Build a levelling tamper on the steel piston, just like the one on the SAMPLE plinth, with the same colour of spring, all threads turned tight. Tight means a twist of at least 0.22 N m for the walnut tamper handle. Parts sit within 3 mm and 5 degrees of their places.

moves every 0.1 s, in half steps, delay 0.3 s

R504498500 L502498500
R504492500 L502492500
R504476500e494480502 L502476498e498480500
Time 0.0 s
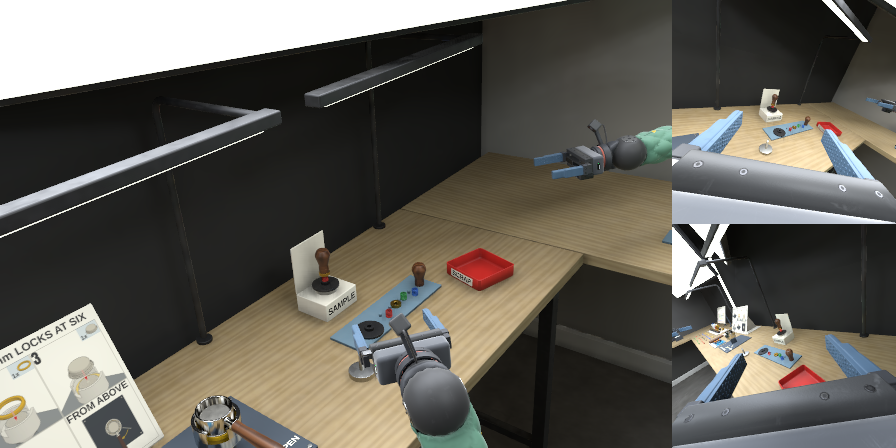C525 R618653632401507491492508599110e798640652 L509650473480507598598496520110e566757383

R504460498e494464504 L504460498e500462500
R504450498e494454504 L504450498e500454500
R504452500e494454502 L502452500e498454500
R504458500e494460504 L502458500e500460502
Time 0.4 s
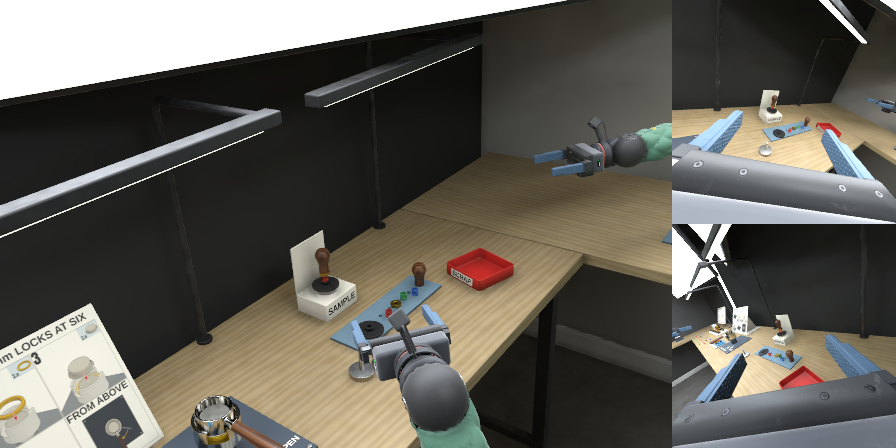C525 R618649632401507491492508599110e798639652 L509647473480507598598496520110e565755382

R504470500e494474506 L502472500e504472504
Re494488504
hold
hold
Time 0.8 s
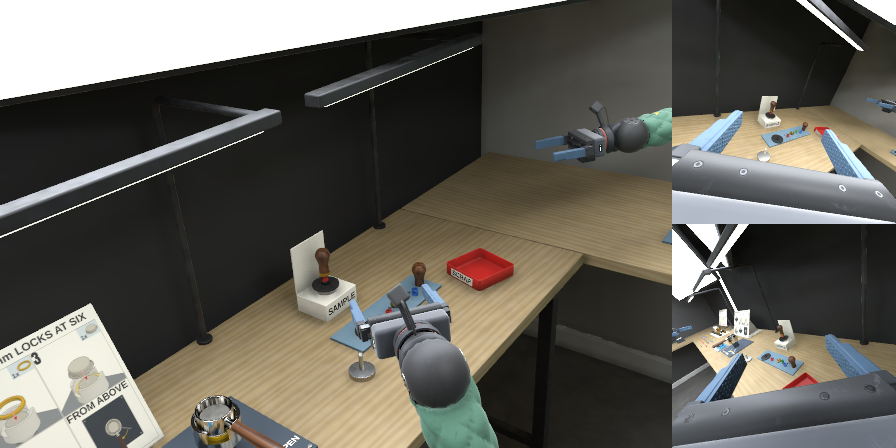C525 R618640632401507491492508599110e798627652 L509637473480507598598496520110e566744383

hold
R504496498
B500502500
B500509500
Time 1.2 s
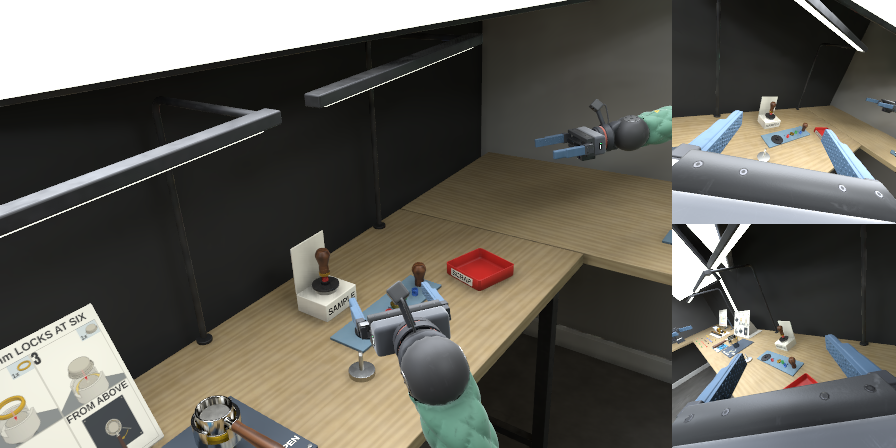C525 R618640632401507491492508599110e798627652 L509637473480507598598496520110e566744383

B500519499
B500530498
B500540498
B500548498
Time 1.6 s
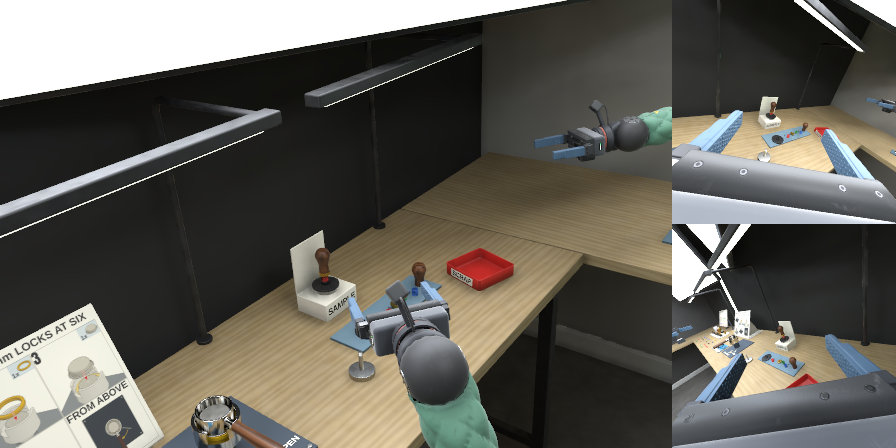C525 R617640630401507491492508599110e796627649 L507636471480507598598497520110e563744379

B501555498
B501557497
B500557497
B500555498
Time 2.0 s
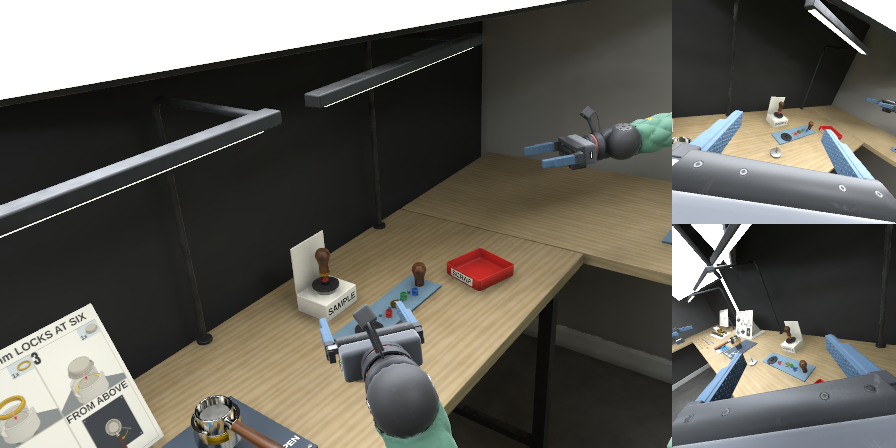C525 R604640614401507492492508599110e783627633 L493637455481507598598496520110e550744365

B500549498
B500543498
B500533499
R506498504 B500521499
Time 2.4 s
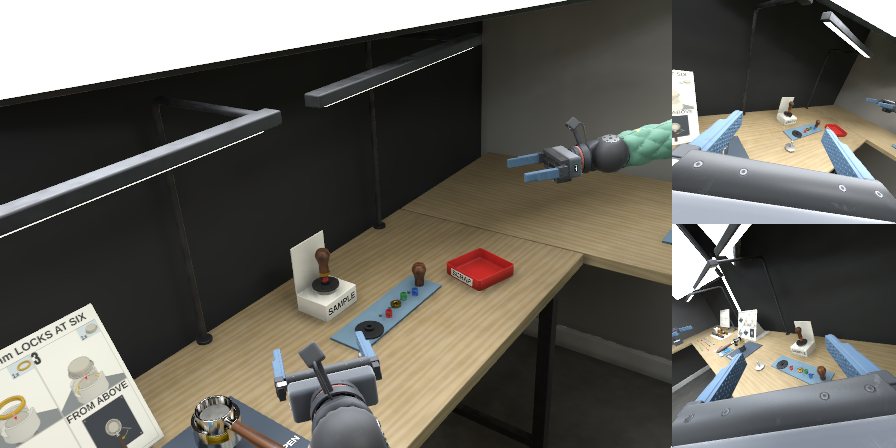C525 R590639596401507493493508599110e770627614 L478637438481507598598496519110e533744348

B500511499
hold
hold
hold
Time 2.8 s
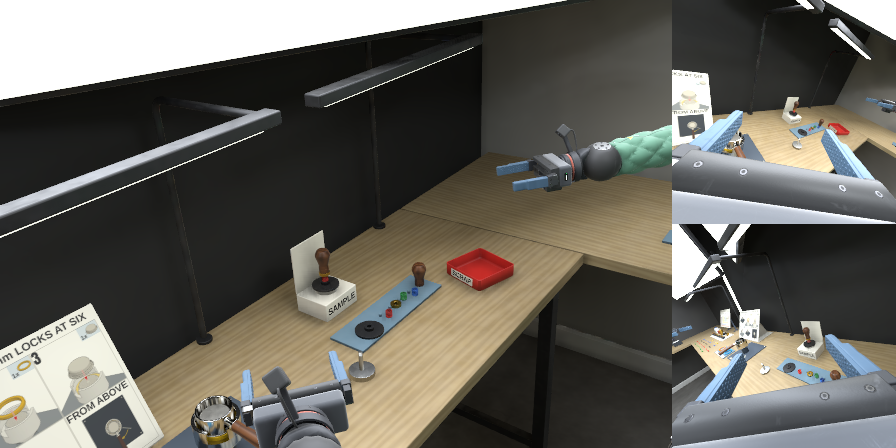C525 R583640589401507493494508600110e765628606 L471637432482507598598496518110e527744341

hold
hold
hold
hold
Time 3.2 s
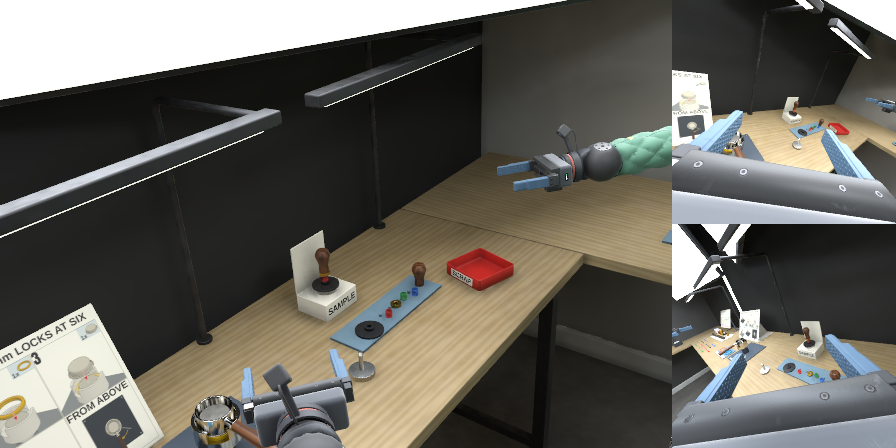C525 R584640589401507493493508599110e764627606 L471637432482507598598496519110e526744341

R515480519502506504460
R525460541504510508460
R534446556507514510460
R538438564507518512460
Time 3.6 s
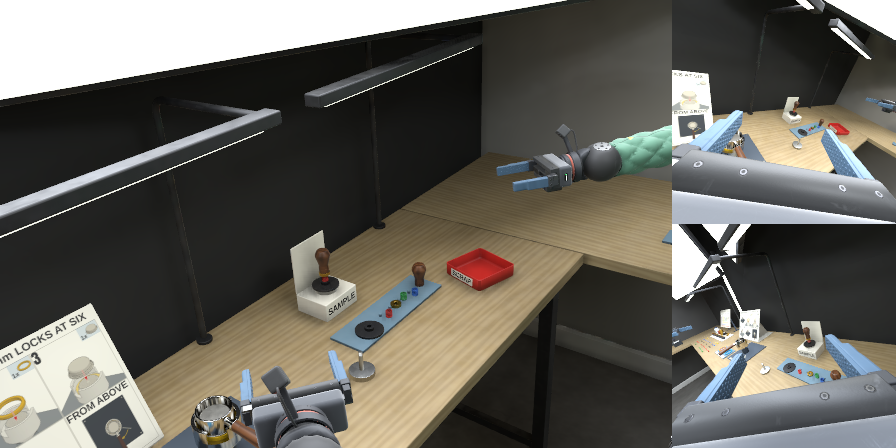C525 R584638591400506495495507600104e765627605 L471637432482507598598496518110e526744341

R540436566507518514500
R540438564507516514500e527528488
R542440563505516514500e525528488
R544440559505516514500e523526489
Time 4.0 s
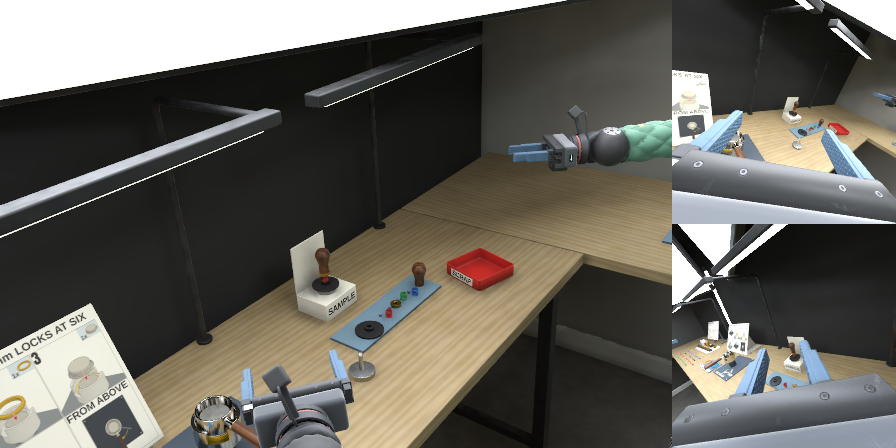C525 R592626604400498506506502600043e773630600 L471637432482507598598496519110e527744341

R546442555505516512500e517528491
R545442553505514514500e519524491
R547442551505514514500e515516489
R549442551505514516500e517512487
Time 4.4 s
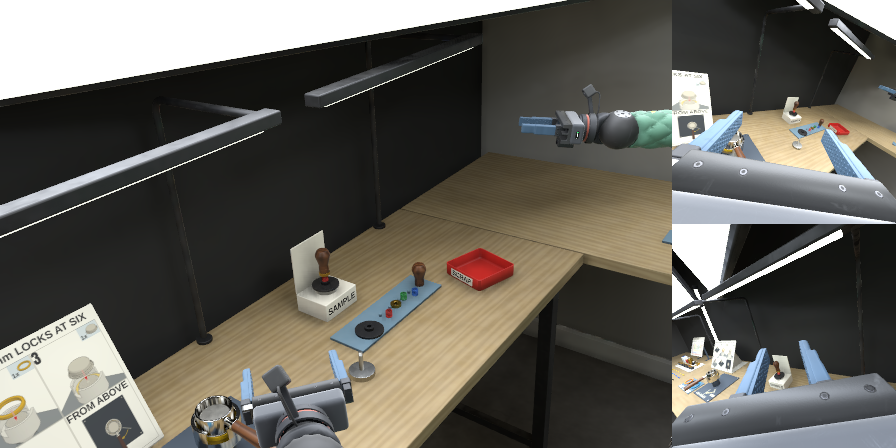C525 R600613618402488518518499598043e779635597 L471637432482507598598496519110e526744341

R551442549505512516500e513514489
R553438551505512518500e515518491
R553440547505510518500e512518493
R549442541505508518500e506524500
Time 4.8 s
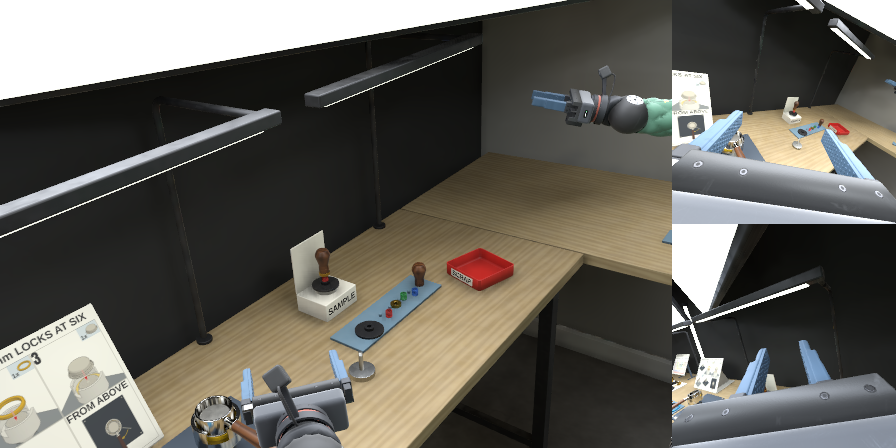C525 R611601629406476526527498596043e784638593 L471637432482507598598496519110e526744341

R546442535505506518500
R534448524505502514500
R519452511505498512500
R510456505507496512500
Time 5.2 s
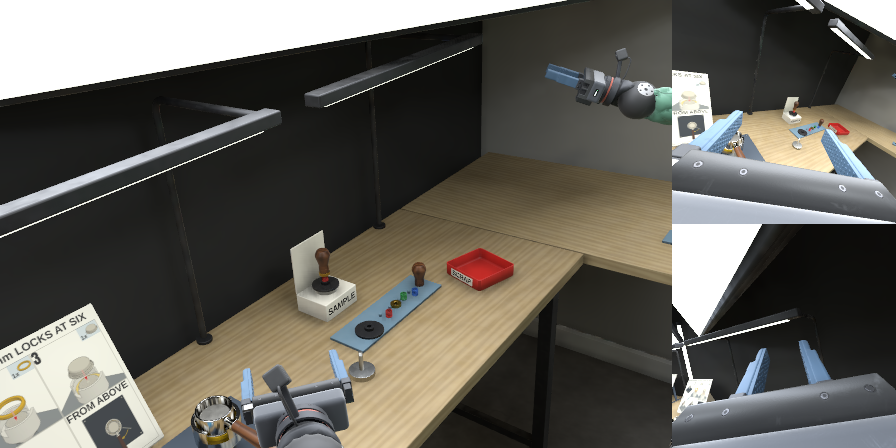C525 R621588639412463530533499594043e787643592 L471637432482507598598496519110e527744341

R510456501507494512500
R508464501506494508500
R502478498
R498490492502498502500
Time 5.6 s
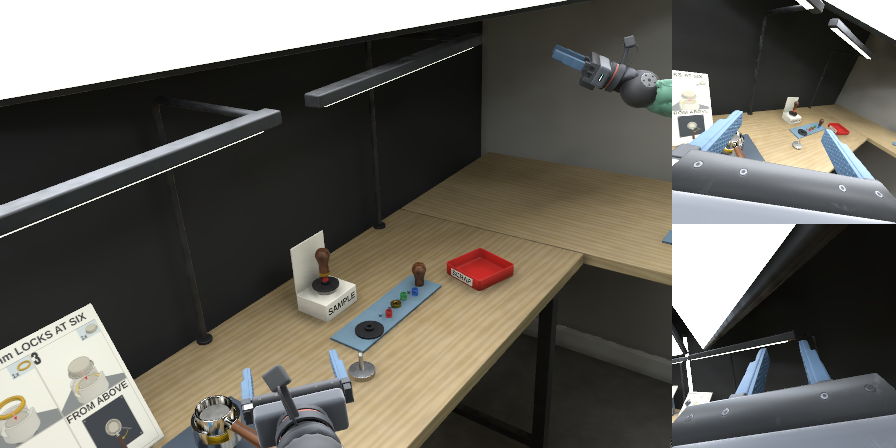C525 R624579641415455526531497595043e784651596 L471637432482507598598496518110e527744341

R498496492502498500500
R498494492502498500500
R496496494500498500500
R498496492502498500500
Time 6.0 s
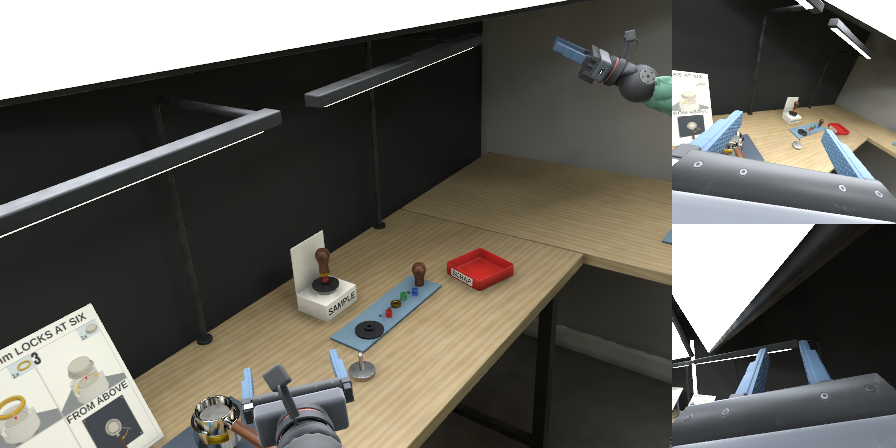C525 R624576641415453523528495596043e782653598 L471637432482507598598496519110e527744341

R498496492502498500500
R498496492
R496498494500498498500
R498496492502496498500
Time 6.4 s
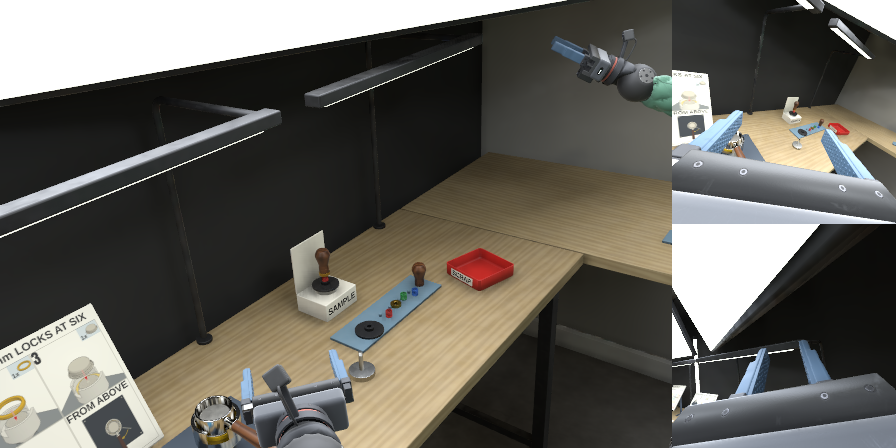C525 R622576640414453521527494596043e781654599 L471637432482507598598496519110e527744341

R498496492
R498494492502498500500
R498498494
R498496494502498500500
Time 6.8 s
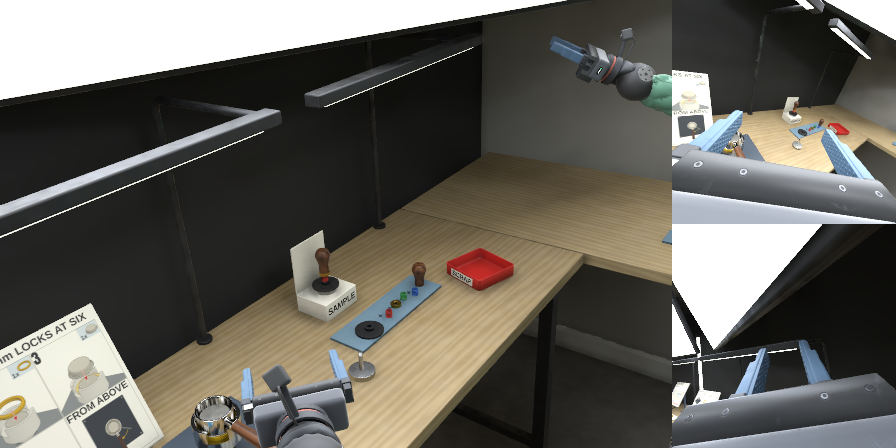C525 R621575639413454519525494597043e779654600 L471637432482507598598496519110e527744341

R498496492
R498496492502498500500
R498498494
R498496494500498500500
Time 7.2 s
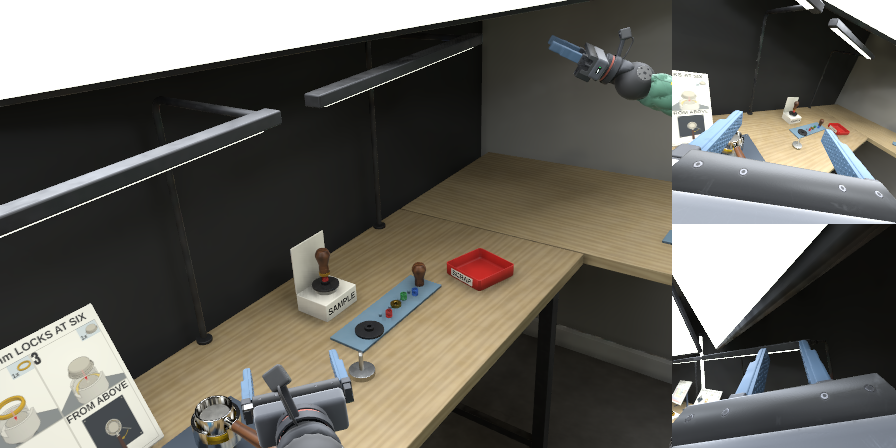C525 R620575638413454518524493597043e778654601 L471637432482507598598496519110e527744341

R498496492500496500500
R498498492
R500496494502498500500
R498496494
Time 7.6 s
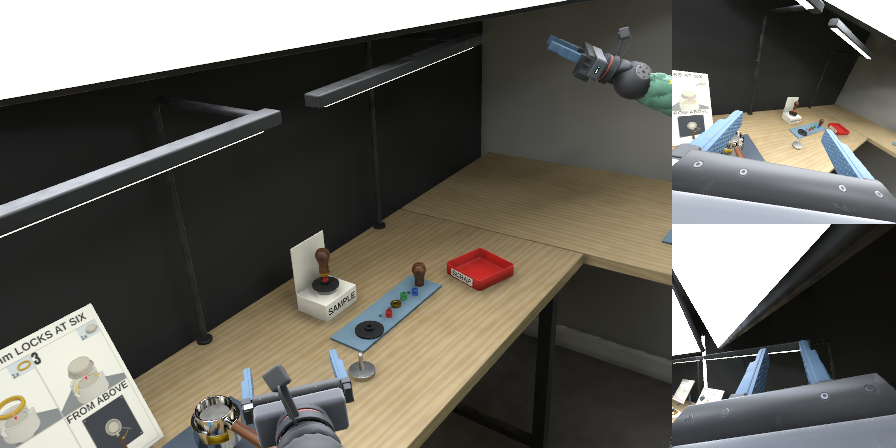C525 R619575637412454516522492597043e777655602 L471637432482507598598496519110e527744341

R500496494502498500500
R500498494
R500498494502498500500
R498498492502496500500
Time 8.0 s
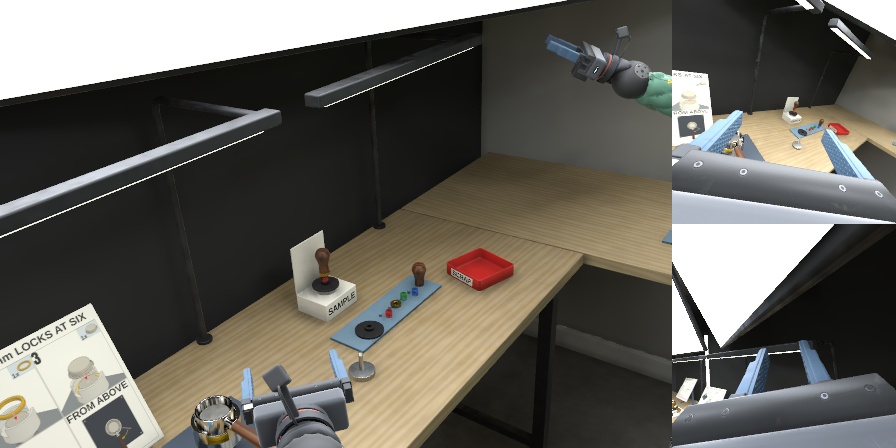C525 R618574636412454514521491597043e776656603 L471637432482507598598496519110e527744341

R498496492
R498498492500498500500
R498498492502498498500
R491496489502496498500e483506511
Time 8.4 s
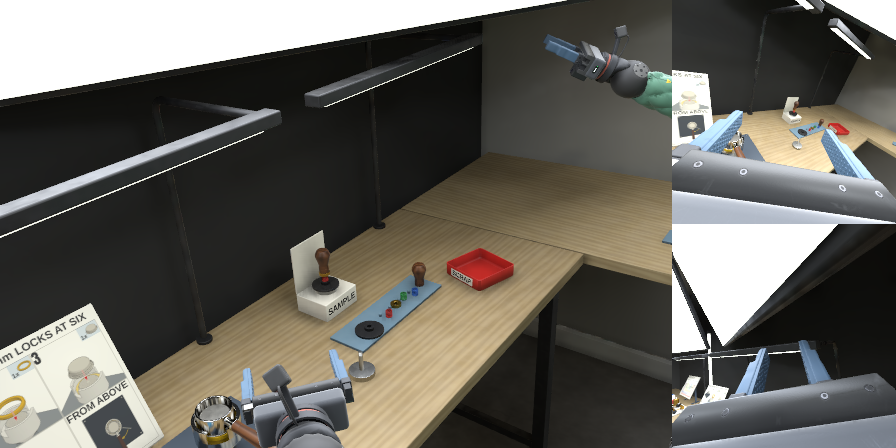C525 R617574635412454512519490598043e774657604 L471637432482507598598496519110e527744341

R481498479504494494500e481494513 Le500498502
R472502470505492492500e475494516
R463504460505488490500e469494518
R455504453507486488500e459490525
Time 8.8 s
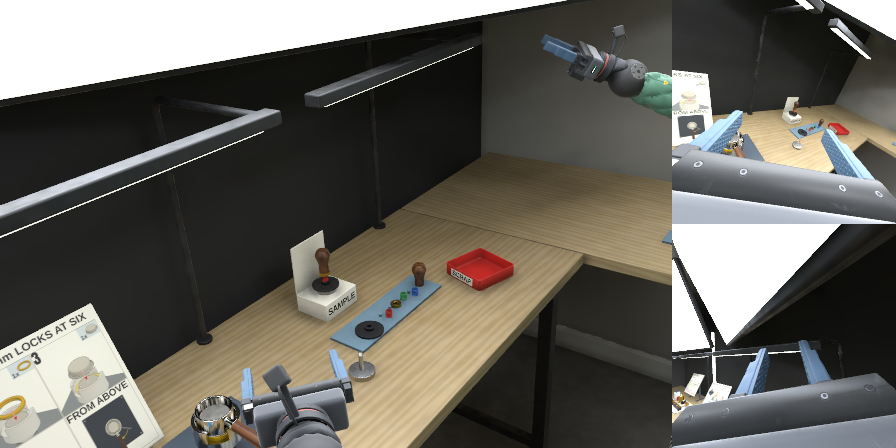C525 R615574633411455510516489598043e773657605 L471637432482507598598496519110e527744341

R442506445509482483500e454488531
R423516427511476477500e438480538
R408528412512474473500
R410542413512478469500
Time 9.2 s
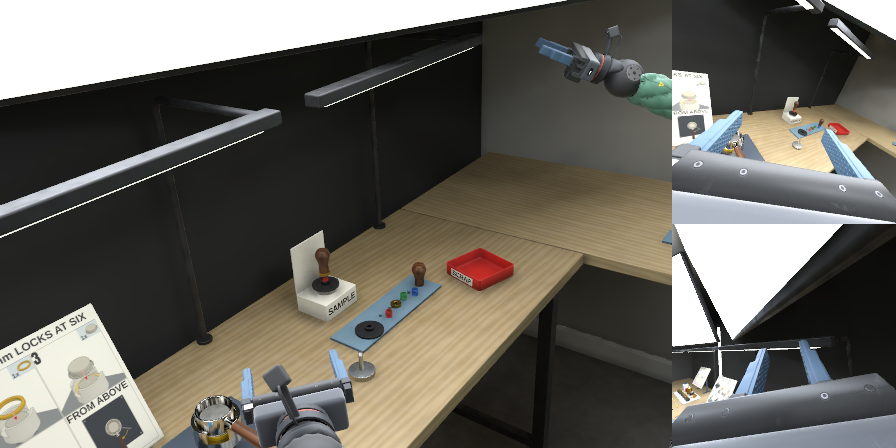C525 R609575628408460503509485599043e769657608 L472637432482507598598496519110e526744341

R423550425510482469500
R434556432508484469500
R442558440508486471500
R468534466505494484500
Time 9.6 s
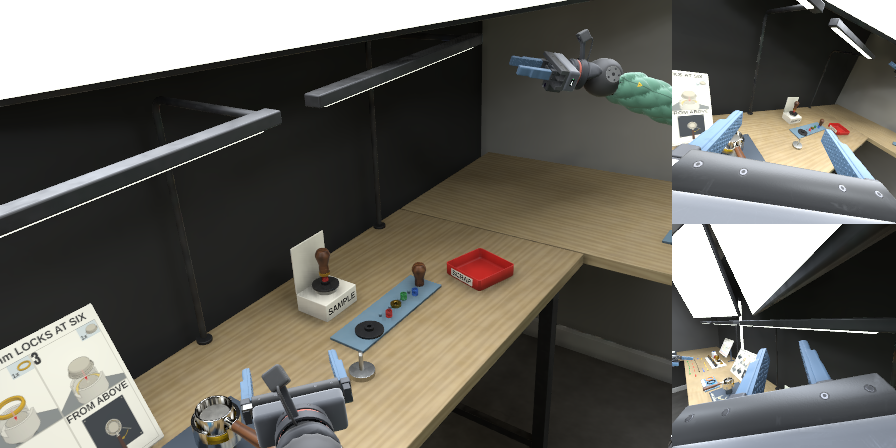C525 R592583613403478486491478597043e758652614 L471637432482507598598496519110e526744341

hold
hold
hold
hold
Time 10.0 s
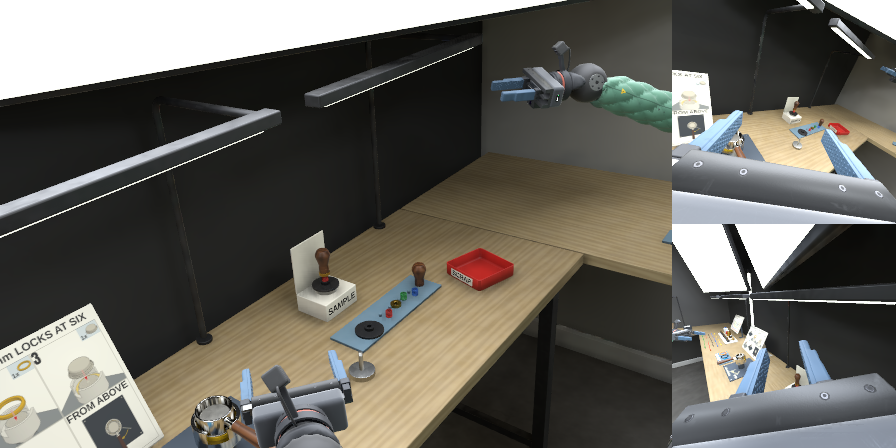C525 R581593603402495479480476595043e749649618 L471637432482507598598496518110e526744341

hold
R500496498
R502494496
hold
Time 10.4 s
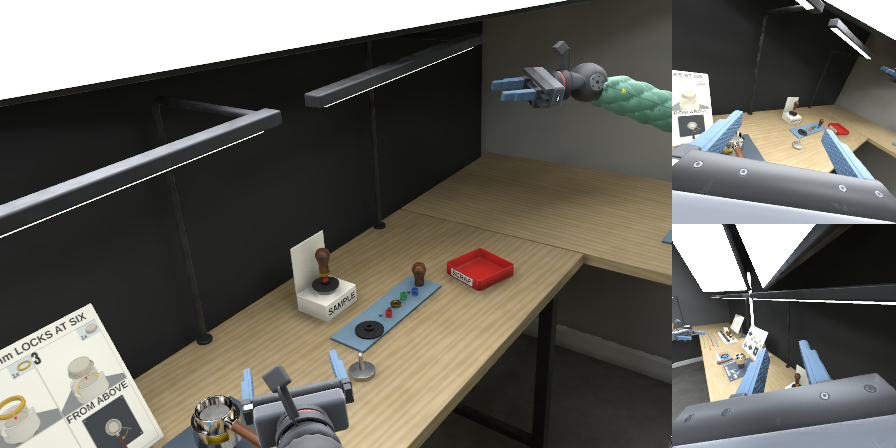C525 R581592603402495478480476595043e749649619 L471637432482507598598496519110e527744341

hold
hold
R477534479503498486500e475488510
R452574463504496472500e457474515
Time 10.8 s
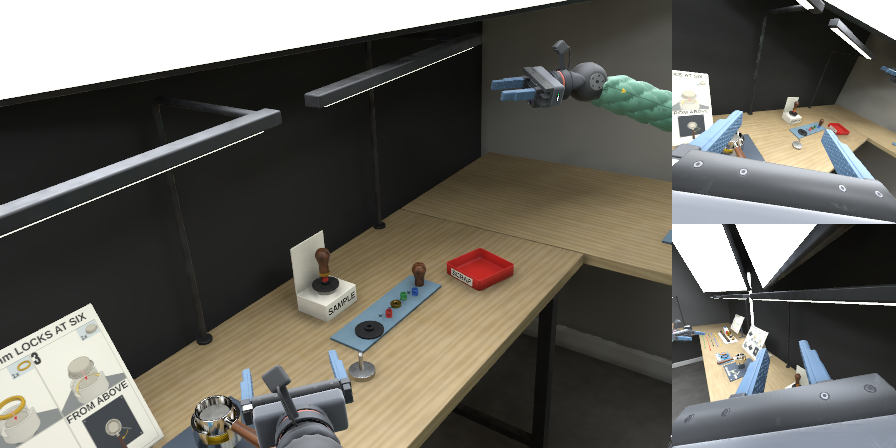C525 R581592603402495478480476595043e749649619 L471637432482507598598496519110e527744341

R446592465504500466500
R452596475504506466500
R459602491502512468500
R464606506500516470500
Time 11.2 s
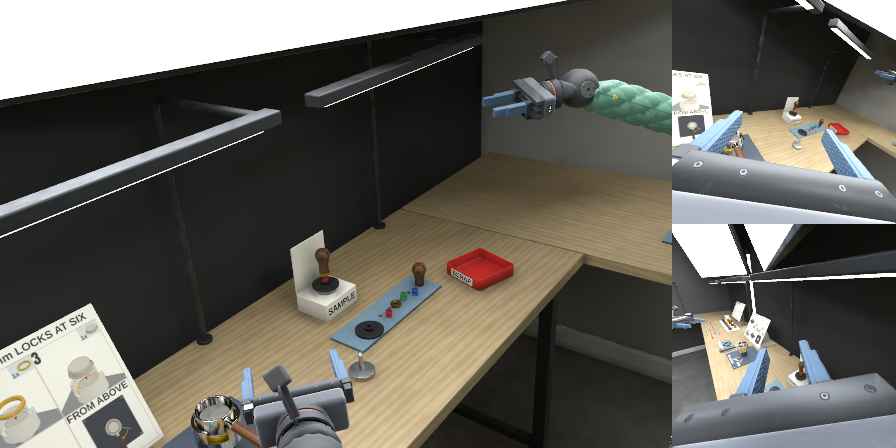C525 R573606598403512477475478594043e743645621 L471637432482507598598496519110e526744341

R467604520500522474500e465488510
R463596522501524480500e461490512
R451590515503520484500e443488516
R436582504503516486500
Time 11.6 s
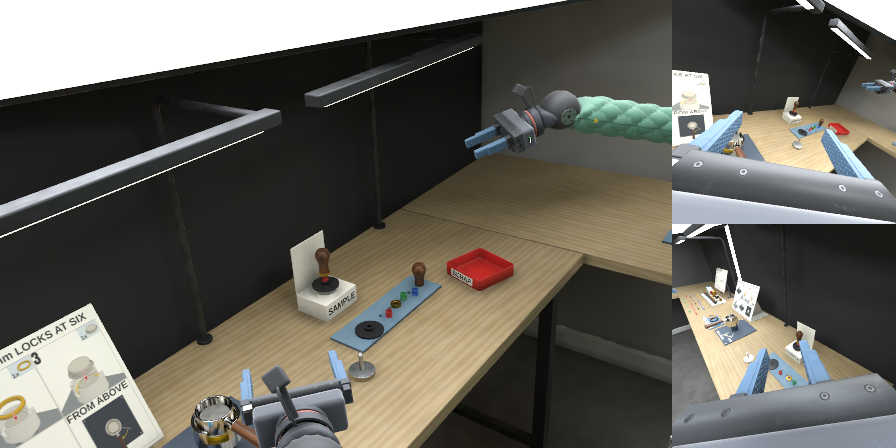C525 R564629598406533489482483597043e736642623 L471637432482507598598496519110e526744341

R425566487503514490500
R420556471501510492500
R421550459498508494500e393494517
R423548453494508494500e393494513
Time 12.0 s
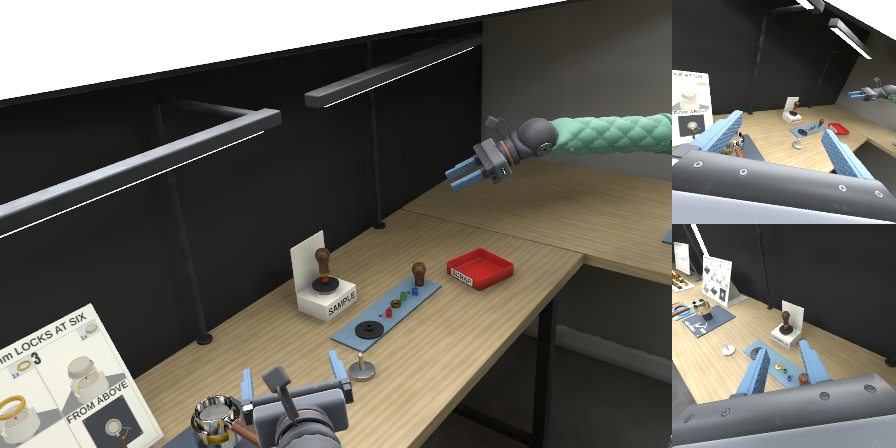C525 R550647600410543501493482598043e721640627 L471637432482507598598496519110e526744341

R426548444492508495500e388502509
R428548442490508493500e388506505
R430552440490510493500e382510499
R436552444490512493500e392514497
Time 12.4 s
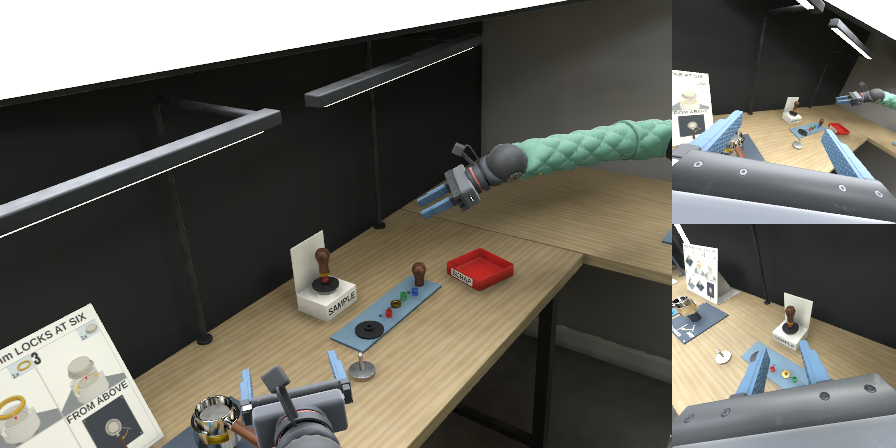C525 R532659590412547505498487599043e699639629 L471637432482507598598496519110e527744341

R440558442490514493500e387520491
R442562441492518493500e385524487
R445570447492520493500e387532483
R449572455492522493500e397538482
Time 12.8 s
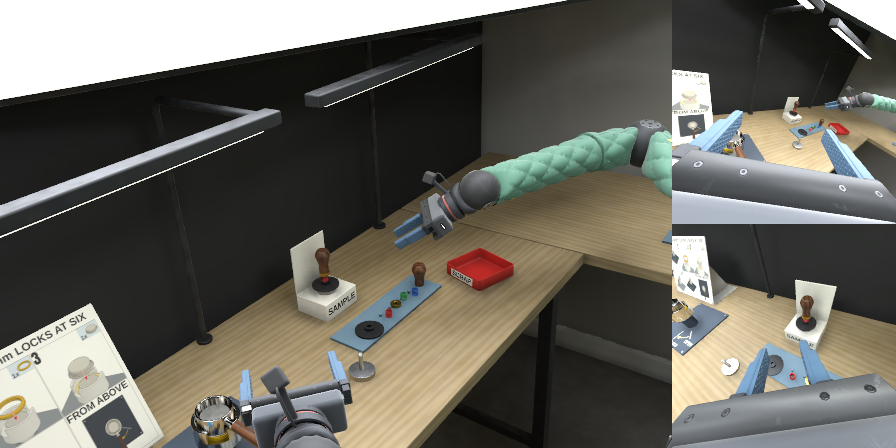C525 R516671577416553508506495600043e676641629 L471637432482507598598496519110e526744341

R458574469494524494500e402542478
R467574482498526498500e421544481
R480560493500522500500
R488538501500516500500
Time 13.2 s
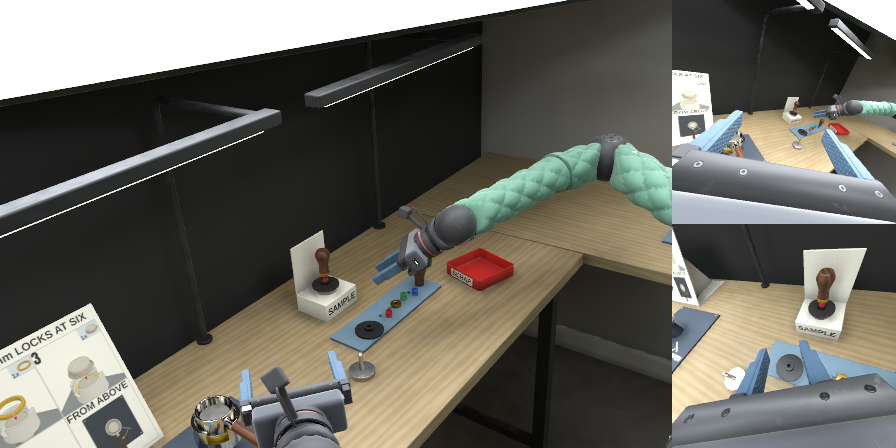C525 R504688567421559518523500597043e654648625 L471637432482507598598496519110e527744341

R496518500
hold
hold
hold
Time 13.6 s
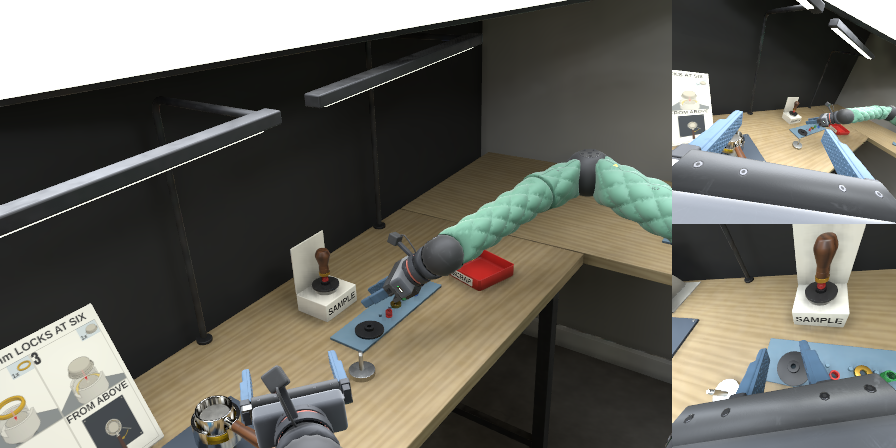C525 R500698566424559528534500594043e646654623 L471637432482507598598496519110e526744341

L502498500
R504498502
hold
hold
hold
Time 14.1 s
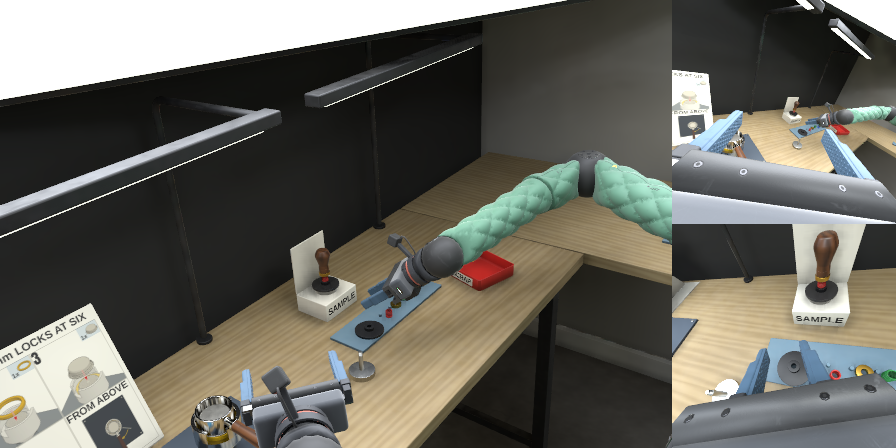C525 R500698566424559528534500594043e646654623 L471637432482507598598496519110e526744341

R498514506500502500500
R495530510
R497538508e486522495
R500534506
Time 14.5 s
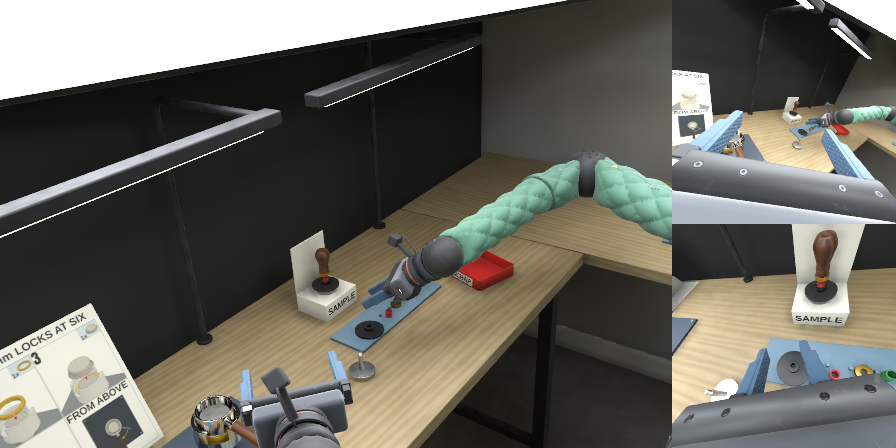C525 R500699567424559528535500594043e646655623 L471637432482507598598496519110e526744341

R502530502
R502532500
R502530500
R502532500
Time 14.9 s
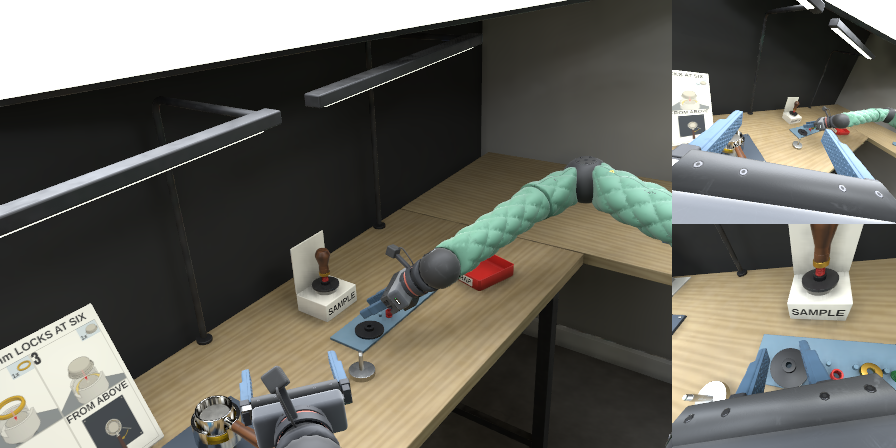C525 R499707568424559528535500594043e645658623 L471637432482507598598496519110e527744341

R504530500e492518497
R504524500
hold
R502502498
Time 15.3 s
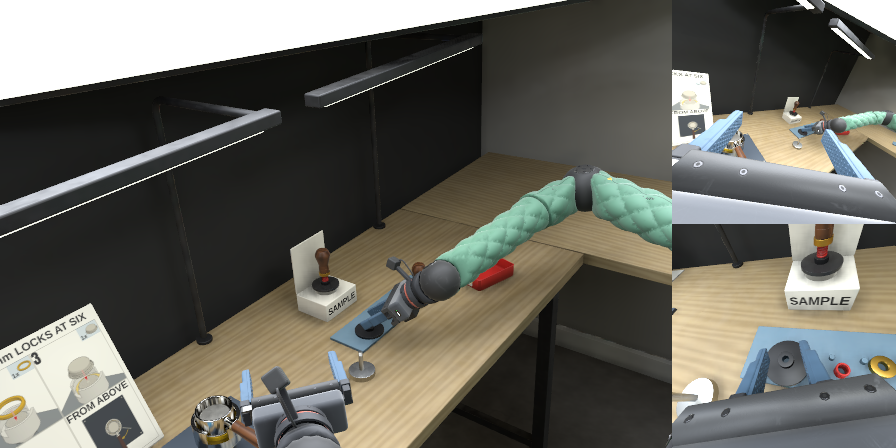C525 R499715568424559528535500594043e645664623 L471637432482507598598496519110e527744341

hold
hold
R504496502500500500460
R504496502500500500460
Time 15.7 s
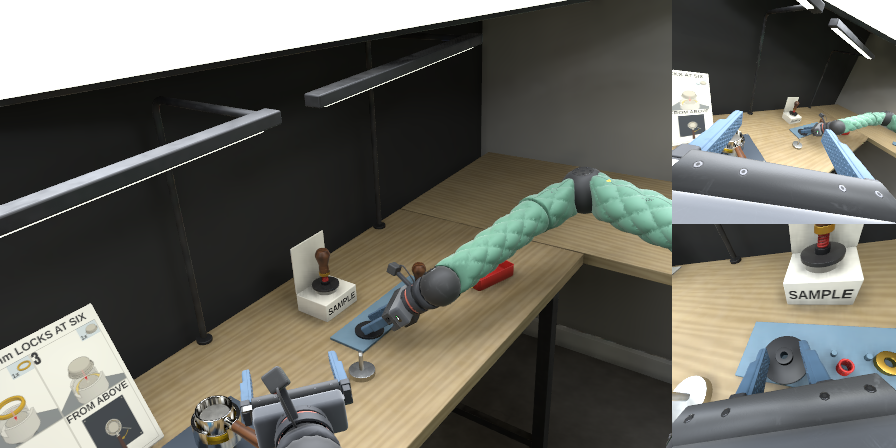C525 R499717568424559528535500594043e644665623 L471637432482507598598496519110e527744341

R502498500500500500460
R502498500500500500466
hold
hold
hold
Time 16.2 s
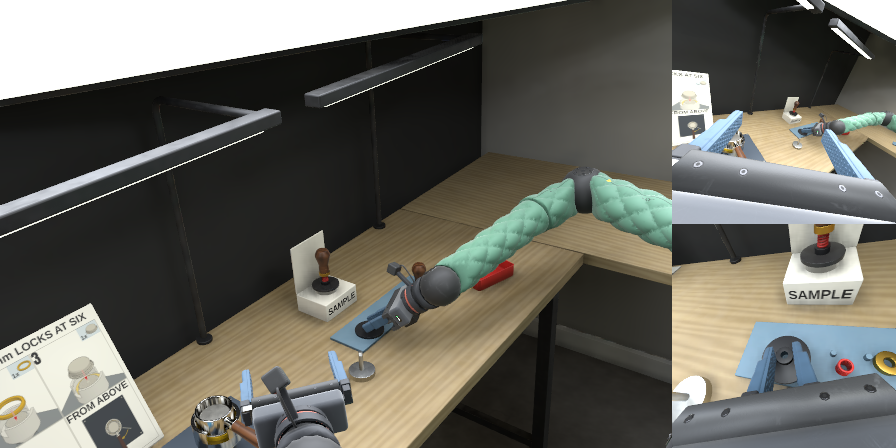C525 R499717568424559528535500594023e644665623 L471637432482507598598496519110e527744341

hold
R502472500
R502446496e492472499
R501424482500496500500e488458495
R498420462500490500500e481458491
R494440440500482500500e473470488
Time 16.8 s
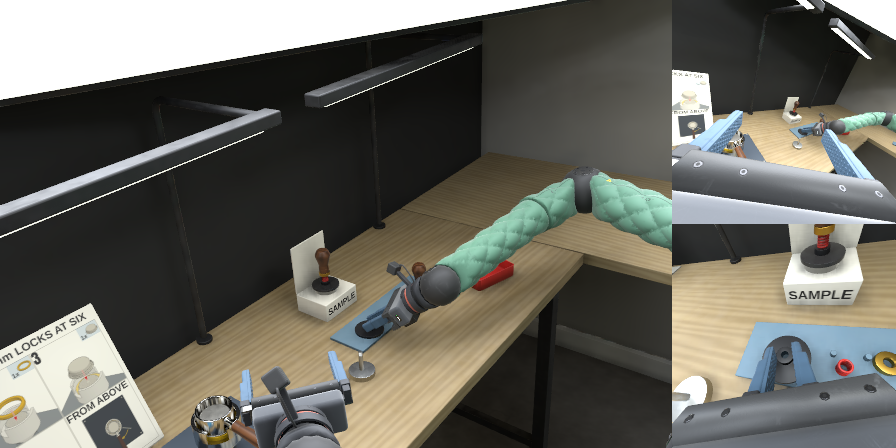C525 R499713568425559528535500594023e645662623 L471637432482507598598496519110e527744341

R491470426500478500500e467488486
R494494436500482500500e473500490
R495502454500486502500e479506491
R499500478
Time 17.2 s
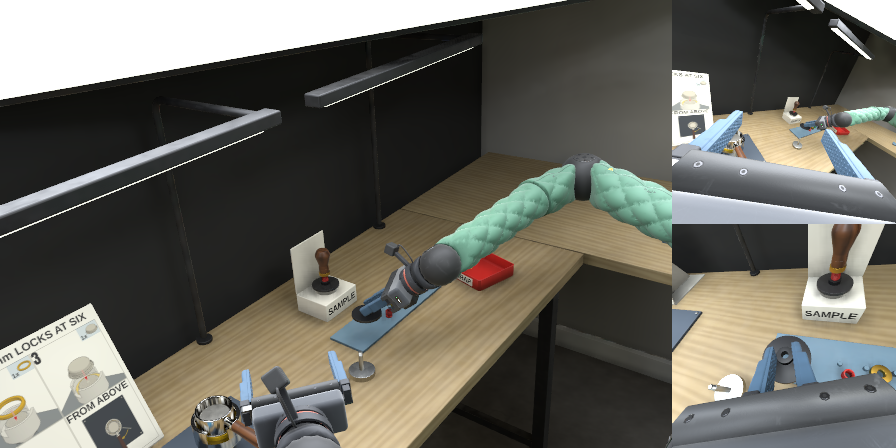C525 R498701560423559522528500596023e642655622 L471637432482507598598496519110e527744341

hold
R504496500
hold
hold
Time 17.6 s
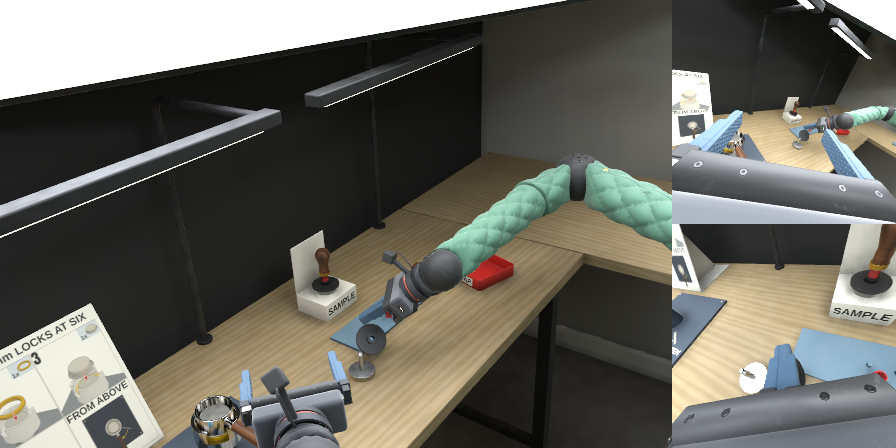C525 R496701550421559515518500598000e639655620 L471637432482507598598496519110e526744340

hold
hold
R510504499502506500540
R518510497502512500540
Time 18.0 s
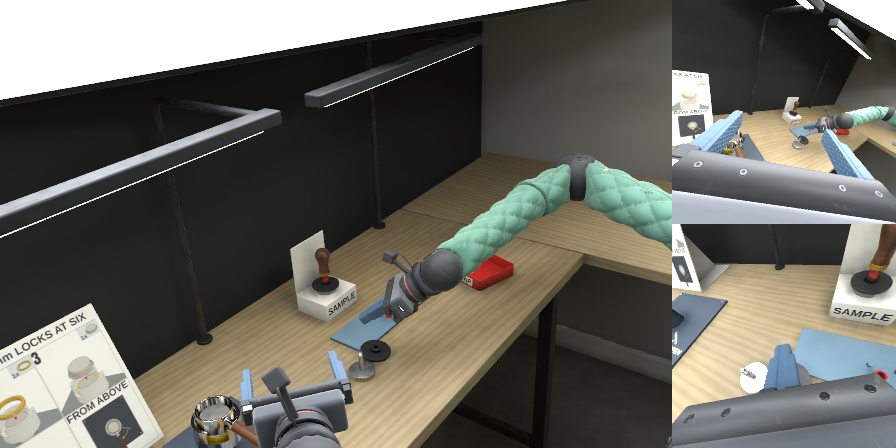C525 R497701550421559515518500598000e639655620 L471637432482507598598496519110e526744340

R520512495502514500540
R520512497504514500521
R518512497504512500500
R514508497502510500500
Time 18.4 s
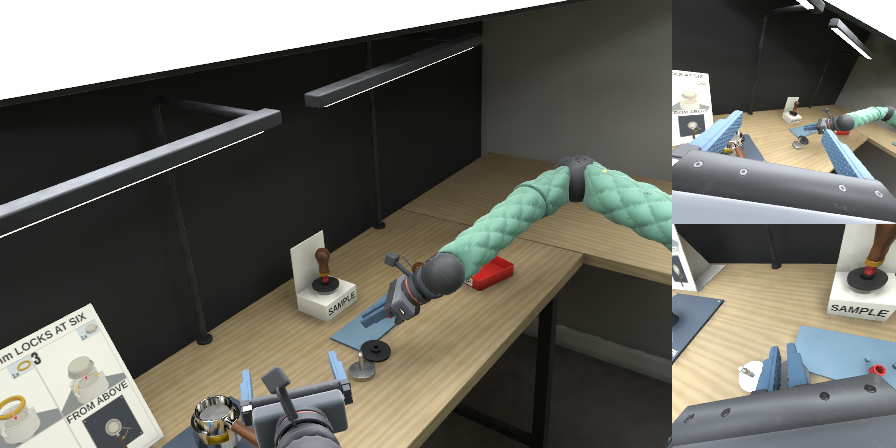C525 R499702549422559520523499597032e637657620 L471637432482507598598496519110e526744340

R510502497
hold
hold
hold
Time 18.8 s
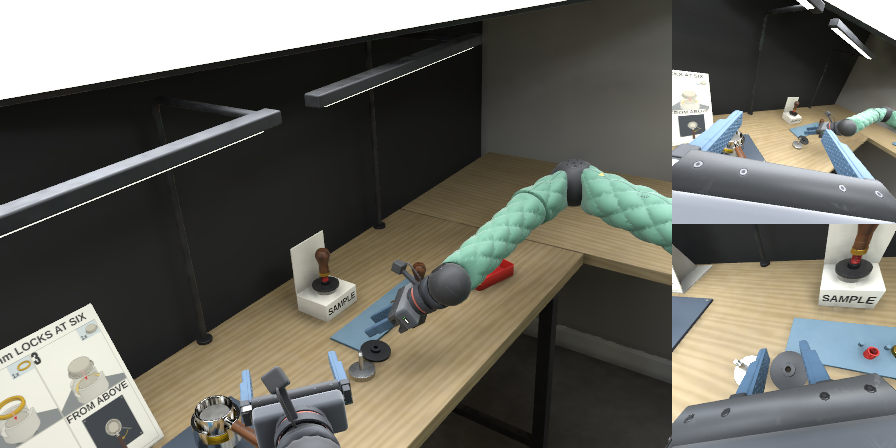C525 R501705549424559527531497595042e636658619 L471637432482507598598496519110e526744340

R502510500502500502500
R502524500e492516497
R504530498e490518495 Le500500502
R504528500502502502500e490524497
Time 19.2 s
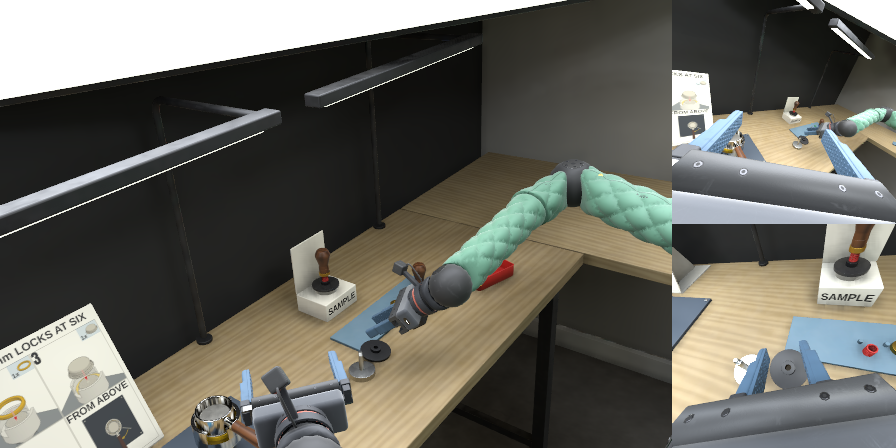C525 R502706549424558528531496595042e635659619 L471637432482507598598496519110e526744340

R504524500e488520495
R504530498
R502524498
R502522500502500502500
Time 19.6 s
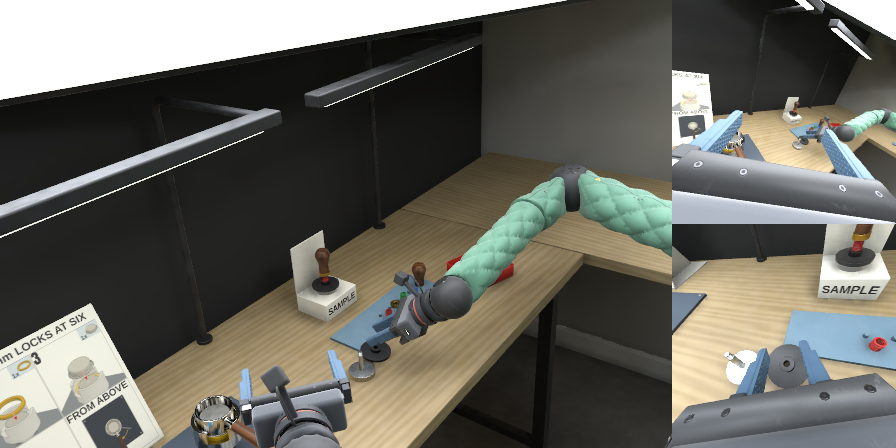C525 R502713548423557529532495595042e634662618 L471637432482507598598496519110e526744340

hold
R504500500
hold
hold
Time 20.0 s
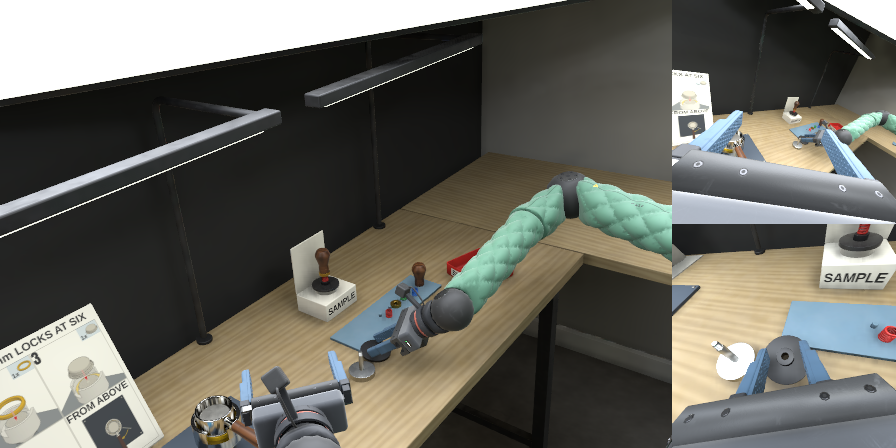C525 R502718548423556529532495595042e634666618 L471637432482507598598496519110e526744340

hold
hold
R502496502
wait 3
R502496502500500500460
R502496502500500500460
R504498500500500500460
R504498500500500500464
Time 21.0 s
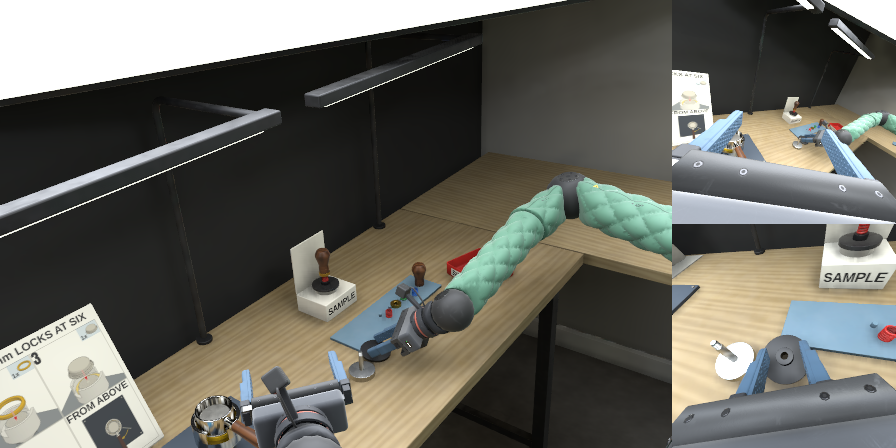C525 R502718548423556529532495595042e634666618 L471637432482507598598496519110e526744340

hold
hold
hold
hold
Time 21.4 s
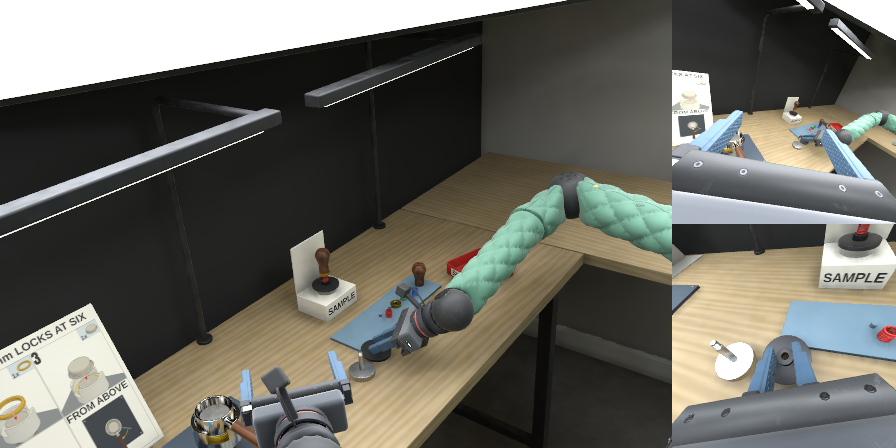C525 R502718548423556529532495595023e634666618 L471637432482507598598496519110e526744340

R502476500498498500500
R500454500498496498500e498474500
R492442502498492494500e500458500
R486442503493486490500e502456500
R480448505491482489500e504456500
R480458505491482489500
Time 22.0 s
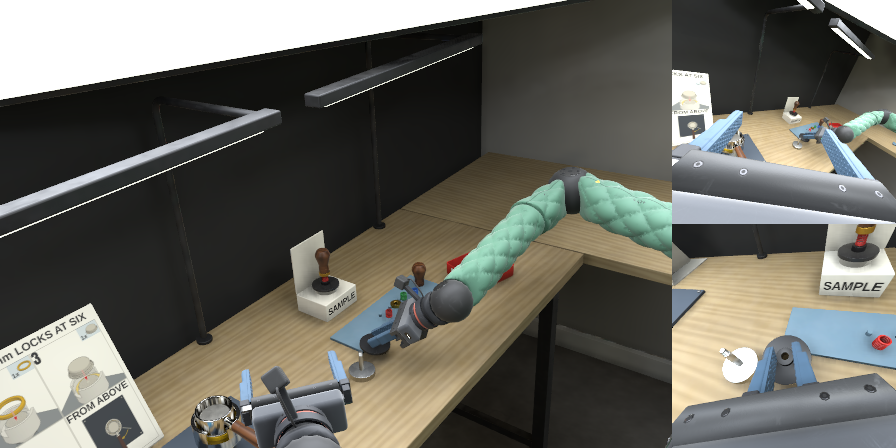C525 R501710549423558526529495596023e635660619 L471637432482507598598496519110e526744340

R484472505493484490500
R490478503496488494500
R496488502498494496500
hold
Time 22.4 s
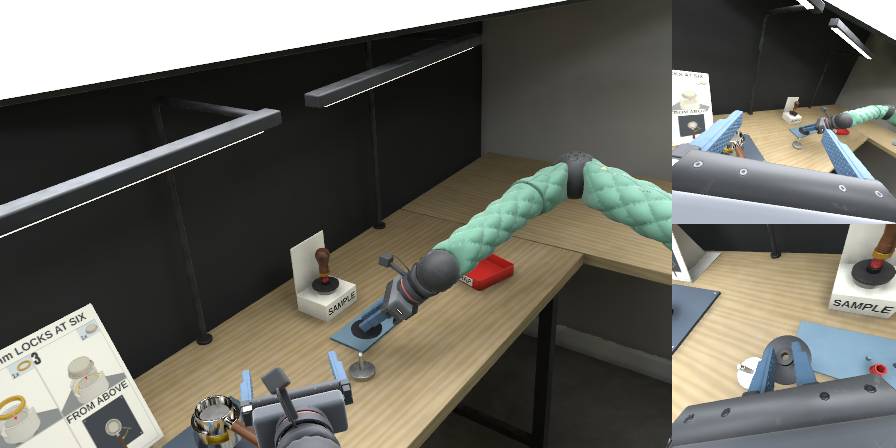C525 R497702549426565514518499598023e637653619 L471637432482507598598496519110e526744340

hold
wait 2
R501496480
R497498460
R495498450e459504481
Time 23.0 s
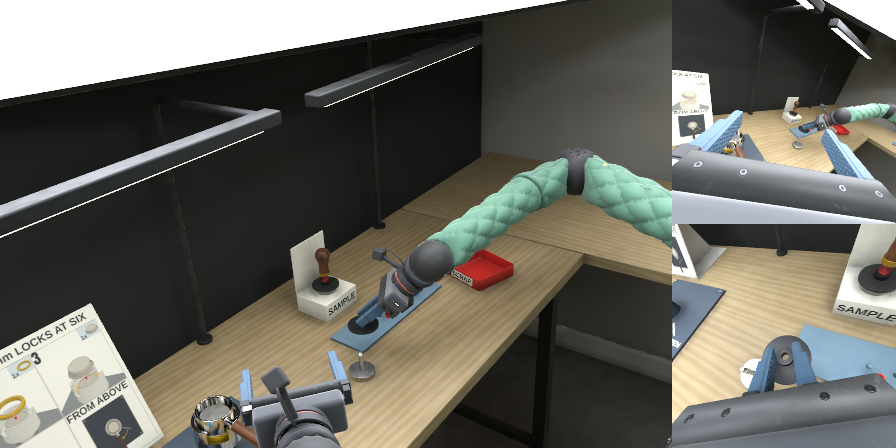C525 R495701550427568510514500599023e637650619 L471637432482507598598496519110e526744340

R495498448e459498479
R497498448
R497500452
R498504464500500502500
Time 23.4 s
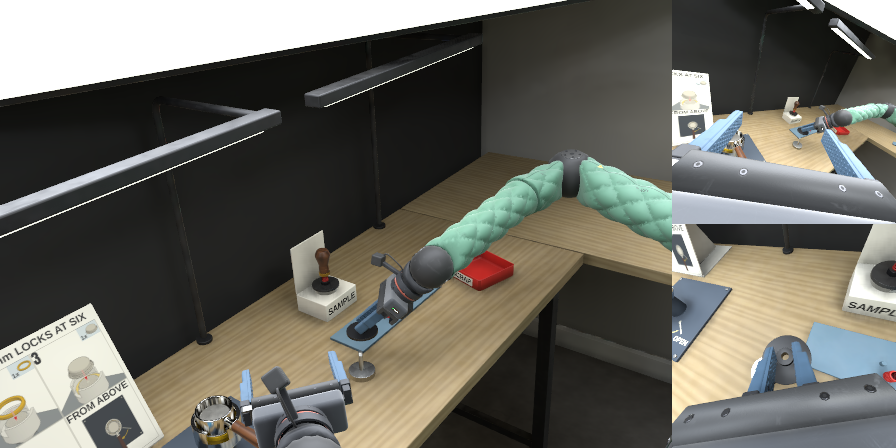C525 R494701541427567510514500599023e630650615 L471637432482507598598496519110e526744340

R501512478
R503516488
R502516496
R502518500e490512495
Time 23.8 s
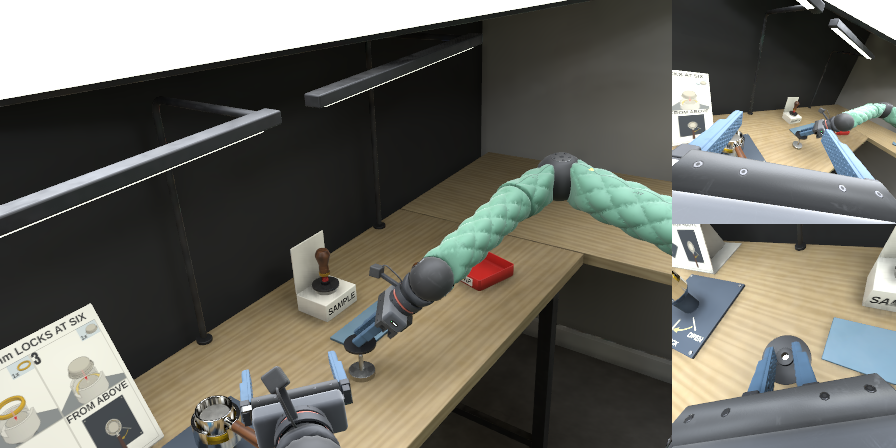C525 R493702532427567511514500599023e624652613 L471637432482507598598496519110e525744340

R502520502
R504526502
R504534502
R502534500
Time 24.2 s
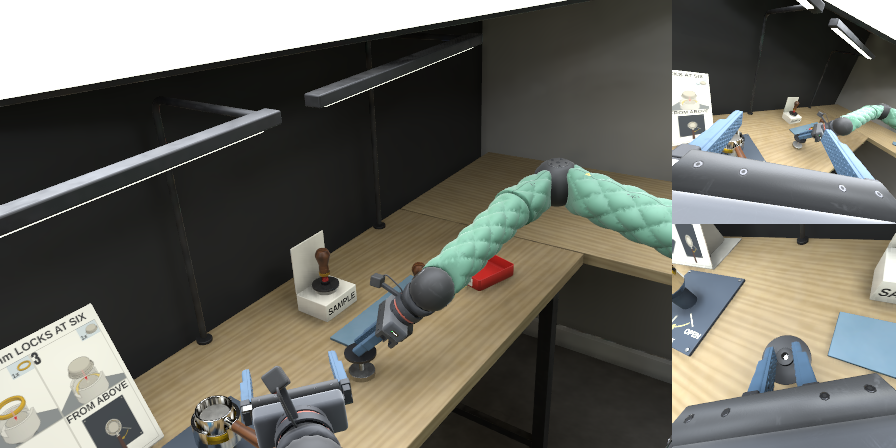C525 R493707531426567510514500599023e624654612 L471637432482507598598496519110e526744340

R502528500
R504514500e490510493
R504502500 Le502500504
hold
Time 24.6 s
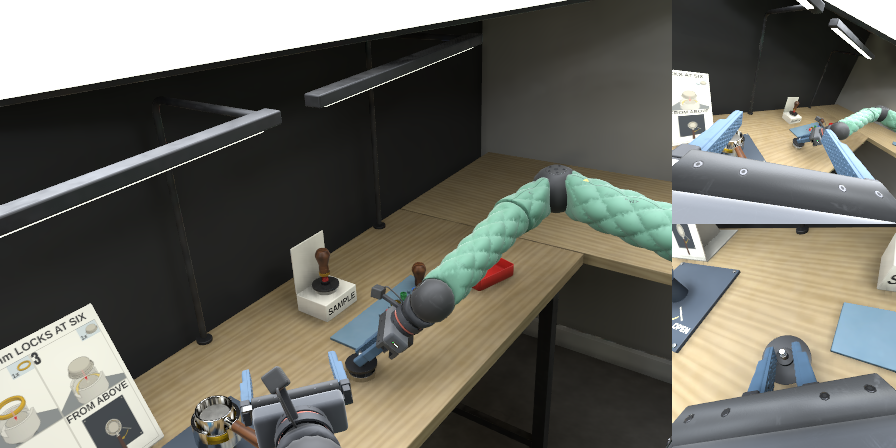C525 R493714531427567510514500599023e623660612 L471637432482507598598496519110e526744340

hold
hold
hold
R502496500500500500512
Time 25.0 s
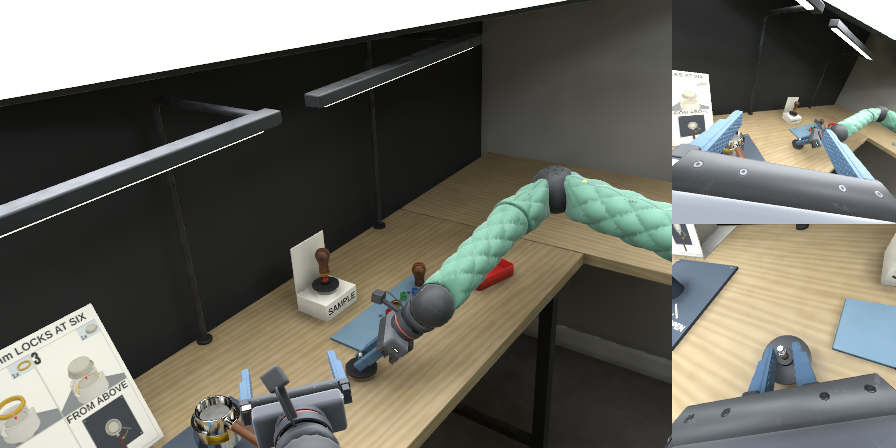C525 R493716531427567511514500599023e623659612 L471637432482507598598496519110e526744341

hold
hold
hold
R506484500
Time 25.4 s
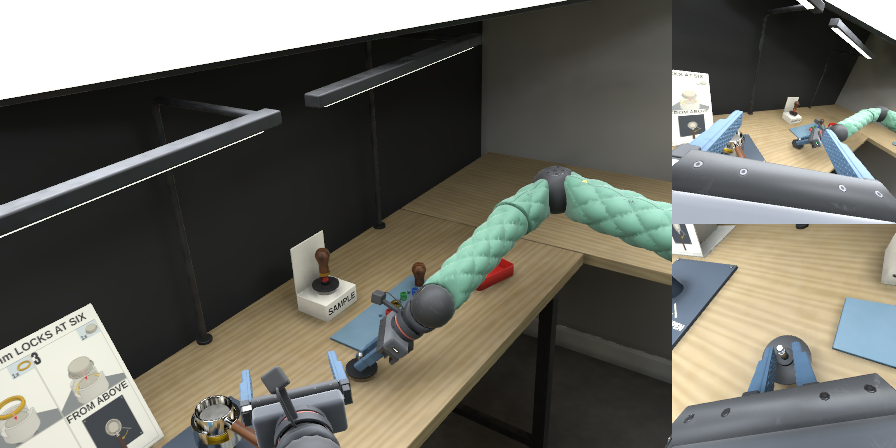C525 R493716531427567511514500599023e623659612 L471637432482507598598496519110e526744341

R510460499
R515436509500502500500
R522424527500506502500
R529436552500512504500e537470518
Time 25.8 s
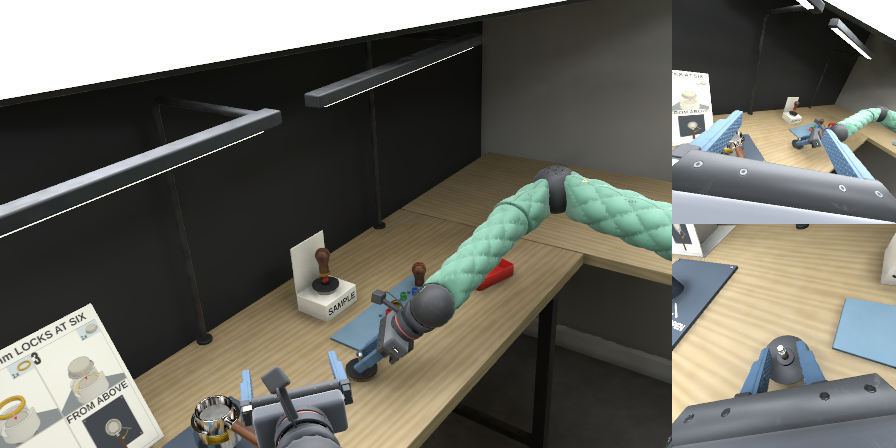C525 R493714531427567510514500599035e624657612 L471637432482507598598496519110e526744341

R533464582500516506500e554486527
R534488602502520506500e558510530
R535496608502522506500e558514528
R534498602502522506500e558512526
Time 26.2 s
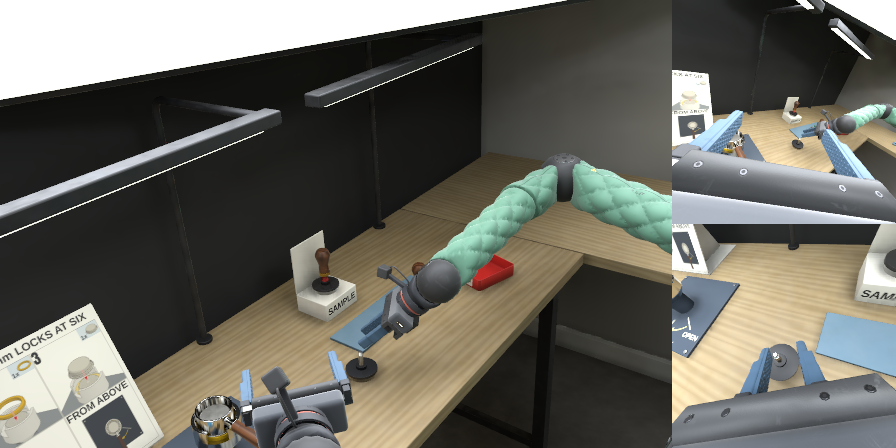C525 R498700539426565515520500598035e633650617 L471637432482507598598496518110e525744340

R534504600502520506500e558518524
R534506594502516506500e551518519
R531516584500512504500e551520519
R526520570500508502500e537520512
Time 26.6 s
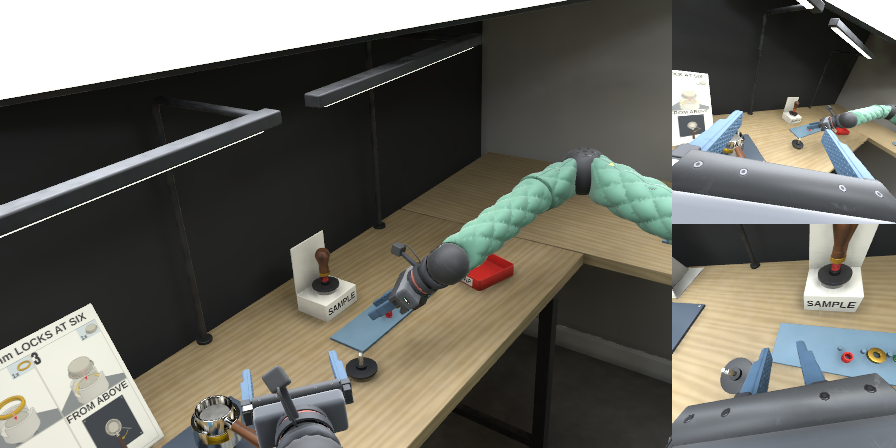C525 R505700563427562528535500594035e648653623 L471637432482507598598496519110e526744340

R519518549
R514512525500502500500
R507504510
hold
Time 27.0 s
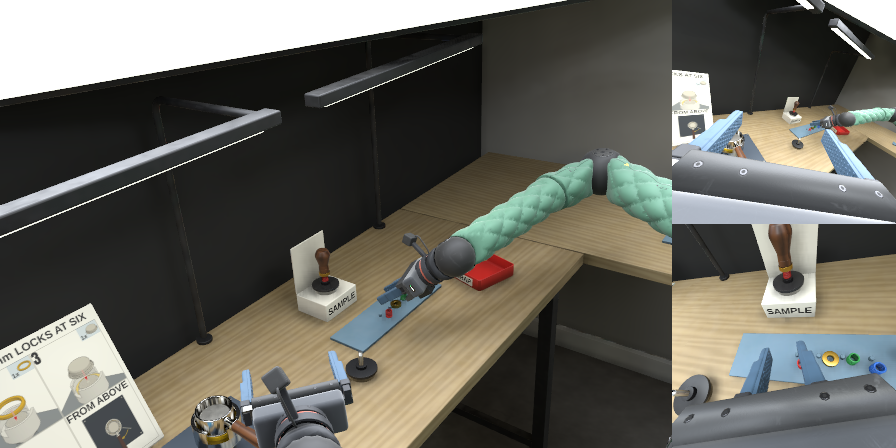C525 R511704580428560534543500590035e658656627 L471637432482507598598496519110e526744341

hold
hold
R504512500500500500495
R502526500
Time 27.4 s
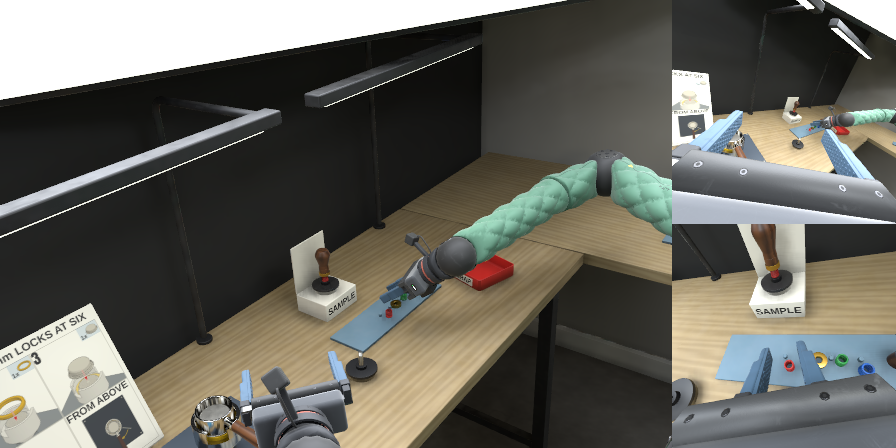C525 R512706582428560534543500590035e659657627 L471637432482507598598496519110e526744341

R502532500
R502530500e488518497
R502530500e488520497
R502524500e492518499
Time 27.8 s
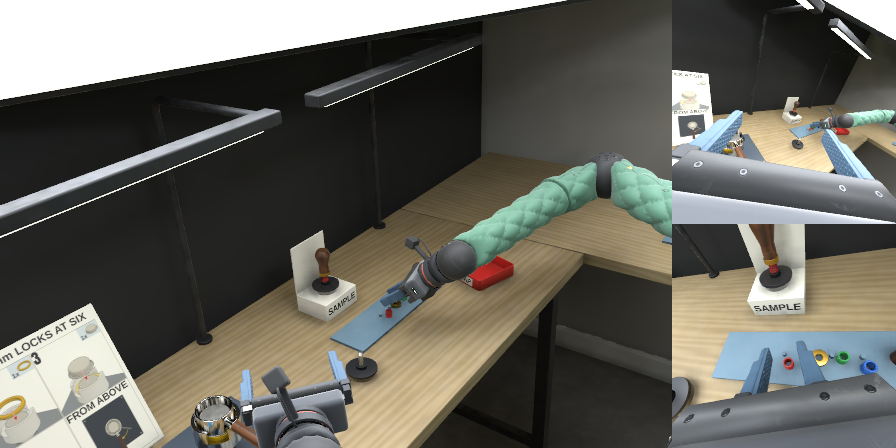C525 R512710582428560534543500590030e659660627 L471637432482507598598496519110e526744341

R504514500e494510498
hold
hold
hold
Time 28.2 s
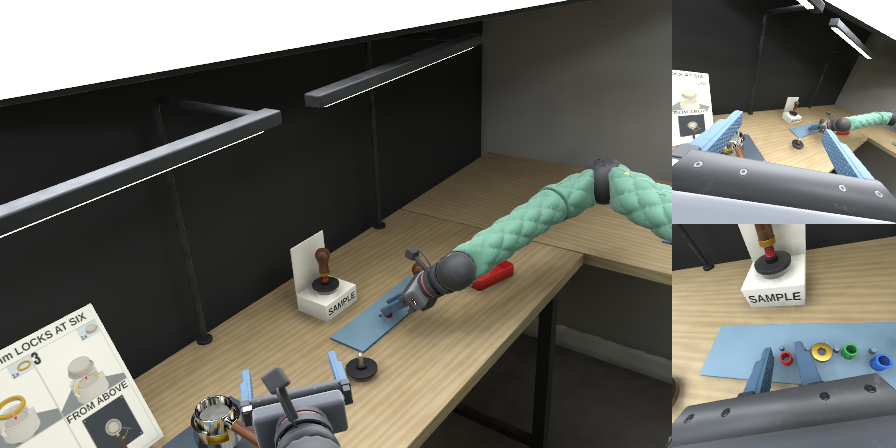C525 R512716582428560534543500590030e658662627 L471637432482507598598496519110e526744340

R502498500500500502470
hold
hold
hold
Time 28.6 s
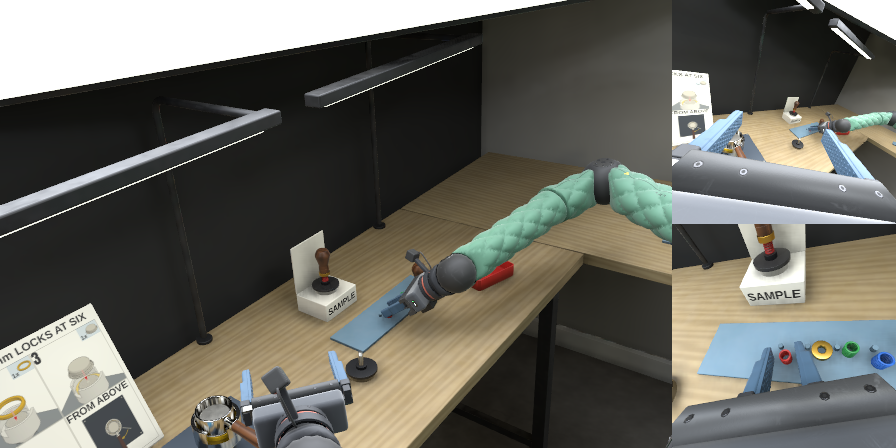C525 R512716582428560534543500590030e658662627 L471637432482507598598496519110e526744341

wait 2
R502472500
R502444498
R499424484500496500500e488458495
R496420464500494500500
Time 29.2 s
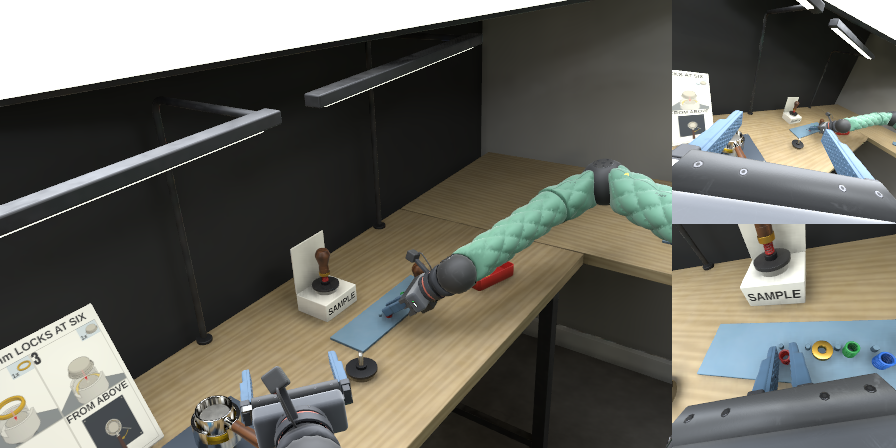C525 R512716582428560534543500590016e659662627 L471637432482507598598496519110e526744341

R488440435500490500500
R481468413500488500500e445486483
R478492399500486500500e433494478
R478502397500484500500e432502476
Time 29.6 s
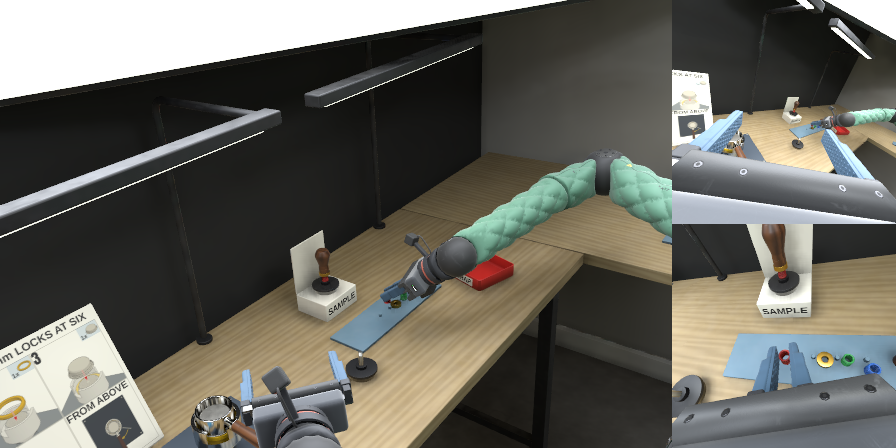C525 R511702578427560533541500591016e657655627 L471637432482507598598496519110e526744340

R477508395500484500500e430510474
R480506397500484502500e428512470
R482502405500484502500e434510470
R485502419500488500500e442512474
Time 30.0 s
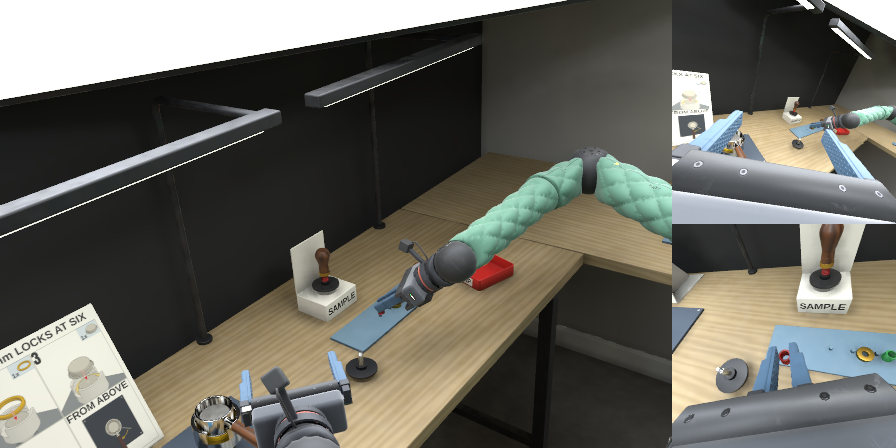C525 R505700554424560524530500595016e641653621 L471638432482507598598496519110e526744340

R488502439500490500500e452508475
R491498456500492502500e465504480
R499500478
hold
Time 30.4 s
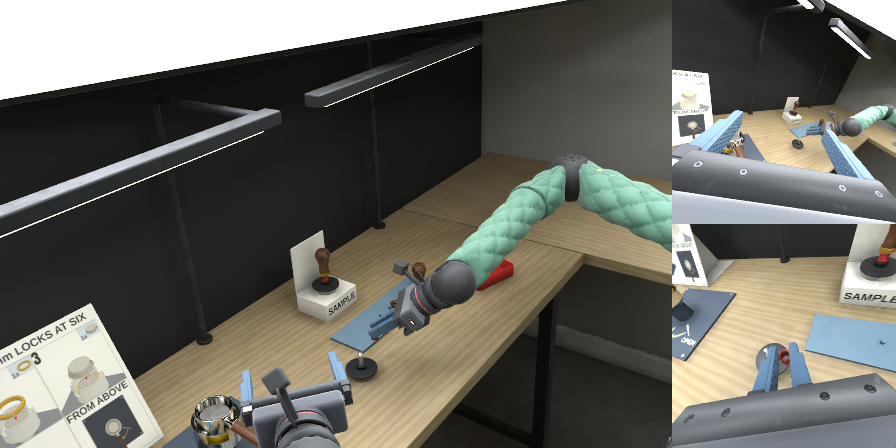C525 R501701536422560517521500598016e632654617 L471638432482507598598496518110e526744341

hold
hold
R484500503
R468502506
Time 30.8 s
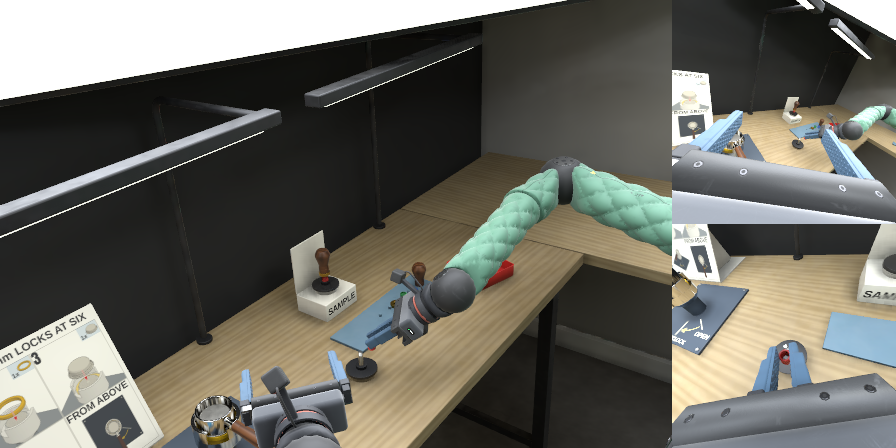C525 R499701530421559514517500598016e628654615 L471637432482507598598496519110e526744340

R470508506
R482512505498500500500
R494514502
R500514500500500500500e490510495
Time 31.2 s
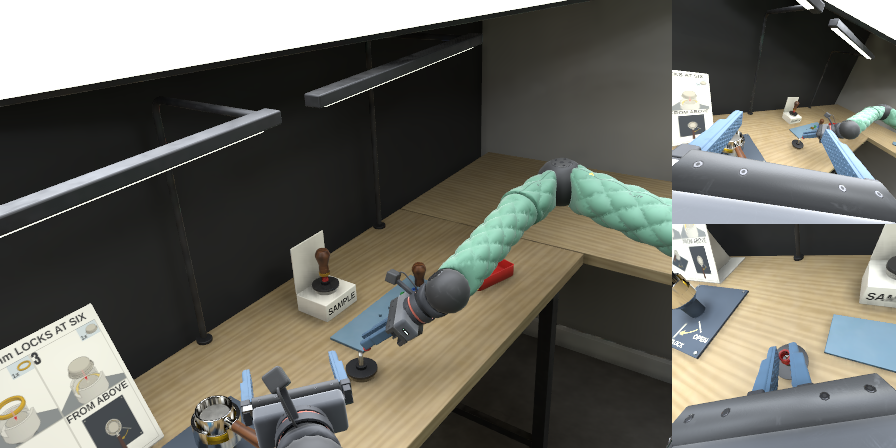C525 R495702531421559514517500598016e625655613 L471637432482507598598496519110e526744340

R504518500e492510497
R504522500e492516497 Le500502502
R502526500
R502528500
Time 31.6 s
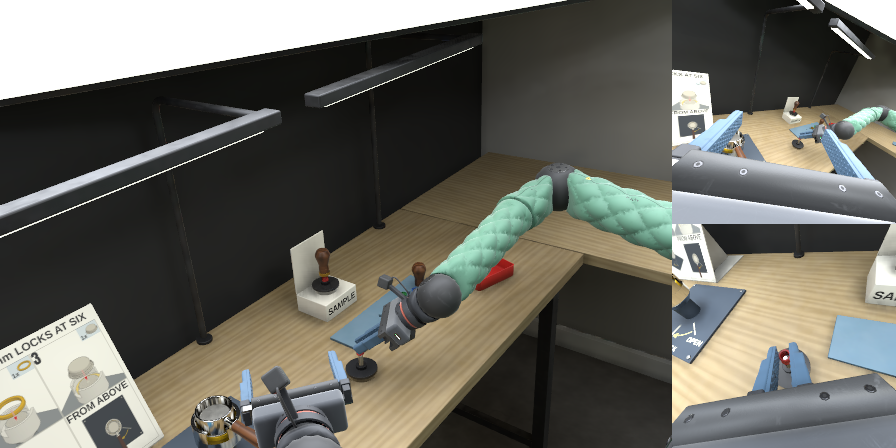C525 R493706531421560514517500598016e624657613 L471637432482507598598496519110e527744341

R502510500
hold
hold
hold
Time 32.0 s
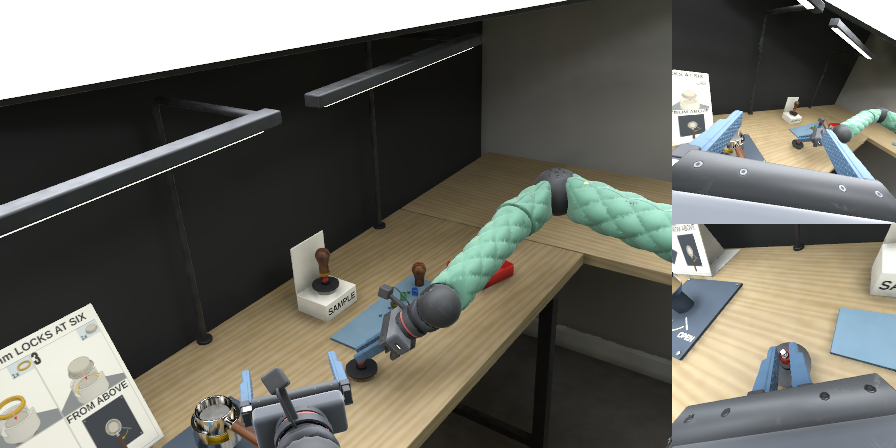C525 R493712531421560514517500598016e624661613 L471637432482507598598496519110e526744340

R502498500500500500527
hold
hold
hold
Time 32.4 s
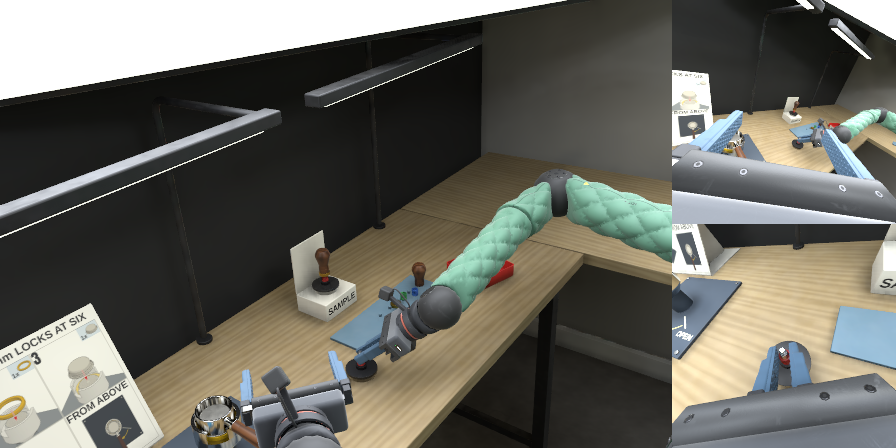C525 R493712531421560514517500598016e624661613 L471637432482507598598496519110e526744340

R504490500
R510470499
R516450505500498500500e508468503
R524446529502490494500
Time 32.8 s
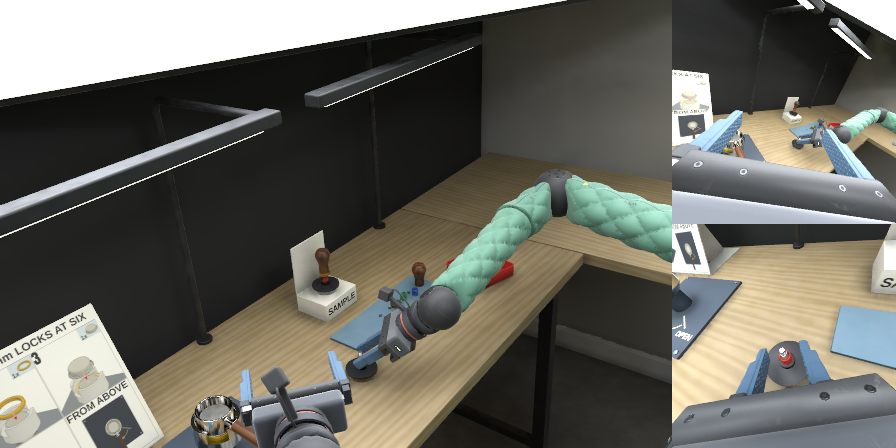C525 R493712531421560514517500598043e624661613 L471637432482507598598496519110e526744340

R532452556501482488500
R535470582501476484500e576454533
R536490592501472482500e580456531
R534496596501470482500e574466525
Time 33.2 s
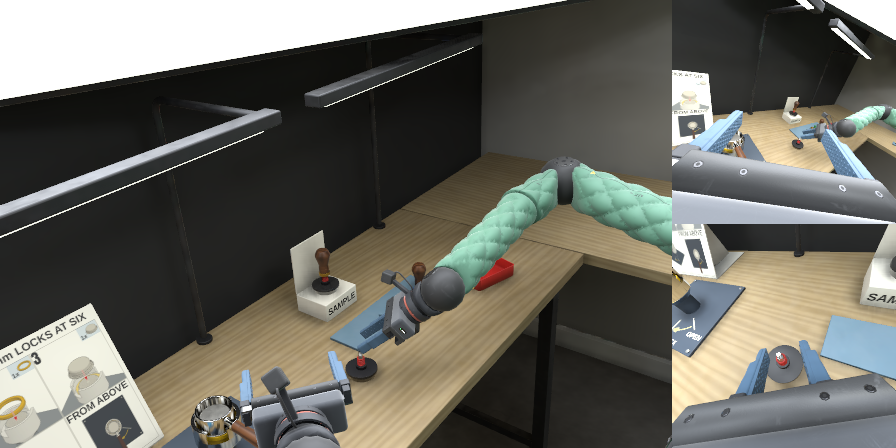C525 R497702538423563509510499599043e633651617 L471637432482507598598496518110e526744341

R534496598503470482500e565472520
R536496594503470482500e557482516
R536498594503470482500e551494515
R536502596501472482500
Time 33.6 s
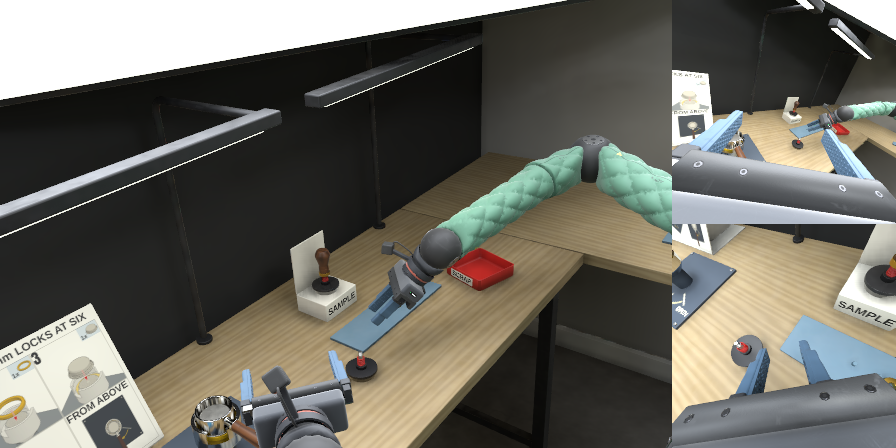C525 R504701558432573494488497599043e651643623 L471637432482507598598496519110e526744340

R536506592501474484500
R533516586501480488500
R529524574501486492500
R521524553502492494500
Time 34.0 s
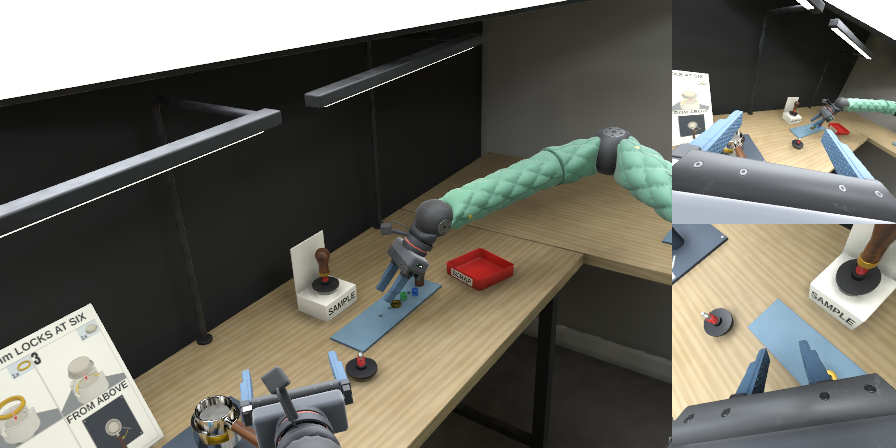C525 R512701579444581482468499595043e663643627 L471637432482507598598496519110e526744340

R514518533
R507508516e498504500
R504500506
hold
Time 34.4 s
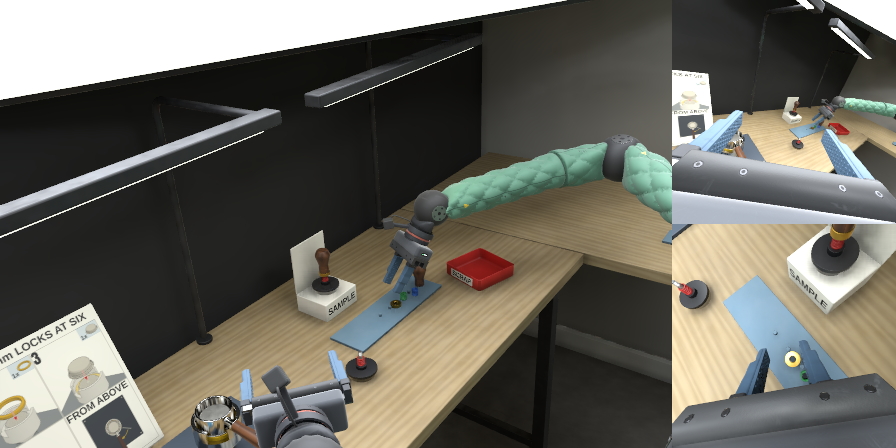C525 R516707591450584478461500592043e668649628 L471637432482507598598496519110e526744341

hold
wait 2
R502514500
R502530500
R502536500
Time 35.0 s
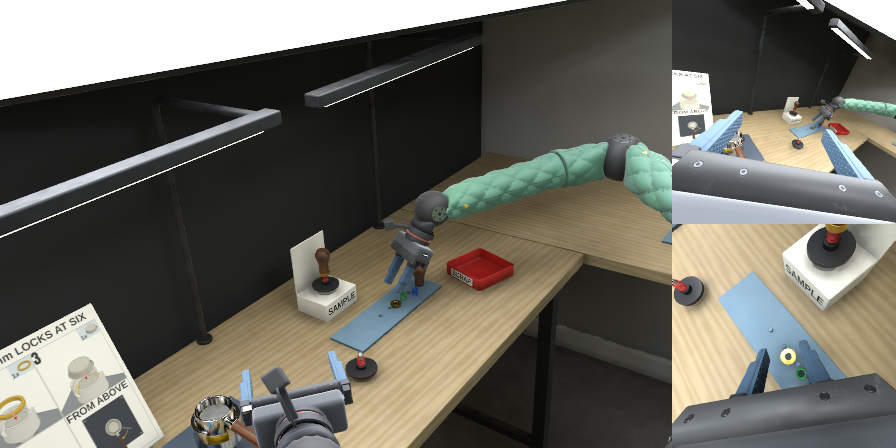C525 R517707592450584479461500592043e668648628 L471637432482507598598496519110e526744341

R502534500
R502532500
R502528500
R504514500
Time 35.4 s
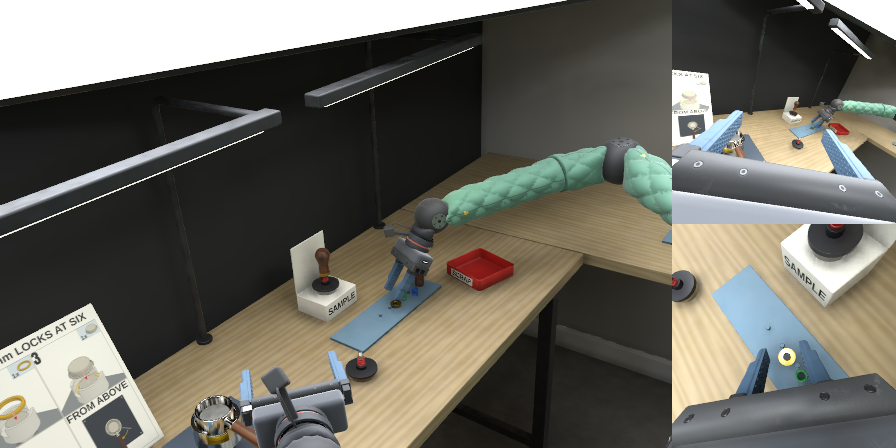C525 R516714592450584479461500592043e667651629 L471637432482507598598496519110e526744341

hold
hold
R502498500
hold
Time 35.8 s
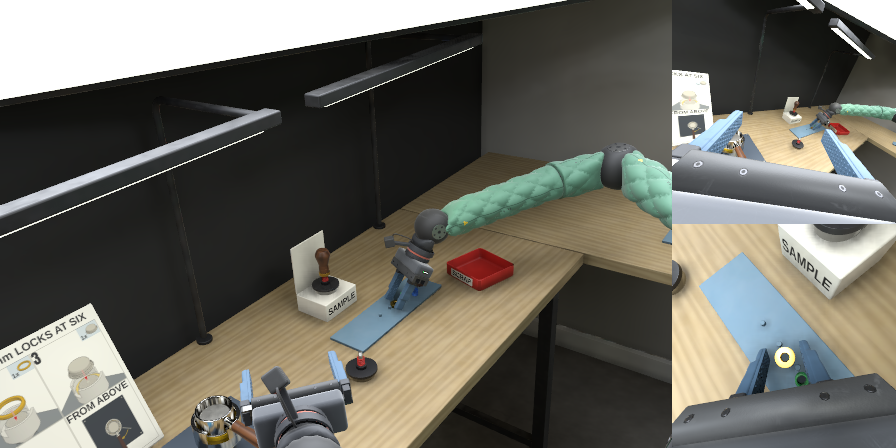C525 R516719592450584479461500592043e667654629 L471637432482507598598496519110e526744341

hold
R502496500500500500460
R502496500500500500460
R504496500500500502460
R504498500500500502472
hold
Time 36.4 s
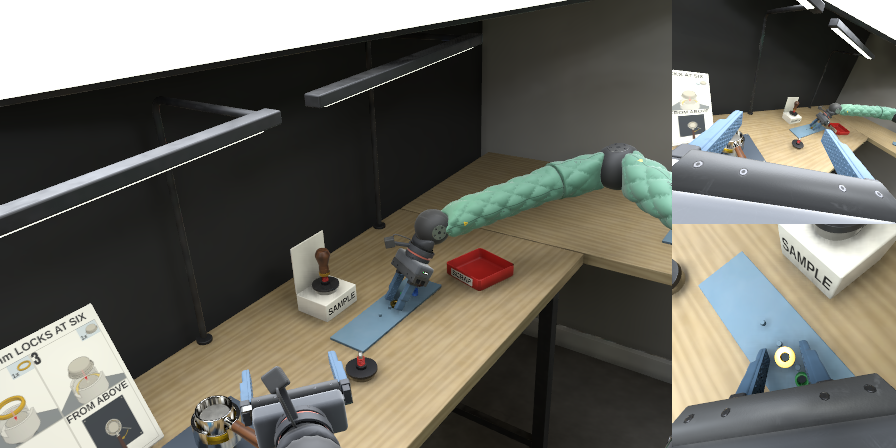C525 R516719592450584479461500592039e667654629 L471637432482507598598496519110e526744341

hold
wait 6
R502470500
R502442498e492476497
R497422482500504500500
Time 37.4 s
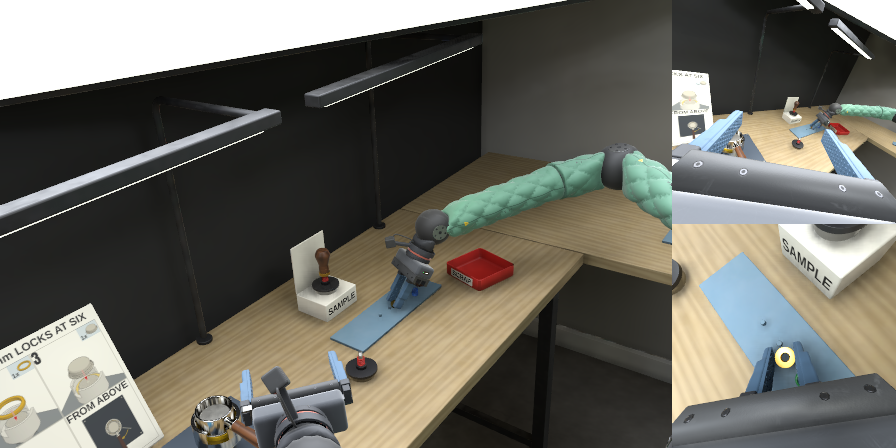C525 R516719592449584479461500592027e667654629 L471637432482507598598496519110e526744341

R490418461500510500500
R482440433500518500500
R477474415500522500500
R472492404500526500500e428462474
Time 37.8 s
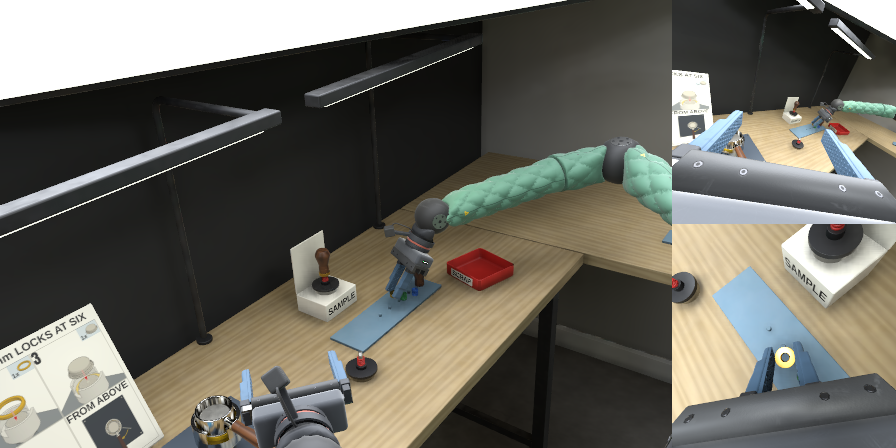C525 R515707589449583480464500593027e666646628 L471637432482507598598496519110e526744341

R472498402500526500500
R474502401500526500500
R474502399500528500500
R474504401500526502500e407482458
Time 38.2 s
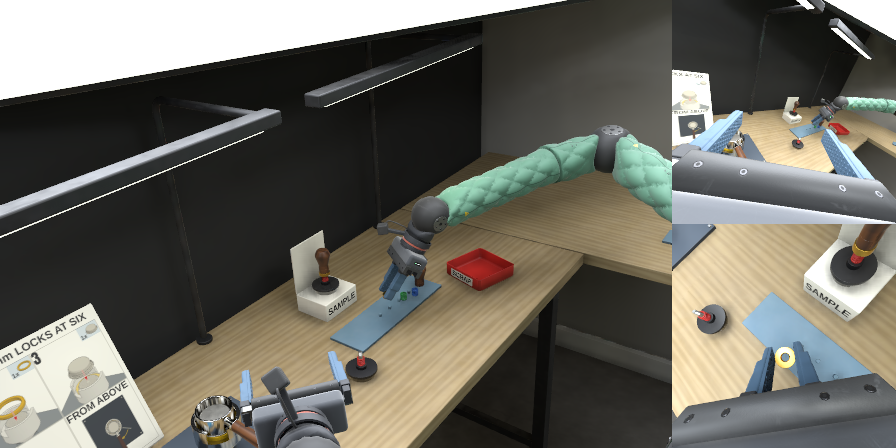C525 R510702573447584488478500598027e657639624 L471637432482507598598496519110e526744340

R476504401500526502500e407482454
R476502409500524500500e409490452
R479502417500522500500e415494451
R484500439500518500500
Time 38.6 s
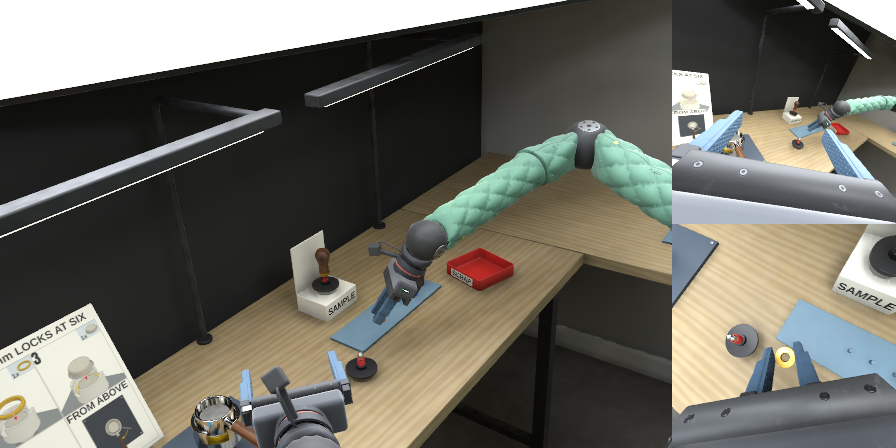C525 R503703548445583500501500600027e635631615 L471637432482507598598496519110e526744341

R491498458500512500500
R499498480
R502498494500502502500
hold
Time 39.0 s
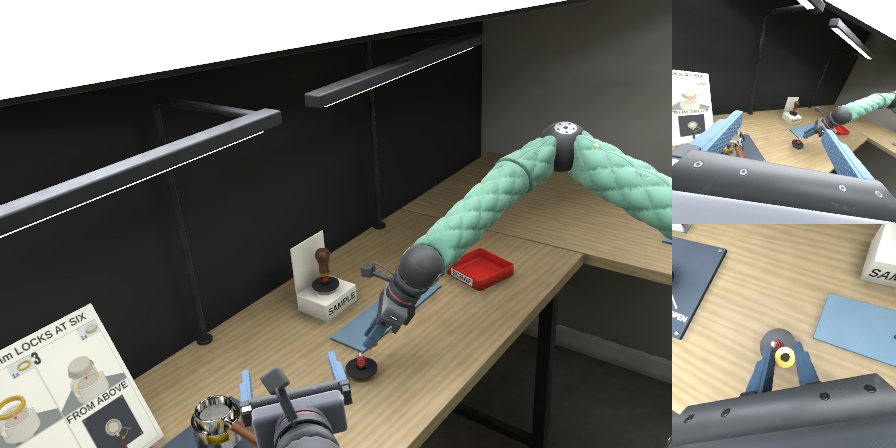C525 R498704532446584509516500599027e622629606 L471637432482507598598496518110e526744340

hold
R486498503
R472500504
R476506503
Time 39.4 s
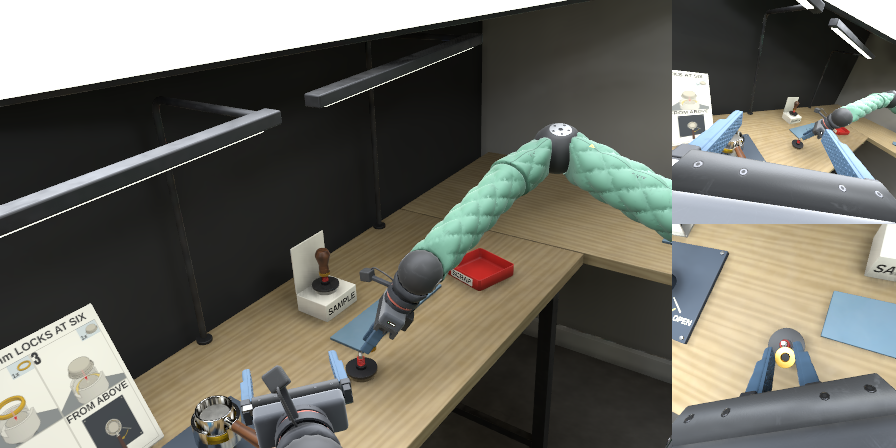C525 R498704531446583510518500598027e621630606 L471637432482507598598496519110e526744340

R486512503500500500500
R496514502
R502514502
R502512500
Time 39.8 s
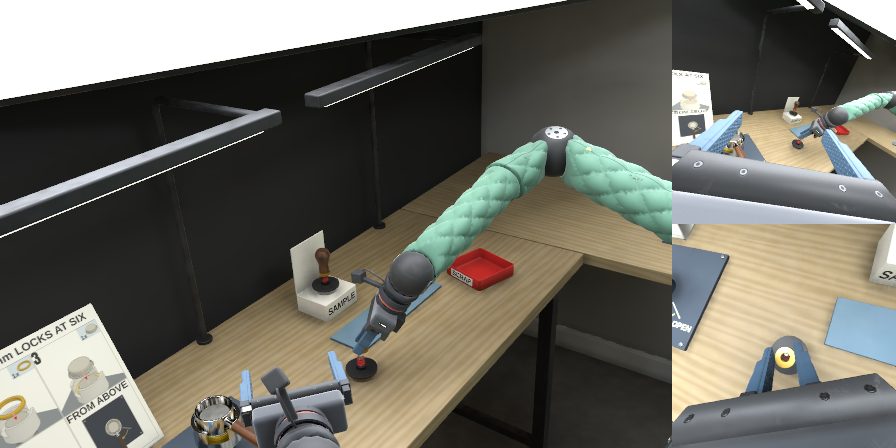C525 R493706531446584510518500598027e618631604 L471637432482507598598496519110e526744340

R502512500
R502506500
hold
hold
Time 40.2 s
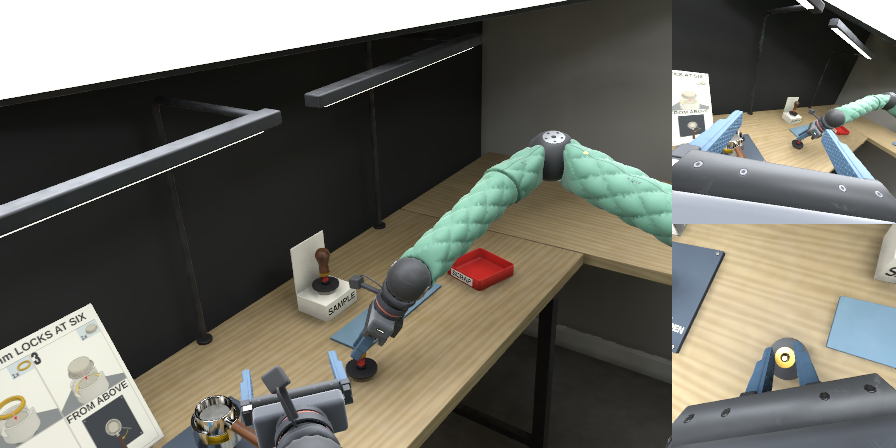C525 R492709531446584510518500598027e617634604 L471637432482507598598496519110e526744340

R502498500500500500531
hold
hold
hold
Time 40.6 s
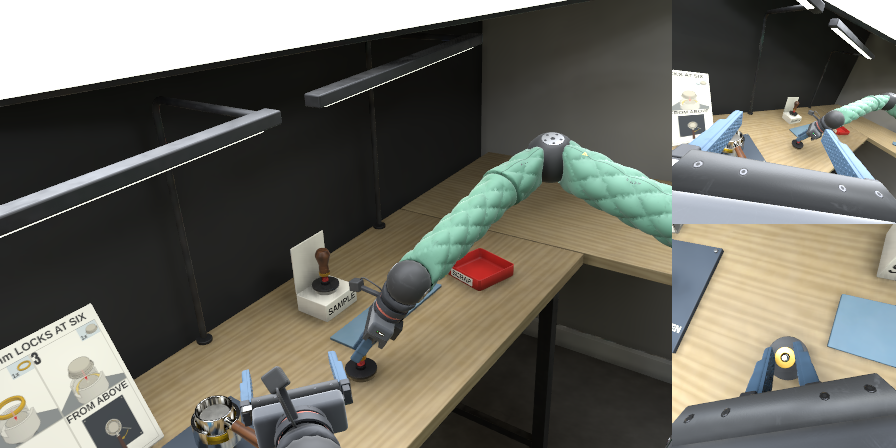C525 R492710531446584510518500598027e617634604 L471637432482507598598496519110e526744340

R504492500e494496494
R510470501
R518448505500496500500
R529448522502484494500
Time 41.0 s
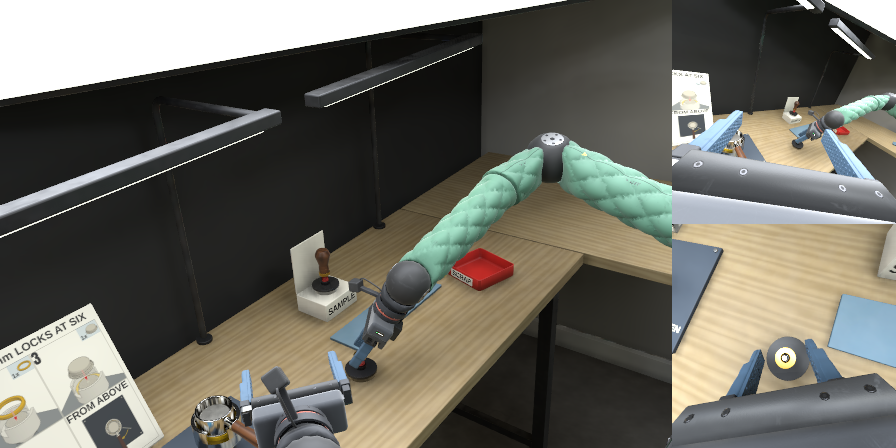C525 R492711531446584510518500598058e616634604 L471637432482507598598496519110e526744340

R535460542503472490500
R533474554503466490500
R529488554503466488500e540508526
R529492554503466488500e538510524
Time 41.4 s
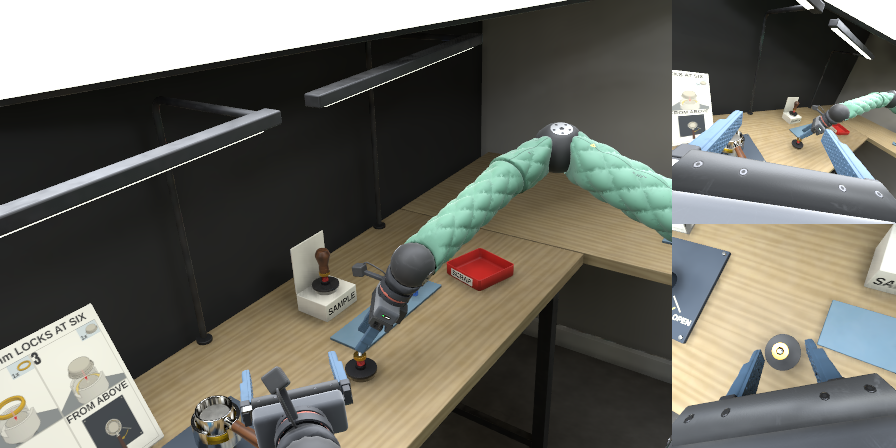C525 R496702535448585506509498600058e621629606 L471637432482507598598496518110e526744340

R531492554503466488500e536516524
R531494554503466488500e531522522
R532494556503464488500e527522518
R532494558505464488500
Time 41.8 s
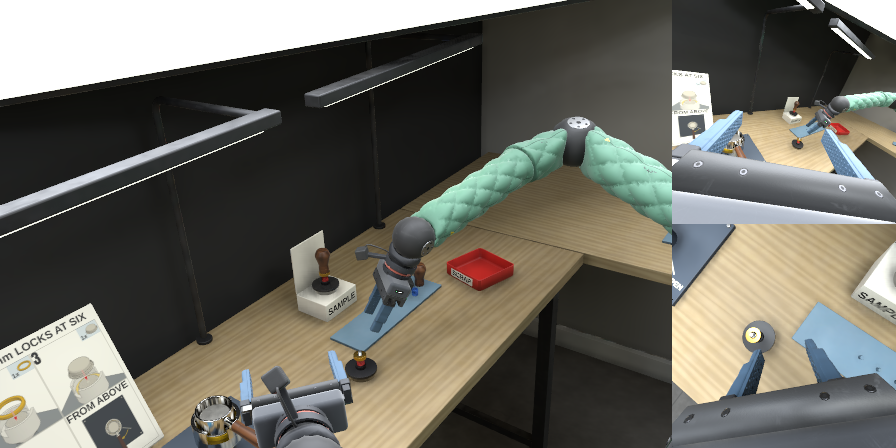C525 R503699548456590495480496598058e635630614 L471637432482507598598496519110e526744340

R532494556505466490500
R532494556505466490500
R532496556507466490500
R532498558507464492500
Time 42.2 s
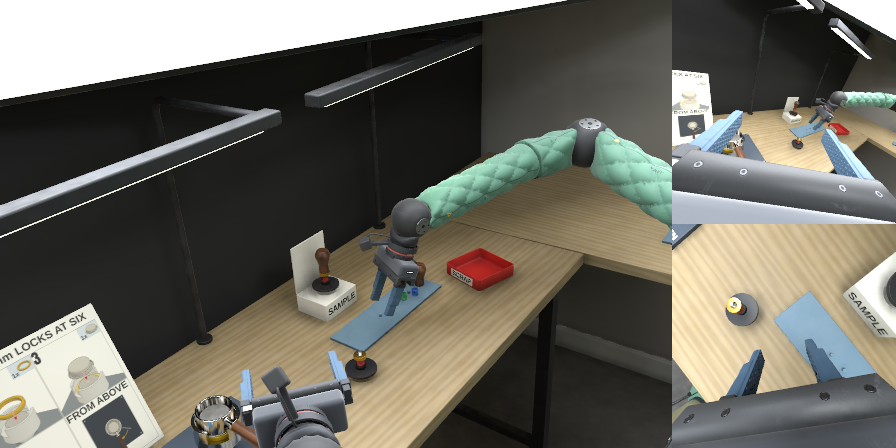C525 R510698561467594487454496589058e643633619 L471637432482507598598496519110e526744340

R532498558507464492500
R532498560507466492500
R532498560509466491500e506506504
R532500560509466491500e506506504
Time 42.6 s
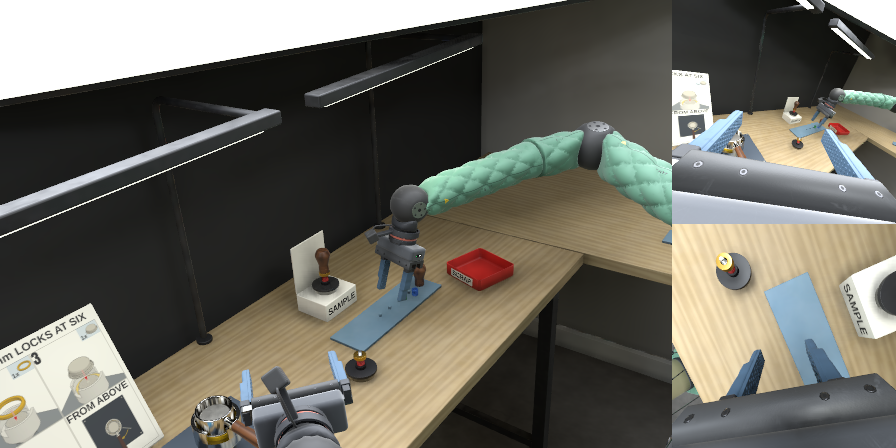C525 R516698573477596485432495573058e649636621 L471637432482507598598496519110e526744340

R532500558510466493500e506506504
R532502560510464493500e506508504
R532500560510464493500e502506502
R530502560510466493500
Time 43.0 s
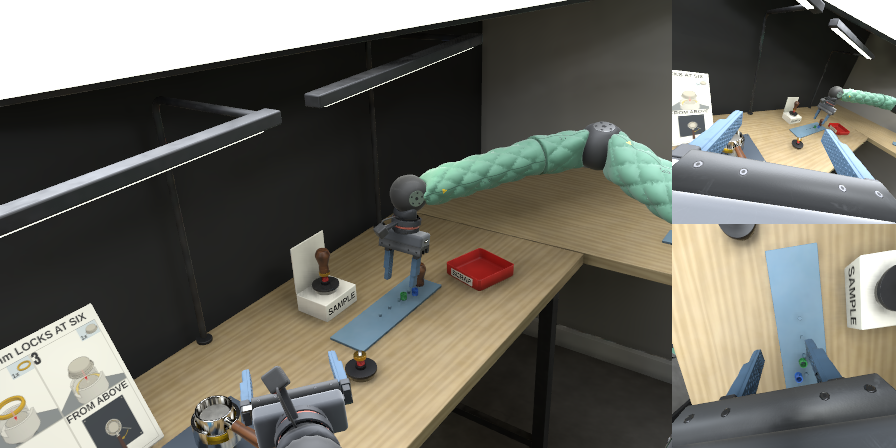C525 R522699585486598486417496555058e652637623 L471637432482507598598496519110e526744341

R530502560510466495500
R532504562512464495500
R530504560510466495500
R528502556510468495500
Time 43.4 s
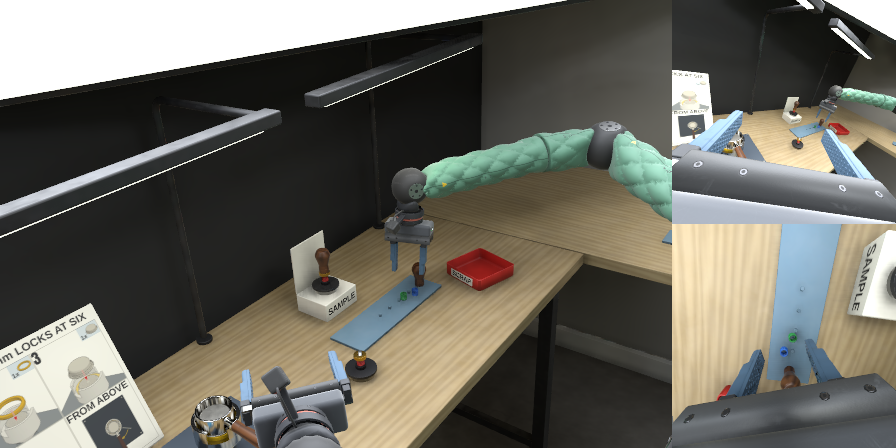C525 R529700600494599491404497527058e658638624 L471637432482507598598496519110e526744341

R525502551510472495500
R520502539508478498500e500500500
R514500525504486500500
R507498514502492500500
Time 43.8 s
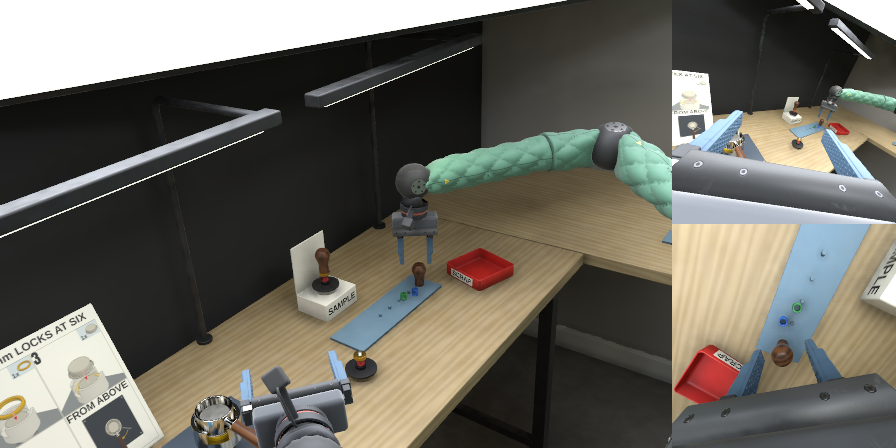C525 R534701611499600497400499505058e661638625 L471637432482507598598496519110e526744341

R504498504
hold
hold
hold
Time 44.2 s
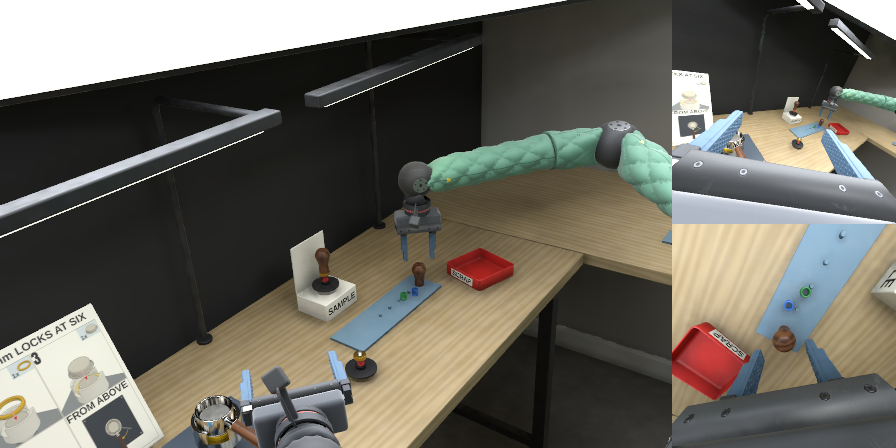C525 R536701616500600500400500495058e663638626 L471637432482507598598496519110e526744341

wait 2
L504498504
L505500510500500498500
L503502516498502496500e493498508
L503502522498502496500e487498515
L504506528496502494500e487498517
L504508534496502492500e485496517
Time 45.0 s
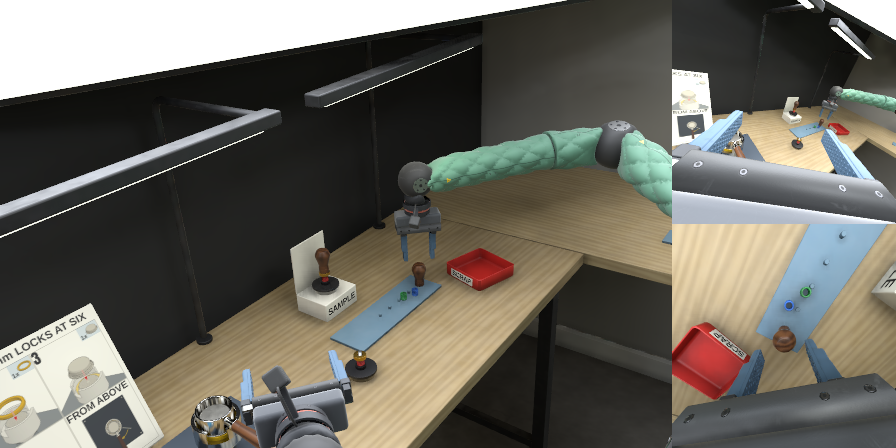C525 R536701616500600500400500495058e663638626 L471638433482507598598495518110e525744341

L507508542495502490500e483496521
L507512546495504490500e482498525
L509512550493504490500e480496525
L510516558491502489500e478494529
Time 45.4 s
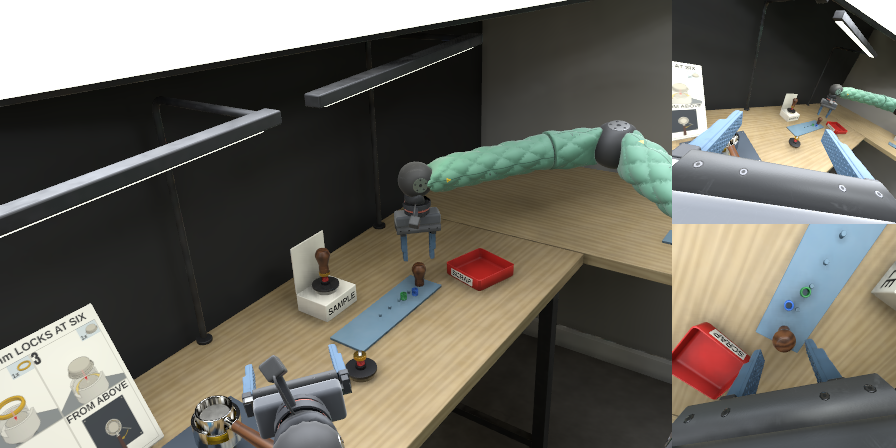C525 R536701616500600500400500495058e663638626 L471640440484511598598490517110e523744345

L512514563491502487500e474492532
L514516567491504485500e474492536
L516518569489504487500e472492538
L521520577489502487500e470488540
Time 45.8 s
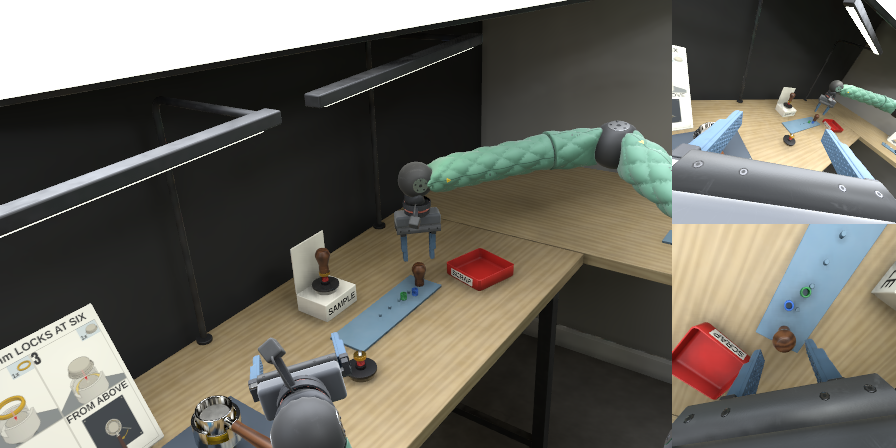C525 R536701616500600500400500495058e663638626 L472643450487517598598484515110e519743349

L525522581487502485500e471488542
L527522578487502485500e469484546
L529522580485500487500e469484546
L533524584483500487500e467480550
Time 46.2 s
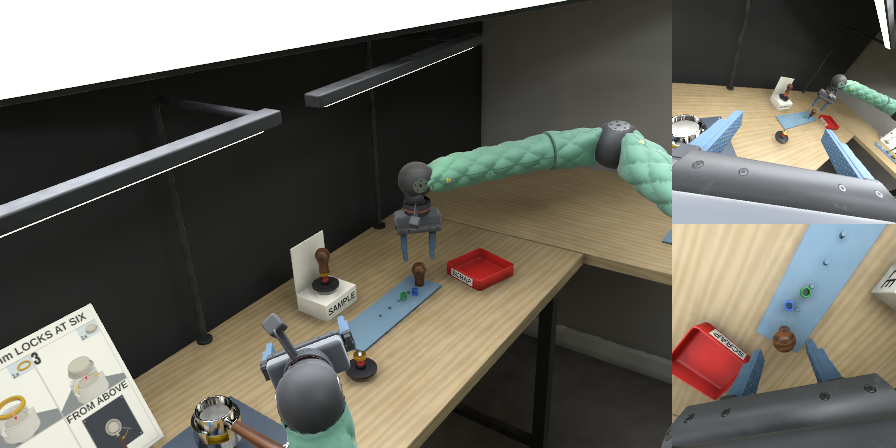C525 R536701616500600500400500495058e663638626 L476649468492527596595473515110e512739359

L537522584483498487500e467476550
L541526584483496487500
L543528581481496487500
L545528581481496489500e467470554
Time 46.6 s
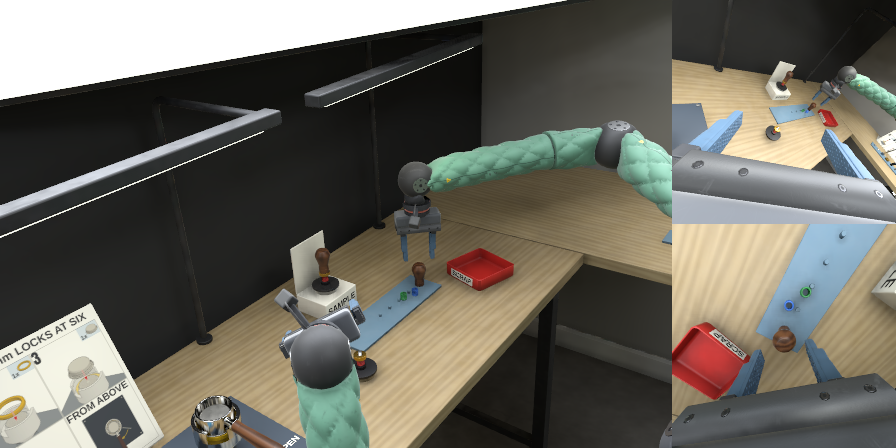C525 R536701616500600500400500495058e663638626 L482655487496539592592465518110e505735368

L547528577481494491500e467466550
L549530573482492493500e469464552
L549532571480490495500e471464554
L548532567480490497500e471460552
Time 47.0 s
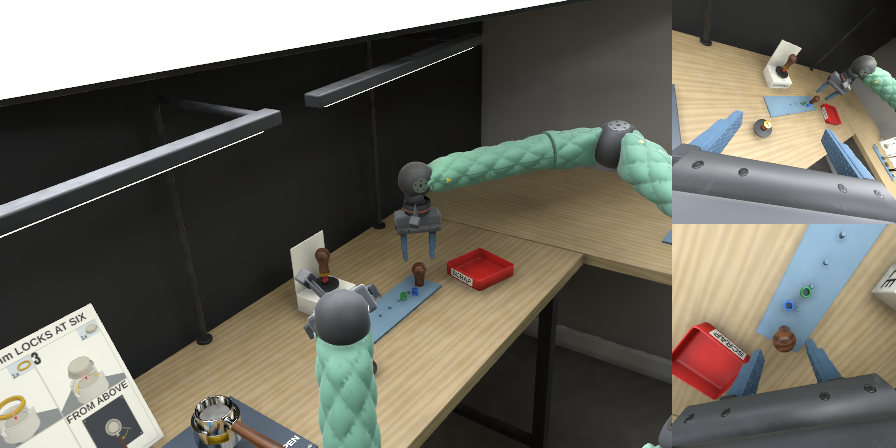C525 R536701616500600500400500495058e663638626 L491662505497552585587460527110e498727378

L548536563480488497500e473460554
L546536557482486499500e475458550
L543536551482484501500e475452546
L541538546484484503500e477450542
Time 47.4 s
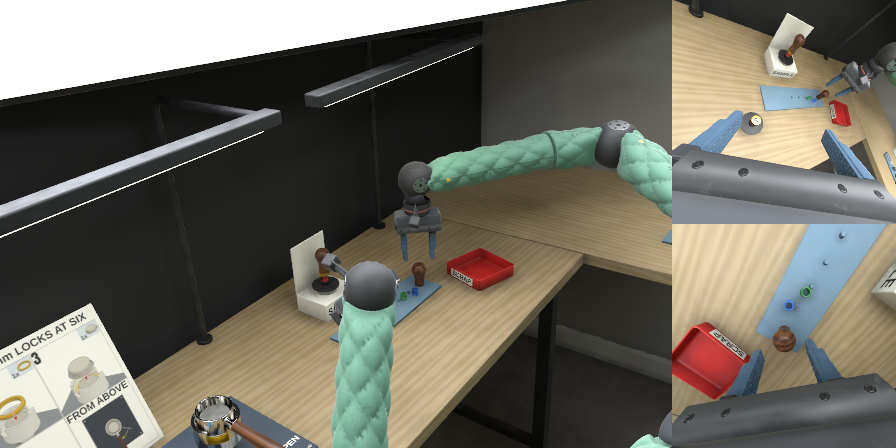C525 R536701616500600500400500495058e663638626 L501670521493564576584462540110e491718389

L539538540484482505500e479452543
L534538534484482505500e481450543
L528538528486480507500e482448539
L524538525489480509500e484448535
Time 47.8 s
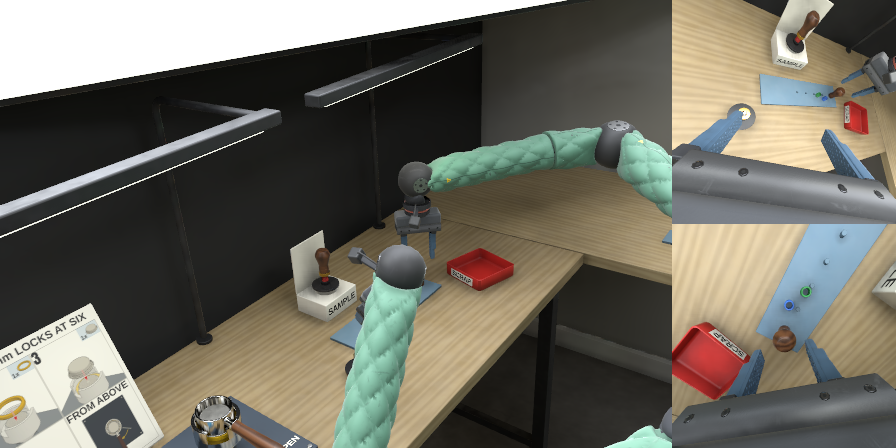C525 R536701616500600500400500495058e663638626 L510679532483574566578469554110e486707398

L519536517491480511500e488448535
L515534511491480513500e488448531
L510534507493480512500e490446529
L506532504495480514500e492444529
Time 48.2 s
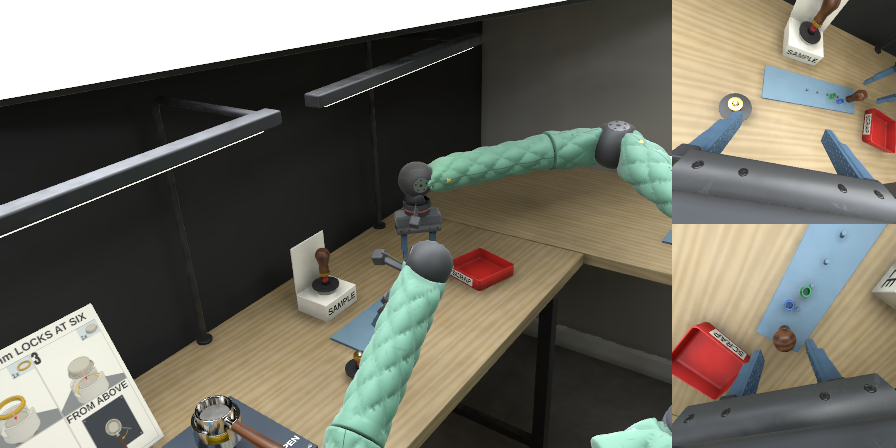C525 R536701616500600500400500495058e663638626 L515688538470578554570480568110e482694406

L500528500497480514500e494448524
L496526496497480514500e493452520
L494524492499482514500e497452522
L489522489499482516500e497454518
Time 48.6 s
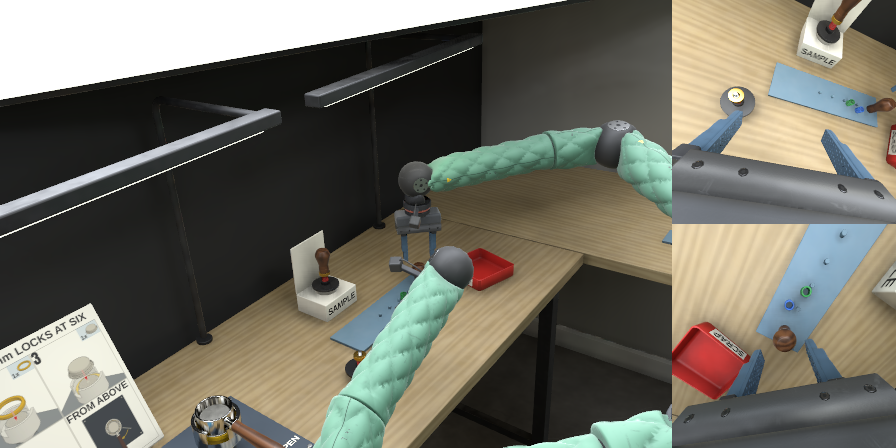C525 R536701616500600500400500495058e663638626 L517696540453577545560490580110e480681411

L487518487501484516500e499452516
L485516487501484516500e499456516
L483514485501484514500e497460516
L483512483503486514500e501460512
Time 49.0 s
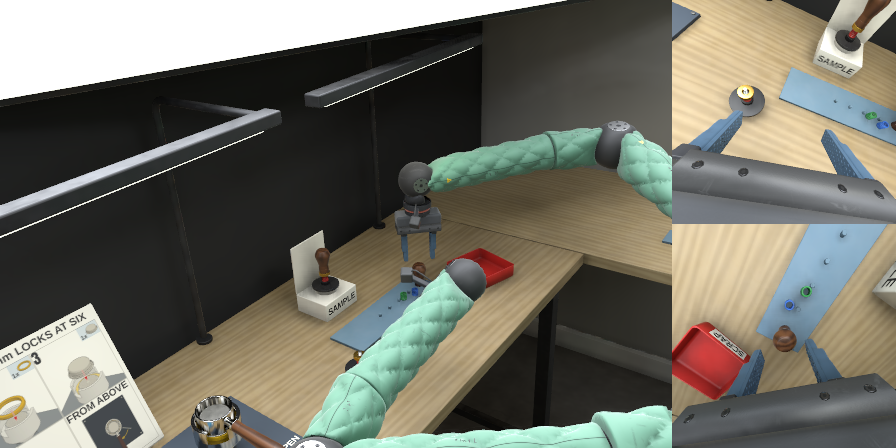C525 R536701616500600500400500495058e663637626 L515702539439570536549497587110e479669414

L483508481503488514500e500466506
L481504481505488514500e503464510
L481506483505490512500e502466508
L481502485503492512500e502470508
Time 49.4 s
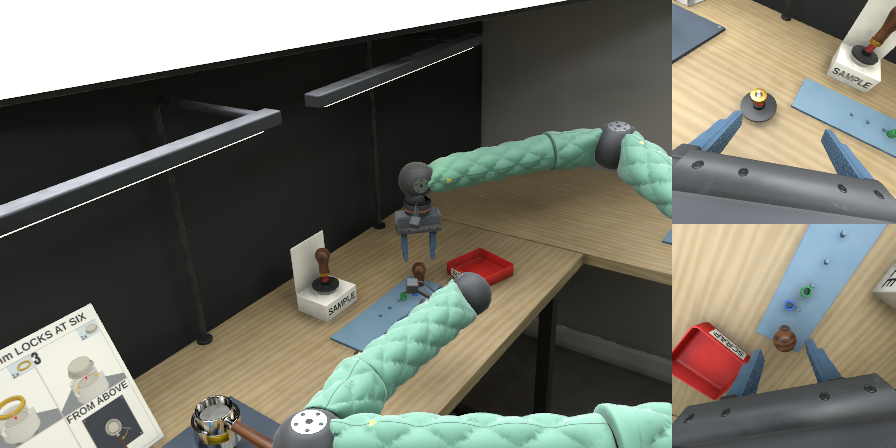C525 R536702616500600500400500495058e663638626 L511706536429563531540500592110e479662416

L485504483503492510500e502480506
L485500485503492510500e502480508
L487498487502494508500e502482506
L489498489502494506500e500486504
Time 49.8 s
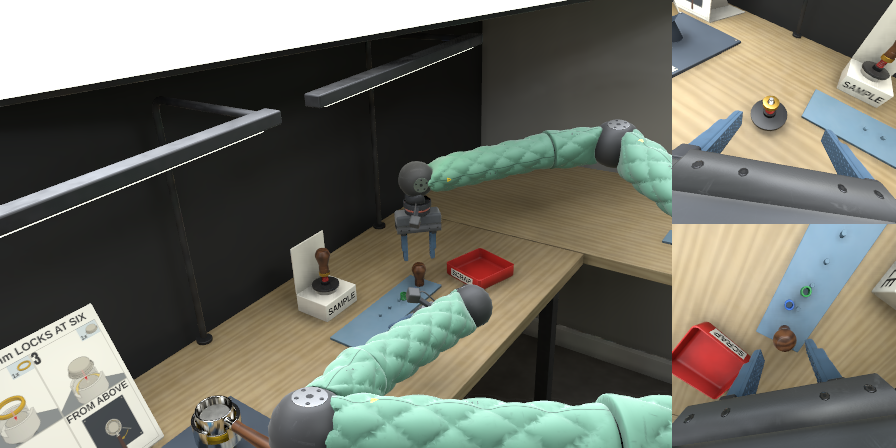C525 R536702616500600500400500495058e663638626 L506708532420554526532501595110e479652417

L491500489502496506500e500492502
L494498492502498506500e500494502
L498498494e500500502
L500496496500498500500e500502506
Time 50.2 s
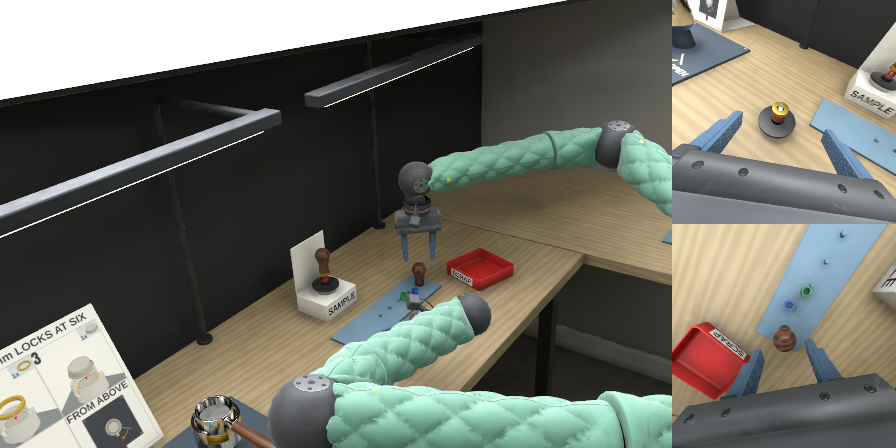C525 R536701616500600500400500495058e663637626 L503708530416549524527500596110e480648417

hold
hold
hold
hold
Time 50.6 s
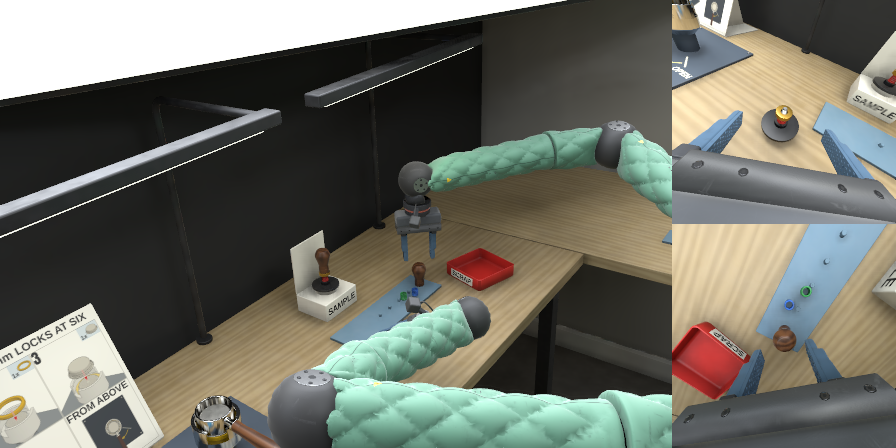C525 R536701616500600500400500495058e663637626 L502708529415547523526500597110e480647417

hold
hold
L502496496
L502494496
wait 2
R500510498 L484512503500500502478e503490510
R500524498 L468528508e503480510
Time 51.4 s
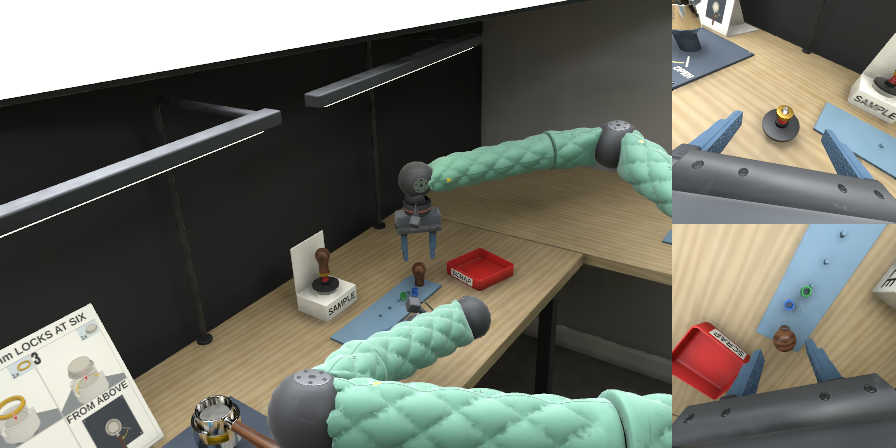C525 R536701616500600500400500495058e663637626 L503707529415547523526500597110e480647417

R500528498 L463534510502500500500e500496504
R500526498 L466536508e498516502
R500524496 L476530503
R502520496 L486526501
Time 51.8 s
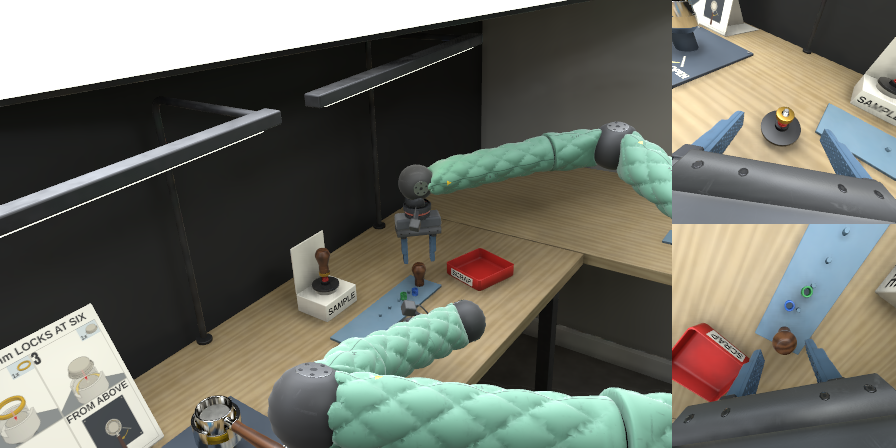C525 R536705616500600500400500495058e663640626 L498712530415547523526500597088e480644418

R502510498 L494514500
hold
hold
hold
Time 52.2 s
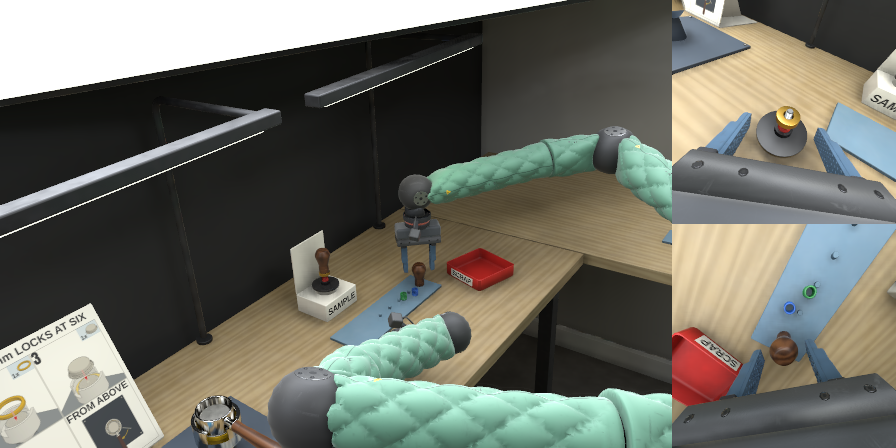C525 R536711616500600500400500495058e662642626 L493719532415547523526500597088e480647418

hold
hold
R500496496
R500496494
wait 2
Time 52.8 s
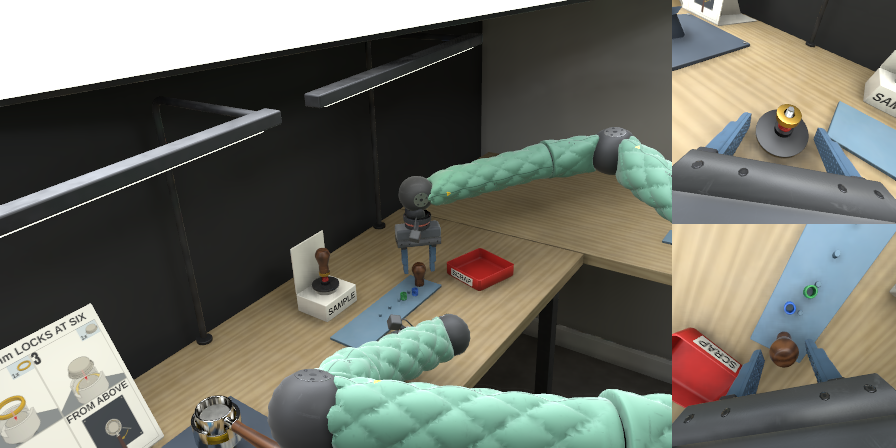C525 R536711616500600500400500495058e662642626 L493719532415547523526500597088e480647418

hold
R500498498502500500460 L500498498500500500460
R500498498502500500460 L500498498500500500460
R500496498500500500460 L502498498500500500460
R502496498500500500461 L502496498500500500460
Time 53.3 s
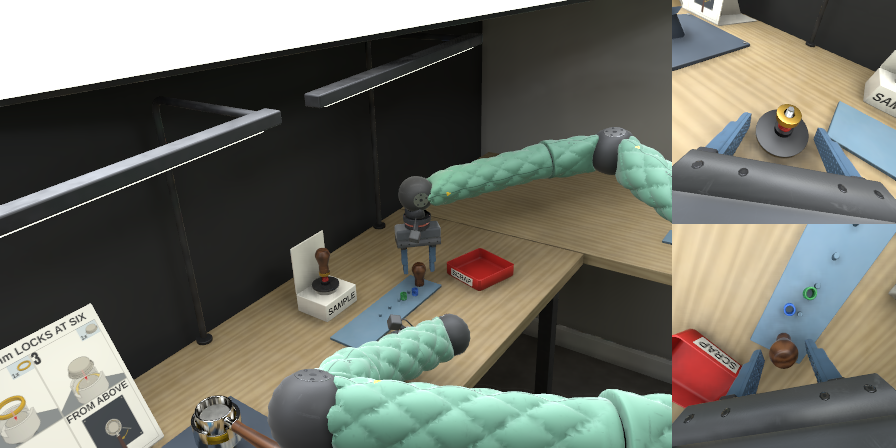C525 R536711615500600500400500495058e662642626 L493719532415547523526500597088e480647418

L502496498500500500490
L502496498500500500490
L502496498500500502490
hold
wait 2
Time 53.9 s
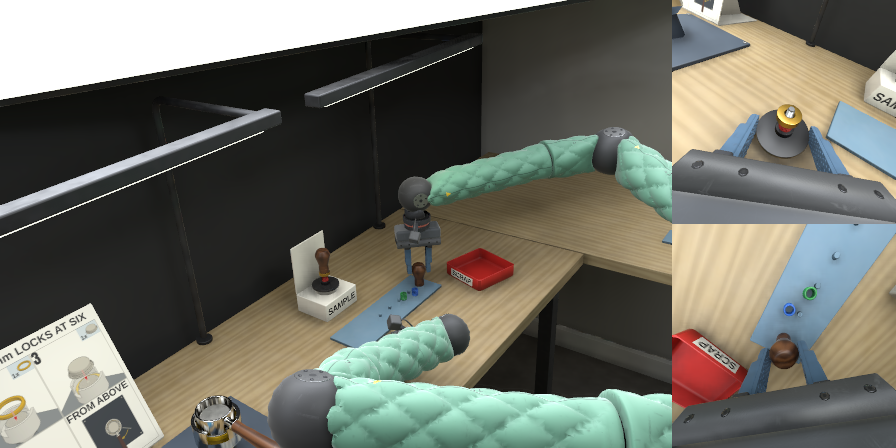C525 R536711615500600500400500495038e662642626 L493719532415547523526500597068e480647418

hold
R502470498 L500498500
R500440496 L500500500
R491420481 L502500498
R482422461e463468484 L502502498
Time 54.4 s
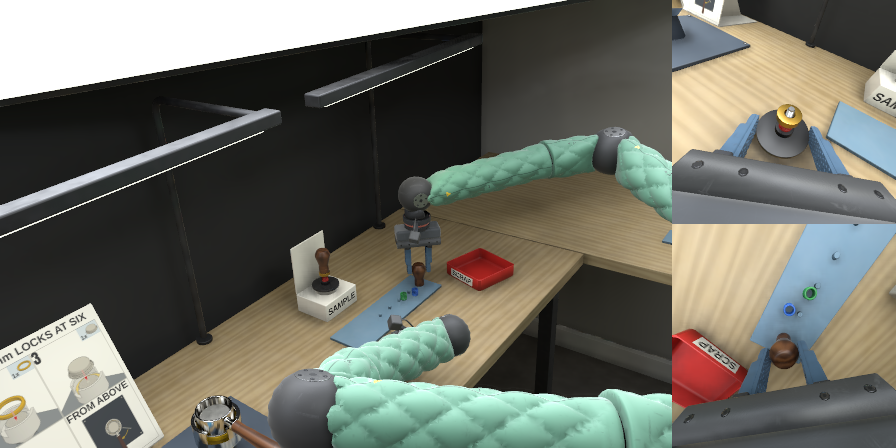C525 R536711615500600500400500495038e662642626 L493719532414546523526500597068e480647418

R468440436e447472479
R457470415e430486476
R452492403e424496475
R450498401e422500473
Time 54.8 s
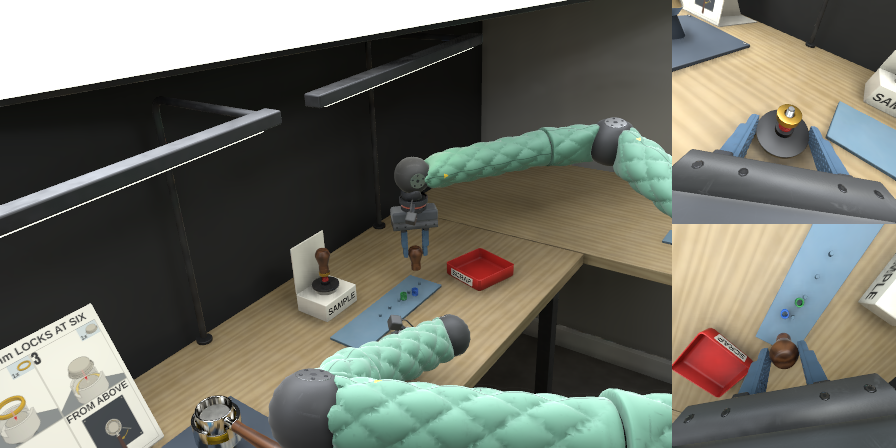C525 R532694607500600500400500495038e658633624 L493719532414546523526500597068e480647418

R452502403e422504471
R454502405e424504469
R452502401e420508465
R452502403e419506461
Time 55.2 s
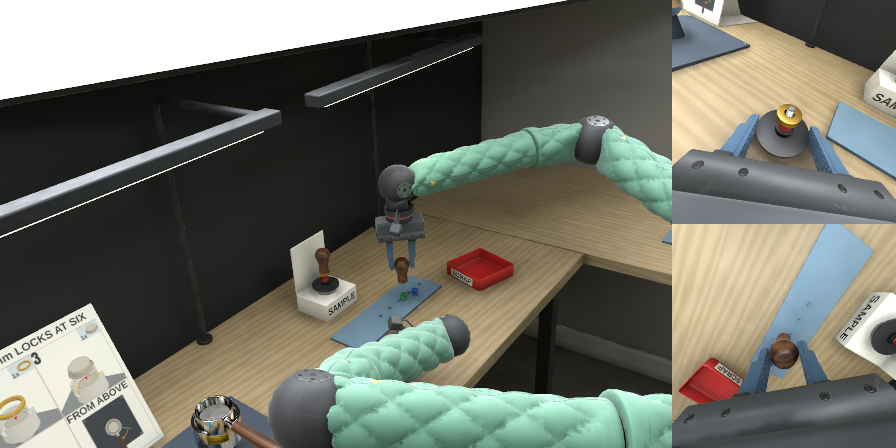C525 R521693587500600501400500495038e643631618 L493719532414546523526500597068e480647418

R452502405e419504457
R452500405e421506455
R454500405e423508453
R454500407e423508449
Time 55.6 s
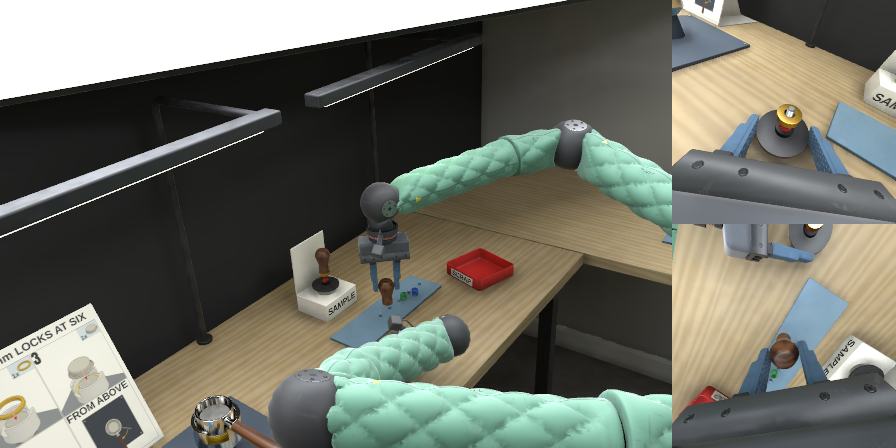C525 R511695568500600501400500495038e631630612 L493719532414546523526500597068e480647418

R456500413
R461500418
R472500438
R483500459
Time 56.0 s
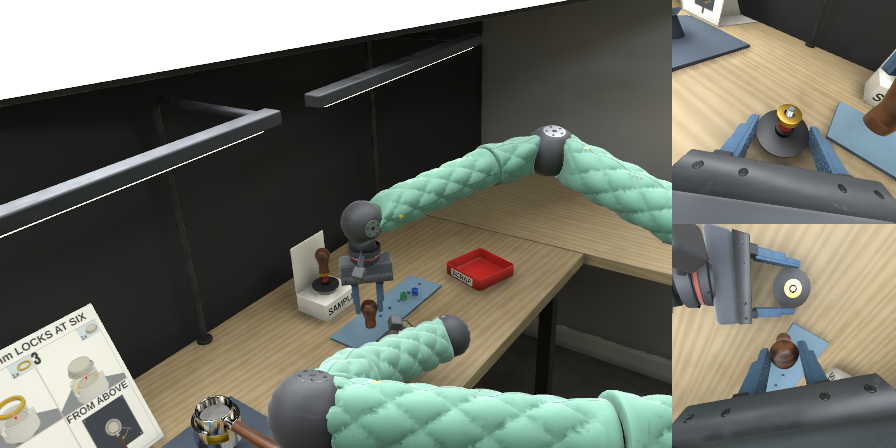C525 R500695547500600501400500495038e616629602 L493719532414546523526500597068e480647418

R493498480
hold
hold
hold
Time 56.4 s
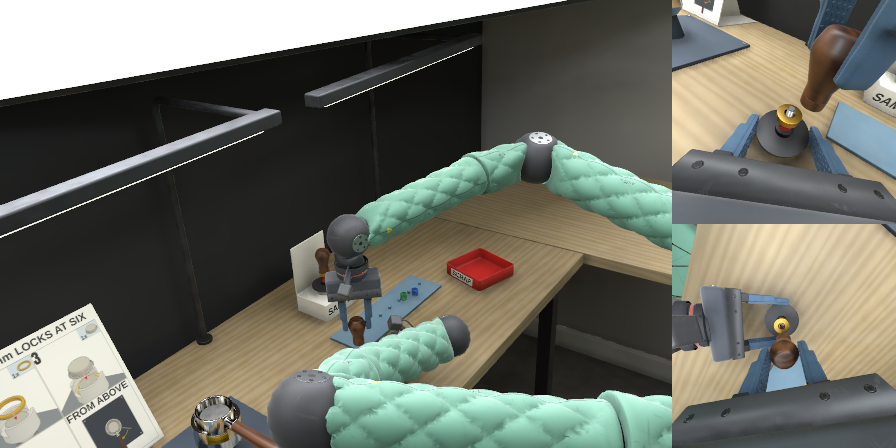C525 R493696535500600501400500495038e605630594 L493719532414546523526500597068e480647419

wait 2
R504498502
hold
R504496502
hold
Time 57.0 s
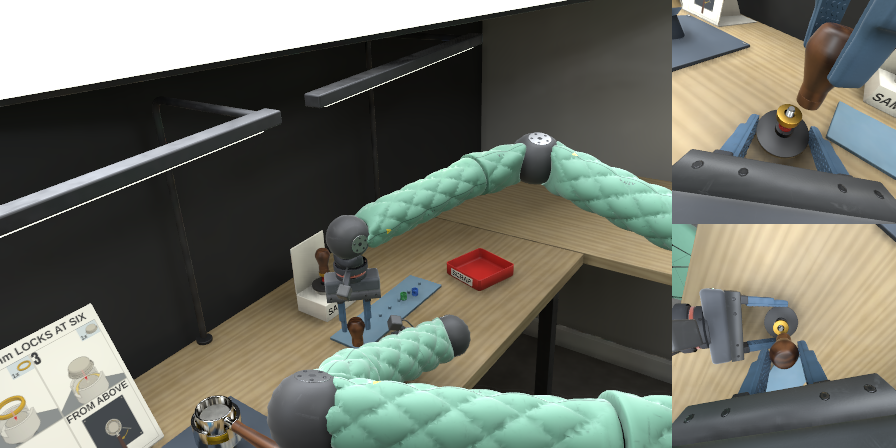C525 R493696535500600500400500495038e605630594 L493719532414546523526500597068e480647418

hold
hold
R505504486
R506510472
R505512478
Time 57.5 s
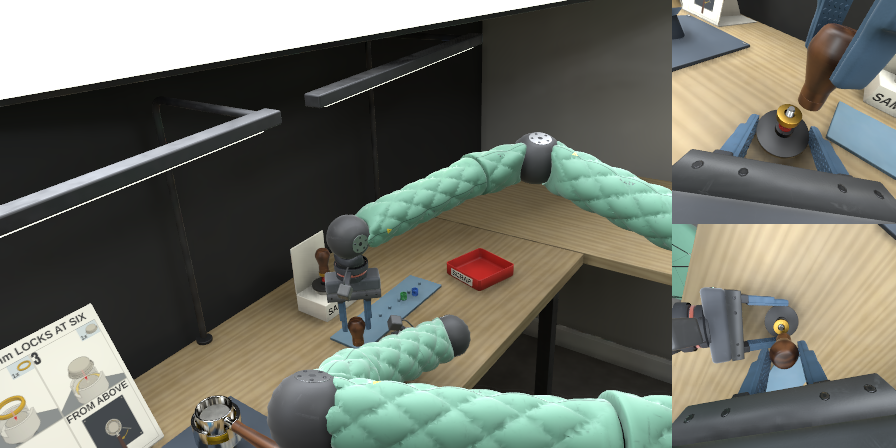C525 R494696535500600500400500495038e605630594 L493719532414546523526500597068e480647418

R503512492500508500500
R504508500500544500500
R502502502500582500500e491490489
R502502500500600500500 L502502498500500498500
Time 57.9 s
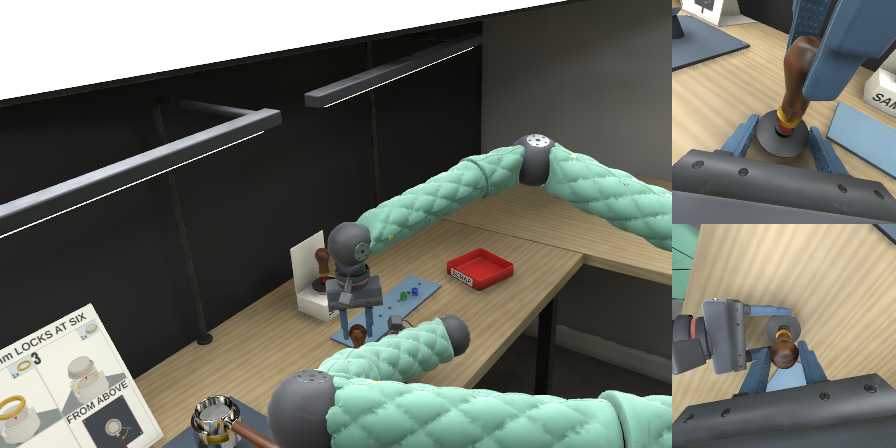C525 R494699531500600501400500498038e604631593 L493719532414546523526500597068e480647419

R502502500500602500500
R502502502500604500500
R502502502500602500500e491486487
R502502502500602500500
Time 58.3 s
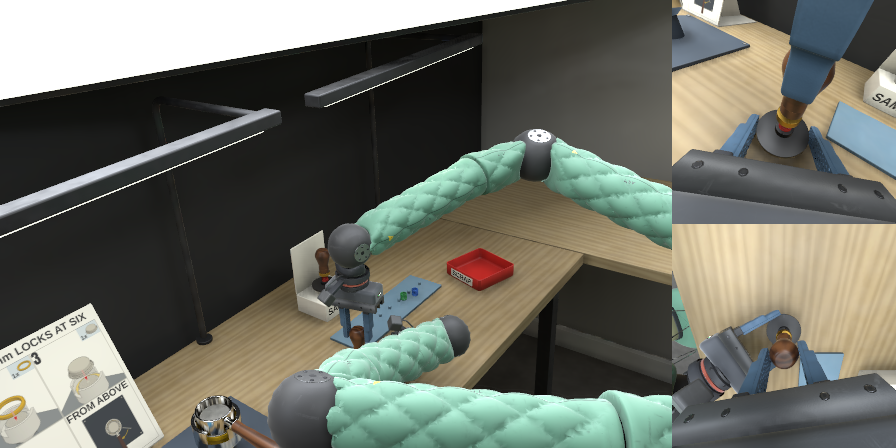C525 R494699531500600500421500561038e604626592 L493719532414546524526500596068e480647418

R502502502500602500500
R502502502500602500500
R502502502500602500500e491482483
R502502502500604500500
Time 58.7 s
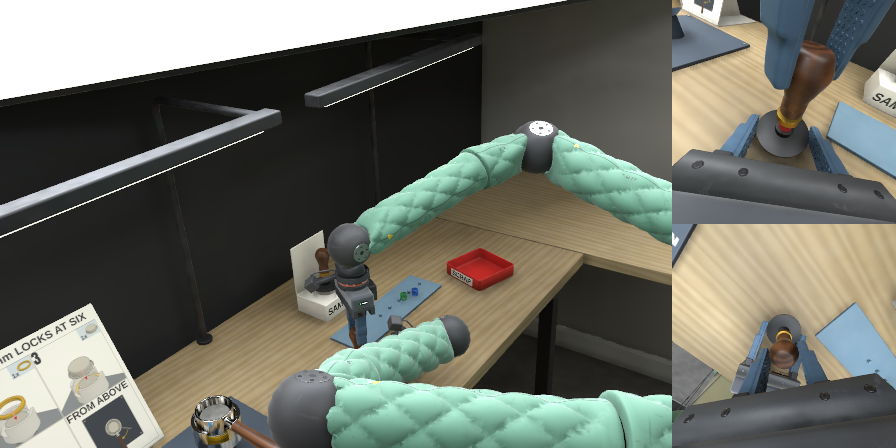C525 R494699531500600500477500597038e604622590 L493719532414546523526500596068e480647418

R502502502500604500500
R502502502500602500500
R502502502500606500500e491476477
R502502502500604500500
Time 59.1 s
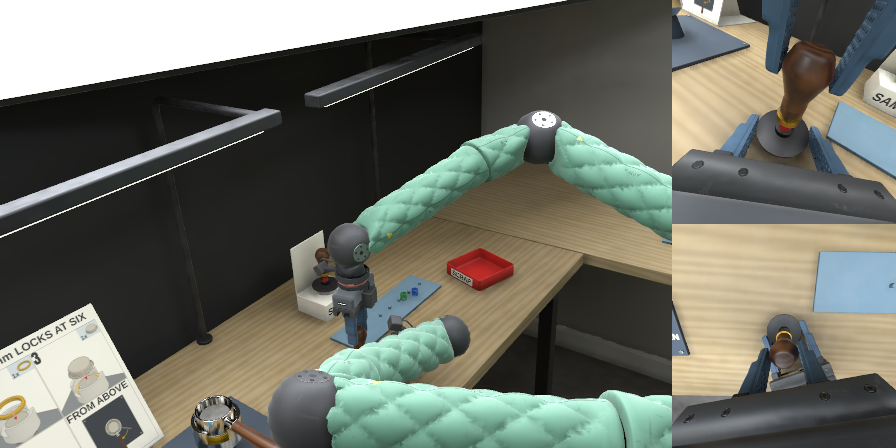C525 R494699531500600500559500581038e604614586 L493719532414546523526500596068e480647418

R504502502502604500500
R504502502502602500500
R504502502500602500500
R504502502500604500500e486472465
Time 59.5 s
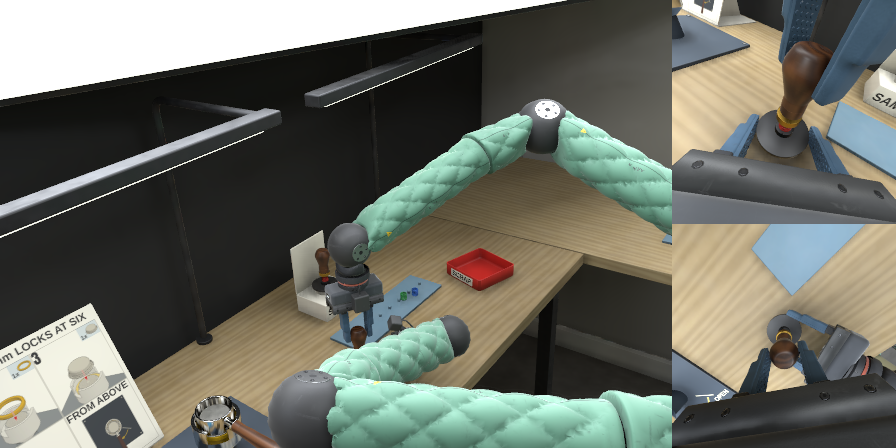C525 R494699531500600499599500515038e605606582 L493719532414546523526500596068e480647418

R504502502500598500500
R502502502502562500500
R502502502
hold
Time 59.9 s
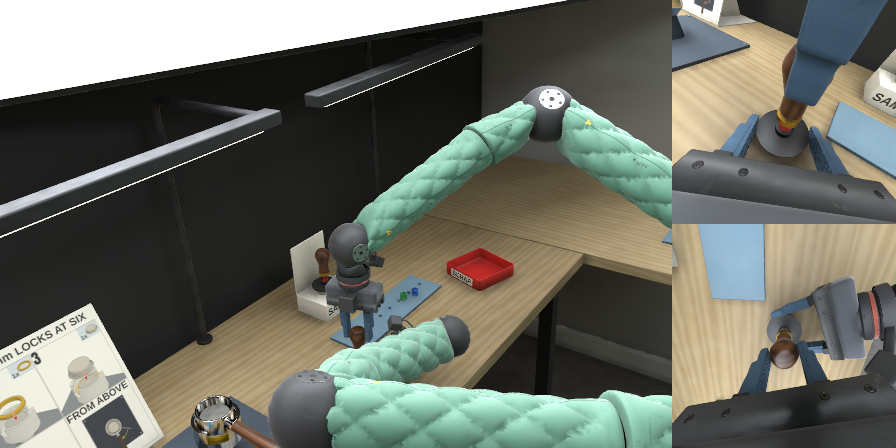C525 R494699531499600499582500443038e605597575 L493719532414546524526500596068e480647418

hold
R502502502500500500514
hold
hold
hold
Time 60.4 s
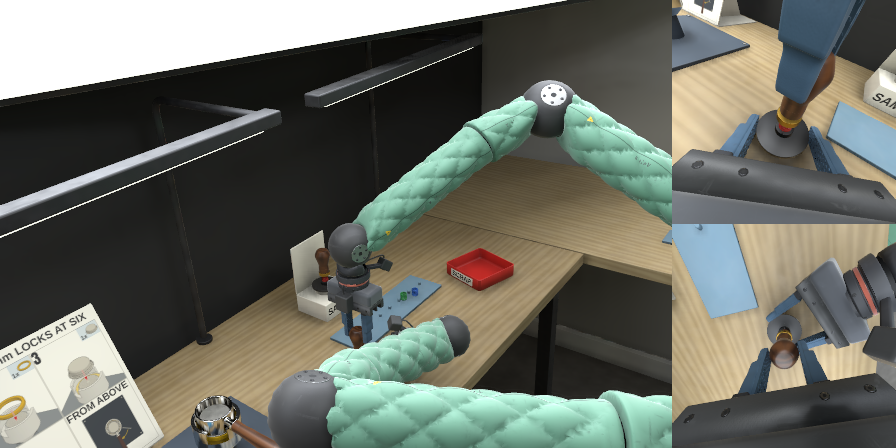C525 R494699531500600500577500436038e604596574 L493719532414546523526500596068e480647418

R504496500500476500500
R504494498500432500500
R504496498500402500500
R502496500500394500500
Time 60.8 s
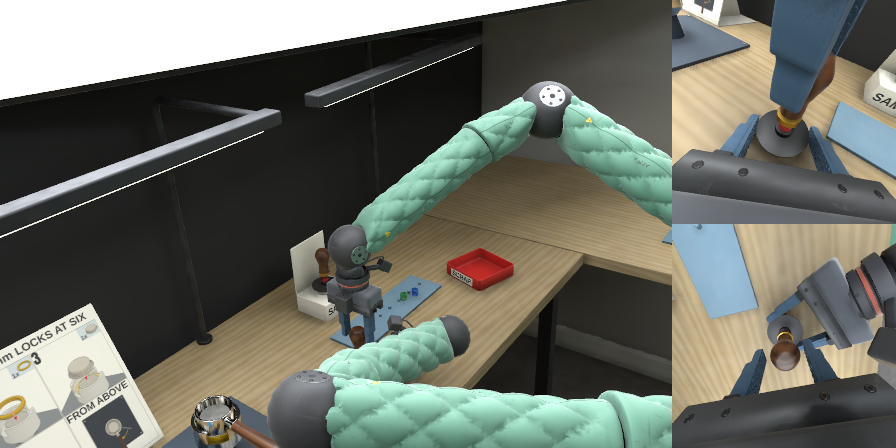C525 R494700531500600500581500441052e604597575 L493719532414546523526500596068e480647418

R502496498500392500500
R502496498500390502500e490554525
R502496498500390502500
R504496498500390500500
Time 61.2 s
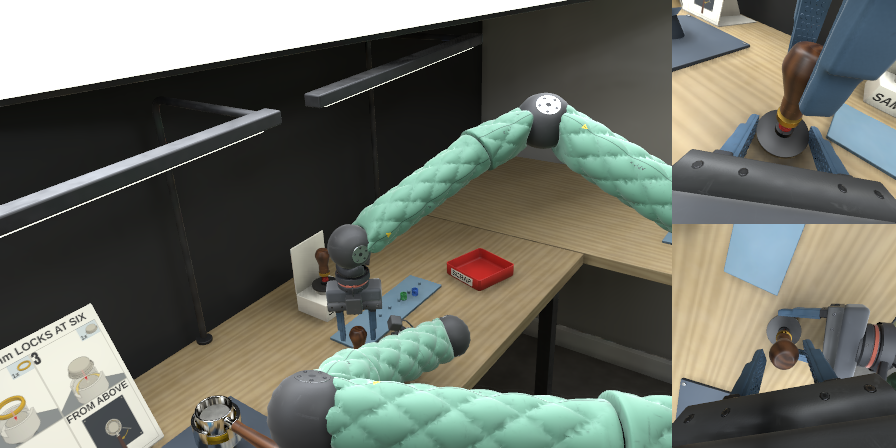C525 R494699531500600500599500515052e604606582 L493719532414546523526500596068e480647418

R504498500500390500500
R502498502500394500500e491546515
R502498500500392500500
R502498498500390500500
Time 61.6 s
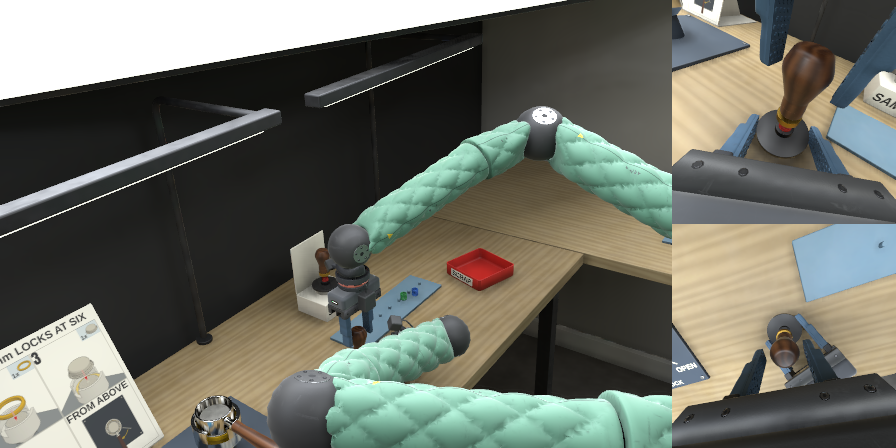C525 R494699531500600500563500578052e604612586 L493719532414546523526500596068e480647418

R504498500500390500500e491544511
R504498500500392500500
R502496500500390500500
R502498500500392500500e490540507
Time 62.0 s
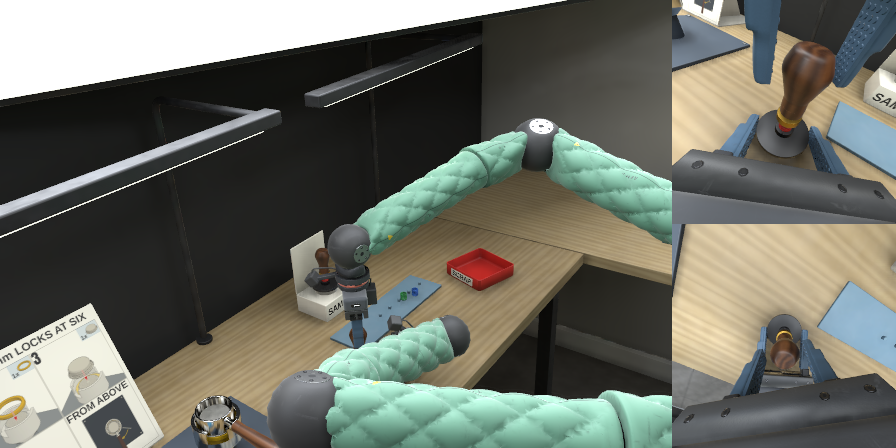C525 R494699531500600500486500599052e604620589 L493719532414546523526500596068e480647418

R502496502500392500500
R504498500500390500500
R504498500500392500500e492536504
R502496500500392500500
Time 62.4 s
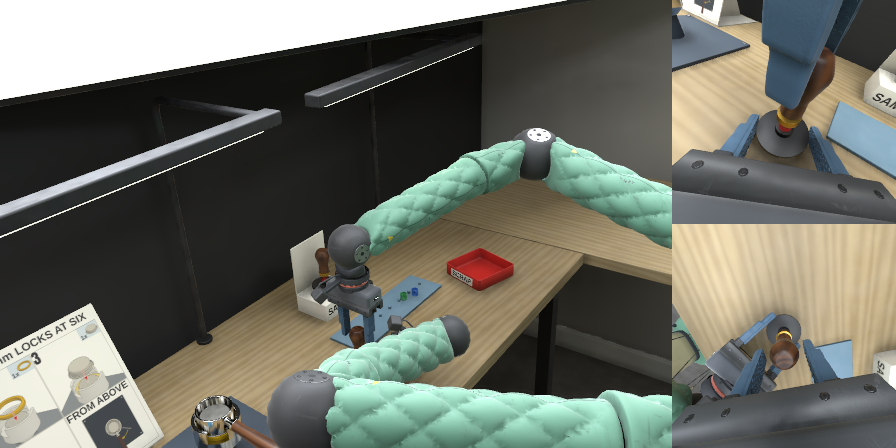C525 R494699531500600500412500548052e604628592 L493719532414546523526500596068e480647418

R502496500500390500500
R504498500500392500500e490532501
R504498500500392500500
R502498500500392500500
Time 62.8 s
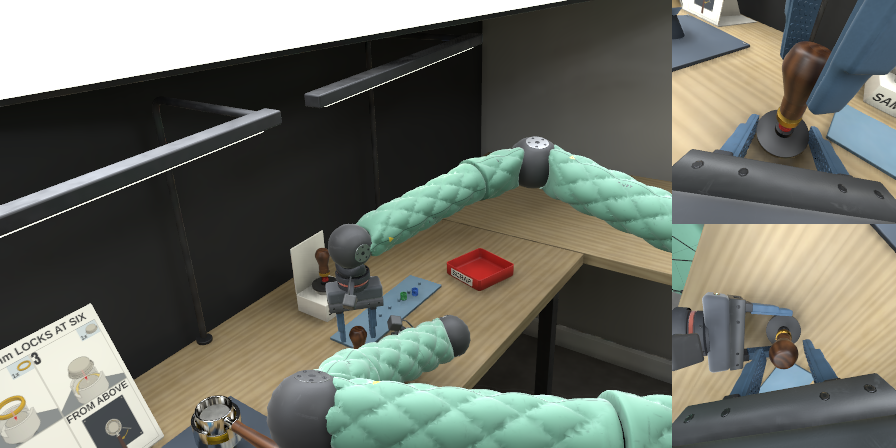C525 R494699531500600500406500467052e604633594 L493719532414546523526500596068e480647418

R502498500500392500500e492526499
R502498500500390500500
R504498500500390500500
R504496500500392500500
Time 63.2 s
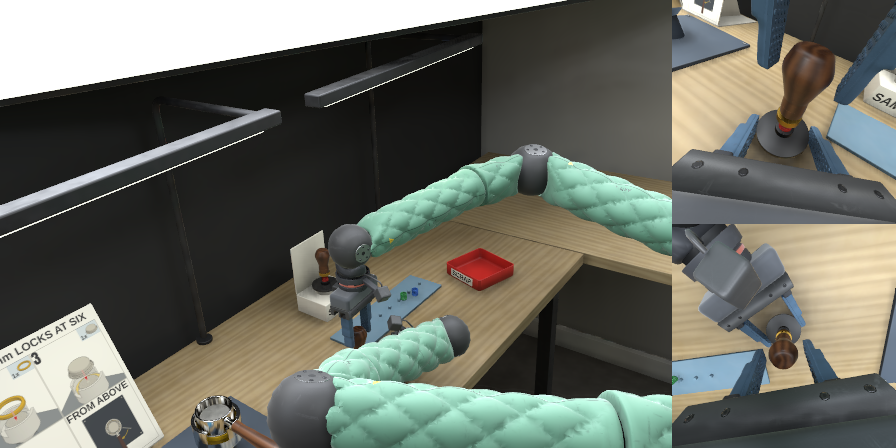C525 R494699531500600500460500408052e603637595 L493719532414546523526500596068e480647418

R502496500500418500500
R502498500500460500500
hold
hold
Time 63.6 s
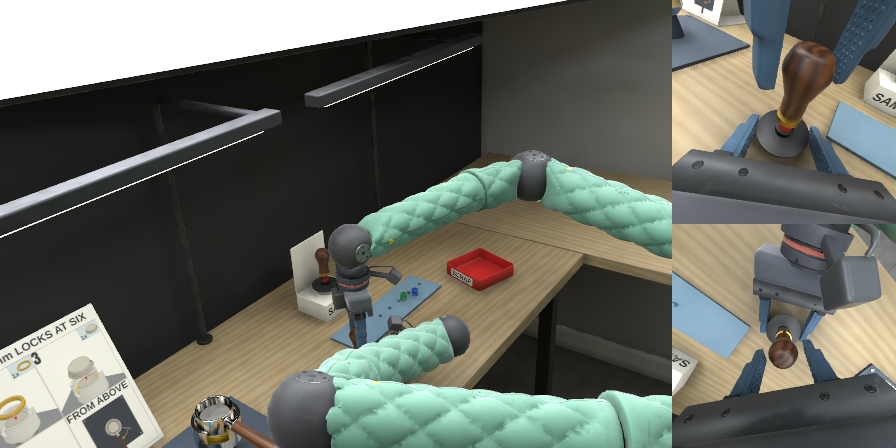C525 R494699531500600500534500406052e603642595 L493719532414546523526500596068e480647418

R504496500500500500460
R502496500500500500460
R502496500500500500460
R502498500500500500490
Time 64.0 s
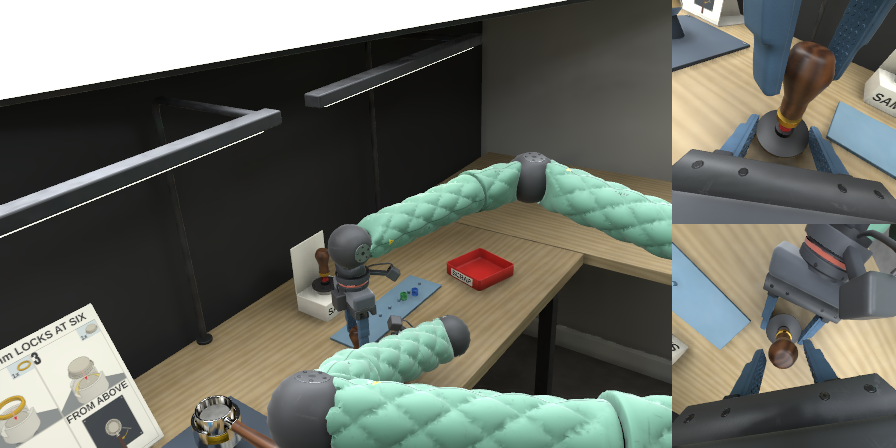C525 R494699531500600500538500407052e603642595 L493719532414546523526500596068e480647418

R504498500500500502490
R504498500500500502490
R502498500500508500500
R502498500500546500500e492498493
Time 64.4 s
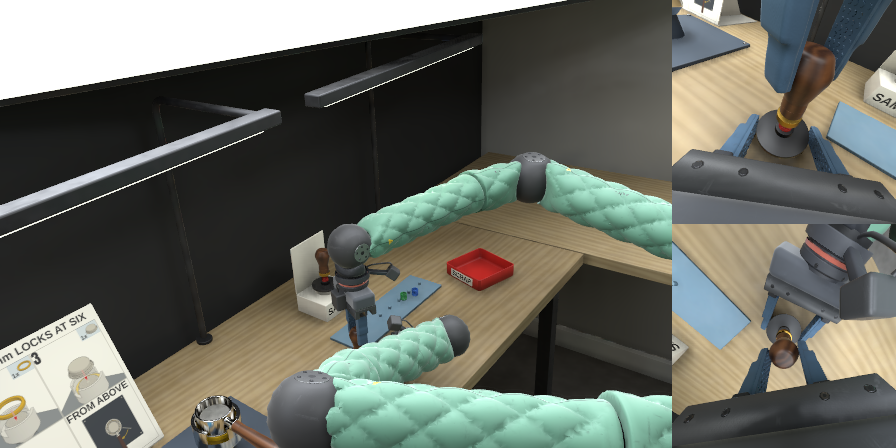C525 R494699531500600500538500408038e603642596 L493719532414546523526500597068e480647418

R502498500502586500500
R504498500502606500500
R504498500500608500500
R502500500500608500500e496490492
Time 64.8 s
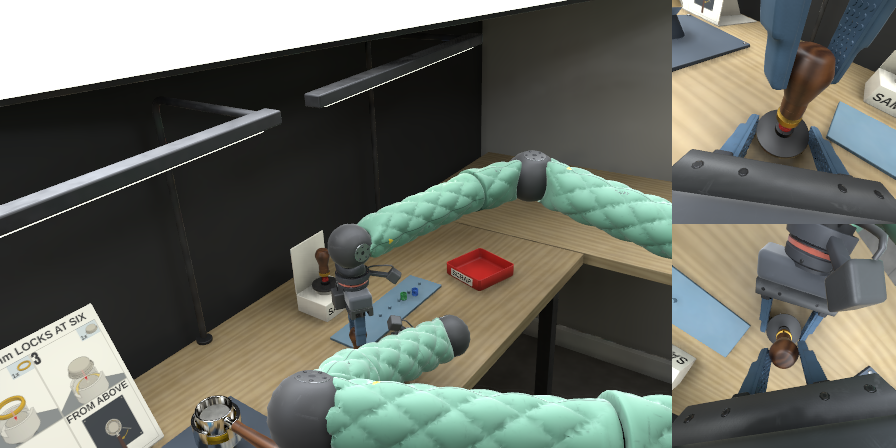C525 R494699531500600500505500400038e603640595 L493719532415546523526500597068e480647418

R502500500500608500500
R504500498502610500500
R504500498500608500500
R502500498500608500500e493488490
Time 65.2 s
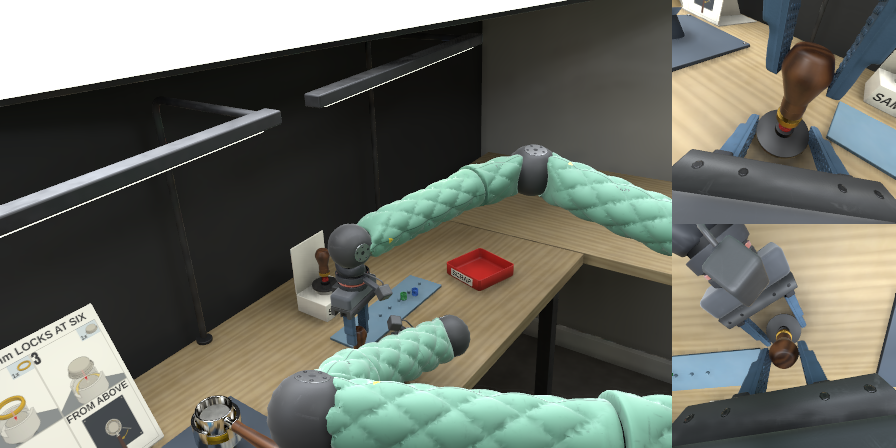C525 R494699531500600500429500429038e604636594 L493719532415546523526500596068e480647418

R502500500500608500500
R502500498500606500500
R502500498500610500500e493486488
R502500498500608500500
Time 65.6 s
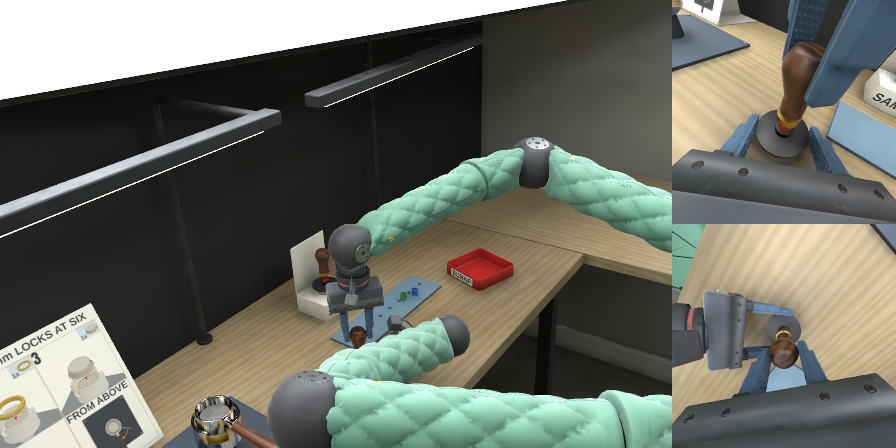C525 R494699531500600500400500503038e604631593 L493719532415546523526500596068e480647418

R502500498500610500500
R502500498500610500500e493484486
R502500498498610500500
R502500498498608500500
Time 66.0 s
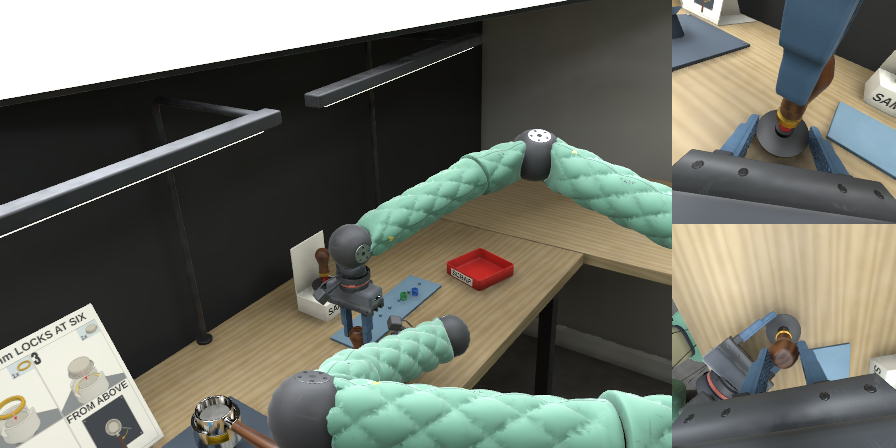C525 R494699531499600500435499576038e604626592 L493719531415547523526499596068e480647418

R502500498498608500500e491480483
R502500498498610500500
R502500498498610500500
R502500500500610500500
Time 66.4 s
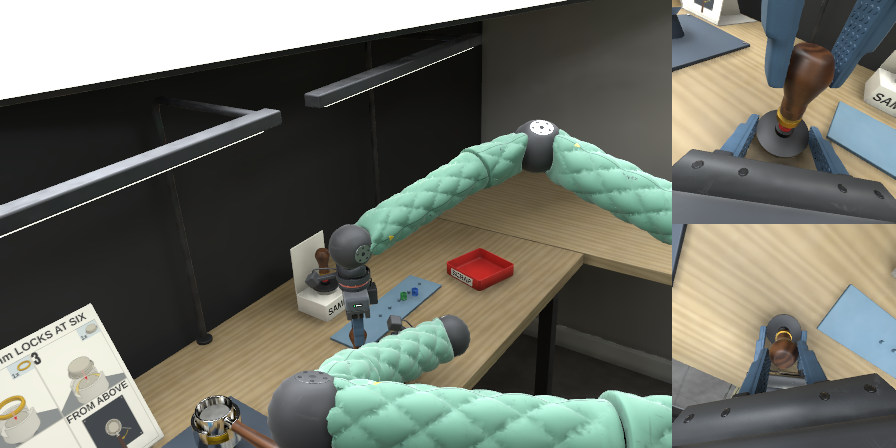C525 R494699531500600500512500599038e604619589 L493719531415546523526500596068e480647418

R502500500500608500500
R502500500498606500500e491476477
R502500500500610500500
R502500500500610500500
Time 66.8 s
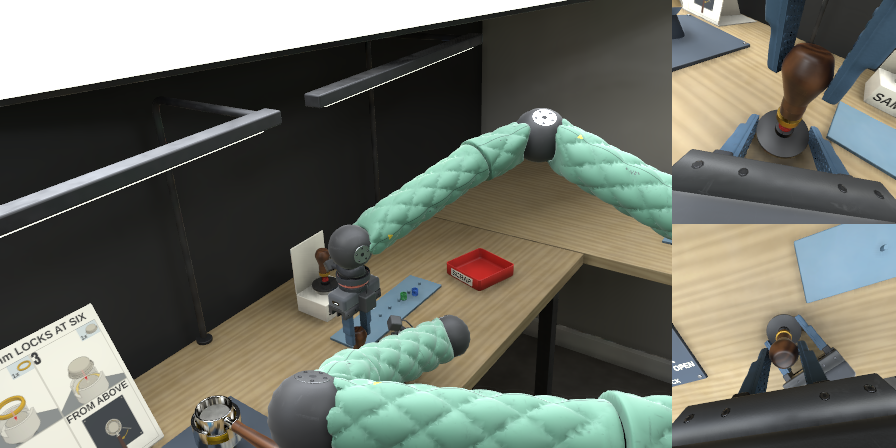C525 R494699531500600500575500566038e604614586 L493719531415546523526500596068e480647418

R502500500500610500500
R502500500500608500500
R502500500500602500500
R502498500502564500500
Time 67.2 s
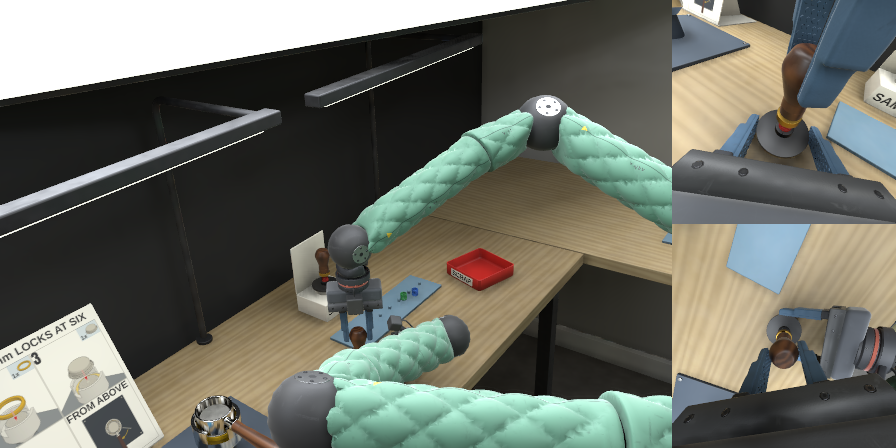C525 R494700531500600500598500479038e604603580 L493719531415546523526500596068e480647418

R504498500502522500500
hold
hold
R502498500500500500514
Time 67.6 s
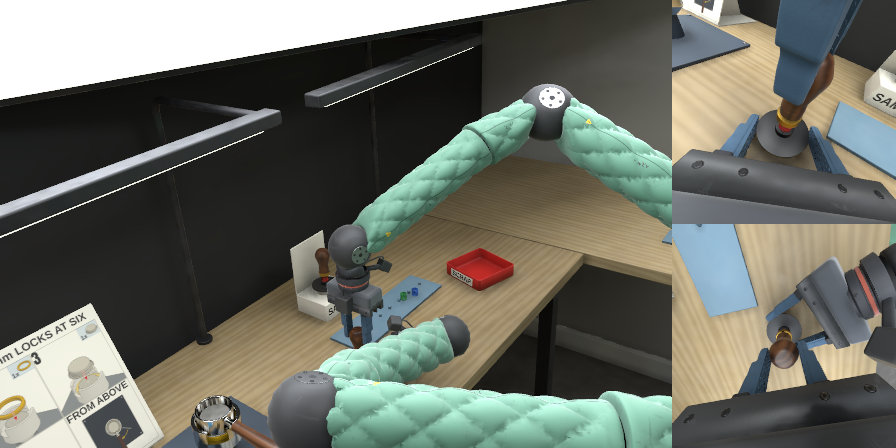C525 R494700531500600500577500436038e604597575 L493719531415546523526500596068e480647418

hold
hold
hold
R504498500500492500500
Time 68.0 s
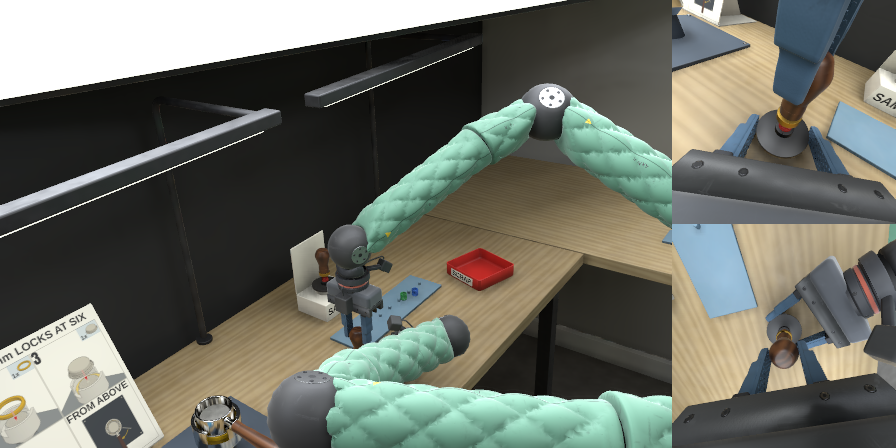C525 R494700531500600500576500435048e604597575 L493719531414546523526500597068e480647418

R504496500500454500500
R504496500500414500500
R502498502500396500500e490554529
R502498500500390500500
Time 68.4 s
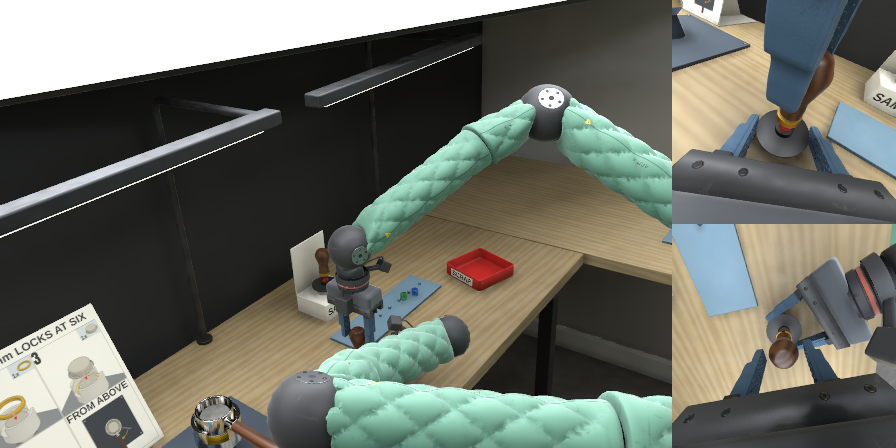C525 R494700531500600500586500448052e604599577 L493719531414546523526500597068e480647418

R502496500500390500500
R504496500500392500500
R504496498500390500500e491548519
R502498500498392500500
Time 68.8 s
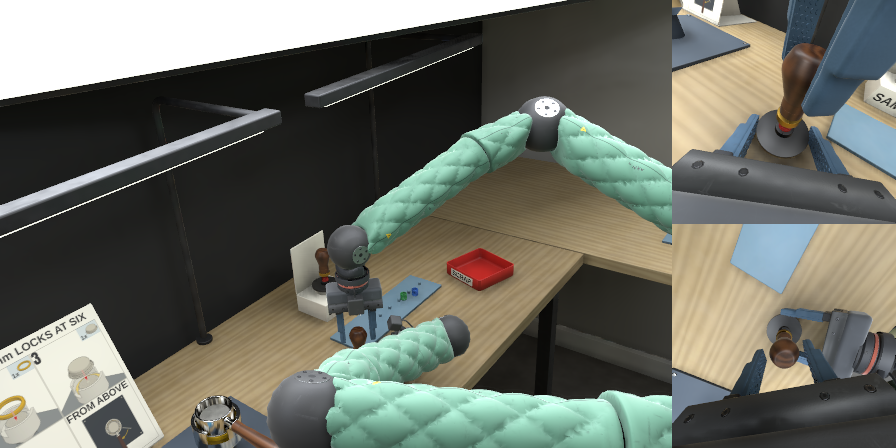C525 R494700531500600500597500526052e604608583 L493719531414546523526500597068e480647418

R502498500498392500500
R504498500500392502500
R504498500500392502500e491540511
R502498500500392500500
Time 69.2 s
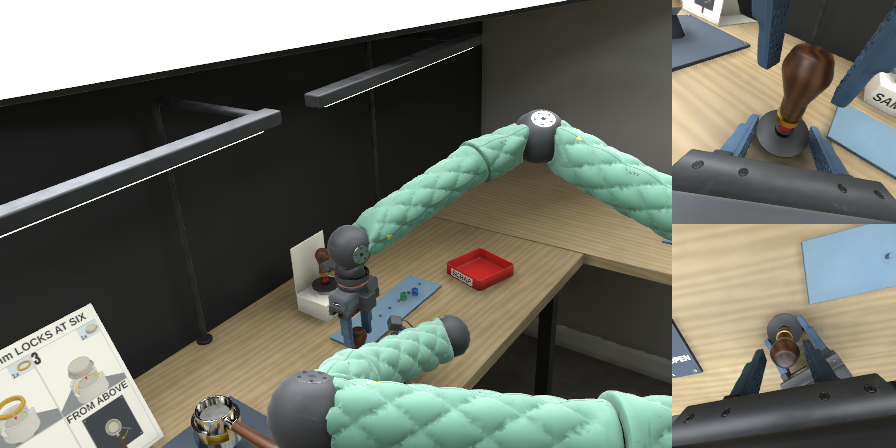C525 R494699531501600500545500589052e604617588 L493719531414546523526500597068e480647418

R502496500500392500500
R502498500500392500500
R504498500500392500500e492538506
R504496500500390500500
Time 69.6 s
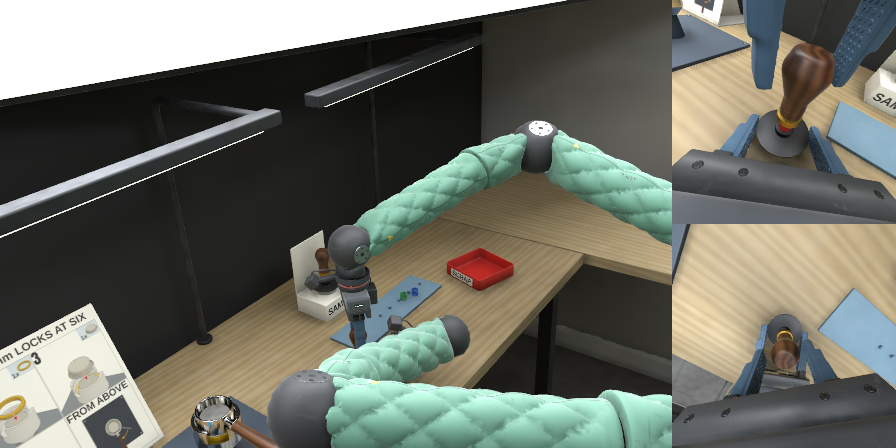C525 R494699531500600500466500594052e604623591 L493719531414546523526500597068e480647418

R502496500500390500500
R502498500500390500500
R504498500500390500500e492532502
R502498500500392500500
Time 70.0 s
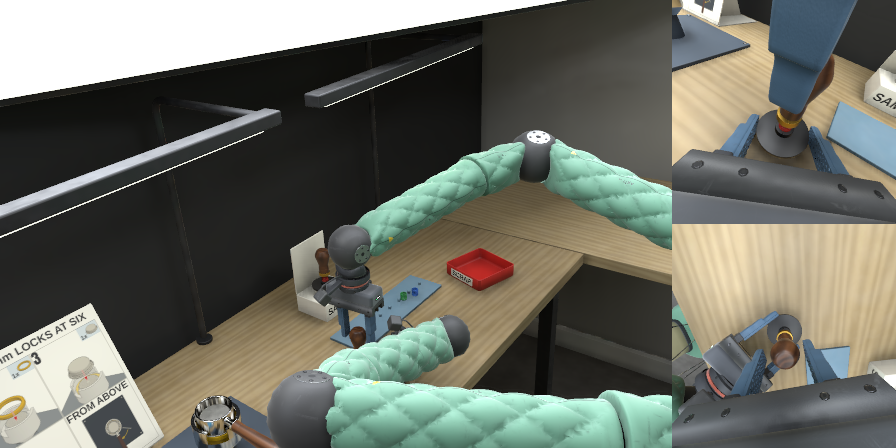C525 R494699531500600500408500539052e604630593 L493719531414546523526500597068e480647418

R502496500500394500500
R504498500498392500500e492528501
R504498500500392500500
R502496500500394500500
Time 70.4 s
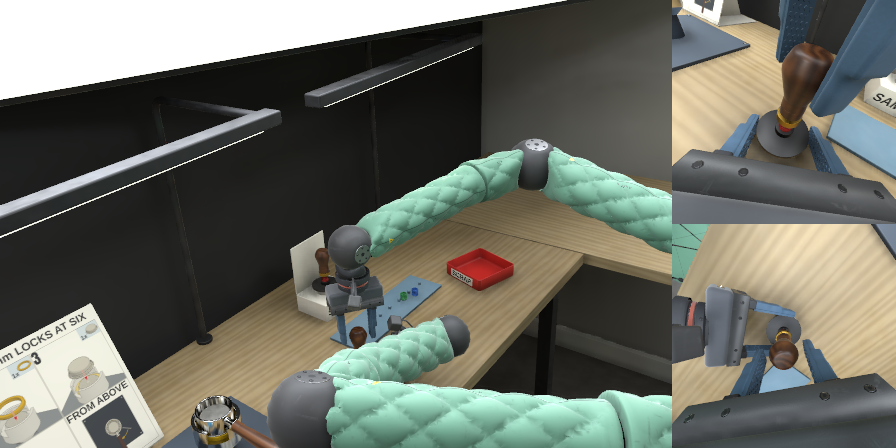C525 R494699531500600500410500457052e603635594 L493719531414546523526500597068e480647418

R502498500500392500500
R502498500500392500500
R502498500500390500500
R504496500500400500500e494520498
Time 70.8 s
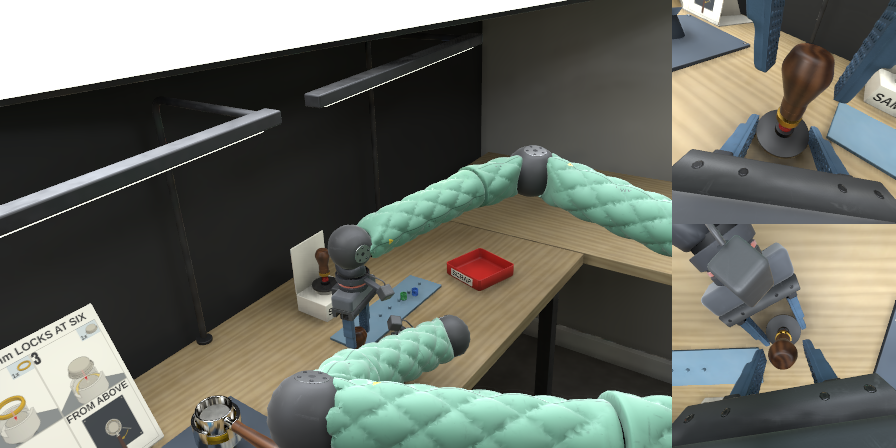C525 R494700531500600500470500405052e603639595 L493719531414546523526500597068e480647418

R504498500500438500500
R502496500500478502500
hold
hold
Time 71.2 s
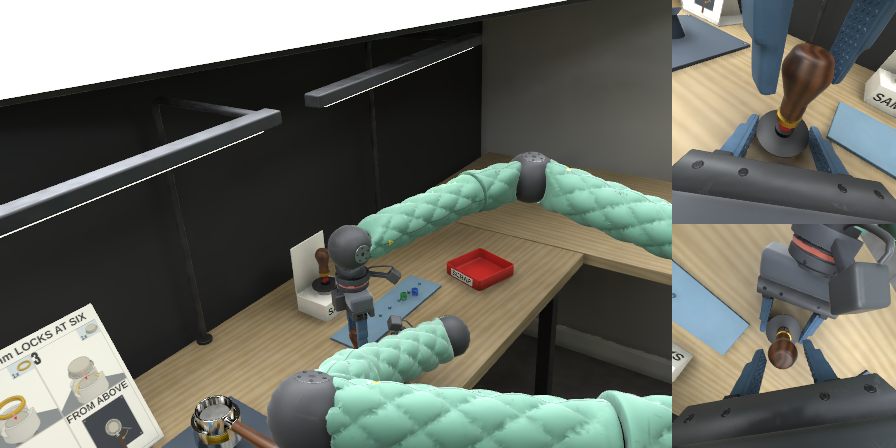C525 R494700531500600500537500407052e603642595 L493719531414546523526500597068e480647418

R504498500500500500460
R504498500500500500460
R502496502500500500460
R502496500500500500461
hold
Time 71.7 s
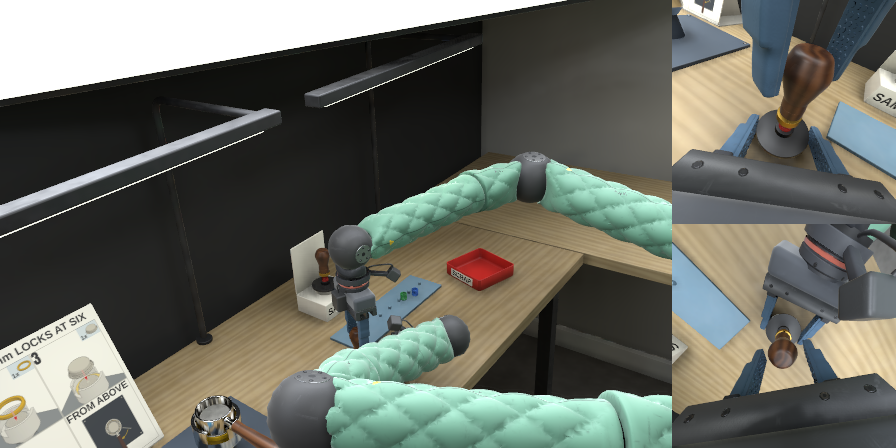C525 R494700531500600500538500408052e603642595 L493719531414546523526500597068e480647418

hold
R504496500500508500500
R504496500500546500500
R504498500500588500500
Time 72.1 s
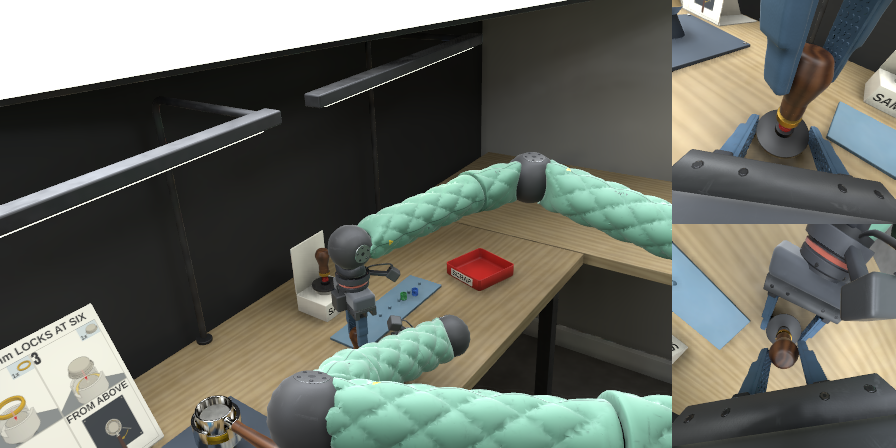C525 R494700531500600500538500408038e603642595 L493719531415546523526499597068e480647418

R504498498500606500500e491490491
R504498498500610500500
R504498498500608500500
R504498498500610498500
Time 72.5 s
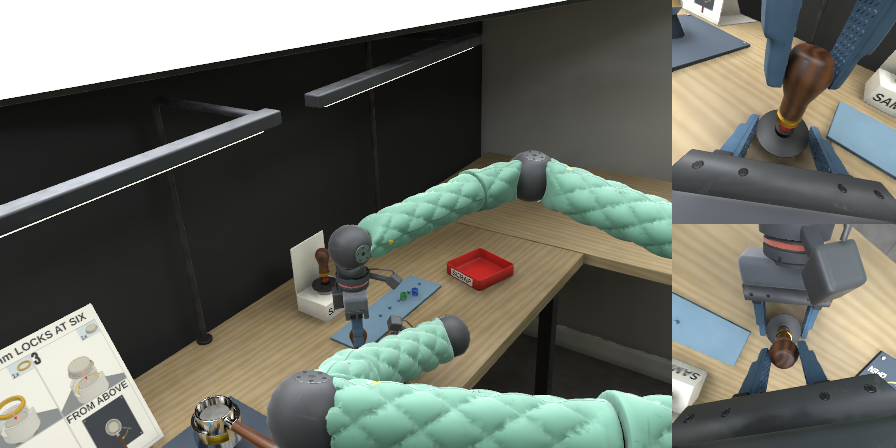C525 R494700531500600500484500401038e603639595 L493719531415546523526500597068e480647418

R504498498500608498500e493490490
R504498498500608500500
R504498498500610500500
R504498498500606498500
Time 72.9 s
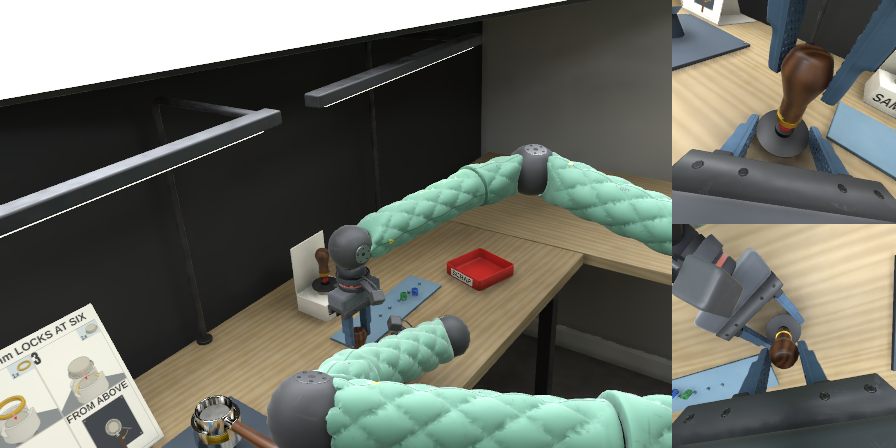C525 R494700531500600500423500436038e603637595 L493719531415546524526499597068e480647418

R502498498500610498500e491486487
R504498498500610500500
R504498498500608500500
R502498498498606498500e491486487
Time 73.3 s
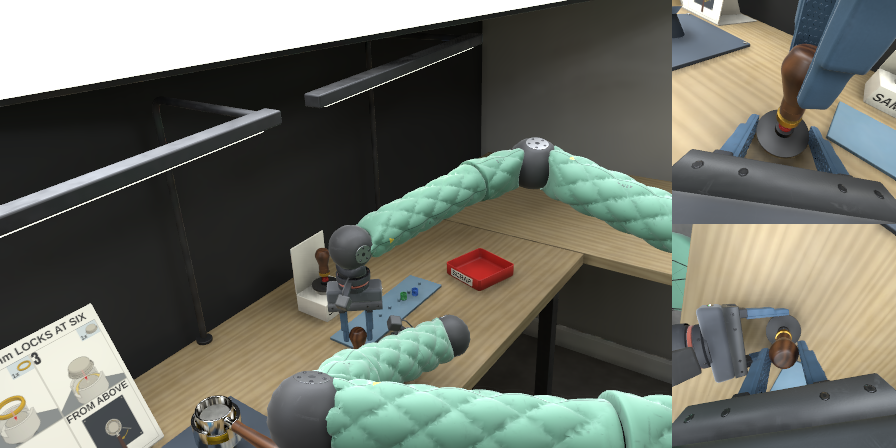C525 R494700531500600500403500525038e604631593 L493719531415547523526499597068e480647418

R502498498498608498500
R502498496500608500500
R502498498500608500500
R502498498498610500500e491484485
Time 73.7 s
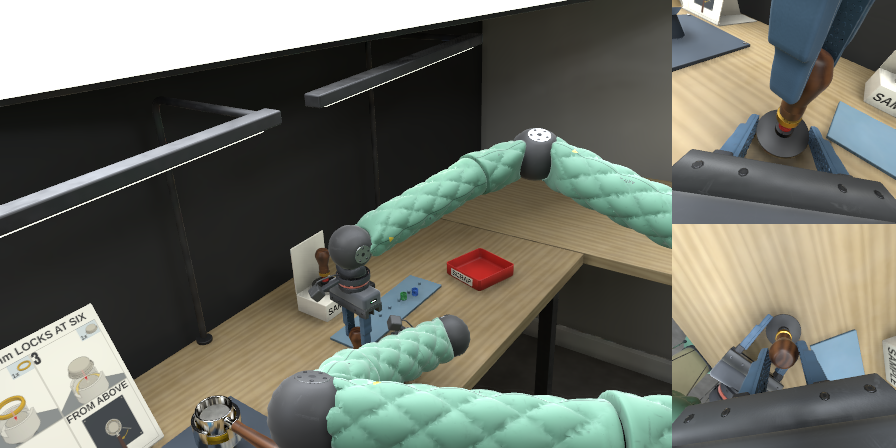C525 R494700531500600500453500588038e604625591 L493719531415547523526500596068e480647418

R502498498498608500500
R502498498498610500500
R502498498500608500500
R502498500500610502500e491474479
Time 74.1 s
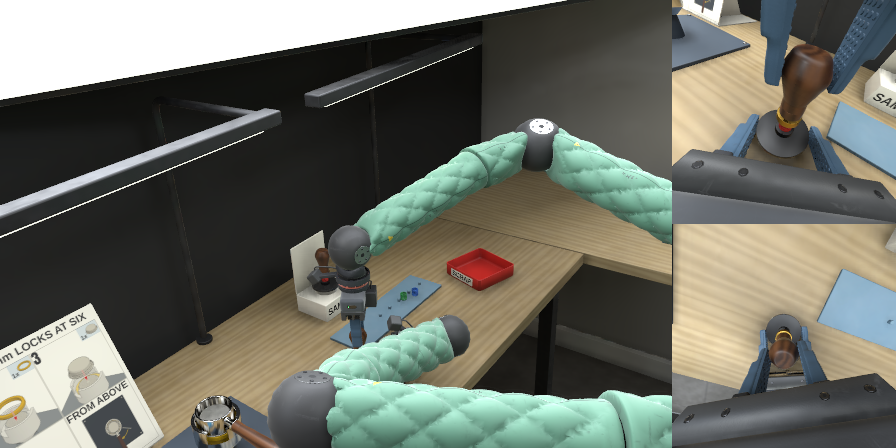C525 R494700531500600500533500595038e604618588 L493719531414546523526500597068e480647418

R502498500500608502500
R502498500500608500500
R502498500500610500500e488474471
R502498500500610500500
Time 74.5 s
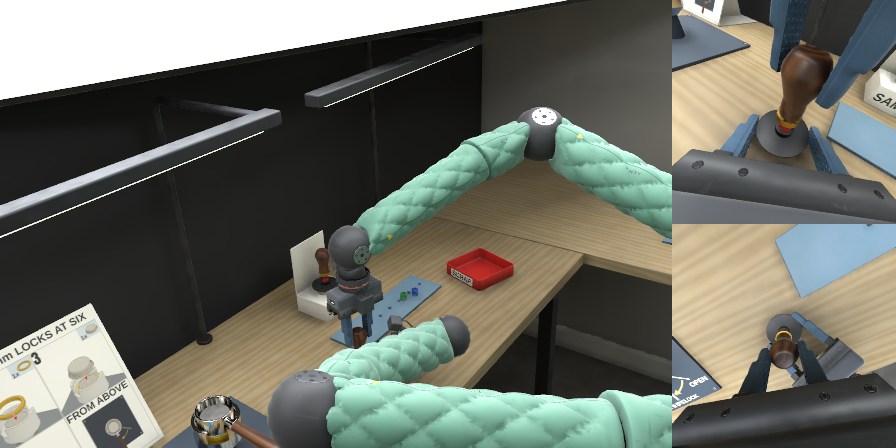C525 R494700531500600500591500541038e604611585 L493719531414546523526500597068e480647418

R502498500500610500500
R502498500500600500500
R504498500502562500500
hold
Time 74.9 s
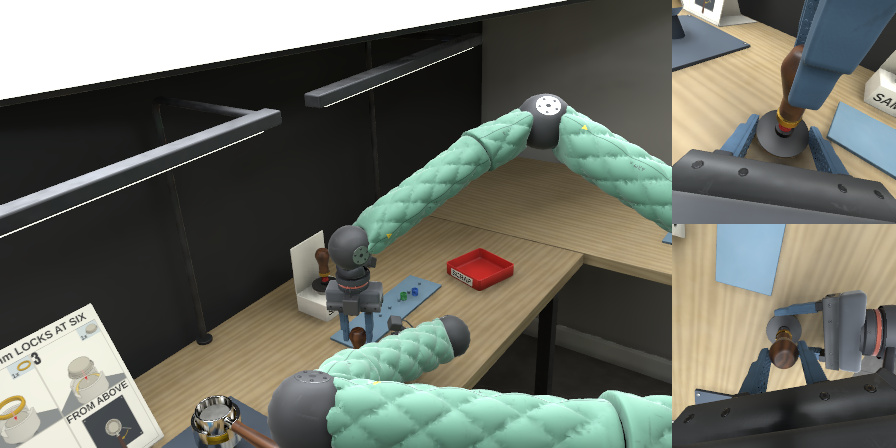C525 R494700531500600500595500468038e604604580 L493719531414546523526500597068e480647418

hold
hold
R504498500500500500514
hold
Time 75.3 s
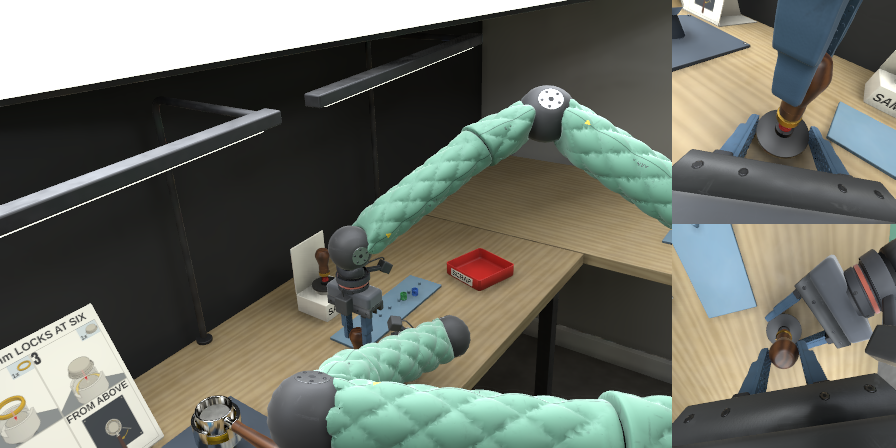C525 R494700531500600500576500435038e604599576 L493719531414546523526500597068e480647418

hold
hold
hold
R502496502
R502496502500474500500
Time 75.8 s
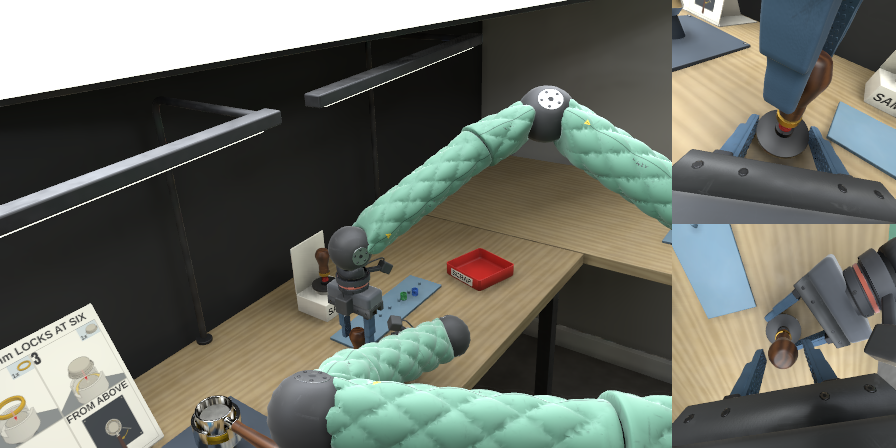C525 R494700531500600500576500435052e604599576 L493719531414546523526500597068e480647418

R502496500500430500500
R504498500500402500500
R504498500500390500500
R502496500500390500500e489552523
R502496498500388500500
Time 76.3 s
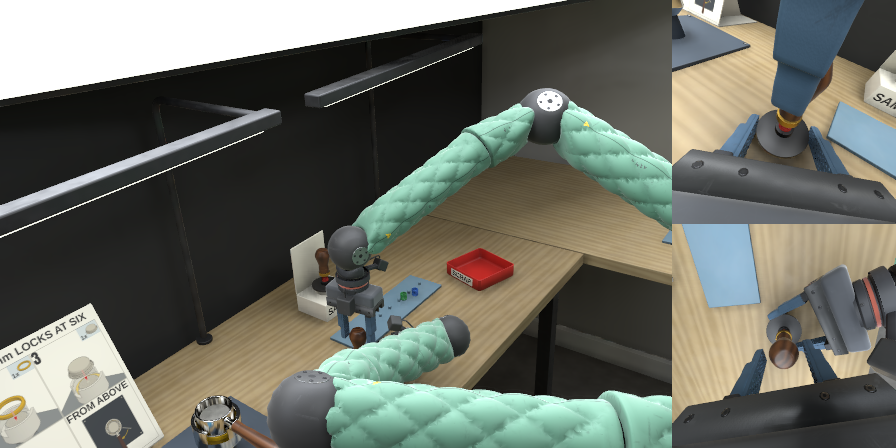C525 R494700531500600500594500465052e604604580 L493719531414546523526500597068e480647418

R504496498500390500500
R504498500500390500500
R502498502500390500500e491548515
R502498500500392500500
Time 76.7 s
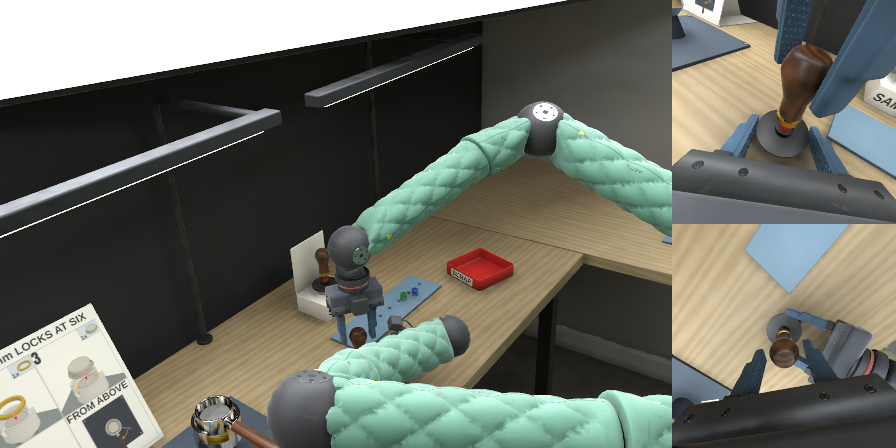C525 R494700530500600500588500547052e604613586 L493719531414546523526500597068e480647418

R502498498498390500500
R502498500498392500500e491544511
R504498502500390502500
R504496500500388502500
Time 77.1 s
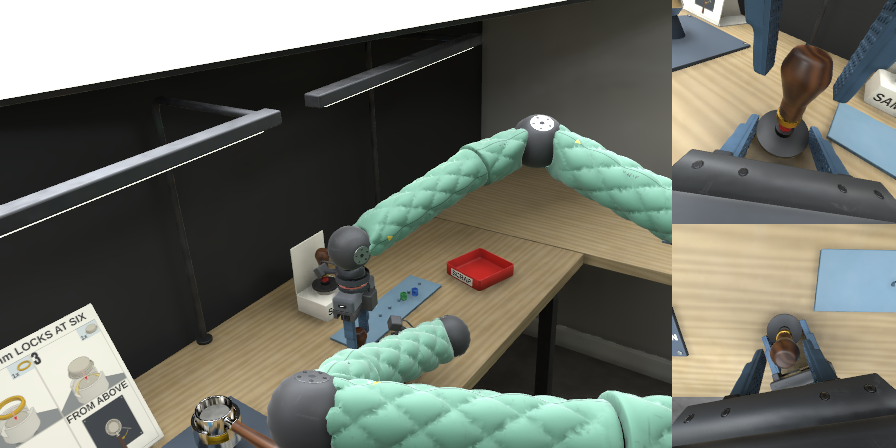C525 R494700530500600500534500594052e604619588 L493719531414546523526500597068e480647418

R504498500500388500500
R502496500500390500500e488536503
R502498500500392500500
R502496500500390500500
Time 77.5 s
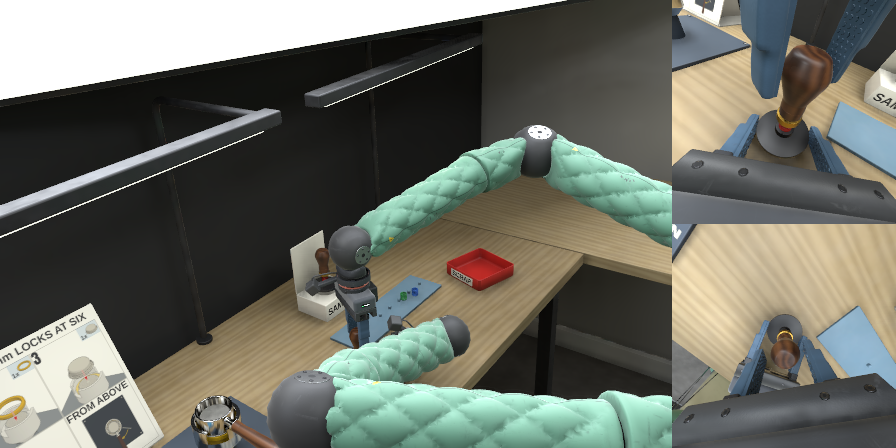C525 R494700530500600500444500583052e604627592 L493719531414546523526500597068e480647418

R504498500500388500500
R502498500500392500500e492530501
R502498500500390500500
R504496500500392500500
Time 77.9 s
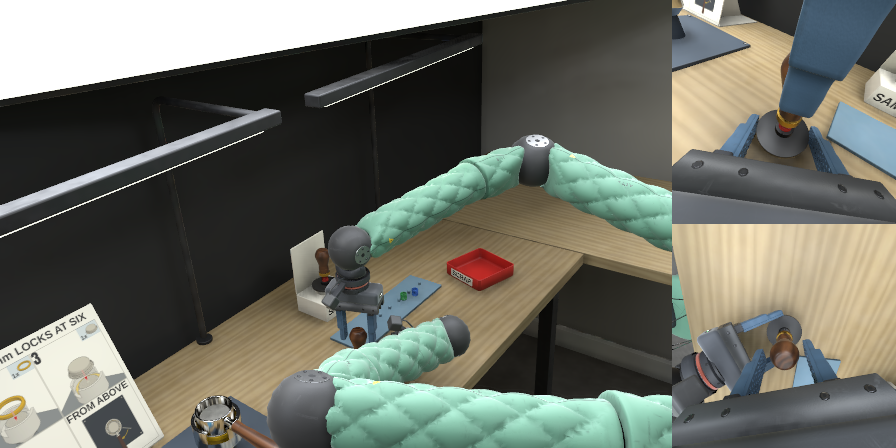C525 R494700530500600500401500515052e603633594 L493719531414546523526500597068e480647418

R504498500500390500500
R502496500500390500500e492524499
R502498500500392500500
R502498500500392500500
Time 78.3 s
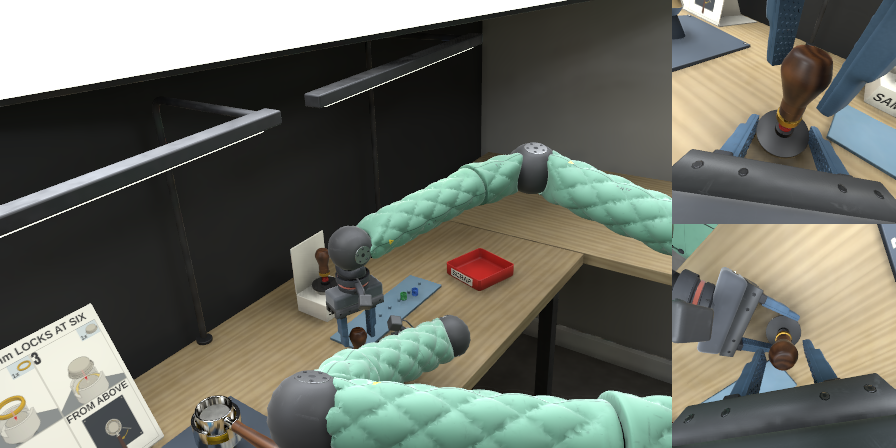C525 R494700530500600500417500445052e603636594 L493719531414546523526500597068e480647418

R504498500500416500500
R504496502500460500500
hold
R502498500
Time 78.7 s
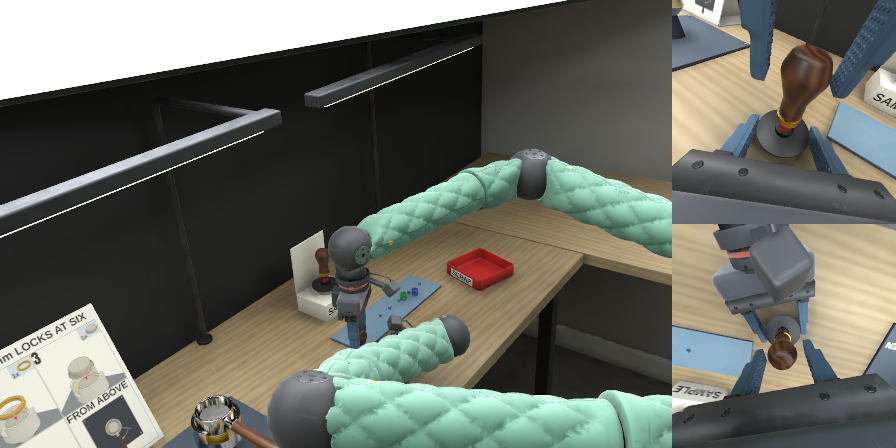C525 R494700530500600500493500400052e603641595 L493719531414546523526500597068e480647418

hold
hold
R502496500500500500460
R504496500500500500460
R504496500500500502460
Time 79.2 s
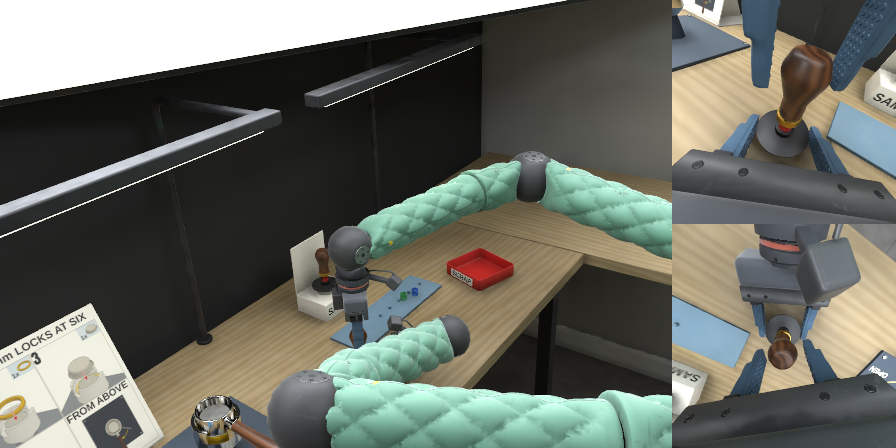C525 R494700531500600500503500400052e603641595 L493719531414546523526500597068e480647418

R502498500500500502460
R502498498500500500490
R502498498500500500490
R504498498500500500490
hold
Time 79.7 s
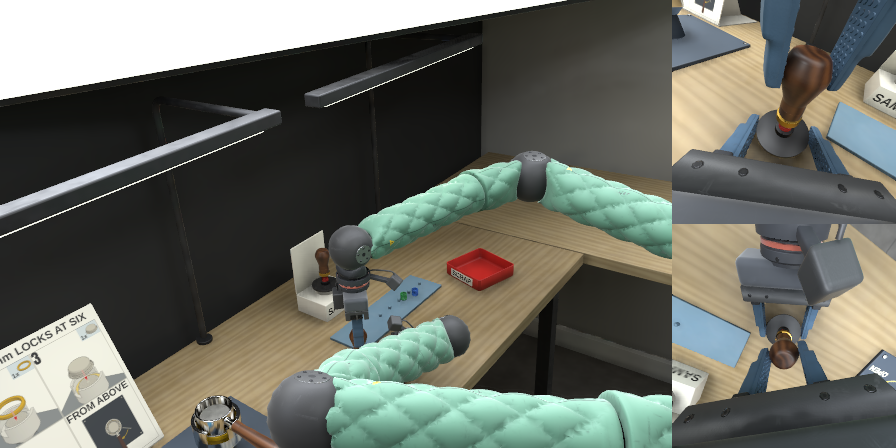C525 R494700531500600500503500400038e603641595 L493719531414546523526499597068e480647418

R502498498500508500500
R502498498500546500500
R504498498500588500500e494492492
R504498498500608500500
R502500498500612500500
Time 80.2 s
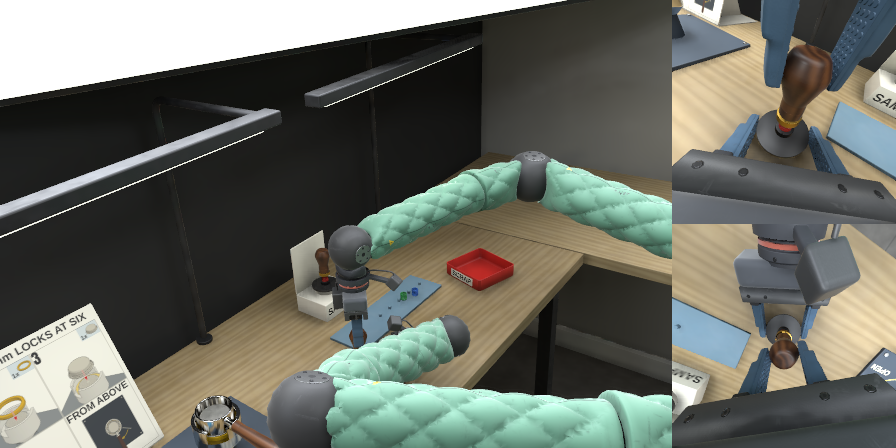C525 R494700531500600500489500401038e603641595 L493719531415546523526499597068e480647418

R502500498500610500500
R504500498500610500500e493488490
R504500498500612500500
R502500498500610500500
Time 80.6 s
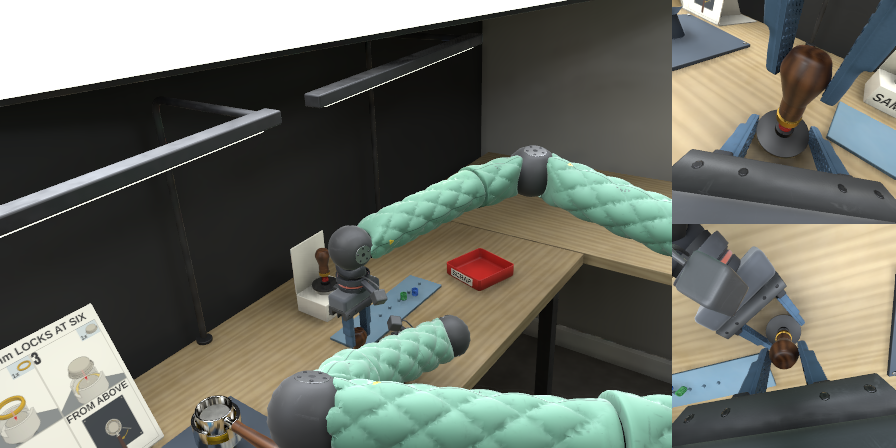C525 R494700531500600500420500441038e603637595 L493719531415546523526499597068e480647418

R502500498500610498500
R504500498500610498500e491484487
R504500498500610500500
R504500498498612500500
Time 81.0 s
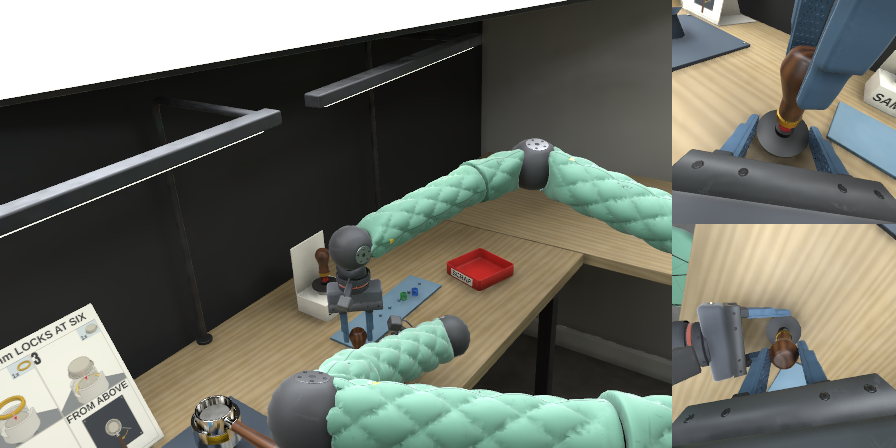C525 R494700531500600500402500521038e603632593 L493719531415547523526500597068e480647418

R504500498498610500500
R502500498498610498500e491482485
R502500496498612498500
R502500496500610500500
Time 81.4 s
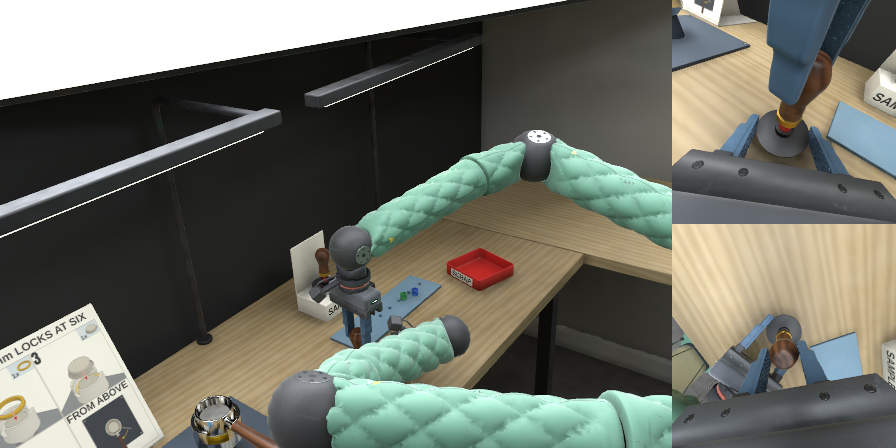C525 R494700531499600500441499580038e604628592 L493719531414546523526500596068e480647418

R504500498500612500500
R504500498498610500500
R504500498498610500500
R502500498500608500500e489476477
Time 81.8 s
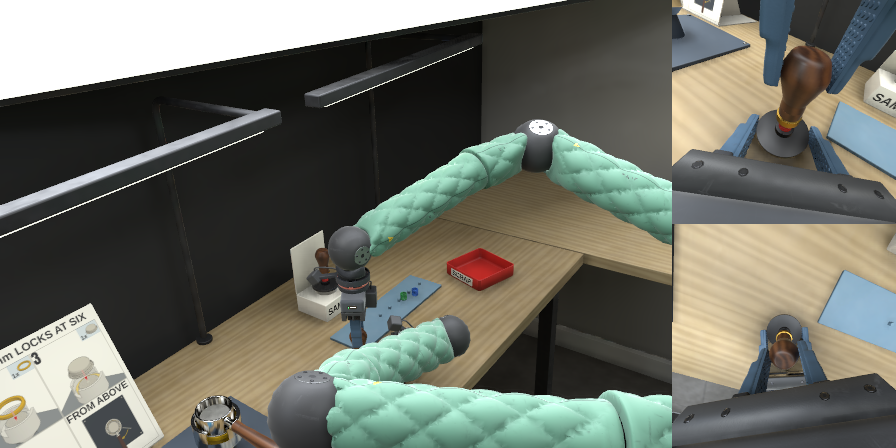C525 R494700531500600500530500595038e604619589 L493719531414546523526500597068e480647418

R502500498500612500500
R502500498500610500500
R502500498500610500500
R502500498500610500500
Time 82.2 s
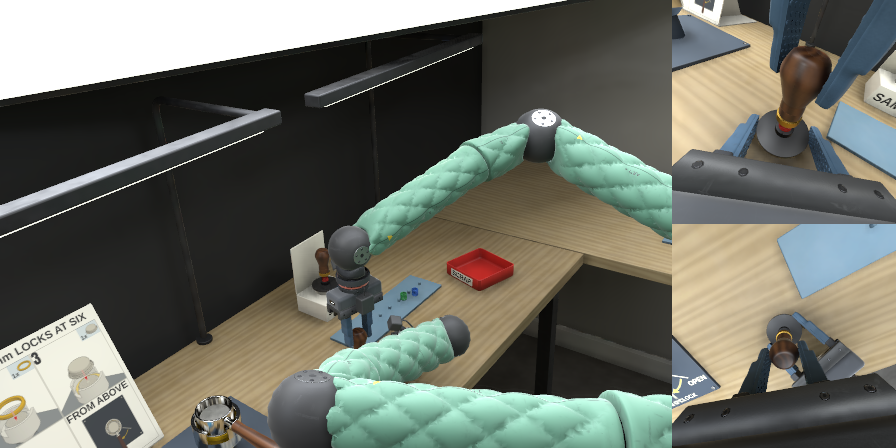C525 R494700531500600500586500550038e604614586 L493719531414546523526500597068e480647418

R504500498500612500500
R504500498500604500500e488470465
R502500498500562500500
hold
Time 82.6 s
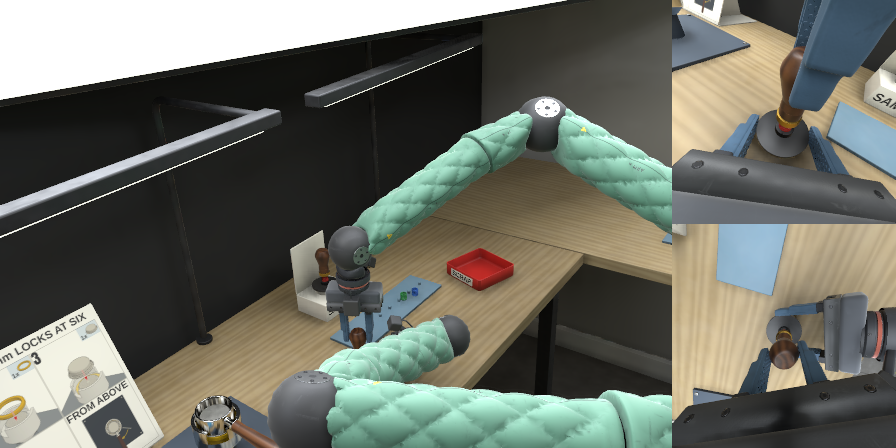C525 R494700531500600500591500459038e604604580 L493719531414546523526500597068e480647418

R502500498500504500500
hold
hold
R502500498500500500514
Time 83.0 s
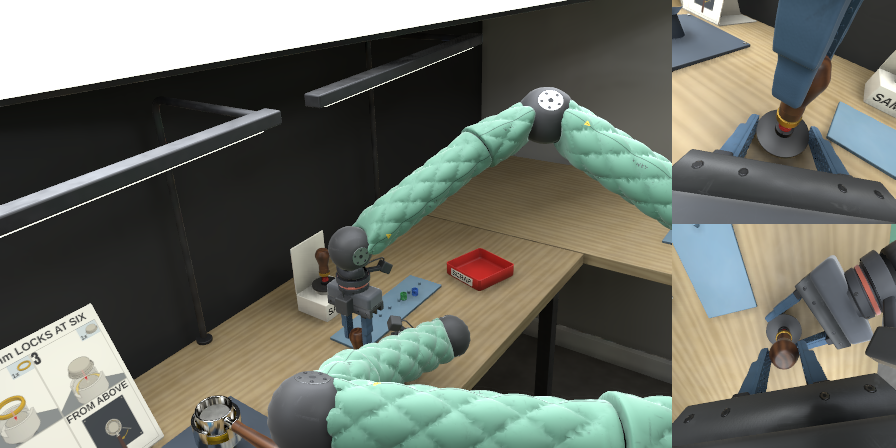C525 R494700531500600500577500436038e604600577 L493719531415546523526499597068e480647418

hold
hold
hold
R504494500500492500500
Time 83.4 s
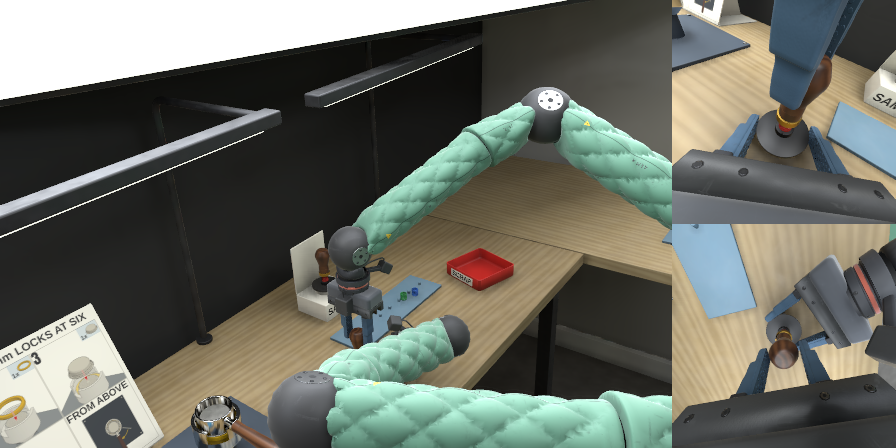C525 R494701530500600500576500435052e604600576 L493719531414546523526500597068e480647418

R504494500500454500500
R504496500500412500500
R504498502500394500500
R502498500498392500500
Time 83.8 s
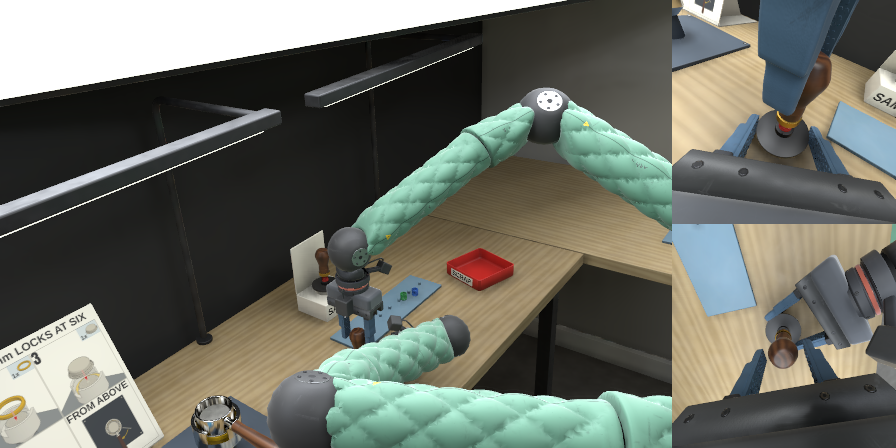C525 R494700530500600500585500448052e604601578 L493719531414546523526500597068e480647418

R502498500498392500500
R504498498500390500500
R504496500500392502500e491542515
R502496500500394502500
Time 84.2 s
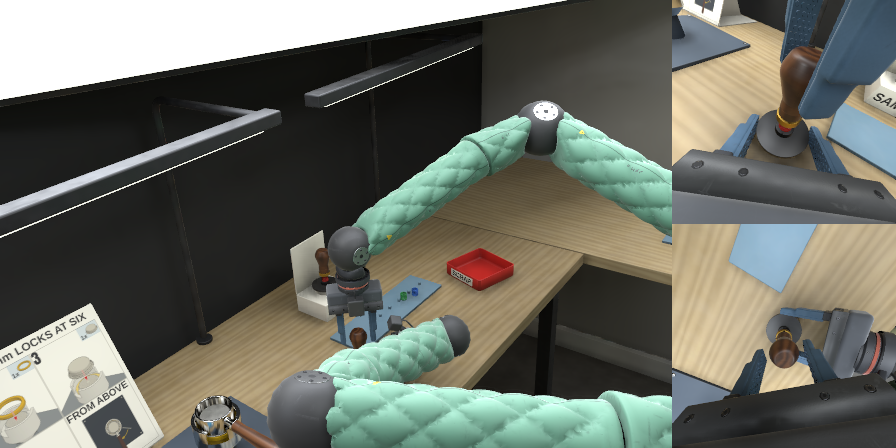C525 R494700530500600500599500516052e604609583 L493719531414546523526500597068e480647418

R502496500500394500500
R504500500500392500500
R502498500500392500500
R504498500500392500500
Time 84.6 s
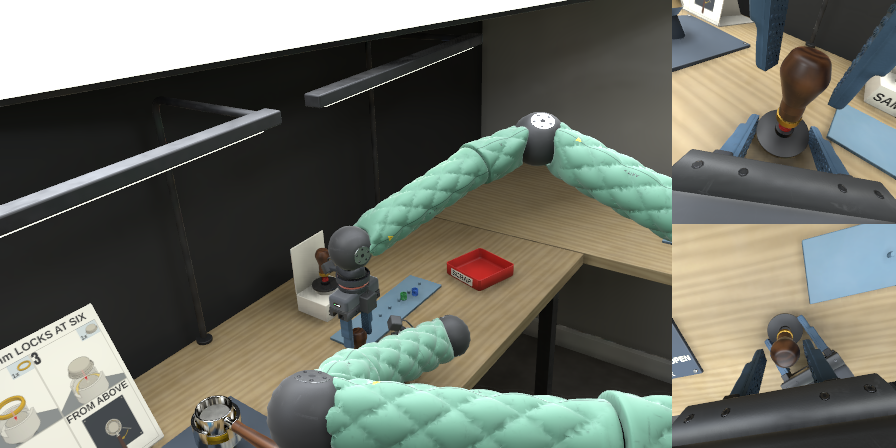C525 R494700530500600500546500589052e604618588 L493719531414546523526500597068e480647418

R504496500500390502500e493538508
R502498502500392502500
R502496500500394500500
R504498500500394498500
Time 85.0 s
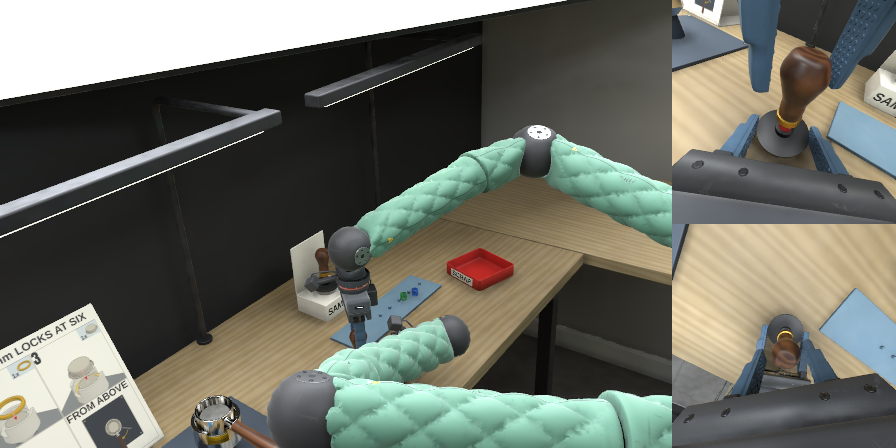C525 R494700530500600500465500594052e604625591 L493719531414546523526500597068e480647418

R502498500500390500500e492532502
R502498500500392500500
R502496500500392500500
R504498500500390500500
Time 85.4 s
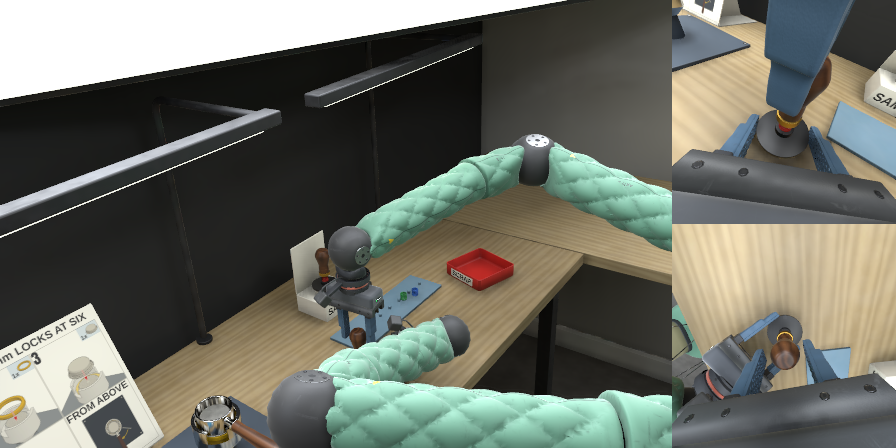C525 R494700530500600500412500547052e603630593 L493719531414546523526500597068e480647418

R504498500500392500500e492528501
R502498500500394500500
R502496500500392500500
R504498500500392500500
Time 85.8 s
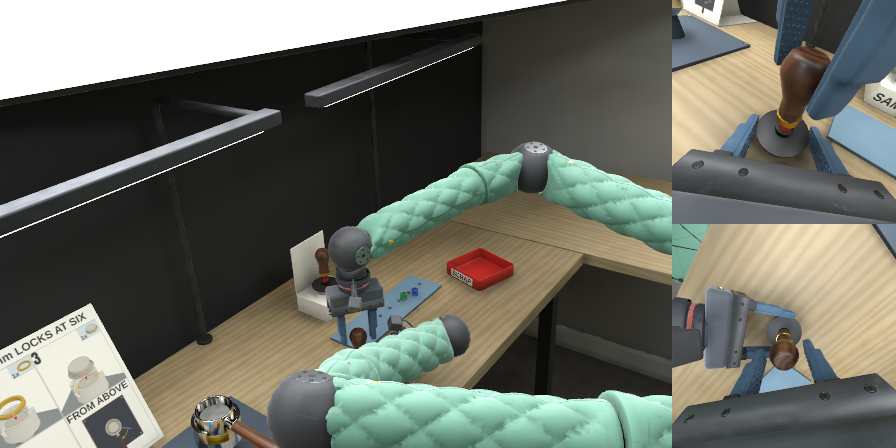C525 R494700530500600500409500458052e603636594 L493719531414546523526500597068e480647418

R504498500500390500500e492526499
R502496500500398500500
R502496500500438500500
hold
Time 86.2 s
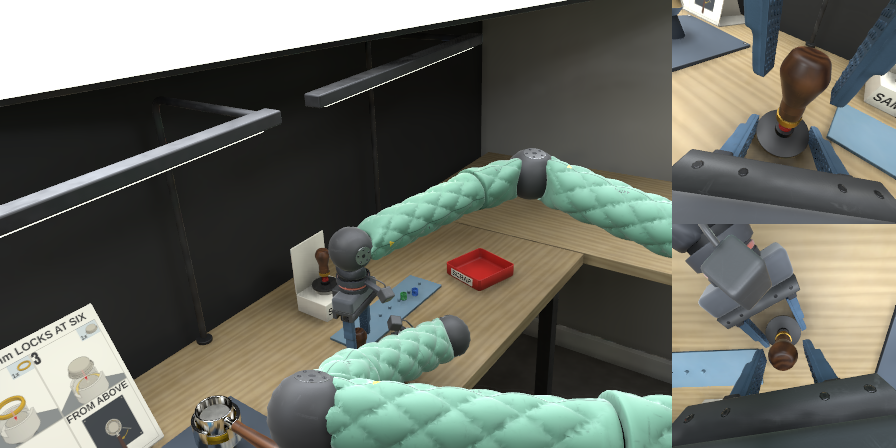C525 R494700530500600500471500404052e603640595 L493719531414546523526500597068e480647418

hold
hold
R502496500500500500460
R502496500500500500460
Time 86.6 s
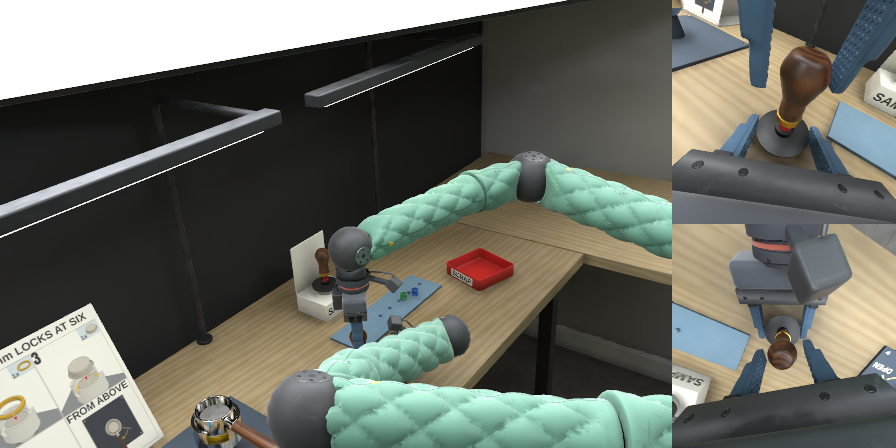C525 R494700530500600500498500400052e603641595 L493719531414546523526500597068e480647418

R504498500500500500460
R504498498500500500461
hold
hold
hold
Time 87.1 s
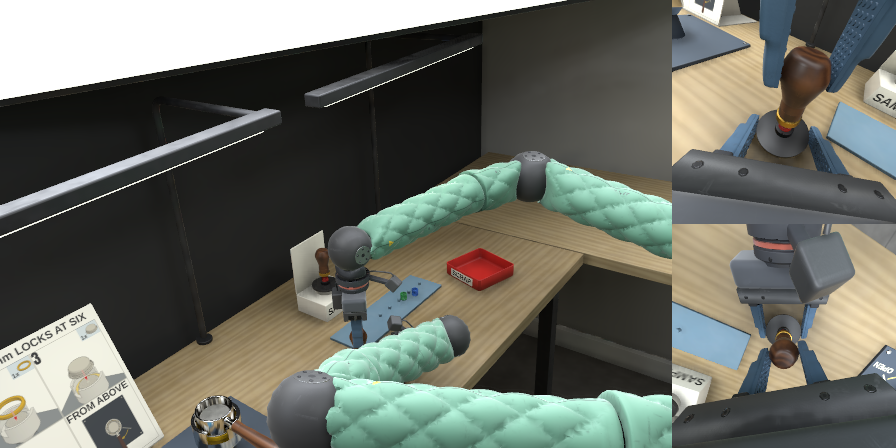C525 R494700531500600500498500400038e603641595 L493719531414546523526499597068e480647418

hold
R504498498500526500500
R504498498500570500500
R504500498500598500500e494494492
R504500498500606500500
R504500498500610500500
R504500498500612500500e491492491
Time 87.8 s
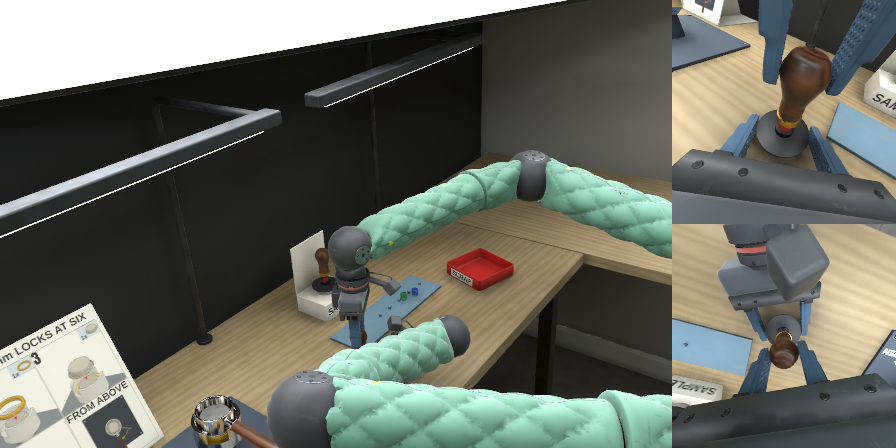C525 R494700531500600500473500404038e603640595 L493719531414546523526499597068e480647418

R504500498500612500500
R504500496500612500500
R504500496500612498500e491490489
R504500496500610498500
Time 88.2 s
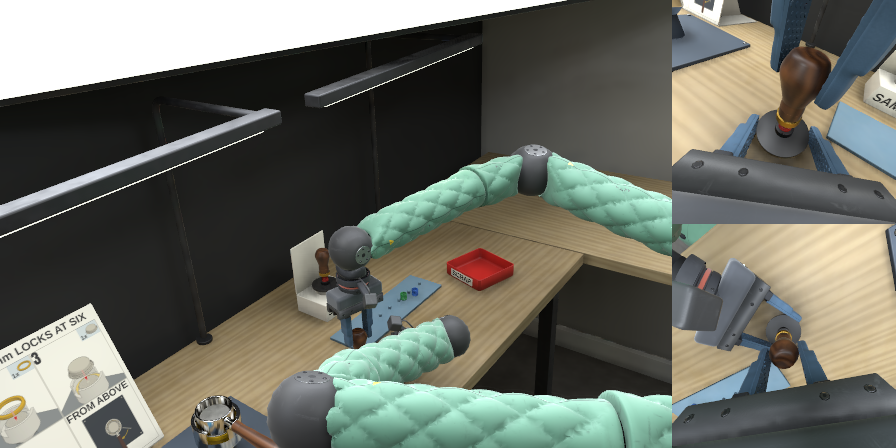C525 R494700531500600500407500462038e603635594 L493719531414546523526499597068e480647418

R504500496500610500500e491484487
R504500496498612500500
R502500496498610500500
R502500496498608498500
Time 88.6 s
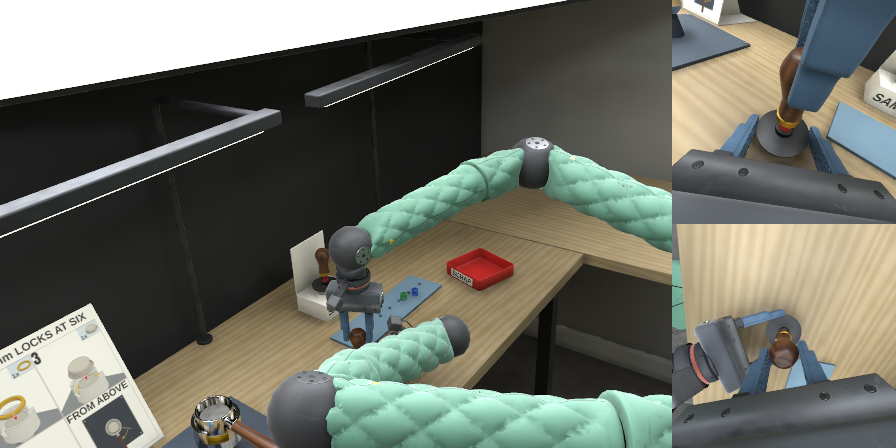C525 R494700531499600501410499543038e604630593 L493719531415546523526499597068e480647418

R502500496498612498500e491484485
R502500496498610500500
R502500498498612500500
R502500498498610500500
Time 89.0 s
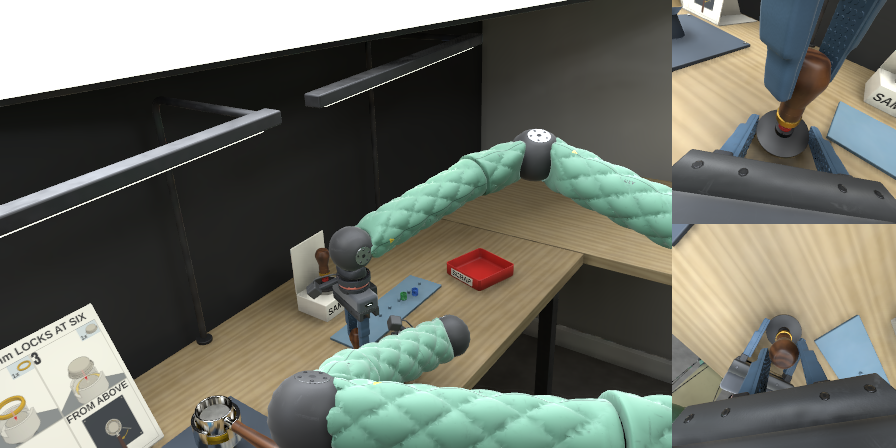C525 R494700531500600501471499596038e604624591 L493719531415547523526500597068e480647418

R502500498500608502500e491480483
R502500498500608502500
R502500498500610500500
R502500498500612500500e491476477
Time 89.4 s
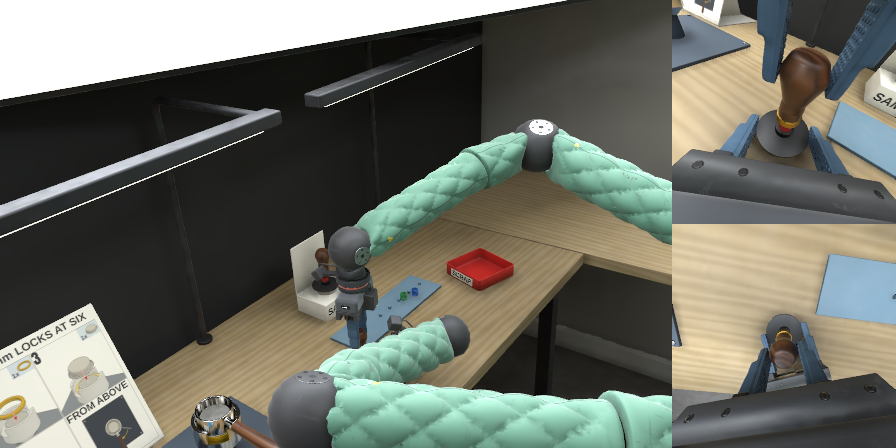C525 R494700531500600500543500590038e604620589 L493719531414546523526500597068e480647418

R502500498500612500500
R502500498500612500500
R502500498500586500500
R502500498500544500500
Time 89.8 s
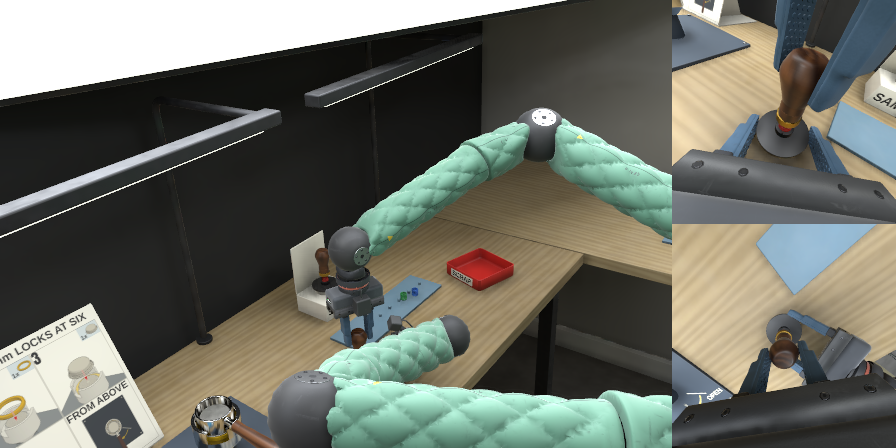C525 R494700531500600500598500520038e604610584 L493719531414546523526500596068e480647418

hold
hold
R504500502500502500524 L502502500500498500532
hold
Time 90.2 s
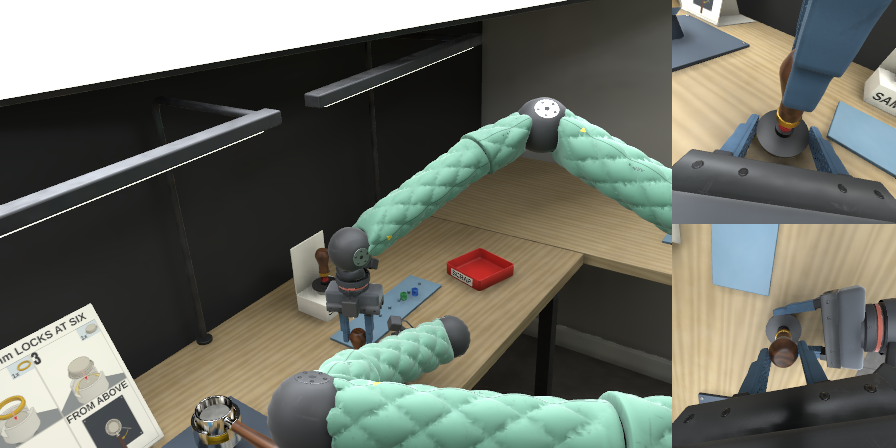C525 R494700530500600500596500472038e604606581 L493719531415546524527500596068e480647418

hold
hold
hold
L504494500
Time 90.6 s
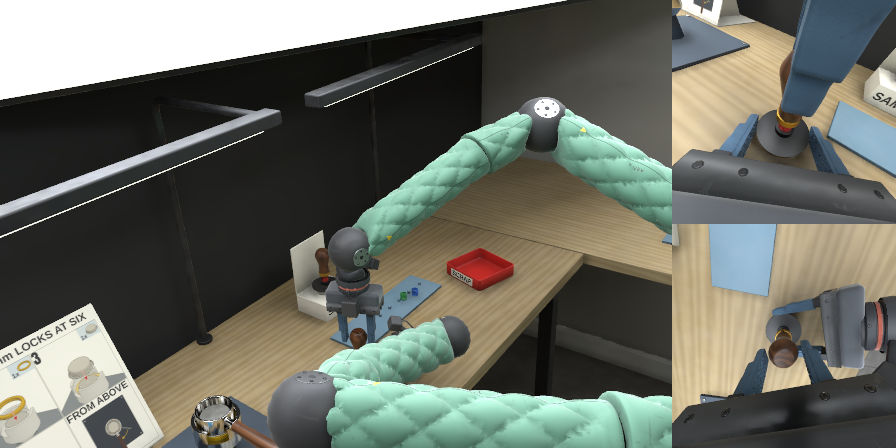C525 R494701530500600500596500471062e604606581 L493720531415546523527500596091e480648418

hold
hold
R502494500 L504496500
R502478500 L518488497
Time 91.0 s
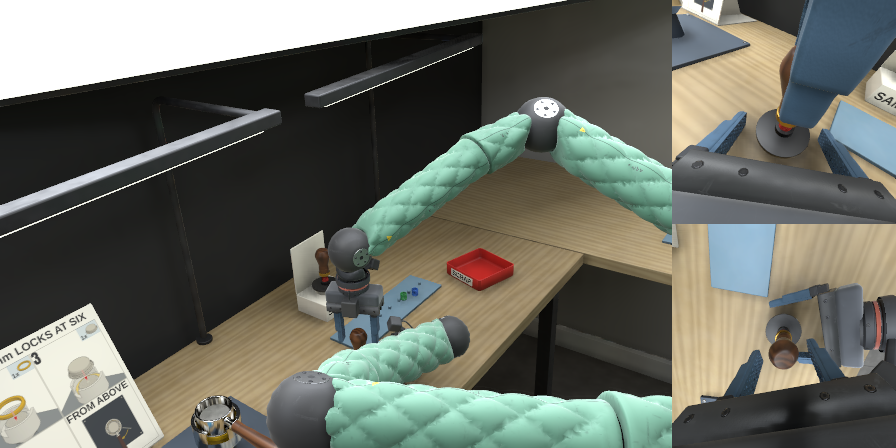C525 R494701530500600500596500471062e604606581 L493719531415546523526500597100e480647418

R504458500 L536478492e501494508
R508438505 L547470487e503490514
R515430513 L549464487500500500500e505484516
R526434528 L551454487e509454519
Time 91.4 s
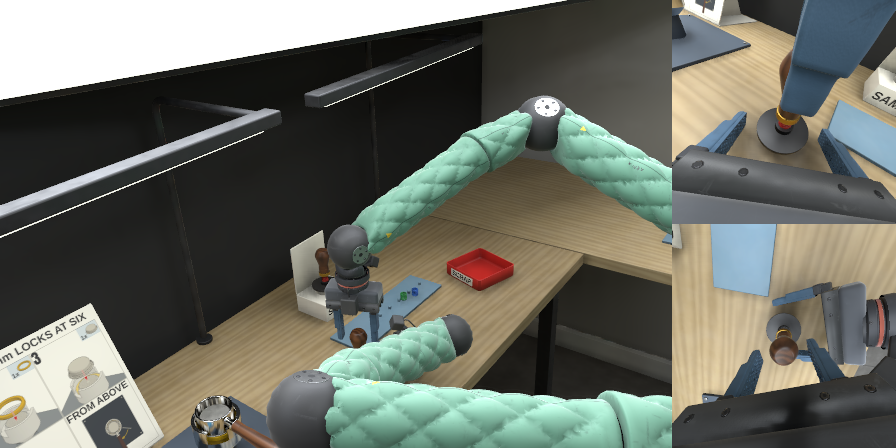C525 R494696530500600500596500471062e605604581 L496717531415547523526500596100e480646419

R539444542 L551446489e513438521
R543454547 L546440491e515442519
R537464542 L538446492e517436513
R528474528 L528456492e515446509
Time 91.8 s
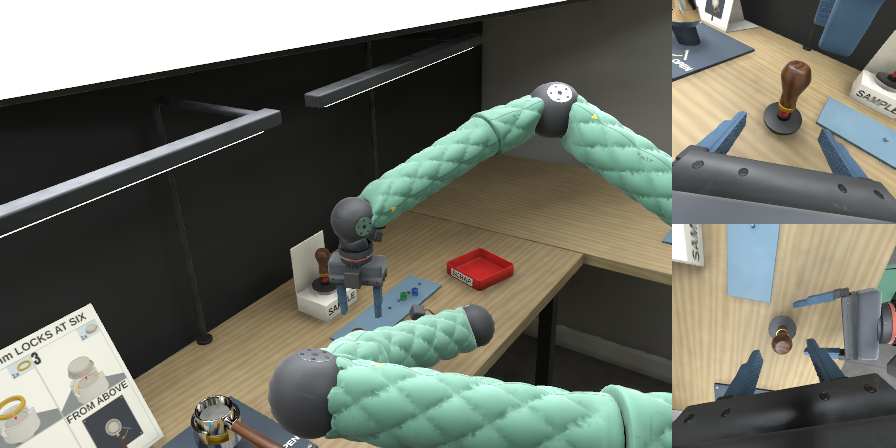C525 R499683536500600500596500471062e613598585 L507708528415546524527500596100e482636423

R519482519 L520468493e508476505
R511490511 L510484495e500496502
hold
hold
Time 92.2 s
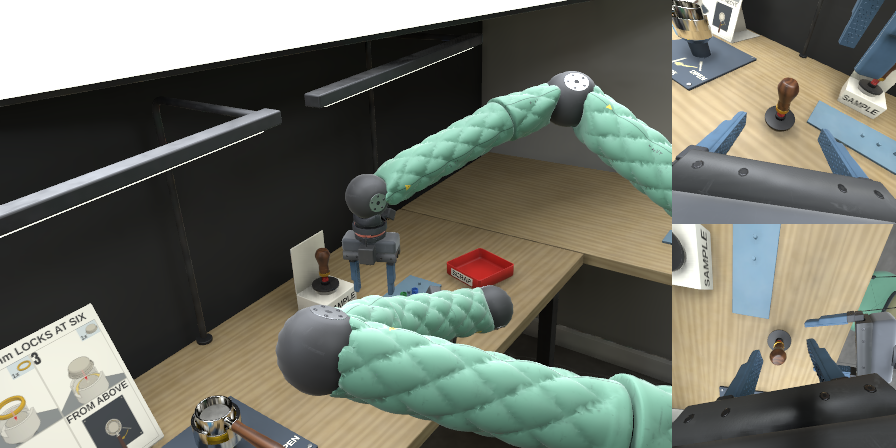C525 R505678543500600500596500471062e620595588 L513699526415546524527500596100e485626424

hold
hold
hold
L504496502
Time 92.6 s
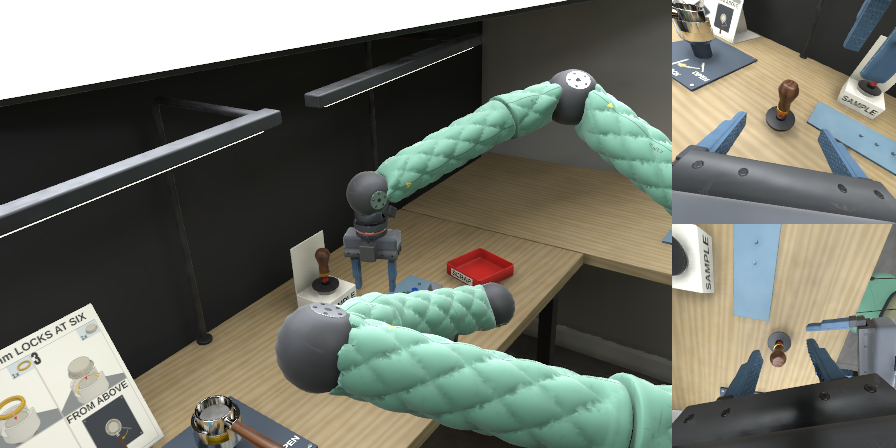C525 R505677544500600500596500471062e621595589 L513699526415547523526500596100e486624424

R504496500 L504496502
L504496502
hold
hold
hold
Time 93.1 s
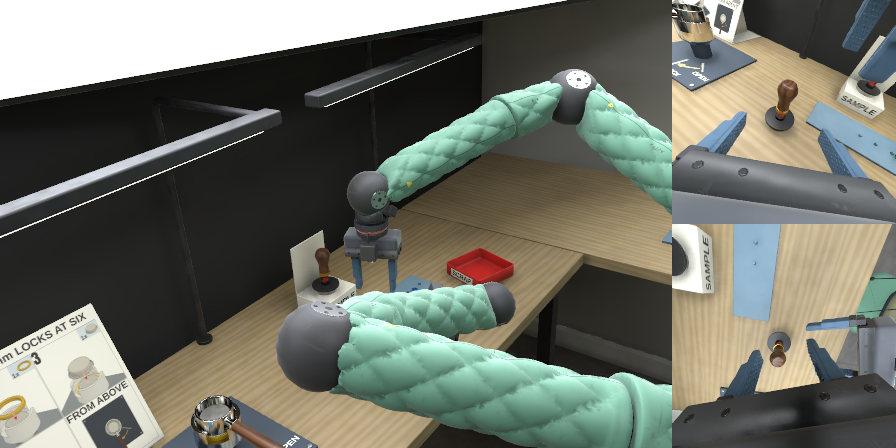C525 R506677544500600500596500471062e621595589 L513698526415547523526500596100e486624425

hold
hold
hold
hold
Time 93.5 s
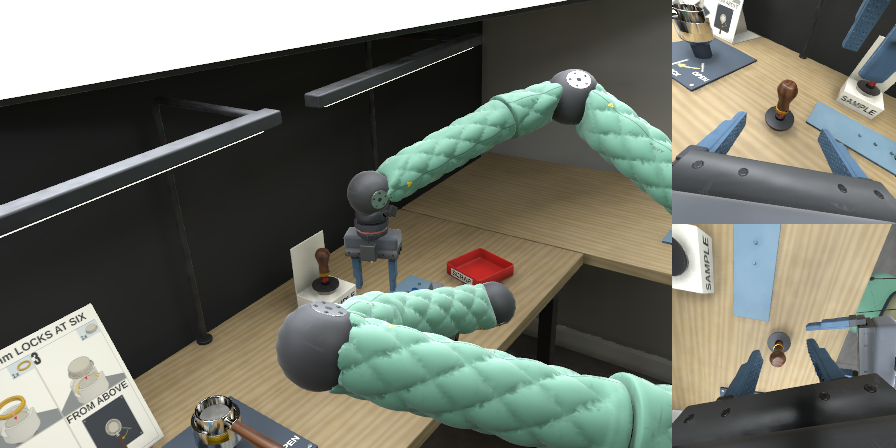C525 R506677544500600500596500471062e621595589 L513698526415547523526500596100e486624425

hold
hold
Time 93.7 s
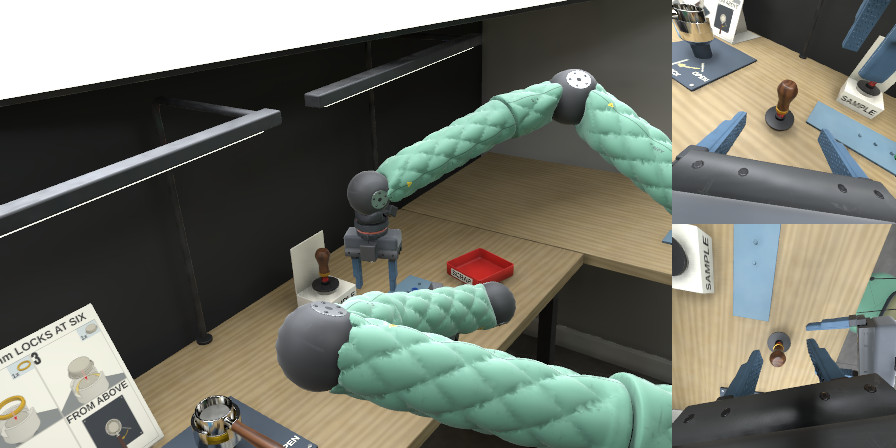C525 R506677544500600500596500471062e621595589 L513698526415547523526500596100e486624425

hold
hold
R502496500
done
